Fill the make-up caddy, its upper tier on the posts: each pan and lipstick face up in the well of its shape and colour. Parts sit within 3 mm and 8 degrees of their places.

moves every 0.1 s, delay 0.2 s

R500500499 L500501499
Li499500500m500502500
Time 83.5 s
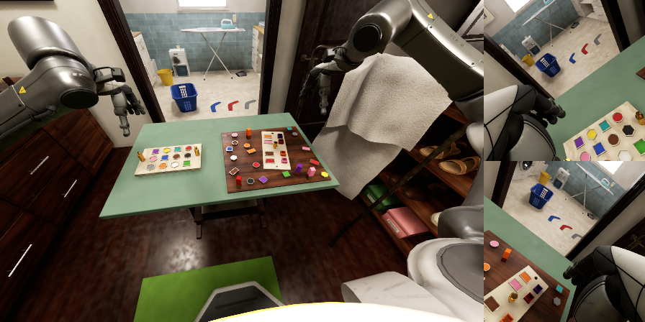C546 R558562382500600500482500598104t509490633i525612635m507613635r489613631e630546311 L415567361500600500518500402104t509510633i525388635m507387635r489387631e360557281

Li497500500m499521498r499511501
Li494500500m498547484r499545493
Li493500500m500557458r500563468
Lm501539455r501551444
Lm502515469r502522452
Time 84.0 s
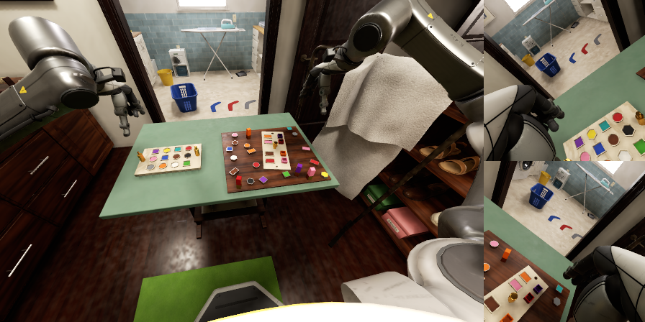C546 R558562382500600500482500598104t509490633i525612635m507613635r489613631e630545311 L415567362500600500518500402093t509510633i521388635m505414631r488407632e360557282

hold
Lm500501493r500500492
Lt500498501i499501500
R501499497 L505500498t501494501i500504501m500500497
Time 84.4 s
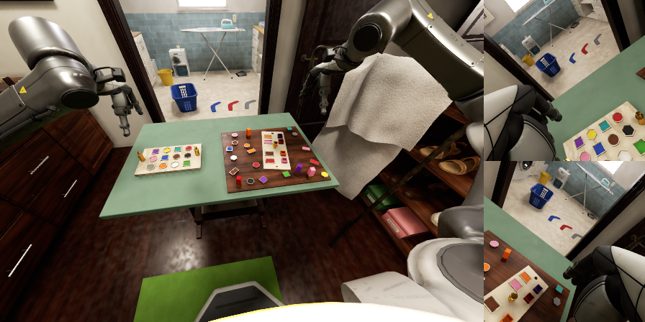C546 R558562382500600500482500598104t509490633i525612635m507613635r489613631e630545311 L415567362500600500518500402073t509510633i517389635m507453585r489457574e360557282

R503497496 L514500497500501500500t502491500i500506500
R508494495 L528500495500502500500t502490500i500507499
R512490494 L542501493500503500500t501494499i500507499e516488522
R514488493e504492493 L552501492500503500500t501495499i500508499e520482525
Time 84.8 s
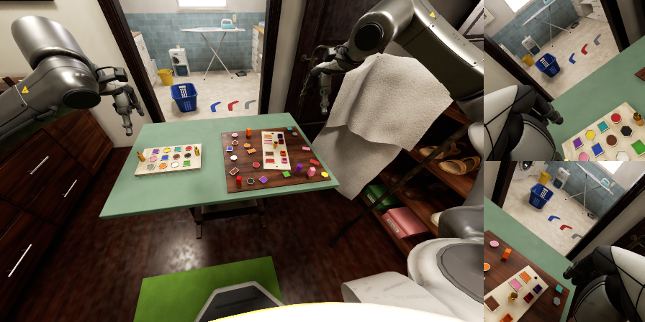C546 R559561381500600500482500598104t509490633i525612635m507613635r489613631e630545311 L417567361500600500518500402064t510504635i516395636m507453581r489457571e361557283

R515486492 L557500492500504500500t501493500i500509500e522475528
R515487492 L558501492500505500500t502491500i500510500e526480531
R515484492 L558499492501506500500t502490500i500510500e531479530
R515486491 L558501491500506499500t502489500i500510500e531477528
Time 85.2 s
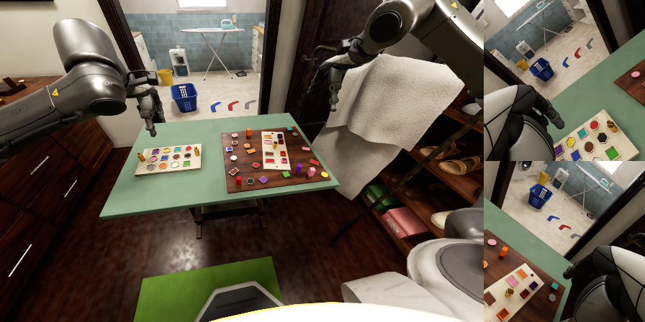C546 R564557379500600500482500598104t509490633i525612635m507613635r489613631e633542307 L437567359500600500513500401049t511495634i516406635m507453580r489457571e368552293

R515486491 L558501491500506499500t502489500e534480528
R514486492 L558504492500506499500t502491500i500504500e539489529
R514486492 L557509492500506499500t500498500i500501500
R514486492 L555514492500506499500t500494499i501512498m500500498r500499499
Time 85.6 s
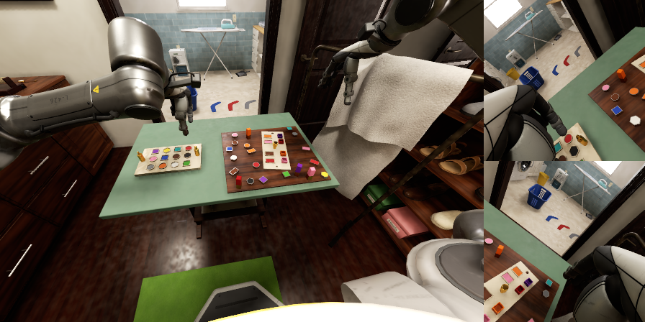C546 R570550376500600500481500598104t509490633i525612635m507613635r489613631e636539301 L461567356499600500505500400030t513482634i517419635m507453580r489457571e381544305

R515486491 L553521492500507500500t500502500i500501500m500500499r500499500
R514486491 L549528493500507499500t500499501i499500501m500500501
R514486491 L545536493501506499500t500493499i500506499m500500501r501500500
R513487492 L537544494501506499500t502478495i503522494m500500497r500500497
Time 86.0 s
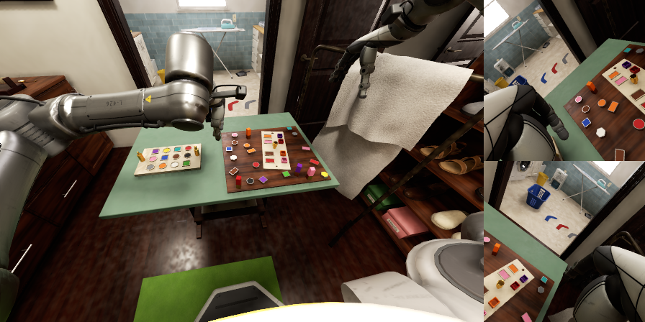C546 R576544373500600500482500598104t509490633i525612635m507613635r489613631e638535297 L484573353499600500496500400020t514476633i517426634m507453579r489456571e398546315

R512488493 L531550495500506499500t500499500i500501500m500500501r500501500
R509490494 L523554496500505499500t498508502i498489503m500500501e514530502
R507494495 L516557497501505499500i498486503r500500502e510529499
R504497496 L510557498501505500500
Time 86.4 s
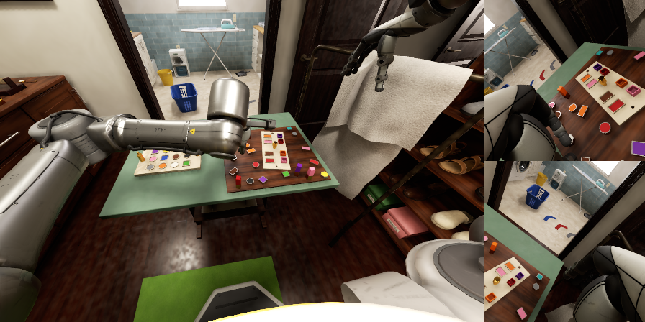C546 R582539371500600500482500598104t509490633i525612635m507613635r489613631e639532292 L501589351499600500488500401003t516464632i518437632m507453578r489456570e410557320

L506553498500504499500
L502545499500502499500e502532493
L500534499500502499500e500526493
L499521499
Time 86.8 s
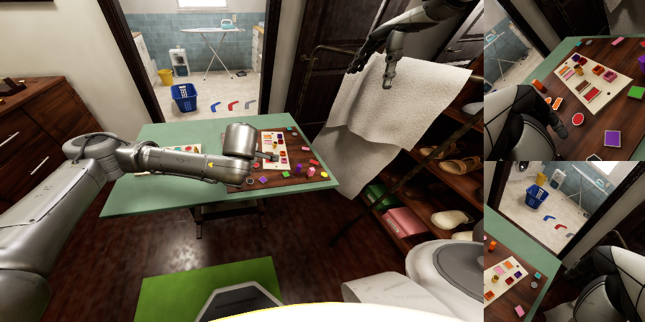C546 R584537370500600500482500598104t509490633i525612635m507613635r489613631e640531290 L507612351499600500481500402021t514476634i517423635m507453580r489456571e413571319

hold
hold
L499500499
hold
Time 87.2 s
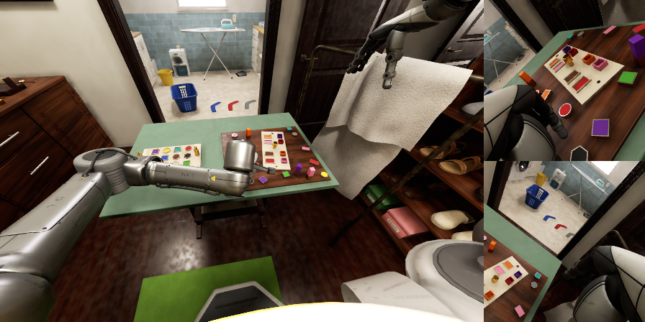C546 R584537370500600500482500598104t509490633i525612635m507613635r489613631e640531290 L507622351500600500479500402022t514476634i517423635m507453580r489456572e413579317

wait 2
R498501497
L498501498
hold
L499501499
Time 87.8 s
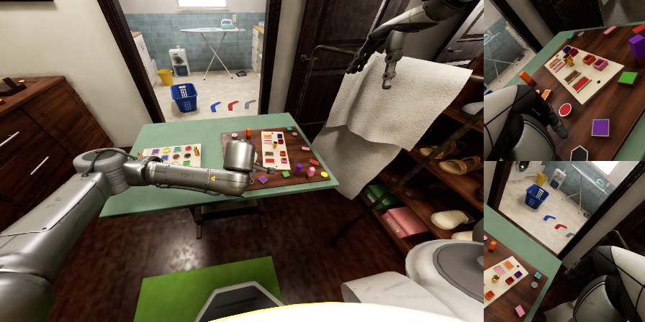C546 R584537369500600500482500598104t509490633i525612635m507613635r489613631e640531290 L507622351500600500479500402022t514476634i517423635m507453580r489456572e412579317

hold
L500502499
L500508499
L500514500t500498500i499502500
L500517500
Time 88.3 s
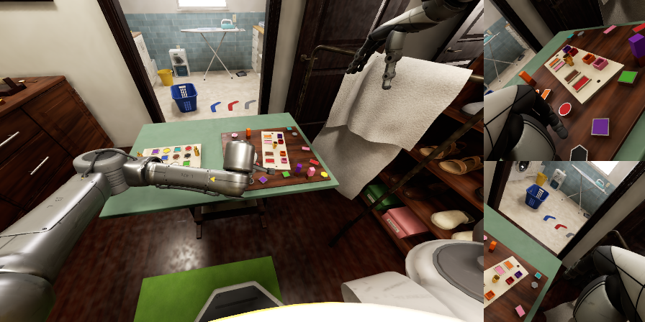C546 R584537369500600500482500598104t509490633i525612635m507613635r489613631e640531290 L507622351500600500479500402022t514476634i517423635m507453580r489456572e412579316

L500516499t501496500i500502500
L500512499t501494500i500505500
L499508499i500506500
L499504499t501495500i500506500
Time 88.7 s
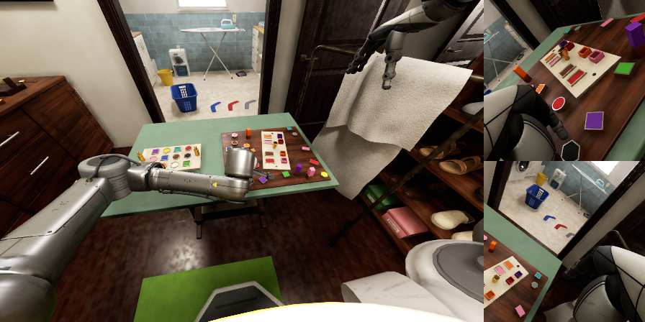C546 R584537369500600500482500598104t509490633i525612635m507613635r489613631e640531290 L507628351500600500479500402017t515472634i516424636m507453580r489456572e413583315

Lt500499500i500502500
Lt500494498i501507498m500500499r500500499
Lt501489497i502512497m500500497r500500497
L499499499t501486496i502515496m500500496r500500497
L499492499t501486496r500500497
L499482499t501485496i502514496m500500497r500500497e502482507
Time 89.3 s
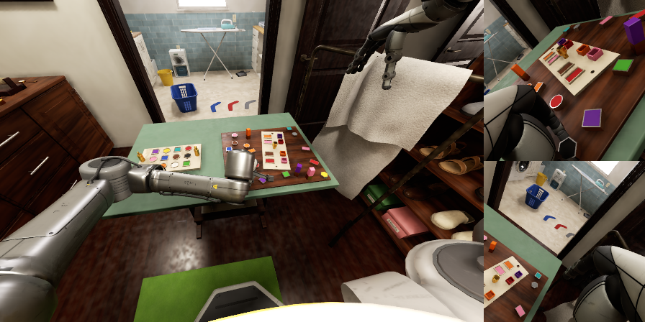C546 R584537370500600500482500598104t509490633i525612635m507613635r489613631e640531290 L507630351500600500479500402011t515469634i516429636m507453579r489456570e413584315

L499468499t501485496m500500497r500500497
L496460501t501485496m500500497r500500497
L483461508501501501500t501485496m500500497r500499497
L468469515501501502500t501485496m500500497r500499497
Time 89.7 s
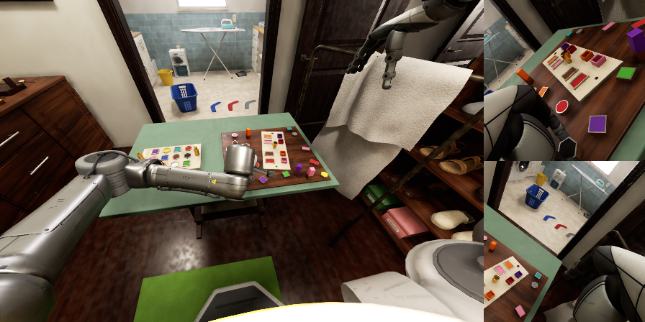C546 R584537369500600500482500598104t509490633i525612635m507613635r489613631e640531290 L507622351500600500479500402011t515468634i517429635m507453574r489456566e413579316

L457481520500502502500t501485496m500500497r500499497
L452490523500502502500t501485496m500500497e463479489
L451497525500502503500t501485496m500499498r500499498
L450499525501502503500t501485496m500499498r500498499
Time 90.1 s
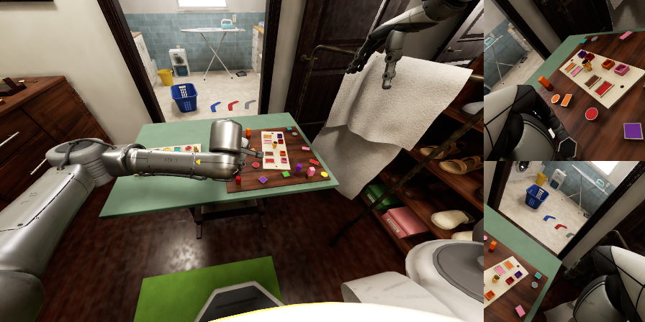C546 R584537370500600500482500598104t509490633i525612635m507613635r489613631e640531290 L496609356498600501478500403011t515468634i517429635m507453570r489455562e403570316

L451500524501502503500t501485496m500499499
L451500524501502503500t501485496
L450501524501503503500t501485496
L451501524502503502500t501485496e476488484
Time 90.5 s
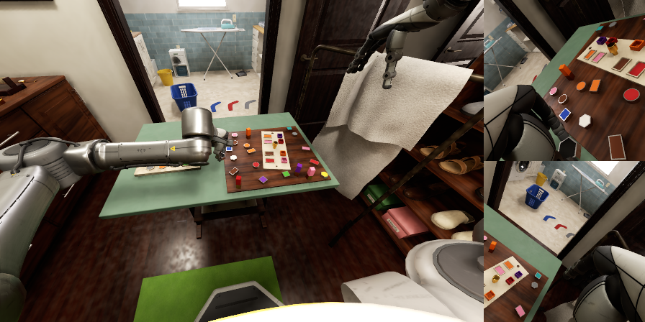C546 R584537369500600500482500598104t509490633i525612635m507613635r489613631e640531290 L476608367494600501475500403011t515468634i517429635m507452568r489453560e389566309

L451501524502502502500t501486496e478485485
L451501524501502503500t501486496e482487487
L451505524501502503500t501485496e484492487
L454510523501502502500t501485496e487497488
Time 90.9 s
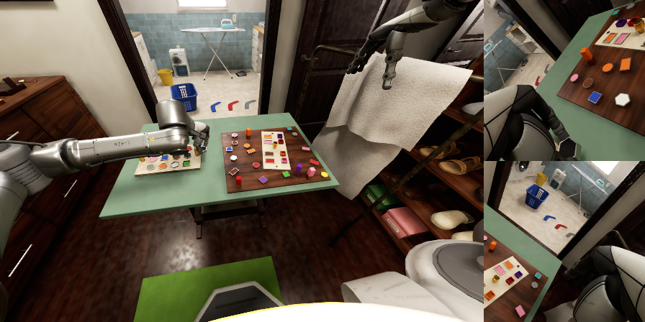C546 R584537369500600500482500598104t509490633i525612635m507613635r489613631e640531290 L456608377491600503471500404012t515468634i517429635m507452568r489453560e378562302

L463522517501502502500t501486496e492503492
L475531511t501486496
L488531505t501486496
L496525501t501485496
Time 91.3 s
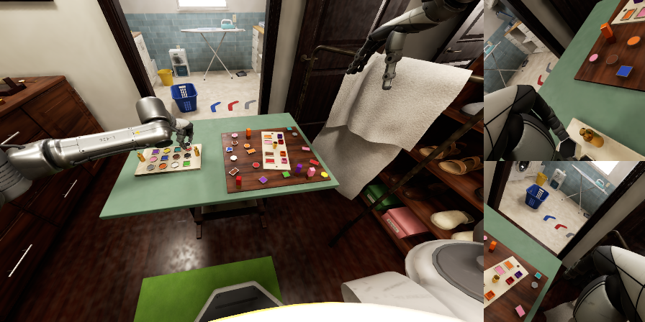C546 R584538369500600500482500598104t509490633i525612635m507613635r489613631e641531290 L438613387488599504468500405012t515468634i517429635m507452568r489453560e373562297

L500515498t501486496
Lt501486496
L500500499t502486496
Lt502486496
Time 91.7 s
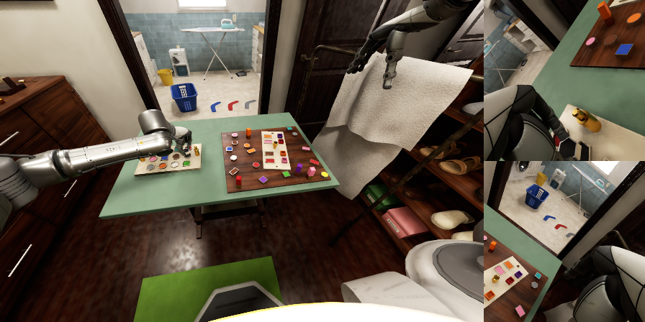C546 R584537369500600499482500598104t509490633i525612635m507613635r489613631e641531290 L435623388487599504468500405011t515468634i517429635m507452568r489453560e373567296

L499501499t502486496
L500506499t502486496
L499510500t501490497i501510497
L499510500t500497499i500503499
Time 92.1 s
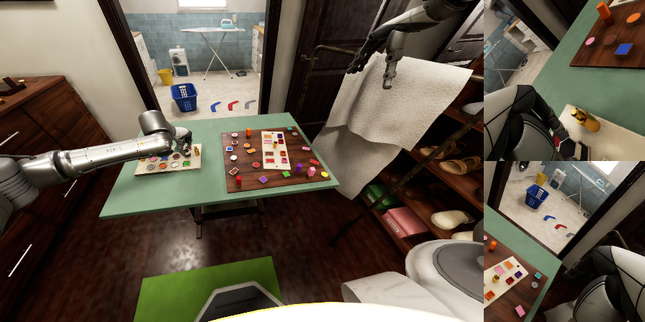C546 R584537369500600500482500598104t509490633i525612635m507613635r489613631e640531290 L435623388487599505468500405011t515468634i517429636m507452568r489453560e373567296

L499508499t500501500i500499500
L500506498
Li501499500
L500501499t500501500i500499500
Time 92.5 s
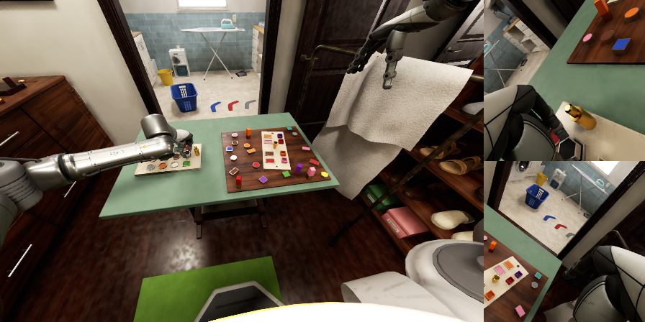C546 R584537369500600500482500598104t509490633i525612635m507613635r489613631e640531290 L435626388487599505468500405014t515470634i516428636m507452568r489453560e374570296

L501501499t499503500i500497500
Li500497500
Lt500503500i500499500m500501502r500501502
Lm500501506r500502505
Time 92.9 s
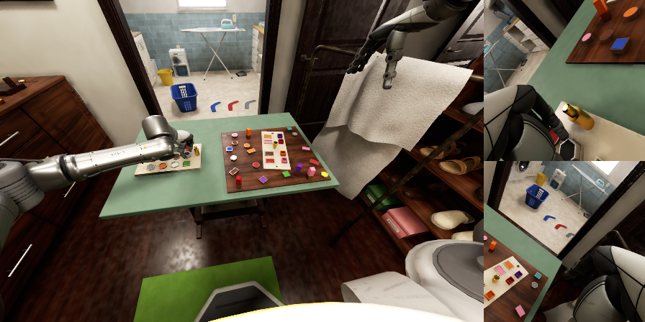C546 R584537369500600500482500598104t509490633i525612635m507613635r489613631e640531290 L435627388487599505468500405017t515472634i516425636m507452568r489453560e374570296

Lm500502508r500503507
L499499499m500501508r500502507
L499492499m500500503r500501505
L499482498t500502500i500498500m500500502r500500503
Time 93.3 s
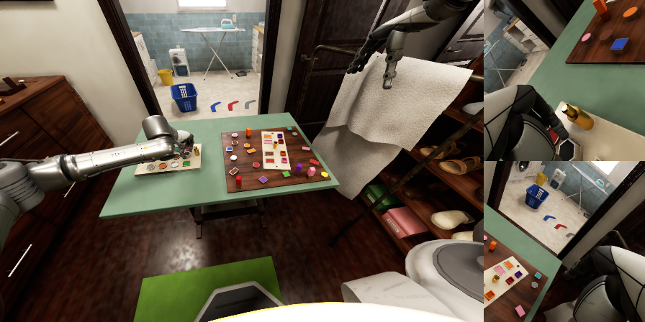C546 R584537369500600500482500598104t509490633i525612635m507613635r489613631e640531290 L435627388487599505468500405018t515474634i517425636m507454575r489456567e374570296

L499470498m500500502
L504462497500501500500r500500501
L519465491500503499500m499499502e503474508
L535476484500504499500
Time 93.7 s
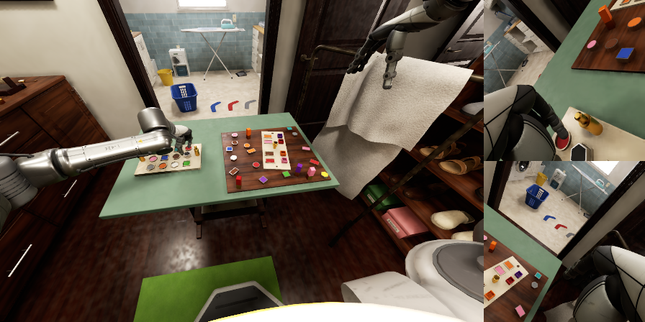C546 R584537369500600499482500598104t509490633i525612635m507613635r489613631e641531290 L435618388487599505468500405021t514475634i517423636m507454578r489456571e373566296

L544488480499506499500
L548495479499507498500
L549499478499507498500
L548500478499507498500
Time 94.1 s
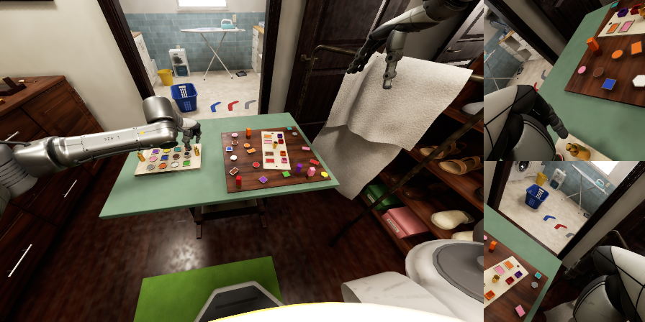C546 R584537370500600500482500598104t509490633i525612635m507613635r489613631e640531290 L450609382489599505461500408021t514475634i517422636m506453580r489457571e375561299

L549501478499508497500
L549501478498509497500e522500516
L549501478498509497500e524497517
L549500478498509497500
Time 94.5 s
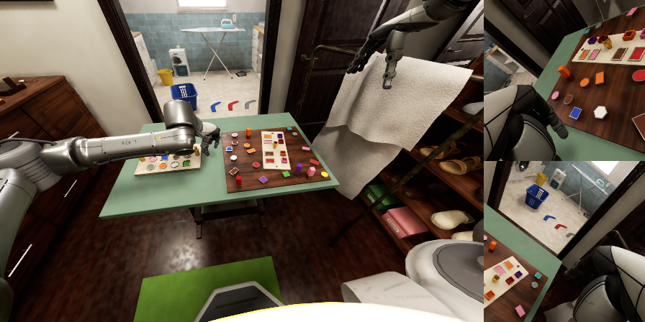C546 R584537369500600499482500598104t509490633i525612635m507613635r489613631e640531290 L471609373492600505451501413021t514475634i517422636m506453580r489457571e382563305

L548501478499509498500
L548501478499508498500
L549501478499508498500
L548502478498508497500
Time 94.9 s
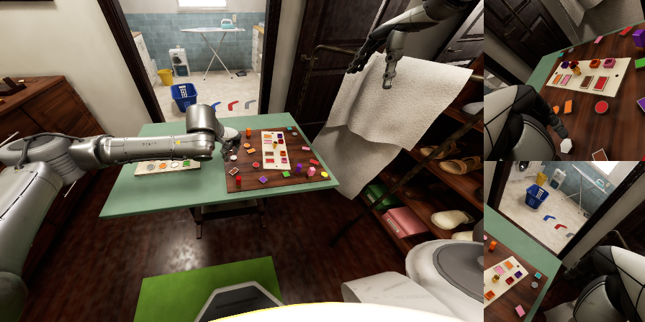C546 R584537369500600500482500598104t509490633i525612635m507613635r489613631e640531290 L491609365495600504441500419021t514475634i517422636m506453580r489457571e392564311

L548504479498507498500
L545510480499506498500
L536521484499506498500e527510507
L524531488499505498500
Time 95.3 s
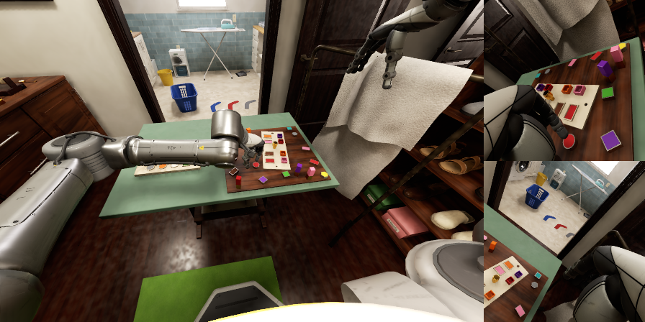C546 R584537369500600500482500598104t509490633i525612635m507613635r489613631e640531290 L512610356498600501433500426021t514475634i517422636m506453580r489457571e406567317

L510531494
L503525497
L499515499
hold
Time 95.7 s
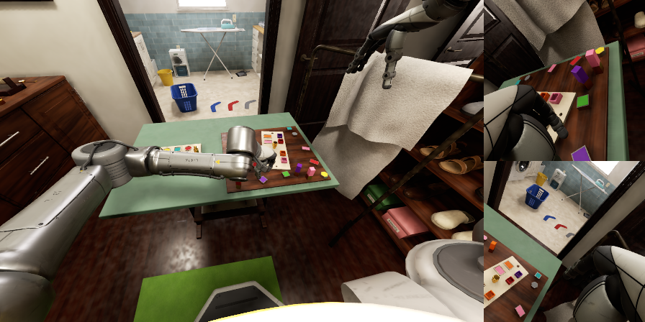C546 R584537369500600499482500598104t509490633i525612635m507613635r489613631e640531290 L520621353500600500429500430022t514475634i517422636m506453580r489457571e414574318

L499501499
hold
L499501499
L499506499
L500511499t500498500i499503500
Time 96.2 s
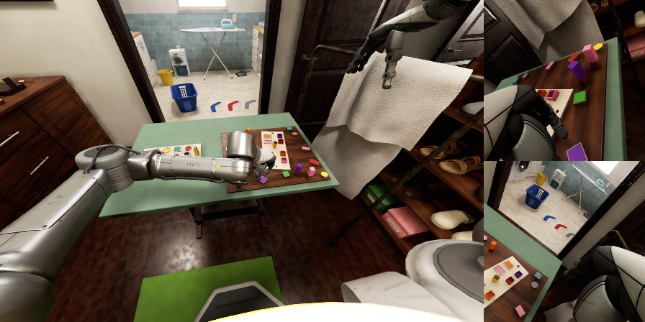C546 R584537369500600500482500598104t509490633i525612635m507613635r489613631e640531290 L520623353500600500429500430022t514475634i517422636m506453580r489457571e414577318

L500513499t500496499i500504499
L500512499t501492498i501509498m500500498r500500498
L499510499t500498500i500503500m500500501r500500501
L499506499t500499501i499502501m500500501r500500501
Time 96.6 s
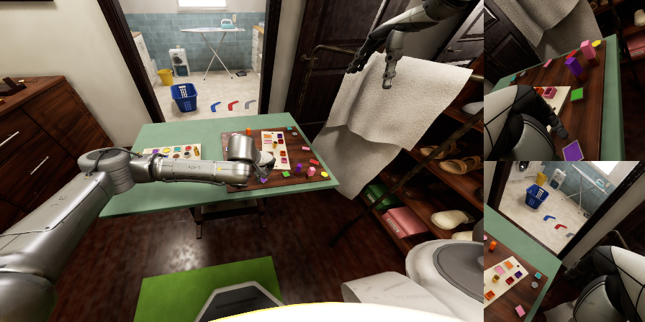C546 R584537369500600500482500598104t509490633i525612635m507613635r489613631e640531290 L521627353500600500429500430019t515474634i516424635m506453580r489457571e415579317

L499503499t499503501i499498501
Lt500494499i500507498m500500499r500500499
Lt501488497i502513496m500500496r500500497
Lt500501500i500501500m500500501r501500500
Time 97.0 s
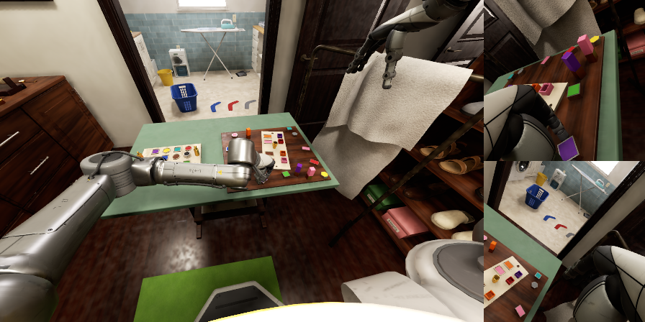C546 R584537369500600500482500598104t509490633i525612635m507613635r489613631e640531290 L521629353500600500429500430015t515471634i516428636m506453580r489457572e415581316

L499498499t500497500i500502500m500500501
L499491499t501491498i501508498m500500499r500500498
L496483500500499500500t501486496i502513496m500500496
L486474504501496500500t501488497r499500497
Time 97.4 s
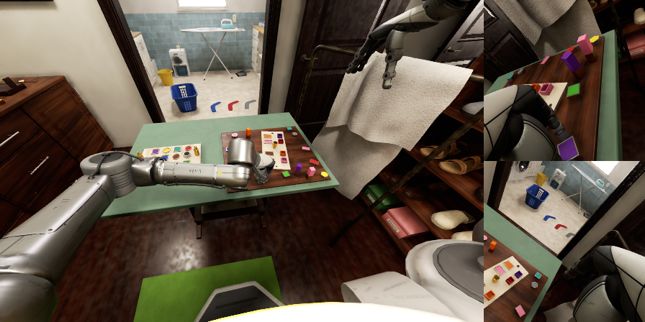C546 R584537369500600500482500598104t509490633i525612635m507613635r489613631e640531290 L521629353500600500429500430013t515470634i517429635m507453579r490457571e415581316

L474470508501494501500t501488497i502513497m500500497r500500497e481473502
L461474512501492501500t501488497m500500497r500500497e472473498
L452482515500491501500t501487497m500500497r500500497
L447491516500490501500t501487497m500500497r500499497
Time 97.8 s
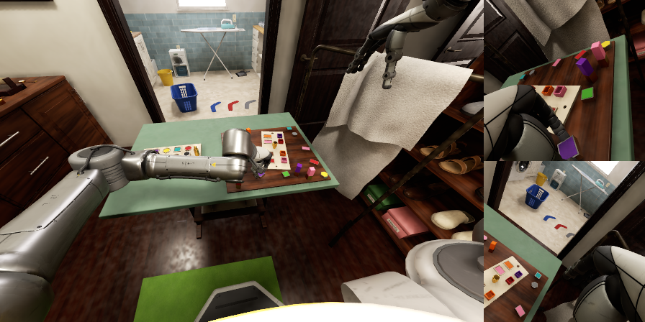C546 R584537369500600499482500598104t509490633i525612635m507613635r489613631e640531290 L515620355500600501432501426010t515469634i517431635m507453575r489456567e410575317

L447495517501489501500t501487497m500500497r500499497
L447499517501488502500t501487497i501513496m500500497r500499497
L447500517501488502500t501487497m500499497r500499498
L446501518501488502500t501487496r500499499e472488485
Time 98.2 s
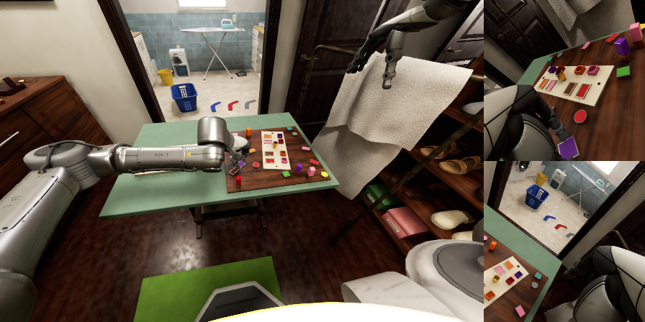C546 R584537369500600500482500598104t509490633i525612635m507613635r489613631e640531290 L495614361499600502443501418010t515469634i517431635m507453571r489456563e396570312

L446501517501487502500t501487496m500499499r500498499
L446500517501486502500
L447501517501486502500t501487496
L447501517501487502500t501487497
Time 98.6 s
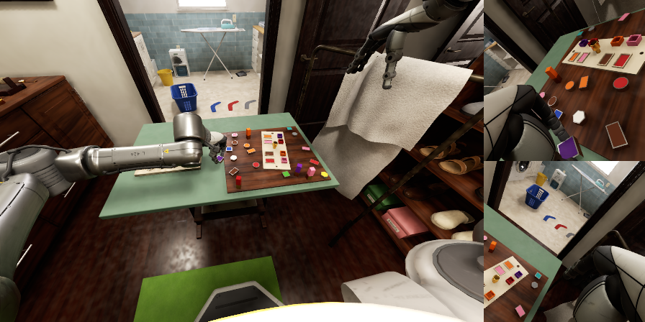C546 R584537369500600500482500598104t509490633i525612635m507613635r489613631e640531290 L473614369496600502459501409011t515469634i517431635m507452568r489454561e384568305

L447501518500486503500t501487497
L447500517500486503500t501487497e485488489
L447500517501486502500t501487496m500499500
L447500517501487502500t501487496
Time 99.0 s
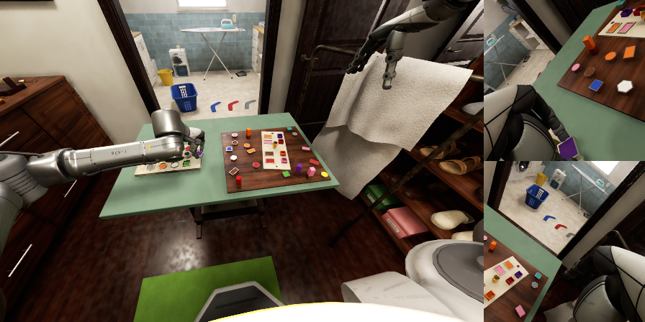C546 R584537370500600500482500598104t509490633i525612635m507613635r489613631e640531290 L451614376493600502477500403011t515469634i517431635m507452568r489453560e376567298

L447501517500488502500t501487496
L446501518500488502500t501487497
L447501518501488502500t501487497e493491494
L446502517501489502500t501487497
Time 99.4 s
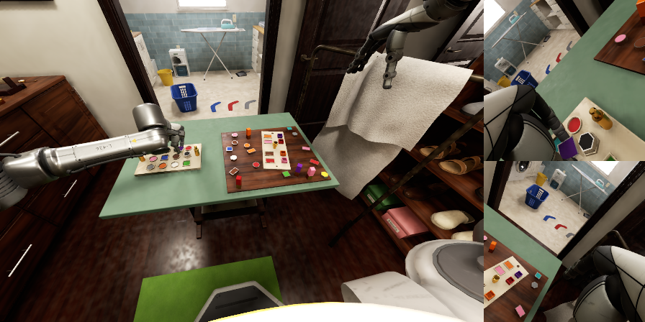C546 R584537370500600500482500598104t509490633i525612635m507613635r489613631e640531290 L429614384490600500496500400011t515469634i517431635m507451568r489453560e370564294

L448504517501490502500t501487496
L451510515500491502500t501487496
L458515513500493502500t501487496
L472519509501495501500t501487497
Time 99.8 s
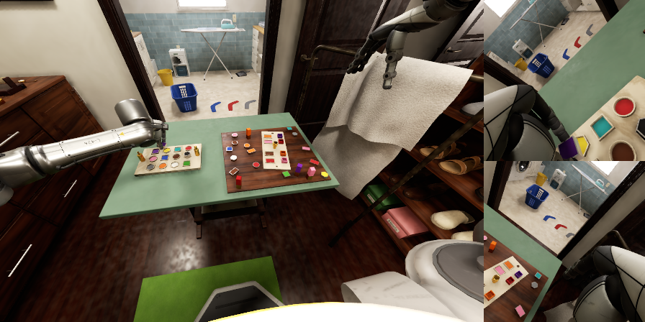C546 R584537370500600500482500598104t509490633i525612635m507613635r489613631e641531290 L407615391488599499512500401012t515469634i517431635m507451568r489453560e367563291

L485519504501497501500t501487497
L495512501t501487497
Lt501487496
Lt501487496
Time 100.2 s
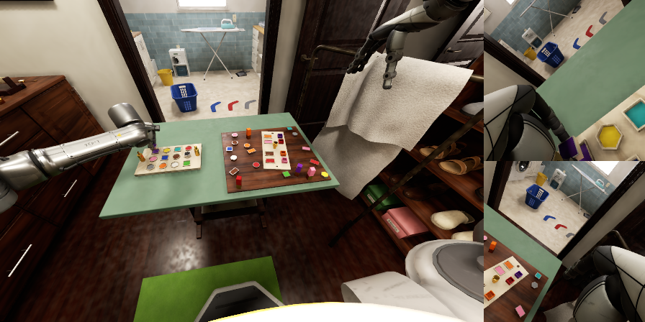C546 R584537369500600500482500598104t509490633i525612635m507613635r489613631e641531290 L395622395487599497519500402012t515469634i517431635m507451568r489453560e368566290

L500501499t501487496
L500502499t501487497
L500506499t501487497
L500510499t501491498i501509498
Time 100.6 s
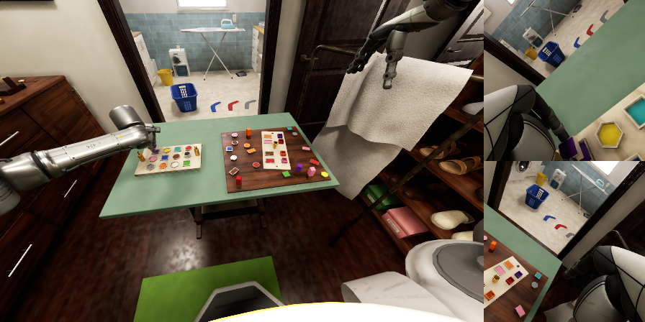C546 R584537369500600500482500598104t509490633i525612635m507613635r489613631e641531290 L394623396486599498520500402011t515469634i517431635m507451568r489453560e368567290

L499511499t500497499i500503499
L499509499t500500499i500499500
L500506499t500501500
L501503499i500499500
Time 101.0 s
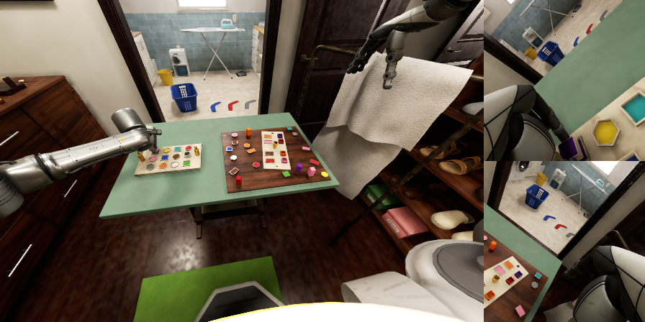C546 R584537369500600500482500598104t509490633i525612635m507613635r489613631e641531290 L394626396486599498520500402012t515469634i516430635m507451568r489453560e368568290

Lt500501500
L501500500t500502500i500498500
hold
L500501499i500498500m500501502r500501502
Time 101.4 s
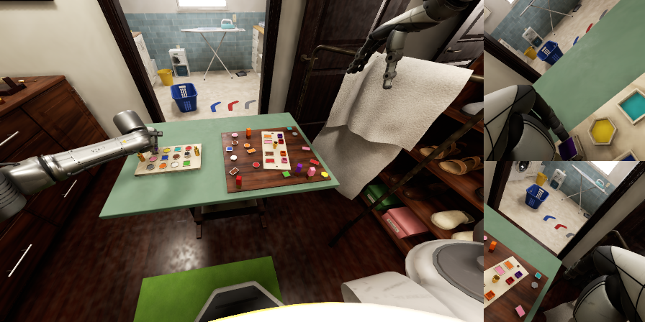C546 R584537369500600500482500598104t509490633i525612635m507613635r489613631e641531290 L395627396486599498520500402015t515471634i516428635m507451568r489453560e369569291

Lm500501505r500502505
Lm500500506r500501506
L499498499t500501500m500499505r500501506e500492502
L499493499m500499504r500501505
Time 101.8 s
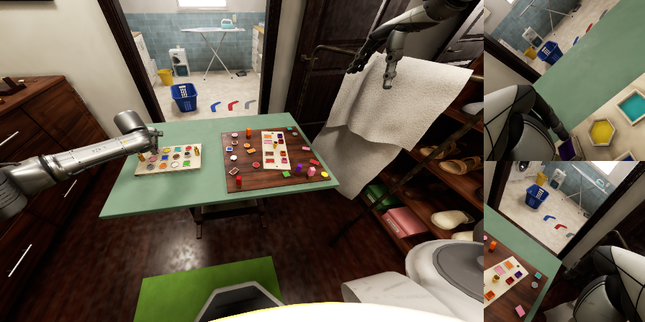C546 R584537369500600500482500598104t509490633i525612635m507613635r489613631e641531290 L395627396486599498520500402017t515472634i516426635m507452570r489454563e369570291

L499484499500500499500t500503500i500498500m500500502r500502504
L499474497500499498500m500500502
L499464496500498498500m500500502
L499457492501497497500r500500501
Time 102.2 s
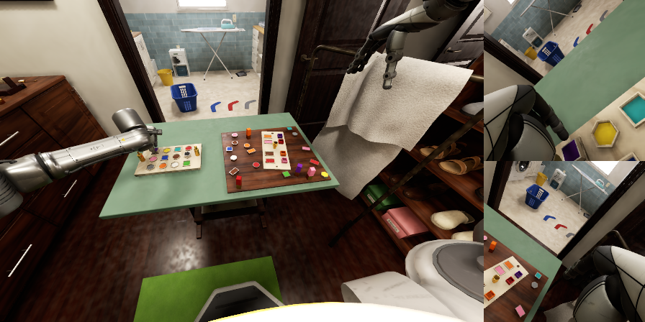C546 R584537369500600499482500598104t509490633i525612635m507613635r489613631e641531290 L395624396487599498520500402019t515474634i517425635m507451576r489456570e368567291

L499455488501496497500m500500502
L498456480501495496500m500501501e488471489
L498462471500495496500m500501501e485474482
L497473461501496496500m500501501e480480472
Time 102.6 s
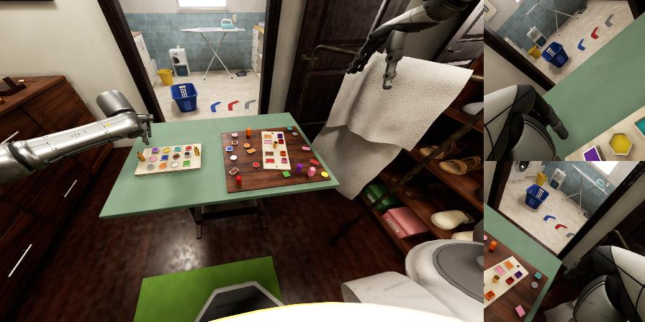C546 R584537369500600499482501598104t509490633i525612635m507613635r489613631e641531290 L395607393490600499524501403022t514475634i517423635m507452578r489457571e365559288

L496486454501496496500
L496497451500496496500m500500501
L497502453500496496500
L498508462
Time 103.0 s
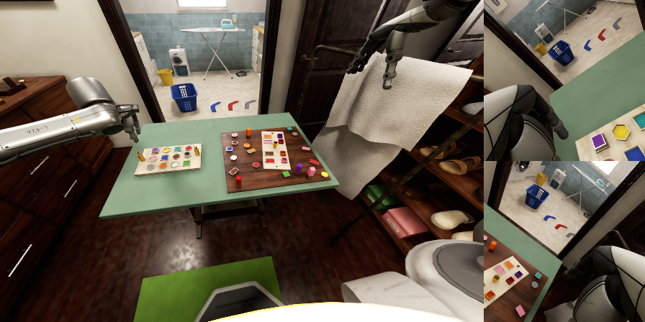C546 R584537369500600499482500598104t509490633i525612635m507613635r489613631e641531290 L394595379496600500530502405021t514475634i517423635m507453579r489457571e357551277

L498510474499499498500
L499508486
hold
hold
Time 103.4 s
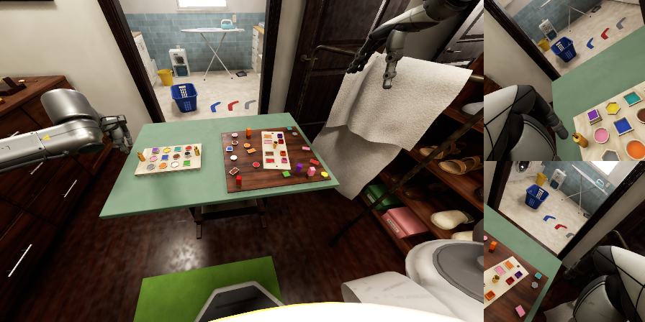C546 R584537370500600500482500598104t509490633i525612635m507613635r489613631e641531291 L394597364499600501533501406021t514475634i517423635m507453580r489457571e351550265

hold
hold
hold
L500501499
hold
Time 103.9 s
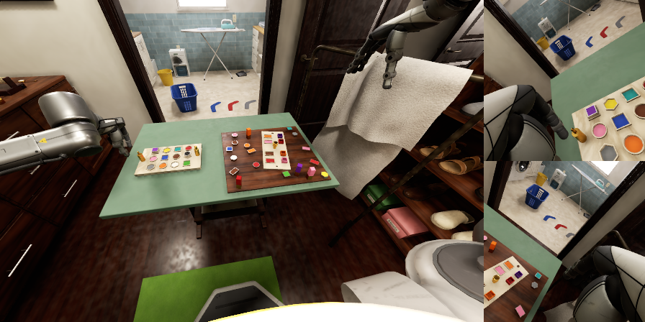C546 R584537370500600500482500598104t509490633i525612635m507613635r489613631e641531290 L394598363500600500533500406021t514475634i517423635m507453580r489457571e350550264

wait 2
B501496497
B503486490
B506472481
B508458473
L507499501 B510447465
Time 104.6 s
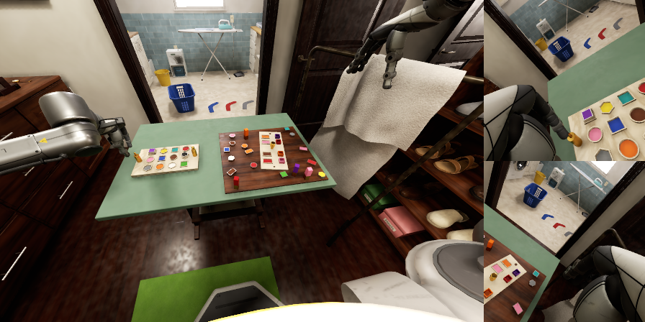C546 R585536370501600500482500598104t509490633i525612635m507613635r489613631e641531292 L394598363501600500533500406021t514475634i517423635m507453580r489457571e351550263

B511440460
B511437457
B511437458
B510442460
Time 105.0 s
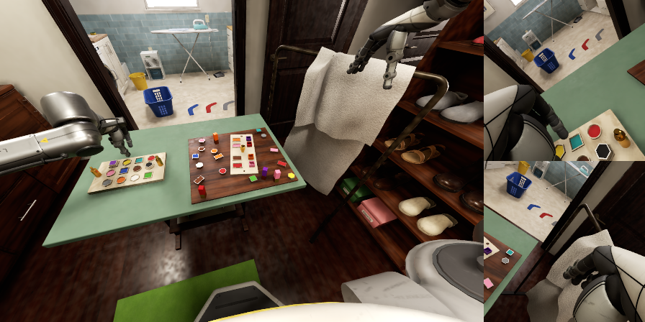C546 R585537370500600499482501598104t509490633i525612635m507613635r489613631e636531291 L394598363500600500533500406021t514475634i517423635m507453580r489457571e347550261

B510449465
B508461472
B504475480
B501489492
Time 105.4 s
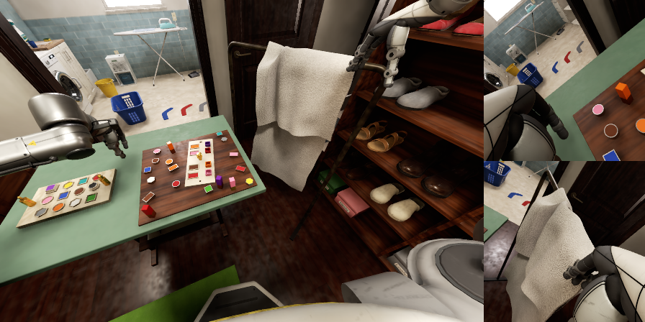C547 R579538366498600499482500598104t509490633i525612635m507613635r489613631e626529287 L387594359498600500533501406021t514475634i517423635m507453580r489457571e335548253

hold
R495503506499499500500 L499504504500500499500
hold
R503500497
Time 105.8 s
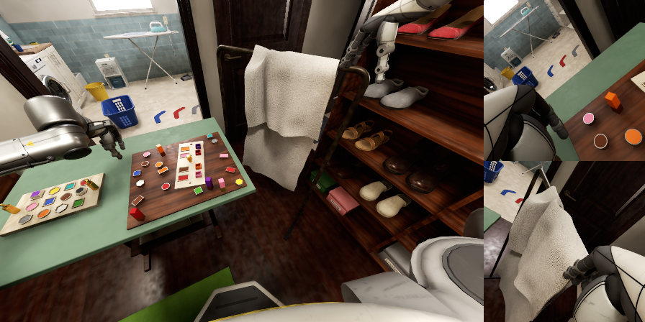C546 R576536368501600500482500598104t509490633i525612635m506613635r489613631e629529295 L385597361500600500534500406021t514475634i517423635m507453580r489457571e341548256

hold
R494501502
R493501502
hold
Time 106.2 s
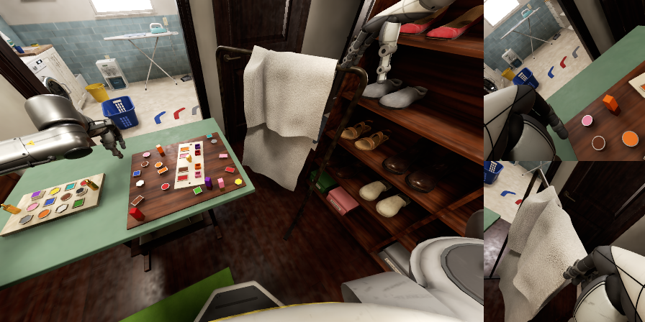C546 R576536368500600501481499598104t509490633i525612635m506613635r489613631e628529295 L385596361500600500534501406021t514475634i517423635m507453580r489457571e339548258

hold
hold
R497499500500500500500 L496505497
R496499500 L493512497500500500500
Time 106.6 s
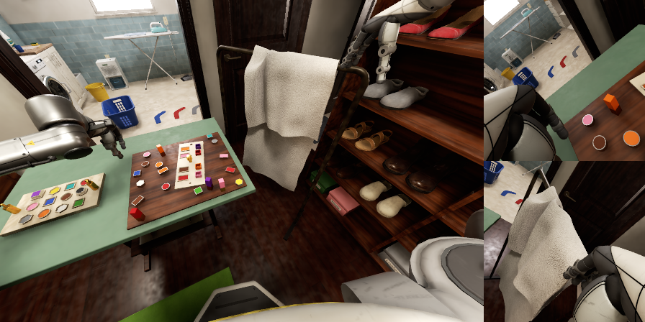C546 R576536368500600501481499598104t509490633i525612635m506613635r489613631e629530295 L385596361500600500534500406021t514475634i517423635m507453580r489457571e340548258

L493525498
L496536499
L498544500
L498546500
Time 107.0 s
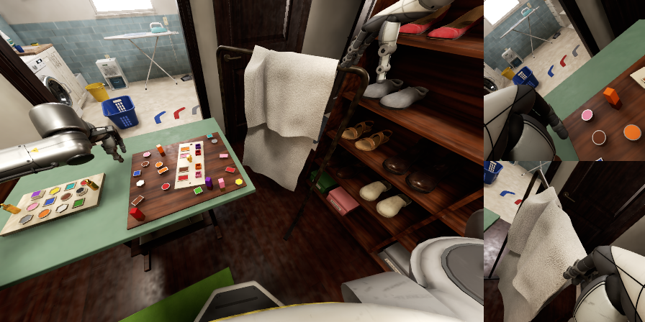C546 R576535368500600501482499598104t509490633i525612635m506613635r489613631e629529295 L383602360499600500534500406021t514475634i517423635m507453580r489457571e340550257

L499541499
L499531499
L499517499
hold
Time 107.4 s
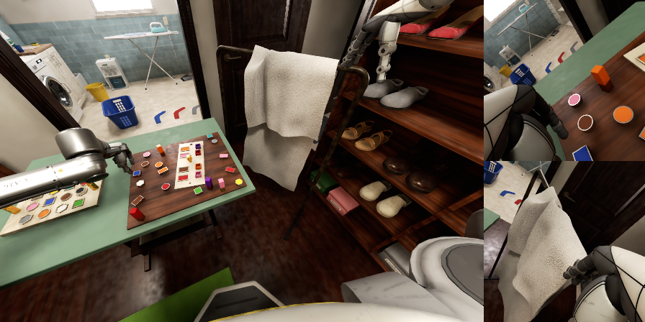C546 R576536368500600501482499598104t509490633i525612635m506613635r489613631e629529295 L383619360500600500534500406021t514475634i517423635m507453580r489457571e340560257

L499502500500499500500
hold
hold
hold
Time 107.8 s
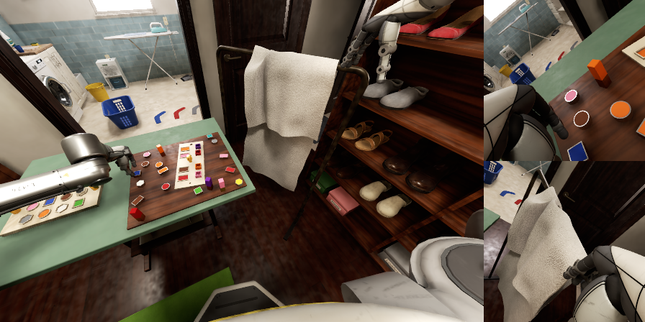C546 R576536368500600501482499598104t509490633i525612635m506613635r489613631e629529295 L383621360499600500534500406021t514475634i517423635m507453580r489457571e341562257

hold
hold
L498502500
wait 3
L500508500500500499500
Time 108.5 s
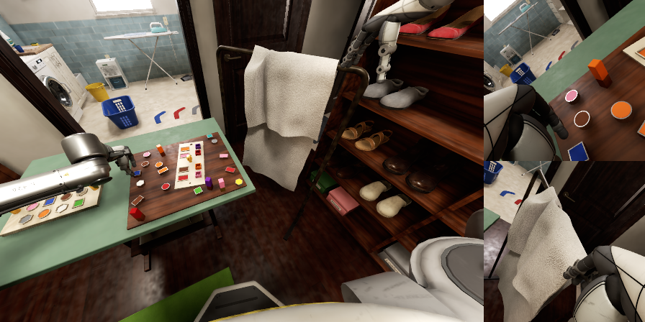C546 R576536368500600501482499598104t509490633i525612635m506613635r489613631e629529295 L383621361499600500534500406021t514475634i517423635m507453580r489457571e341562257

L500513501t500499500i500502500e508506519
L500516500e508506519
L499515500t500494500i500506499m500500499r500500498
L499512500t500499501i499503500m499500500r500499500
L499508499t501497500i500504500m500500501r500500501
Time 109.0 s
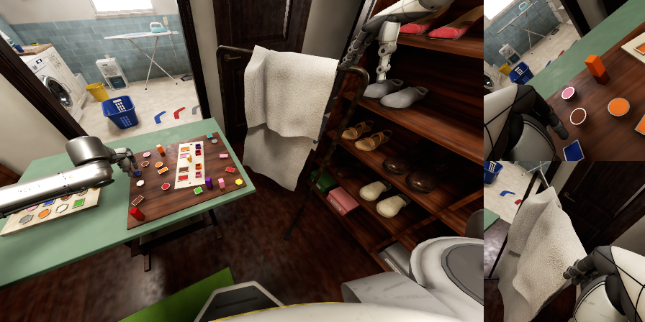C546 R576536368500600501482499598104t509490633i525612635m506613635r489613631e629529295 L383625361500600500534500406020t514475634i517425636m507453580r489457571e341563258

L499505499t501496500i500504500m500500501r500500501
Li500505500
Lt500501500i500501500
Lt500495499i501505499m500500499r500500499
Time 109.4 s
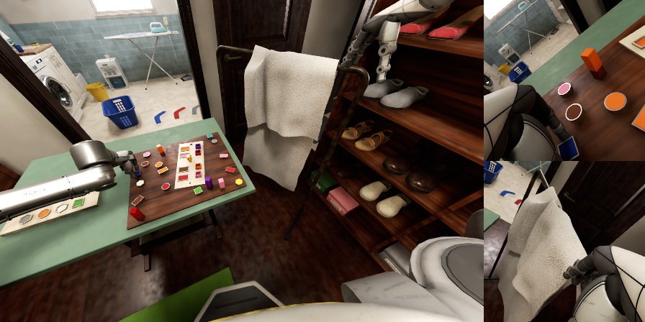C546 R576535368500600501482499598104t509490633i525612635m506613635r489613631e629529295 L383628361500600500534500406014t515471634i517429635m507453580r489457572e341565258

L499501500t501489497i502510497m500500496r500500497
L499494499t501486496i502514496r500500497
L498485499t501487497m500500497r500500497
L493474496t501486497i502514496m500500497r500500497
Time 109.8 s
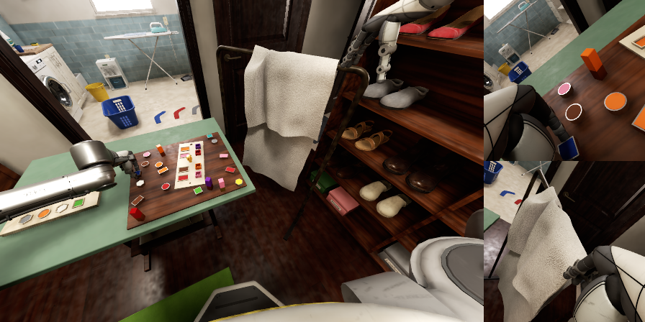C546 R576535368500600501482499598104t509490633i525612635m506613635r489613631e629529295 L383628361500600500534500406011t515469634i517431635m507453578r489456569e341565258

L485467493499499501500t501486497m500500497r500500497
L474466488t501486496m500500497r500500497
L464472483499498501500t501486496m500500497r500499497
L456480480499498502500t501486496i501514496m500500497r500499497
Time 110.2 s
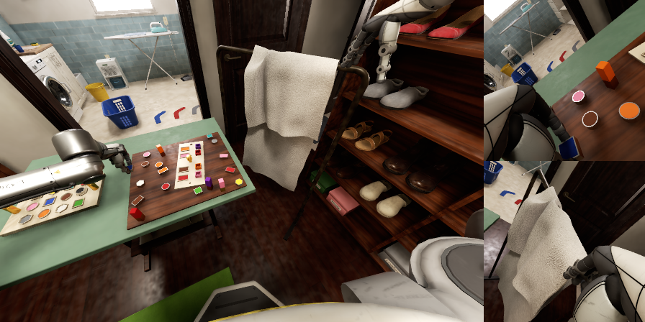C546 R576535368500600501482499598104t509490633i525612635m506613635r489613631e629529295 L380616359499600500535500406011t515469634i517431635m507453574r489456566e340559256

L453488478499498502500t501487497m500500497r500499497
L451494478498498502500t501487497m500500497r500499498e497478484
L451497478498498502500t501487496m500499498
L452500478499498503500t501486496m500499498r500499499
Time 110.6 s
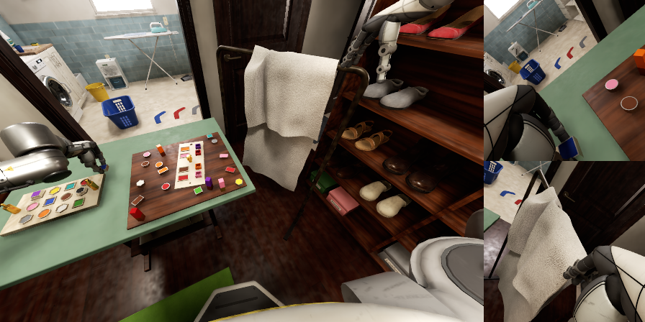C546 R576535368500600501482499598104t509490633i525612635m506613635r489613631e629529295 L362608351496600499537500407011t515469634i516431635m507453570r489455562e337548244

L452502477499498503500t501486496r500499499
L451504477499498502500t501486497
L451506477499498502500t501486497
L452510478499498502500t501486496
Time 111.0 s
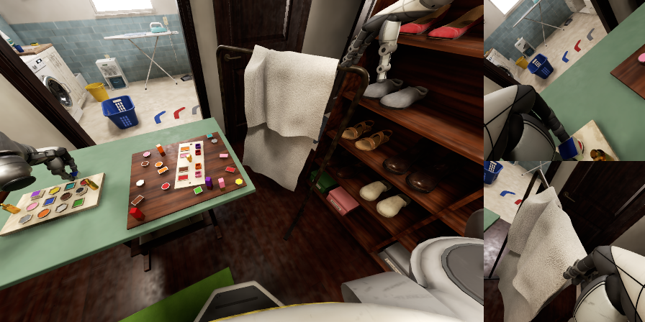C546 R576535368500600501482499598104t509490633i525612635m506613635r489613631e629529295 L342607341492600497540500408012t515469634i516431635m507452568r489454560e336540233

L454514478498498502500t501486496
L459522481498499502500t501486496
L465529484499499502500t501486496
L478531490t501486496
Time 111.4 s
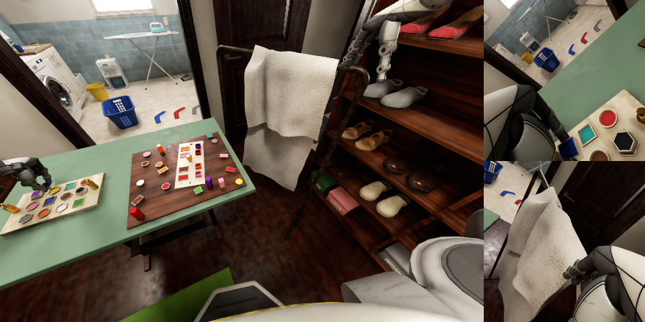C546 R576535368500600501482499598104t509490633i525612635m506613635r489613631e629529295 L323610332489599495543500410011t515469634i516431635m507452568r489454560e336536226

L489526495t501486496
L496516499t501486496
Lt500486496
L499502500t500486496
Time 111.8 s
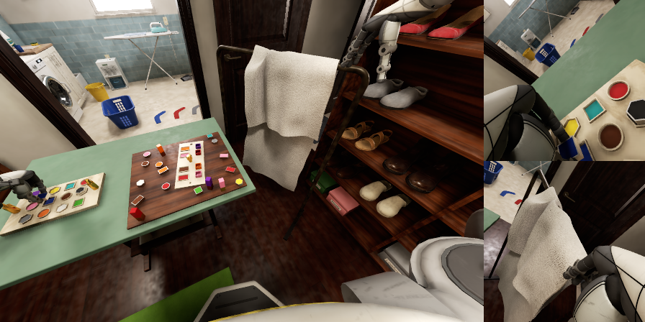C546 R576535368500600501482499598104t509490633i525612635m506613635r489613631e629529295 L315621329488599494543500410011t515469634i516431635m507452567r489454560e336540225

L499502499t500486496
L499503499t500486496
L499506500499501500500t500486496
L499510500t500490497i502511497
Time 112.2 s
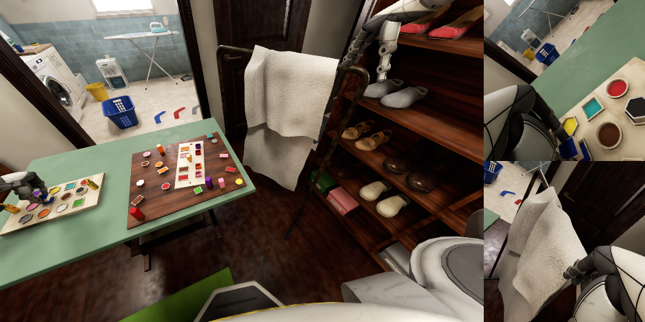C546 R576535368500600501482499598104t509490633i525612635m506613635r489613631e629529295 L315622328488599494543500410011t515469634i516431635m507452567r489454560e335541226

L499511500500501500500t500497499i501504499
L499510500t500501500i500499500
L500507500
L500505500i500499500
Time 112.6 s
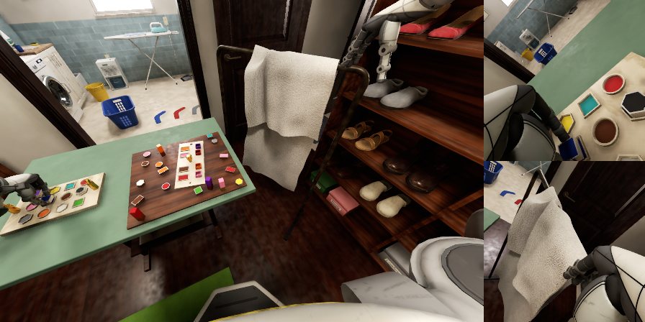C546 R576535368500600501482499598104t509490633i525612635m506613635r489613631e629529295 L315624328487599494542500409013t515470634i517431636m507452567r489454560e335542226

L500503501t500501500
L500503501t500503500i500498500
Lt500503500i500497500
Li500497500m500500501r500501501
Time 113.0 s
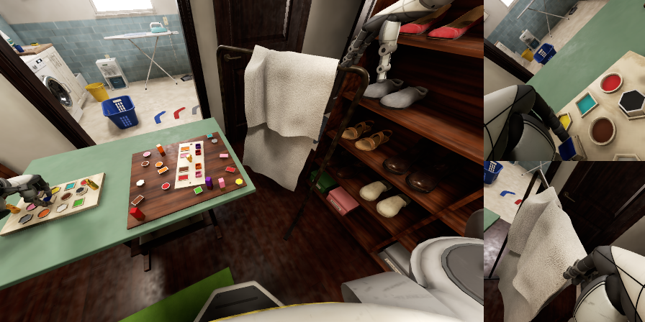C546 R576535368500600501482499598104t509490633i525612635m506613635r489613631e629529295 L316625329487599494542500409015t515471634i517429636m507452567r489454560e335543226

Lm500501506r500502505
Lr500503507
L499501500m500500506r500502507
L499494500m499500506r500500505
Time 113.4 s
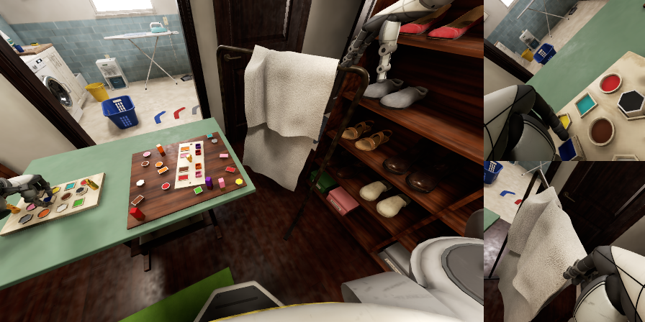C546 R576535368500600501482499598104t509490633i525612635m506613635r489613631e629529295 L316626329487599494542500409018t515474634i516426636m507452571r489456564e335543226

L501485500500501499500t500501500i500498500m499500506r500500504
L508475502500502499500t500502500m500501504
L518468504500504499500m500500502
L530470508500505498500
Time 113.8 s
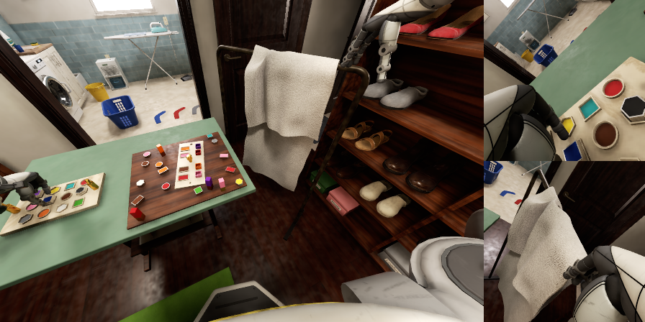C546 R576535368500600501482499598104t509490633i525612635m506613635r489613631e629529295 L316621329488599495541500409020t515474634i517424636m506453579r489457571e336541226

L541476510500506497500e502485504
L548486512500507497500
L550492512501508497500
L551498512501508497500
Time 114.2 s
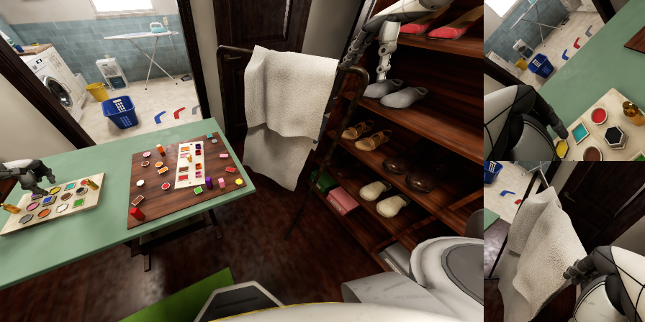C546 R576535368500600501482499598104t509490633i525612635m506613635r489613631e629530295 L330609332489599496534500406021t514475634i517423636m507453580r489457571e336535224

L552500513501508496500
L552501513500509496500
L552501513500509496500
L552503512500509496500
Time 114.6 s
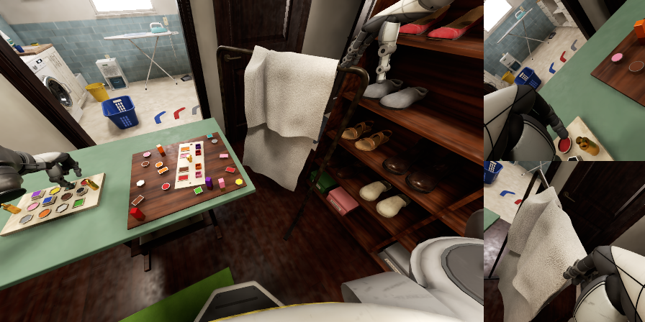C546 R576536368500600501482499598104t509490633i525612635m506613635r489613631e629529295 L352608338492600498523500403021t514475634i517423636m507453580r489457571e336537228

L551505512501508496500e503519539
L550509512501507497500e505521544
L549514512500507497500e505526546
L544522511500507497500
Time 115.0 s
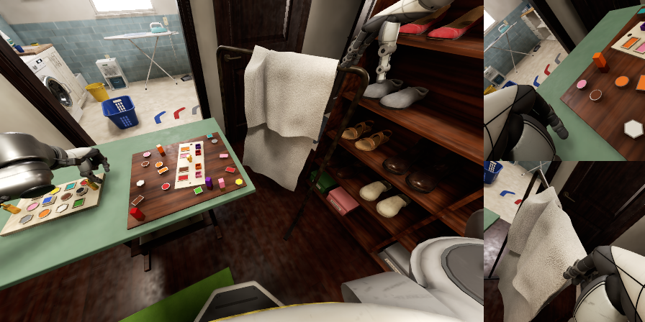C546 R576535368500600501482499598104t509490633i525612635m506613635r489613631e629529295 L374608343496600500512500401021t514475634i517423636m507453580r489457571e336542235

L535528509500506497500
L521530505
L510526502500502499500
L503517499
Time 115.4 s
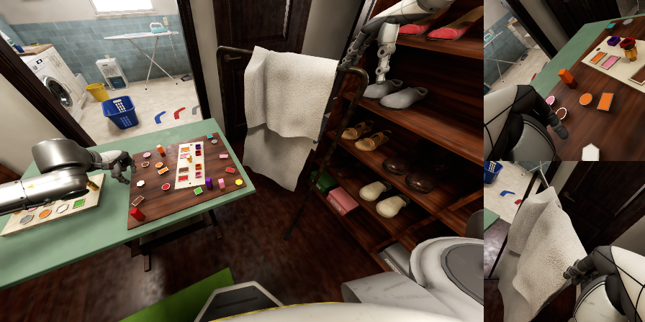C546 R576536368500600501482499598104t509490633i525612635m506613635r489613631e629530295 L391617348499600499503499400021t514475634i517423636m507453580r489457571e337553246

hold
hold
hold
L498507500
L499513500500501499500t500498500i499502500
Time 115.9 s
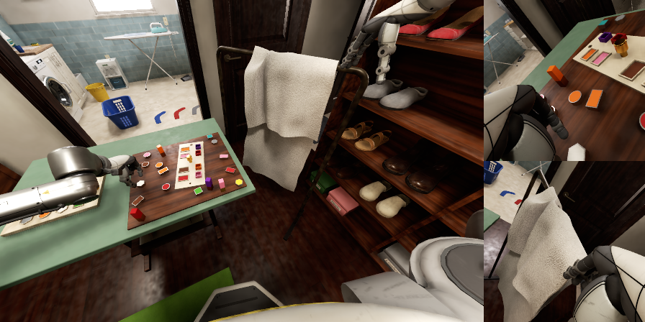C546 R576536368500600501482499598104t509490633i525612635m506613635r489613631e629530295 L393622348500600500502500400021t514475634i517423636m507453580r489457571e338558248

L499516500t500496500i500505499
L499514500t500499500i500502499
L499511500t501497500i500504500
L499508499t501496500i500503500
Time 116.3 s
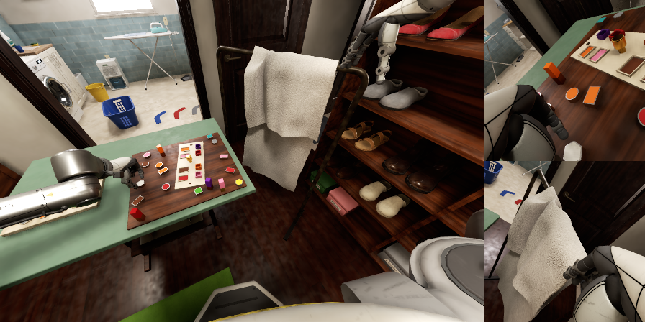C546 R576536368500600501482499598104t509490633i525612635m506613635r489613631e629530295 L393626348500600499501499400018t515474634i516425636m507453580r489457571e338560248

Li500504500
Lt501496500i500505500
Lt500498499i500503499
Lt500493498i501508498m500500498r500499498
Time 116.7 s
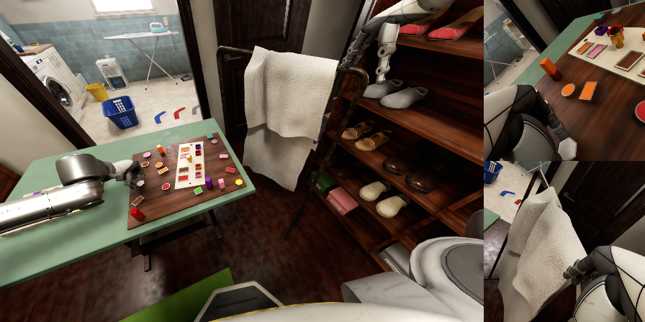C546 R576536368500600501482499598104t509490633i525612635m506613635r489613631e629530295 L393629348500600500501500400013t515470634i516428636m507453580r489457571e338562248

L499501500t501487496i502513496m500500496r500500497
L498494499t501486496r500500497
L496485498t501486497i502513497m500500497r500500497
L485478493501500501500t501487497m500500497r500500497
L473476488500501502500t501487497m500500497r500500497
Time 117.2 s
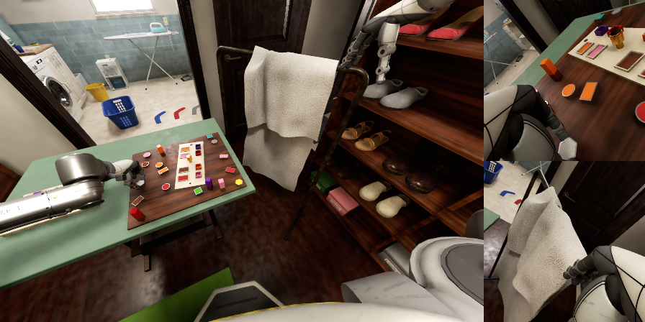C546 R576536368500600501482499598104t509490633i525612635m506613635r489613631e629530295 L393628348500600500501500400011t515469633i517430635m507453576r489457568e338561248

L460481483500502502500t501487497i501513496m500500497r500499497
L453488480500502502500t501487497m500500497r500499497
L449496478500502503500t501487497m500500497r500499497
L449500478500502503500t501487496m500500497
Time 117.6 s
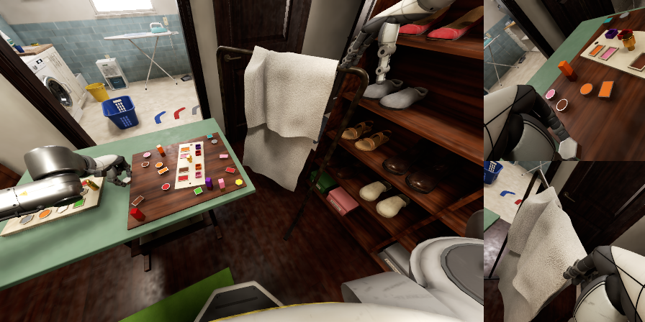C546 R576536368500600501482499598104t509490633i525612635m506613635r489613631e629530295 L383618344498600500500500400011t515469634i517430636m507453573r489456564e336551240

L449502478499503503500t501487496m500499497r500499498
L449503477499503504500t501487496
L449503477500502504500t501487496m500499499r500498499
L449504477500502503500t501487497
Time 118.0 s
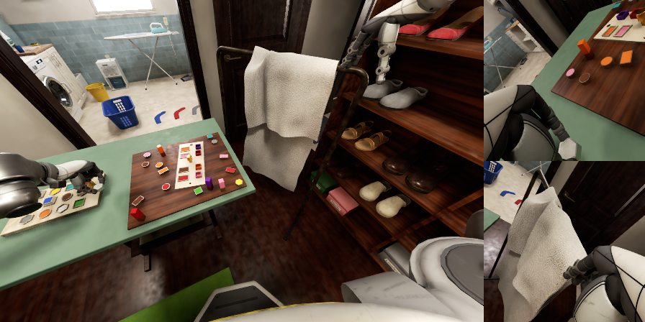C546 R576536368500600501482499598104t509490633i525612635m506613635r489613631e629530295 L362616335493600501496500400012t515469634i516430635m507452569r489455561e336540227

L451506479500502502500t501487497
L456510481499502502500t501487497
L468514487499501502500t501487496
L479516492t501487496
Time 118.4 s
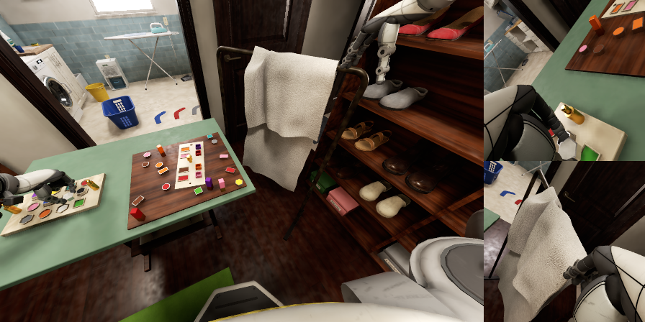C546 R576536368500600501482499598104t509490633i525612635m506613635r489613631e629530295 L342617326488599501493501400012t515469634i516430635m507451568r489453560e337532219

L490512496t501487496
Lt501487497
L498501500500501500500t501487497
Lt500487497
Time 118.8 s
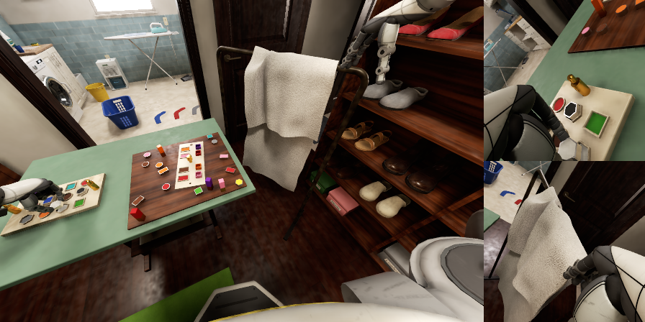C546 R576536368500600501482499598104t509490633i525612635m506613635r489613631e629530295 L332622321486599501493500400012t515469634i516430635m507451568r489453560e337533219

Lt501487496
L498502500t500487496
L499506500t500487496
L499510500t500490498i501510497
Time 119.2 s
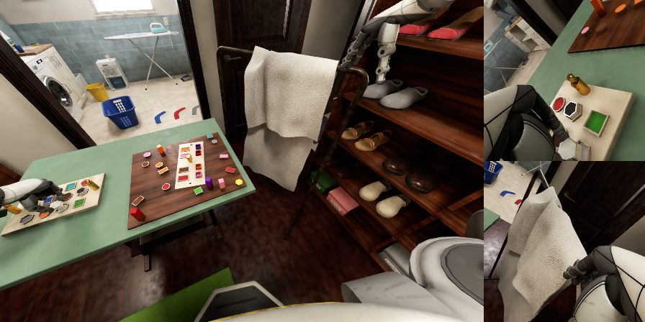C546 R576536368500600501482499598104t509490633i525612635m506613635r489613631e629530295 L332622321486599501492500400012t515469634i516430635m507451568r489453560e337533219

L499511500t500497499i500503499
L498510500t500501500i500499500
L499506500
L499504500i500499500
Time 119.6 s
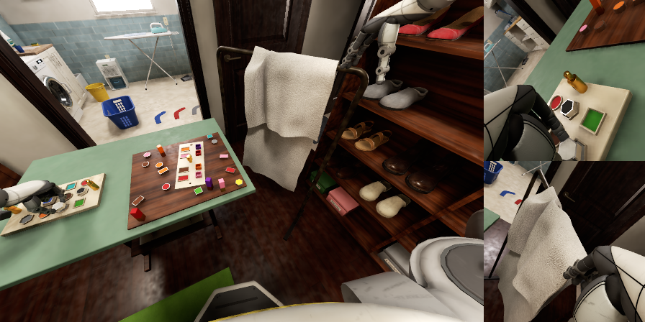C546 R576536368500600501482499598104t509490633i525612635m506613635r489613631e629530295 L332625321486599501492500400013t515470634i516430635m507451568r489453560e337534219

L500502500t500501500
Lt499502500i500498500
hold
Lm500501502r500501502
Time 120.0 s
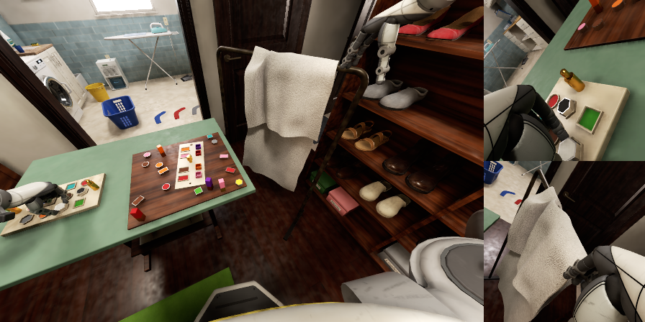C546 R576536368500600501482499598104t509490633i525612635m506613635r489613631e629530295 L333626321486599501492500400015t515471634i516428635m507451568r489453560e336535219

Li500499500m500501506r500502505
Lt500501500i500499500m500502508r500501506
L498501500i500499500m500502505r500501506
L499494500m500501504r500501505
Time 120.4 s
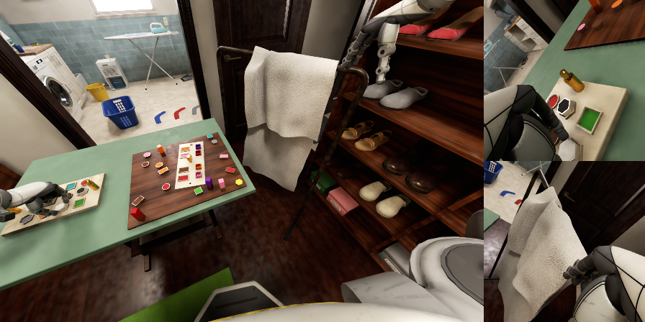C546 R576536368500600501482499598104t509490633i525612635m506613635r489613631e629530295 L333626321486599501492500400017t515473634i516426635m507453570r489454563e337535219

L500486501t500502500i500498500r500502504
L504476505499500498500t499503500i500497500m500500502
L510470512m500500502
L519470521499499498500m500499502r500500501
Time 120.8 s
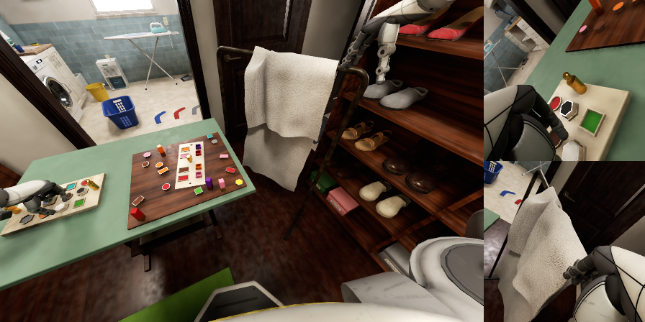C546 R576536368500600501482499598104t509490633i525612635m506613635r489613631e629530295 L333623321486599501492500400018t515474634i516424635m507454577r489456570e337533219

L527475528499498498500
L532484533500497497500m500499501e497511525
L535491535500497497500m500499501e497515533
L536496536500497497500
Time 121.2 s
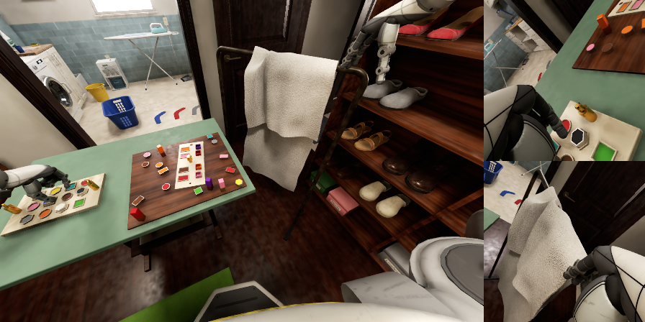C546 R576536368500600501482499598104t509490633i525612635m506613635r489613631e629530295 L341611329488599500494500400022t514476634i516422635m507454579r489457571e337532221

L535498536500498497500
L535500537500498496500
L536502536500497496500
L537503536500497497500
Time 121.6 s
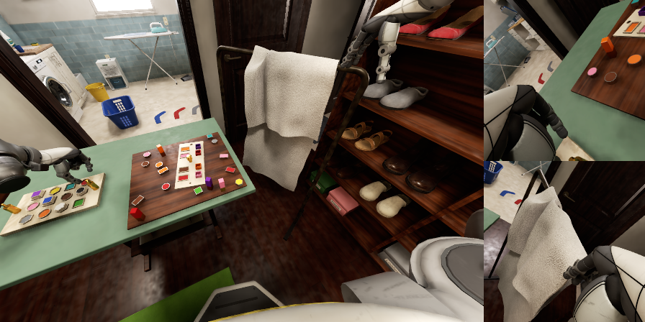C546 R576536368500600501482499598104t509490633i525612635m506613635r489613631e629529295 L356608344492600500498500400023t514476634i516422635m507453580r489457571e336539233

L536505536500497498500
L535508536500498498500
L535513534501498497500e518523555
L531522530501498497500e520522552
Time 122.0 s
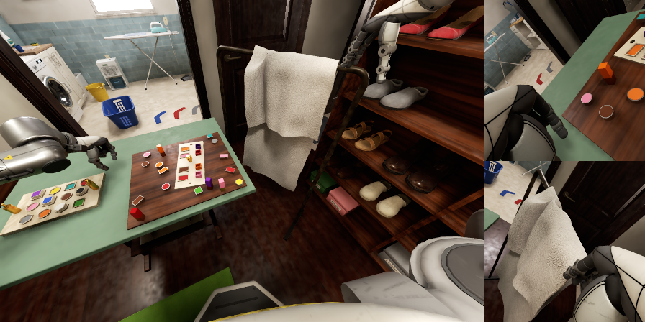C546 R576536368500600501482499598104t509490633i525612635m506613635r489613631e629529295 L371608359496600499503500400023t514476634i516422635m507453580r489457571e338548249

L525528525500498498500e521526546
L516530516e518525535
L508526507501499499500e514519525
L502517501e510510518
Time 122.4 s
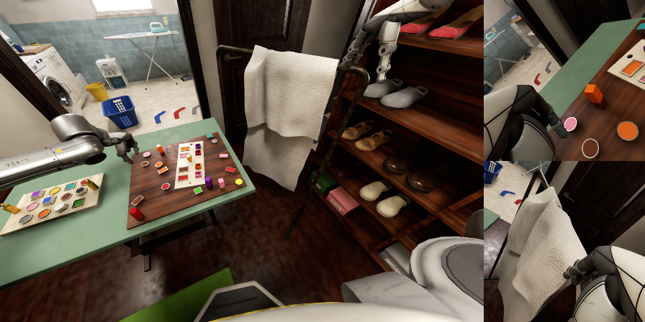C546 R576536368500600501482499598104t509490633i525612635m506613635r489613631e629529295 L384615372499600499506499400023t514476634i516422635m507453580r489457571e343558264

hold
hold
hold
L498508500
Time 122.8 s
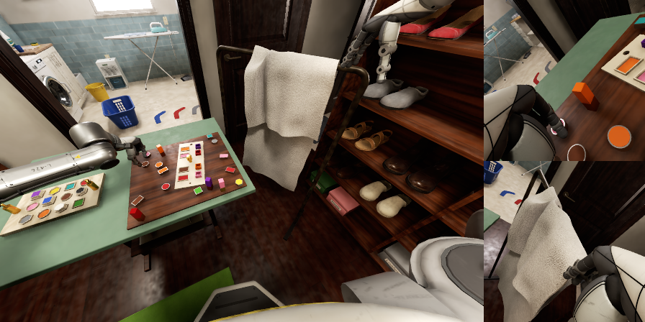C546 R576535368500600501482499598104t509490633i525612635m506613635r489613631e629529295 L386622374500600500507500400023t514476634i516422635m507453580r489457571e345563266

L499513500t500499500i500502500
L499515500t500498500i500503500
L500514499t501493499i501508499m500500498r500500498
L499511499t500499501i500502500m499500500r499500500
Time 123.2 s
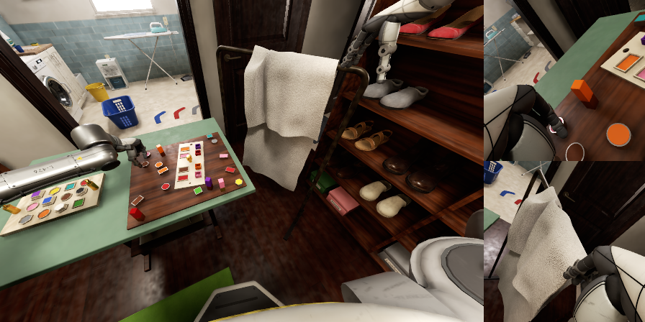C546 R576536368500600501482499598104t509490633i525612635m506613635r489613631e629529295 L386624374500600500507500400023t514476634i516422635m507453580r489457571e345564267

L499508500t500498501i499504500m500500501r500500501
Lt500498500i499503500r500500501
L499503499t501495500i500505500m500500501
Lt500499500i500501500
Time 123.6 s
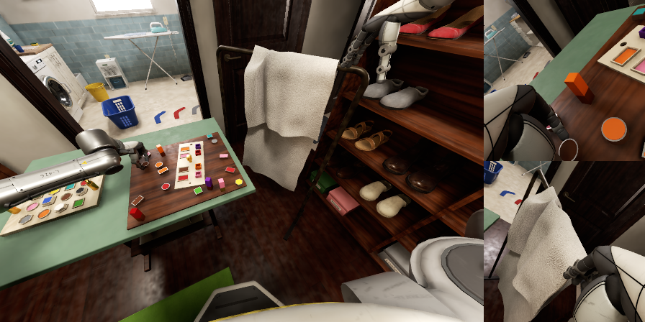C546 R576536368500600501482499598104t509490633i525612635m506613635r489613631e629529295 L386628375500600500507500400017t515473634i516426635m507453579r489457571e345567267

Lt500495499i501506499m500500499r500500499
L499500499t501489497i502511497m500500497r500500497
L499493499t501486496i502515496m500500496r500500497
L497483499t501486497m500500496r500500497
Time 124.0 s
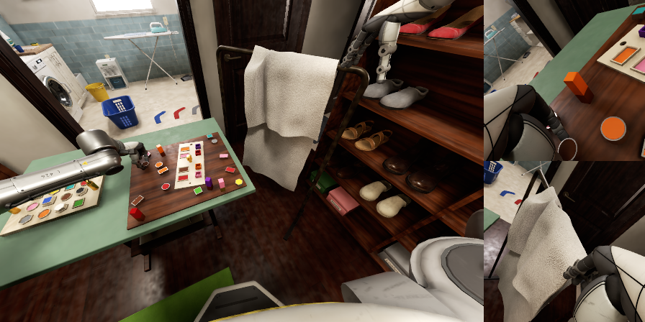C546 R576536368500600501482499598104t509490633i525612635m506613635r489613631e629529295 L386628374500600500507500400014t515471634i516428636m507453580r489457571e345567267

L491470494500500501500t501486497i502515496m500500497r500500497
L483462488t501486497m500500497r500500497
L470464480499500502500t501485496i502514496m500500497r500500497
Re510504482 L460473473499500502500t501485496m500500497r500499497e492469484
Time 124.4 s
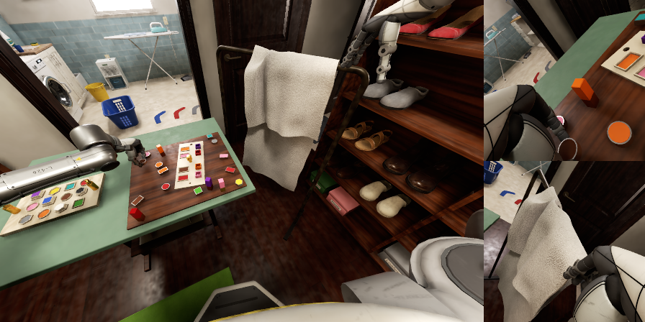C546 R576536368500600501482499598104t509490633i525612635m506613635r489613631e629529294 L385622373499600500507500400013t515470634i516430635m507453575r489457567e344563265

L455482469499499502500t501485496m500500497r500499497e492470478
L452490467499499502500t501485496m500500497r500499497
L452497467499499503500t501485496m500499497r500499498
L451500467499500503500t501485496r500499498
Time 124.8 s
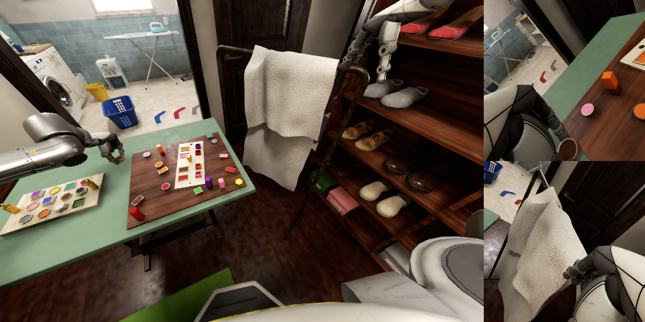C546 R576535368500600501482499598104t509490633i525612635m506613635r489613631e629529295 L371608364496600500508500400013t515470634i516430635m507453571r489456563e338550253

L452502467499500503500t501485496m500499498r500498499
L452504467499499503500t501485496
L452509467499499502500t501485496
L453515468499499502500t501485496
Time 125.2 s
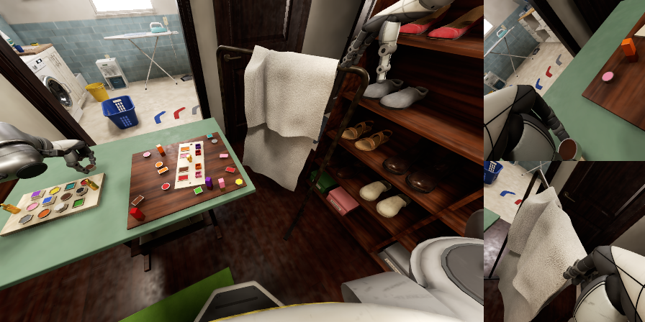C546 R576535368500600501482499598104t509490633i525612635m506613635r489613631e629530295 L351607350491600499508500400013t515470634i516430635m507452568r489454560e336542238

L460523472499500502500t501485496
L468529478499500502500t501486496
L480530487t501486496
L489526494t501486496
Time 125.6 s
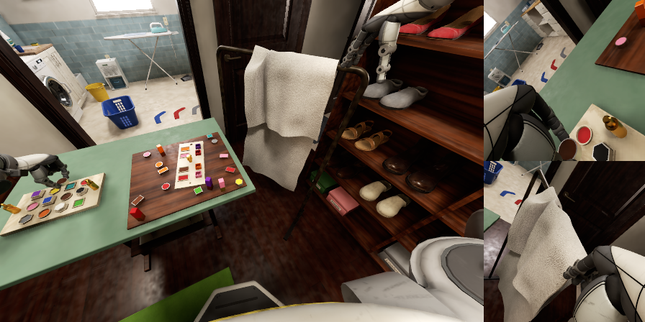C546 R576535368500600501482499598104t509490633i525612635m506613635r489613631e629530295 L332612337488599499510500400013t515470634i516430635m507452567r489453560e336537227

L497516498500500500500t501485496
L499507499t501485496
Lt501486496
Lt501486496
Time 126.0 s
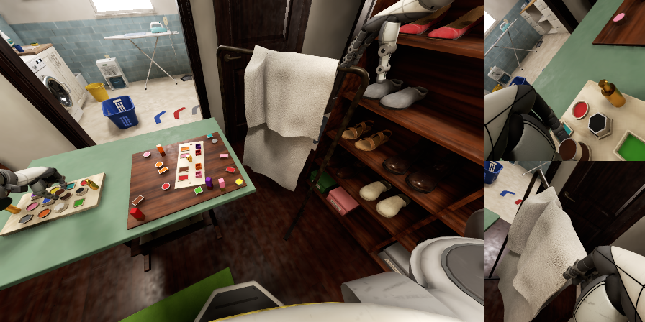C546 R576536368500600501482499598104t509490633i525612635m506613635r489613631e629530295 L327622333487599498510500400013t515470634i516430635m507452567r489453560e336540227

L498503500t501486497
L498507500t501486497
L498511500t501489497i502511497
L499512500t500496499i500504499
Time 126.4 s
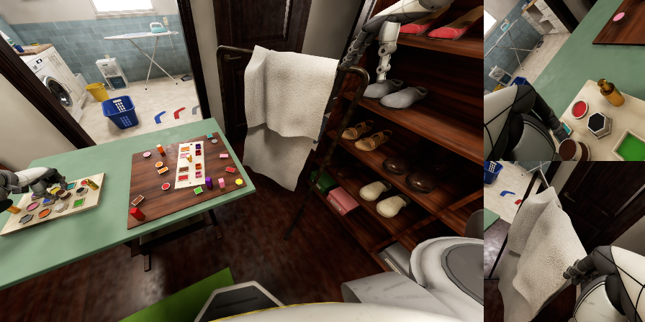C546 R576535368500600501482499598104t509490633i525612635m506613635r489613631e629530295 L327622333486599498510500401013t515470634i516430635m507452567r489453560e336540227

L499510500t500500499i500499500
L500507500t500501500
L501504500i500499500
Lt500501500
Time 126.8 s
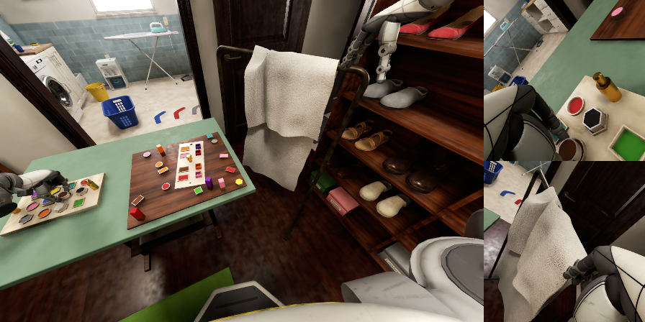C546 R576535368500600501482499598104t509490633i525612635m506613635r489613631e629530295 L327625333486599498510500401015t515472634i516429635m507452567r489453560e335542227

L500503500t500502500i500497500
Lt499503500i500496500
Lt500502500
Lm500501502r500501502
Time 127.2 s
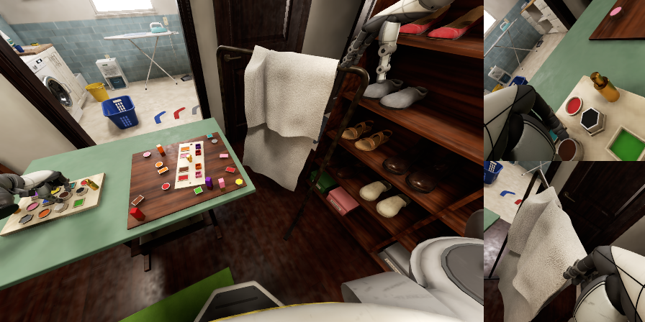C546 R576535368500600501482499598104t509490633i525612635m506613635r489613631e629530295 L328626333486599498510500401018t515473634i516427636m507452567r489453560e335543228

Lm500501506r500502505
L499500500m500502508r500503507
L499493501m500501508r500502507
L501483503t500502500i500499500m499500506r500501505
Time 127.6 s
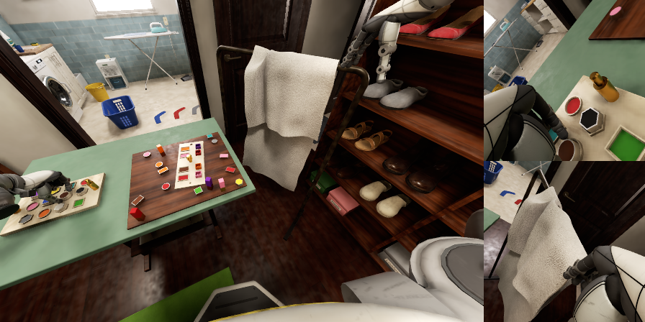C546 R576535368500600501482499598104t509490633i525612635m506613635r489613631e629530295 L328626333486599498510500401021t514475634i516424636m507453570r489454563e335543228

L509474511500500499500m500500502r500500503
L519469520500500498500i500499500m500499502
L529475530500499497500m500499502r500500501e501499523
L535484538500499497500e502506536
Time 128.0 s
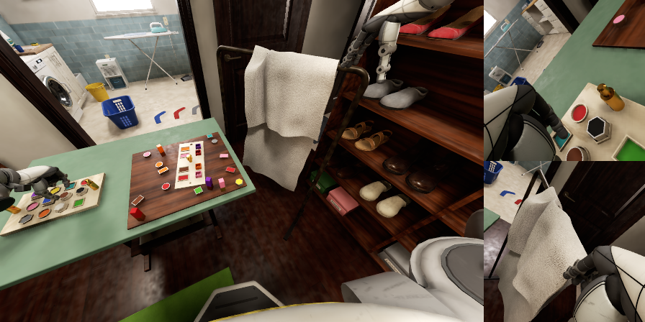C546 R576535368500600501482499598104t509490633i525612635m506613635r489613631e629530295 L329619335486599499510500401022t514476634i516422636m507454578r489457570e336540228

L538492542500499497500e503514543
L539497543500499497500
L540500542500498497500
L541502542500498497500
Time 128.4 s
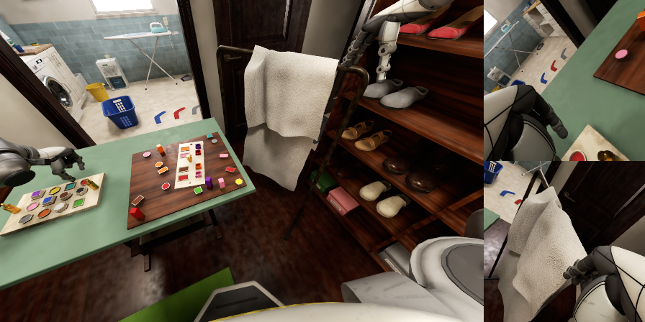C546 R576535368500600501482499598104t509490633i525612635m506613635r489613631e629530295 L343611350490599499512500401023t514477634i516422636m507453580r489457571e336543238

L540501542501499497500
L541502542501499496500
L540505542501499497500
L539510541501499497500e528516559
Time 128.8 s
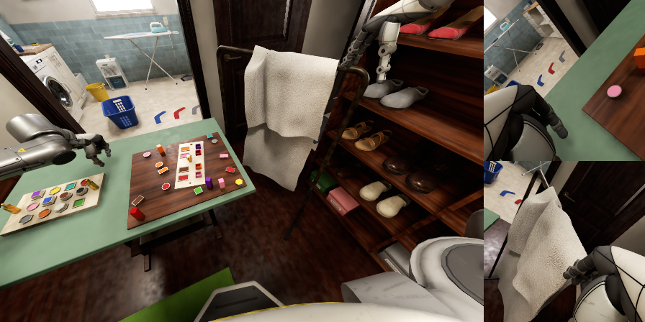C546 R576536368500600501482499598104t509490633i525612635m506613635r489613631e629530295 L360611367494600499514500401023t514477634i516422636m507453580r489457571e339552255

L534516536501499498500e529514554
L528522529501499498500
L518525518
L509524509
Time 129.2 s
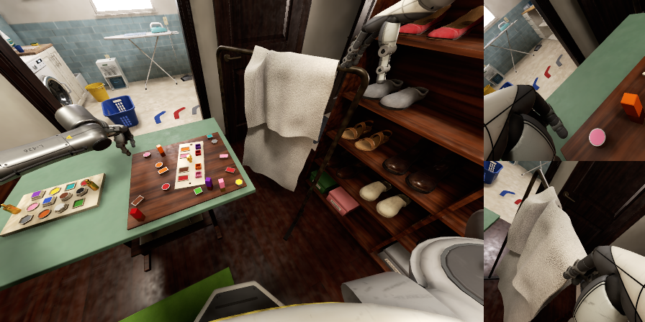C546 R576536368500600501482499598104t509490633i525612635m506613635r489613631e629529294 L376614384499600499516500401023t514477634i516422636m507453580r489457571e347559272

L502516503500500499500
hold
hold
L499502499
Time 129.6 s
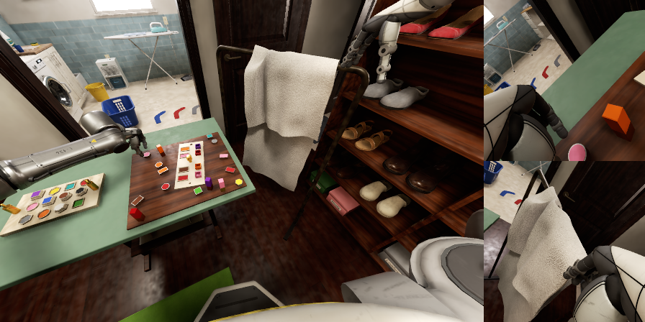C546 R576536368500600501482499598104t509490633i525612635m506613635r489613631e629529294 L382622390500600499517499401023t514477634i516422636m507453580r489457571e351565278

L499503499
L499507500
L499511500t500499500i500502500
L499514500t500497500i500504499
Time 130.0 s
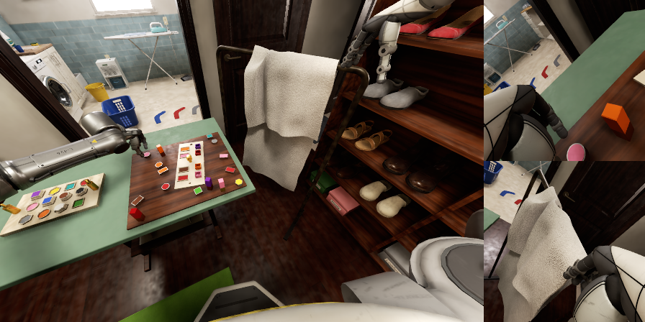C546 R576536368500600501482499598104t509490633i525612635m506613635r489613631e629529294 L382622390500600500517500401023t514477634i516422636m507453580r489457571e351565278

L499513500t501493499i501508498m500500498r500500498
L499511500t500498500i500503500m500500501r500500501
L499508499t501497501i500502501m500500501r500500501
Lt499503501i499502501
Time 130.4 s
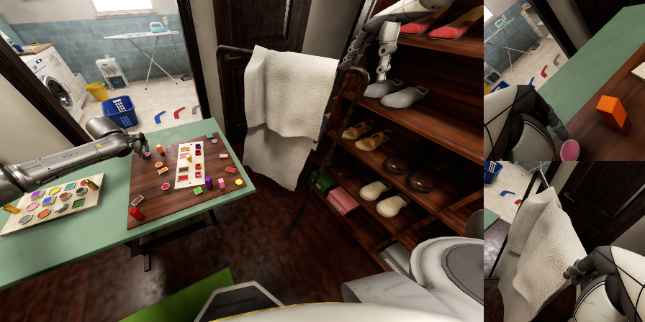C546 R576536368500600501482499598104t509490633i525612635m506613635r489613631e629529294 L382627390500600499517499401016t515472634i517427634m507453579r489457570e352568279

Li500505500
Li500506500
Li501506500
Lt500496499i500502499
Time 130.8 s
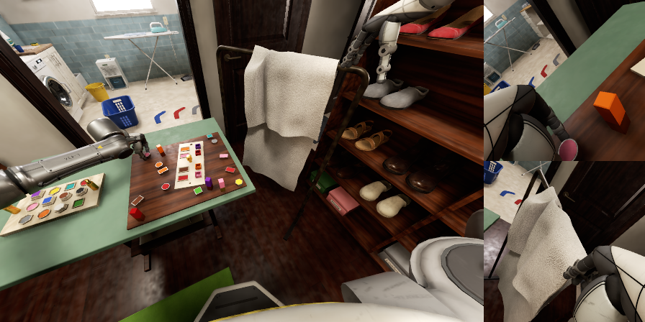C546 R576536368500600501482499598104t509490633i525612635m506613635r489613631e629529294 L381628390500600500517500401017t514475635i516430636m507453580r489457572e352569279

Lt501490498i501506498m500500499r500500499
Lt501485497i501511497m500500496r500500497
Lt501484496i502514495
Lt501485496m500500497r500500497
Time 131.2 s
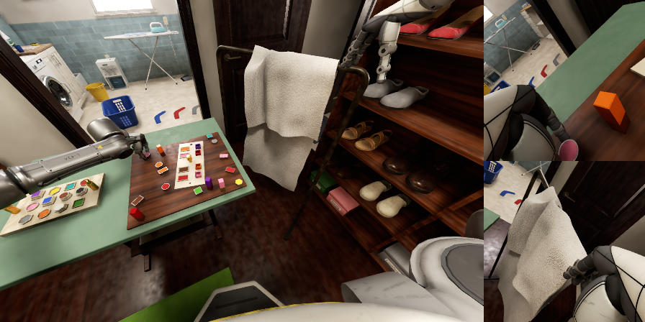C546 R576536368500600501482499598104t509490633i525612635m506613635r489613631e629529294 L381628390500600500517500401015t515473634i517432635m507453580r489457571e352569279

Lt501485496i502515495m500500497r500500497
Lt501485497m500500497r500500497
L499500500t501485497i502514496m500500497r500500497
L499493499t501485497m500500497r500499497
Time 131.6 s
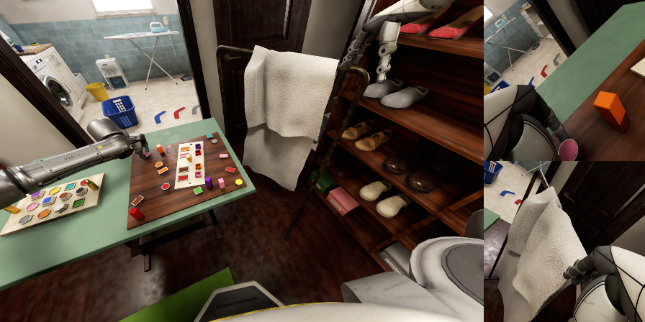C546 R576536368500600501482499598104t509490633i525612635m506613635r489613631e629529294 L381628390500600500517500401014t515473634i516432635m507453575r489456567e352569279

L497485497t501485497i502515496m500500497r500499497
L487477489500500501500t501485496m500500497r500499497
L475475480t501485496m500500497
L465481471500501501500t501485496m500499497r500499498
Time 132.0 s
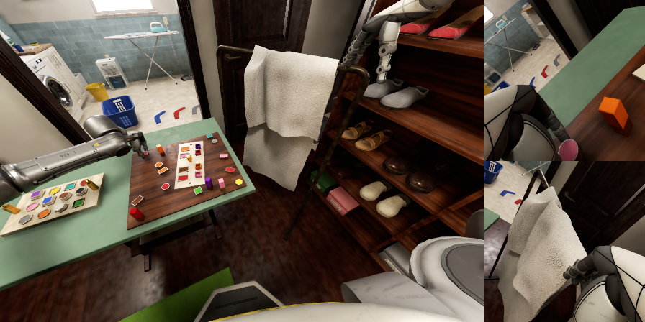C546 R576536368500600501482499598104t509490633i525612635m506613635r489613631e629529294 L381624389500600500517500401014t515473634i516432635m507452571r489455563e352567278

L459489466500501501500t501485496e485478477
L456497464499501502500t501485496r500498499
L456499464499501502500t501485496
L456502463499502502500t501485496
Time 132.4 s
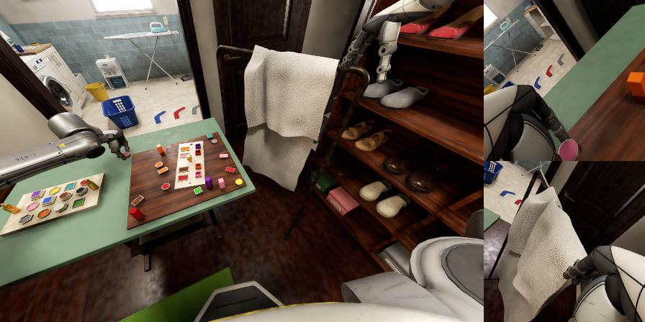C546 R576535368500600501482499598104t509490633i525612635m506613635r489613631e629529295 L366616377497600500516501401014t515472634i516432636m507451568r489454560e344559266

L456502463499502502500t500485496
L456502463t500485496
L456502464499501502500t500485497
L456502464499501502500t500485497
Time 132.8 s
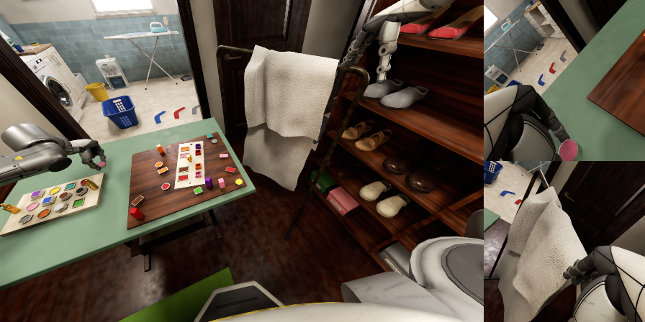C546 R576535368500600501482499598104t509490633i525612635m506613635r489613631e629529295 L349616362494600500514501401014t515472634i516432636m507451568r489453560e338552251

L456503464499502502500t500485497
L456503463499501502500t500485496
L456503464498501502500t500485496
L455502464498501502500t500485496
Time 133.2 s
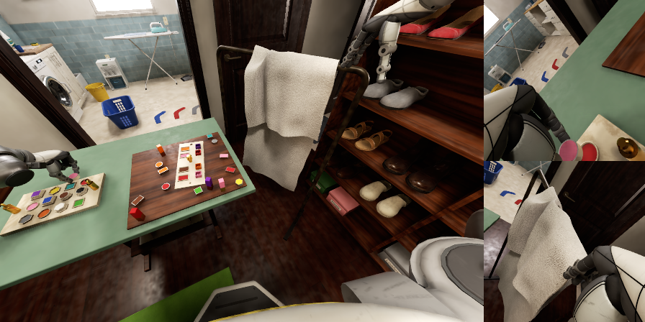C546 R576535368500600501482499598104t509490633i525612635m506613635r489613631e629530295 L331616347490600500512501401015t515473634i516432636m507451568r489453560e336545237

L455503464t500485496
L457506466499501501500t500485496
L461509470499501501500t500485496
L470514478499501501500t500485496
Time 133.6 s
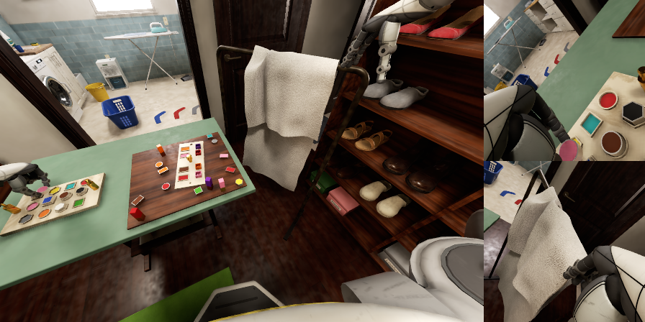C546 R576535368500600501482499598104t509490633i525612635m506613635r489613631e629530295 L313617332488599498511500401015t515473634i516432636m507451568r489453560e336539228

L479515486t500485496
L489511493t500485496
Lt500485496
Lt500485496
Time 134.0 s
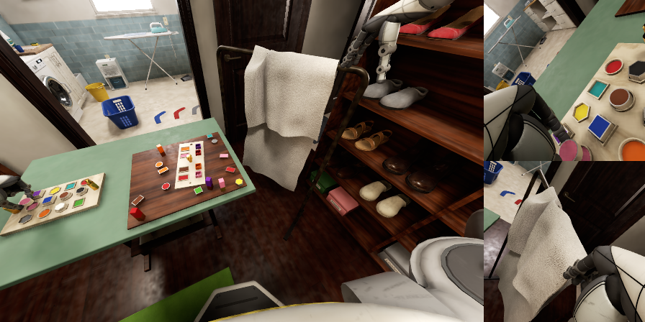C546 R576535368500600501482499598104t509490633i525612635m506613635r489613631e629530295 L303621324486599498511500401015t515473634i516432636m507451568r489453560e336538225

L496501500t500485497
L496502500t500485497
L496506501t500485497
L496510501t500488497i502511496
L496511500t500496499i501504499
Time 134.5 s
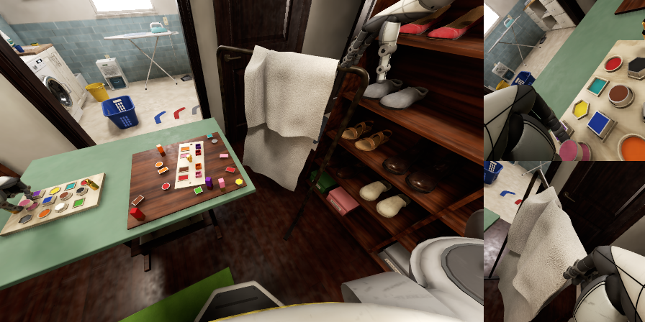C546 R576535368500600501482499598104t509490633i525612635m506613635r489613631e629530295 L303622324486599498511500401015t515473634i516432636m507451568r489453560e336539225

L496510500t500501500i500499500
L496507500
L497504500t500501500i500499500
L497502499i500499500
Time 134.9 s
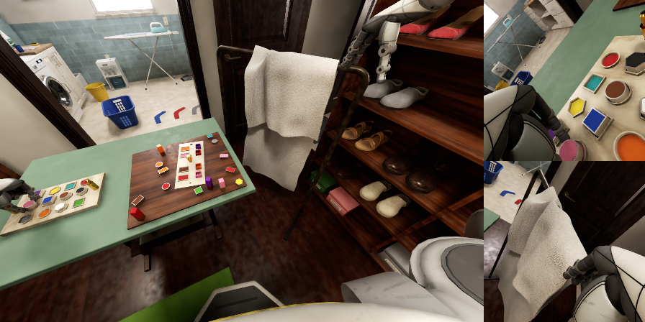C546 R576535368500600501482499598104t509490633i525612635m506613635r489613631e629530295 L303625324486599498511500401016t515474634i517431636m507451568r489453560e336541226

L497502499t500503500i500497500
Lt499504500i499493500m500501503r500501503
Lt500502500i500492500m500501506r500503507
Lt500499500i500496500m500500506r500503507
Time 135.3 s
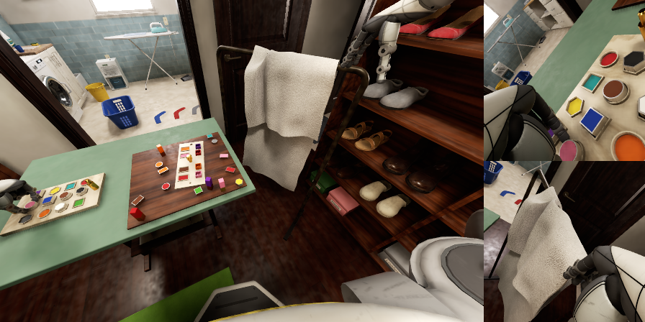C546 R576535368500600501482499598104t509490633i525612635m506613635r489613631e629530295 L304626324486599498511500401019t514475634i516429636m507451568r489453560e336541226

Lt500498500i500500499m499500507r500502506
Lt500498500i500502500m499500506r500501504
Lt500498500i500501500m500500502r500500503
Lm500500502
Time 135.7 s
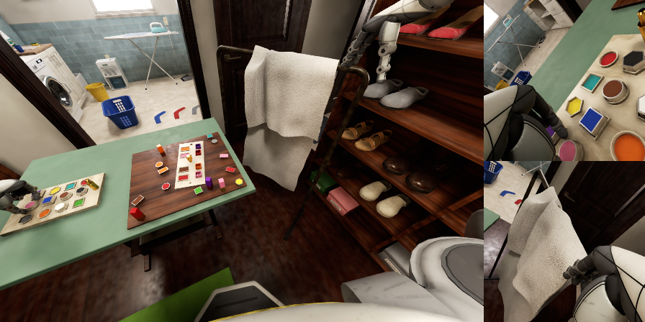C546 R576535368500600501482499598104t509490633i525612635m506613635r489613631e629530295 L304626324486599498511500401023t514477634i516423635m507452575r489456568e336541226

Lm500500502
L496501500
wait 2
L497493500
L499484500500501499500t500501500i500499500
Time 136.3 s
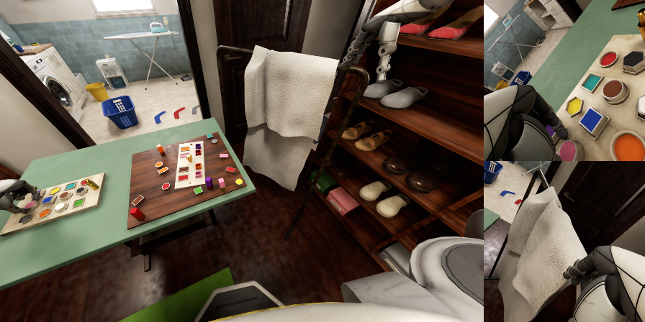C546 R576535368500600501482499598104t509490633i525612635m506613635r489613631e629530295 L304626324486599498511500401021t514475634i516423635m507453580r489456571e336541226

L509474501500502499500t500502500
L521470503500503498500i500499500
L534473506500503498500
L544482507500503498500
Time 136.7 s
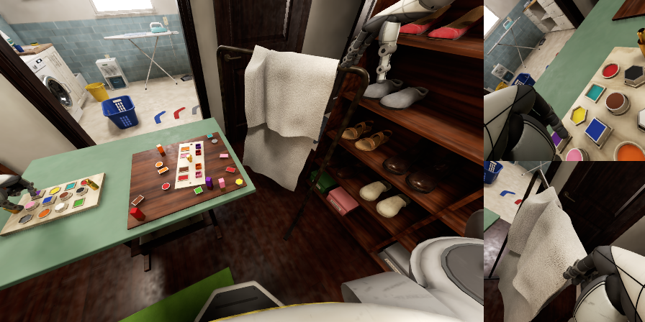C546 R577535368500600501482499598104t509490633i525612635m506613635r489613631e629530295 L307618324486599499509500400022t514476634i516422636m507453580r489456571e336537224

L551491508500504497500
L552496508500504497500e502490500
L553499508500504497500
L554500509500504497500
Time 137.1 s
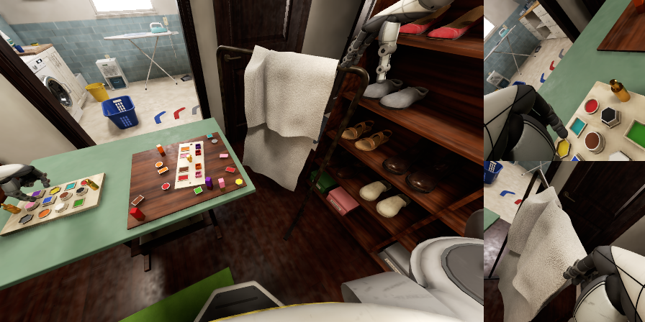C546 R576535368500600501482499598104t509490633i525612635m506613635r489613631e629530295 L326611328488599500505500400023t514477634i516422636m507453580r489456571e337532220

L553502508499504497500
L553502509500505497500
L553502509500505497500
L553502508500505496500
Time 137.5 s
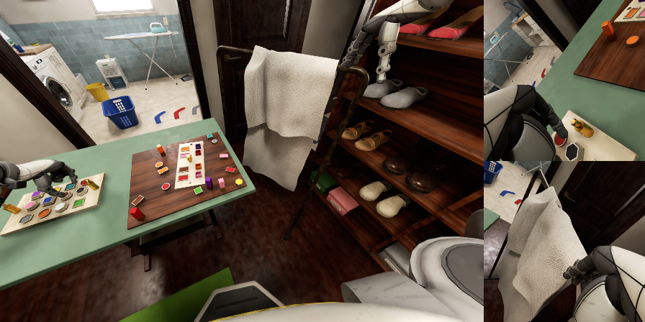C546 R576536368500600501482499598104t509490633i525612635m506613635r489613631e629530295 L349610331490600500500500400023t514477634i516422636m507453580r489456571e337532222

L553502508500504497500
L553502508499504497500
L553502509499504497500
L553502509500505497500e503524546
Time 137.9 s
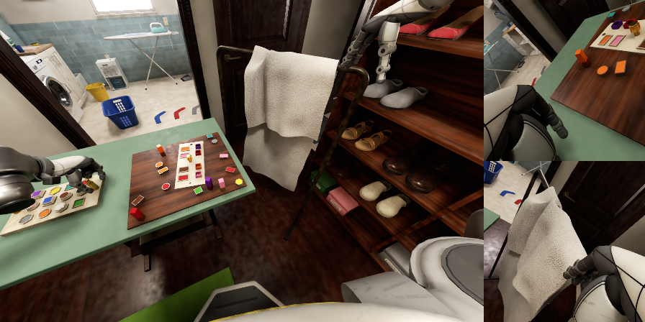C546 R576536368500600501482499598104t509490633i525612635m506613635r489613631e629530295 L371610335493600501494500400023t514477634i516422636m507453580r489456571e336537227

L553502508500504497500
L553503508500504497500
L553505508500504498500
L552509508500504498500
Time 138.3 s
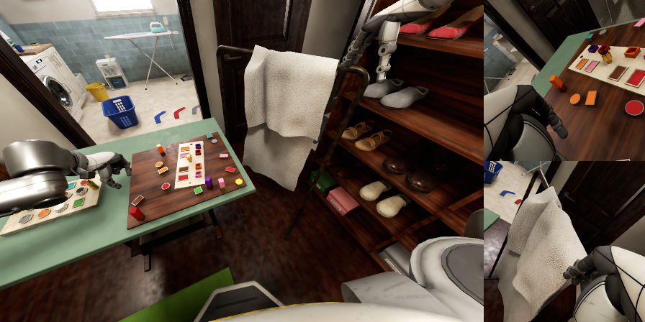C546 R576535368500600501482499598104t509490633i525612635m506613635r489613631e629530295 L394610339497600500488500401023t514477634i516422636m507453580r489456571e336544238

L547516507500503498500
L540523506499502498500
L525526504
L512524502500501499500
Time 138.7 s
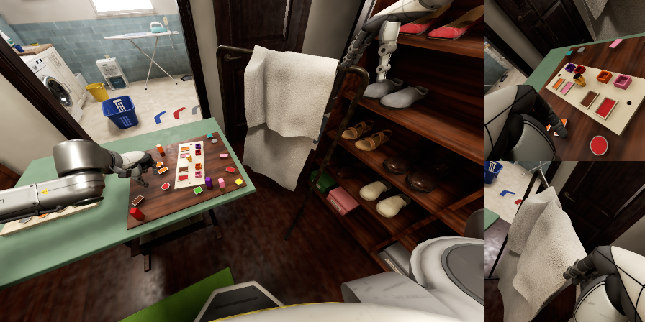C546 R576535368500600501482499598104t509490633i525612635m506613635r489613631e628529295 L415614342499600500483500401023t514477634i516422636m507453580r489456571e338556252

L503515500
L500507499
hold
hold
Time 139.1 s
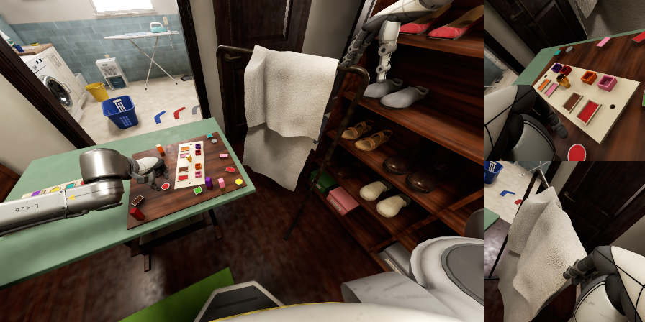C546 R576535368500600501482499598104t509490633i525612635m506613635r489613631e629529295 L420621343499600500482500402023t514477634i516422636m507453580r489456571e342566258

hold
hold
L497502500
hold
hold
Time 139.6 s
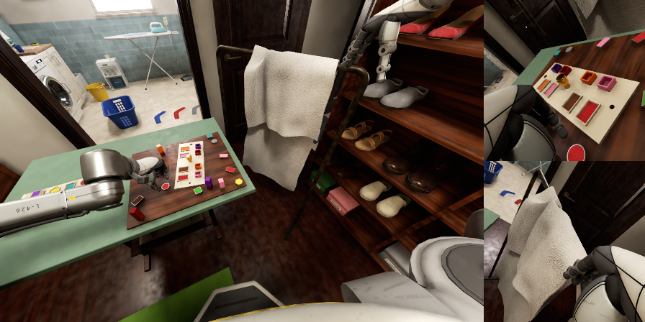C546 R576535368500600501482499598104t509490633i525612635m506613635r489613631e629529295 L420622343499600500482500402023t514477634i516422636m507453580r489456571e341566258

L498502500
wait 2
L499507499
L499513499t501498500i500502500
L499515500t500495499i500504499
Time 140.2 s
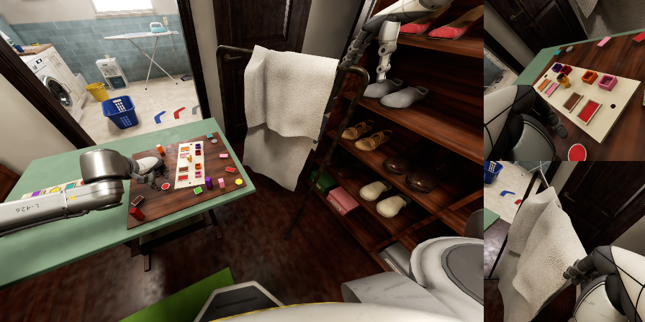C546 R576535368500600501482499598104t509490633i525612635m506613635r489613631e629529295 L420622343499600500482500402023t514477634i516422636m507453580r489456571e341566258

L498514500t501498500i500501500e511510523
L498511500t501496500i500504500
L499508500t501497500
Lt501496500i500505500
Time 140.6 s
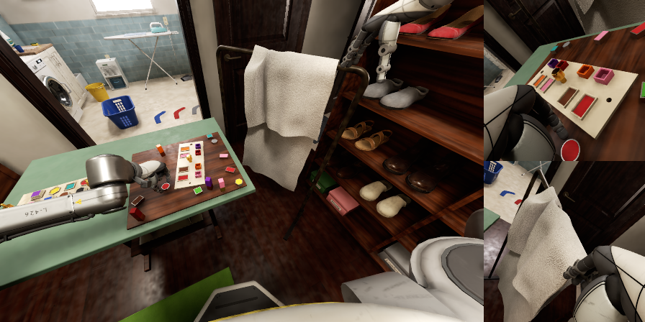C546 R576535368500600501482499598104t509490633i525612635m506613635r489613631e629529295 L420627343499600500482500402019t515474634i517424635m507453580r489456571e342569258

Lt501496500i500505500
Lt500499500i500502500
Lt500494498i500506498m500500499r500500499
Lt501490497i501510497m500500496r500500497
Lt501488497i502512497
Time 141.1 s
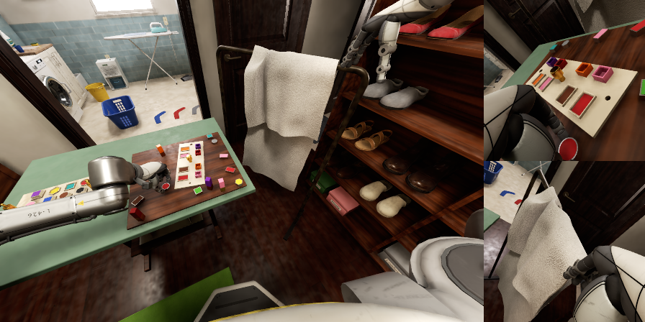C546 R576535368500600501482499598104t509490633i525612635m506613635r489613631e629529295 L420628344499600500482500402015t515471634i517428636m507453580r489456571e342569258

L498498499t501487497i502512497m500500497r500500497
L498490499t501487497m500500497r500500497
L494480500t501487497i501513497m500500497r500500497
L486471501500498500500t501487497m500500497r500499497
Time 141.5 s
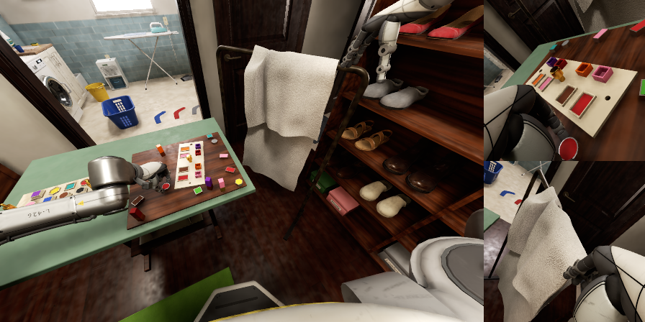C546 R576535368500600501482499598104t509490633i525612635m506613635r489613631e629529295 L420628343500600500482500402013t515470634i517429635m507453576r489456568e342569258

L474469502500497501500t501487496i502513496m500500497r500499497
L461473502500496502500t501487497m500500497r500499497
L452480503500496502500t501486496m500500497r500499497
L447488504500496502500t501486496m500499497
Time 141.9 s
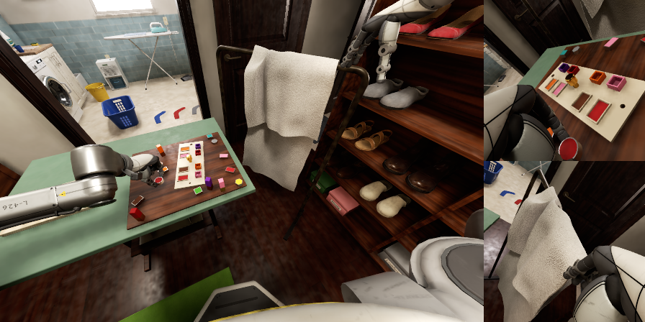C546 R576535368500600501482499598104t509490633i525612635m506613635r489613631e628529295 L415617344499600500484500401013t515470634i517429635m507452572r489455564e340560256

L446494504500495502500t501486497r500499499e499484498
L446499504500495502500t501487497r500499499e501488500
L447501504500495502500t501487497e501490502
Re510500481 L446502504500494503500t501487496
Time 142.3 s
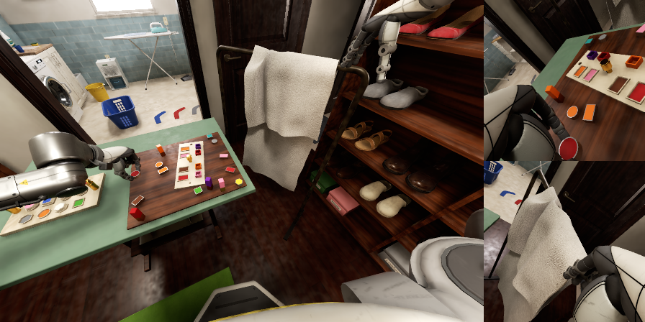C546 R576535368500600501482499598104t509490633i525612635m506613635r489613631e629529295 L395610345495600500490500400013t515470634i517429635m507452568r489454561e337550246

L446502504501494503500t501486496
L446504503500495503500t501487496
L446501505500495502500t501487497
L447502504500495502500t501487497
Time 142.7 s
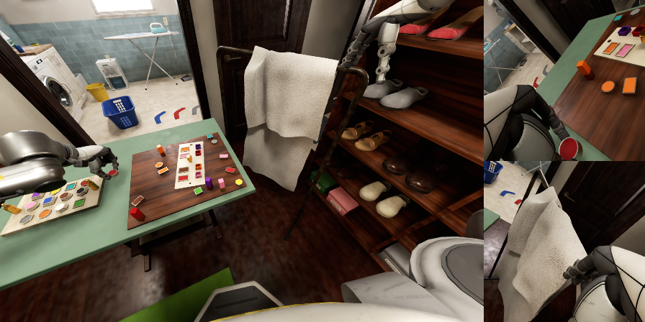C546 R576536368500600501482499598104t509490633i525612635m506613635r489613631e629529295 L373610347492600500498500400013t515470634i517429635m507451568r489454560e336545239

L447503504500495503500t501487497
L447504504500496503500t501486497e501497508
L452510504500497502500t501486497e501500509
L460520503500497502500t501486496e501507511
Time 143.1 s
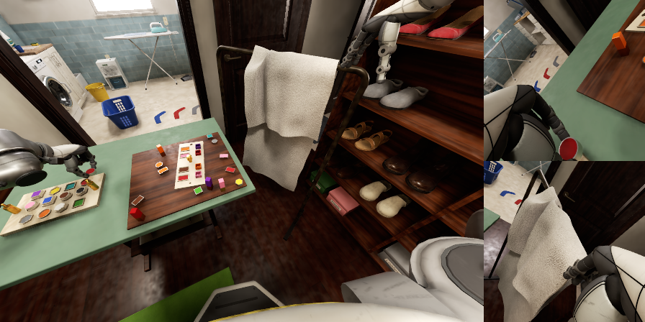C546 R576536368500600501482499598104t509490633i525612635m506613635r489613631e629529295 L351610349489599499505500400013t515470634i517429635m507451568r489454560e336544237

L474529502t501486496e501512512
L488529501t501486496
L497521500t501487496
L500511499500500500500t501487496
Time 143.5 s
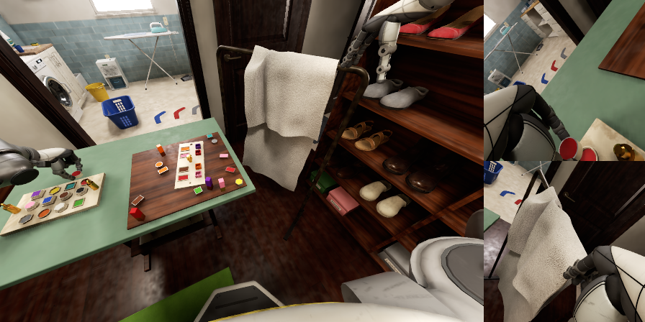C546 R576535368500600501482499598104t509490633i525612635m506613635r489613631e629529295 L334616350486599499509500400013t515469634i517429635m507451568r489454560e336546239

Lt501487496
Lt501487497
Lt501487497
L499504500t501487497
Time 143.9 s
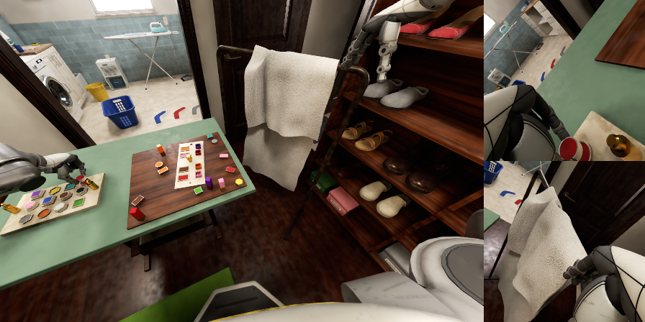C546 R576535368500600501482499598104t509490633i525612635m506613635r489613631e629529295 L334621350486599499510500400013t515469634i517429635m507451568r489454560e336549240

L499509500t501486497
L499512499t500493499i500507499
L498512499t500500499i500501500
L499509500t500501500i500499500
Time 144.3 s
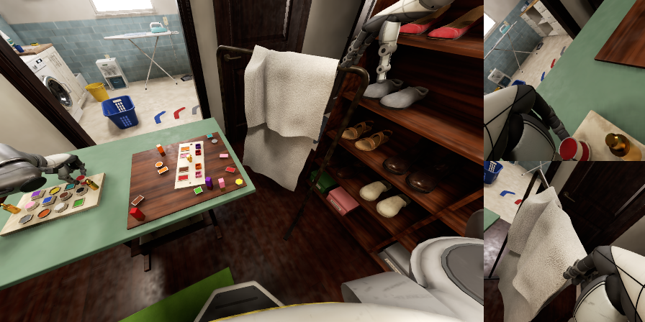C546 R576535368500600501482499598104t509490633i525612635m506613635r489613631e629529295 L334623350486599499510500400013t515470634i517429635m507451568r489454560e336549240

L501506500
Lt500501500i500499500
L501502500
Lt500502500i501498500
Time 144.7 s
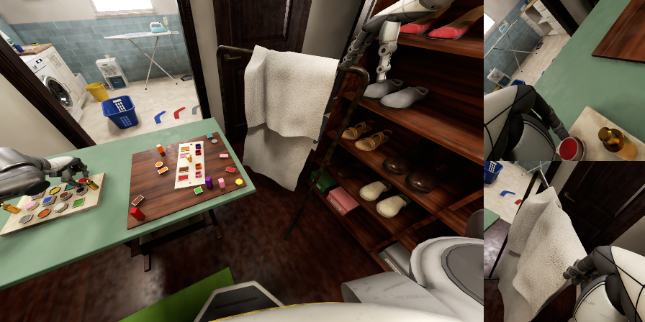C546 R576535368500600501482499598104t509490633i525612635m506613635r489613631e629529295 L334626350486599499510500400016t515471634i517427635m507451568r489454560e336551240

hold
hold
Lt500501500i499500500m500501504r500501504
Lt500501500i499500500m500502507r500503507
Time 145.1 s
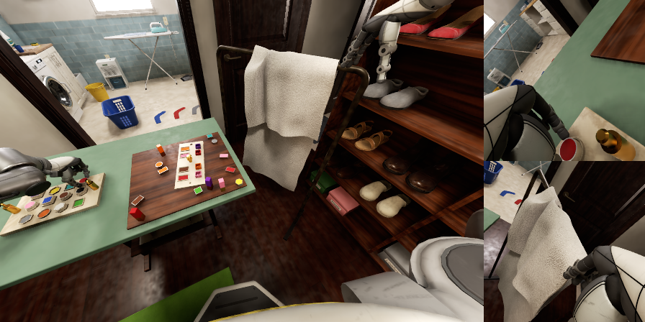C546 R576535368500600501482499598104t509490633i525612635m506613635r489613631e629529295 L334626350486599499510500400018t515473634i518425635m507451568r489454560e336551240

Lt500501500m500502508r500503507
Lt500501500i500499500m500500507r500501506
L500502500m500500502r500500504
Li499499500m500500502r500500503
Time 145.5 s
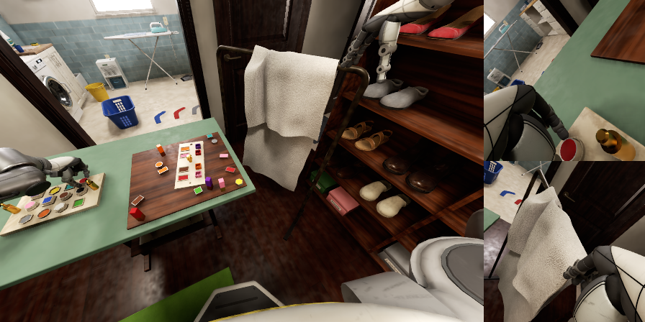C546 R576535368500600501482499598104t509490633i525612635m506613635r489613631e629529295 L334626350486599499510500400018t515474634i517425635m507454575r489457566e336551240

Lm500500502
hold
hold
L499494500
L500485500t500502500i500499500
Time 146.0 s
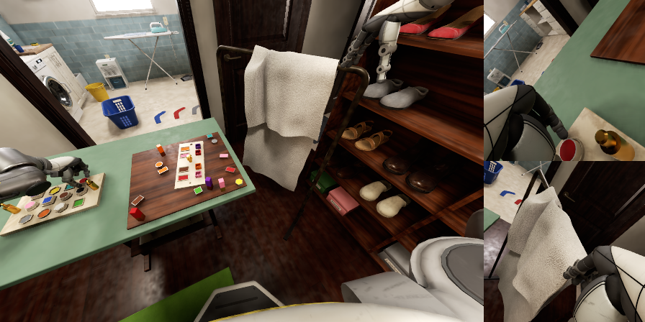C546 R576535368500600501482499598104t509490633i525612635m506613635r489613631e629529295 L334626350486599499510500400020t514474634i516423635m507454579r489457571e336551240

L508474503500502499500m500499501
L519470506499503498500i500499500
L533474511499505498500t500501500
L544483514500506497500
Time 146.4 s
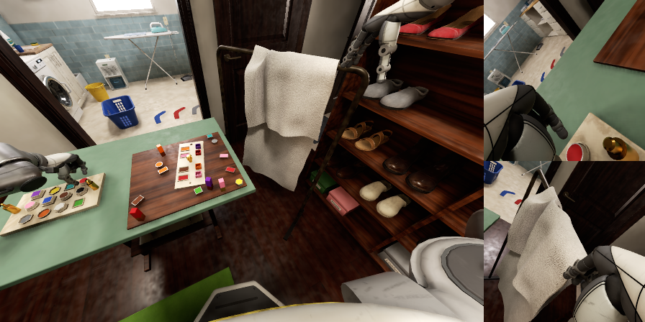C546 R576535368500600501482499598104t509490633i525612635m506613635r489613631e629529295 L336619351486599499509501400022t514476634i516422635m507453580r489457571e336548239

L550492517500508496500
L551497517500508496500e506505531
L551501517499509496500
L551501517500509496500
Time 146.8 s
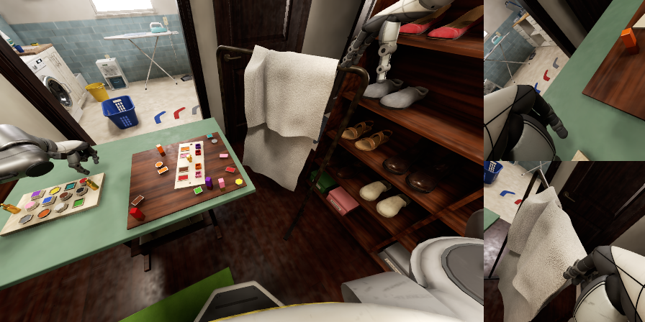C546 R576535368500600501482499598104t509490633i525612635m506613635r489613631e629529295 L353611356489599500501500400023t514476634i516422636m507453580r489457571e336547243

L552502517500509496500
L552503516499508497500
L551505516499508497500
L550508516500508496500e519513547
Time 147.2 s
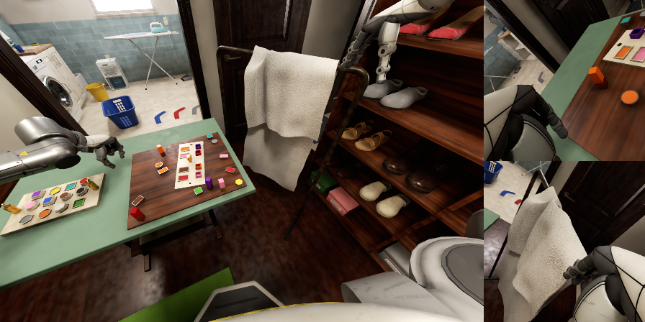C546 R576536368500600501482499598104t509490633i525612635m506613635r489613631e629529295 L374611364494600501488500401023t514476634i516422636m507453580r489457571e339551253

L545516515500507496500
L538522513499506497500
L525525508499504498500
L512523503
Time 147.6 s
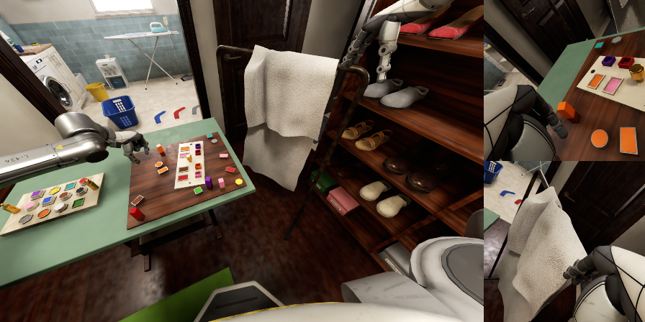C546 R576535368500600501482499598104t509490633i525612635m506613635r489613631e629529295 L395613370498600500478500402023t514476634i516422636m507453580r489457571e343556265

L503516500501501499500
hold
hold
hold
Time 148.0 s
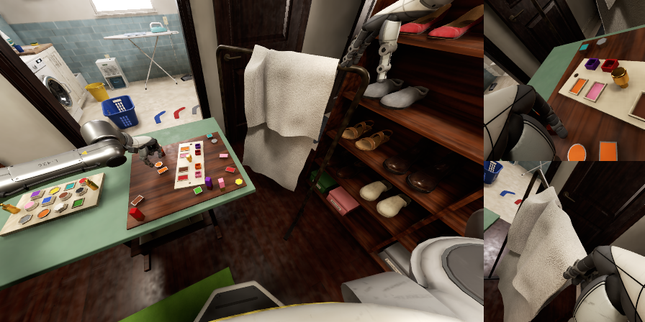C546 R576535368500600501482499598104t509490633i525612635m506613635r489613631e629529295 L403622373500600500474500403023t514476634i516422636m507453580r489457571e346562270

L499507500
L499512500t500499500i500502500
L499515500t500497500i500504500m500500499
L499513499t501492499i501508499m500500497r500499498
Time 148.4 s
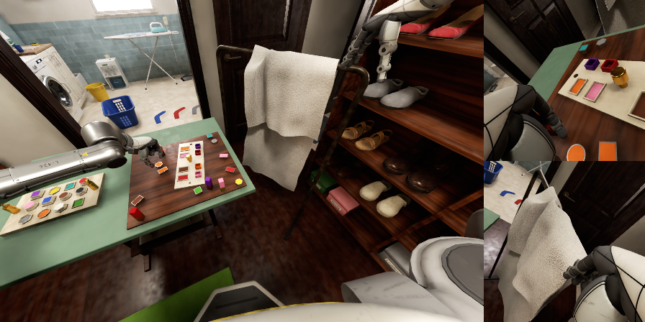C546 R576535368500600501482499598104t509490633i525612635m506613635r489613631e629529295 L403622373500600500474500403023t514476634i516422636m507453580r489457571e346563270

L500510499t500498500i500502500m499500500r500500501
L499507500t501497500i500503500r500500501
L499505500t499500500i500501500m500500502
Lt500494499i500508498m500500499r500500498
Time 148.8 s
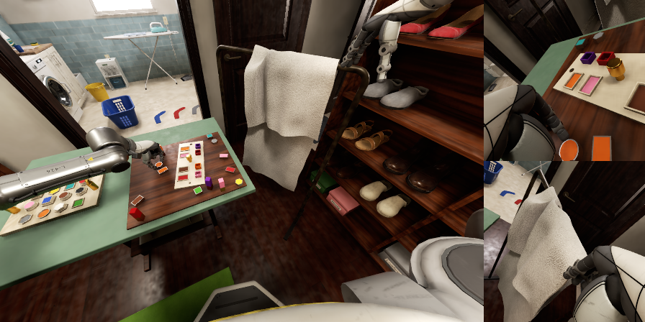C546 R576535368500600501482499598104t509490633i525612635m506613635r489613631e629529295 L403627373500600500474500403015t515472634i517427635m507453578r489456570e347566270

Lt501488498i502512497m500500496r500500497
Lt501487497i502513497r500500497
L499500499t501487497i502513497m500500497r500500497
L498492499t501487497m500500497r500500497
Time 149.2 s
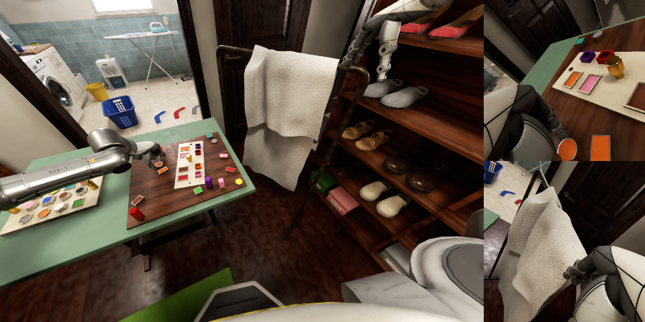C546 R576535368500600501482499598104t509490633i525612635m506613635r489613631e629529295 L403628373500600500474500403013t515471634i517429635m507453578r489456570e347566270

L496483498t501487496m500500497r500500497
L489471493500499501500t501487496m500500497r500499497
L480466485t501487496m500500497r500499497
L467469477500498501500t501487497i501513496m500500497r500499497
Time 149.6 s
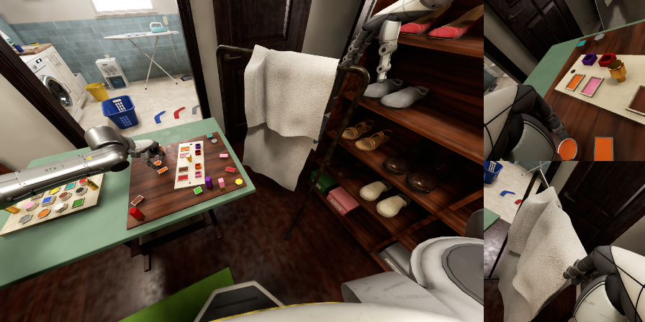C546 R576535368500600501482499598104t509490633i525612635m506613635r489613631e629529295 L402624373500600500474500403013t515470634i517429635m507453574r489456566e346564269

L457478471500498501500t501487497m500500497r500499497e490473481
L452488468500497502500t501487497m500499497e489473476
L451495467499497502500t501487497r500499499
L451499467499497502500t501487497m500499499r500499499
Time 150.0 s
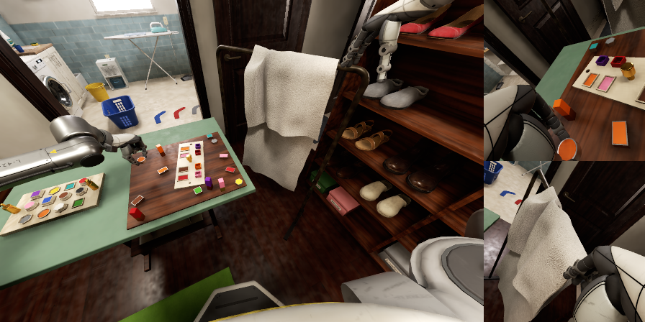C546 R576535368500600501482499598104t509490633i525612635m506613635r489613631e629529295 L391612365498600501477501403013t515470634i517430635m507453570r489455562e340554258

L451501467500497502500t501486497
L451502466500497502500t501486497
L451502466500497502500t501486497
L451502467500497502500t501486496
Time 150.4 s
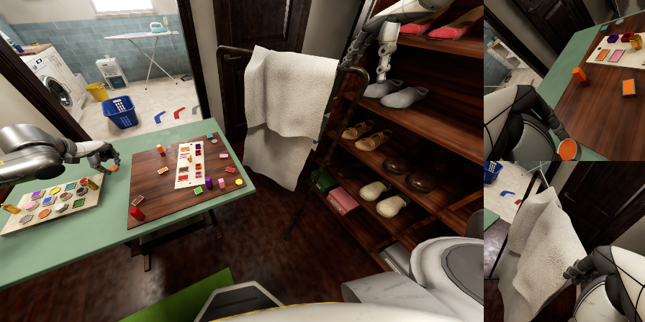C546 R576536368500600501482499598104t509490633i525612635m506613635r489613631e629529295 L371610351494600501481500402014t515470634i517430635m507452568r489454560e336544241

L451503467499497502500t501486496
L451503467499497502500t501486496
L451503467499497502500t501487497
L451506467499497502500t501487497
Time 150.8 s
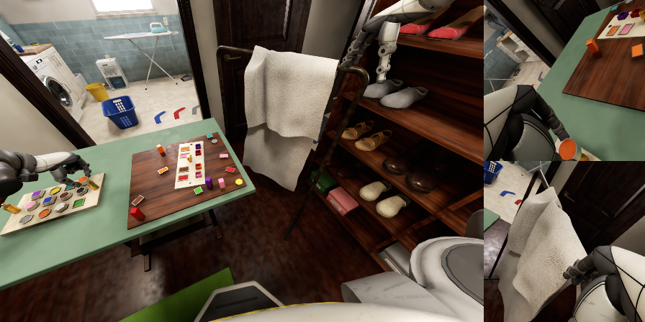C546 R576536368500600501482499598104t509490633i525612635m506613635r489613631e629529295 L351610337491600502486501401013t515470634i517429635m507452568r489454560e336535227

L451509468499497502500t501487497
L455516471499498501500t501487496
L462521476499498501500t501487496
L474524484t501487497
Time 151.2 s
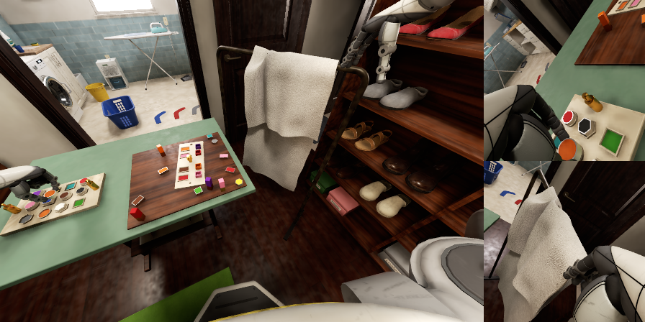C546 R576536368500600501482499598104t509490633i525612635m506613635r489613631e629529295 L331612324487599501491500400013t515470634i517430635m507452568r489454560e338529218

L485522492t501487497
L492514497t501487497
Lt501487497
L496501499500500500500t501487497
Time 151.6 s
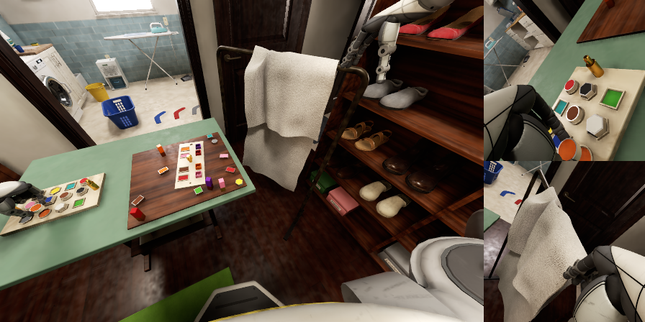C546 R576536368500600501482499598104t509490633i525612635m506613635r489613631e629529295 L321621317486599501493500400014t515470634i517430635m507452568r489454560e338530218

Lt500487497
Lt500486497
Lt500486497
L495505500t500486496
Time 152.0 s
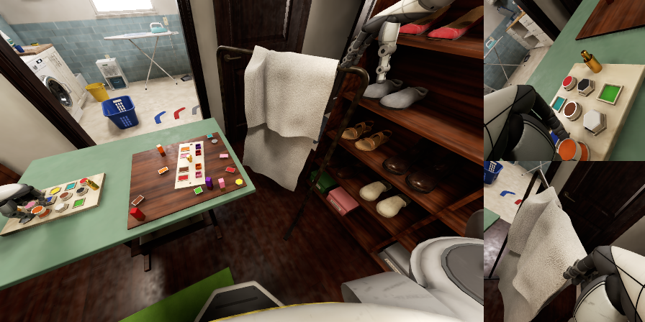C546 R576536368500600501482499598104t509490633i525612635m506613635r489613631e629529295 L321622316485599501493500400014t515470634i517430635m507452568r489454560e338531218

L496509500t500490497i501510497
L496511500t500497499i500503499
L496509500t500501500i500499500
hold
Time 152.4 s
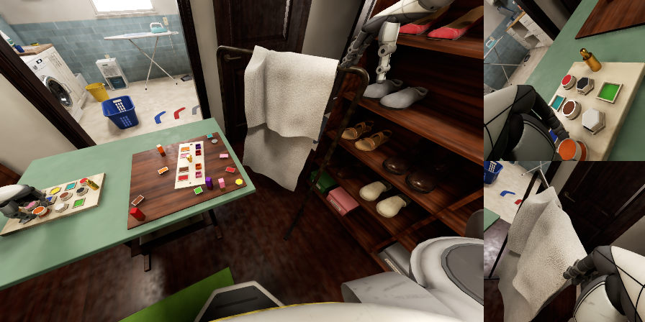C546 R576536368500600501482499598104t509490633i525612635m506613635r489613631e629529295 L321624317485599501493500400014t515470634i516429635m507452568r489454560e337532218

L497502500t500501500
L497501500i500499500
L497501500t499503500i500497500
hold
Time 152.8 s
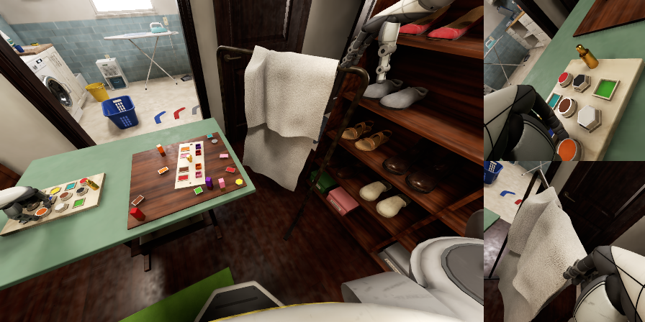C546 R576536368500600501482499598104t509490633i525612635m506613635r489613631e629529295 L321626317485599501493500400016t515472634i516428635m507452568r489454560e337533219

Lm500501502r500501502
L496501500m500501506r500501506
Li500499500m500500506r500503507
L496499500m500500507r500502507
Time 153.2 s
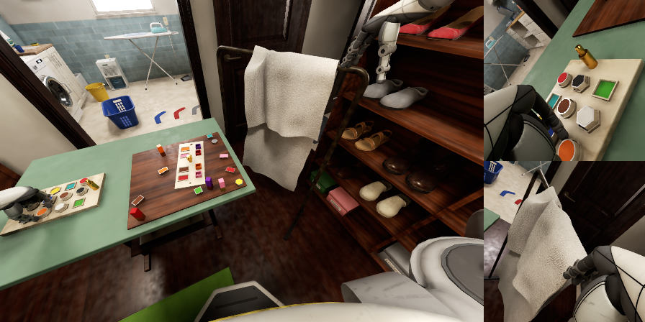C546 R576536368500600501482499598104t509490633i525612635m506613635r489613631e629529295 L321626317485599501493500400020t514475634i516425635m507452568r489454561e337533219

L497492500m500500506r500501505
L499482500500501499500t500501500i500498500m500501504
L507471502499502499500m500500502r500500502
L518466506499503498500i500499500m500500502
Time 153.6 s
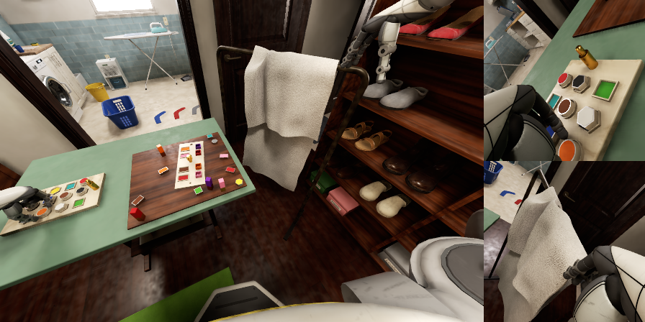C546 R576536368500600501482499598104t509490633i525612635m506613635r489613631e629529295 L321625317485599501493500400021t514475634i516424635m507453577r489457569e337532218

L532468510499504498500
L543477513499504498500
L549486515500504498500
L552493515500505498500
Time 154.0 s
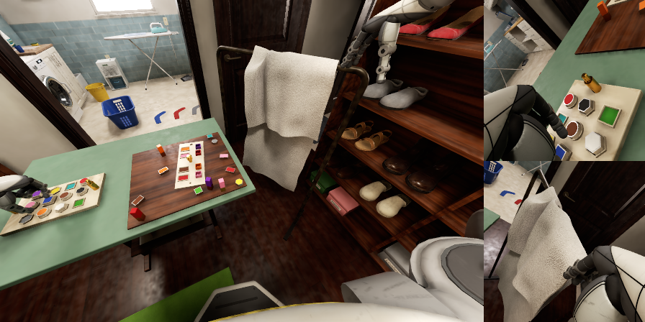C546 R576536368500600501482499598104t509490633i525612635m506613635r489613631e629529295 L329612319486599501490500400022t514476634i516422635m507453580r489457571e339526215

L553497515500505498500
L553499514500505498500
L554501514500505497500e495516526
L555502514500505497500
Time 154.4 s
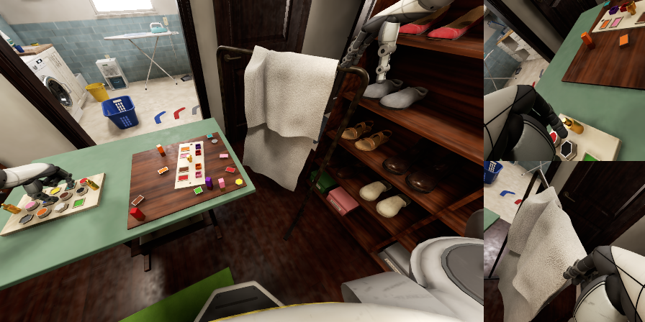C546 R576536368500600501482499598104t509490633i525612635m506613635r489613631e629529295 L351608325487599502484500401022t514476634i516422635m507453580r489457571e338527217

L555502514499506498500
L554502512499506498500
L554501512500506498500
L555502511500505497500
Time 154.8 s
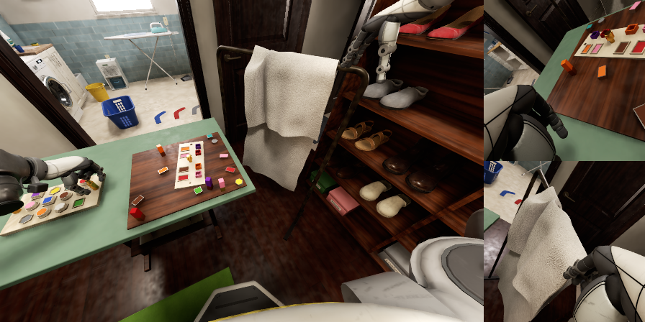C546 R576535368500600501482499598104t509490633i525612635m506613635r489613631e629529295 L374607331490599502478500403022t514476634i516422635m507453580r489457571e336533225

L555502511499505497500
L555502511499506498500
L555502509499506498500e513529566
L555502509500506498500
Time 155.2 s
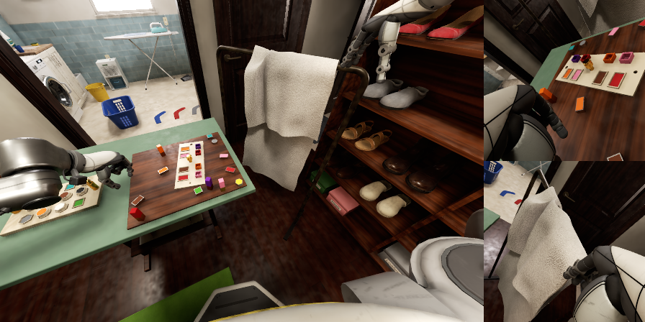C546 R576535368500600501482499598104t509490633i525612635m506613635r489613631e629529295 L397607337492600502471500404022t514476634i516422635m507453580r489457571e336543238

L555502508500506498500
L555502507500505498500
L555502507499505498500
L555501506499505498500
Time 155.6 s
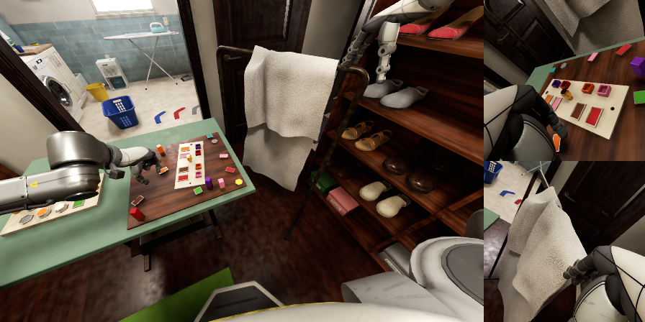C546 R576536368500600501482499598104t509490633i525612635m506613635r489613631e629529295 L420608341494600502462500407022t514476634i516422635m507453580r489457571e339553256

L555502506499505498500e546518574
L555501505500505498500e550515571
L555501505500505498500e555512569
L555501504500505498500
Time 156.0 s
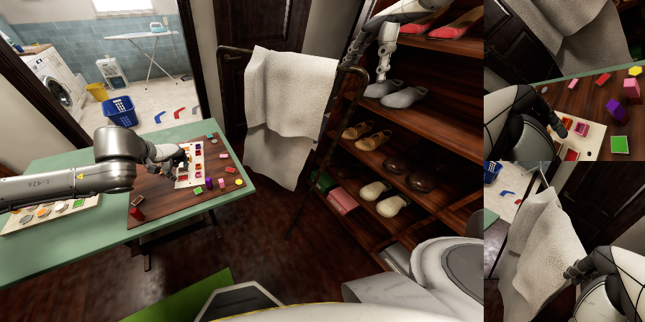C546 R576536368500600501482499598104t509490633i525612635m506613635r489613631e629529295 L444608343496600501456499410022t514476634i516422635m507453580r489457571e349562275

L555501504500505498500
L555502504500504498500
L555505504500504499500
L552510503500503499500
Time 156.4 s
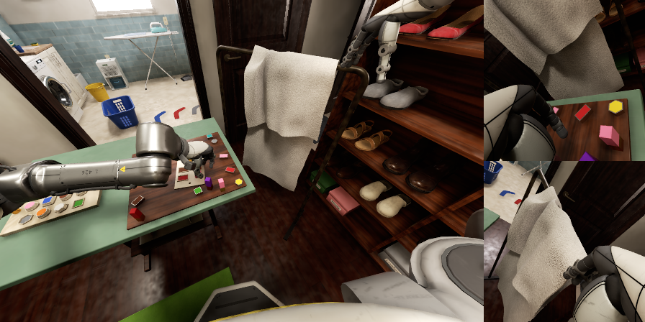C546 R576536368500600501482499598104t509490633i525612635m506613635r489613631e628529295 L467608346498600501450500413022t514476634i516422635m507453580r489457571e363567293

L541521502500503499500e561512536
L528530501500503498500
L512532501
L502527500
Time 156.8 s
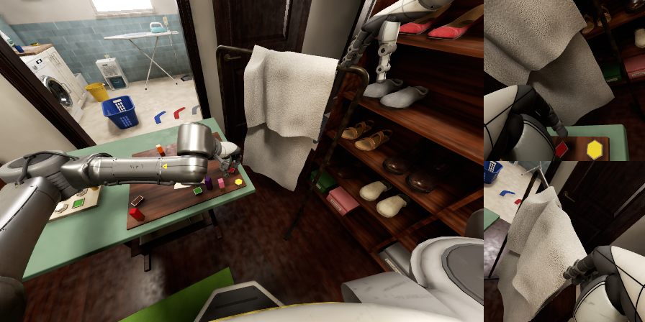C546 R576536368500600501482499598104t509490633i525612635m506613635r489613631e628529295 L488612347499600500446499416022t514476634i516422635m507453580r489457571e381572306

L498516500
L498507499
hold
hold
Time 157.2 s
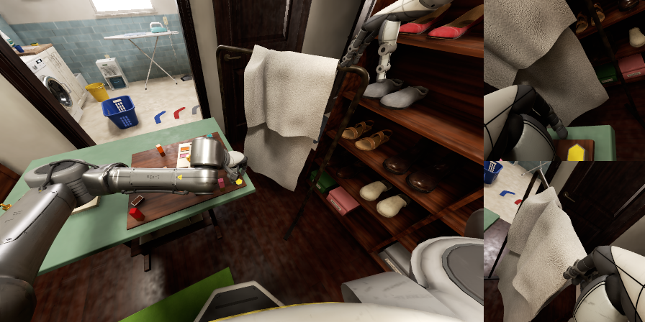C546 R576535368500600501482499598104t509490633i525612635m506613635r489613631e628529295 L492622347500600500444500417022t514476634i516422635m507453580r489457571e384579306

hold
hold
L497500500
R496501500
hold
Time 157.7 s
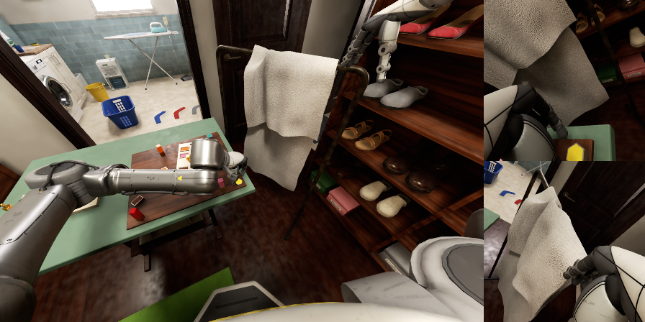C546 R576535368500600501482499598104t509490633i525612635m506613635r489613631e628529295 L492622347500600500445500417022t514476634i516422635m507453580r489457571e384579305

hold
hold
L499506501
L499511501500501500500t500498500i500501500
L499514500t500499500
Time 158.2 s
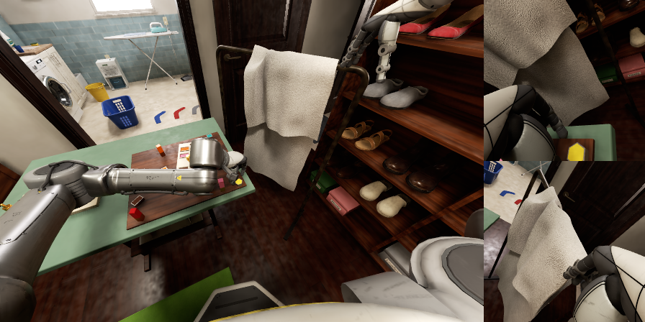C546 R576535368500600501482499598104t509490633i525612635m506613635r489613631e628529295 L492622347500600500445500417022t514476634i516422635m507453580r489457571e384579305

L499513500t500494499i500505499m500500499r500500499
L499511500t500499500i500501500m500500501r500499500
L499508499t501497500i500503500m500500501r500500501
Lt500498501r500500501
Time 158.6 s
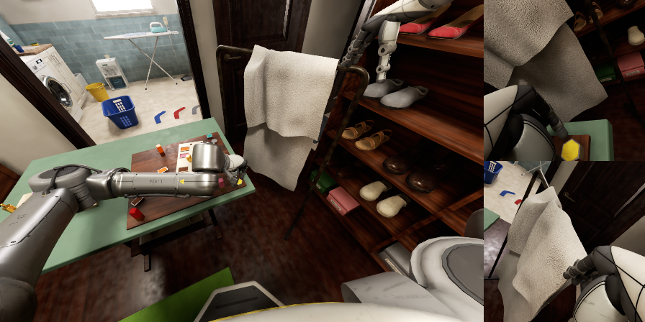C546 R576535368500600501482499598104t509490633i525612635m506613635r489613631e628529295 L492627348500600500444500417017t515472634i517425635m507453579r489457571e384582305

Lt501497500i500504500
Lt501496500i500503500
Lt501496500i500503500
L498499500t500501500i500499500
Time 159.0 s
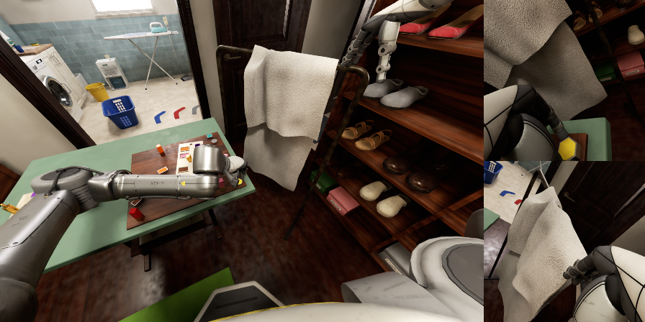C546 R576535368500600501482499598104t509490633i525612635m506613635r489613631e628529295 L492628348500600500444500417014t515470634i517427635m507453580r489457572e384583304

L498492500t500496499i500505499m500500499r500500499
L498483500t501490497i501511497m500500497r500500497
L498469500t501486496i502514496m500500496r500500497e523474522
L495459499t501487496i502512497m500500496r500500497e519466522
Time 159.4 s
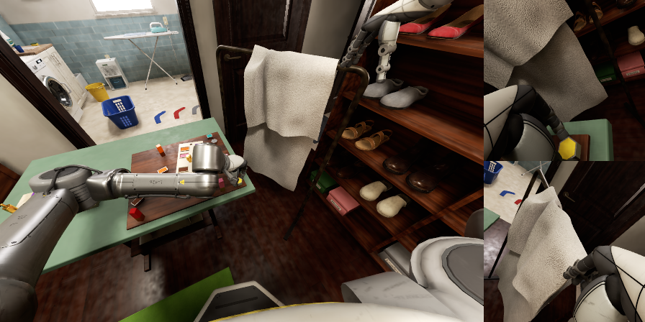C546 R576535368500600501482499598104t509490633i525612635m506613635r489613631e628529295 L492626348500600500444500417012t515469634i517428635m507453580r489457571e384582304

L479461498500499500500t501487496m500500497r500500497
L461470498500497500500t501487497i501512497m500500497r500500497
L448481498500497501500t501488497i501513497m500500497r500500497
L443491498500497501500t500488497m500500497r500499497
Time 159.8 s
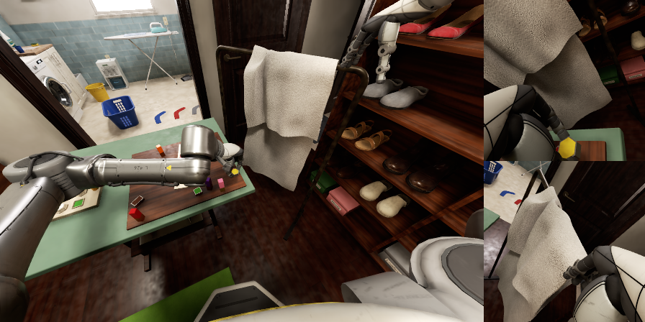C546 R576536368500600501482499598104t509490633i525612635m506613635r489613631e628529295 L487611347500600500445500417010t516467633i517428635m507453575r489456567e380572306

L442498498500496501500t501488497m500500497r500499497
L442501498500496501500t501488496m500500497r500499497
L442501498500496501500t501487496m500500497e481486484
L441502498500495501500t501487496m500499498r500499498e482485483
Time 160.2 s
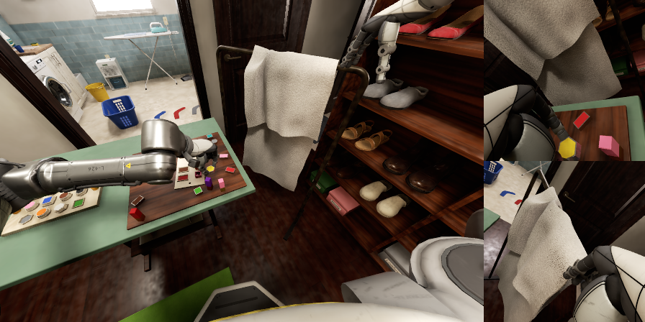C546 R576536368500600501482499598104t509490633i525612635m506613635r489613631e628529295 L465607346498600501449500414011t516468634i517429635m507453571r489455563e364567293

L441502498500495501500t501488497e486487484
L442502498500495501500t501488497m500499499r500498499e487485484
L442502497500495501500t501488497m500499499
L442502497501495501500t501487497
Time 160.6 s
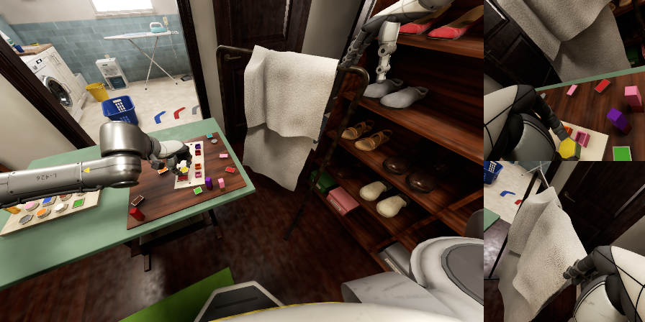C546 R576536368500600501482499598104t509490633i525612635m506613635r489613631e629529295 L441607346497600501455500411011t516468634i517429635m507452568r489454561e349561276

L442501497501495501500t501487496
L442502497500495502500t501487496
L442502497500494502500t500487496
L442502498500494501500t500488497i502513496
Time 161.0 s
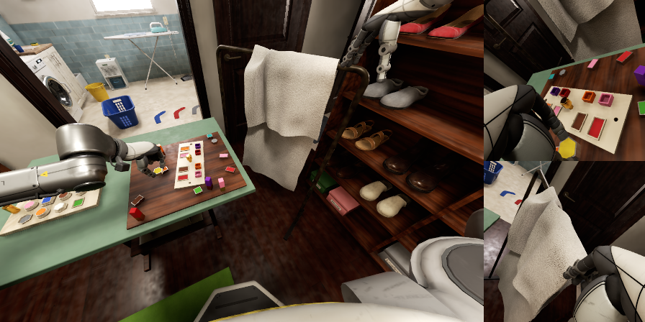C546 R576535368500600501482499598104t509490633i525612635m506613635r489613631e629529295 L418606345495600502461500408011t516468634i516429635m507451568r489453560e340553258

L442502497500495501500t500488497
L442502497500495501500t500488497
L443503497500495502500t500487497e499485492
L443502497500495502500t500487497e500486494
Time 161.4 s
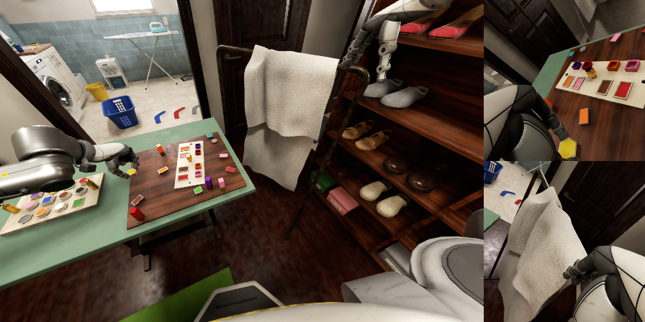C546 R576535368500600501482499598104t509490633i525612635m506613635r489613631e629529295 L394606344493600502468500405012t515468634i517429635m507451568r489453560e337545244

L443502498500495502500t500486496
L443503497500495501500t500486496
L443502497500495501500t500486496
L443502497500495501500t500487496
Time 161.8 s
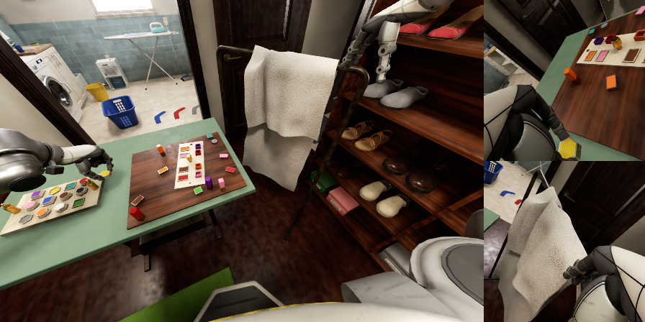C546 R576536368500600501482499598104t509490633i525612635m506613635r489613631e629529295 L371607343490600502476500403012t515468634i517429635m507451568r489453560e336539235

L443502497500496502500t500487496
L442502497500496502500t500487496
L442502498500496501500t500487497
L442505498499496501500t500487497
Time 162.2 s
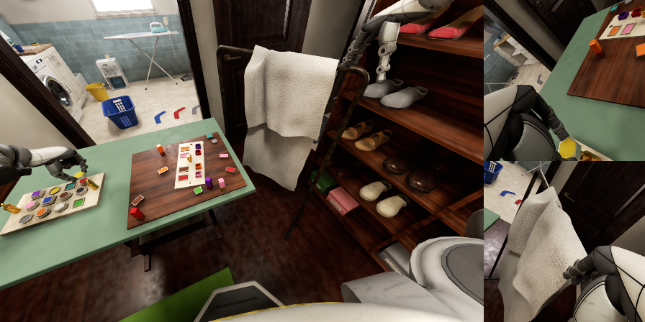C546 R576535368500600501482499598104t509490633i525612635m506613635r489613631e629529295 L347607342488599502482500402012t515468634i517429635m507451568r489453560e336536230

L442509498499496501500t500487497
L444514497499497501500t500486496
L449522497499497501500t500486496
L459528498499497501500t500486496
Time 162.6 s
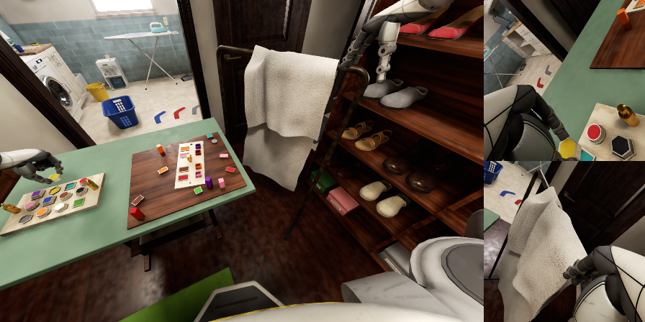C546 R576536368500600501482499598104t509490633i525612635m506613635r489613631e629529295 L324609341487599502488500401012t515468634i517429635m507451568r489453560e336537231

L472529499t500487496
L485525499500499501500t500487496
L493516500t500487496
Lt500487496
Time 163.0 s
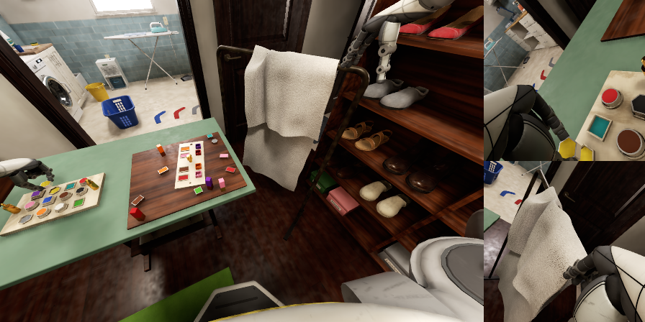C546 R576536368500600501482499598104t509490633i525612635m506613635r489613631e629529295 L311619340487599501492499400012t515468634i517429635m507451568r489453560e336544235

L496502499t500487497
Lt500487497
L496503500t500487497
L496507500t500486496
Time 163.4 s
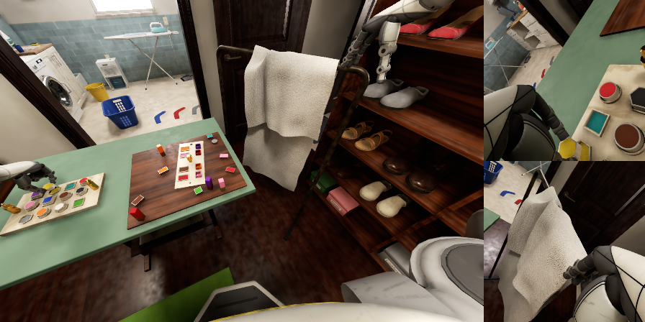C546 R576536368500600501482499598104t509490633i525612635m506613635r489613631e629529295 L310621340486599501492500400012t515468634i517429635m507451568r489453560e336546236

L496511500t500490497i501509498
L496511500t500497499i500503499
L496509500t500501500i500499500
L496506500
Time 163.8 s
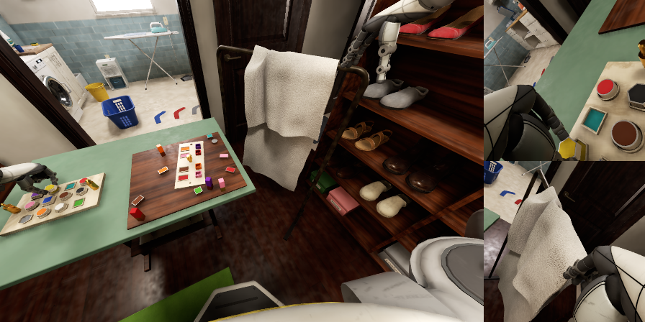C546 R576536368500600501482499598104t509490633i525612635m506613635r489613631e629529295 L310624340486599501492500400012t515468634i517429635m507451568r489453560e336547236

L497504500t500501500
Lt500501500i500499500
L497502499t500502500i500498500
L497502500
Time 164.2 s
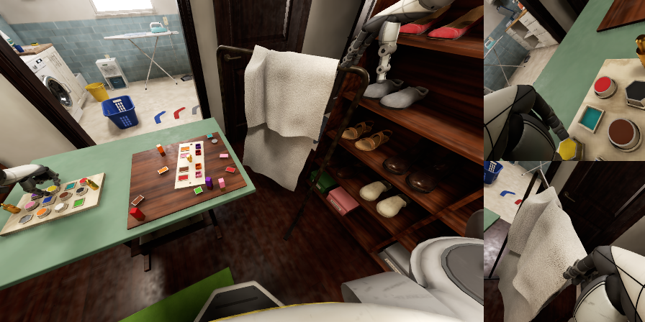C546 R576536368500600501482499598104t509490633i525612635m506613635r489613631e629529295 L310625340486599501492500400015t515471634i517428635m507451568r489453560e336548237

Lt500502500m500501502r500501502
Lt500502500m500501506r500503506
Lm500501506r500503507
Lm500500507r500502507
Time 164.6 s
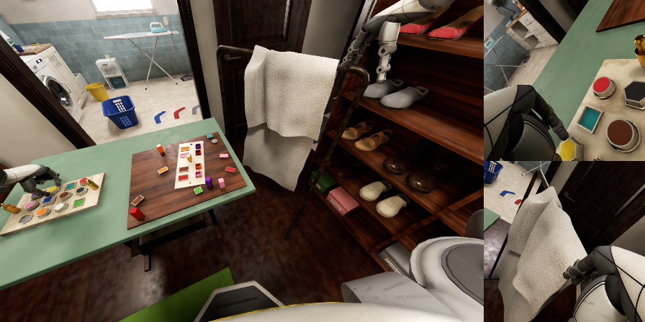C546 R576536368500600501482499598104t509490633i525612635m506613635r489613631e629529295 L311626340485599501492500400017t515472634i517426635m507452569r489454562e336548237

Lm500500506r500501505
L497501499i500499500m500500505r500500503
hold
L497502499r500500501
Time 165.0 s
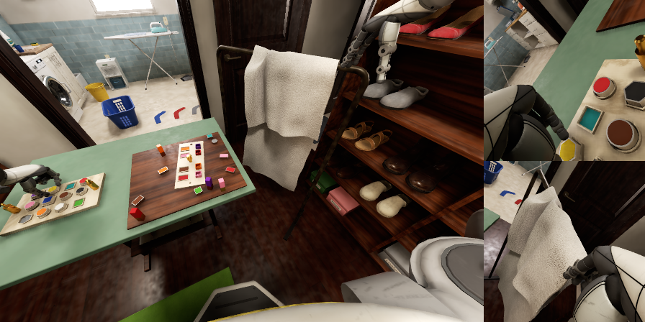C546 R576536368500600501482499598104t509490633i525612635m506613635r489613631e629529295 L311626340486599501492500400018t515473634i517425635m507453578r489457570e336548237

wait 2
Lm499500501
L496497500
L497488500e500483497
L502478502499502499500t500502500i500499500e501477496
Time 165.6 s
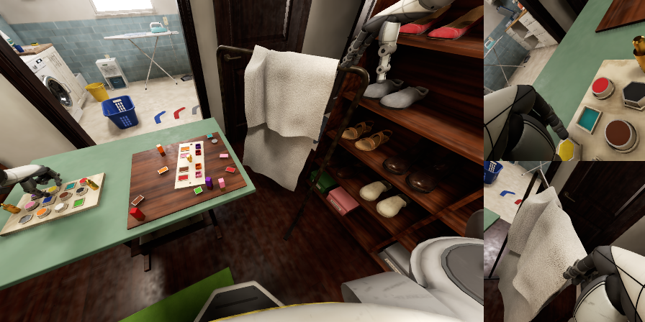C546 R576536368500600501482499598104t509490633i525612635m506613635r489613631e629529295 L311626340485599501492500400019t515473634i517424635m507453580r489457571e336548236

L511468507499503499500
L524467513499504499500
L536473518500504498500t500501500i499499500
L545482522500504498500
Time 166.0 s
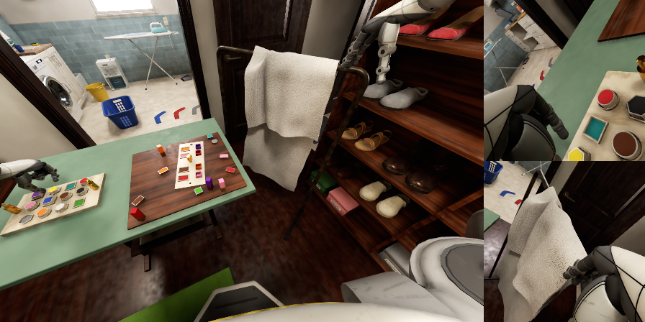C546 R576536368500600501482499598104t509490633i525612635m506613635r489613631e629529295 L314617341486599501490500400020t514475634i517424635m506453580r489457571e336543236

L548490523500505498500
L549495524500505498500
L550499525500505498500e504502526
L550501525499506498500
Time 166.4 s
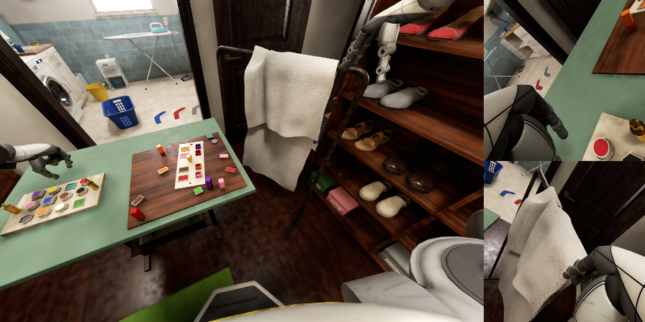C546 R576536368500600501482499598104t509490633i525612635m506613635r489613631e629529295 L331608350487599502485500401021t514476634i516423635m506453580r489457571e336541238

L550501524499506498500
L550502524500506498500
L550502524500506497500
L550501524500506497500
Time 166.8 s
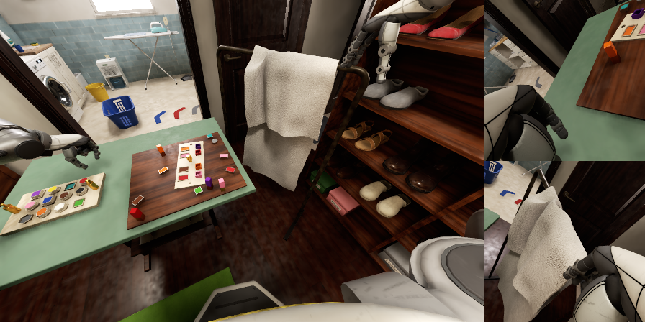C546 R576536368500600501482499598104t509490633i525612635m506613635r489613631e629529295 L352607360489599502478499402022t514476634i516423635m506453580r489457571e337544247

L550501524499506498500
L550501524499507498500
L549502524499507498500e521507548
L549502524500506498500
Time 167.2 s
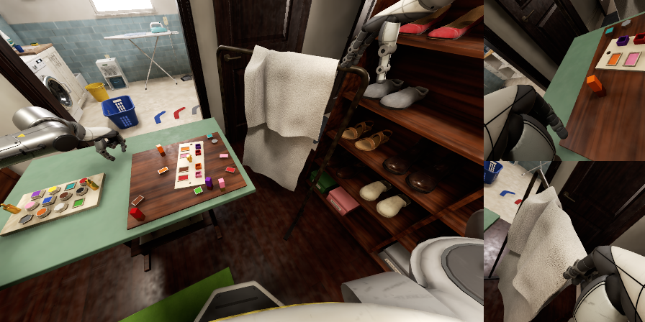C546 R576536368500600501482499598104t509490633i525612635m506613635r489613631e629529295 L374607370492600502470500405022t514476634i516423635m506453580r489457571e341549259

L550501524500506498500
L550501524500506498500
L550501524500506499500
L550502524499506499500
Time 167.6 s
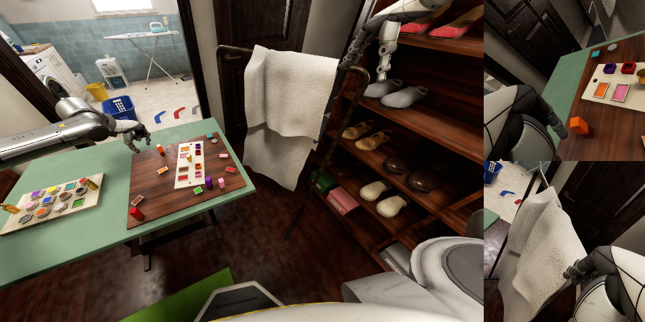C546 R576535368500600501482499598104t509490633i525612635m506613635r489613631e629529295 L395607380495600502462500408022t514476634i516423635m506453580r489457571e347553273

L550501524499506498500e543502553
L550501524500506498500e545500550
L550501524500505499500
L550501524500505499500
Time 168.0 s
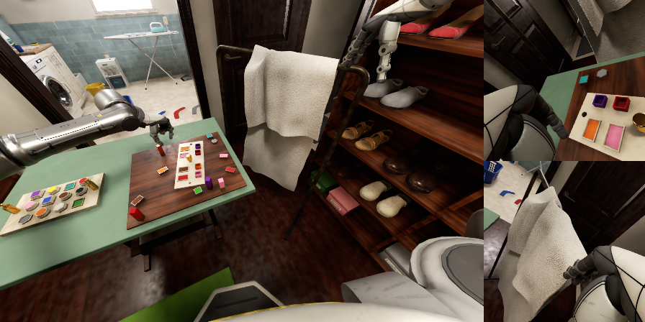C546 R576536368500600501482499598104t509490633i525612635m506613635r489613631e629529294 L416607391496600501454499411022t514476634i516423635m506453580r489457571e357556288

L550502524500505498500
L549506523500505498500
L549510523500505499500
L545517521500504499500
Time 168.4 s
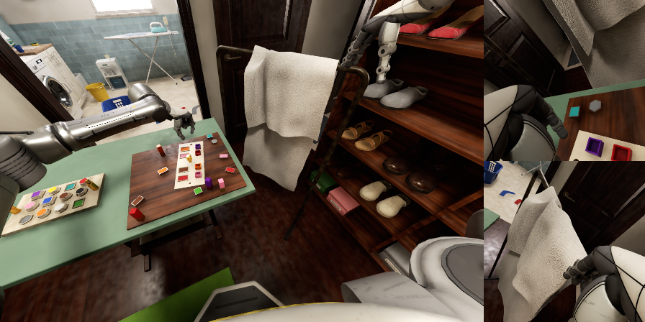C546 R576536368500600501482499598104t509490633i525612635m506613635r489613631e629529294 L437608401498600500448499415022t514476634i516423635m506453580r489457571e372558302

L538524518501503499500e561507529
L527529512501502499500
L513527506
L504521501501501500500
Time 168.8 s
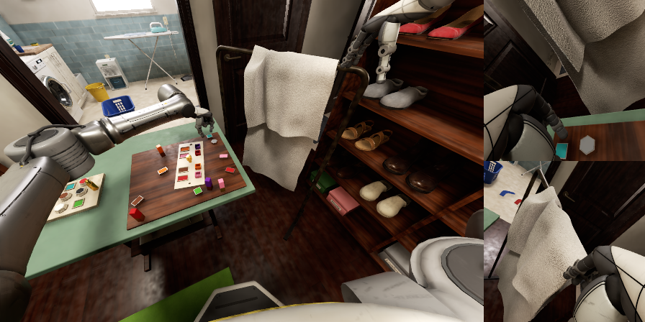C546 R576536367500600501482499598104t509490633i525612635m506613635r489613631e628529294 L456614410500600499442499418022t514476634i516423635m506453580r489457571e389562313

L499511500
hold
hold
hold
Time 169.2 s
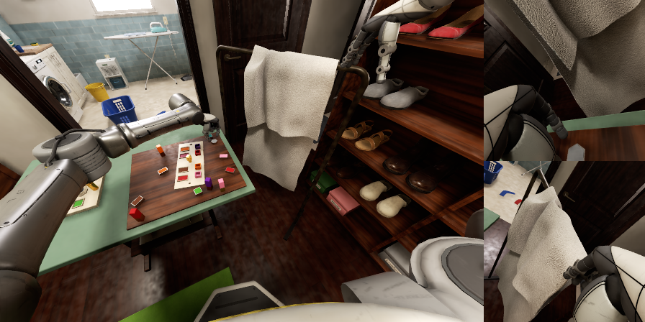C546 R576536367500600501482499598104t509490633i525612635m506613635r489613631e628529294 L460622412500600500441500419022t514476634i516423635m506453580r489457571e394566314

L499506499
L500511499t500498500i500501500
L500514499t500497500i500502500
L499513499t501493499i501506499m500500498r500500498
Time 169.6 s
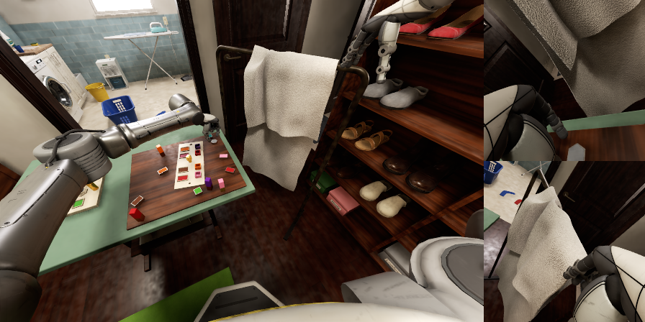C546 R576536367500600501482499598104t509490633i525612635m506613635r489613631e628529294 L460623413500600500441500419022t514476634i516423635m506453580r489457571e394566314

L499510499t501498500i500502500m501500500r500499500
L499506498t500497500i499503500m500500501r500500501
L499503498t500498501m500500501r500500501
Lt501497500i500504500
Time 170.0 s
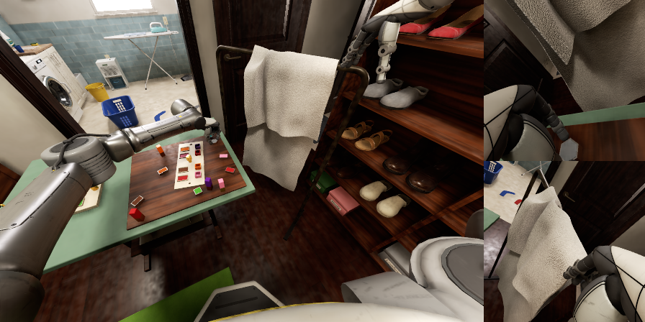C546 R576536367500600501482499598104t509490633i525612635m506613635r489613631e628529294 L460628413500600500441500419015t515471634i517427635m507453579r489457570e396569314

Lt500496500i500504500
Lt500497499i500502499
L500500499t500492498i501507498m500500498r500500498
L499492499500499499500t501487497i502512497m500500496r500500497
L497481497500498500500t501486496i502513497r500500497
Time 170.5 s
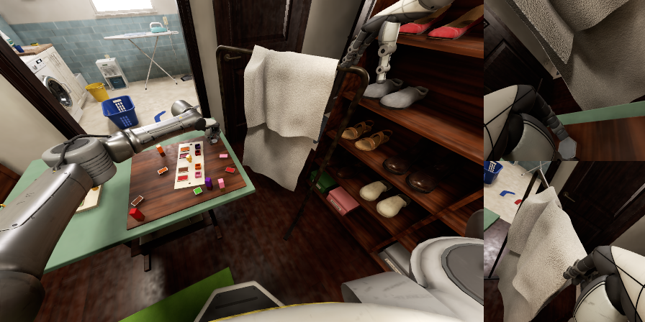C546 R576536367500600501482499598104t509490633i525612635m506613635r489613631e628529294 L460628413500600500441500419012t515469634i516428635m507453580r489457571e396569314

L490469493500496500500t501486496m500500497r500500497
L482462487500494500500t501487496i502513496m500500497r500500497
L469464479500491500500t501487496i502514496m500500497r500500497e483476496
L459472473500489501500t501487496m500500497r500500497e476480490
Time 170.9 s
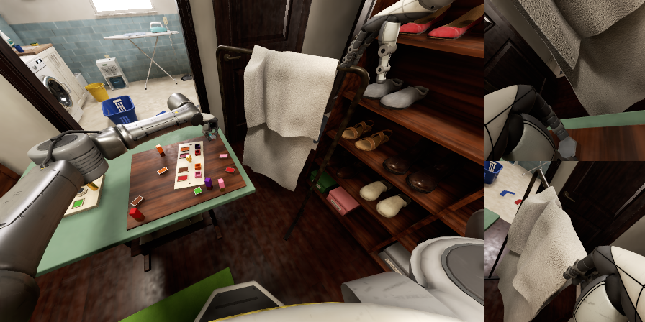C546 R576536367500600501482499598104t509490633i525612635m506613635r489613631e628529294 L458619411499600500445500417010t516467634i517428635m507453575r489456567e392566313

L452482469500489501500t501487497m500500497r500499497e473484486
L450490468500488500500t501487497m500500497r500499497
L449496467499487500500t501487496m500500497
L449499467499486501500t501486496m500499497r500499498
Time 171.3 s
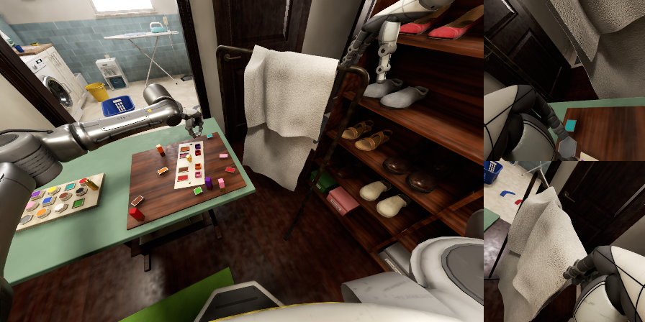C546 R576536367500600501482499598104t509490633i525612635m506613635r489613631e629529294 L442608400498600501457500410011t516468634i517429635m507453571r489456563e375559305

L449501467499486501500t501486496
L449502467500485501500t501487496m500499499r500499499
L449503466500485501500t501487496r500499499
L448503466499484501500t501487496e485490481
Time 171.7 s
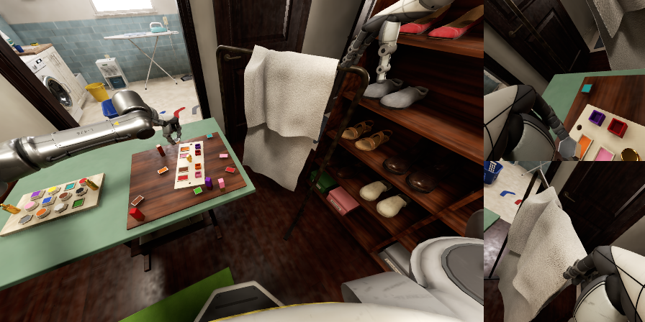C546 R576536368500600501482499598104t509490633i525612635m506613635r489613631e629529294 L422606387497600501476500403011t516468634i517429635m507452568r489455561e359558290

L449502467499484501500
L449502467499484501500
L449502467499484501500
L449502467499483502500
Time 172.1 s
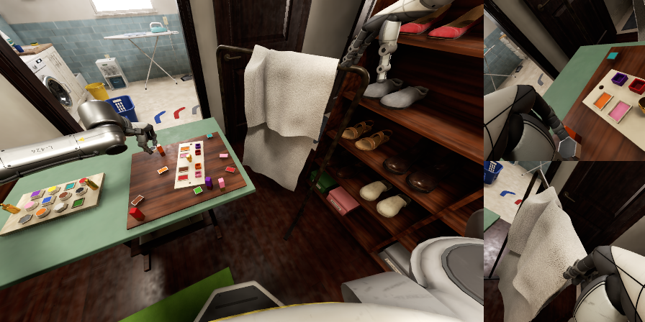C546 R576535368500600501482499598104t509490633i525612635m506613635r489613631e629529295 L402606373495600501498501400011t516468634i517429635m507452568r489454560e347555274

L450503467499483502500
L450503467499483501500
L449503467499483501500e494486482
L450502468499484501500e497485485
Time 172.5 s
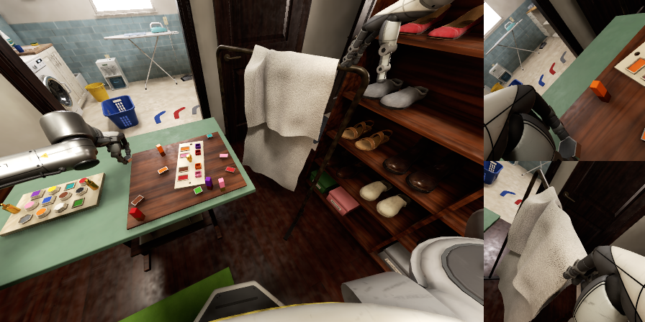C546 R576535368500600501482499598104t509490633i525612635m506613635r489613631e629529295 L381606359493600499522500402011t516468634i517429635m507452568r489454560e340551258

L450502468499484502500e496485483
L450503468499484501500
L450502468499485501500
L450503467498485501500
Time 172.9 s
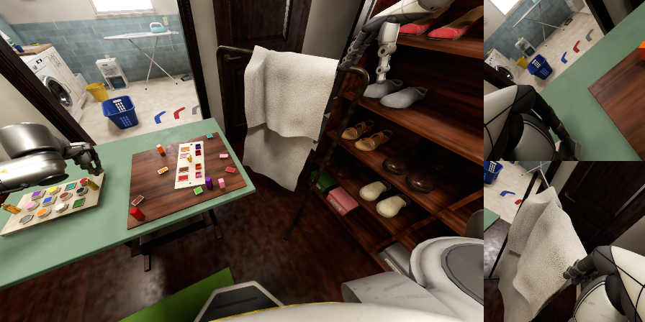C546 R576536368500600501482499598104t509490633i525612635m506613635r489613631e629530295 L361607346491600496544501410011t516468634i517429635m507452568r489454560e336545243

L450502467498485501500
L450503468499486501500
L450503468499487501500
L451505468499487501500
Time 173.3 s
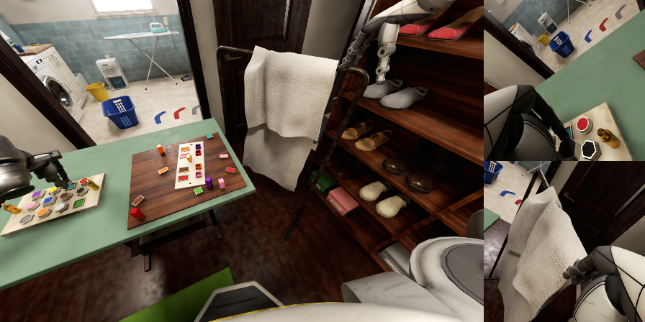C546 R576536368500600501482499598104t509490633i525612635m506613635r489613631e629530295 L341607332491599493562500422011t516468634i517429635m507452568r489454560e336538230

L450509468499488501500
L452515469499489501500
L458523473499490501500
L468529479499492500500
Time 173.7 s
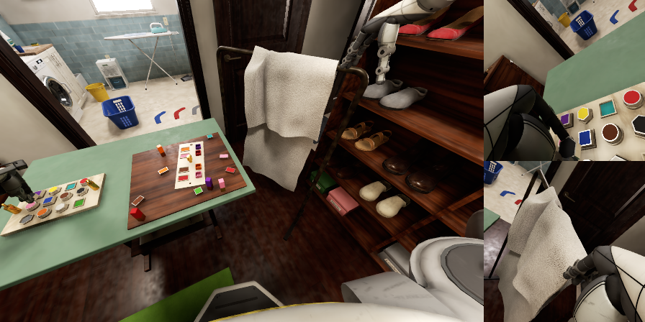C546 R576536368500600501482499598104t509490633i525612635m506613635r489613631e629530295 L320609319492599490575500434011t516468634i517429635m507452568r489454560e337532222

L480530487499494500500
L490526494500496500500
L496516498500498501500
L498507499
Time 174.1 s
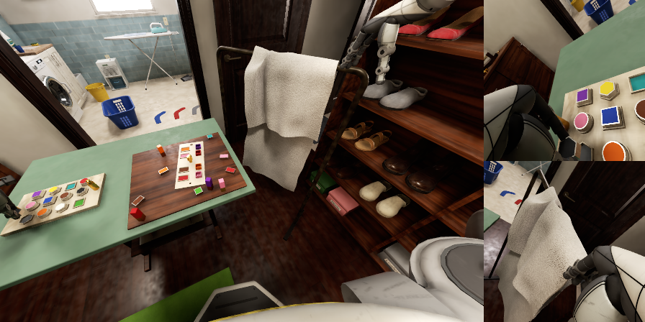C546 R576536368500600501482499598104t509490633i525612635m506613635r489613631e629530295 L309619311493599488582499442011t516468634i517429635m507452568r489454560e337534220

hold
hold
hold
hold
L499503501
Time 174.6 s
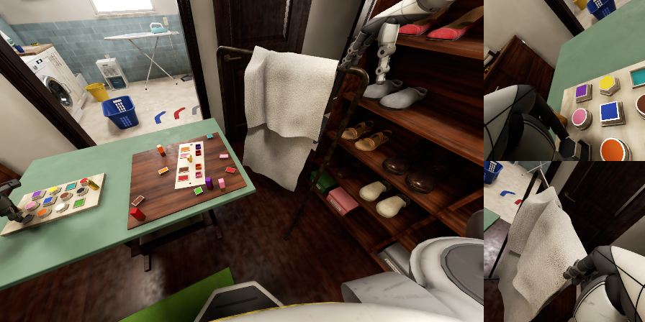C546 R576536368500600501482499598104t509490633i525612635m506613635r489613631e629530295 L309621311492599488582500443011t516468634i517429635m507452568r489454560e336536221

L499504502
hold
hold
hold
L499507499
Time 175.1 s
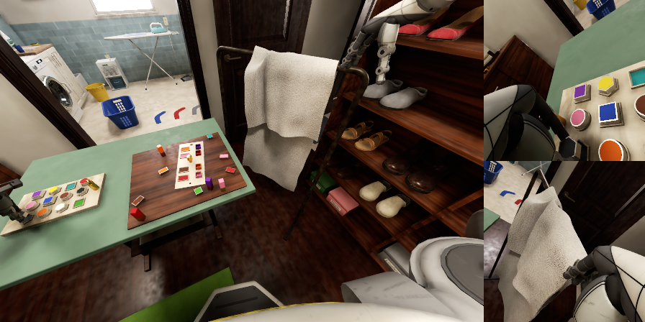C546 R576536368500600501482499598104t509490633i525612635m506613635r489613631e629530295 L309622312492599488582500443011t516468634i517429635m507452568r489454560e336536221

L499511499t502490498i501510498
L498513500t500497499i500503499
L498510500t500501500i500499500
L499508501
L500505501
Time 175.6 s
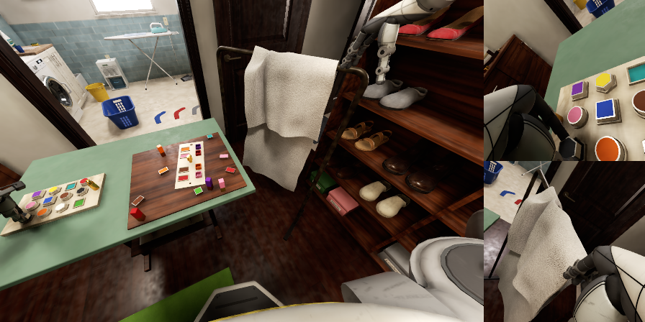C546 R576536368500600501482499598104t509490633i525612635m506613635r489613631e629530295 L309625311492599488582500443012t516468634i517428635m507452568r489454560e336538222

L500503501t500501500i500499500
Lt500502500
L500503501i500499500
Lt500502500m500501502r500501502
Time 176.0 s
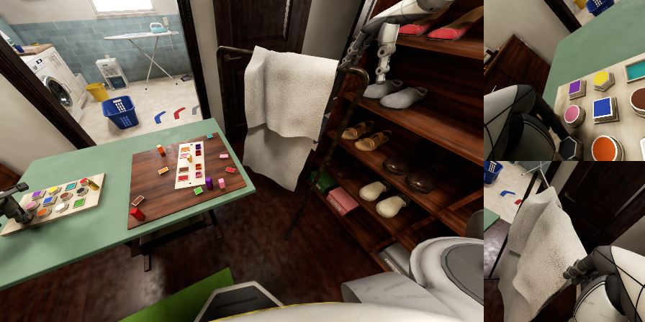C546 R576536368500600501482499598104t509490633i525612635m506613635r489613631e629530295 L309626312492599488582500443014t515470634i517427635m507452568r489454560e336539222

Lt500502500m500501506r500501505
Lt500502500m500500506r500501506
L499500500m500500507r500501506
L499493500t500501500m500500506r500501505
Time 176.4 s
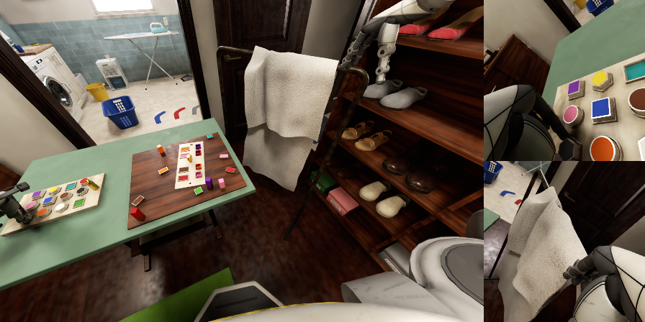C546 R576536368500600501482499598104t509490633i525612635m506613635r489613631e629530295 L309626312492599488582500443017t515472634i517426635m507453571r489455562e336539223

L501484501t500502500i500498500m500501504r500501504
L508473507500501499500m500500502r500501503
L517466515501502499500t500502500m500500502
L529470523501503499500
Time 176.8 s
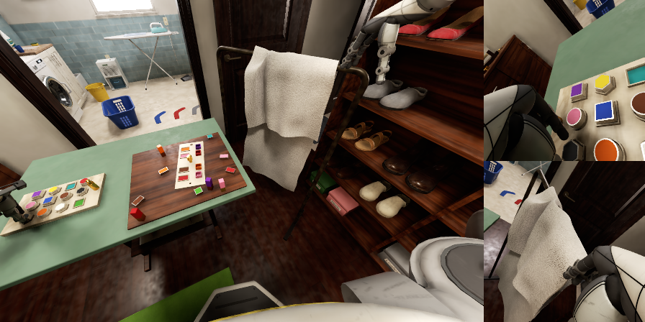C546 R576536368500600501482499598104t509490633i525612635m506613635r489613631e629530295 L310623312492599488582500443018t515473634i517425635m507453578r489456570e336537222

L537479529500504499500e500500520
L543488534500504499500
L544493536501504499500i499500500
L545498536501504499500
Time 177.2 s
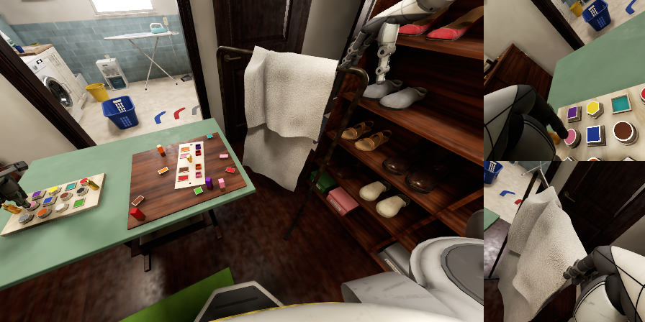C546 R576536368500600501482499598104t509490633i525612635m506613635r489613631e629530295 L320610321492599490580500440021t514475634i517423635m507453580r489457571e336534224

L545501535501505498500
L546502535501505498500
L545503535501505499500
L546503536501505499500e510520556
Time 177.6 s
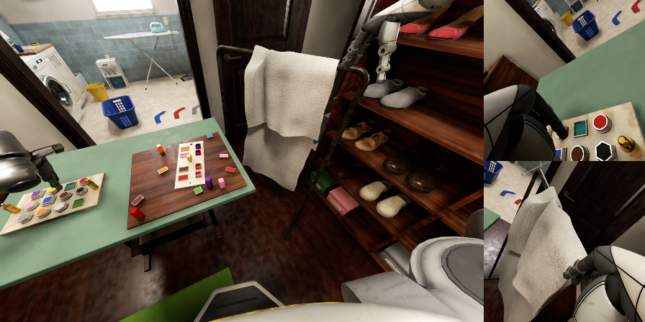C546 R576535368500600501482499598104t509490633i525612635m506613635r489613631e629529295 L339607336492599491576500435021t514475634i516423635m507453580r489457571e336541236

L545502536501505498500e514517558
L545502535501505498500e518517560
L545503534501506499500e521517558
L545502535501506499500e525516559
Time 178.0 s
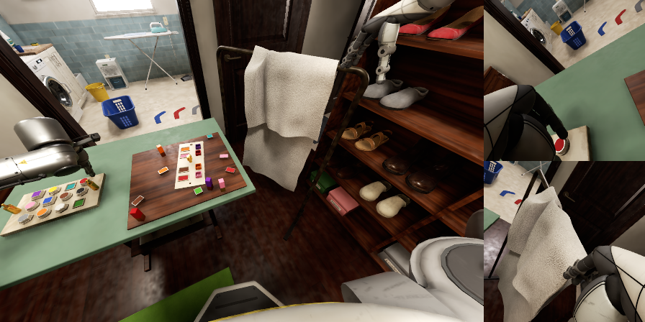C546 R576536368500600501482499598104t509490633i525612635m506613635r489613631e629529295 L358608350493600493571500430021t514475634i516423635m507453580r489457571e338549252

L545502535501506498500e529514560
L545502535501505498500e532510559
L545502535502505498500
L545501535502506499500
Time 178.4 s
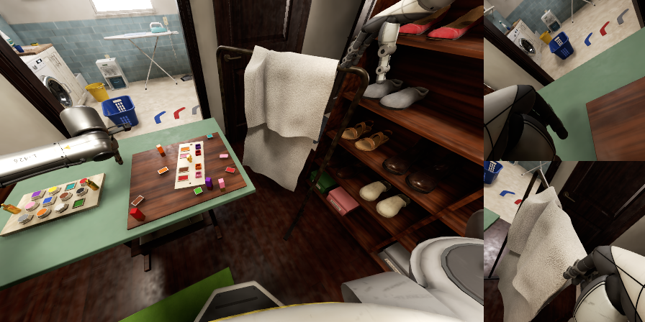C546 R576536368500600501482499598104t509490633i525612635m506613635r489613631e629529294 L377608365494600494566500424021t514475634i516423635m507453580r489457571e345556269

L545501535501506499500
L545502534501506499500
L545502534502505498500e549503552
L545502534502505498500e552500550
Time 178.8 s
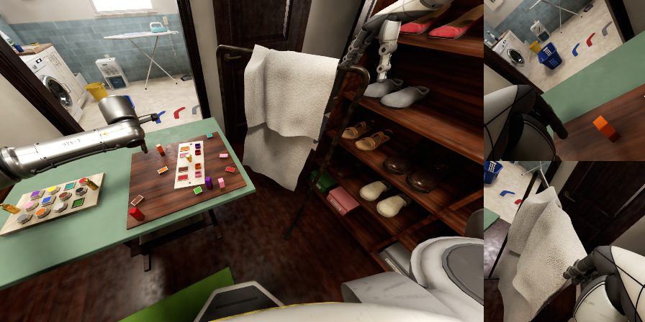C546 R576535368500600501482499598104t509490633i525612635m506613635r489613631e629529295 L396607380495600496559500420021t514475634i516423635m507453580r489457571e355559285

L545500535502505498500e556498549
L545501535501505499500e560499546
L545501535501505499500e564498544
L545502534502505499500e567498541
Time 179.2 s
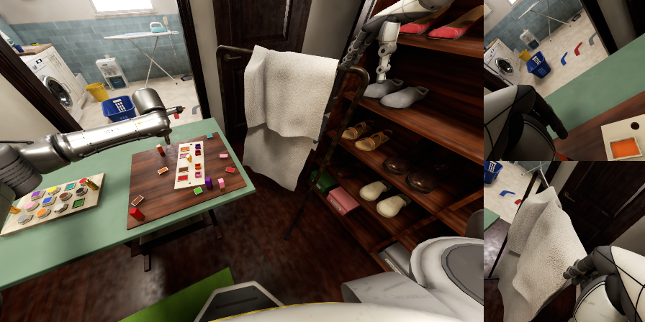C546 R576536368500600501482499598104t509490633i525612635m506613635r489613631e629529294 L415608395497600498554499416021t514475634i516423635m507453580r489457571e369561300

L544504534502504499500e571498537
L544508534502504498500e576498535
L542513532501504498500
L536521528501503499500
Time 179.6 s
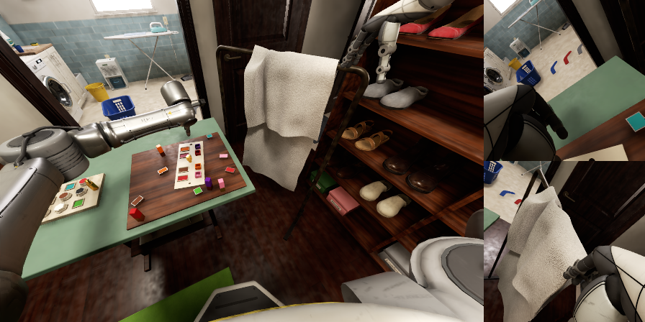C546 R576536367500600501482499598104t509490633i525612635m506613635r489613631e628529294 L434608410498600498548499412021t514475634i516423635m507453580r489457571e388561312

L528528521502502499500
L517529512502502499500
L506525504
L499516500
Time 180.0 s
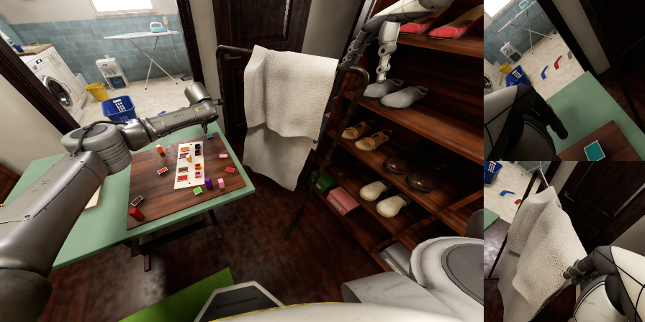C546 R576536367500600501482499598104t509490633i525612635m506613635r489613631e628529294 L450616422500600498544498410021t514475634i516423635m507453580r489457571e409564319

L498507498501500500500
hold
hold
L499507498
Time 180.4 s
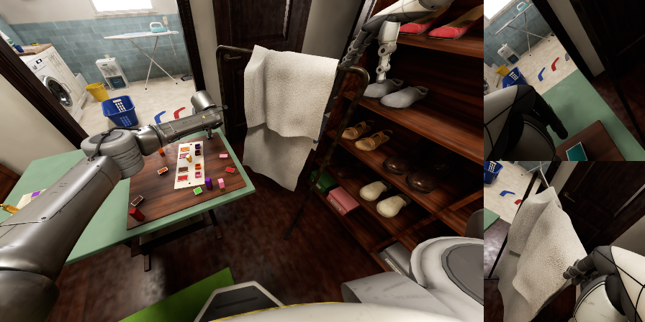C546 R576536367500600501482499598104t509490633i525612635m506613635r489613631e628529294 L452622424500600499543499410021t514475634i516423635m507453580r489457571e413567320

L499512498t500499500i500502500
L499514498t500498500
L499512497t500494499i501507499m500500498r500500498
L499510497t500498500i500502500m499500500r500500501
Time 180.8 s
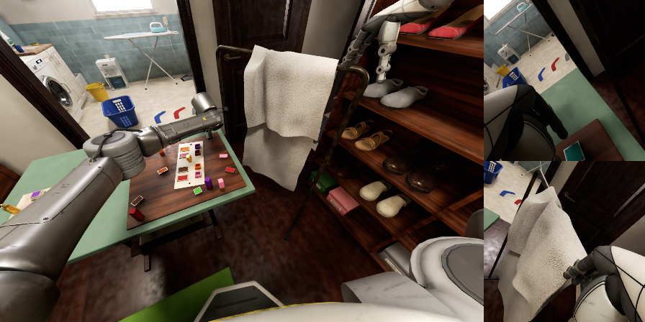C546 R576536367500600501482499598104t509490633i525612635m506613635r489613631e628529294 L452625424500600499543500410021t514475634i516423635m507453580r489457571e414569320

L499507497t501497500i500504500r500500501
L499504497t500498501m500500501
Li500504500
Lt501497500i500504500
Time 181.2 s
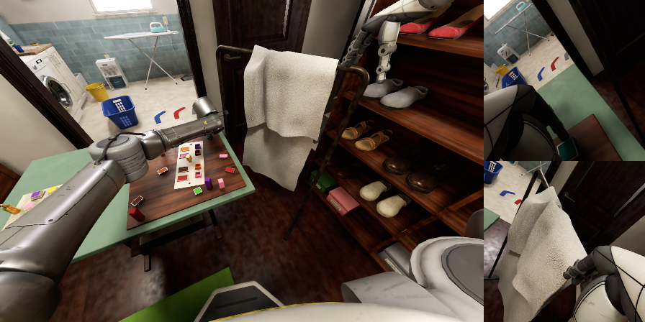C546 R576536367500600501482499598104t509490633i525612635m506613635r489613631e628529294 L452628424500600500543500410015t515472634i517427635m506453580r489457571e415571319

Lt501495500i500502500
L498500497t500496499i500504499r500500499
L498493497t500491498i501510497m500500497r500500497
L497484497t501487496i502515495
L491471494t501486496i502514496m500500496r500500497e513479507
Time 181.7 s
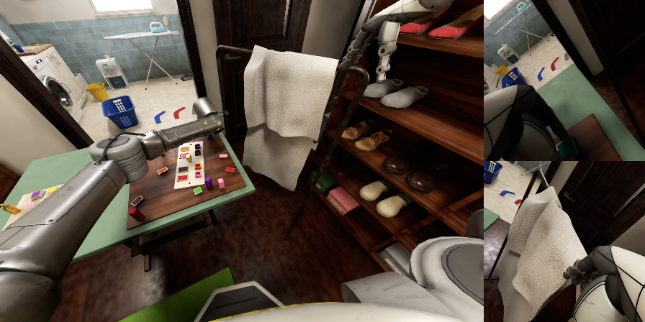C546 R576536367500600501482499598104t509490633i525612635m506613635r489613631e628529294 L452628424500600500543500410012t515469635i516429636m507453580r489457571e415571319

L483463489t501485496i502514496m500500497r500500497
L470463482500500501500t501486496m500500497r500500497
L461472476499500501500t501486496m500500497r500500497
L454481472t501486496m500500497r500499497
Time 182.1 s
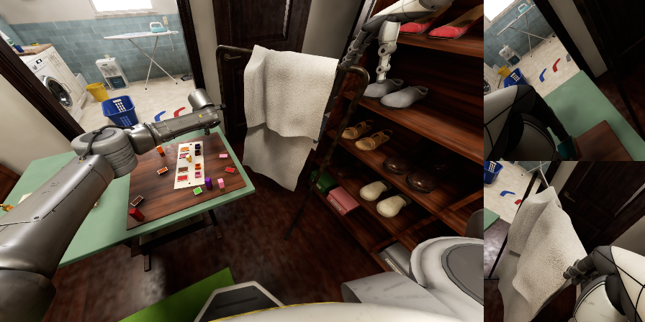C546 R576536367500600501482499598104t509490633i525612635m506613635r489613631e628529294 L449618422500600500543500410010t515468634i516430635m507453576r489457567e407565319

L451488471t501486496m500500497r500499497e472489491
L449495470498500501500t501486496m500500497r500499497
L449498470t501486496m500500497
L449501470498500501500t500486496m500499498r500499498
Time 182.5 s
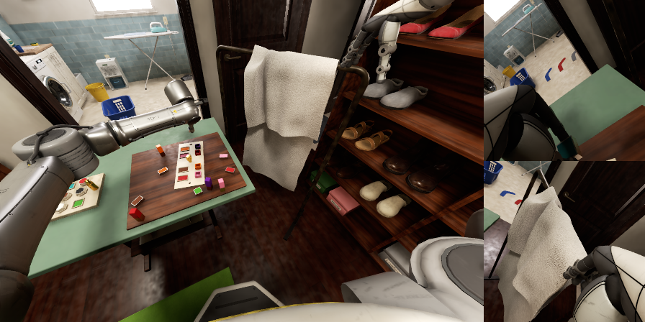C546 R576536367500600501482499598104t509490633i525612635m506613635r489613631e628529294 L432608412498600500543501410010t515468634i516430635m507453572r489456563e387561311

L449501470499500501500t500486496m500499498e477493484
L449502470499500501500t500486496m500499499r500498499
L449502470499500501500t500486496
L450503470498500501500t500486496
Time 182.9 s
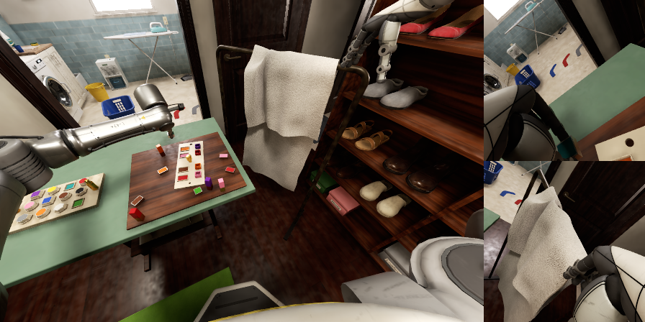C546 R576536367500600501482499598104t509490633i525612635m506613635r489613631e629529294 L412607400496600499542500409011t515468634i516430635m507452569r489455561e369560299

L450501471498500501500t500486496e483490482
L450501471499500501500t500486496e484488482
L450502471499500502500t500486496e485487481
L451501471t500486496
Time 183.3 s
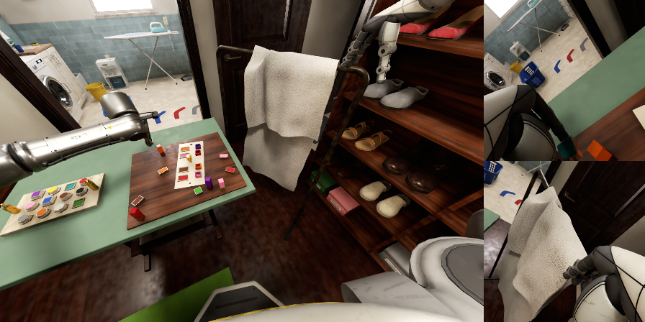C546 R576536368500600501482499598104t509490633i525612635m506613635r489613631e629529294 L392607388494600497542500409011t515468634i516430635m507452568r489453560e355558285

L450502470499500501500t500486496
L450501470499500501500t500486496
L450502471t500486496
L451502471499500501500t500486496
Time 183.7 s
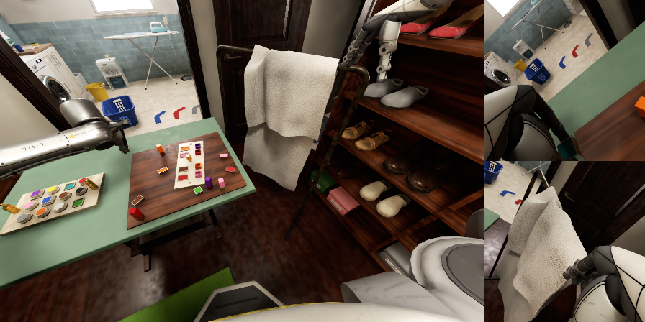C546 R576535368500600501482499598104t509490633i525612635m506613635r489613631e629529295 L372607375492600497542501409011t515468634i516430635m507452568r489453560e345553269

L451502471499499501500t500486496
L451503471499499501500t500486496e494485480
L451505471499500501500t500486496e495484480
L451509471499500501500t500486496e496487481
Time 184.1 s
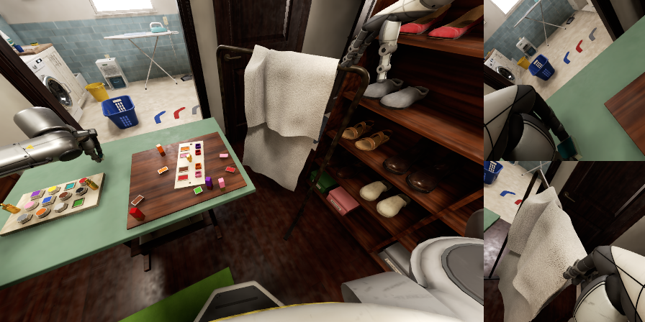C546 R576535368500600501482499598104t509490633i525612635m506613635r489613631e629529295 L352607363490599496543500410011t515468634i516430635m507452568r489453560e339549254

L452514472499500501500t500486496e497490482
L458522476t500486496
L467529481t500486496
L480530488500500501500t500486496
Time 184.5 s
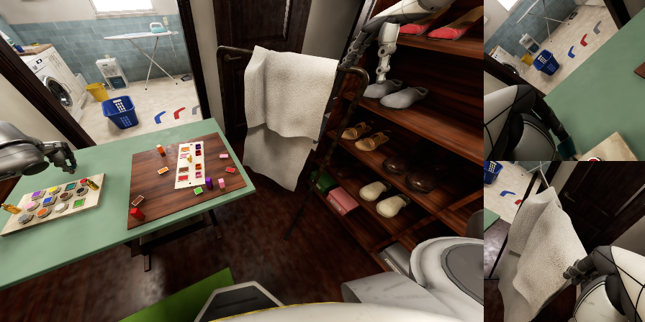C546 R576536368500600501482499598104t509490633i525612635m506613635r489613631e629529295 L332610352488599495543500410011t515468634i516430635m507452568r489453560e336545242

L489526494t500486496
L496517498t499486496
Lt499486496
Lt499486496
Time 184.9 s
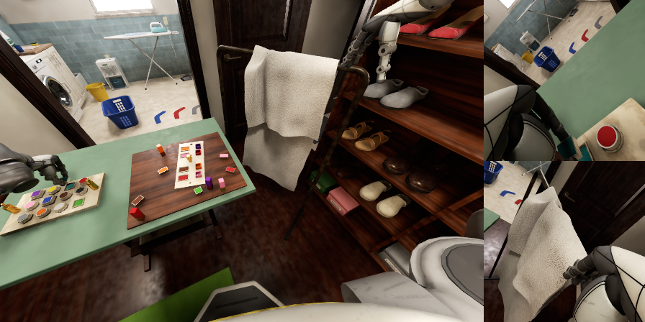C546 R576535368500600501482499598104t509490633i525612635m506613635r489613631e629529295 L323620346487599494543500410011t515468634i516430635m507452568r489453560e336547239

Lt499486496
Lt499486496
Lt499486496
L499505499499501499500t499486496
L500509498499502499500t499486496
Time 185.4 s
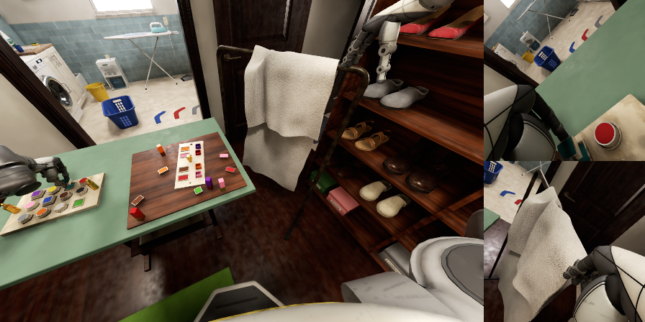C546 R576535368500600501482499598104t509490633i525612635m506613635r489613631e629529295 L322622346487599494543501410011t515468634i516430635m507452568r489453560e336548239

L500512499t499493498i501507498
L499512500t500501500i500501500
L499509500i500499500
L500505500
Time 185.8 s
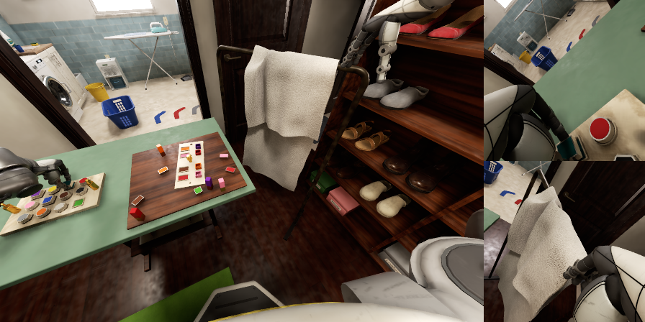C546 R576535368500600501482499598104t509490633i525612635m506613635r489613631e629529295 L323625345487599494541500409012t515469634i516430635m507452568r489453560e336549239

L501503501t500500499i500499500
Lt500501500i500499500
Lt499503500i500498500
Li500498500
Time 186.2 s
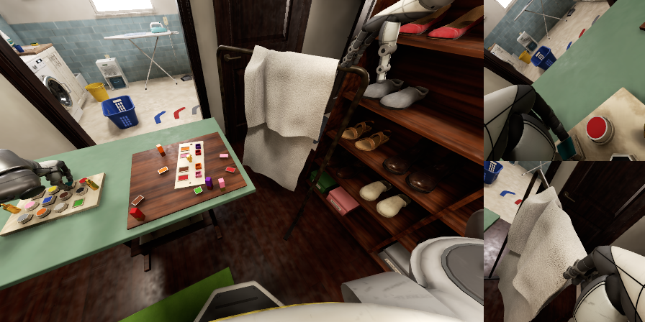C546 R576535368500600501482499598104t509490633i525612635m506613635r489613631e629529295 L323626346487599494541500409014t515470634i516428635m507452568r489453560e336550240

Lt500501500
Lt500501500m500501505r500502505
Lm500502508r500503507
L500498500m500502508r500503507
L500490500m500502504r500501506
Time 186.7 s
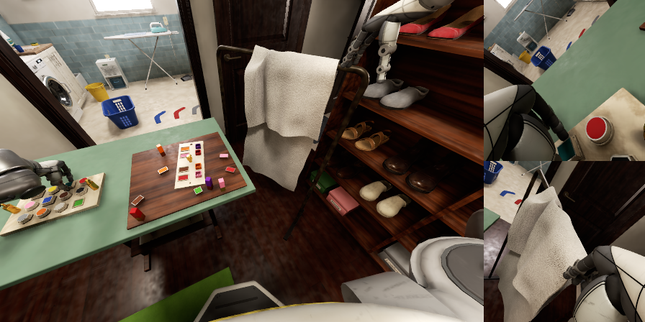C546 R576535368500600501482499598104t509490633i525612635m506613635r489613631e629529295 L323626346487599494541500409017t515473634i516426635m507452569r489454561e336550240

L502477500t500502500i500498500m500500502
L506465500500501500500m499499502
L514458500r500500501
L524457500500501500500m500499502
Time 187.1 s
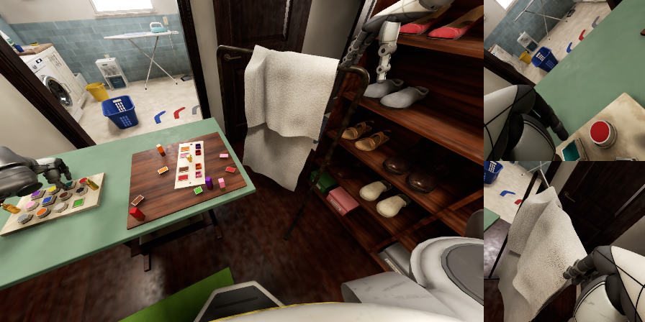C546 R576535368500600501482499598104t509490633i525612635m506613635r489613631e629529295 L324621346487599494541500409017t515473634i516425635m507455577r489457570e336548239

L535462499m500499502
L543468500499501500500e503484511
L549477500499502500500
L552484500
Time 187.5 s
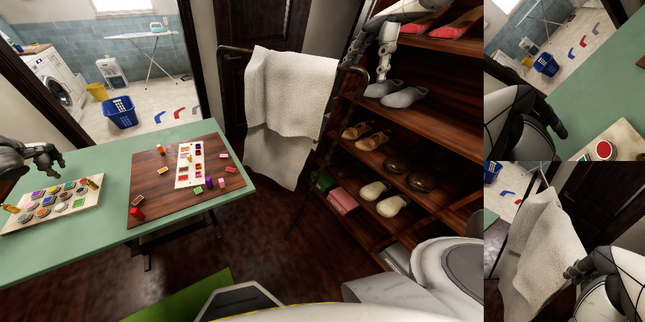C546 R576535368500600501482499598104t509490633i525612635m506613635r489613631e629529295 L333603346486599495540501408020t514475634i516423635m507453579r489457571e336540236

L554490500500502499500
L554494500
L556497500499502499500
L556500500
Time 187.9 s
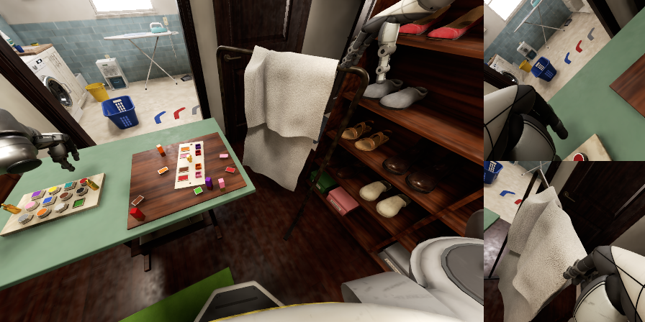C546 R576536368500600501482499598104t509490633i525612635m506613635r489613631e629529295 L354595346486599495538501408020t514475634i516423635m507453580r489457571e336537238

L556501500499502500500e512512554
L555502501e514513558
L555502500500502500500e520512563
L556502500
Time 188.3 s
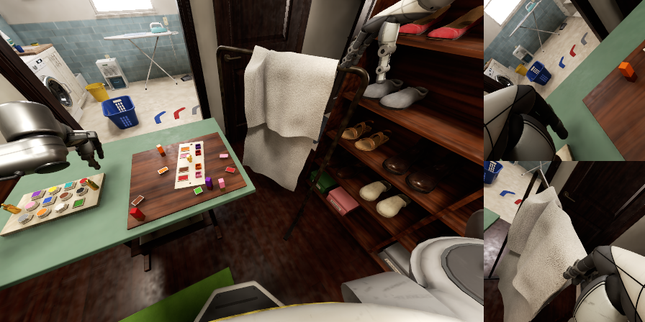C546 R576536368500600501482499598104t509490633i525612635m506613635r489613631e629529295 L378594346485599495536500407020t514475634i516423635m507453580r489457571e338541248

L555502500499502500500
L556502500
L555503500
L555502500500501499500
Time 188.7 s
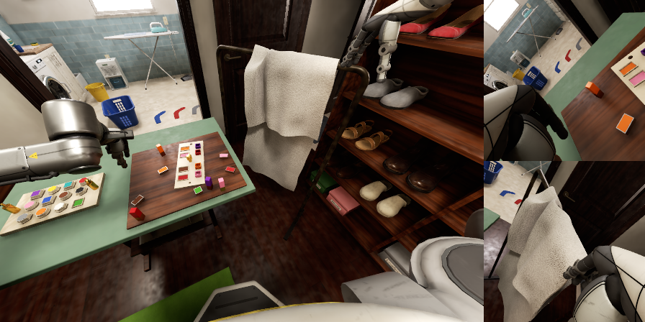C546 R576535368500600501482499598104t509490633i525612635m506613635r489613631e629529295 L401593347484599495534501406020t514475634i516423635m507453580r489457571e342545264

L555501500500502499500e550502573
L555502500499502500500e556484570
Re510502481 L555502500e561472569
L555501500500501500500e566467563
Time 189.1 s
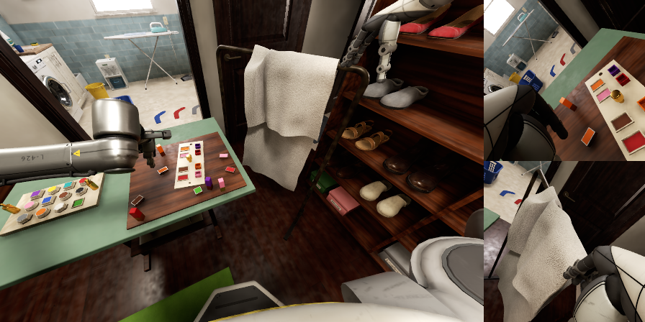C546 R576535368500600501482499598104t509490633i525612635m506613635r489613631e628529295 L425593347484599495532500405020t514475634i516423635m507453580r489457571e353549283

L553500500e569461556
L549504499500501499500e572469550
L540505500e566483542
L530507500500501499500e557492534
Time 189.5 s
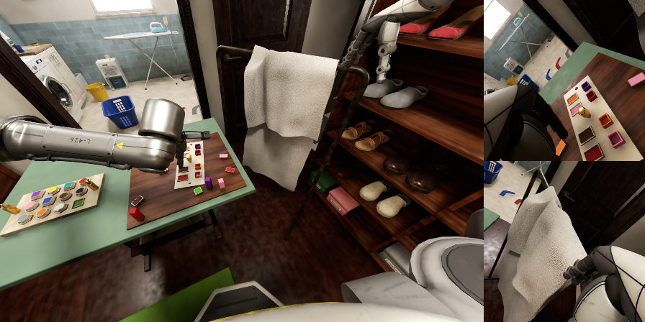C546 R576536368500600501482499598104t509490633i525612635m506613635r489613631e628529295 L448594347483598495531500405020t514475634i516423635m507453580r489457571e370538301

L517508500e548494526
L506505500e537494519
hold
hold
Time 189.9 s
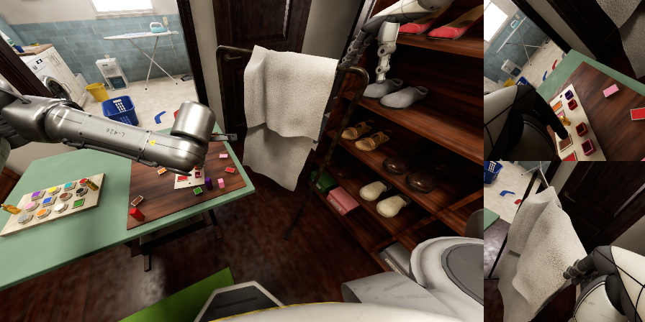C546 R576536368500600501482499598104t509490633i525612635m506613635r489613631e628529295 L461596347483598495530500405020t514475634i516423635m507453580r489457571e382534309

hold
hold
hold
L497500500
hold
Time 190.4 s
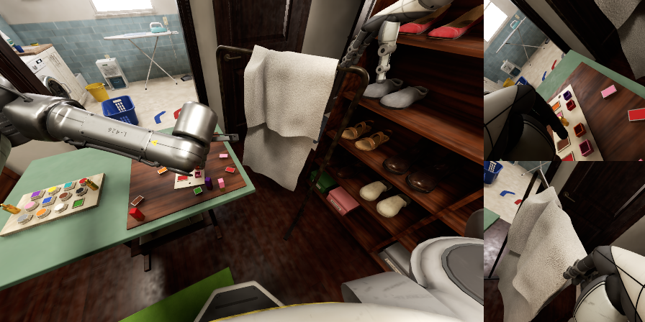C546 R576536368500600501482499598104t509490633i525612635m506613635r489613631e628529295 L462596347484599495530500404020t514475634i516423635m507453580r489457571e383533309

hold
hold
B500497505
B499488518
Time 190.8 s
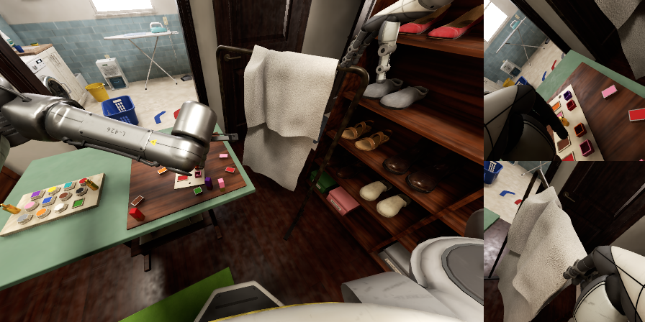C546 R576536368500600501482499598104t509490633i525612635m506613635r489613631e628529295 L462596347484599495530500404020t514475634i516423635m507453580r489457571e382533309

B498475535
B497464551
B497457562
B497455566
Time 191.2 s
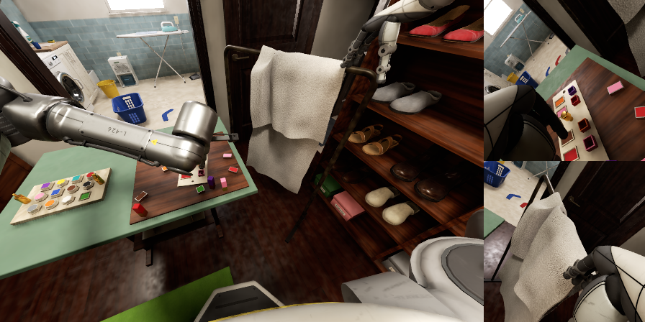C546 R576535368501600501482499598104t509490633i525612635m506613635r489613631e629529292 L462596347484599495530500404020t514475634i516423635m507453580r489457571e384533311

B497457562
B497464552
B498475536
L497500499500500500500 B499489518
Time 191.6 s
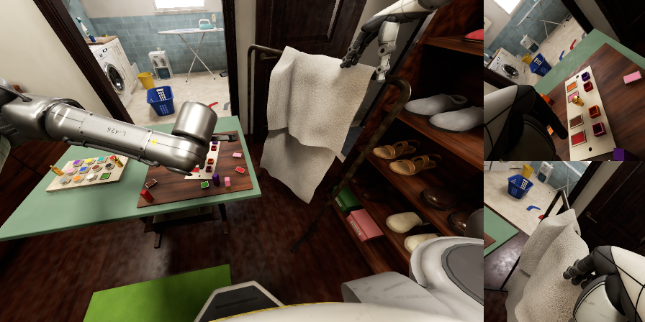C546 R576536368500600501482499598104t509490633i525612635m506613635r489613631e627529292 L461596347483598495530500404020t514475634i516423635m507453580r489457571e382533311

hold
hold
L497501500
hold
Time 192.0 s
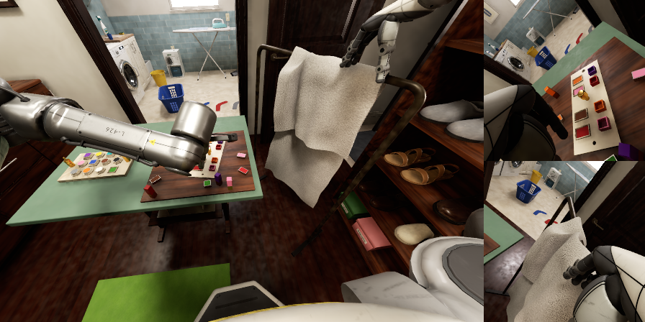C546 R575535367500600501482499598104t509490633i525612635m506613635r489613631e628529295 L461596346483598495530500404020t514475634i516423635m507453580r489457571e382533309

R499502501
hold
hold
hold
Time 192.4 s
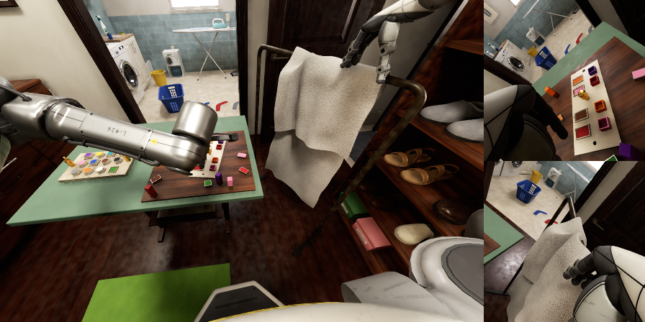C546 R576536368500600501482499598104t509490633i525612635m506613635r489613631e628529295 L462596347483598495530500404020t514475634i516423635m507453580r489457571e382533309

R496500500 L499507497
R497500500 L499514497
L498525499
L498534500
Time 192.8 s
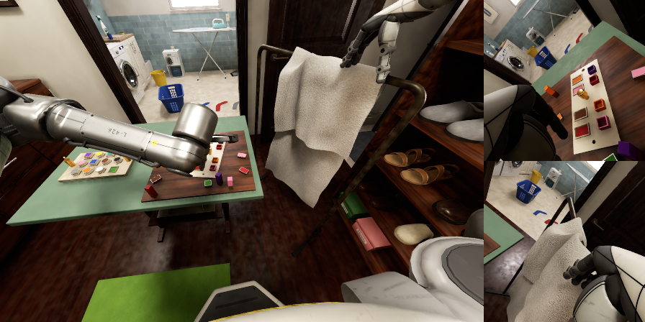C546 R576535368500600501482499598104t509490633i525612635m506613635r489613631e628529295 L462598346483598495530500404020t514475634i516423635m507453580r489457571e383533309

L498542500
L498545500e530525518
L498540499
L499529499
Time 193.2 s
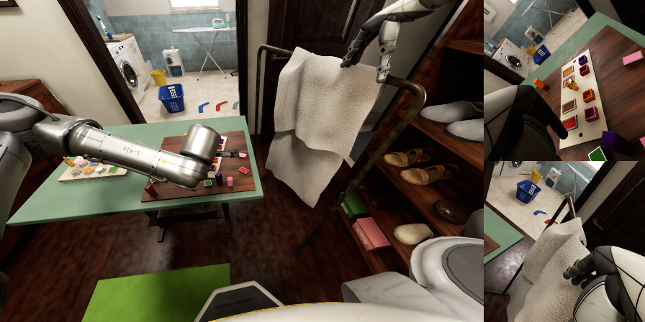C546 R576535368500600501482499598104t509490633i525612635m506613635r489613631e628529295 L462612346483598494530500404020t514475634i516423635m507453580r489457571e383542311

L499516499
L498506500
hold
L498501500
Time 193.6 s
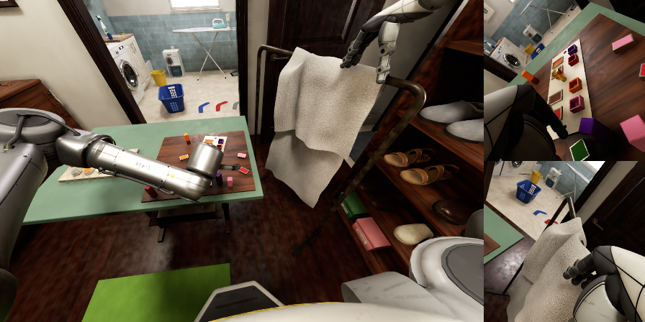C546 R576536368500600501482499598104t509490633i525612635m506613635r489613631e628529294 L462622346483598495530500404020t514475634i516423635m507453580r489457571e385550312

L498502500
L499507500
L500511501
L500514501
L499513500t500499500i500502500
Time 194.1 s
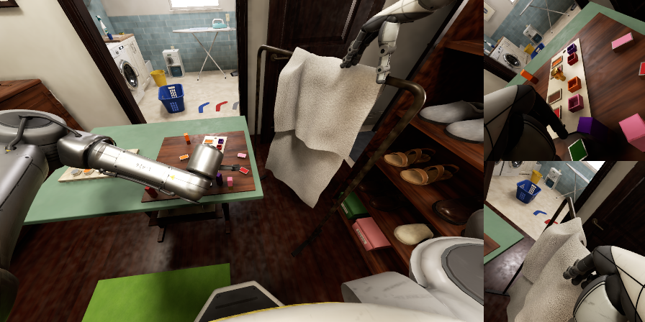C546 R576536368500600501482499598104t509490633i525612635m506613635r489613631e628529295 L462623346483598495530500404020t514475634i516423635m507453580r489457571e385551312

L498510499t500497500i500504500
L498505499t501492499i501508499m500500498r500500498
L499504499t500498500i500502500m500500501r500500501
L499504498t501497500i500503500m500500501r500500501
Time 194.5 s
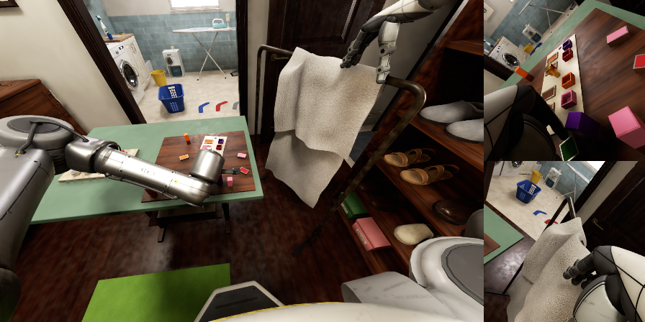C546 R576536368500600501482499598104t509490633i525612635m506613635r489613631e628529295 L462628346483598495530500404017t515473634i516426635m507453580r489457571e386554312

Lt499500500
Lt500494499i500508498m500500498r500500498
Lt501488497i502513496m500500496r500500497
Lt501487497r500500497
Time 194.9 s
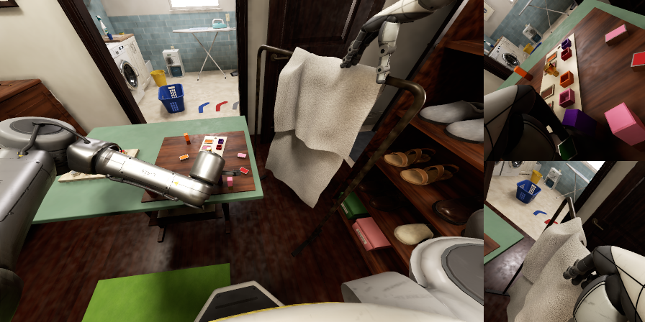C546 R576536368500600501482499598104t509490633i525612635m506613635r489613631e628529295 L462628346483598495530500404013t515470634i517429635m507453580r489457571e386555312

L498500500t501487497i502512497m500500497r500500497
L498493500500501500500t501487497m500500497r500500497
L495485501t501487497m500500497r500500497e521486511
L484478503t501488497m500500497r500500497e511478507
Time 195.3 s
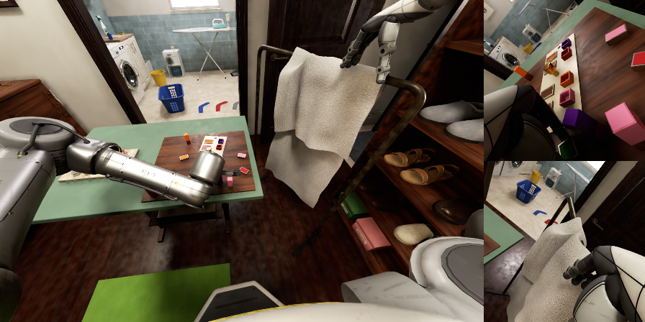C546 R576536368500600501482499598104t509490633i525612635m506613635r489613631e628529295 L462628346483598495529500404011t515469634i517430635m507453575r489456567e386555312

L471475505500501501500t501488496m500500497r500499497
L458480508t501488496m500500497r500499497
L450487511500502501500t501488496m500500497
L445495511500502502500t501488497m500499497r500499498e484486488
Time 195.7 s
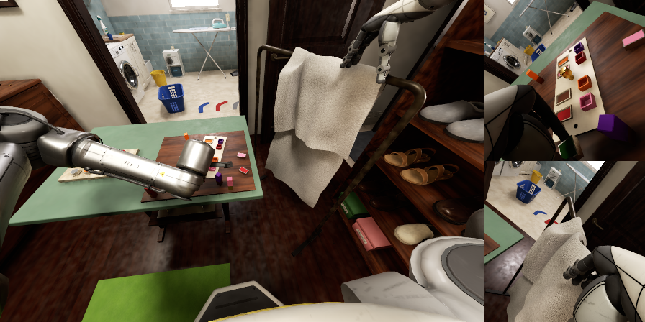C546 R576536368500600501482499598104t509490633i525612635m506613635r489613631e628529295 L454618347482598495528500404010t516468634i517430635m507453571r489456563e380547309

L444499511500502502500t501488497e487488488
L445501511500502502500t501488497m500499499r500499499e490490489
L446502511499502502500t501488497r499499499e491491490
L445501511500502502500t501488497e492491490
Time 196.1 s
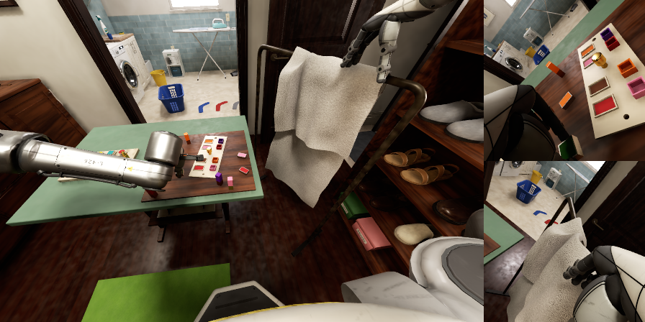C546 R576535368500600501482499598104t509490633i525612635m506613635r489613631e628529295 L433616352480598495525500403011t516468633i517430635m507452568r489455561e365542297

L445501511500502502500t501488497e492492490
L445502510500502502500t501488497e494493491
L446502511500502502500t501488497e497493494
L446502511500502502500t501488497e498493495
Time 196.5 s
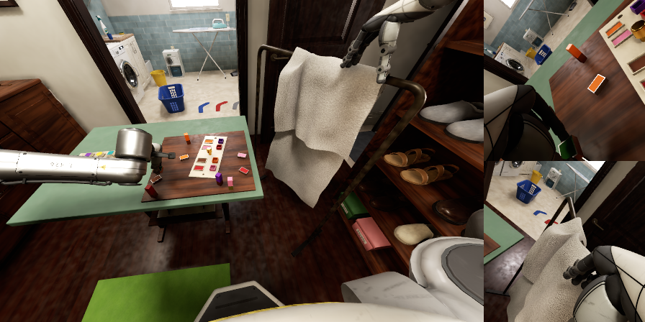C546 R576535368500600501482499598104t509490633i525612635m506613635r489613631e629529295 L411616356477597495522500402011t516468633i517430635m507452568r488454560e354539284

L446501511500502502500t501488497e498493496
L445502510500502502500t501488497e499495497
L446501511500502502500t501488497e500495499
L446502510500502502500t501488497e501495500
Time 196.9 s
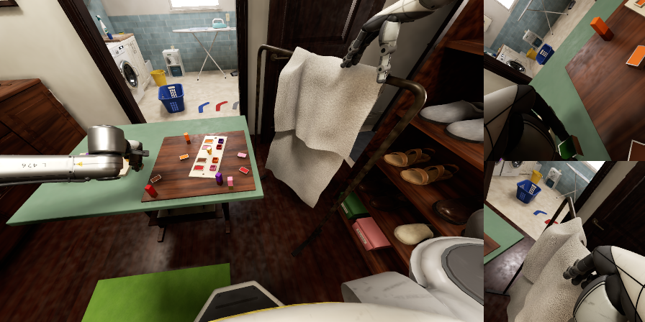C546 R576536368500600501482499598104t509490633i525612635m506613635r489613631e629530295 L389616361473596495519500402011t516468634i517430635m507452568r488454560e347538273

L447502511t501488497e502495502
L449506510501502501500t501488497e502497503
L453509509t501488497
L465514506500501501500t501488497
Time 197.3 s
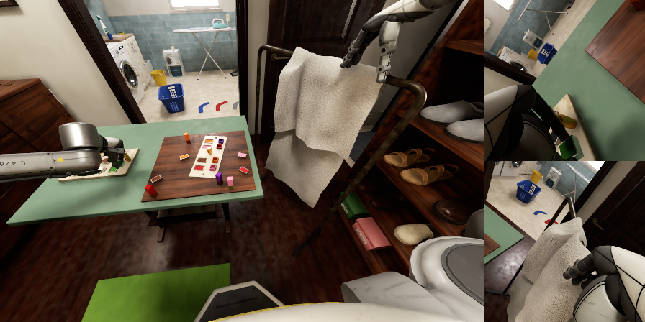C546 R576535368500600501482499598104t509490633i525612635m506613635r489613631e629529295 L367616365471596495517500401011t516468634i517430635m507452568r488454560e344536266

L479516504t501488497
L491512502t501488497
hold
hold
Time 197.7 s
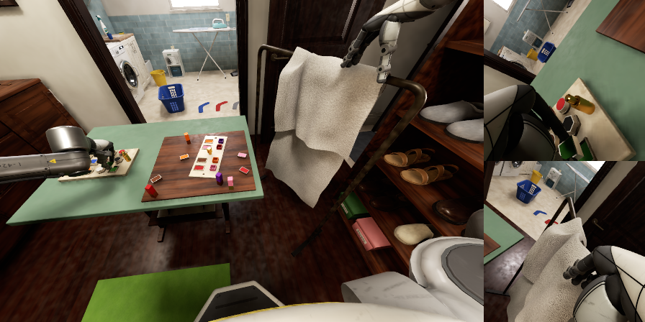C546 R576535368500600501482499598104t509490633i525612635m506613635r489613631e629529295 L354621368470595495515499401011t516468634i517430635m507452568r488454560e344539265

hold
hold
hold
hold
L500502500
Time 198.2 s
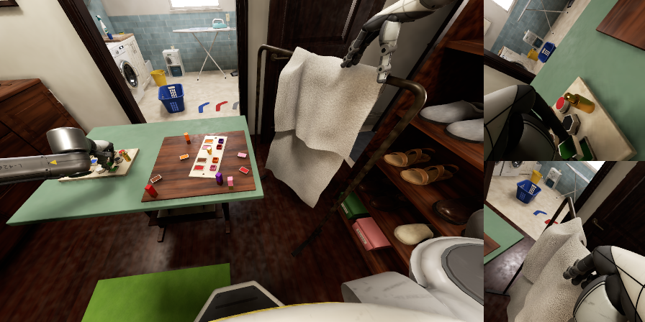C546 R576535368500600501482499598104t509490633i525612635m506613635r489613631e629529295 L354621368470595495515500401011t516468634i517430635m507452568r488454560e344539265

hold
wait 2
L499507499
L499511499500499500500t501491498i501509498
L499512499t500497499i500503499
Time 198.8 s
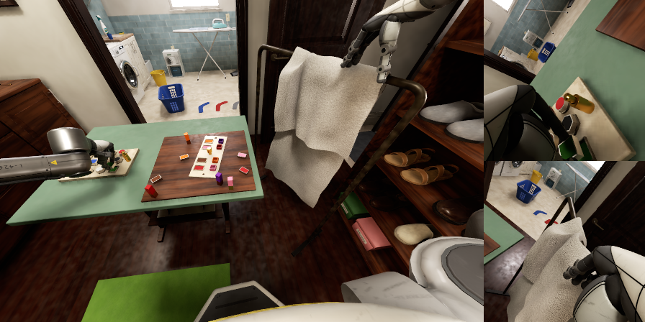C546 R576535368500600501482499598104t509490633i525612635m506613635r489613631e629529295 L354621368470595495515500401011t516468634i517430635m507452568r488454560e344539265

L499510500t500501500i500499500
L500507500
L501504500t500501500
Li500499500
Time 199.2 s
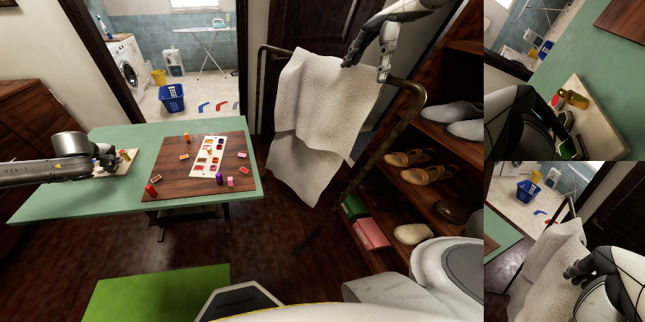C546 R576535368500600501482499598104t509490633i525612635m506613635r489613631e629529295 L354625367470595495516500401013t515469634i517429635m507452568r488454560e344541266

L501502500t500501500i500498500
Lt500501500
Lm500500501r500501501
L499502500t500502500m500501506r500502505
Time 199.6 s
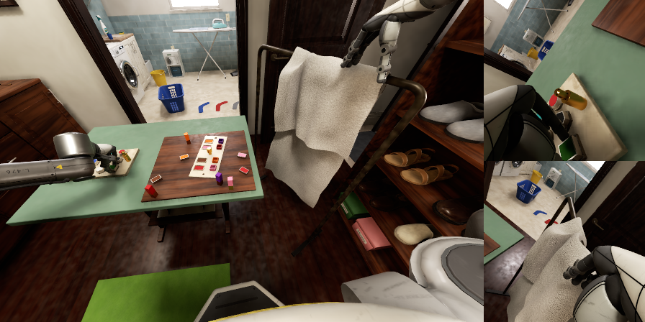C546 R576535368500600501482499598104t509490633i525612635m506613635r489613631e629529295 L355626368470595495516500401015t515471634i517427635m507452568r488454560e344542266

Lm500502508r501501506
L499501500i500499500m500501508r501501506
L499493500m500500506r500501506
L500483500t499502501i499498500m500500502
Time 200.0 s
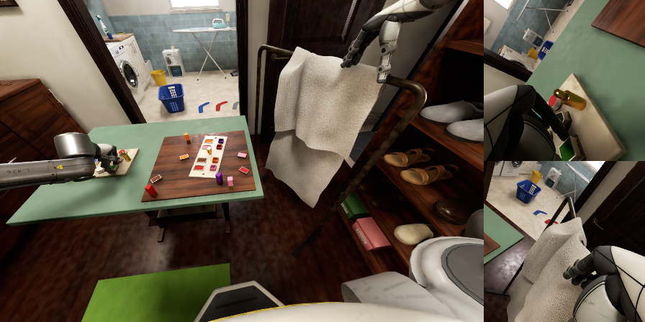C546 R576535368500600501482499598104t509490633i525612635m506613635r489613631e629529295 L355626368470595495516500401016t515472634i517426635m507453573r489456564e344542266

L504470500500500499500m500499502r500500503
L510460501501500498500t500501500e507472507
L520456502501500498500
L530458503500499497500
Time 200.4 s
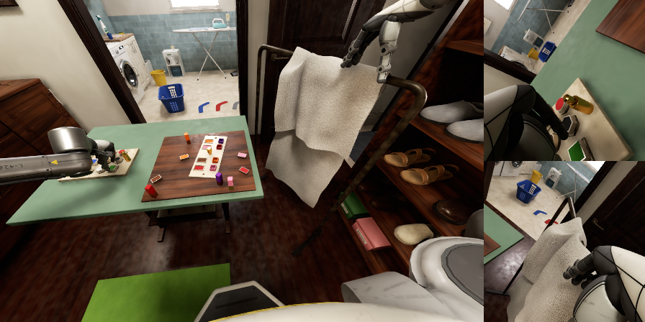C546 R576535368500600501482499598104t509490633i525612635m506613635r489613631e629529295 L356619368470595495516500401019t514474634i516424635m507453579r489456570e344538265

L539465503500499497500
L546473504500499497500
L550481504500500496500e521484535
L552486505500500496500e524486539
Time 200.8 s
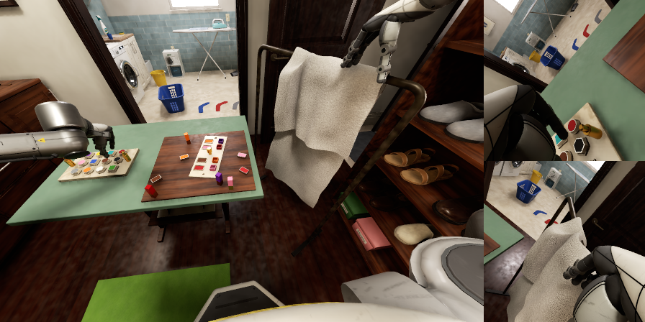C546 R576535368500600501482499598104t509490633i525612635m506613635r489613631e629529295 L368601369473596496517501401020t515474634i516424635m507453579r489456571e345530265

L554491505500500496500e527490543
L555496504500499496500e529493545
L555497504501499496500e532494547
L554500504501499496500e535496548
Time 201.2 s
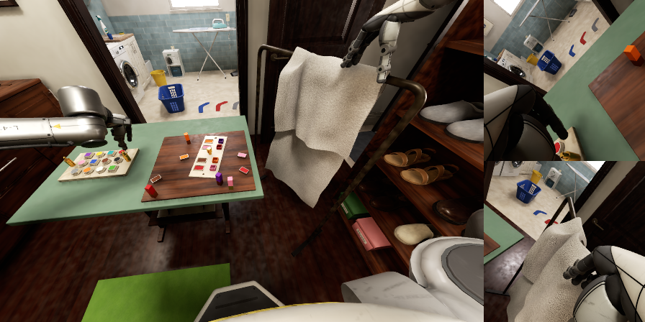C546 R576535368500600501482499598104t509490633i525612635m506613635r489613631e629529295 L389595371478597496517500402020t515474634i516424635m507453579r489456571e349526273

L554501504500500495500e539496549
L554501505500500495500e542497549
L555501505501500496500e545498549
L554501504501499496500e548499548
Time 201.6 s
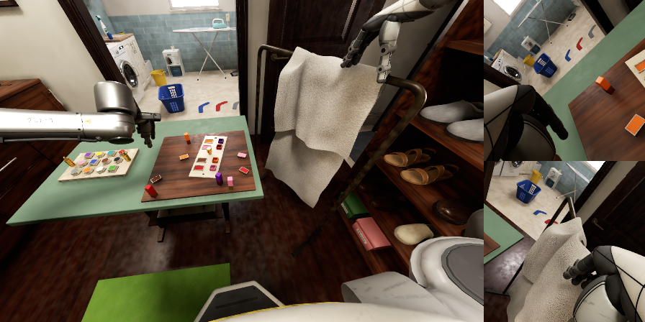C546 R576535368500600501482499598104t509490633i525612635m506613635r489613631e629529295 L413594373483599497519500402020t515474634i516424635m507453579r489456571e357526284

L554500504501499496500e551498547
L555500504501500495500e555499546
L555501504501500496500e558500544
L554502504501500496500e561501542
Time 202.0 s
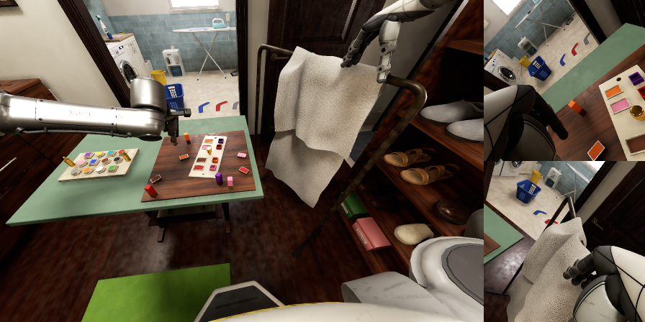C546 R576535368500600501482499598104t509490633i525612635m506613635r489613631e628529295 L436594375489599498520500402020t515474634i516424635m507453579r489456571e367527296

L554501504501500496500e563501539
L554500504501500496500e566502537
L554501504501499497500e569502534
L554501504501499497500e572503531
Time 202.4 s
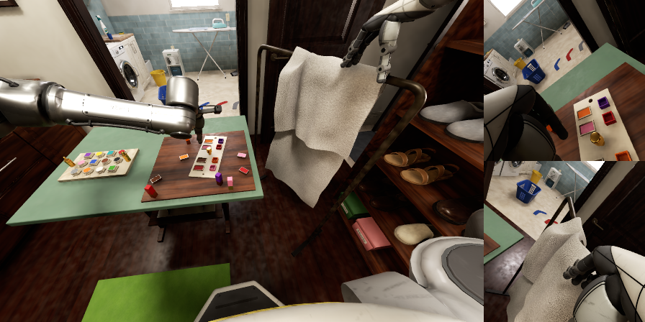C546 R576535368500600501482499598104t509490633i525612635m506613635r489613631e628529295 L459594377494600499520500402020t515474634i516424635m507453579r489456571e382528307

L551502503501500497500e571505527
L546503503501500497500e567505522
L535506502
L523508501
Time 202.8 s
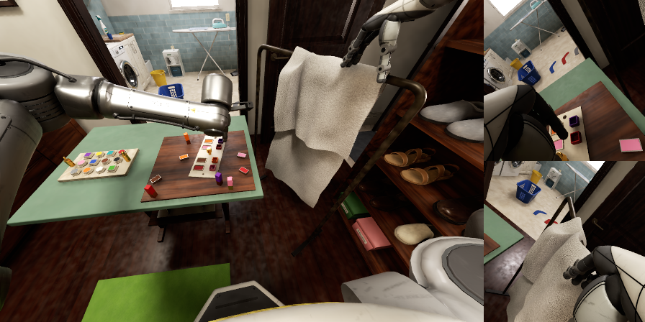C546 R576535368500600501482499598104t509490633i525612635m506613635r489613631e628529295 L482594379498600499521500402020t515474634i516424635m507453579r489456571e399529316

L510506500
L502503499
hold
hold
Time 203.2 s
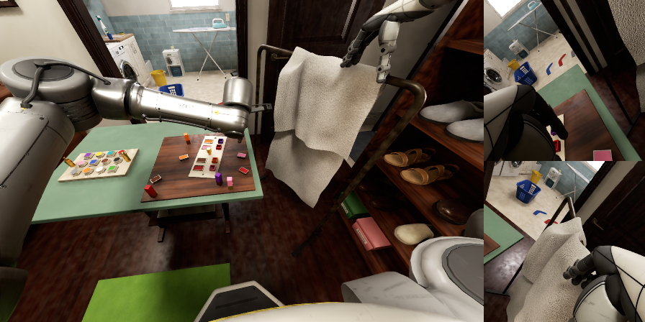C546 R576535367500600501482499598104t509490633i525612635m506613635r489613631e628529295 L493596380499600500521500402020t515474634i516424635m507453579r489456571e408531319

B500501500
B502507500
B505518500
B509531499
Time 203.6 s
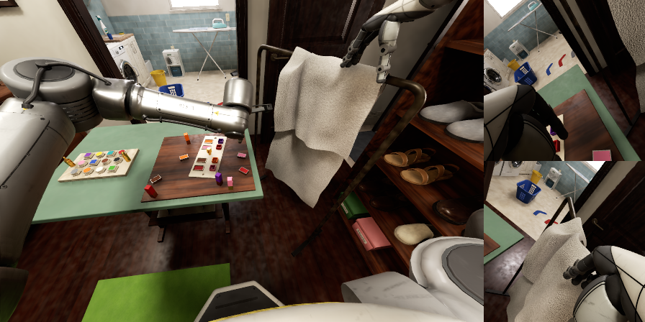C546 R576535367500600501482499598104t509490633i525612635m506613635r489613631e628529295 L493596380500600500521500402020t515474634i516424635m507453579r489456571e408531320

B512543499
B515553500
B517560500
B518563500
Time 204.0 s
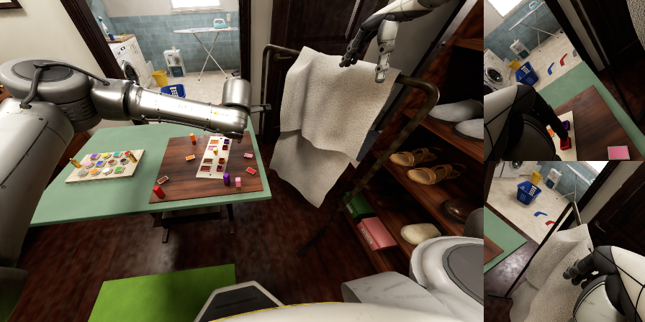C546 R575535368500600502482498598104t509490633i525612635m506613635r489613631e626529296 L492596380499600500521500402020t515474634i516424635m507453579r489456571e406531319

B518563499
B518561499
B516555500
L503502501500500500500 B513550503
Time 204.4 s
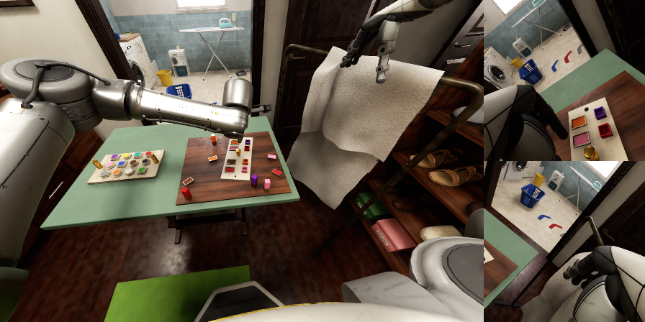C546 R576535367500600501482499598104t509490633i525612635m506613635r489613631e628529295 L493596380500600500521500402020t515474634i516424635m507453579r489456571e408531319

B509543503
R514514510 B508528498
R523507497501501501500 B504509498
R521502489
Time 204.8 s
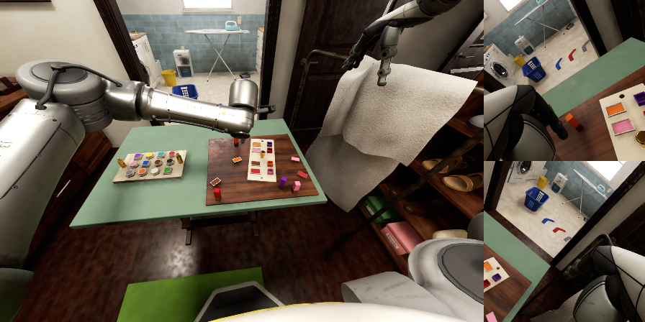C546 R581535370502600501481500598104t509490633i525612635m507613635r489613631e642531293 L500598382502600500521499402020t515474634i516424635m507453579r489456571e425534323

hold
hold
hold
R494500501
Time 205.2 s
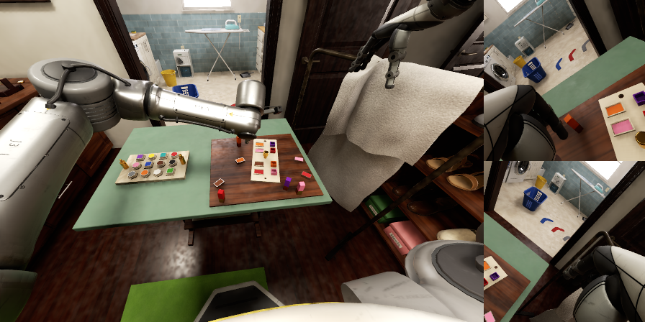C546 R585537369500600502482498598104t509490633i525612635m506613635r489613631e639530289 L502597382499600500521500402020t515474634i516424635m507453580r489456571e423534324

hold
hold
hold
L499500499
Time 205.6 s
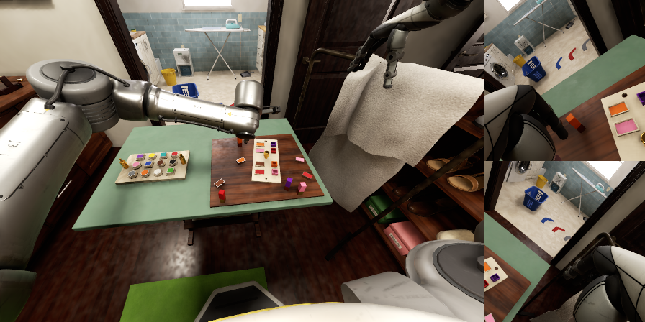C546 R584537369501600501482499598104t509490633i525612635m506613635r489613631e641530289 L502598382500600500521500402020t515474634i516424635m507453580r489456571e425534322

hold
L502501500
L510500500500501500500
L521500502500502500500
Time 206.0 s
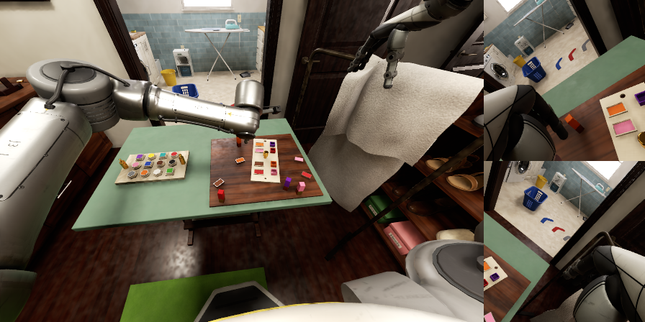C546 R584537369501600502482499598104t509490633i525612635m506613635r489613631e640531289 L502598382500600500521500402020t515474634i516424635m507453580r489456571e424534323

L531500504500503500500
L538505506501504500500
L541514506501505500500e540508502
L535526505501505499500e536515502
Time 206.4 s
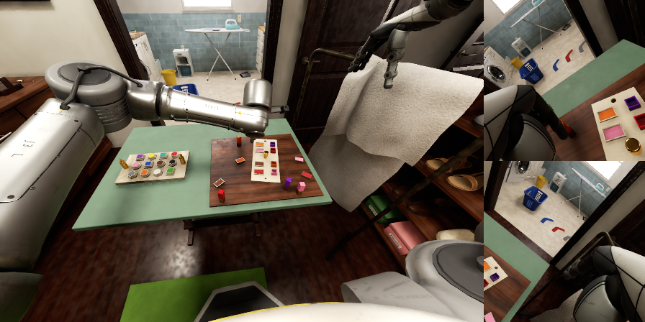C546 R585537369501600502482499598104t509490633i525612635m506613635r489613631e640531289 L510598383500600499519499402020t515474634i516424635m507453580r489456571e432535324

L524537503501505499500e524521501
L512540501501505499500
L504534500
R499500498 L500522500
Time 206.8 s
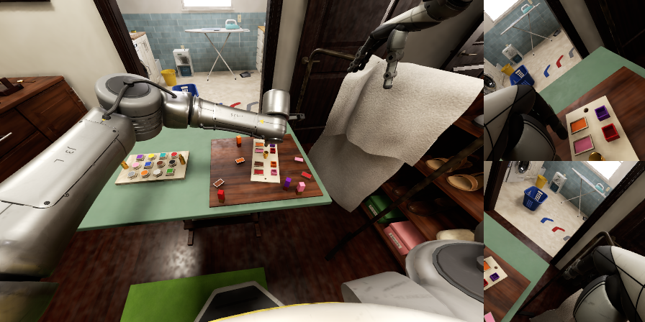C546 R584537369501600502482499598104t509490633i525612635m506613635r489613631e640531289 L524607386500600500512500401020t515474634i516424635m507453580r489456571e445541325

L499511499
L499503498500501500500
hold
hold
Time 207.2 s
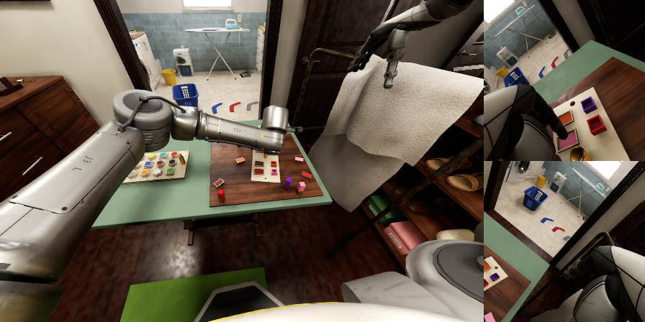C546 R584537369501600502482499598104t509490633i525612635m506613635r489613631e640530289 L526617386500600500509500400020t515474634i516424635m507453580r489456571e447548325

hold
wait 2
L499499498
hold
hold
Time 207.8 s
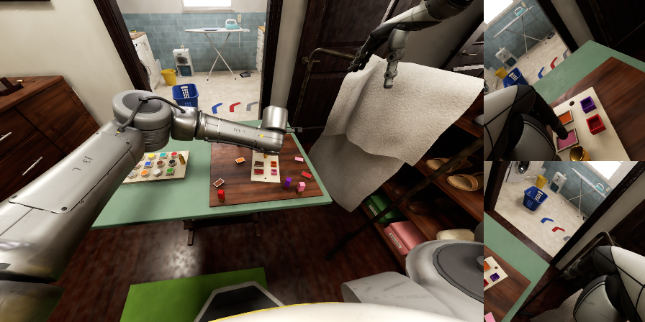C546 R584537369501600502482499598104t509490633i525612635m506613635r489613631e640530289 L526617386500600500508500400020t515474634i516424635m507453580r489456571e446548325

hold
L501506499
L502512500t500499500i500502500
L501516500t500498500
L500515499t500492499i501508499m500500499r500500498
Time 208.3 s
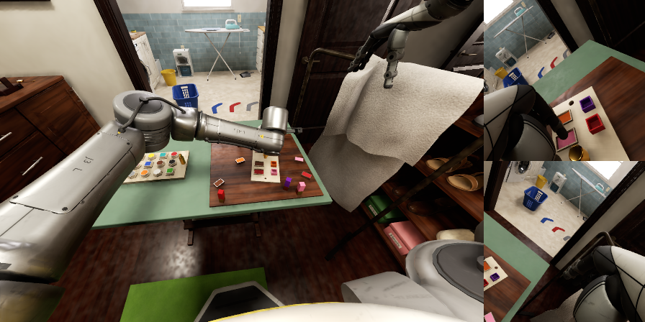C546 R584537369501600502482499598104t509490633i525612635m506613635r489613631e640530289 L526618386500600500508500400020t515474634i516424635m507453580r489456571e446548325

L499512498t500498500i500503500m500500501r500501500
L499507499t501497500i500504500r500500501
L499504499t500498501i500503501
L499502499501499500500i500504500
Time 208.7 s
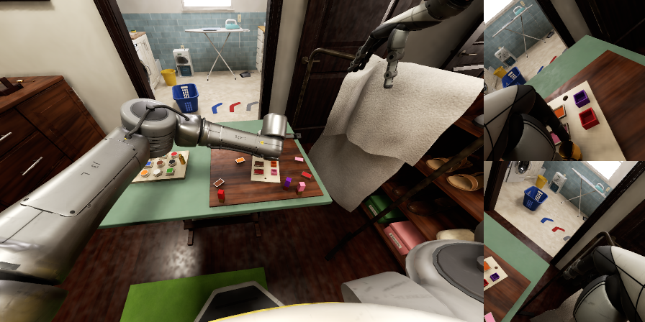C546 R584537369501600502482499598104t509490633i525612635m506613635r489613631e640530289 L526623386500600500508500400013t515470634i517429635m507453580r489457570e448552325

Lt500497500i500506500
Lt500497499i500505499
Lt501488496i502512496m500500497r500500498
Lt502481494i504519493r500500497
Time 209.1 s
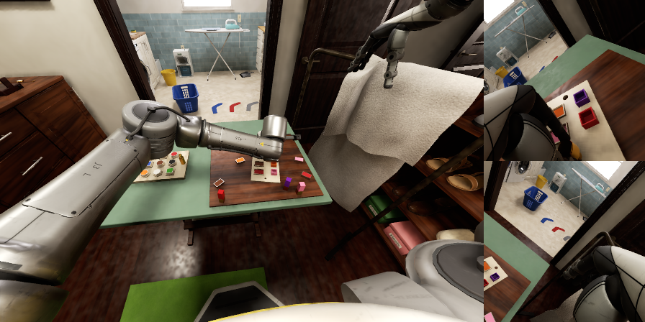C546 R584537369501600502482499598104t509490633i525612635m506613635r489613631e640530289 L526624386500600500509500400010t515468635i516432636m507453580r489456572e448553325

L499499498t502478493i504521492m500500496r500500497
L499493498500501499500t502479493i503521492m500500497r500500497e500490501
L499487499t502479493m500500497r500500497
L496477499500503500500t502479493m500500497r500500497
L492470498500505500500t502479493m500500497r500500497
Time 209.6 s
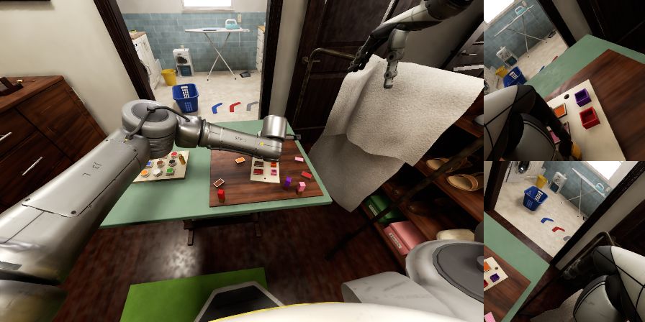C546 R584537369501600501482499598104t509490633i525612635m506613635r489613631e640530289 L526623386500600500508500400008t516467634i518433635m507452576r489456568e447552325

L482465497500508500500t502479493m500500497r500499497
L471466496500510500500t502479493m500500497r500499497e464472499
L460469495500512500500t502479493m500500497r500499497e453473496
L451476494500514500500t502479493m500500497r500499498e444477492
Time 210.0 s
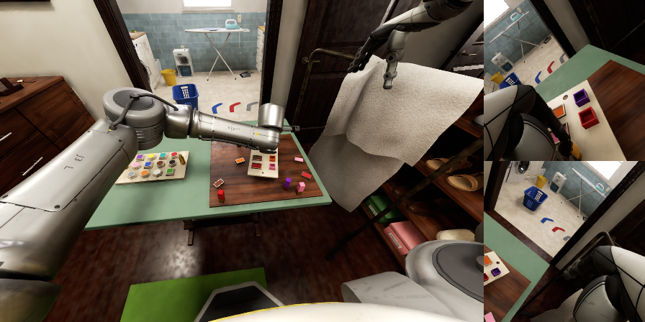C546 R584537369501600502482499598104t509490633i525612635m506613635r489613631e640530289 L523613385500600500502500400008t516467634i517433635m507452572r489456564e441546325

L446484494500516500500t502479493m500499497e440483488
L444490494499517500500t502479493r500499499e440487484
L443495493499517500500t502479493e441490480
L443498493499518500500t502479493e444492477
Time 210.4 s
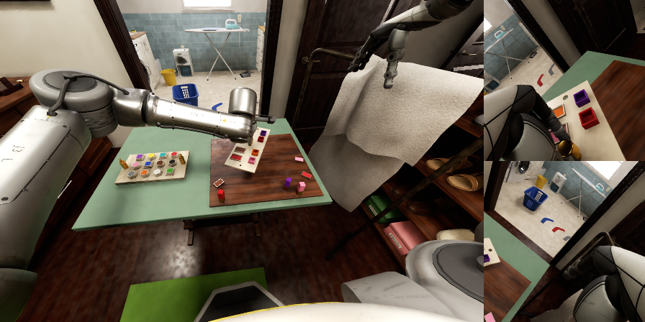C546 R584537369501600502482499598104t509490633i525612635m506613635r489613631e640530289 L505602384500600501482501402008t516467634i517433635m507452568r489454561e418537322

L443500493500519500500t502479493e450489475
L443501494500519500500t502479493
L443500494500519500500t502479493
L444500493499519500500t502479493
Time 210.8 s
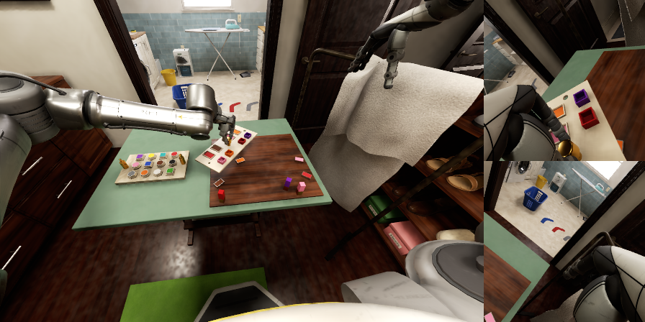C546 R585537369501600502482499598104t509490633i525612635m506613635r489613631e641530289 L482601381500600501458501409008t516467634i517433635m507451567r489454560e395534313

L444500493499519500500t502479493
L443500494499519500500t502479493
L443500494500518500500t502479493
L444500494500518500500t502479493
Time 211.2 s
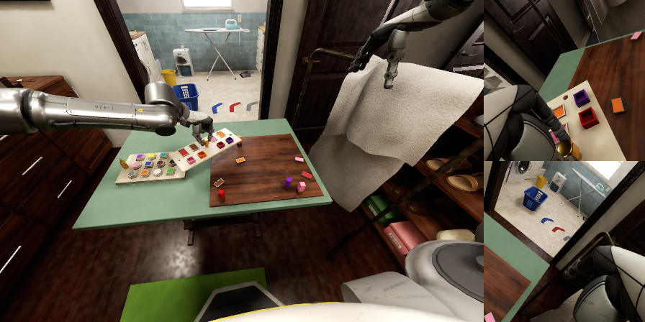C546 R585537369501600502482499598104t509490633i525612635m506613635r489613631e641530289 L460601379500600500435500424008t516467634i517433635m507451567r489454560e379531301

L444501493499518500500t502479493
L444500493499517500500t502479493e483512484
L445500493499516500500t502479493e486512486
L447500494500514500500t502479493e489511489
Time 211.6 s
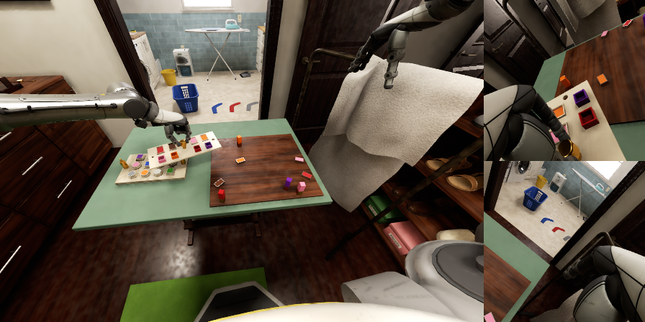C546 R585537369501600502482499598104t509490633i525612635m506613635r489613631e641530289 L437601377500600501418501443008t516467634i517433635m507451567r489454560e369532291

L452502494499512500500t502479493e493510493
L457504494499510501500t502479493e496508497
L464507495499508501500t502479493e498508499
L471510496499506501500t501479493e500507502
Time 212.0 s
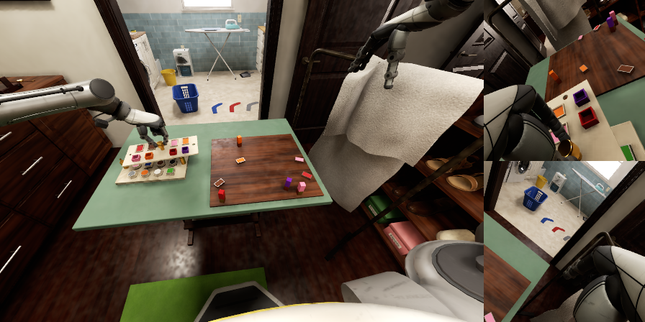C546 R585537369501600502482499598104t509490633i525612635m506613635r489613631e641530289 L416601374501600501408501461008t516467634i517433635m507451567r489454560e363537285

L481511497500504500500t501479493e501506504
L490511498500503500500t501479493
L496507498t501479493
L499503499t501479493
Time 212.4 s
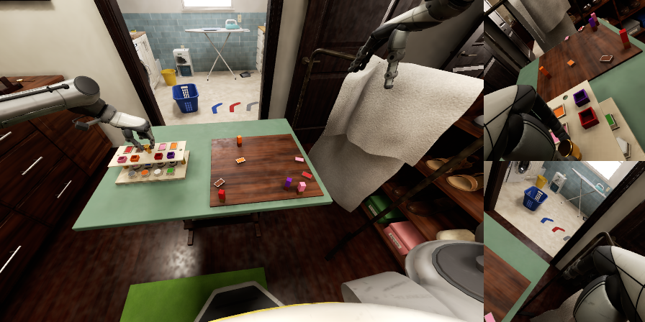C546 R585536369501600502482499598104t509490633i525612635m506613635r489613631e641530289 L403605373501600500405501470008t516467634i517433635m507451567r489454560e362541284

Lt501479493
Lt501479493
Lt501479493
Lt501479493
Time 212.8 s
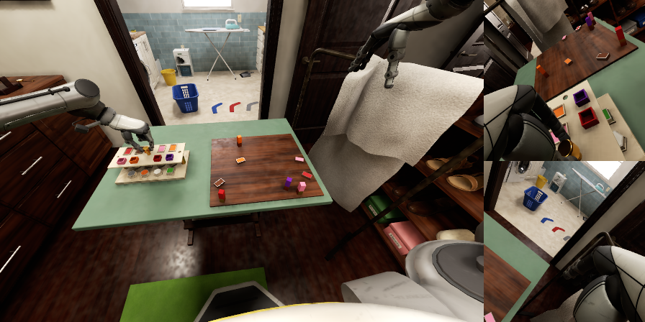C546 R585536369501600502482499598104t509490633i525612635m506613635r489613631e641530289 L402607373501600500404501471008t516467634i517433635m507451567r489454560e362542284

Lt501479493
Lt501479493
Lt501479493
Lt501479493
Lt501479493
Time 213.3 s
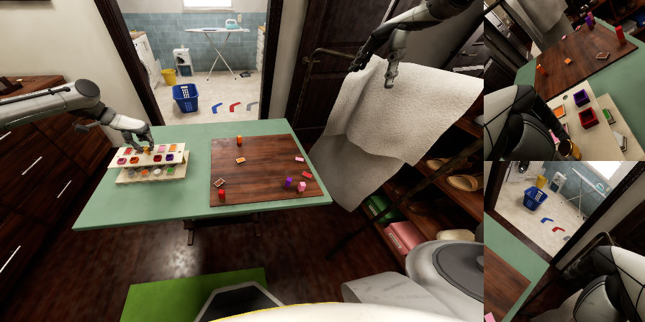C546 R585536369501600502482499598104t509490633i525612635m506613635r489613631e641530289 L402607373500600500404501471008t516467634i517433635m507451567r489454560e362542284

Lt501479493
L500500499t501479493
L500502500t501479493
L500503500499500501500t501479493
L500505499t501479493
L500505499t501479493
L500506498t501479493
L500505499t501479493
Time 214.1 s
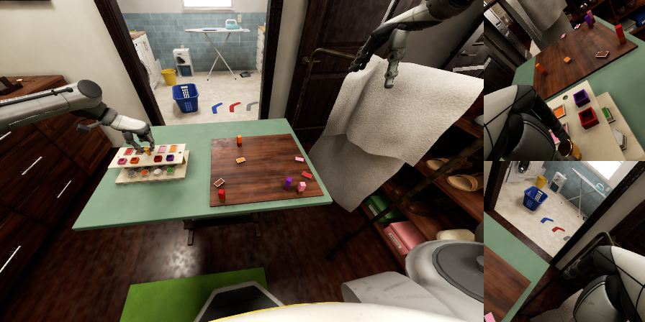C546 R585536369501600502482499598104t509490633i525612635m506613635r489613631e641530289 L402608373500600499404499471008t516467634i517433635m507451567r489454560e363542285

L500506499t501479493
L500505499t501479493
L500505498t501479493
L500505499t501489497i502511497
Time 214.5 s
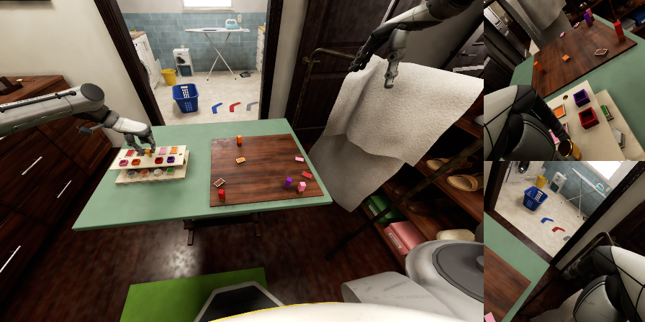C546 R585536369501600502482499598104t509490633i525612635m506613635r489613631e641530289 L402610373500600499404499471008t516467634i517433635m507451567r489454560e363544286

L500504499t500501500i500501500
L500502499i500499500
hold
Lt500500499i500499500
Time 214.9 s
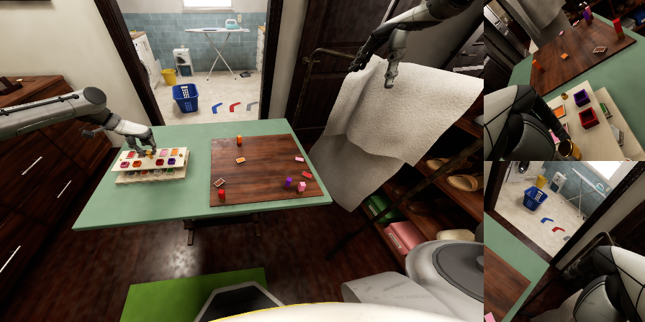C546 R585536369501600502482499598104t509490633i525612635m506613635r489613631e641530289 L402613373500600499404499471010t516468634i517433636m507451567r489454560e363545286

hold
L499501499t499504500i499495500m500500501r500500501
Lt499505500m500500502r500502505
Lt500503501m500502508r500501506
L500497499m499501505r500501506
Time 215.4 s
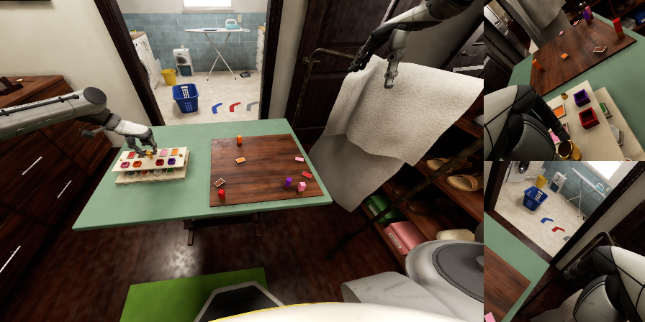C546 R585536369501600502482499598104t509490633i525612635m506613635r489613631e641530289 L402613373500600499404499471015t515471634i516428636m507451568r489454561e363545286

L501490498m499501507r500501506
L507482496500499500500t500502500i501498500m499500506
L519477492500497500500t499505500i500494500r500501503e499481496
L531479488500494500500t499507500i500493500e498478494
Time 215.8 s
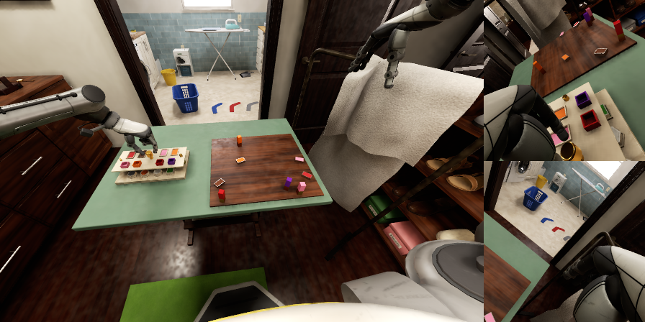C546 R585536369501600502482499598104t509490633i525612635m506613635r489613631e641530289 L403610373500600499404499471018t515473635i516426636m507453576r489456569e363544285

L542485484501493500500m500500501e498479493
L548492482500491499500m500500501e500482496
L550497481500490499500e503483500
L550499482500490499500
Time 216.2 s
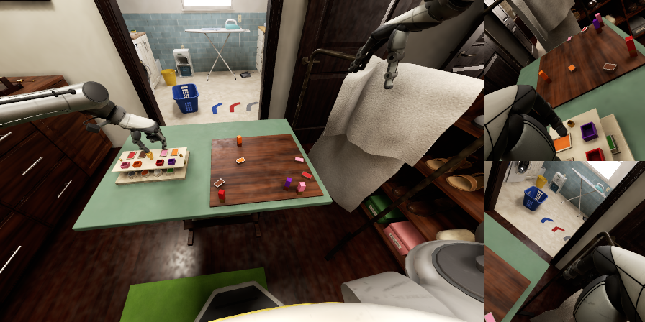C546 R585537369501600502482499598104t509490633i525612635m506613635r489613631e641530289 L417603368499600500407499463028t514480634i516418636m506453580r489457571e361537283

L551501482501490500500
L551501481501489500500
L550502481500489499500
L550505481500489499500
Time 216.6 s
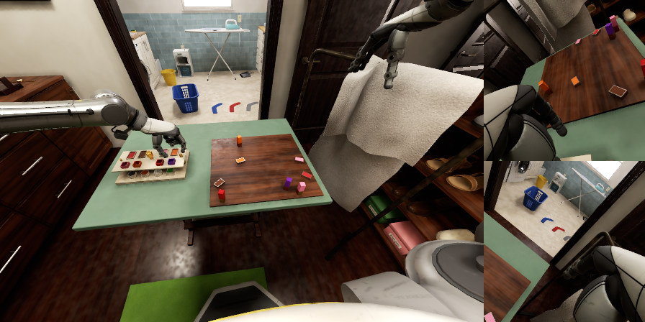C546 R585537369501600501482499598104t509490633i525612635m506613635r489613631e641531289 L438602362499600500413499450029t513480634i516418636m506453580r489457571e363531283

L550509481500489499500
L549513482501489499500
L546519483501490499500
L541527485501491499500
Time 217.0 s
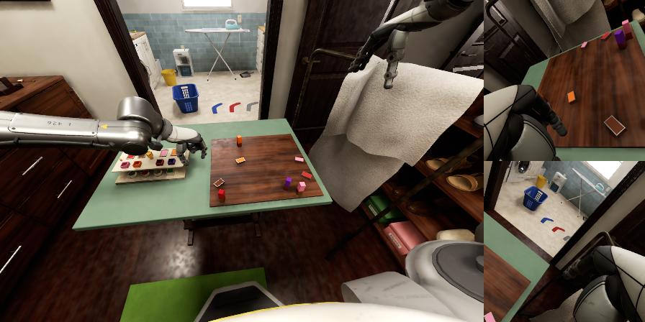C546 R585537369501600502482499598104t509490633i525612635m506613635r489613631e641531289 L459604354499600499422499437029t513480634i516418636m506453580r489457571e368530290

L532535488500492499500
Re498501505 L522537491500493499500e514534515
L511532495501495499500
L504522497
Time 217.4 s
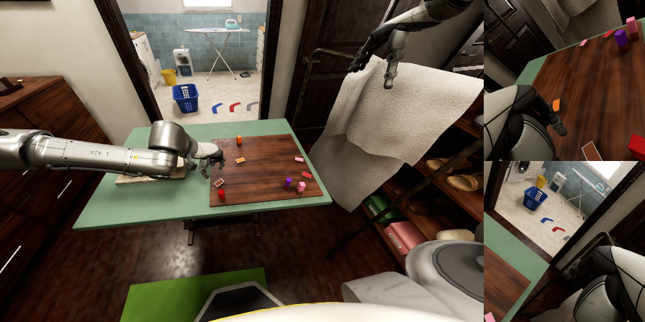C546 R585537369501600502482499598104t509490633i525612635m506613635r489613631e641531289 L474616349500600499431499428029t513480634i516418636m506453580r489457571e374545299

L500511498
L499504498500500500500
L499501499
hold
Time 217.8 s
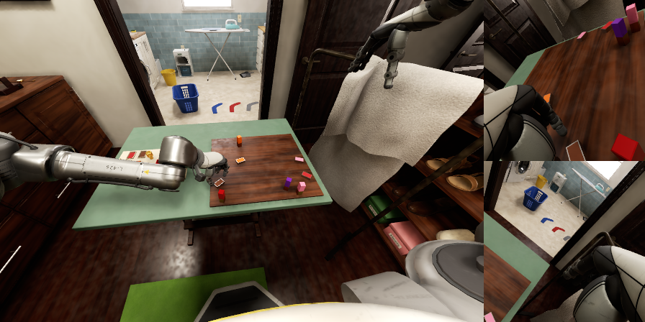C546 R585537369501600502482499598104t509490633i525612635m506613635r489613631e641530289 L476623348500600500433500426029t513480634i516418636m506453580r489457571e377555301

L499502499
L499508499
L499512499t500498500i500502500
L499514499
L499512499t501495500i500504500
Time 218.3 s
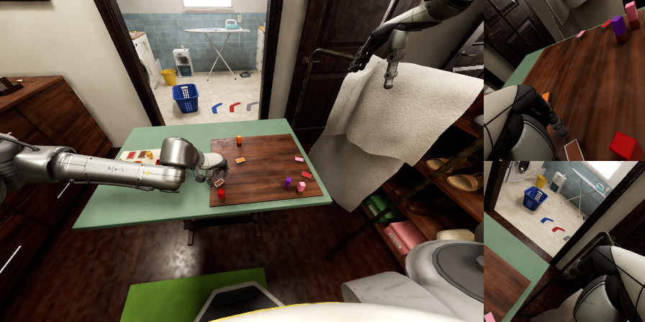C546 R585537369501600502482499598104t509490633i525612635m506613635r489613631e641530289 L476625348500600500433500426029t513480634i516418636m506453580r489457571e377556301

L500508499t501494500i500506500
L500505499t501495500i500507500
Lt501495500i500507500
Lt500496499i500505499
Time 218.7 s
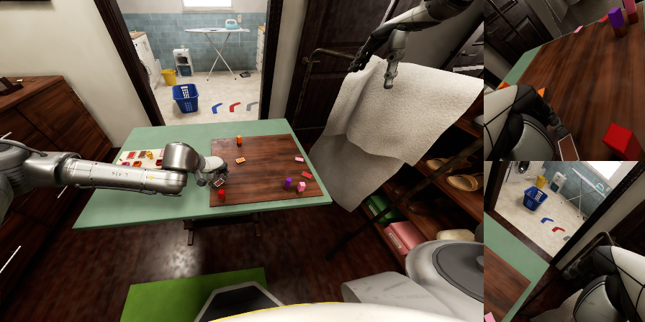C546 R585537369501600502482499598104t509490633i525612635m506613635r489613631e641530289 L476629348500600500433500426021t514475635i517423636m506453580r489457571e377560301

Lt501491498i501510498m500500498r500500498
Lt501486496i502515496m500500496r500500497
Lt501485496i502515496r500500497
Lt501484497i502516496m500500497r500500497
L499501499t501484497m500500497r500500497
Lt501484496m500500497r500500497
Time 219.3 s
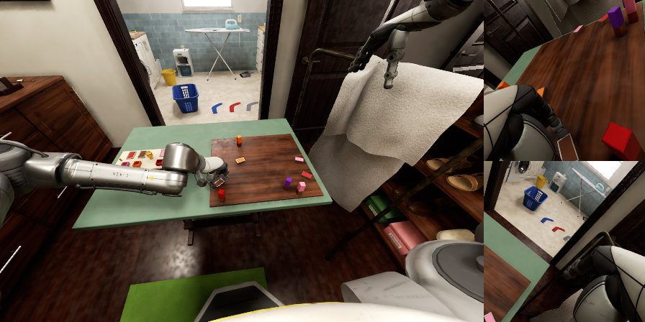C546 R585537369501600502482499598104t509490633i525612635m506613635r489613631e641530289 L476629348500600500433500426019t515474634i517425636m507453577r489457568e377560301

Lt501484496m500500497r500499497
Lt501484496m500500497r500499497
Lt501484496m500500497r500499497
L499500499t501484496m500500497
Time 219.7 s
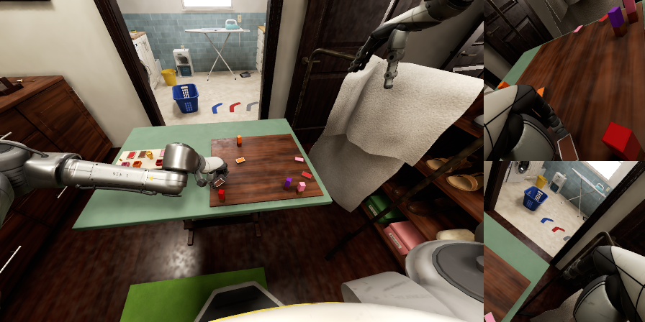C546 R585537369501600502482499598104t509490633i525612635m506613635r489613631e641531289 L476629348500600500433500426018t515474634i517425636m507453573r489456565e377560301

L498493499500499500500t501484496m500499497r500499498
L498484499500498500500t501484496
L494470500501496500500t501484496m500499499r500498499
L488460503501493501500t501484496e494461496
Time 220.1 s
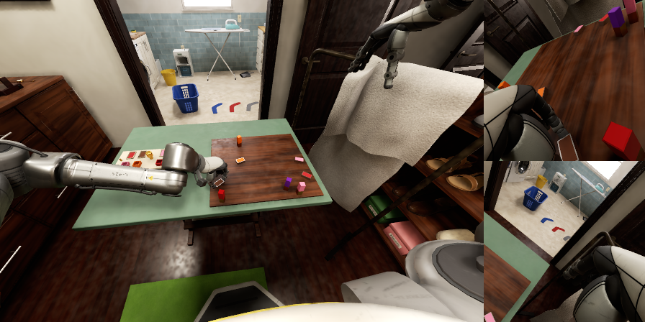C546 R585537369501600502482499598104t509490633i525612635m506613635r489613631e641530289 L476628348500600500434500425019t515474634i517425636m507453569r489455561e377559301

L477457507501490502500t501484496e489457491
L467459511501489502500t501484496e487458485
L457468514501487502500t501484496e482466479
L451475517501486502500t501484496e482472477
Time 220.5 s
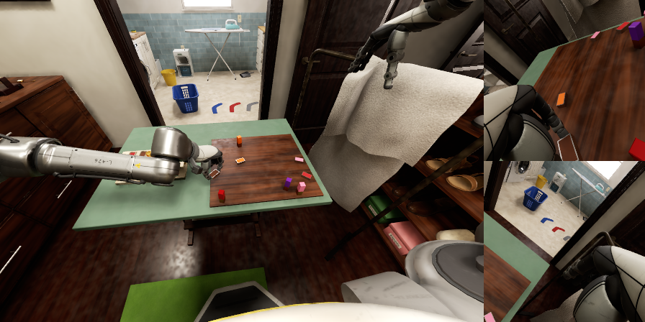C546 R585537369501600502482499598104t509490633i525612635m506613635r489613631e641530289 L471614350499600501441500419019t515474634i517425636m507452568r489453560e374548299

L448484518501485502500t501484496e483479477
L447490518501485502500t501484496
L446494519501484503500t501484496
L446498519501483503500t501484496
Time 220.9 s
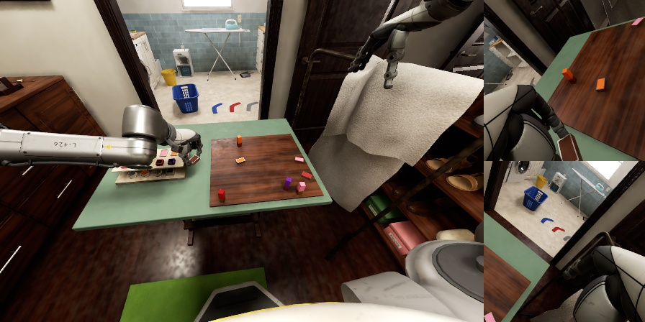C546 R585537369501600502482499598104t509490633i525612635m506613635r489613631e641531289 L452602357496600502457500410019t515474634i517425636m507452568r489453560e366538290

L446500519501484503500t501484496
L446501519501484503500t501484496e493493488
L445501519501484503500t501484496
L446501519501485503500t501484496
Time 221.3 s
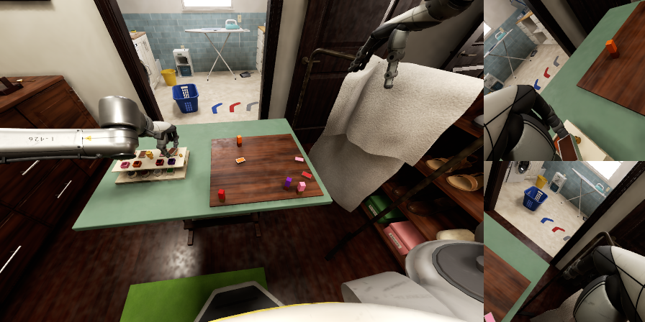C546 R585536369501600502482499598104t509490633i525612635m506613635r489613631e641530289 L430600365493600502479500402019t515474634i517425636m507452568r489453560e361536282

L446503519500486503500t501484496
L447506518500487503500t501484496
L452514516500489502500t501484496e500504501
L460521514501491502500t501484496e501506503
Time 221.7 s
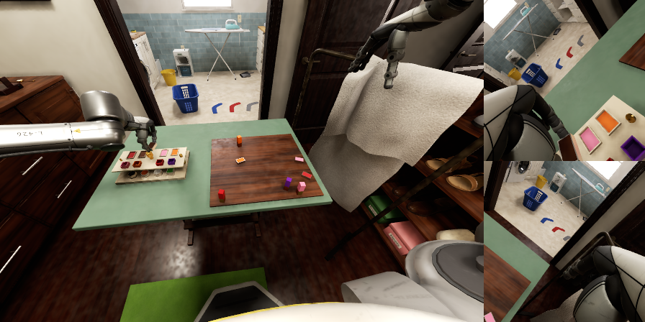C546 R585537369501600502482499598104t509490633i525612635m506613635r489613631e641531289 L407601373489599500501500400019t515474634i517425636m507452568r489453560e359535278

L476525508501494502500t501484497
L490525503501497501500t501484497
L499517500t501484496
Lt501484496
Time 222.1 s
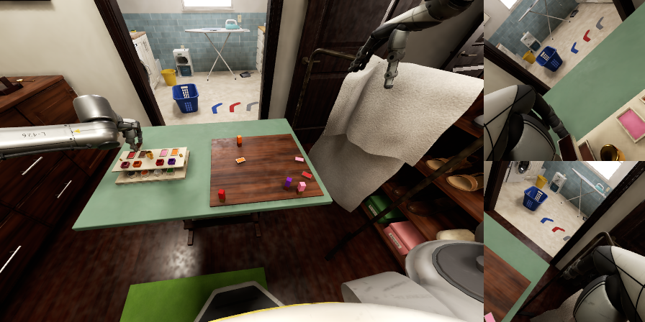C546 R585536369501600502482499598104t509490633i525612635m506613635r489613631e641530289 L391608379487599498514500401019t515474634i517425636m507452568r489453560e358538278

Lt501484496
Lt501484496
L500501499t501484496
L499505499t501484496
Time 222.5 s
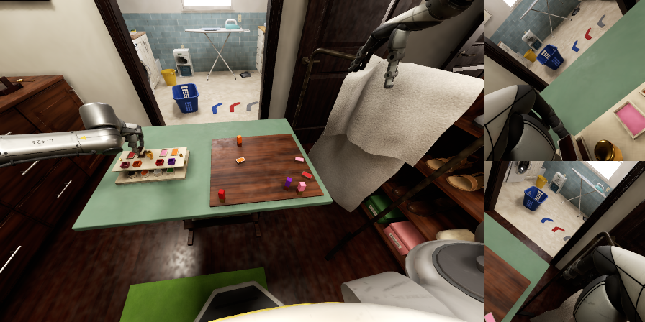C546 R585536369501600502482499598104t509490633i525612635m506613635r489613631e641530289 L391612379487599498515500401019t515474634i517425636m507452568r489453560e358541279

L499510499500499500500t501487497i501513497
L500511498t500495499i500505499
L500510499t500501500i500499500
L501506499
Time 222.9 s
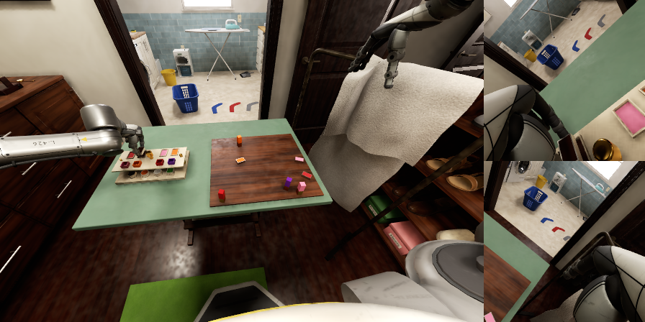C546 R585536369501600502482499598104t509490633i525612635m506613635r489613631e641530289 L390614379486599498515500401019t515474634i517425636m507452568r489453560e358542279

L501503499i501499500
L501501499t500501500
L501501499t499502500i500498500
Lt499504500i499496500m500501503r500501503
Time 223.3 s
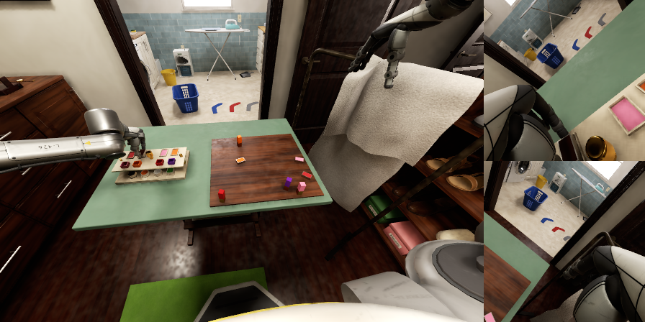C546 R585536369501600502482499598104t509490633i525612635m506613635r489613631e641530289 L391616379486599498516500401022t514476634i517423636m507452568r489453560e358544279

Li499497500m500501506r500502506
L500501499t500501500m500500506r500503507
Lm500500507r500502506
L500500499m500500506r500501504
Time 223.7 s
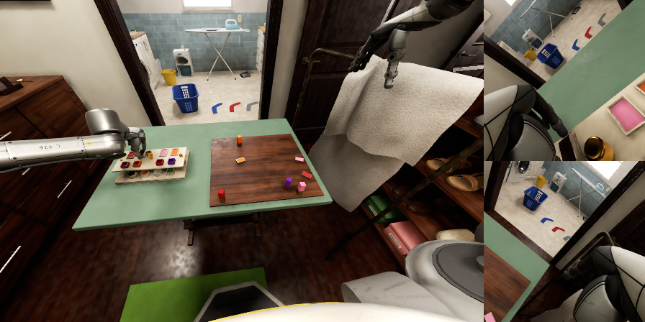C546 R585536369501600502482499598104t509490633i525612635m506613635r489613631e641530289 L391616379486599498516500401027t514479634i516420636m507453571r489455564e359544280

L500492499500501500500r500500503
L502483499500502500500m500500502
L512472499500505500500t500502500i500499500
L525466498500509499500m500500501e504477502
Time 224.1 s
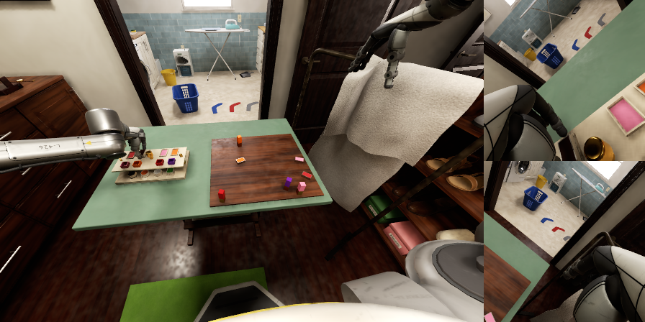C546 R585536369501600502482499598104t509490633i525612635m506613635r489613631e641530289 L391615379486599498515500401027t514479634i516419636m507453579r489457570e359543279

L539469499500512499500e508479508
L550478499500515498500e511485513
L556489499500517498500e513492517
L558494499500518498500e515496520
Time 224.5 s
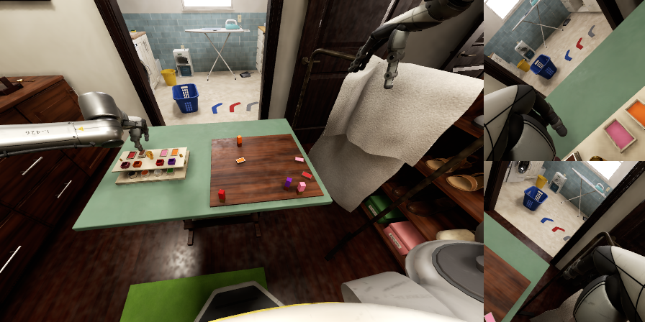C546 R585537369501600502482499598104t509490633i525612635m506613635r489613631e641530289 L401603379487599500504500400029t513480634i516418636m507453580r489456571e360537280

L558498499499518498500e517497522
L558500499499519497500e518497522
L558500499499520497500e520497523
L557500499500520497500e522496523
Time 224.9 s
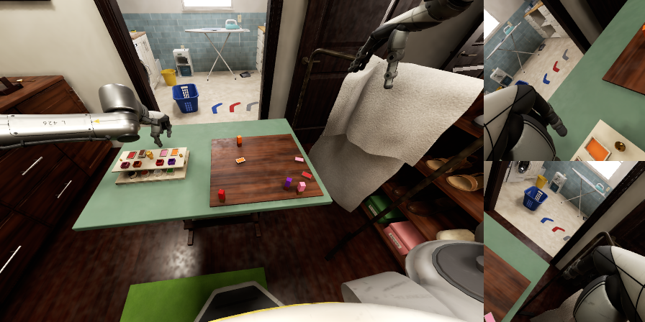C546 R585537369501600501482499598104t509490633i525612635m506613635r489613631e641530289 L424600379489599502479500402029t513480634i516418636m507453580r489456571e365535288

L556501499499520497500e523497523
L555501499499520497500e526497524
L556502499499520497500
L557504499499520498500
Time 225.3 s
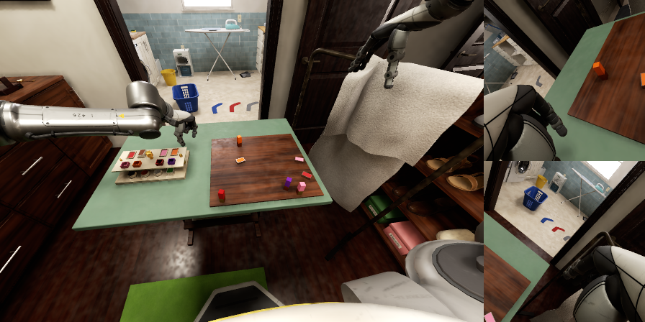C546 R585536369501600502482499598104t509490633i525612635m506613635r489613631e641530289 L448599380493600503452499412029t513480634i516418636m507453580r489456571e374535297

L557507499499520498500
L556512499499519498500
L553520499499517498500e538509524
L549527499499516498500e538514522
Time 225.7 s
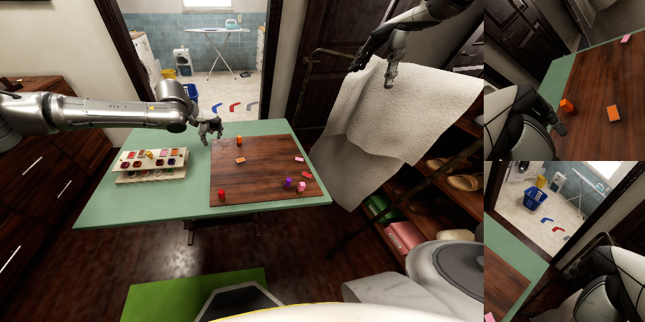C546 R585536369501600502482499598104t509490633i525612635m506613635r489613631e641530289 L472601380497600502429499429029t513480634i516418636m507453580r489456571e386536308

L539535499499514498500e533521518
L527540499499511499500e526525513
L514536499500508499500e517522508
L506528498500505499500e510514505
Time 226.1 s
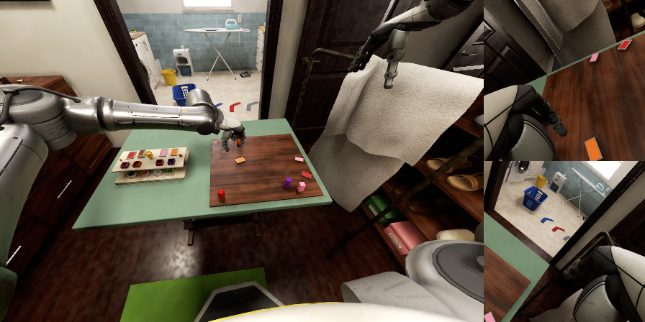C546 R585537369501600502482499598104t509490633i525612635m506613635r489613631e640530289 L493611380499600500415500448029t513480634i516418636m507453580r489456571e401543317

L501516498e505507502
hold
hold
L499500499
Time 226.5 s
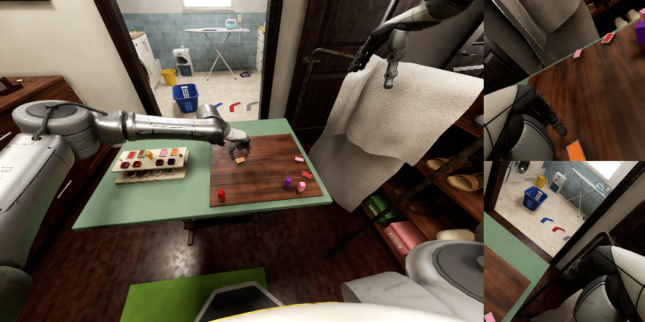C546 R585536369501600502482499598104t509490633i525612635m506613635r489613631e641530289 L497623380500600500411500455029t513481634i516418636m507453580r489456571e406550319

L499501499
L499506499
L500510499t500498500i500502500
L500513499
L499513499t500498500i500503500
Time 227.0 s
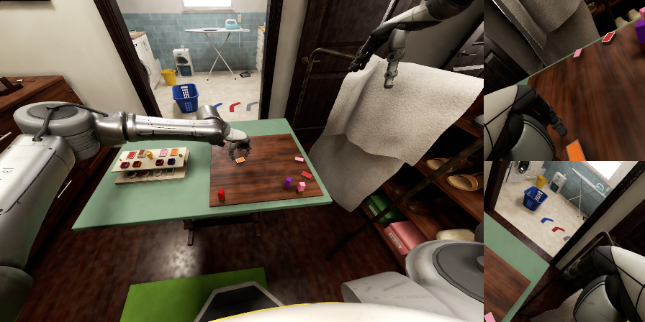C546 R585536369501600502482499598104t509490633i525612635m506613635r489613631e641530289 L497624380500600500411500455029t513480634i516418636m507453580r489456571e406551319

L499511499t501495500i500505500
L499507499t501495500i500507500
Lt501495500i500507500
Lt500499499i500503499
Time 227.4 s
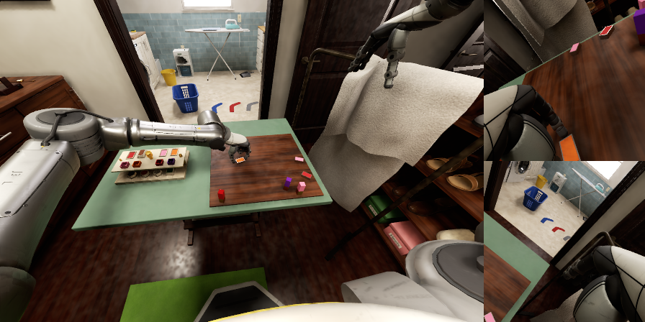C546 R585536369501600502482499598104t509490633i525612635m506613635r489613631e641530289 L497629380500600500411500455024t514478634i516421636m507453580r489456571e406554319

Lt501494499i501508498m500500499r500500499
Lt501488498i501512497m500500497r500500497
Lt501484496i501515496m500500496
L499493498t501485496r500500497
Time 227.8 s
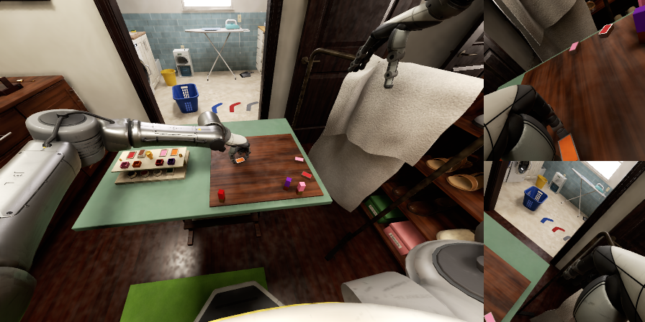C546 R585536369501600502482499598104t509490633i525612635m506613635r489613631e641530289 L497629380500600500411500455021t514476634i517425636m507453580r489456571e406555319

L498484498501498500500t501484496i502515496m500500497r500500497
L492472499501492501500t501485497m500500497r500500497
L483466499501487501500t501485497m500500497r500500497
L472467500501484501500t501485497m500500497r500499497
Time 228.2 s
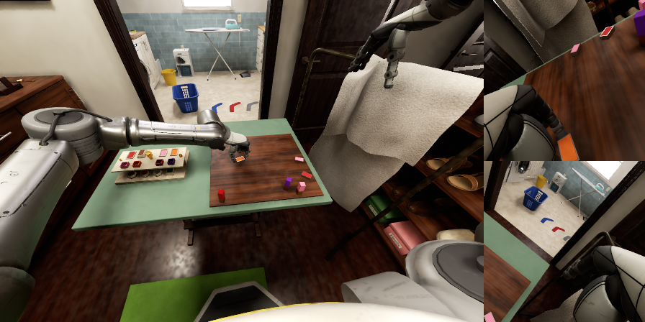C546 R585536369501600501482499598104t509490633i525612635m506613635r489613631e641530289 L497626380500600500411500454019t514474634i516426635m507453575r489456567e406553319

L465475500502482501500t501484497m500500497r500499497
L462483500502481501500t501484497m500500497e474485486
L462490500501481501500t500485497m500500497r500499498
L463494501501481502500t500485497m500499498
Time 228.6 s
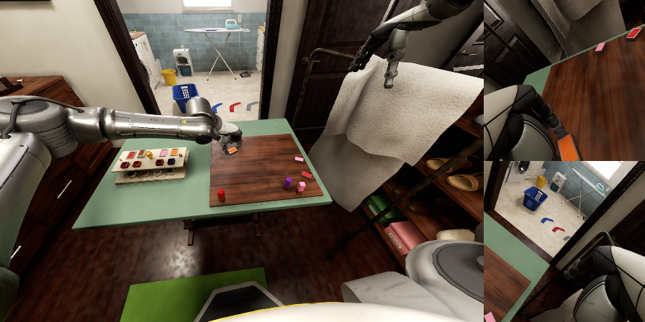C546 R585536369501600502482499598104t509490633i525612635m506613635r489613631e641530289 L487613381498600502423500436019t514475634i516426635m507453571r489455563e396546315

L464497500501481502500t500485496r500499499
L464498500501481502500t500484496m500499499r500499499
L464499501501481502500t500484496
L464500500501481502500t500485497
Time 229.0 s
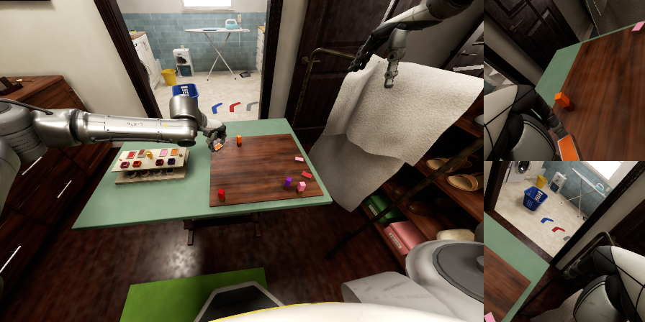C546 R585536369501600502482499598104t509490633i525612635m506613635r489613631e641530289 L472610381495600503443500418020t514475634i516426635m507452568r489454561e387544309

L464501500501481502500t500485497
L463501500501481503500t500485497e490494492
L463501501500481503500t500484496e492492493
L461501501500481503500t500484496e492493493
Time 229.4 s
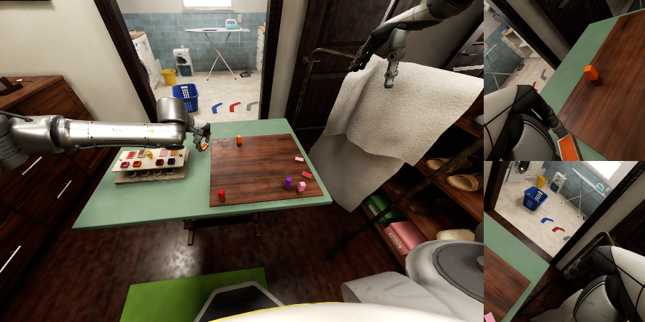C546 R585536369501600502482499598104t509490633i525612635m506613635r489613631e641530289 L457609382493600503468500405020t514475634i516426635m507451568r489454560e380545304

L459502501500481502500t500484496e491497492
L456501502500482502500t500485497e489495490
L456503501500483502500t500485497e491495491
L462505501500487502500t500485497
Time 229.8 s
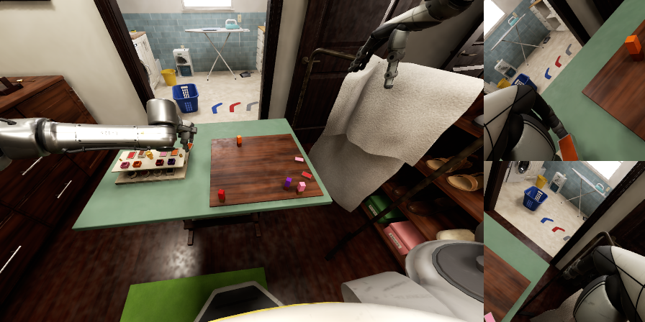C546 R585537369501600502482499598104t509490633i525612635m506613635r489613631e641530289 L441610382489599500495500400020t514474634i516426635m507451568r489454560e376545300

L473507500500491502500t500484496
L485506499t500484496
L495503499t500484496
Lt499485497
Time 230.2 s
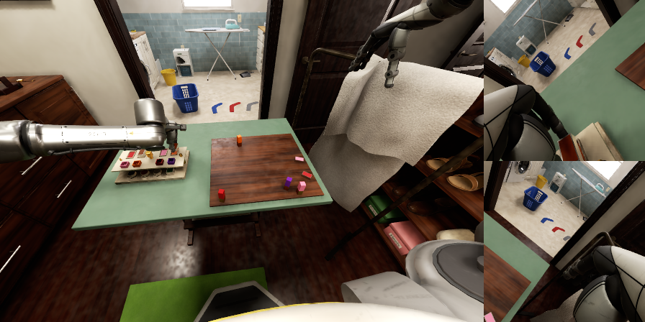C546 R585536369501600502482499598104t509490633i525612635m506613635r489613631e641530289 L426611383487599498514500401020t514475634i516426635m507451568r489454560e372544297

L500501499t499485497
L499502499t499485497
L499506499t499484496
L500510499t500487497i502512497
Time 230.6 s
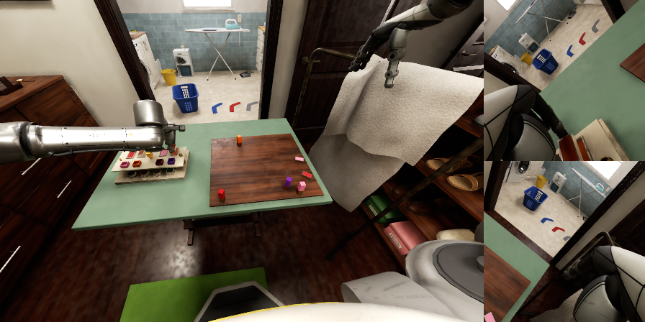C546 R585536369501600502482499598104t509490633i525612635m506613635r489613631e641530289 L424612383486599498515500401020t514475634i516426635m507451568r489454560e372545297

L500511499t500495499i501505499
L500509499t500501500i500499500
L500506499
L501503499t500501500
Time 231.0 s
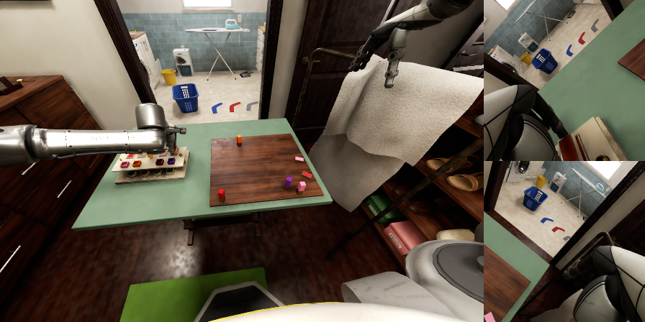C546 R585536369501600502482499598104t509490633i525612635m506613635r489613631e641530289 L424615383486599497515500401020t514475634i516425635m507451568r489454560e372547297

Lt500501500i500499500
Lt500502500i500498500
L500501499t499503500i500496500
Li500497500
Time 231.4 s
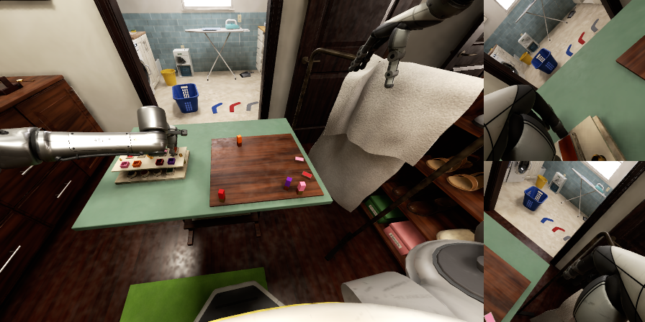C546 R585536369501600502482499598104t509490633i525612635m506613635r489613631e641530289 L425616383486599498515500401023t514477634i516424635m507451568r489454560e372548297

Lt500501500m500501505r500502505
Lm500501506
L499500498m500500506r500501507
L501494498t500499500m500500507r500501506
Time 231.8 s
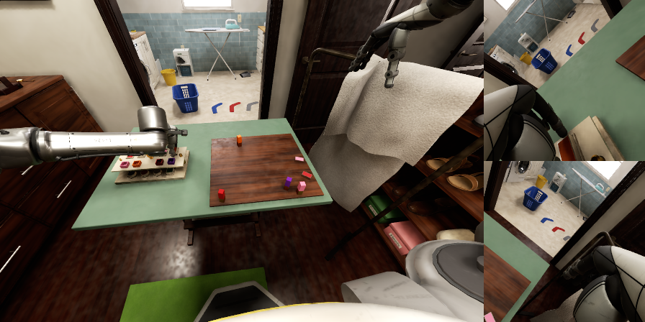C546 R585536369501600502482499598104t509490633i525612635m506613635r489613631e641530289 L425616383486599498515500401027t514480634i516420635m507452569r489454561e372548297

L504486498500501500500t500498500i500502500m500501507r500501506
L517482496501502500500t501495500i500505500
L532483493501504499500t500499500i500501500e513487511
L545489491500505499500t501494499i501505499m500500499r500500499e518490516
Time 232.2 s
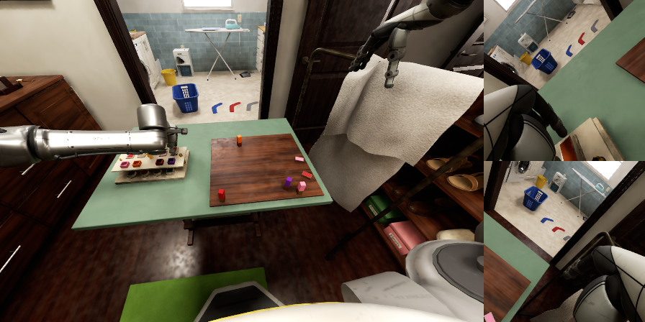C546 R585536369501600502482499598104t509490633i525612635m506613635r489613631e641530289 L426614383486599498514500401026t514479634i516420635m507453578r489457570e373546297

L551494490500506499500t500499500i500501500m500499500r500500499e524494520
L554499489500506499500r499500500e524500520
L554500489500507498500t500495499i500505499m500500499r500500499e527499520
L553501489500507498500t499500500i500501500m500500501r500500501
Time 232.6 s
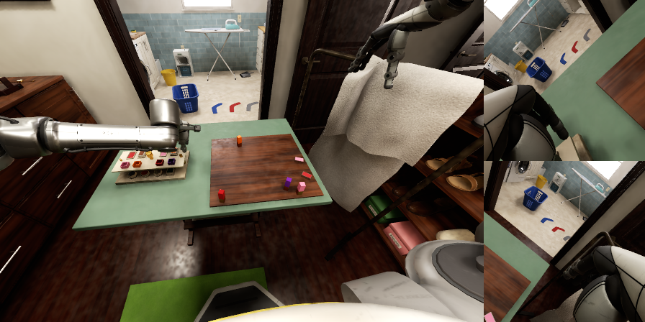C546 R585537369501600502482499598104t509490633i525612635m506613635r489613631e641530289 L442609380487599499508500400019t515474634i517425635m507453579r489457571e379544303

L554500489500508498500t500495499i500505499m499500500r501500500
L554500489500508498500t500501501i500498501m500500501r500500501
L553500489500508498500i500499500e531499517
Re498500505 L553501489500509498500e534498517
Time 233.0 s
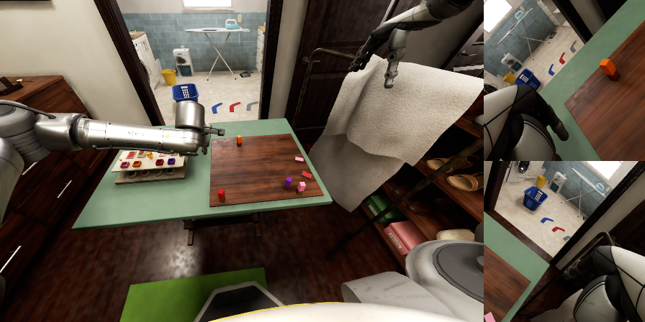C546 R585536369501600502482499598104t509490633i525612635m506613635r489613631e641530289 L465608376489599501498500400016t515472634i517427635m507453580r489457571e390545311

L553501489500509498500t500501500e534499515
Re498496504 L554500490500509498500e536500515
L553502489499509498500e537501513
L553499490500509497500e539498511
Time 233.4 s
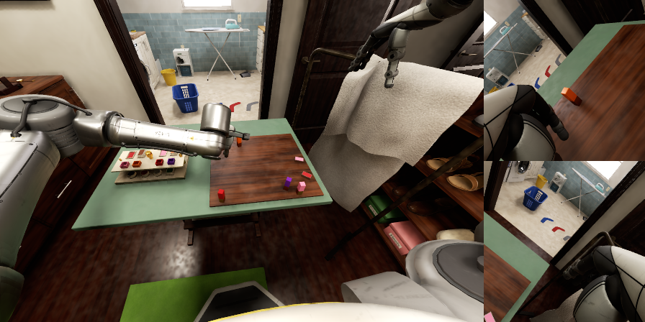C546 R585536369501600502482499598104t509490633i525612635m506613635r489613631e640530289 L488608372491600502486500401017t515473634i517426635m507453580r489457571e403546318

L553502488500509497500
L554500489500509498500
L554500489500509498500
L554500490500508498500
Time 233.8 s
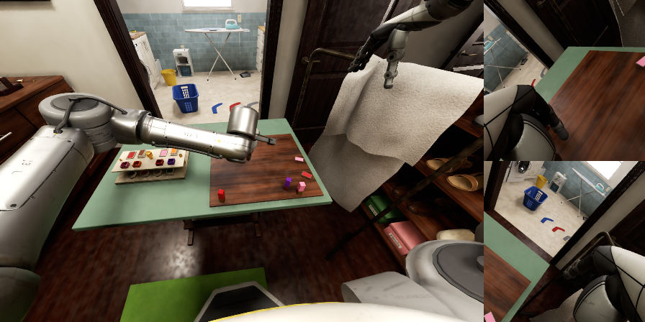C546 R585537369501600502482499598104t509490633i525612635m506613635r489613631e640530289 L510609368494600501473500404018t515473634i517426635m507453580r489457571e419548323

L553500489500508498500e543498503
L553501489500508498500e544497501
L553502489500508497500e545500500
L552507490499507498500e546505497
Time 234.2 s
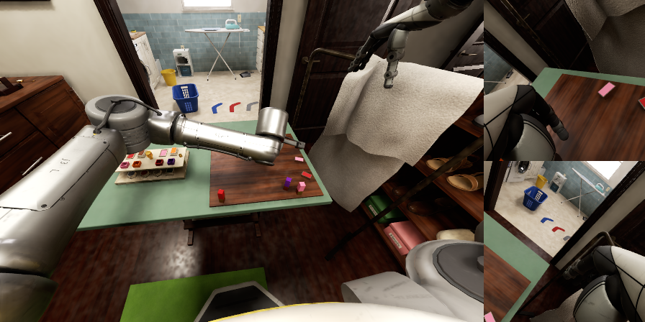C546 R584536369501600502482499598104t509490633i525612635m506613635r489613631e640530289 L533609364496600501462499408018t515473634i517426635m507453580r489457571e436549325

L551511490500506498500e545507494
L545520491500506498500e542511493
L537526492500505498500e536501492
L523529495500503498500e528494494
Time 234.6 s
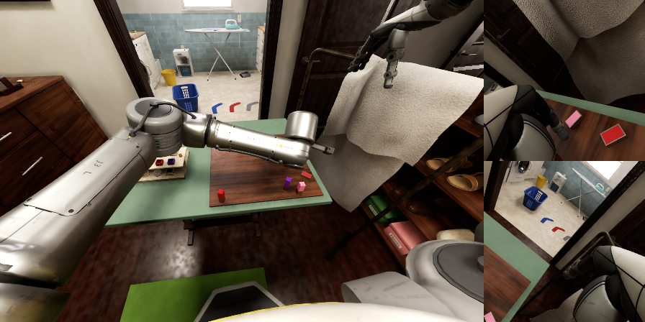C546 R584537369501600501482499598104t509490633i525612635m506613635r489613631e640530289 L555611361498600500453499412018t515473634i517426635m507453580r489457571e455552324

L511524497501502499500e518493496
L502515499e508495498
L499506500e502497499
Le501497500
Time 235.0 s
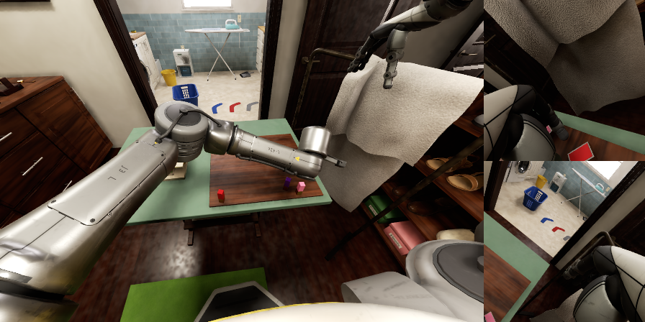C546 R584537369501600502482499598104t509490633i525612635m506613635r489613631e640530289 L566622358499600500448499415018t515473634i517426635m507453580r489457571e466552322

L499501499500500499500
L499500499
hold
L499505499
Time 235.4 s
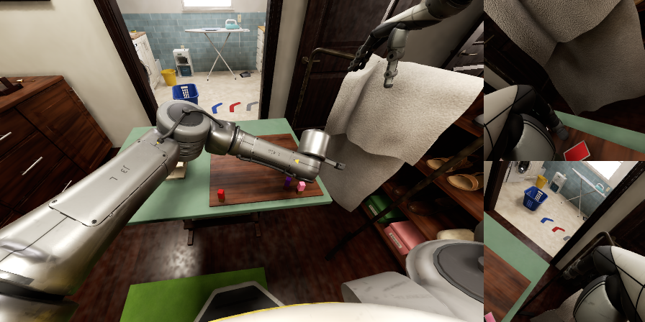C546 R584536369501600502482499598104t509490633i525612635m506613635r489613631e640530290 L566623359500600500448500415018t515473634i517426635m507453580r489457571e467552321

L500510499t500498500
L500513499i499499501
L500512499t500494499i500503500m500500499r500500499
L499510499t500499500i499500500m499500500r501500500
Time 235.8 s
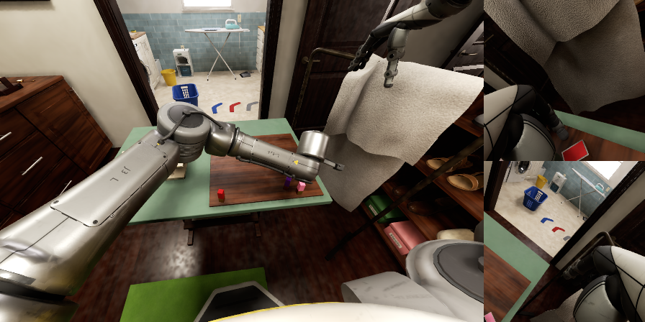C546 R584536369501600502482499598104t509490633i525612635m506613635r489613631e640530290 L566625359500600500448500415017t515473634i517426635m507453580r489457571e467553321

L499507499t501497500i500503500r500500501
Lt500497500i500505500r500500501
hold
Lt500496500i500506500
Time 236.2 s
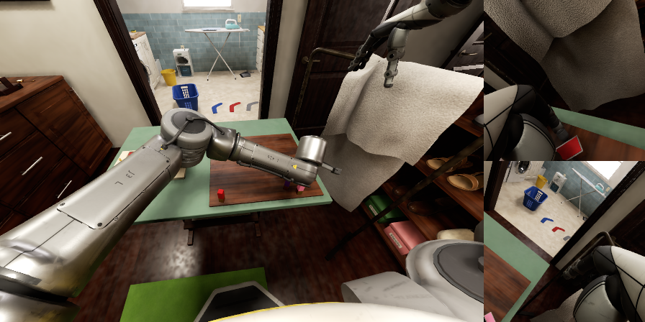C546 R584536369501600502482499598104t509490633i525612635m506613635r489613631e640530290 L566629359500600500448500415014t515470634i516426635m506453580r490457571e467556321

Lt500501500i500501500
Lt500495498i501506498m500500499r500500498
L499493498t501489497i502511496m501500497r500500497
L498483499t501486496i502513496m501500496r500500497e498483501
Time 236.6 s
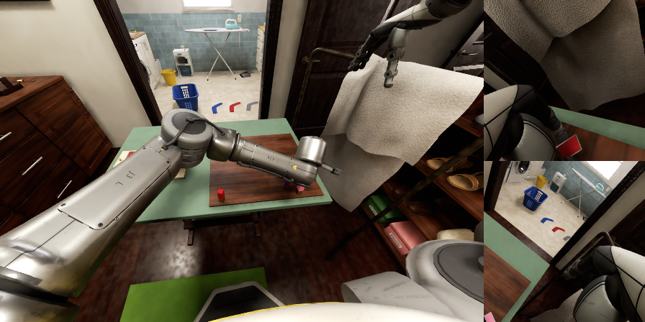C546 R584536369501600502482499598104t509490633i525612635m506613635r489613631e640530290 L566629359500600500448500415009t516467634i516430636m506453580r489457572e467556321

L493470500500502500500t501486496r500500497e493473504
L485461500500503501500t501486496m500500497r500500497e484465505
L472459502501504501500t501487496m500500497r500500497e470466507
L461462503501505501500t501487496m500500497r500500497e461467507
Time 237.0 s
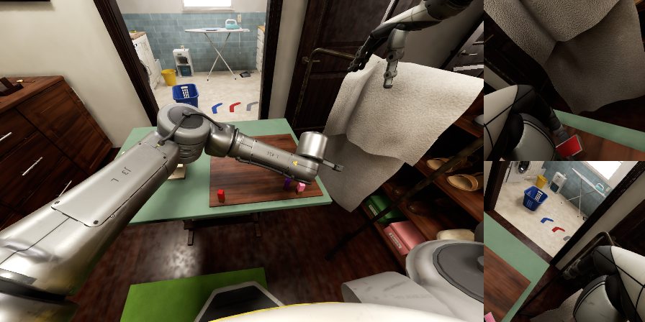C546 R584537369501600502482499598104t509490633i525612635m506613635r489613631e640530289 L565623359500600500447500415007t516466634i517432635m507453576r489457568e465552322

L452471504500506501500t501487496m500500497r500499497e451470505
L447480504500507501500t501488496m500500497r500499497e449477503
L444488505500507501500t501488496m500500497r500499497e445484500
L442492505500507501500t501488497m500500497e446486497
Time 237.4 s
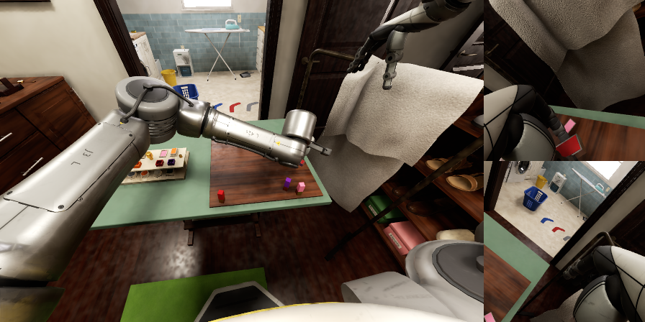C546 R584537369501600502482499598104t509490633i525612635m506613635r489613631e640531289 L551608360499600502441501419007t516466634i517432635m507453573r489456564e450540324

L441497505500507501500t501488497m500499498r500499498e447488494
L441499505500507501500t501487497m500499498r500498499e446486490
L441501505500508502500t501487496m500499499e450489488
L441501505500508502500t501487496e451490485
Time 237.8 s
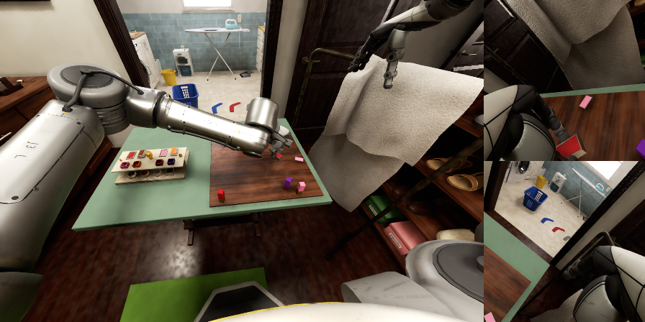C546 R584537369501600502482499598104t509490633i525612635m506613635r489613631e640530289 L529604362498600503433501425008t516466634i517432635m507453569r489455561e427535323

L442501505500508501500t501487496e453487482
L441501505501508501500t501488496e457484480
L442501505501509501500t501488496
L442501505500509501500t501488496
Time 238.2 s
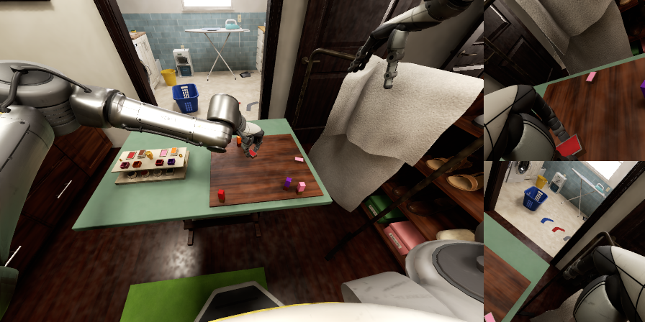C546 R585537369501600502482499598104t509490633i525612635m506613635r489613631e641530289 L505603365497600504425500433008t516466634i517432635m507452568r489453560e405532317

L442501505500508501500t501488497
L443501505501508501500
L443501504501508501500
L442500504501509501500e477484477
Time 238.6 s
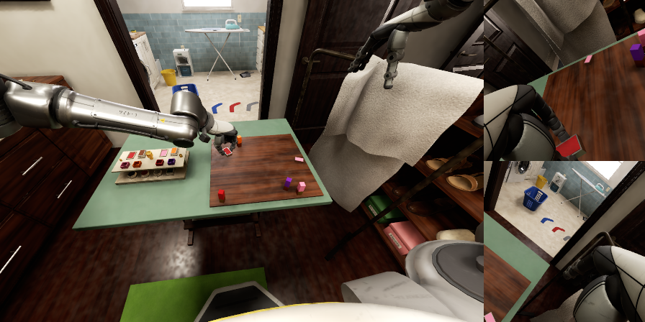C546 R585537369501600502482499598104t509490633i525612635m506613635r489613631e641530289 L481604367497600506418501443008t516466633i517432635m507452568r489453560e389528308

L442500505501509501500
L443500505501509502500
L443502504501508502500
L443501504501508501500
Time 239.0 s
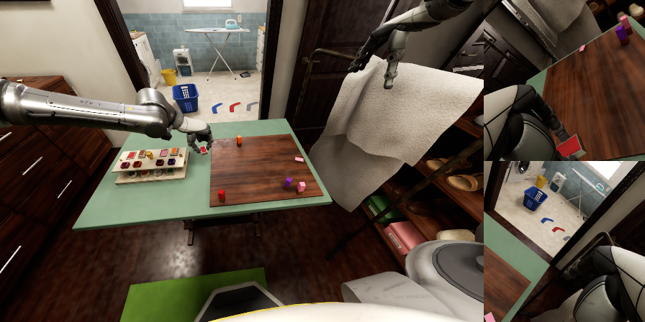C546 R585537369501600502482499598104t509490633i525612635m506613635r489613631e641530289 L458604370497600508411501454008t516466634i517432635m507452568r489453560e377524298

L442501504501508501500e481513483
L442501505501508501500e484512484
L443501505501508501500e487513487
L443501505501508501500e490512490
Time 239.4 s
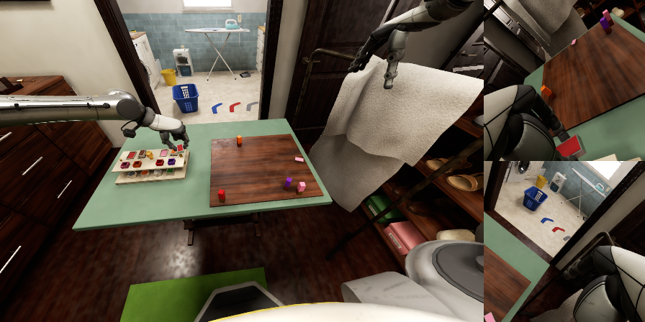C546 R585537369501600502482499598104t509490633i525612635m506613635r489613631e641530289 L434604372497599510407501464008t516466634i517432635m507452568r489453560e367529289

L442501505501507501500
L443501505500507501500
L443502505500506501500
L443504505501506501500e502508505
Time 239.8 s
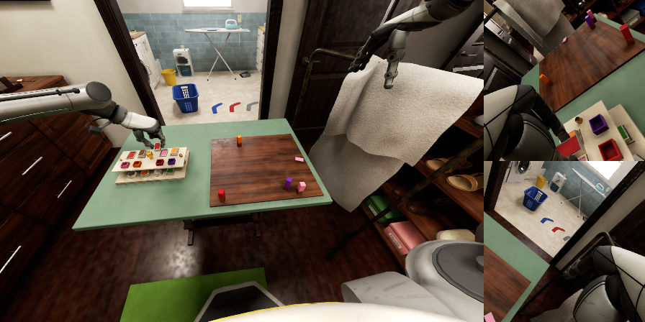C546 R585537369501600502482499598104t509490633i525612635m506613635r489613631e641530289 L411604374497599512403501474008t516466634i517432635m507452568r489453560e362535284

L447509504501505501500
L454514504501504501500
L468519503500503501500
L481520501500502501500
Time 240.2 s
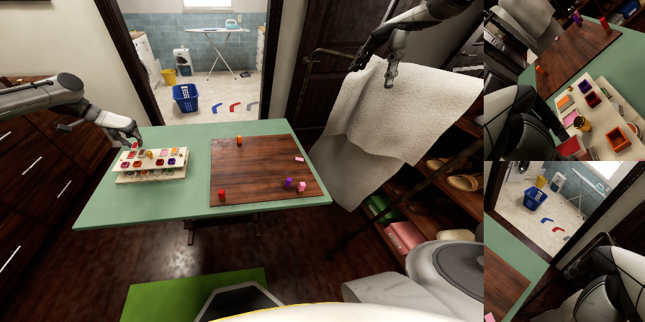C546 R585536369501600502482499598104t509490633i525612635m506613635r489613631e641530289 L388605377498599514402501482008t516466634i517432635m507452568r489453560e362540284

L493514500
hold
L501501499
hold
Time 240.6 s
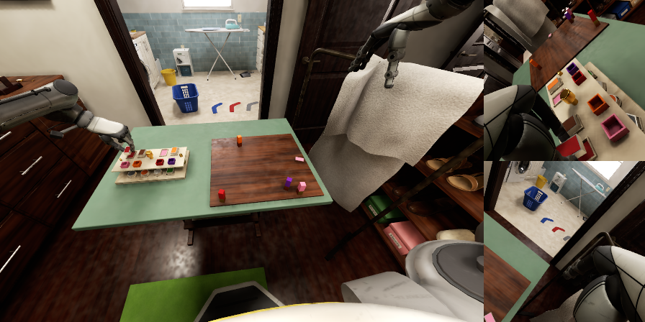C546 R585536369501600502482499598104t509490633i525612635m506613635r489613631e641530289 L378612377499599514401501486008t516466634i517432635m507452568r489453560e363546286

hold
hold
hold
L501500499
hold
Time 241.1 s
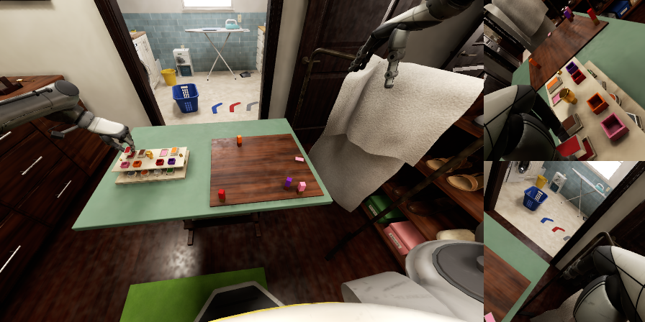C546 R585536369501600502482499598104t509490633i525612635m506613635r489613631e641530289 L378612378498599514401500485008t516466634i517432635m507452568r489453560e363546286

hold
hold
L500506499
L500510499500499500500t502490497i501510497
L499511499t500497499i500503499
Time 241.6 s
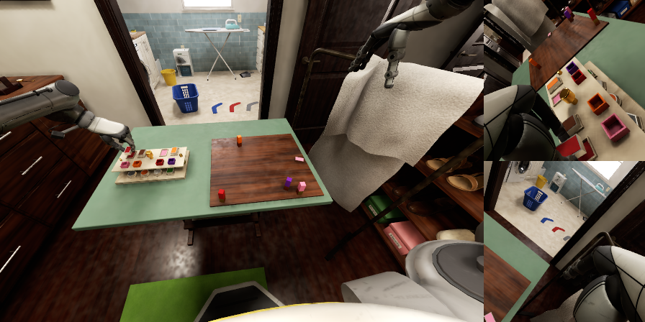C546 R585536369501600502482499598104t509490633i525612635m506613635r489613631e641530289 L379612378498599514401500485008t516466634i517432635m507452568r489453560e363546286

L499508499t500501500i500499500
L500505498
L501503497t500501500i500499500
hold
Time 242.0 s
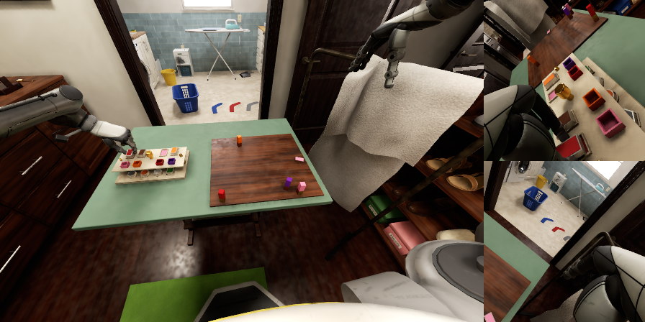C546 R585536369501600502482499598104t509490633i525612635m506613635r489613631e641530289 L378616378498599513401500485010t516467634i517430635m507452568r489453560e363548287

L500501497t500502500i501498500
hold
Li500499500m500500501
Lt500501500i499500500m500501506r500502505
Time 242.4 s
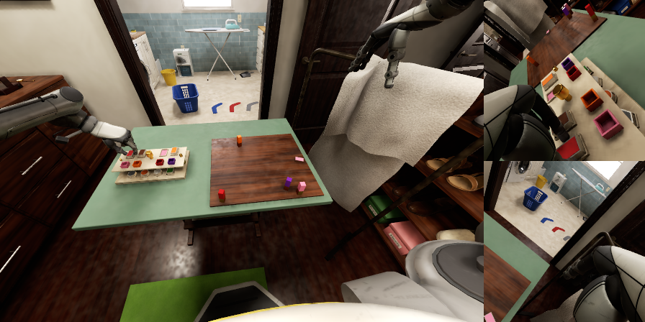C546 R585536369501600502482499598104t509490633i525612635m506613635r489613631e641530289 L379616377498599514401500485012t515469634i517429635m507452568r489453560e363548286

Lt500502500i499500500r500503507
L500499499m499500507r500503507
L500493499500499500500m499500502r500501505
L501483499500498500500t500502500i500498500m500500502r500500504e500487501
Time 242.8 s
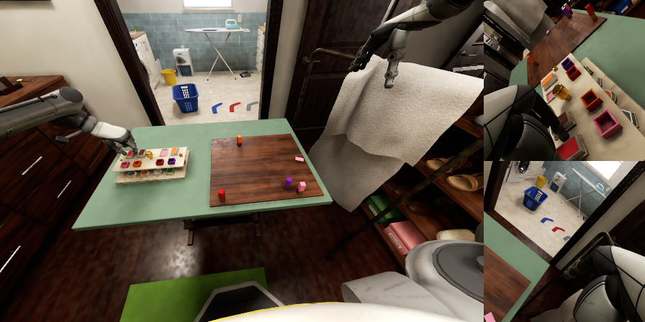C546 R585536369501600502482499598104t509490633i525612635m506613635r489613631e641530289 L379616377498599514401500485014t515471634i517428635m507453573r489456566e363548286

L504470499500496500500m500500502e499478497
L509460498500494500500e497474493
L518456497499491500500m500500502e497471491
L527456497499489499500m500500502e498469491
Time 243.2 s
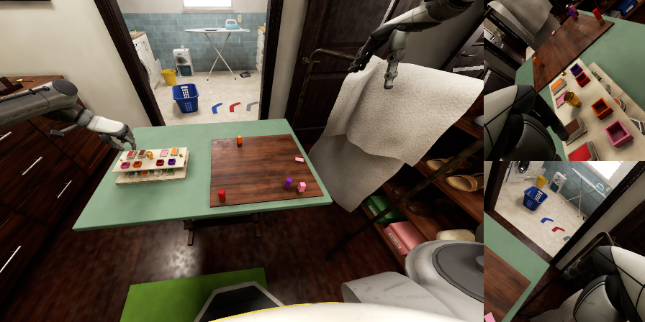C546 R585537369501600502482499598104t509490633i525612635m506613635r489613631e641530288 L380608377497599513402500481017t515472634i517426635m507453577r489457571e362544285

L537462497499488499500m500500502
L543469497498487499500m500500502
L548477496498487499500
L551482496499486499500e506476499
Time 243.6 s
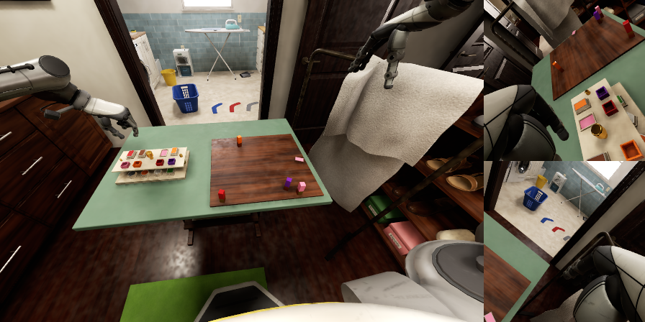C546 R585537369501600502482499598104t509490633i525612635m506613635r489613631e641530289 L392591377496599511406500465017t515473634i517426635m507453579r489457571e360532280

L553487496499485499500e509476502
L554491495499484498500e511478506
L555496495499484498500e514478509
L555498496499484498500
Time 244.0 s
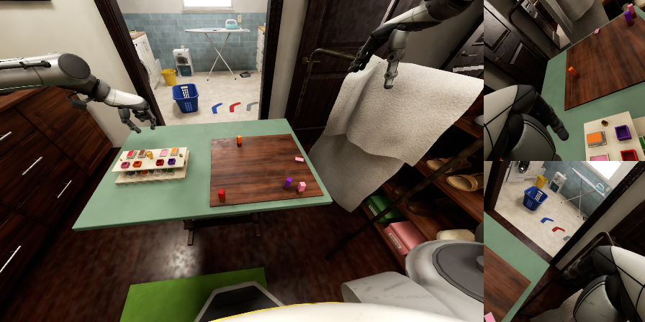C546 R585536369501600502482499598104t509490633i525612635m506613635r489613631e641530289 L413583375494600508415499447017t515473634i517426635m507453580r489457571e362523279

L554499496499484498500
L554500495499484498500
L554501495499484498500
L555501495499483498500e526489523
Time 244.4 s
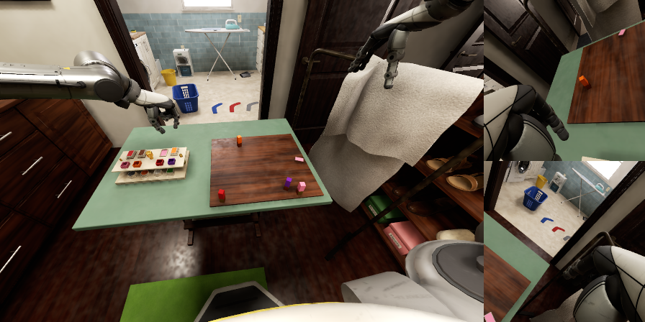C546 R585537369501600501482499598104t509490633i525612635m506613635r489613631e641530289 L435582374495600505429500429017t515473634i517426635m507453580r489457571e369515284

L554501496499484498500e529492525
L554501496500485498500e531495526
L554501496500485498500e533497527
L553500495500485498500e537497527
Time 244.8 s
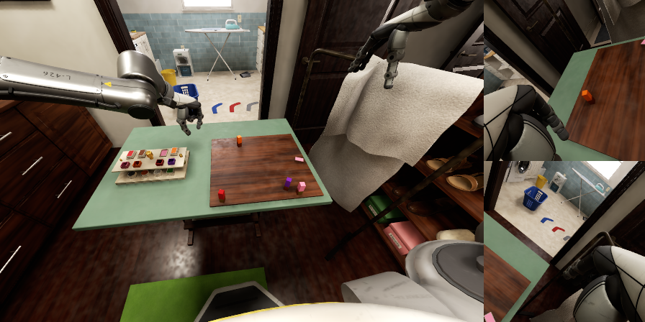C546 R585537369501600502482499598104t509490633i525612635m506613635r489613631e641530289 L458582373496600502447499415017t515473634i517426635m507453580r489457571e379511293

L553500495500487498500e540495525
L554501495500488498500
L552501496500490498500
L547504496500491498500
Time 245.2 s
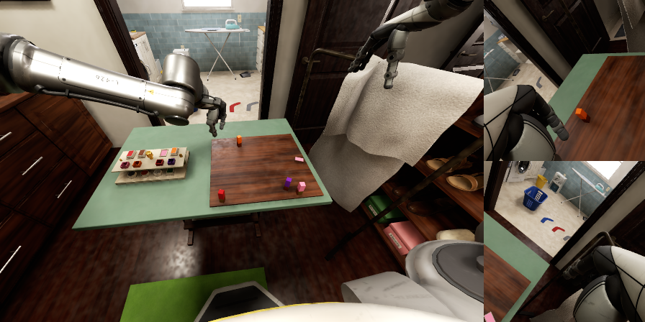C546 R585537369501600502482499598104t509490633i525612635m506613635r489613631e641530289 L481582371498600501465500406017t515473634i517426635m507453580r489457571e393510304

L536506496500493499500
L524508497500495499500e526499509
L511505498
L503502498
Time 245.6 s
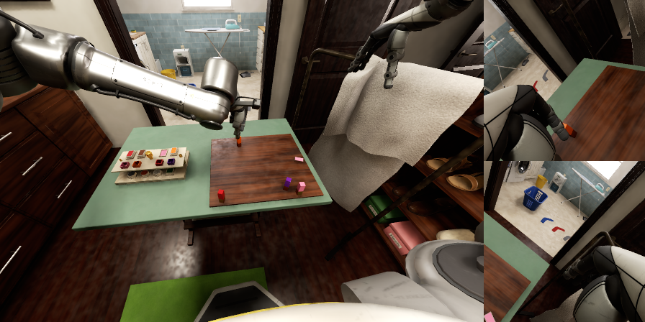C546 R585537369501600502482499598104t509490633i525612635m506613635r489613631e640530289 L498584370499600500476500403017t515473634i517426635m507453580r489457571e410511313

hold
hold
hold
hold
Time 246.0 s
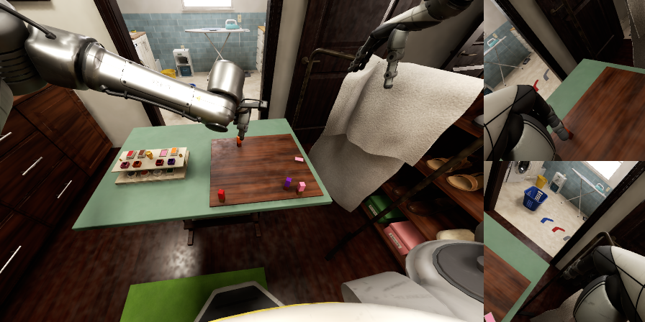C546 R584537369501600502482499598104t509490633i525612635m506613635r489613631e641530289 L500585370500600500477500403017t515473634i517426635m507453580r489457571e413511314

hold
L498501498
hold
hold
L499500499
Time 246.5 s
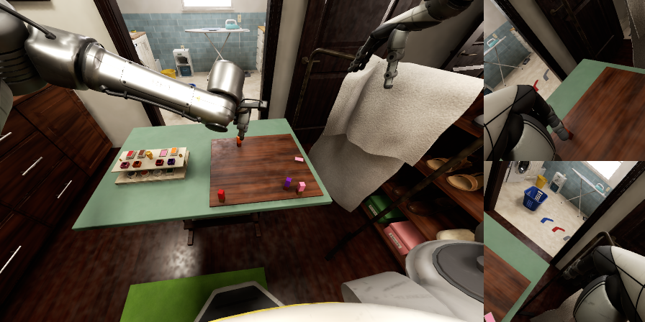C546 R585537369501600502482499598104t509490633i525612635m506613635r489613631e640530289 L500585370500600500477500403017t515473634i517426635m507453580r489457571e413511314

hold
R499503498 L499503499
R499509498e498510506 L499509499e502506499
R500518498e498519506 L499518499e502515499
R500524499e498524505 L499524499e502521499
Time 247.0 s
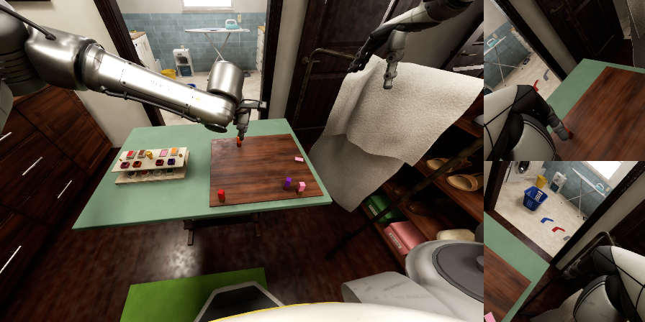C546 R584537369501600502482499598104t509490633i525612635m506613635r489613631e641530289 L500585370500600500477500403017t515473634i517426635m507453580r489457571e413511314

R500524499e498524505 L499525499e501521500
R499521498e498522506 L499522498e501519499
R499515498e497517506 L499514498e502512499
hold
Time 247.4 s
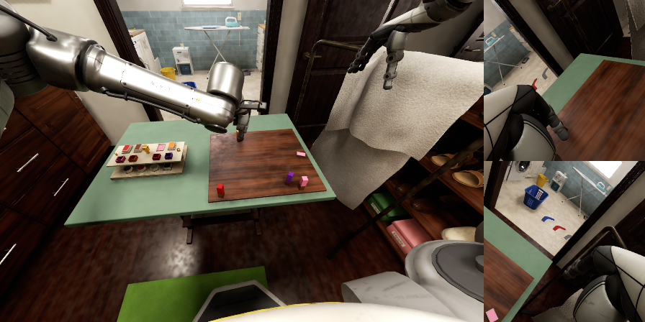C546 R585537369501600502482499598104t509490633i525612635m506613635r489613631e641530289 L500586370500600500477500403017t515473634i517426635m507453580r489457571e413511314

hold
hold
L499502499
hold
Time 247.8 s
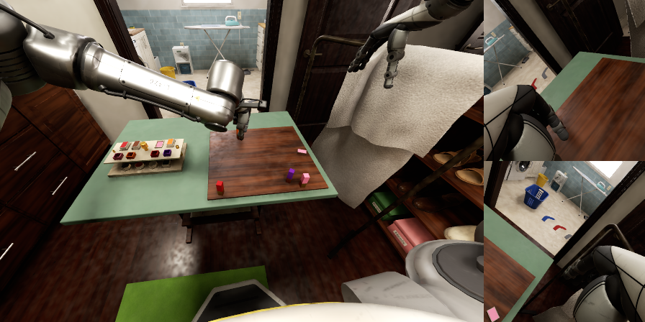C546 R585537369501600502482499598104t509490633i525612635m506613635r489613631e640531289 L500585370500600500477500403017t515473634i517426635m507453580r489457571e413511314

L499498499
L499490498
L500480498
L500470499
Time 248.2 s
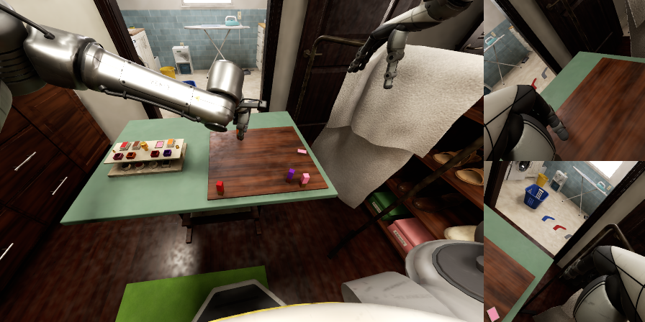C546 R585537369501600502482499598104t509490633i525612635m506613635r489613631e641531289 L500584370500600500477500403017t515473634i517426635m507453580r489457571e413511314

L500469499
L499481499
L499496499
hold
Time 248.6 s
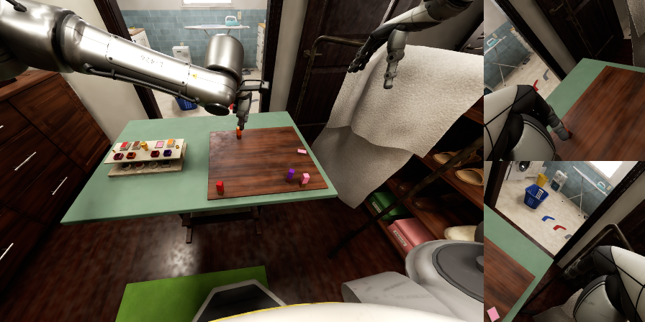C546 R585537369501600502482499598104t509490633i525612635m506613635r489613631e640531289 L500573370500600500477500403017t515473634i517426635m507453580r489457571e412505311

hold
hold
hold
hold
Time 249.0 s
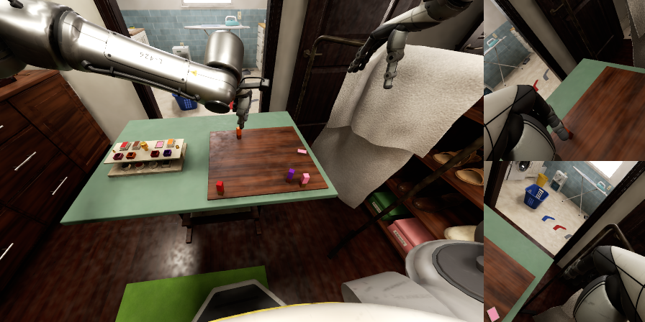C546 R585537369501600501482499598104t509490633i525612635m506613635r489613631e641531289 L500573370500600500477500403017t515473634i517426635m507453580r489457571e412505311

hold
R499504498e498505505 L499504499e503499498
R499512498e498513505 L499512499e503506498
R500521498e498520505 L499520499e503516499
R500525499e498523504 L499525499e502521500
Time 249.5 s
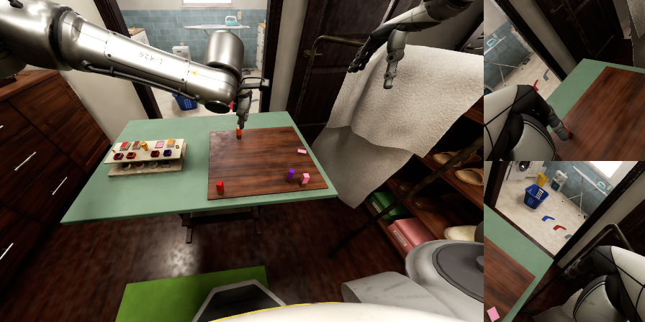C546 R585537369501600502482499598104t509490633i525612635m506613635r489613631e641531289 L500573370500600500477500403017t515473634i517426635m507453580r489457571e413504311

R499524499e498523504 L499525499e501522500
R499519498e497522506 L499520498e502519499
R499512498e497515507 L499512498e502511498
hold
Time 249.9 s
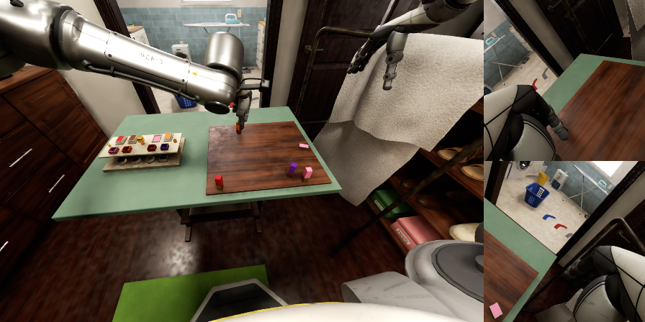C546 R585538369501600501482499598104t509490633i525612635m506613635r489613631e641531289 L500574370500600500477500403017t515473634i517426635m507453580r489457571e413504311

hold
hold
hold
hold
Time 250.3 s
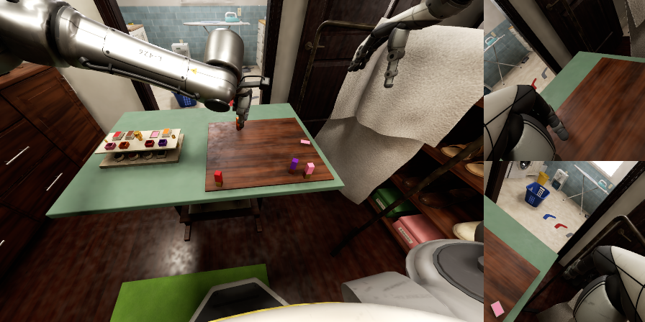C546 R584536369501600502482499598104t509490633i525612635m506613635r489613631e640530289 L500572370500600500477500403017t515473634i517426635m507453580r489457571e413503310

L499496499
L499493499
L499498498
L499506498
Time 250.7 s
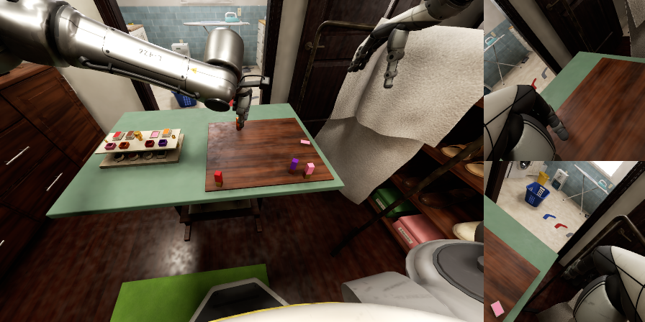C546 R585537369501600502482499598104t509490633i525612635m506613635r489613631e640530289 L500571370500600500477500403017t515473634i517426635m507453580r489457571e413503310

L499507499
hold
L500501499501501500500
hold
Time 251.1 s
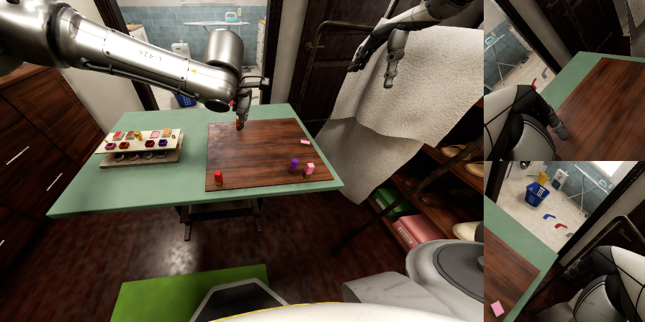C546 R585537369501600502482499598104t509490633i525612635m506613635r489613631e640530289 L500572370500600500477500403017t515473634i517426635m507453580r489457571e413504310

hold
R500500498 L498500499
R500495498e498496505 L499496499e502491499
R499487498e498487505 L499487498e503483499
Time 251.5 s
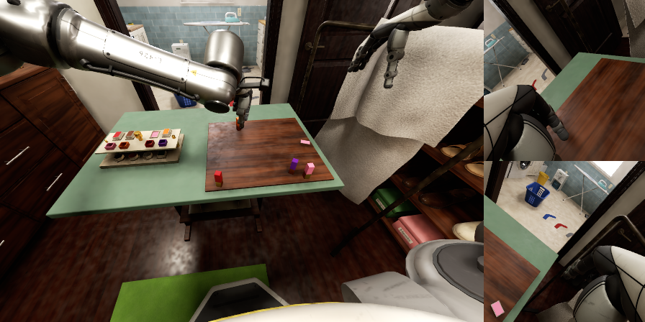C546 R585536369501600502482499598104t509490633i525612635m506613635r489613631e640530289 L500572370500600501476501403017t515473634i517426635m507453580r489457571e413504310

R499479498e497481506 L499479498e503477499
R499476498e497479507 L499476498e502476499
R499477499e497479507 L499477499e502476500
R499483499e499479503 L499483499e503478501
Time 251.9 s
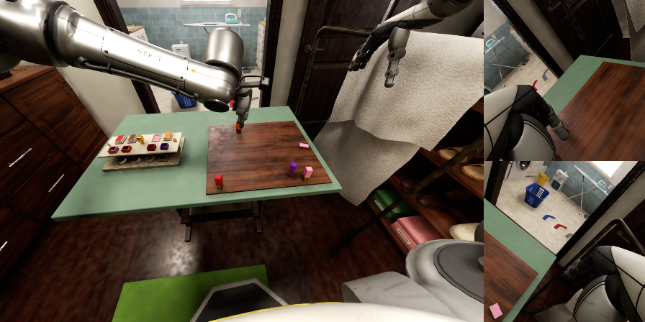C546 R585536369501600502482499598104t509490633i525612635m506613635r489613631e640531289 L500572370500600500476500403017t515473634i517426635m507453580r489457571e413504310

R500491498e499486502 L499491499e503486501
R500498498
hold
hold
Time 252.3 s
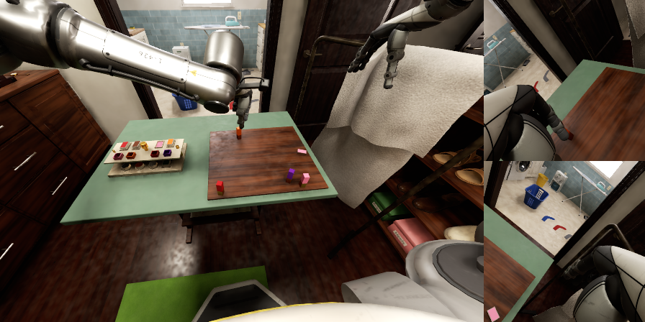C546 R585537369501600502482499598104t509490633i525612635m506613635r489613631e641531289 L500573370500600501476501403017t515473634i517426635m507453580r489457571e413504310

hold
hold
B500500491
B500500475
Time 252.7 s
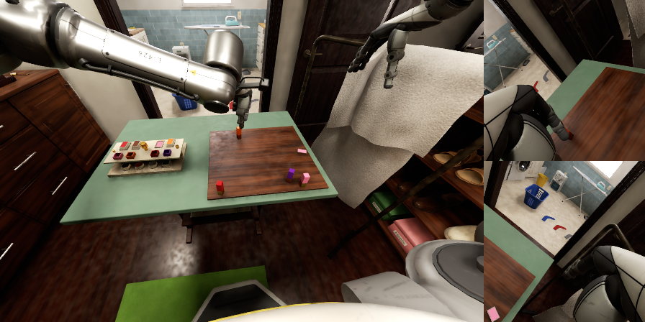C546 R585537369501600502482499598104t509490633i525612635m506613635r489613631e640530289 L500572370500600501476501403017t515473634i517426635m507453580r489457571e413504310

B500500457
B500500450
B500500453
B500500468
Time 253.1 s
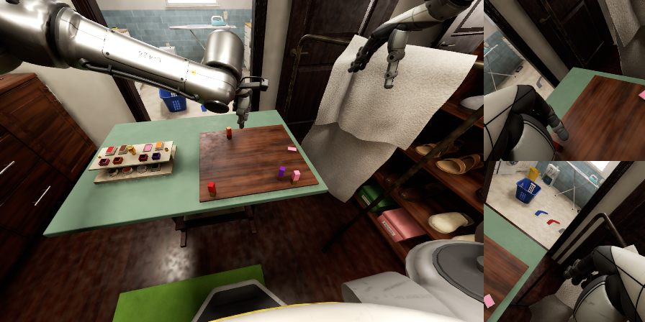C546 R585537369501600501482499598104t509490633i525612635m506613635r489613631e639530292 L501573370500600500476501403017t515473634i517426635m507453580r489457571e411504308

hold
hold
hold
L500501499
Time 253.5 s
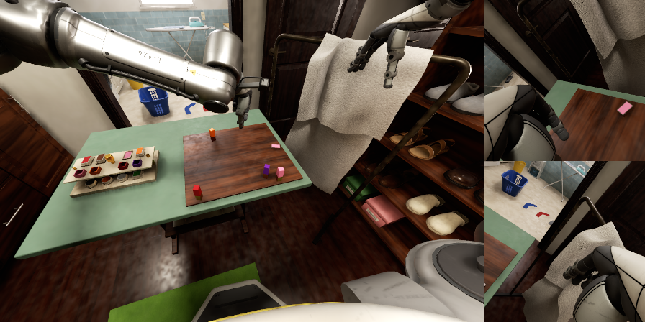C546 R584537369501600502482498598104t509490633i525612635m506613635r489613631e640530289 L500572370500600501476501403017t515473634i517426635m507453580r489457571e412504310

hold
hold
hold
hold
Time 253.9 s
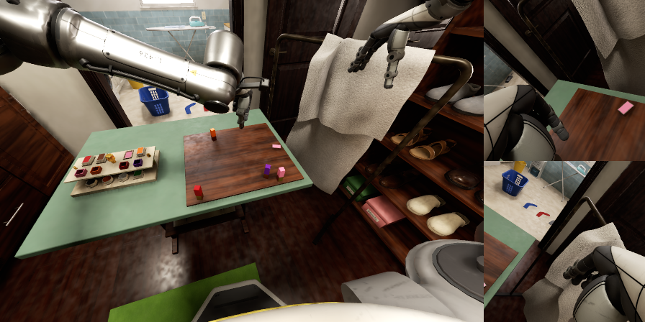C546 R585537369501600502482499598104t509490633i525612635m506613635r489613631e640530289 L500573370500600501476501403017t515473634i517426635m507453580r489457571e413504310

L505501502
L514500506500499500500
L525500511
L532500516500498500500
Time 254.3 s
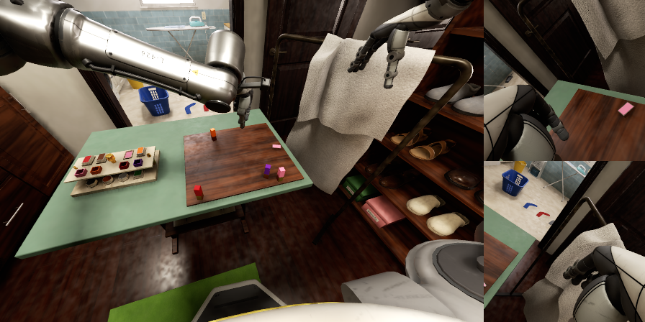C546 R585536369501600502482499598104t509490633i525612635m506613635r489613631e641530289 L502573371500600500476500403017t515473634i517426635m507453580r489457571e414504311

L538501519501497500500e545503510
L542502521501496500500e551505509
L543508521501496500500e553511509
L541516520501496499500e551518509
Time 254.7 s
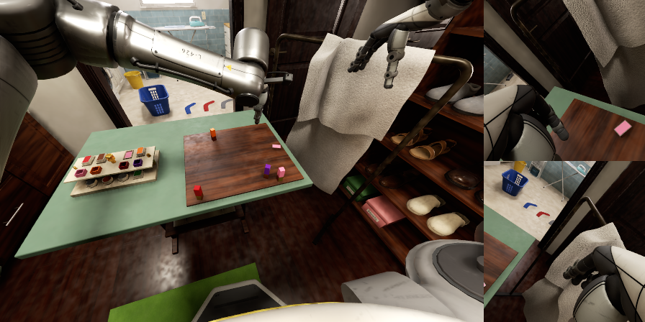C546 R585537369501600502482499598104t509490633i525612635m506613635r489613631e640530289 L516573378500600500480500402017t515473634i517426635m507453580r489457571e427506315

L534529517501496499500
L527538513501496500500
L519545509501496500500
L513549506501496499500e524529505
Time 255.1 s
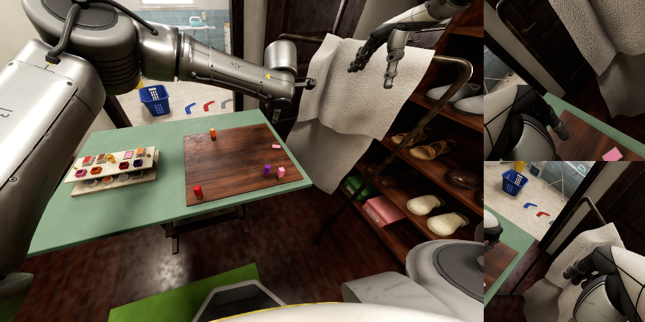C546 R584537369501600502482499598104t509490633i525612635m506613635r489613631e640530289 L531581387500600499485499401017t515473634i517426635m507453580r489457571e447513319

L508550504501496499500
L504548502501497500500
L501540500501498500500
L500529499
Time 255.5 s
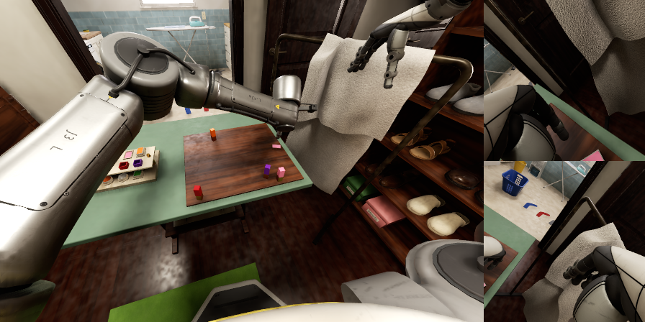C546 R584537369501600502482499598104t509490633i525612635m506613635r489613631e640530289 L537600389500600499491499400017t515473634i517426635m507453580r489457571e457526321

L499515499
L499506498
hold
hold
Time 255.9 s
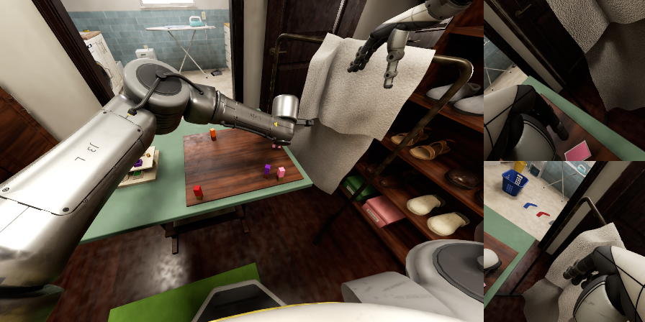C546 R584537369501600502482499598104t509490633i525612635m506613635r489613631e640530289 L537611390500600500492500400017t515473634i517426635m507453580r489457571e459534322

L500505499500499500500
L501511499i499501500
L501513499t500498500i500503500
L499512499t500494499i500507499m500500498r500500498
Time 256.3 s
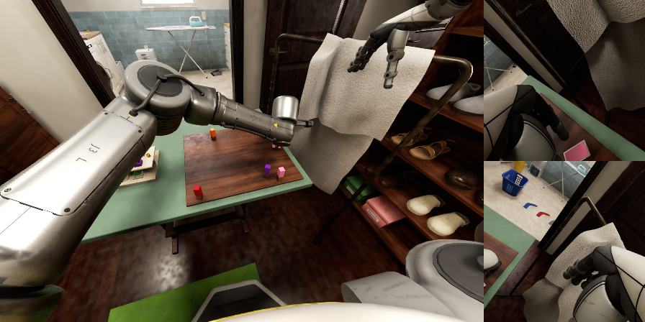C546 R584537369501600502482499598104t509490633i525612635m506613635r489613631e640530289 L537612390500600500493500400017t515473634i517426635m507453580r489457571e459535323

L499509499t500499500i500502500m500500501r500500501e503502499
L499507499t500498500i500503500m500500501r500500501e504500499
Lt500498501i500503501
Li500504500
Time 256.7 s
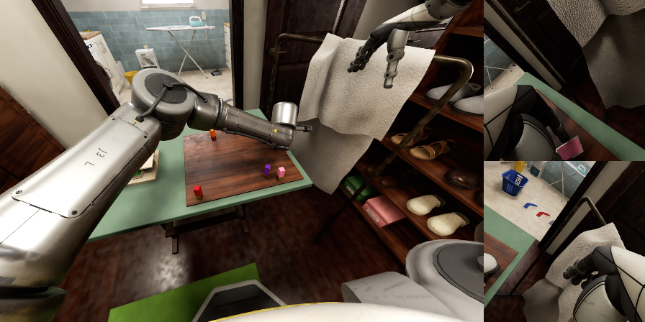C546 R584537369501600502482499598104t509490633i525612635m506613635r489613631e640530289 L538616390500600500493500400012t515470633i517430635m507453580r489457571e460538323

Lt500497501
Lt500496499i501506498m500500499r500500499
L499499498t501491497i502511497m500500497r500500497
L499492498t501486495i502515495m500500496
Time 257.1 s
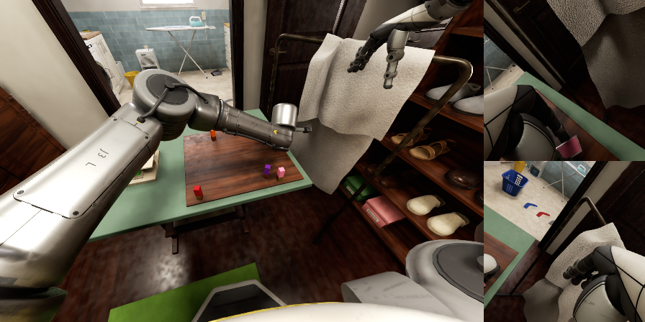C546 R584537369501600502482499598104t509490633i525612635m506613635r489613631e640530289 L538617390500600500493500400010t515468635i516432636m507453580r489457572e461538323

L498483498501501500500t501486496i502513496r500500497
L492471498501503500500t501485496i502514496m500500497r500500497
L483462497500505500500t501486496m500500497r500500497e479469499
L470462494500507501500t501486496m500500497r500500497e466465498
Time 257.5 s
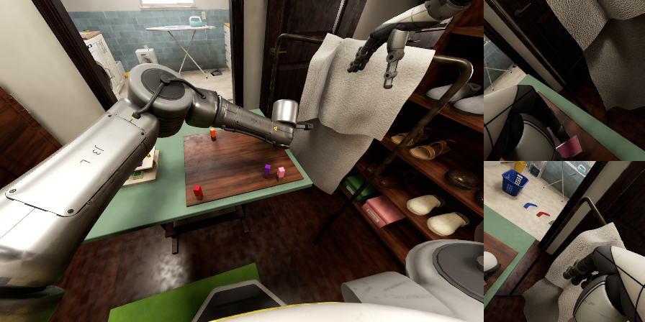C546 R584537369501600502482499598104t509490633i525612635m506613635r489613631e640530289 L537612389500600501492501400008t516468634i517434635m507453576r489456568e460536322

L459467492500509501500t501486496m500500497r500499497e455466497
L451477491500510501500t501486496m500500497r500499497e447473496
L447485490499511501500t501486496m500500497r500499497e445479494
L445492490499511502500t501486496m500500497e444485491
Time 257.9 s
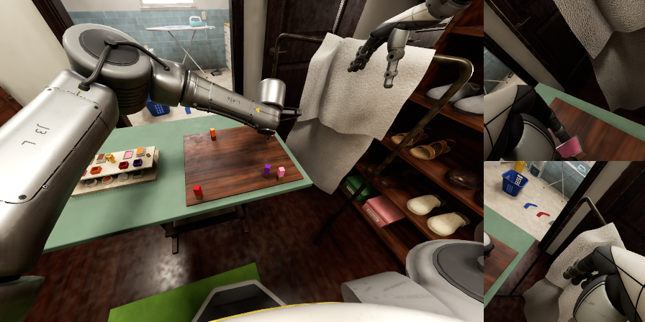C546 R584536369501600502482499598104t509490633i525612635m506613635r489613631e640531289 L524597387499600502481501402008t516468634i517434636m507453572r489456564e446524322

L444496490499512502500t501486496m500499497r500499498e444489488
L443499490500512501500t501486496e445491485
L442500489500513501500t501486496r500498499e447491482
L443501489500513502500t501486496e450492480
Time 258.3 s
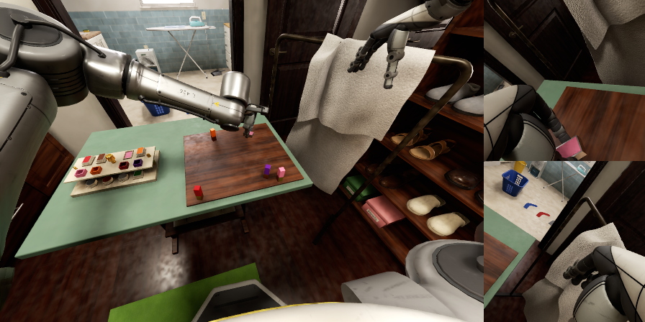C546 R585537369501600502482499598104t509490633i525612635m506613635r489613631e640530289 L503594384497600502465501406008t516468634i517434636m507452568r489455561e422518319

L444502490500514502500t501486496e454492478
L444502490500514502500t501486496e457491475
L443502490500514501500t501486496e460490473
L444501489500514501500t501486496e465488472
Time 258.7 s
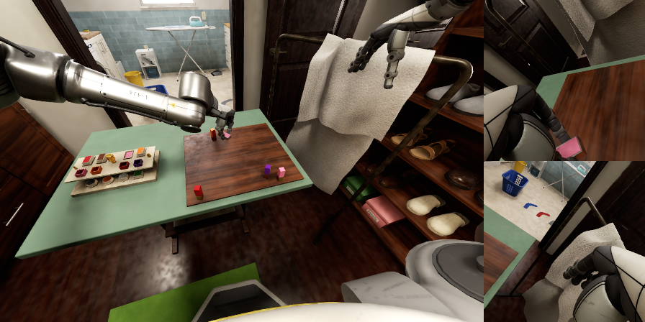C546 R585537369501600502482499598104t509490633i525612635m506613635r489613631e641530289 L480594380495600504448501415009t516468634i517434636m507452568r489453560e401516311

L444501489500514502500t501486496e469486471
L444501489501514502500t501486496e474484471
L444501489501513501500t501486496e476487472
L445501489501513501500t501486496e475495473
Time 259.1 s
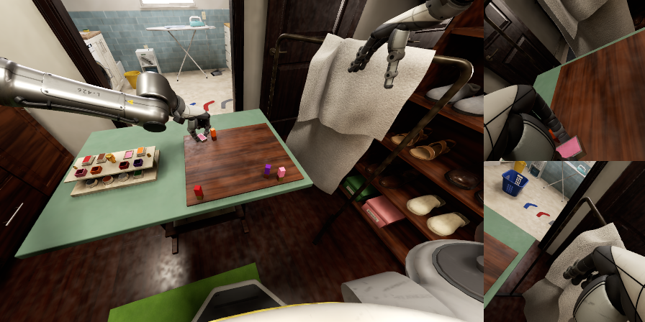C546 R585536369501600502482499598104t509490633i525612635m506613635r489613631e641530289 L457594376494600506432501427009t516468634i517434636m507452568r489453560e385513299

L445501489501513501500t501486496
L445502489500513502500t501486496
L444502490500513502500t501486496
L445501489500512501500t501486496e475519476
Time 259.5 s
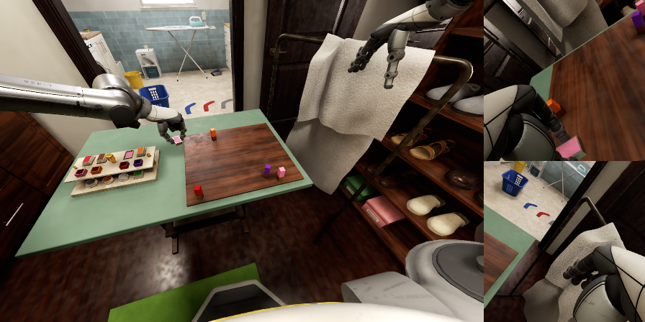C546 R585537369501600502482499598104t509490633i525612635m506613635r489613631e641530289 L435594372495599510420502441009t516468634i517434636m507452568r489453560e373512287

L444501489500512501500t501486496e479517478
L445501489500511501500t501486496e483516481
L445503490500510501500t501486496e486515483
L447506491500509501500t501486496e489514487
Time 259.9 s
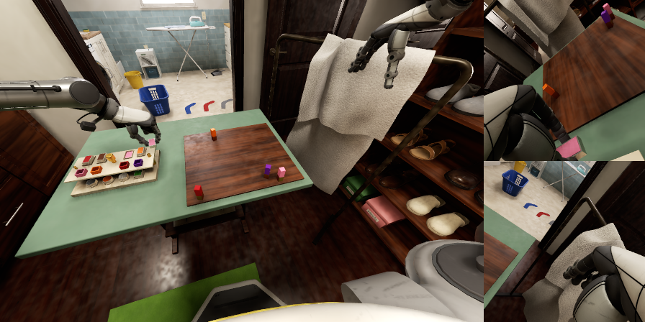C546 R585537369501600502482499598104t509490633i525612635m506613635r489613631e641530289 L412594368495599512411501455009t516468634i517434636m507452568r489453560e362520276

L453509491500508501500t501486496e492511491
L466513493500505501500t501485496
L478515495500503501500t501486496
L490511498t501486496
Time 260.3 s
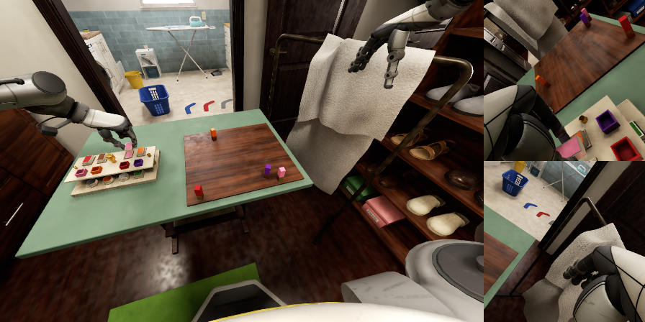C546 R585537369501600502482499598104t509490633i525612635m506613635r489613631e641531289 L392597365496599513406501466009t516468634i517434636m507452568r489453560e356526270

Lt501486496
Lt501485496
Lt501485496
Lt501486496
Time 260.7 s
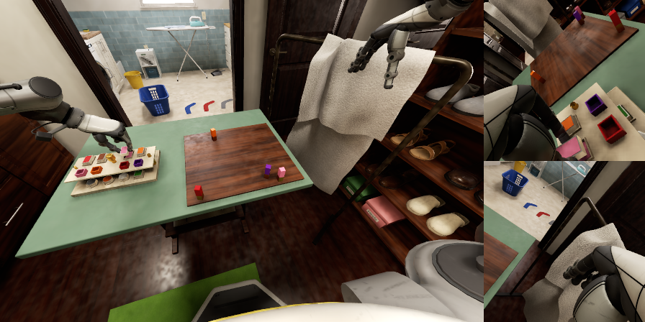C546 R585537369501600502482499598104t509490633i525612635m506613635r489613631e641530289 L388600364496599513405500468009t516468634i517434636m507452568r489453560e355529269

Lt501486496
Lt501486496
Lt501486496
L501500499t501486496
Lt501486496
Lt501486496
Lt501486496
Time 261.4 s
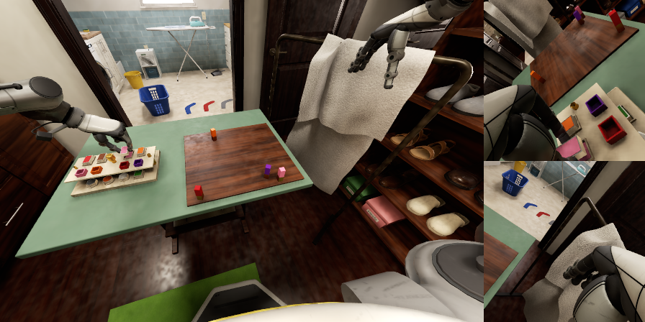C546 R585537369501600502482499598104t509490633i525612635m506613635r489613631e641530289 L388600364495599513405500468009t516468634i517434636m507452568r489453560e355529269

Lt501486496
Lt501486496
Lt501486496
Lt501486496
Lt501486496
L499501500500501500500t501486496
L499503502t501486496
L500505502500501500500t501486496
L500506501500501500500t501486496
L500507500t501492498i501508498
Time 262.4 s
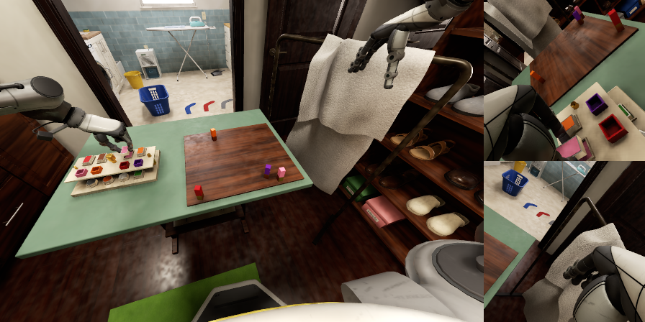C546 R585537369501600502482499598104t509490633i525612635m506613635r489613631e641530289 L388601365496599513405500469009t516468634i517434636m507452568r489453560e356529270

L500508499t500499500i500501500
L500507498t500501500i500499500
L500504498
L500502498t500501500
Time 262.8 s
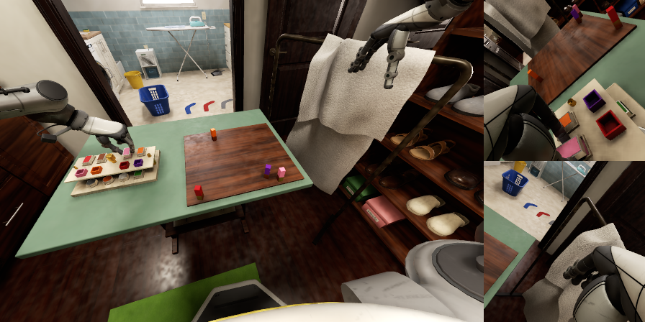C546 R585537369501600502482499598104t509490633i525612635m506613635r489613631e641530289 L388603365496599513405500469010t515468634i517432636m507452568r489453560e356531271

Lt500501500i500499500
L500501498t500504500i500496500
hold
Lt500501500m500500501
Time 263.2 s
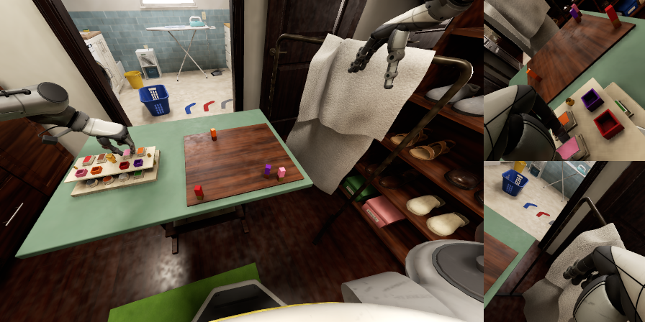C546 R585537369501600502482499598104t509490633i525612635m506613635r489613631e641530289 L388604365496599513405500469012t515470634i517431636m507452568r489453560e356531271

Lt500499500m500501506r500502505
hold
L501497499r500501506
L503489500m499500502r500501506
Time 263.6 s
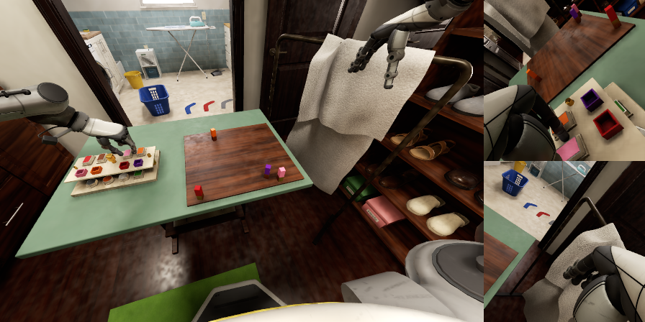C546 R585537369501600502482499598104t509490633i525612635m506613635r489613631e641530289 L388604365496599513405500469015t515472634i517428636m507453572r489454563e356531271

L512483505500499500500m499500502r500501505
L528483513499497499500m500500502e511489516
L542488521498496499500m500500502r500501502e518487526
L549494525498494499500m500500502e522489532
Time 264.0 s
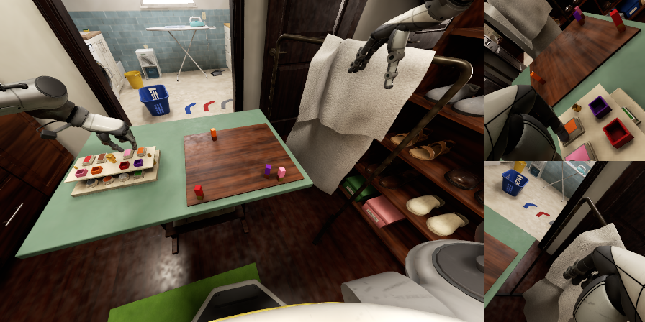C546 R585536369501600502482499598104t509490633i525612635m506613635r489613631e641530289 L391599367496599513405500468015t515472634i517427636m507453575r489456570e356529271

L552498526498493499500m500500502e524492533
L552500525498493499500m500500502e526493533
L552500526498493499500m500500502e530493535
L553500526498493499500m500500502e533493535
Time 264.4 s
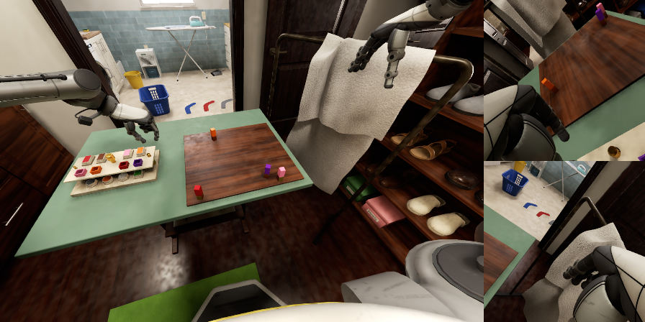C546 R585536369501600501482499598104t509490633i525612635m506613635r489613631e641530289 L412596377496600509408500461015t515472634i517427636m507453577r489457571e364525282

L553501526498492498500m500500502e536494535
L552500527498492498500e538495533
L552500527498492498500e541497532
L552501526498493498500e543498530
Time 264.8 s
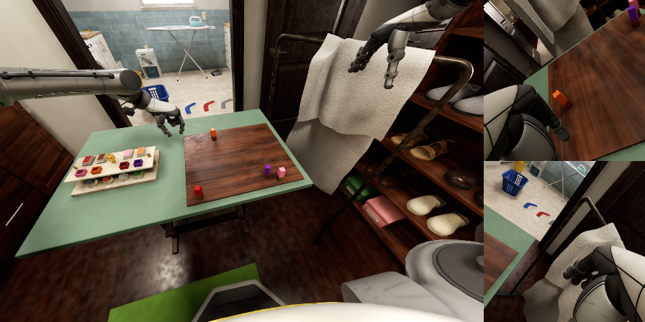C546 R585537369501600502482499598104t509490633i525612635m506613635r489613631e641530289 L433597388498600504413500451015t515472634i517427636m507453580r489457571e377523297

L550501525499494499500
L546502523500495499500
L539504519500495499500
L528507514
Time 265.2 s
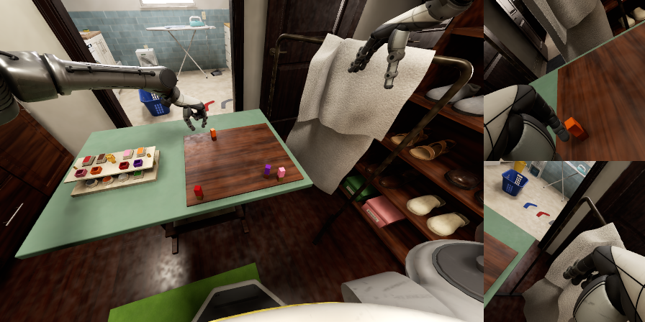C546 R585537369501600502482499598104t509490633i525612635m506613635r489613631e641530289 L454597399499600500418499443015t515472634i517427636m507453580r489457571e394523309

L517507508500498499500
L507505503
hold
hold
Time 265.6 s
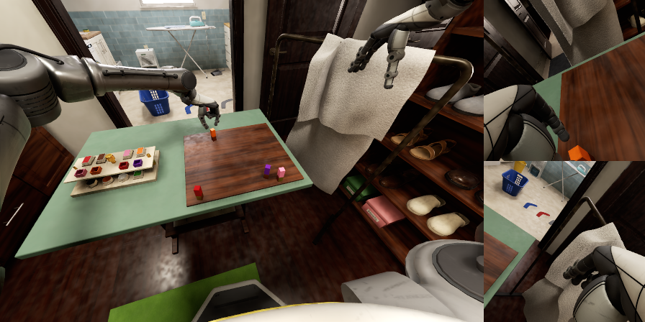C546 R585537369501600502482499598104t509490633i525612635m506613635r489613631e641530289 L465599404500600499420500440015t515471634i517427636m507453580r489457571e405526316

hold
hold
hold
L498500498e503496500
hold
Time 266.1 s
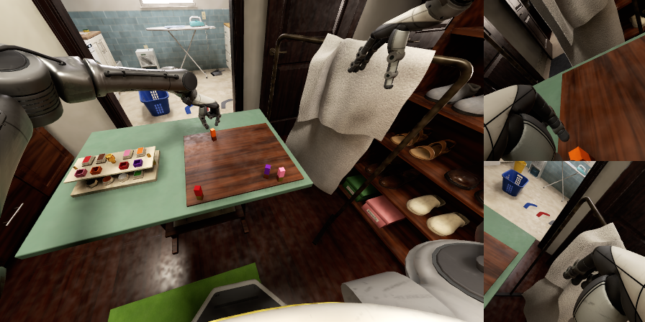C546 R585537369501600502482499598104t509490633i525612635m506613635r489613631e641530289 L465599405500600500420500440015t515471634i517427636m507453580r489457571e405527316

hold
hold
L500508499
L500515499
L500519499
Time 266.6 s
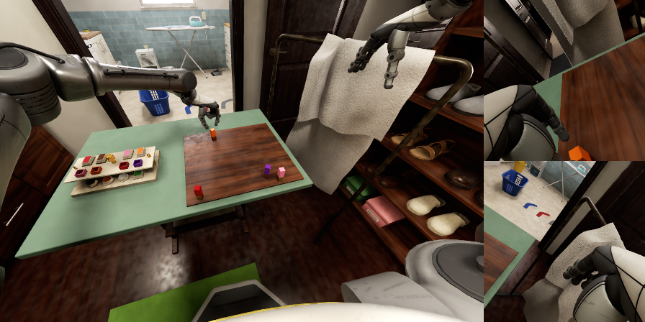C546 R585537369501600502482499598104t509490633i525612635m506613635r489613631e641530289 L465599405500600500420500440015t515471634i517427636m507453580r489457571e405526316

L499517499t500498500i499504499
L499513499t501495500i500507499
L499509499i500506500
Lt501496500i501504500
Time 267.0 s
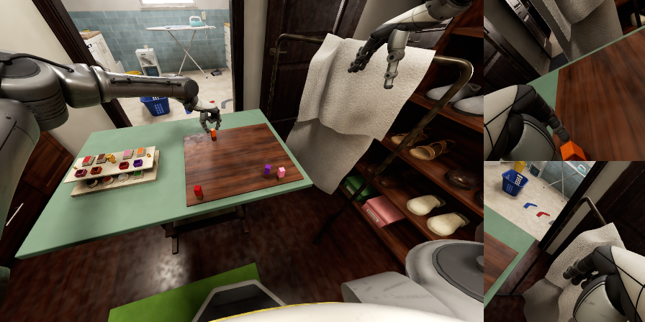C546 R585537369501600502482499598104t509490633i525612635m506613635r489613631e641530289 L465605405500600499420500440014t515471634i517428636m507453580r489457571e406529317

Lt501496500i501505500
Lt500499500i500505500
Lt500497499i500504499
Lt501491497i501508496m500500497r500499497
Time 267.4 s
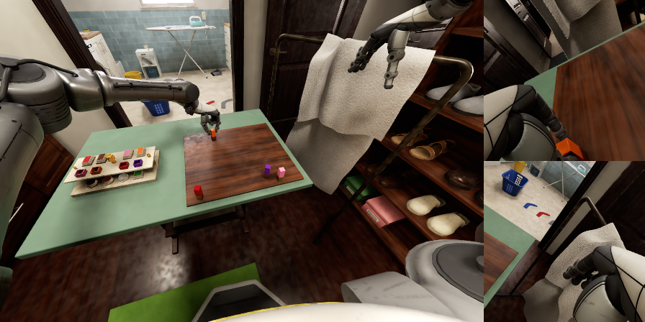C546 R585537369501600502482499598104t509490633i525612635m506613635r489613631e641530289 L465608405500600500420500440006t516466634i517434636m507453580r489457571e406531317

Lt501485495i502512495r500500497
L499499498t501486496i502512496m500500496r500500497
L499492498t501487496i502513496m500500497r500500497
L498483498501499500500t501487496m500500497r500500497
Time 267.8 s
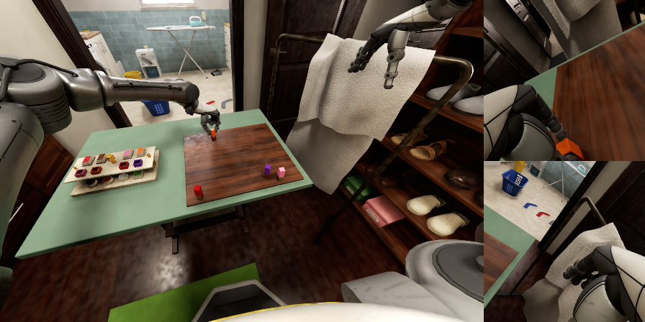C546 R585537369501600502482499598104t509490633i525612635m506613635r489613631e641530289 L465608405500600500420500440004t516465634i517436635m507453578r489456569e406531317

L495471495501496500500t501487496m500500497r500500497e499473493
L489462492500492500500t501487496m500500497r500499497
L479459486500489500500t501487496m500500497r500499497
L469463480500488500500t501487496m500500497r500499497
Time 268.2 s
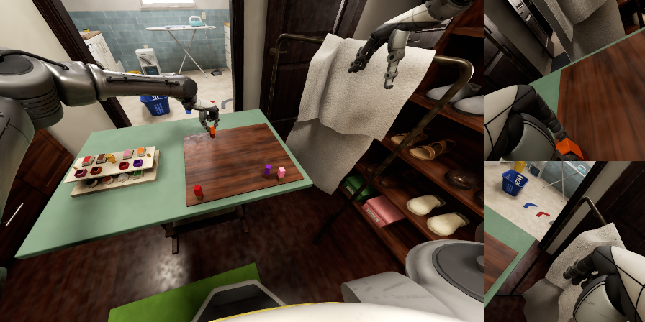C546 R585537369501600501482499598104t509490633i525612635m506613635r489613631e641530288 L464601404500600500422500438004t516465634i517436635m507453574r489456565e405525315

L461471474500486500500t501487496m500500497e479456470
L457479472499485500500t501487496m500500497r500499498e482457467
L456486471499484500500t500487496m500499498
L454492470500483501500t500487496m500499498r499499499
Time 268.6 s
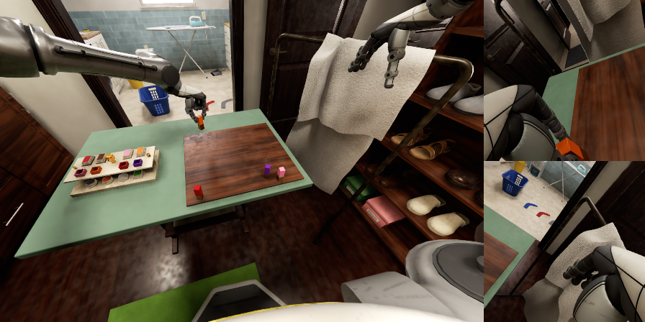C546 R585536369501600501482499598104t509490633i525612635m506613635r489613631e641530289 L453586397500600501433501425004t516465634i517436635m507453570r489455562e397507305

L453496469500482501500t500487496e487469466
L453498469499482500500t500487496e479481467
L454501469499482500500t500487496e466497466
L453503469500481500500t500487496e454512464
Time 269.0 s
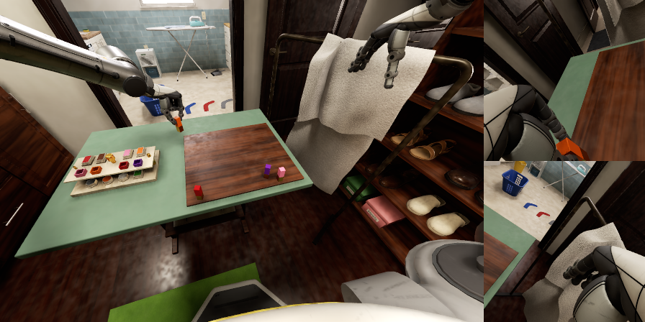C546 R585537369501600501482499598104t509490633i525612635m506613635r489613631e641530289 L434581386500600501453501412005t516465634i517436635m507452568r489454560e392491291

L453503470500481500500t500487496e449524462
L453502470500481500500t500487496e452528461
L454501470500482500500t500487496e459527461
L454501470500482500500t500487496e468521461
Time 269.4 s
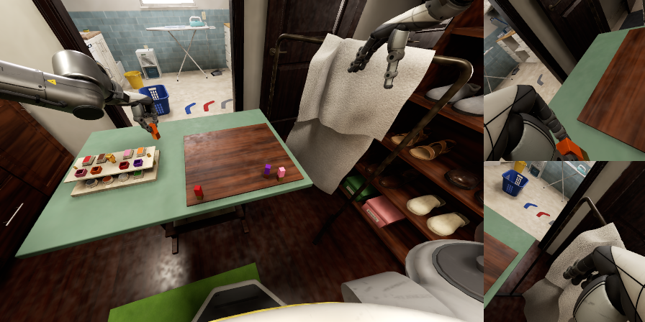C546 R585536369501600502482499598104t509490633i525612635m506613635r489613631e641530289 L415581373500600500478500402005t516465634i517436635m507452568r488454560e374495275

L454501470499483500500t500487496e474518461
L454502470499484500500t500487496
L453502470499485500500t500487496
L454505470500486500500t500487496
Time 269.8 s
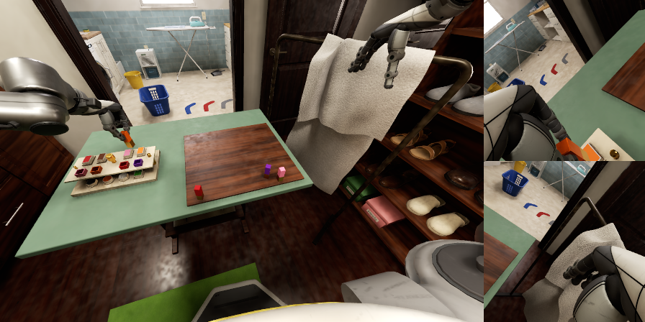C546 R585536369501600502482499598104t509490633i525612635m506613635r489613631e641530289 L396581361500600501504501400005t516465634i517436635m507452568r488454560e359506258

L457510472500488501500t500487496
L463515476499490501500t500487496
L474519483499492500500t500487496
L486520491500495500500t500487496
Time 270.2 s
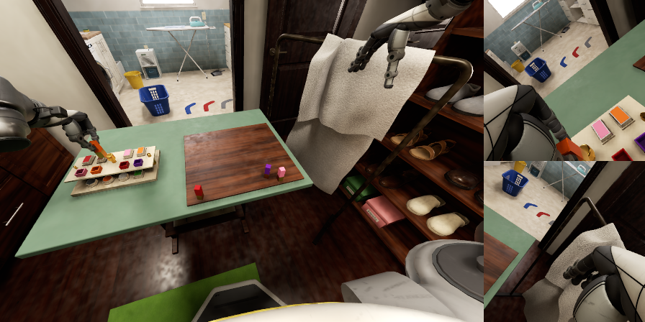C546 R585536370501600502482499598104t509490633i525612635m506613635r489613631e641531289 L378583350500600501524501403005t516465634i517436635m507452568r488454560e353512243

L495514496t500487496
L499506498500499501500t500487496
L500501499t500487496
Lt500487496
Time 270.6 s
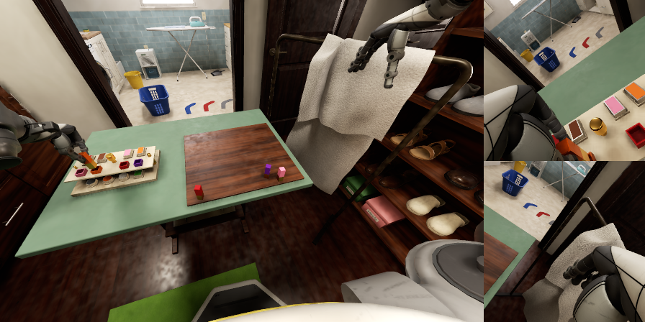C546 R585536370501600502482499598104t509490633i525612635m506613635r489613631e641531290 L370590345500600500531500405005t516465634i517436635m507452568r488454560e351515238

Lt500487496
Lt500487496
Lt500487496
L501501500t500487496
Lt500487496
Lt500487496
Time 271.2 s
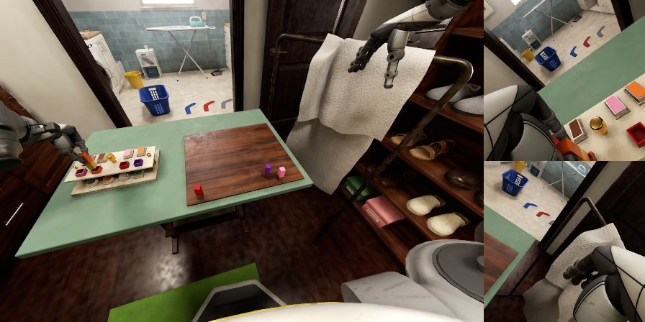C546 R585536370501600502482499598104t509490633i525612635m506613635r489613631e641531289 L370590345500600500532500405005t516465634i517436635m507452568r488454560e351515239

Lt500487496
Lt500487496
Lt500487496
L501502498501501500500t500487496
L501504497t500487496
L500506498t500487496
L500507499500501500500t500487496
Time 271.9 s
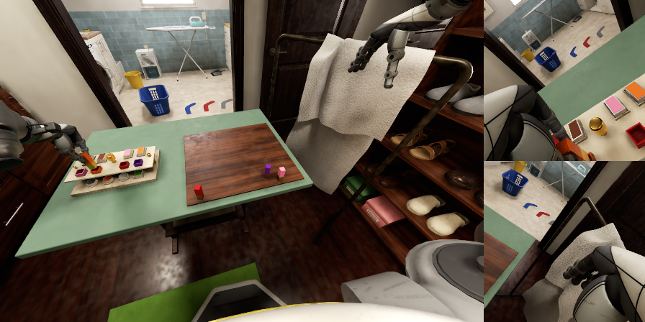C546 R585536370501600502482499598104t509490633i525612635m506613635r489613631e641531289 L370590345500600501531501405005t516465634i517436635m507452568r488454560e351515239

L500507499t500487496
L500507499t499487496
L500507499t499487496
L500506499t500494498i501507498
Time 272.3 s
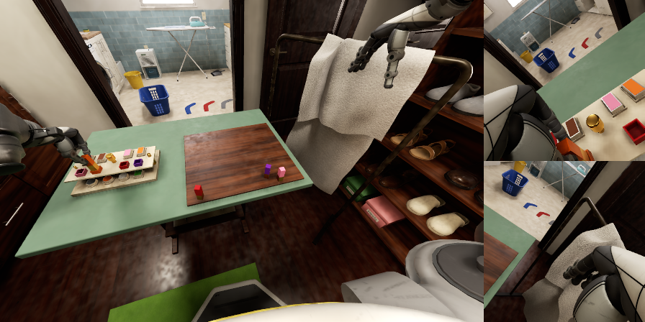C546 R585536370501600502482499598104t509490633i525612635m506613635r489613631e641531289 L371592345500600501530501405005t516465634i517436635m507452568r488454560e351516239

L500505499t500499500i500501500
Lt500501500i500499500
hold
Li500499500
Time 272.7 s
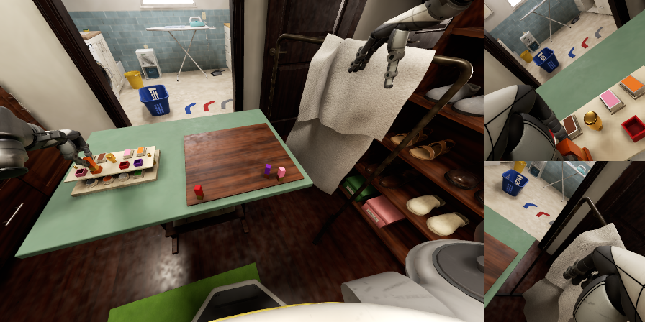C546 R585536370501600502482499598104t509490633i525612635m506613635r489613631e641531289 L370595345500600501530501405006t516466634i517435635m507452568r488454560e350517239

Lt500501500
Lt499504500i499496500
hold
Lt500502500i500496500m500501503r500501503
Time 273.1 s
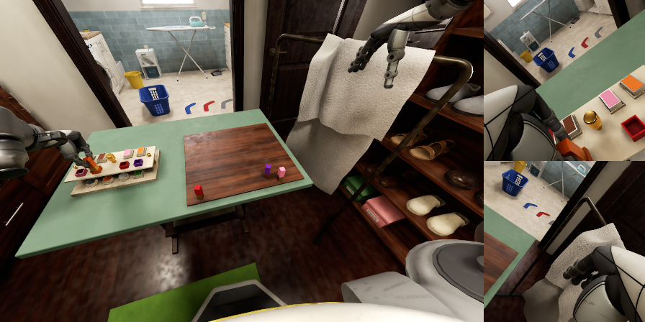C546 R585536370501600502482499598104t509490633i525612635m506613635r489613631e641531289 L370595345500600501530501405008t516467634i517434636m507452568r488454560e350517240

Li500498500m500501505r501502506
L501494499m500503506r501503507
L502485499i500499500m499500507r500501506
L512478499500501500500t500501500i500498500r500500505
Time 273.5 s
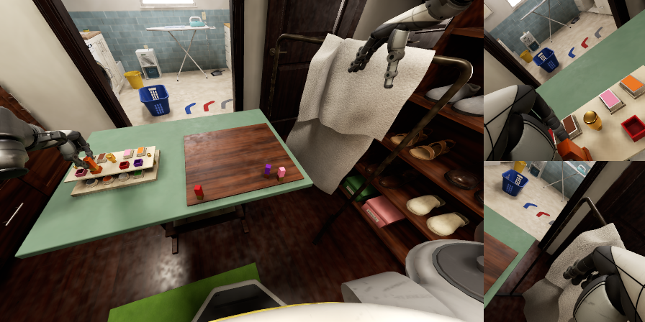C546 R585536370501600502482499598104t509490633i525612635m506613635r489613631e641531289 L370595345500600501530501405013t515470634i516429636m507453570r489455563e350517240

L526476500500502500500m500499504
L541482500500503500500
L550490501500504500500t500501500m500500502
L554497501500505500500m500500502
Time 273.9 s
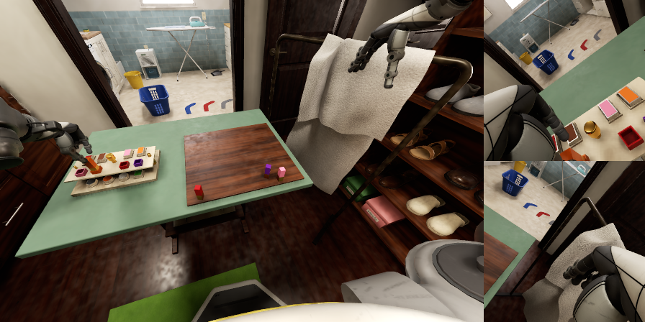C546 R585536370501600502482499598104t509490633i525612635m506613635r489613631e641531290 L376587345500600501529501404015t515471634i517427636m507453577r489456571e351515239

L556500500500505500500
L556501500500505500500e512487532
L555501500500506500500e515486534
L555501500500506500500e517486535
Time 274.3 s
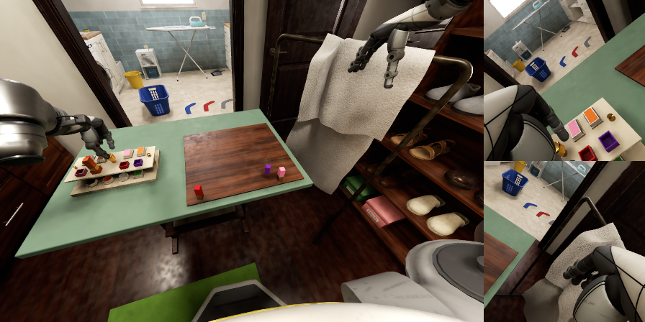C546 R585536370501600502482499598104t509490633i525612635m506613635r489613631e641531290 L397584345499600501523501403015t515472634i516426636m507454580r489456571e353512248

L555501500499506499500e519488535
L555501501499507499500e522488536
L555501500500507499500e524488536
L556501500500507499500
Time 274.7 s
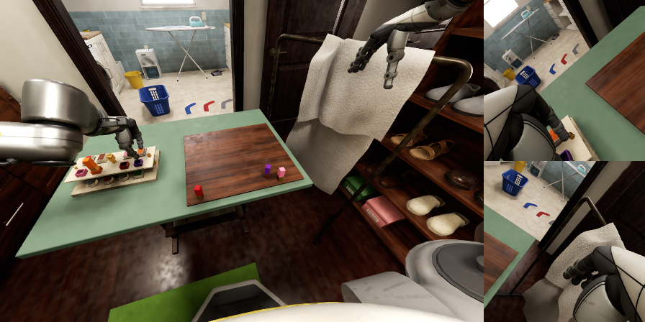C546 R585537370501600502482499598104t509490633i525612635m506613635r489613631e641531289 L420584346499600501515501401015t515472634i516426636m507454580r489456571e360508263

L555500500500507500500
L554501500500507500500
L554501500500507499500e535489533
L554501500500507499500e539489532
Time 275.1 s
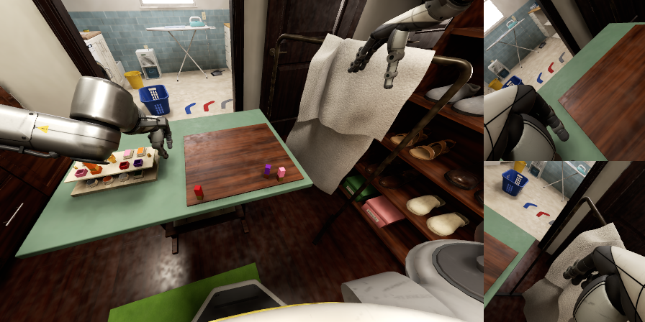C546 R585537369501600502482499598104t509490633i525612635m506613635r489613631e641531289 L443584346499600500505500400015t515472634i516426636m507454580r489456571e371504279

L555500500501507499500e540490530
L555501500500507499500e542493529
L554501500500507499500e542493526
L554500500500506500500e544494524
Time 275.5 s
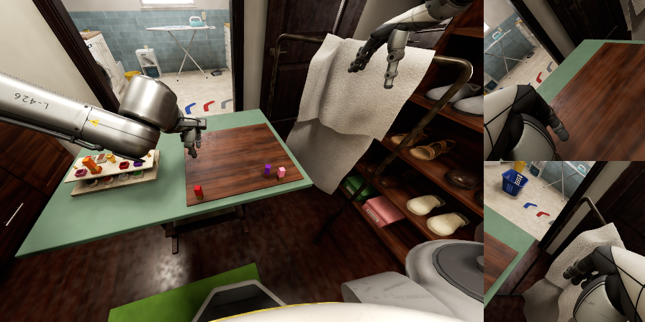C546 R585537369501600502482499598104t509490633i525612635m506613635r489613631e641530289 L466584347500600500495500400015t515472634i516426636m507454580r489456571e386501293

L554501500501506500500e545496522
L555502500501506499500e546497519
L554503500500506499500e545498517
L554507499500505499500e546502517
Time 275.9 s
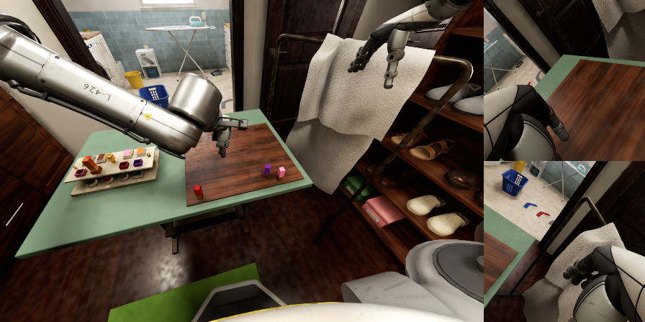C546 R585537369501600502482499598104t509490633i525612635m506613635r489613631e641530289 L488584348499600500486500401015t515472634i516426636m507454580r489456571e404500304

L552512500500505499500e546507516
L545521500501505499500e541514515
L537528500501504499500
L523530499
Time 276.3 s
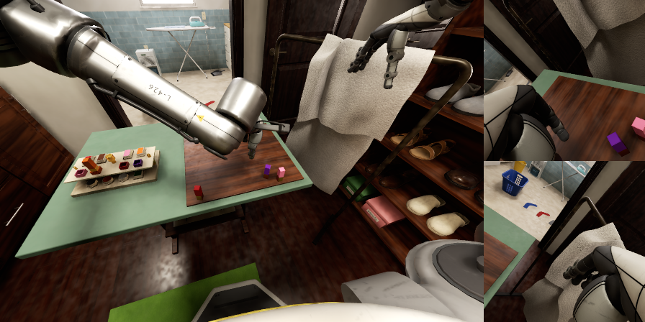C546 R585537369501600502482499598104t509490633i525612635m506613635r489613631e640531289 L511587348499600499479499402015t515472634i516426636m507454580r489456571e424501312

L510526500500502499500
L501516500
L499506499
hold
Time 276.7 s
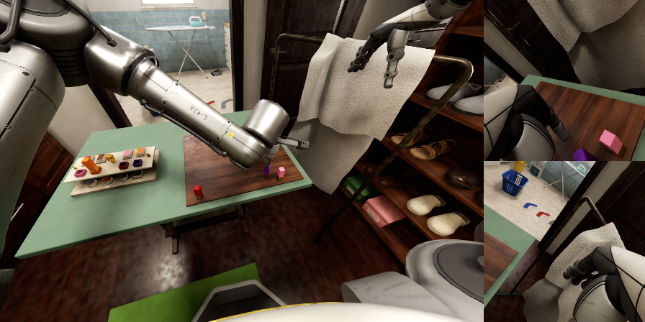C546 R584537369501600502482499598104t509490633i525612635m506613635r489613631e640530289 L522597348500600500475499403015t515472634i516426636m507454580r489456571e434510318

hold
L499501499
hold
L498501499
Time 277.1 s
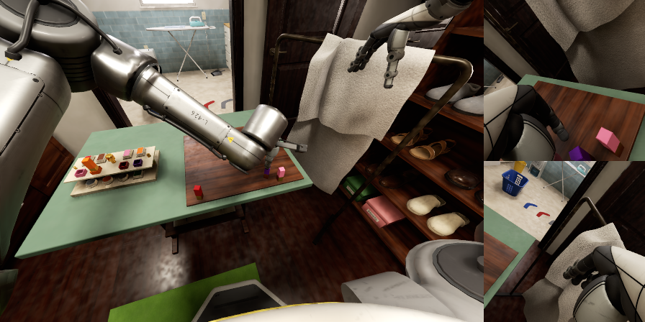C546 R584536369501600502482499598104t509490633i525612635m506613635r489613631e640530289 L522599348500600500474500403015t515472634i516426636m507454580r489456571e434511318

L497501499
hold
hold
hold
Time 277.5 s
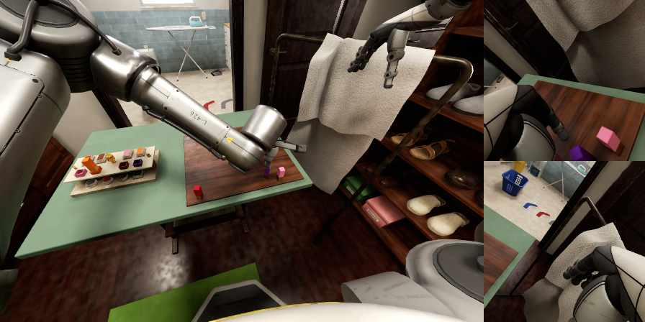C546 R584536369501600502482499598104t509490633i525612635m506613635r489613631e640530289 L522599348500600500474500403015t515472634i516426636m507454580r489456571e433512318

L500507499
L501514500501499500500
L500518500
L499518499500500500500t500499501i500502500e504505502
L499513498t501496501i500506500e503503501
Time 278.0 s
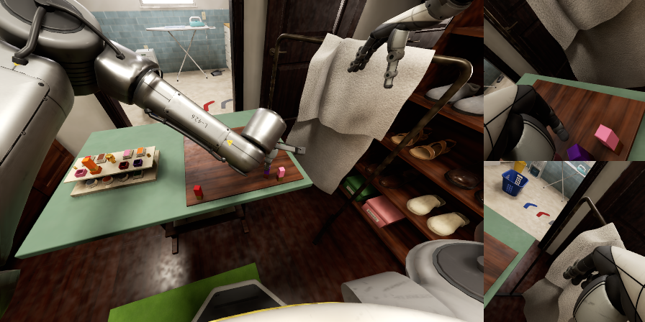C546 R584536369501600502482499598104t509490633i525612635m506613635r489613631e640530289 L522602349500600500474500403015t515472634i516426636m507454580r489456571e434514319

L500508498t501495500
L499504499t501494500i500506500
L499503499t501494500i501506500
Lt501495500i501506500
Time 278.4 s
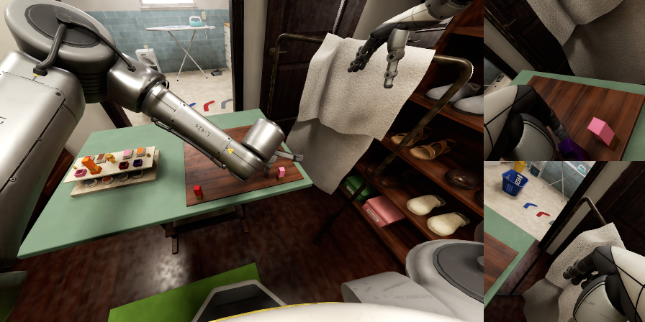C546 R584536369501600502482499598104t509490633i525612635m506613635r489613631e640530289 L522607348500600500474500403010t515468635i517431636m507454580r489456571e435517320

Lt500497499i500504499
Lt501492497i501509497m500500498r500500499
Lt501486495i502514495m500500496r500500497
Lt501485495i502514495
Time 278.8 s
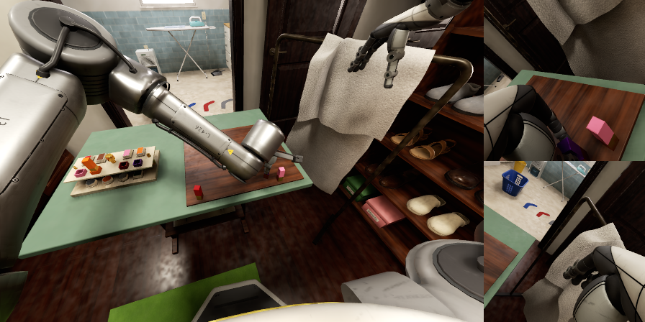C546 R584536369501600502482499598104t509490633i525612635m506613635r489613631e640530289 L522607348500600500474500403005t516465635i517434636m507453580r489456571e435518321

Lt501484495i502515495m500500497r500500497
Lt501485496m500500497r500500497
L500500499t501485496m500500497r500500497
Lt501485496m500500497r500500497
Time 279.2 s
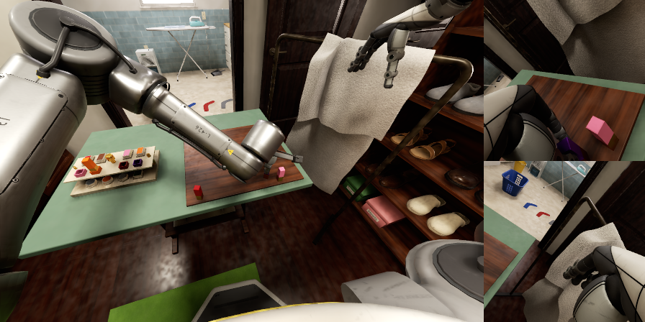C546 R584536369501600502482499598104t509490633i525612635m506613635r489613631e640530289 L522607348500600500474500403004t516464634i517436636m507453576r489456568e435518321

Lt501485495m500500497r500499497
Lt501485495m500500497r500499497
L499500498t501485495m500500497
L499496498t501485496i503515495m500499497r500499498
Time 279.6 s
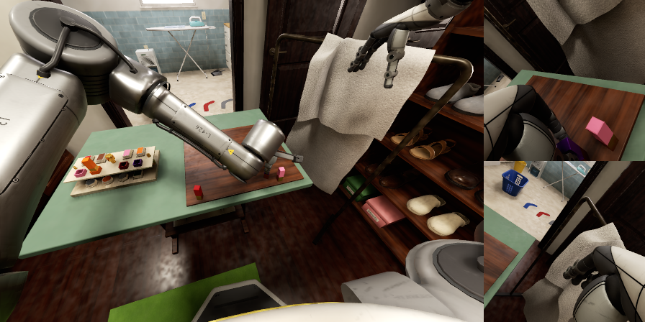C546 R584536369501600502482499598104t509490633i525612635m506613635r489613631e640530289 L522607348500600500474500403004t516464634i517436636m507453572r489456564e435518321

L499488499t501485496
L494478500500498500500t501485495r500499499
L486468500500497500500t501485495m500499499r500499499e488469487
L475465499500496500500t501485495
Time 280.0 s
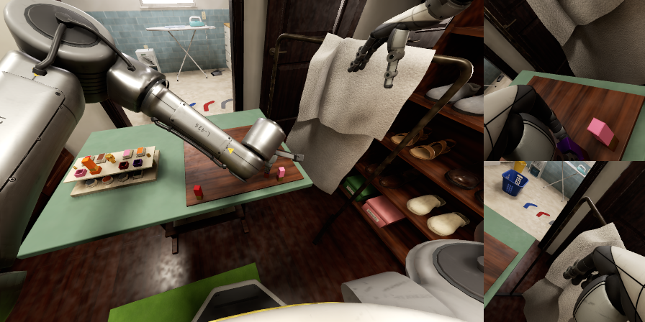C546 R584536369501600502482499598104t509490633i525612635m506613635r489613631e640530289 L522605348500600500474500403004t516464635i518435636m507452568r489454561e435516320

L462468500500495500500t501485495
L452477501500494500500t501486495
L447485502500494500500t501486495e457482481
L445492502500493501500t501485495e457488481
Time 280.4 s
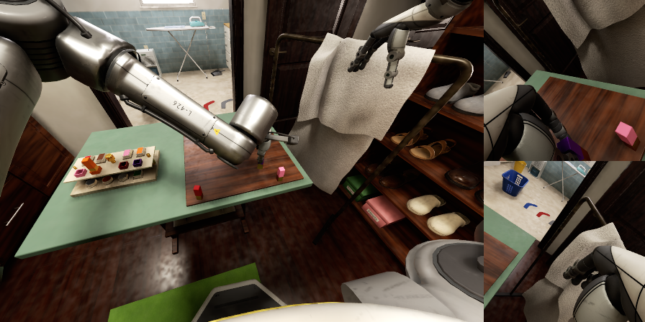C546 R584536369501600502482499598104t509490633i525612635m506613635r489613631e640530289 L513592349500600500480500402005t516464634i518435636m507451568r489453560e425506315

L444496501500493501500t502485496e457491479
L444500501499492501500e458496479
L444501502500492500500e459496477
L444501502500492500500
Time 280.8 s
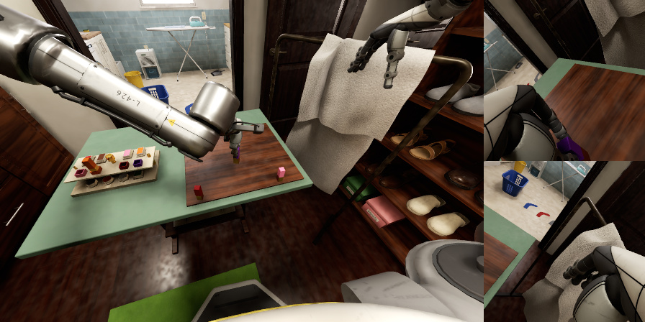C546 R585537369501600502482499598104t509490633i525612635m506613635r489613631e640530289 L491587349500600500489500401005t516464634i518435636m507451568r489453560e407502307

L444501501500492501500
L445501501500492501500
L444501501500492501500e466499470
L444501502500492500500e468499468
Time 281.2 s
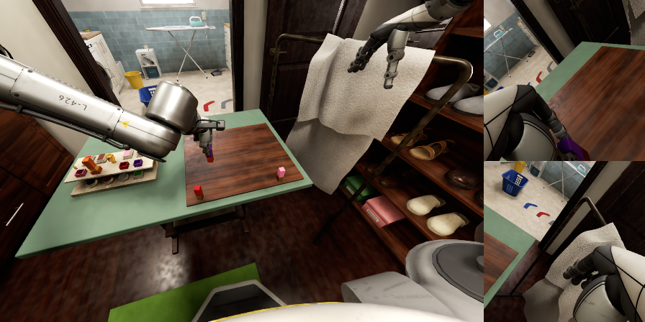C546 R585537369501600502482499598104t509490633i525612635m506613635r489613631e641530289 L468587351501600500500500400005t516464634i518435636m507451568r489453560e390503298

L445501501500492500500e470500468
L445501501500492500500e471502467
L444501501500492501500e473503467
L444501502500493501500e476503467
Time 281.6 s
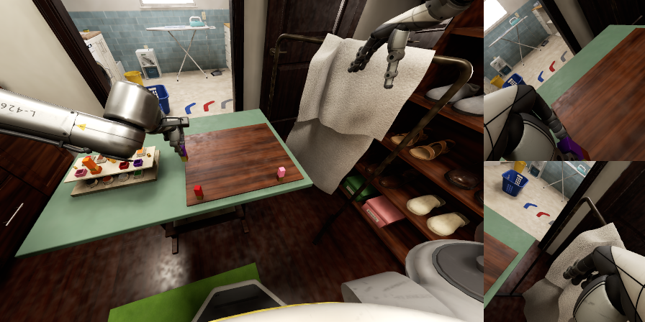C546 R585537369501600502482499598104t509490633i525612635m506613635r489613631e641530289 L446587351501600500512500401005t516464634i518435636m507451568r489453560e375505285

L445501502500494501500e478503467
L447501502500494500500e481504469
L449502501500495500500e483504471
L456504501500496500500
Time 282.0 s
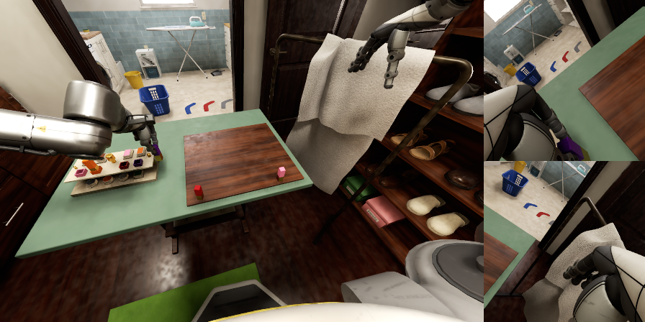C546 R585536369501600502482499598104t509490633i525612635m506613635r489613631e641530289 L423587352500600500522500402005t516464634i518435636m507451568r489453560e364507272

L468508500500497501500
L480508499
L492505499
hold
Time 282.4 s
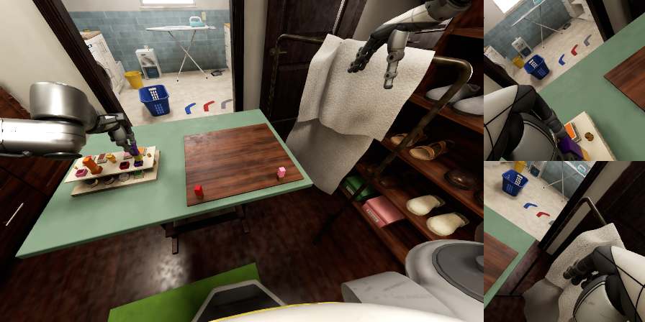C546 R585537370501600502482499598104t509490633i525612635m506613635r489613631e641531289 L405589353501600500527500404005t516464634i518435636m507451568r489453560e358511262

hold
hold
hold
hold
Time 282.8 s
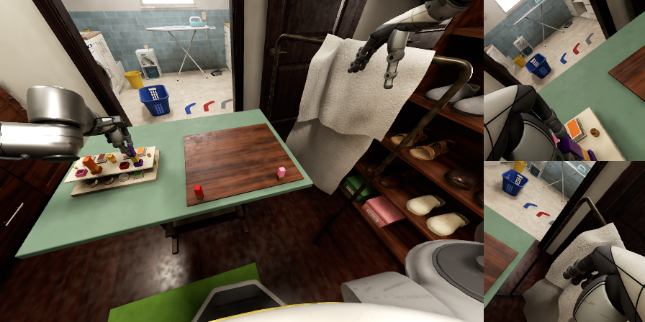C546 R585537369501600502482499598104t509490633i525612635m506613635r489613631e641531289 L403590353500600500528500404005t516464634i518435636m507451568r489453560e358511261

L500501500
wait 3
L500501499501498500500
L500503498501496500500
L500505498501496500500
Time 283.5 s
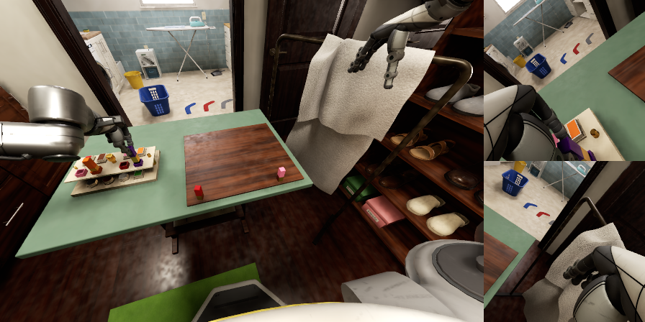C546 R585537369501600502482499598104t509490633i525612635m506613635r489613631e641531289 L403590353500600500528500404005t516464634i518435636m507451568r489453560e358511262

L500506499
L500506499
L499507499
L499507498500499500500
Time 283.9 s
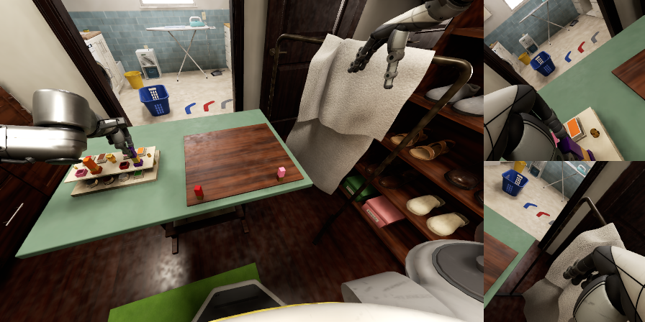C546 R585537369501600502482499598104t509490633i525612635m506613635r489613631e641531289 L403592353500600501532501405005t516464634i518435636m507451568r489453560e358512263

L499507499
L500506499t502493498i500508498
L500505499t500499500i500501500
Lt500501500i500499500
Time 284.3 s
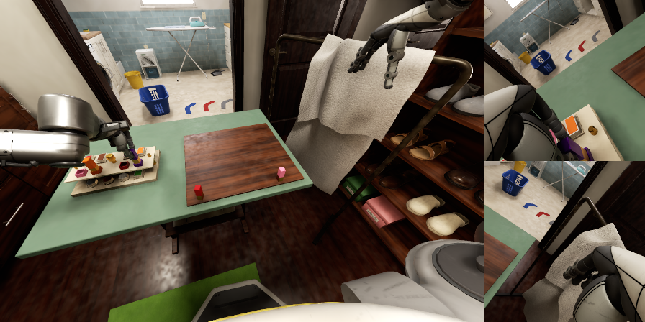C546 R585537369501600502482499598104t509490633i525612635m506613635r489613631e641531289 L403594353500600501533501406005t516464634i518435636m507451568r489453560e358513264

hold
Lt500501500
Li500499500
Lt499505499i500495499m500500501r500500501
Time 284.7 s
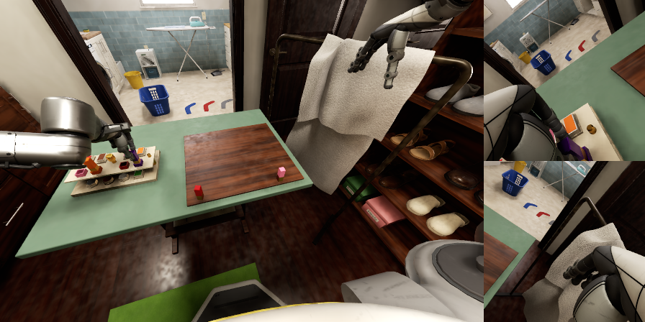C546 R585537369501600502482499598104t509490633i525612635m506613635r489613631e641531289 L403595353500600501533501406007t516466635i517433636m507451568r489453560e358514264

Lt499505499i499494499m500500502r500502505
Lt499503500i499496500m500502507r500503507
L499499499i499499500m499500506r500503507
L500492499m499501505r500501506
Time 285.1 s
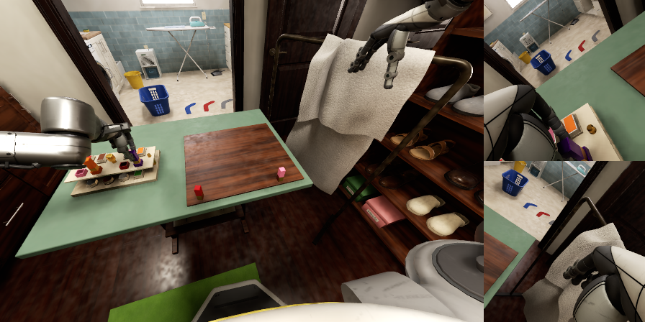C546 R585537369501600502482499598104t509490633i525612635m506613635r489613631e641531289 L403595353500600501533501406013t515470634i517429635m507451569r489454562e358514264

L503482499500501500500t500501500i500499500e504486495
L513473498500505500500m500500502e507481495
L526470497500509500500m500500502r500500501e509480499
L541477496500512500500m500500502e512482508
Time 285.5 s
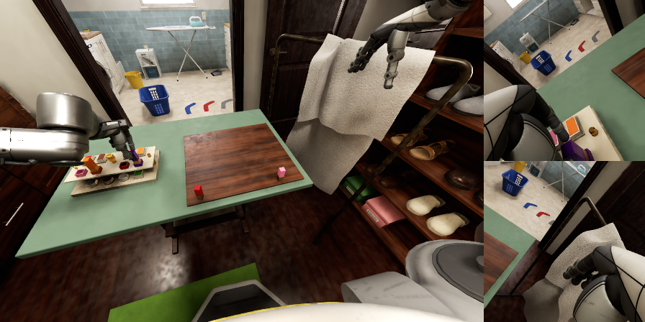C546 R585537369501600502482499598104t509490633i525612635m506613635r489613631e641530289 L404591353500600501532501405014t515471634i517427636m507453575r489457570e358512263

L551487496500514500500m500500502e515485517
L556495496500517500500m500500502e517488522
L556498496500518500500m500500502e518490524
L554500495500518500500m500500502e519491524
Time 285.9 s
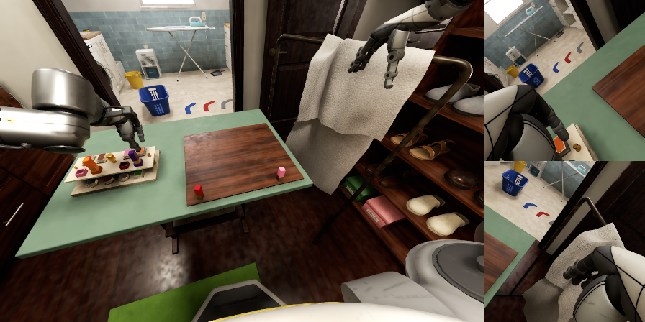C546 R585536370501600502482499598104t509490633i525612635m506613635r489613631e641531289 L419582352500600501517501401016t515472634i517426636m507453577r489457571e362506266

L553501495500519499500e520492524
L552501495500519499500
L551501495500519499500
L549501496500519499500
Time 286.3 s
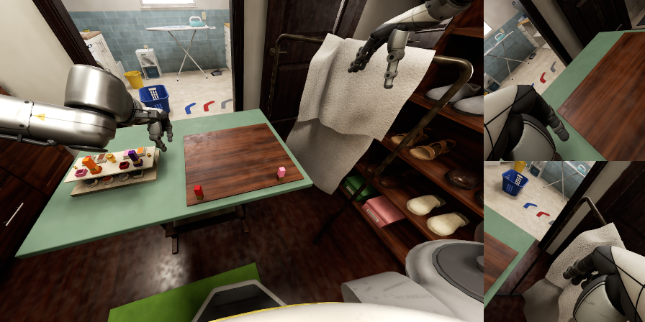C546 R585537369501600502482499598104t509490633i525612635m506613635r489613631e641531289 L442581351499600501491501400016t515472634i517426636m507453580r489457571e370503276

L548501496500520499500e524492521
L547501496500520499500
L548501496500519500500
L547501496500519499500
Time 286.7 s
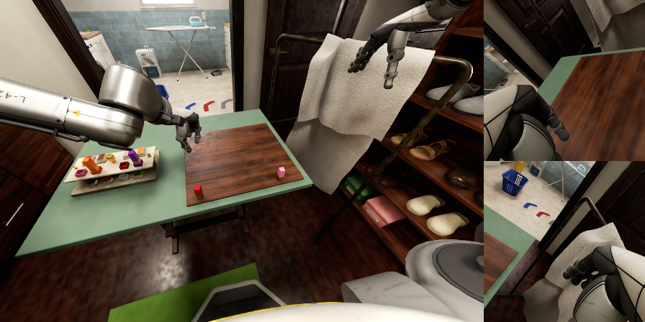C546 R585537369501600502482499598104t509490633i525612635m506613635r489613631e641530289 L463581350500600501464501407016t515472634i517426636m507453580r489457571e378501286

L547501496500519499500
L548500495500519499500e534490518
L549500495500519499500e539488517
L550501496500519499500
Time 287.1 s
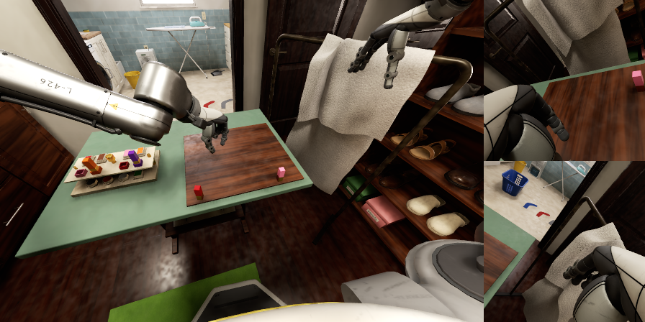C546 R585537369501600502482499598104t509490633i525612635m506613635r489613631e641530289 L482581348500600500440500420016t515472634i517426636m507453580r489457571e390500296

L551502496500519499500
L553504495500519500500
L554507495501519500500e551494515
L553513495501517499500e551500515
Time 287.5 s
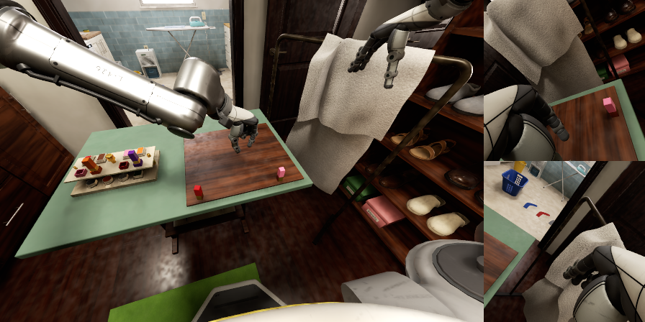C546 R585537369501600502482499598104t509490633i525612635m506613635r489613631e640530289 L503581347500600500421500439016t515472634i517426636m507453580r489457571e406497304

L549520495500516499500
L540528496500514499500
L529533497501511499500
L516532498501508499500
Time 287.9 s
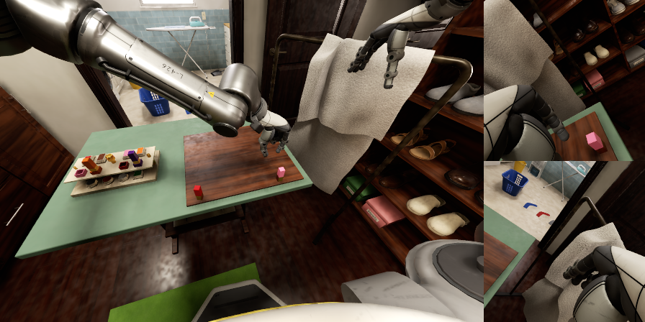C546 R585537369501600502482499598104t509490633i525612635m506613635r489613631e640530289 L525586346499600500408499462016t515472634i517426636m507453580r489457571e426498311

L506525498500505500500
L500513498
L499505498
hold
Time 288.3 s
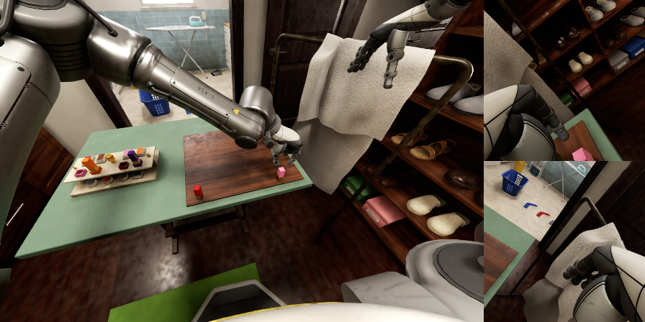C546 R584537369501600501482499598104t509490633i525612635m506613635r489613631e640530289 L534598345500600500403499474016t515472634i517426636m507453580r489457571e435508316

hold
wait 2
L498501498
L498501497
hold
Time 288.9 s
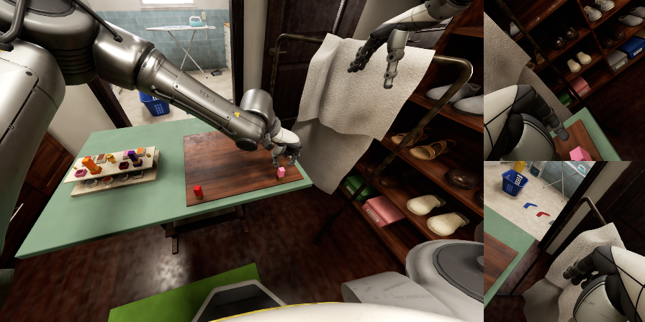C546 R584537369501600502482499598104t509490633i525612635m506613635r489613631e640530289 L534599345500600500403499474016t515472634i517426636m507453580r489457571e435508317

hold
L499508498
L500515498
L500519498
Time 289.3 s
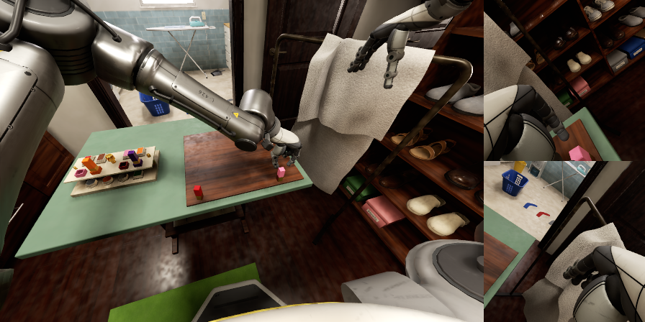C546 R584537369501600502482499598104t509490633i525612635m506613635r489613631e640530289 L534599345500600500403500474016t515472634i517426636m507453580r489457571e435508317

L500518499t500498500i499503500
L499514498t501495500i500506500e501508503
L499509498501500499500t501495500i500506500e501502501
L499505498t501495500i501507500e502498499
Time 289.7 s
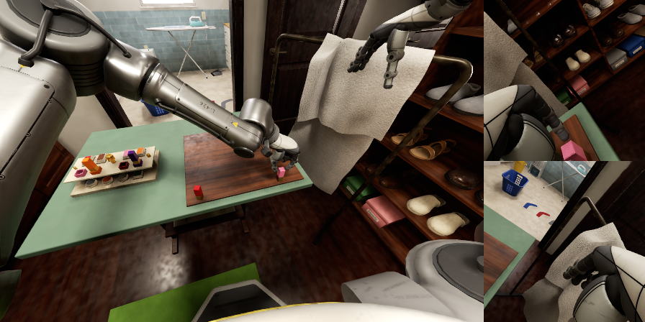C546 R584537369501600502482499598104t509490633i525612635m506613635r489613631e640530289 L534605345499600499403499474015t515471634i516427636m507453580r489457571e434514319

Lt501496500i501507500e502497499
Lt501496500i501507500
Lt500497499i500505498
L499501498t501491497i501510496m500500498r500499498
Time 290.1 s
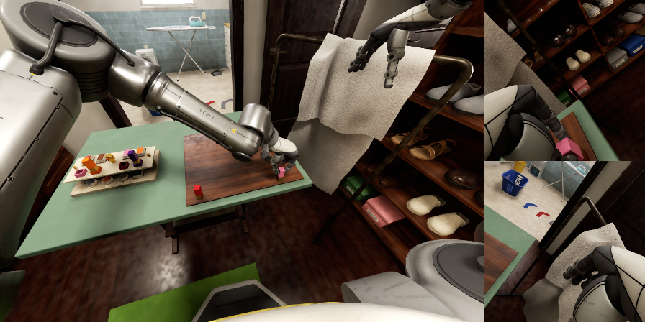C546 R584536369501600502482499598104t509490633i525612635m506613635r489613631e640530289 L534607345500600500403500474006t516466635i517434636m507453580r489457571e434517320

Lt501485495i502514494m500500496r500500497
L499499498t501484495r500500497
L499492498500499500500t501484495i502514495m500500497r500500497
L498482498500498500500t501485495m500500497r500500497
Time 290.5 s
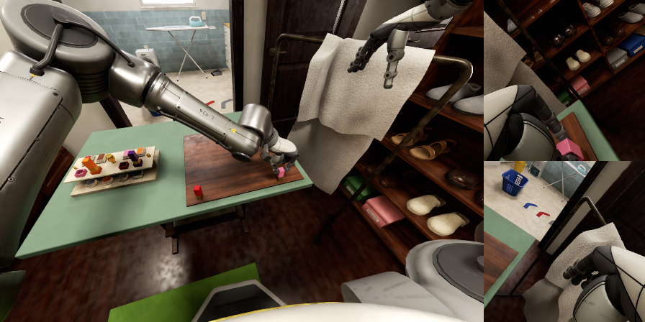C546 R584537369501600502482499598104t509490633i525612635m506613635r489613631e640530289 L534607345500600500403500474005t516465634i517436635m507453578r489456569e434517320

L494469498500496500500t501485495m500500497r500500497
L488459497500494500500t501486496m500500497r500499497
L478455497500492500500t501486496m500500497r500499497e483457478
L467458497500490500500t501486496m500500497r500499497e474460475
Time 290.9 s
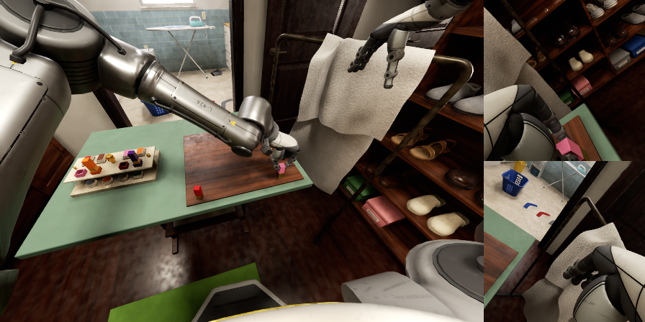C546 R584537369501600501482499598104t509490633i525612635m506613635r489613631e640530289 L533600345500600500404500471004t516465634i517436635m507453574r489456565e433511318

L457465497500489500500t501485495m500500497e465467474
L450474497500488501500t501485495m500500497r500499498e460475474
L446481498500487501500t501485495m500499498e457481473
L444487498499487501500t501486496m500499498r500498499e457486473
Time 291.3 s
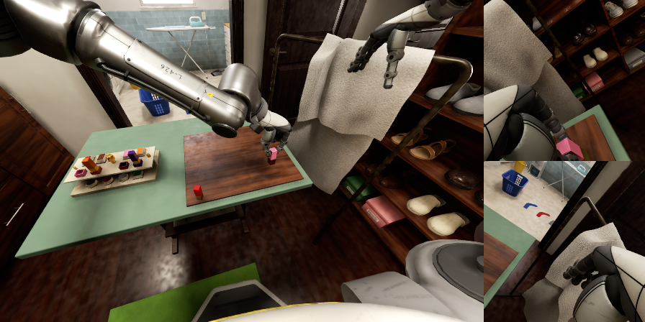C546 R584537369501600502482499598104t509490633i525612635m506613635r489613631e640530289 L521583345501600500409501459005t516465634i517436635m507452570r489455562e421497309

L443493497499486500500t501486496e456491472
L442496497500485500500t501486496e457495472
L442500498500485501500t501485495e459498471
L442501498500485501500t501485495e461499470
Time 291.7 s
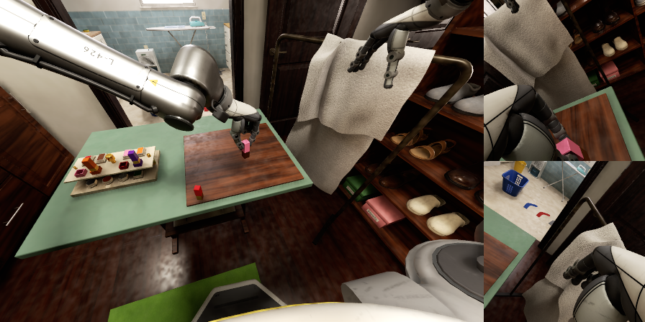C546 R585537369501600502482499598104t509490633i525612635m506613635r489613631e640530289 L499576344501600500418501442005t516465634i517436635m507451568r489453560e402492298

L442503498499484501500t501485495
L442502498499484501500t501486496
L441502498499483501500t501486496
L441502498500483501500t501486496e469503463
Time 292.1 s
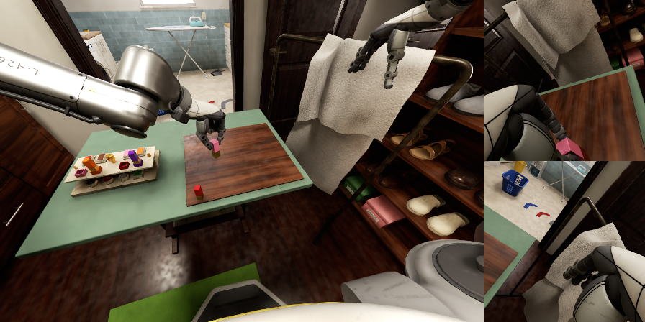C546 R585537369501600502482499598104t509490633i525612635m506613635r489613631e641531289 L476575344501600501433501426005t516465634i517436635m507451567r489453560e384494286

L441502498500483501500t501485495e472504463
L442502498500484501500t501485495e475505463
L442502498500484501500t501485495e477506464
L442502498500484501500t501486496e479507464
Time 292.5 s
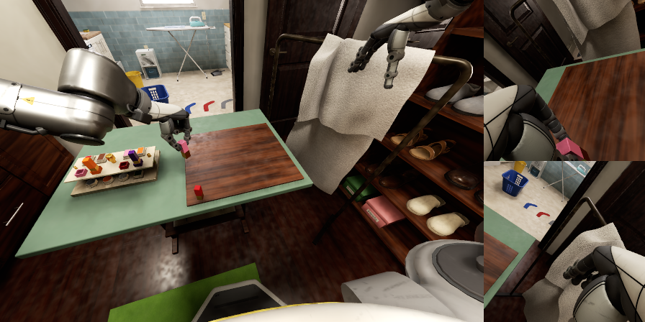C546 R585537369501600502482499598104t509490633i525612635m506613635r489613631e641530289 L452575343501600500452501412005t516465634i517436635m507451567r489453560e370497272

L441502498500483501500t501486496e481508465
L441502498500483501500t501486496e484508466
L442502498500484500500t501485495
L442502499499485500500t501485495
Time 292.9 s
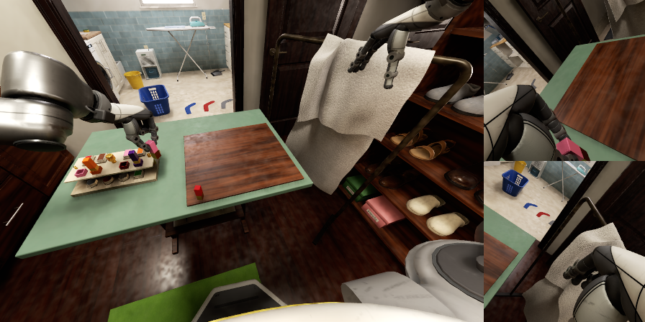C546 R585537370501600502482499598104t509490633i525612635m506613635r489613631e641531289 L429575343500600500474501404005t516465634i517436635m507451567r489453560e361502257

L442502499499485501500t501485495
L442501498500485501500t501486496
L442501498500486501500t501486496e493507475
L442501498500487501500t501486496
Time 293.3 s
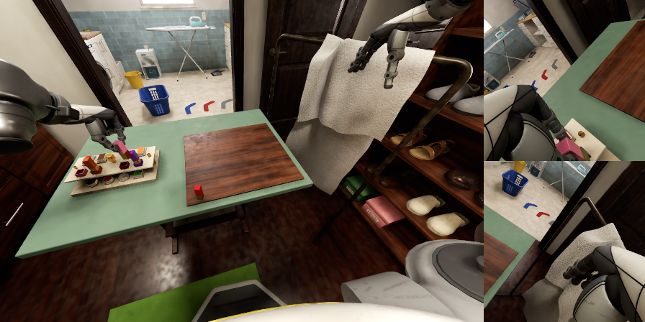C546 R585536370501600502482499598104t509490633i525612635m506613635r489613631e641531289 L405576342501600500495500400005t516465634i517436635m507451567r489453560e355507244

L443501499500488501500t501485495
L443502498500488501500t501485495
L443502498500489501500t501485495
L446506498500490501500t501486496
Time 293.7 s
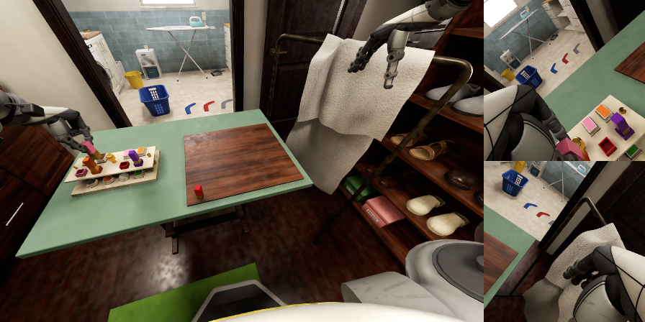C546 R585536370501600502482499598104t509490633i525612635m506613635r489613631e641531289 L381576342501600500514500401005t516465634i517436635m507451567r489453560e352511234

L462520499500492501500t501486496
L480533499500494501500t501486496
L494535500t501485495
L499527500t501485495
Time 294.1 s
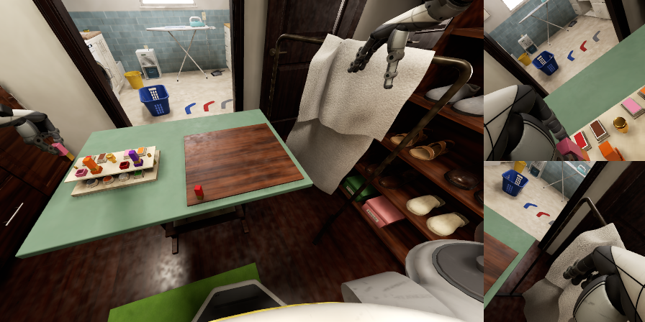C546 R585536370501600502482499598104t509490633i525612635m506613635r489613631e641531290 L361579341501600500528500404005t516465634i517436635m507451567r489453560e351515230

L501516499t501485495
Lt501486496
Lt501486496
Lt501486496
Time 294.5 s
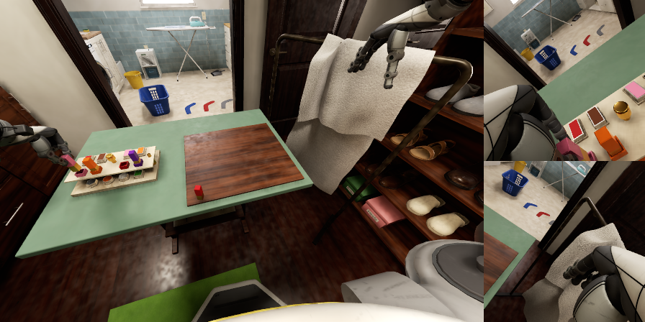C546 R585537370501600502482499598104t509490633i525612635m506613635r489613631e641531289 L359590341500600499530499405005t516465634i517436635m507451567r489453560e350517232

Lt501485495
Lt501485495
L500500500t501485495
L501500500t501486496
L501500500t501486496
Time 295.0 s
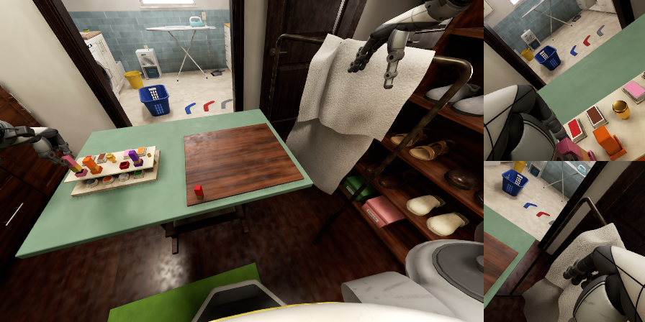C546 R585537370501600502482499598104t509490633i525612635m506613635r489613631e641531289 L359590341500600500530500405005t516465634i517436635m507451567r489453560e350517232

Lt501486496
Lt501485495
Lt501485495
L501502499t501485495
L501503498t501486496
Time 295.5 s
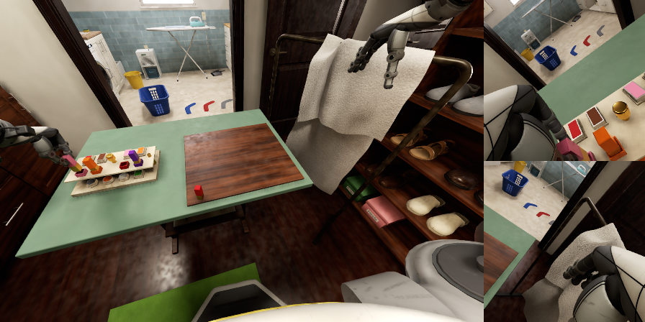C546 R585536370501600502482499598104t509490633i525612635m506613635r489613631e641531289 L359590342500600500530500405005t516465634i517436635m507451567r489453560e350517233

L501505498500500501500t500486496
L500506499t500486496
L500507499t501485495
L500507499t501485495
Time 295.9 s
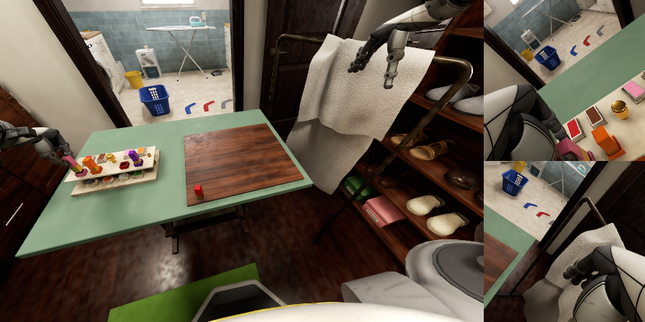C546 R585536370501600502482499598104t509490633i525612635m506613635r489613631e641531289 L359591341500600500530500405005t516465634i517436635m507451567r489453560e350517233

L500507499t501485495
L500507499t500486496
L501506499t500493498i501507498e499503501
L501504499t500500499i500501500
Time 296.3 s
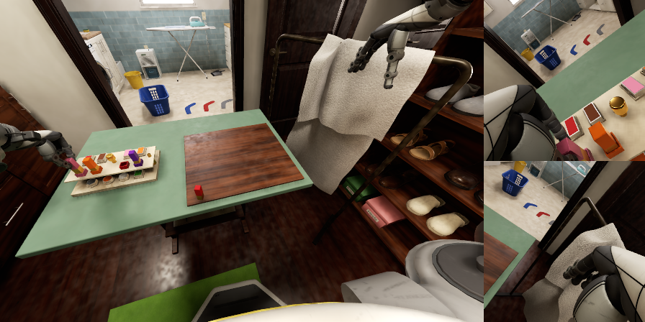C546 R585536370501600502482499598104t509490633i525612635m506613635r489613631e641531289 L359593341499600500530500405005t516465634i517436635m507451567r489453560e350518234

L500503499t500501500i500499500
hold
Lt500501500i500499500
Li500499500
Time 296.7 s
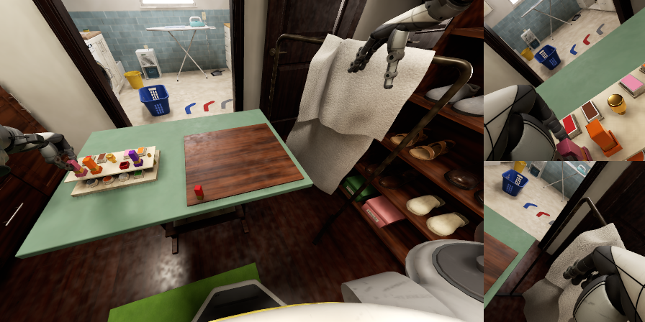C546 R585536370501600502482499598104t509490633i525612635m506613635r489613631e641531289 L359595341499600500530500405007t516467634i517435636m507451567r489453560e349519234

Lt499504500i499495500m500500501
Li499494499m500500502r500502505
Lm500502508
L500500499t500500501i500498500m500501505r500501506
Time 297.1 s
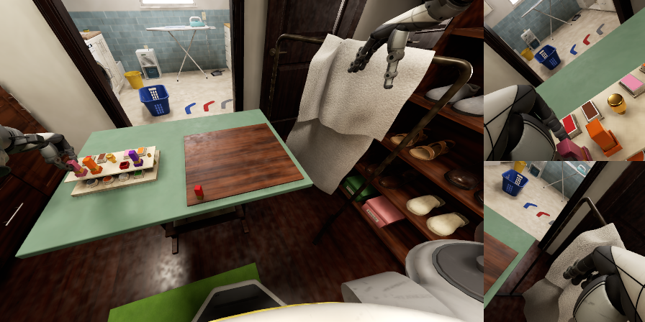C546 R585537370501600502482499598104t509490633i525612635m506613635r489613631e641531289 L359595341499600500530500405010t515469634i517433636m507451568r489453560e349519234

L501492499500501500500t500499500m500501507r500501506
L503483499500503500500t500501500i500499500m499500506
L512473497500508500500r500501503
L524467495500513500500r500501502
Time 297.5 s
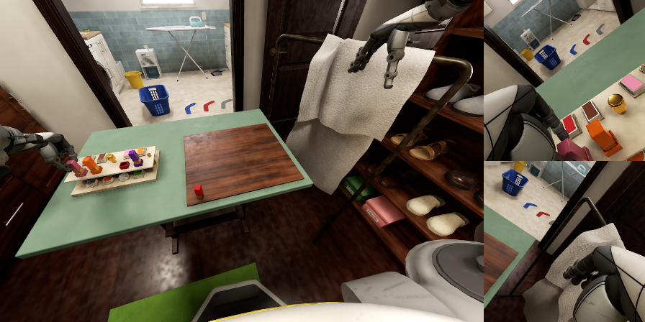C546 R585537370501600502482499598104t509490633i525612635m506613635r489613631e641531289 L359594341499600500530500405014t515471634i516427635m507453575r489455568e349519233

L537470493500517500500m500500501
L544479492500519500500m500500501
L546489492500520500500
L545494492500521499500
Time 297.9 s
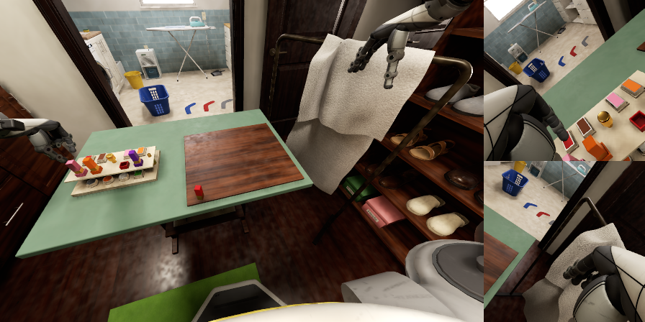C546 R585536370501600502482499598104t509490633i525612635m506613635r489613631e641531290 L368582340499600500514500401016t515472634i516426635m506453579r489457571e350517230

L543498493500521499500
L542500493500520499500
L540501493500520499500e504490511
L539501493499520499500
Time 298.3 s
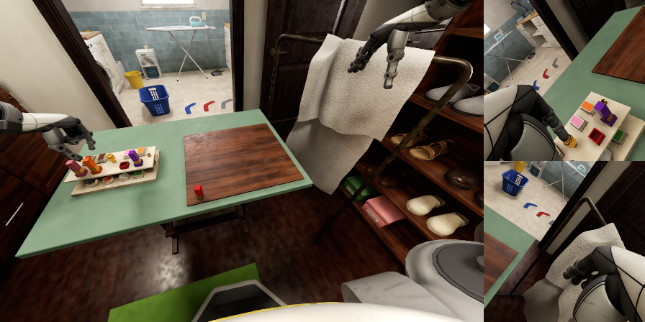C546 R585537370501600502482499598104t509490633i525612635m506613635r489613631e641531290 L386578337499600501485500401016t515472634i516426635m507453580r489457571e350515230

L539501493500520500500
L538501493500520500500
L537501493500520499500
L536501493499520499500
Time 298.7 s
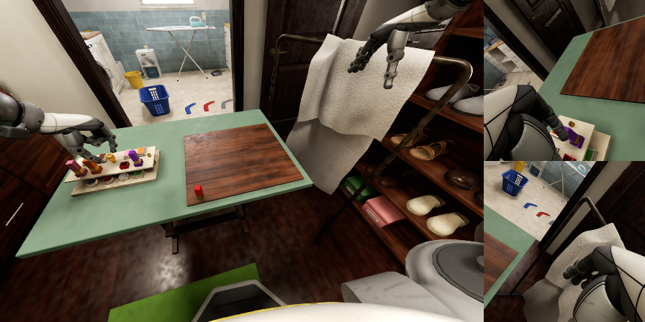C546 R585537370501600502482499598104t509490633i525612635m506613635r489613631e641531290 L403578335499600500458500409016t515472634i516426635m507453580r489457571e351512235

L537501493500520499500
L538501493500520499500
L538502493500520500500e511487526
L538502493500521500500
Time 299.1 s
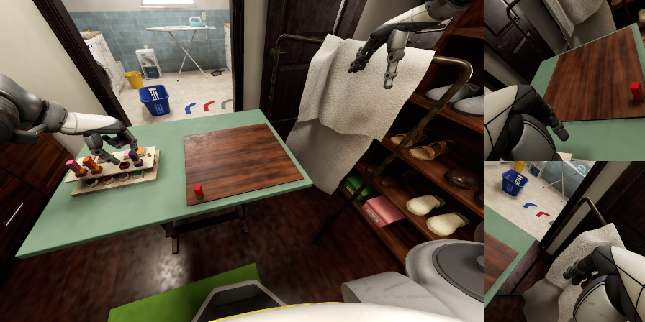C546 R585537370501600502482499598104t509490633i525612635m506613635r489613631e641531289 L418578332499600501434500425016t515472634i516426635m507453580r489457571e353510242

L539502493500520499500
L539504493499520499500
L540507493499520500500
L541510493500520500500e518495537
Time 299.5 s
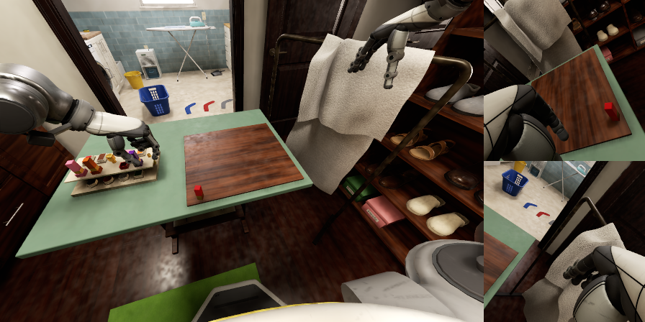C546 R585537370501600502482499598104t509490633i525612635m506613635r489613631e641531289 L434578330500600501415500448016t515472634i516426635m507453580r489457571e357506253

L542516492500520499500e519498539
L542521492500520499500e520503541
L536530493500518499500e519511541
L528536494500516499500e517516538
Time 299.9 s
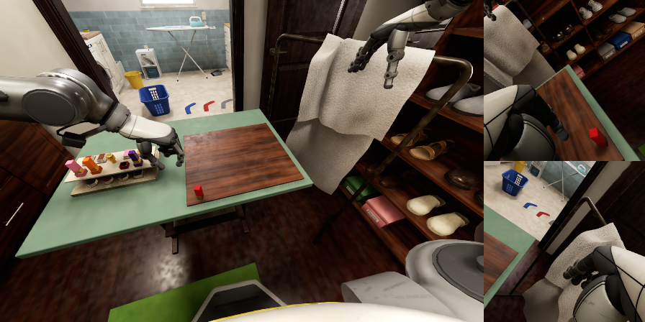C546 R585537370501600502482499598104t509490633i525612635m506613635r489613631e641531289 L451582327499600500403499474016t515472634i516426635m507453580r489457571e364504268

L516535496500512499500
L507528497500508499500
L502517498500504500500
hold
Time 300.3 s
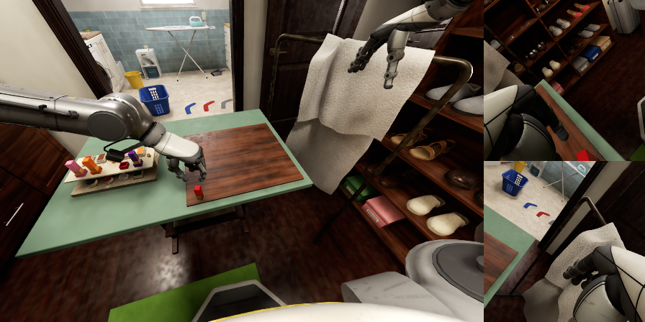C546 R585537369501600502482499598104t509490633i525612635m506613635r489613631e641531289 L463595325500600500400500497016t515472634i516426635m507453580r489457571e371510284

hold
hold
hold
hold
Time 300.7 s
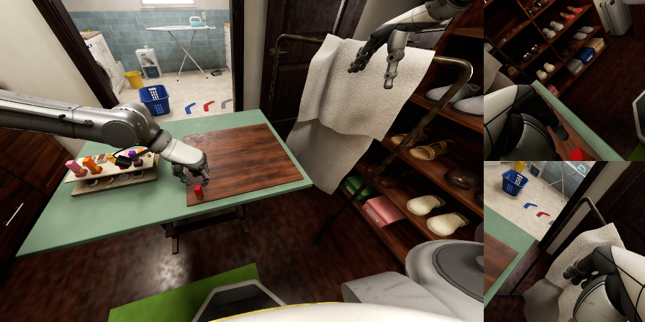C546 R585537369501600502482499598104t509490633i525612635m506613635r489613631e641530289 L464599325500600500400500501016t515472634i516426635m507453580r489457571e372513287

L498501499
hold
L499501498
hold
hold
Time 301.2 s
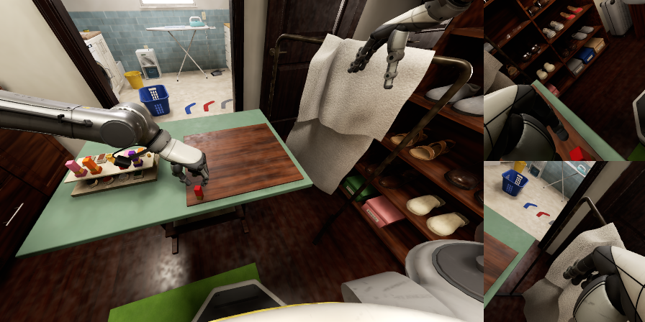C546 R585537369501600502482499598104t509490633i525612635m506613635r489613631e641531289 L463599325500600500400500501016t515472634i516426635m507453580r489457571e371513286

hold
L499509499
L499516499
L499519499
L500517499t500498500e503504505
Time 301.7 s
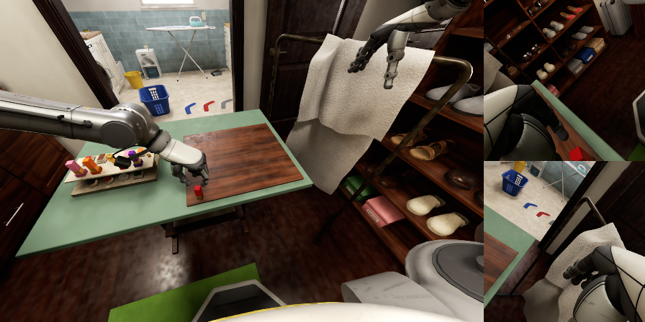C546 R585537369501600502482499598104t509490633i525612635m506613635r489613631e641531289 L463600325500600500400500501016t515472634i516426635m507453580r489457571e371513287

L500513499t501495500i500504500e502501503
L500509499e502500502
L499505498t501496500i500504500
L499503498t501496500i500504500
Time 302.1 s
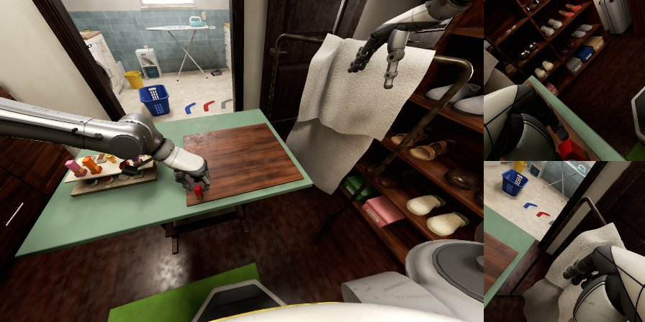C546 R585537369501600502482499598104t509490633i525612635m506613635r489613631e641530289 L463606325500600500400500501013t515470634i516427635m507453580r489457571e372516289

Li500504500
Lt500496500i500504500
Lt500499500i500505500
Lt500496499i500504499r500500499
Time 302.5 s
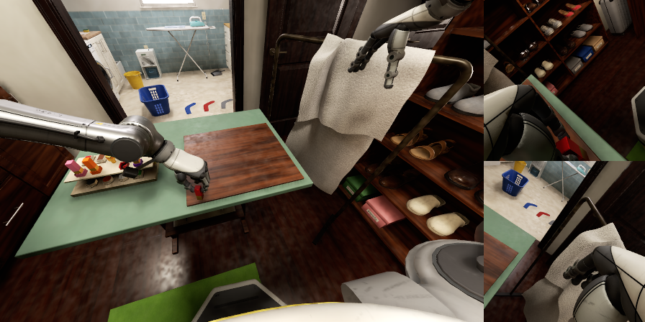C546 R585536369501600502482499598104t509490633i525612635m506613635r489613631e641530289 L463607325500600500400500501006t516465634i517432635m507453580r489457571e373516289

L500499499t501490497i502509497m500500497r500500497
L499492499501499500500t501485495i502513495
L499482499501496500500t501486495m500500496r500500497
L497469499500491500500t501486496i502513496m500500497r500500497e496477481
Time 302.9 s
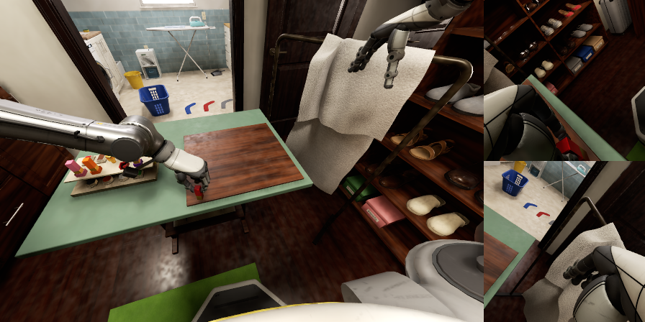C546 R585537369501600502482499598104t509490633i525612635m506613635r489613631e641530289 L463607325500600500400500501004t516464634i517434635m507453579r489457570e373516289

L494460500500486500500t501486496m500500497r500500497e495470474
L490457501500482500500t501486496m500500497r500500497e493469468
L486460503500480499500t501486496m500500497r500499497e494473467
L482465505500480499500t501487496m500500497r500499497
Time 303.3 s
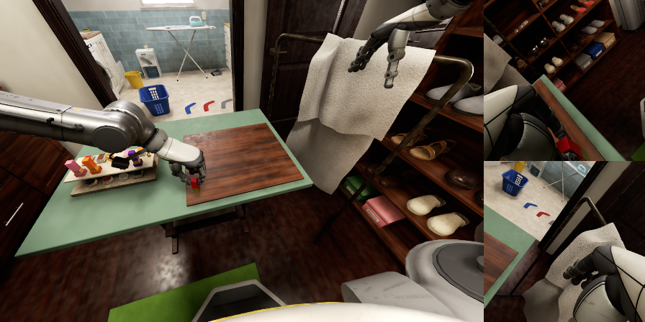C546 R585536369501600501482499598104t509490633i525612635m506613635r489613631e641530289 L462595326500600500401500489003t516463634i517434635m507453575r489457566e371508282

L479470507500480500500t501487496m500500497r500499497
L476475507500480501500t501487495i502514495m500500497r500499498
L474479508500480501500t501487495m500499497
L473484508500480500500t501487496r500498499
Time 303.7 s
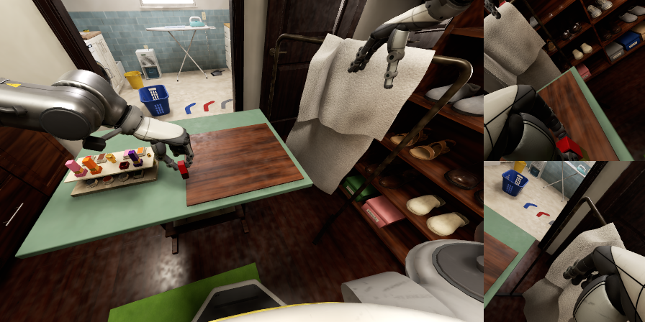C546 R585537370501600502482499598104t509490633i525612635m506613635r489613631e641531289 L455580328501600500408501462003t516463634i517434635m507453571r489455562e367499269

L471488509500480500500t501486496i502513496
L470491509500480500500t501486496e493498478
L470493509501480500500t501486496e494498480
L470496509501480501500t501486496
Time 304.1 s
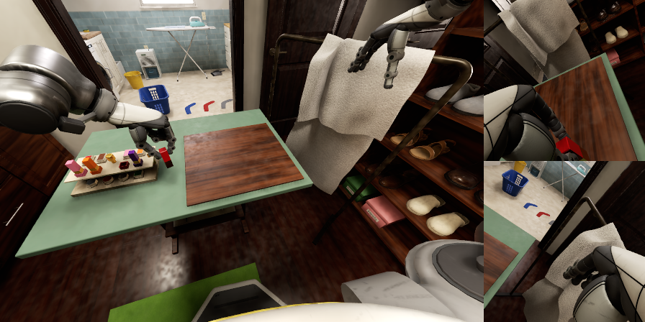C546 R585537370501600502482499598104t509490633i525612635m506613635r489613631e641531289 L444572332500600500422500437004t516463634i517434635m507452568r489453561e363498258

L470498509500480501500t501486496
L469500510500480501500t501486496
L469500510500480500500t501487496
L469501510500481500500t501487495i502514495
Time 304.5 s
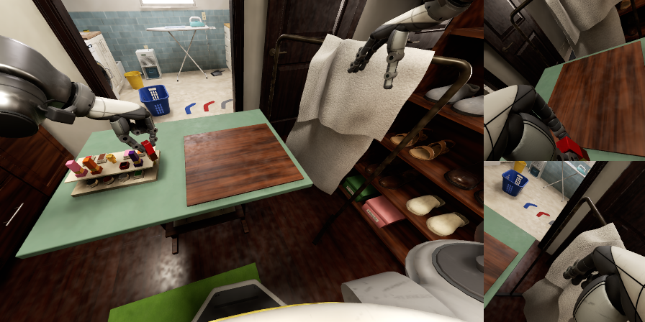C546 R585537370501600502482499598104t509490633i525612635m506613635r489613631e641531289 L432570336500600500444500417004t516463634i517434635m507452568r489453560e360499251

L469502510501481501500t501487495
L468503510501480501500t502487496
L467505510500480501500t501486496
L466507510500480500500e500501498
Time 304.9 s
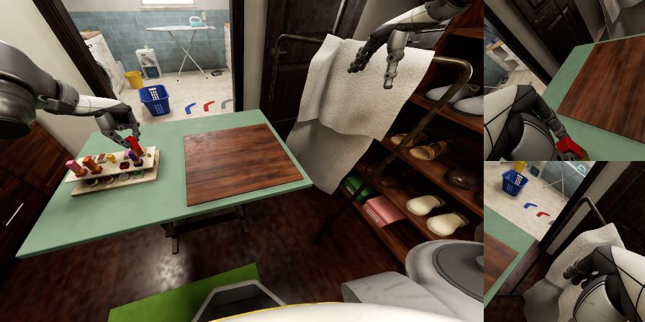C546 R585537370501600502482499598104t509490633i525612635m506613635r489613631e641531289 L419570341501600500469500405004t516463634i517434635m507452568r489453560e358502247

L466509511500480500500
L465514511501480501500
L466521511500480501500
L471530509500481501500
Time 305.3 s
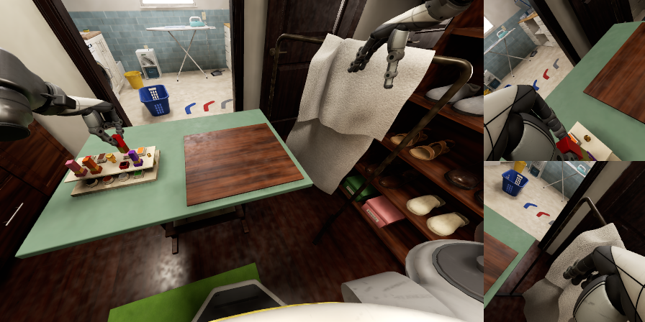C546 R585536370501600502482499598104t509490633i525612635m506613635r489613631e641531289 L405572345501600500497500400004t516463634i517434635m507452568r489453560e357503246

L478536506501483500500
L488535503501488500500e497514513
L495528500500493501500e497512511
L500515499500497501500
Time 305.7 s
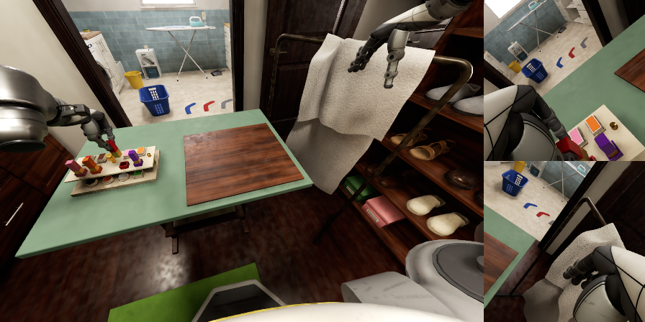C546 R585536370501600502482499598104t509490633i525612635m506613635r489613631e641531289 L393583350501600500524500403004t516463634i517434635m507452568r489453560e356508250

L501506499
hold
hold
hold
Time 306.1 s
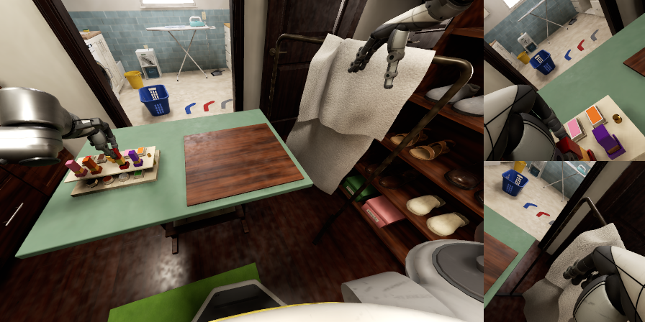C546 R585537369501600502482499598104t509490633i525612635m506613635r489613631e641531289 L392590350500600500530500405004t516463634i517434635m507452568r489453560e355512253

hold
L500502499
L500503499501499500500
L499504499
L499506499500499501500
L499507499
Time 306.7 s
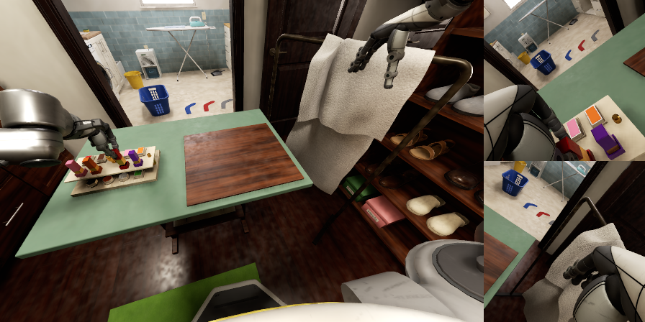C546 R585536370501600502482499598104t509490633i525612635m506613635r489613631e641531289 L392591350500600501531501405004t516463634i517434635m507452568r489453560e355512253

L500507499
L500507499
L500507499
L500506499t501493498i501507498
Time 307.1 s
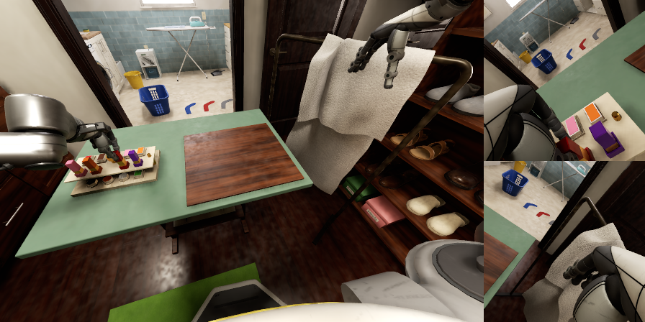C546 R585537370501600502482499598104t509490633i525612635m506613635r489613631e641531289 L392593350499600500532500405004t516463634i517434635m507452568r489453560e355513254

L500504499t500499500i500501500
L500503499t500501500i500499500
hold
Lt500501500i500499500
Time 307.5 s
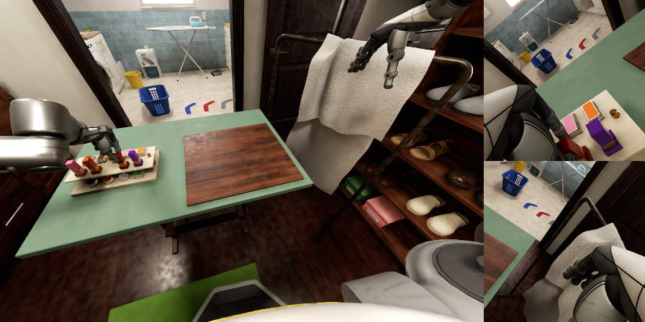C546 R585536369501600502482499598104t509490633i525612635m506613635r489613631e641531289 L392595350499600500532500405006t516464634i517433636m507452568r489453560e355514255

hold
Lt500504500i500496500
hold
L500494499t500504500i500498500m500500502r500501503
L500483499t500501500i499501500m500500506r500502506
L500471499t499503500i499498500m500500506r500503507
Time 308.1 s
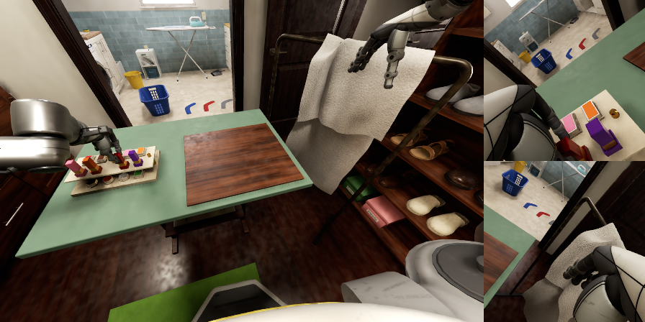C546 R585537370501600502482499598104t509490633i525612635m506613635r489613631e641531289 L392595350499600500532500405011t515468634i517429635m507452568r489453560e355514255

L500462498t499507500i499494500m500500503r500502506e504482488
L500458499t499510500i500491500m500502505r500501504e505481488
L500459499t498511500i500489500r500500503e505482489
L500463499500500500500t498510500i500489500m500501504e505486492
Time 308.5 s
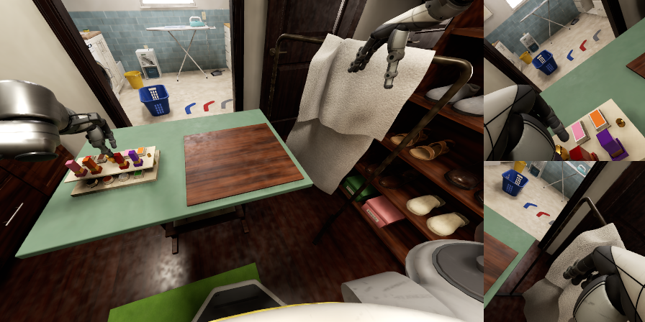C546 R585537369501600502482499598104t509490633i525612635m506613635r489613631e641531289 L392584350499600500532501405017t515472634i516426636m507452574r489456568e355510252

L500468499t499510500i500489500m500499503e505487494
L499474499i500493500
L499479499
L500485499
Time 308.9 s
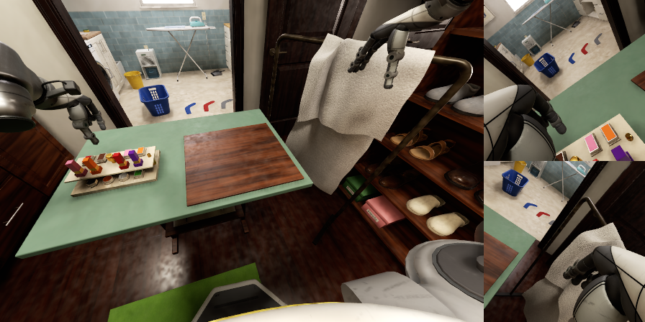C546 R585536370501600502482499598104t509490633i525612635m506613635r489613631e641531289 L392569350499600501531501405036t513486634i516412636m507454579r489456571e357505247

L500489499
L500493499
L499496499
L499499499
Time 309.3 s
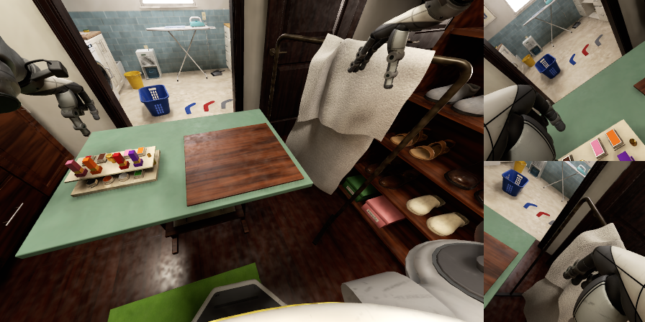C546 R585536370501600502482499598104t509490633i525612635m506613635r489613631e641531289 L392561350499600500531501405042t512489634i516409636m507453580r489456571e357503246

hold
hold
hold
hold
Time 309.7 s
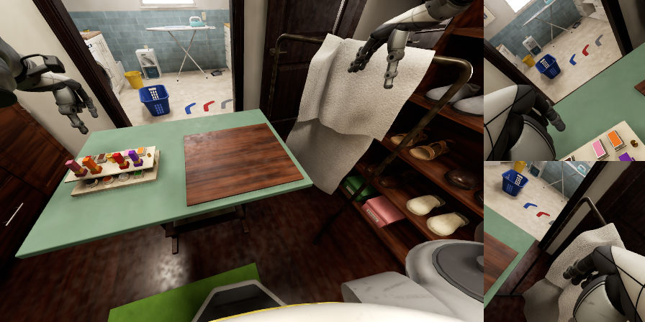C546 R585536370501600502482499598104t509490633i525612635m506613635r489613631e641531289 L392560350499600500531501405042t512489634i516409636m507453580r489456571e357502246

hold
hold
hold
hold
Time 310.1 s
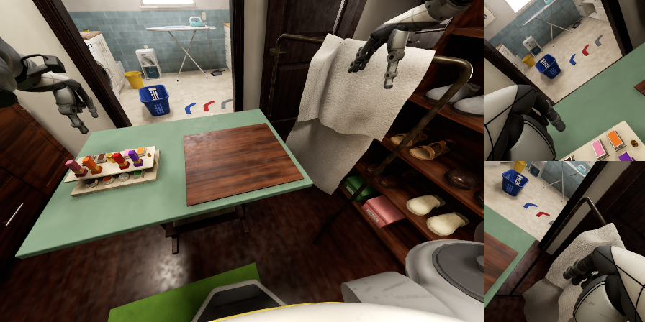C546 R585536370501600502482499598104t509490633i525612635m506613635r489613631e641531289 L392560350499600500532501405042t512489634i516409636m507453580r489456571e357502246

hold
hold
hold
hold
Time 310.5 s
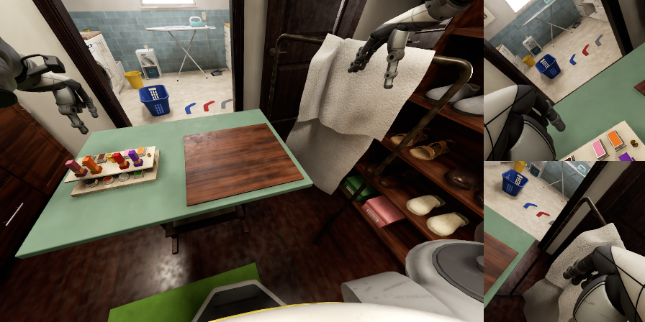C546 R585536370501600502482499598104t509490633i525612635m506613635r489613631e641531289 L392560350499600500532501405042t512489634i516409636m507453580r489456571e357502246

done
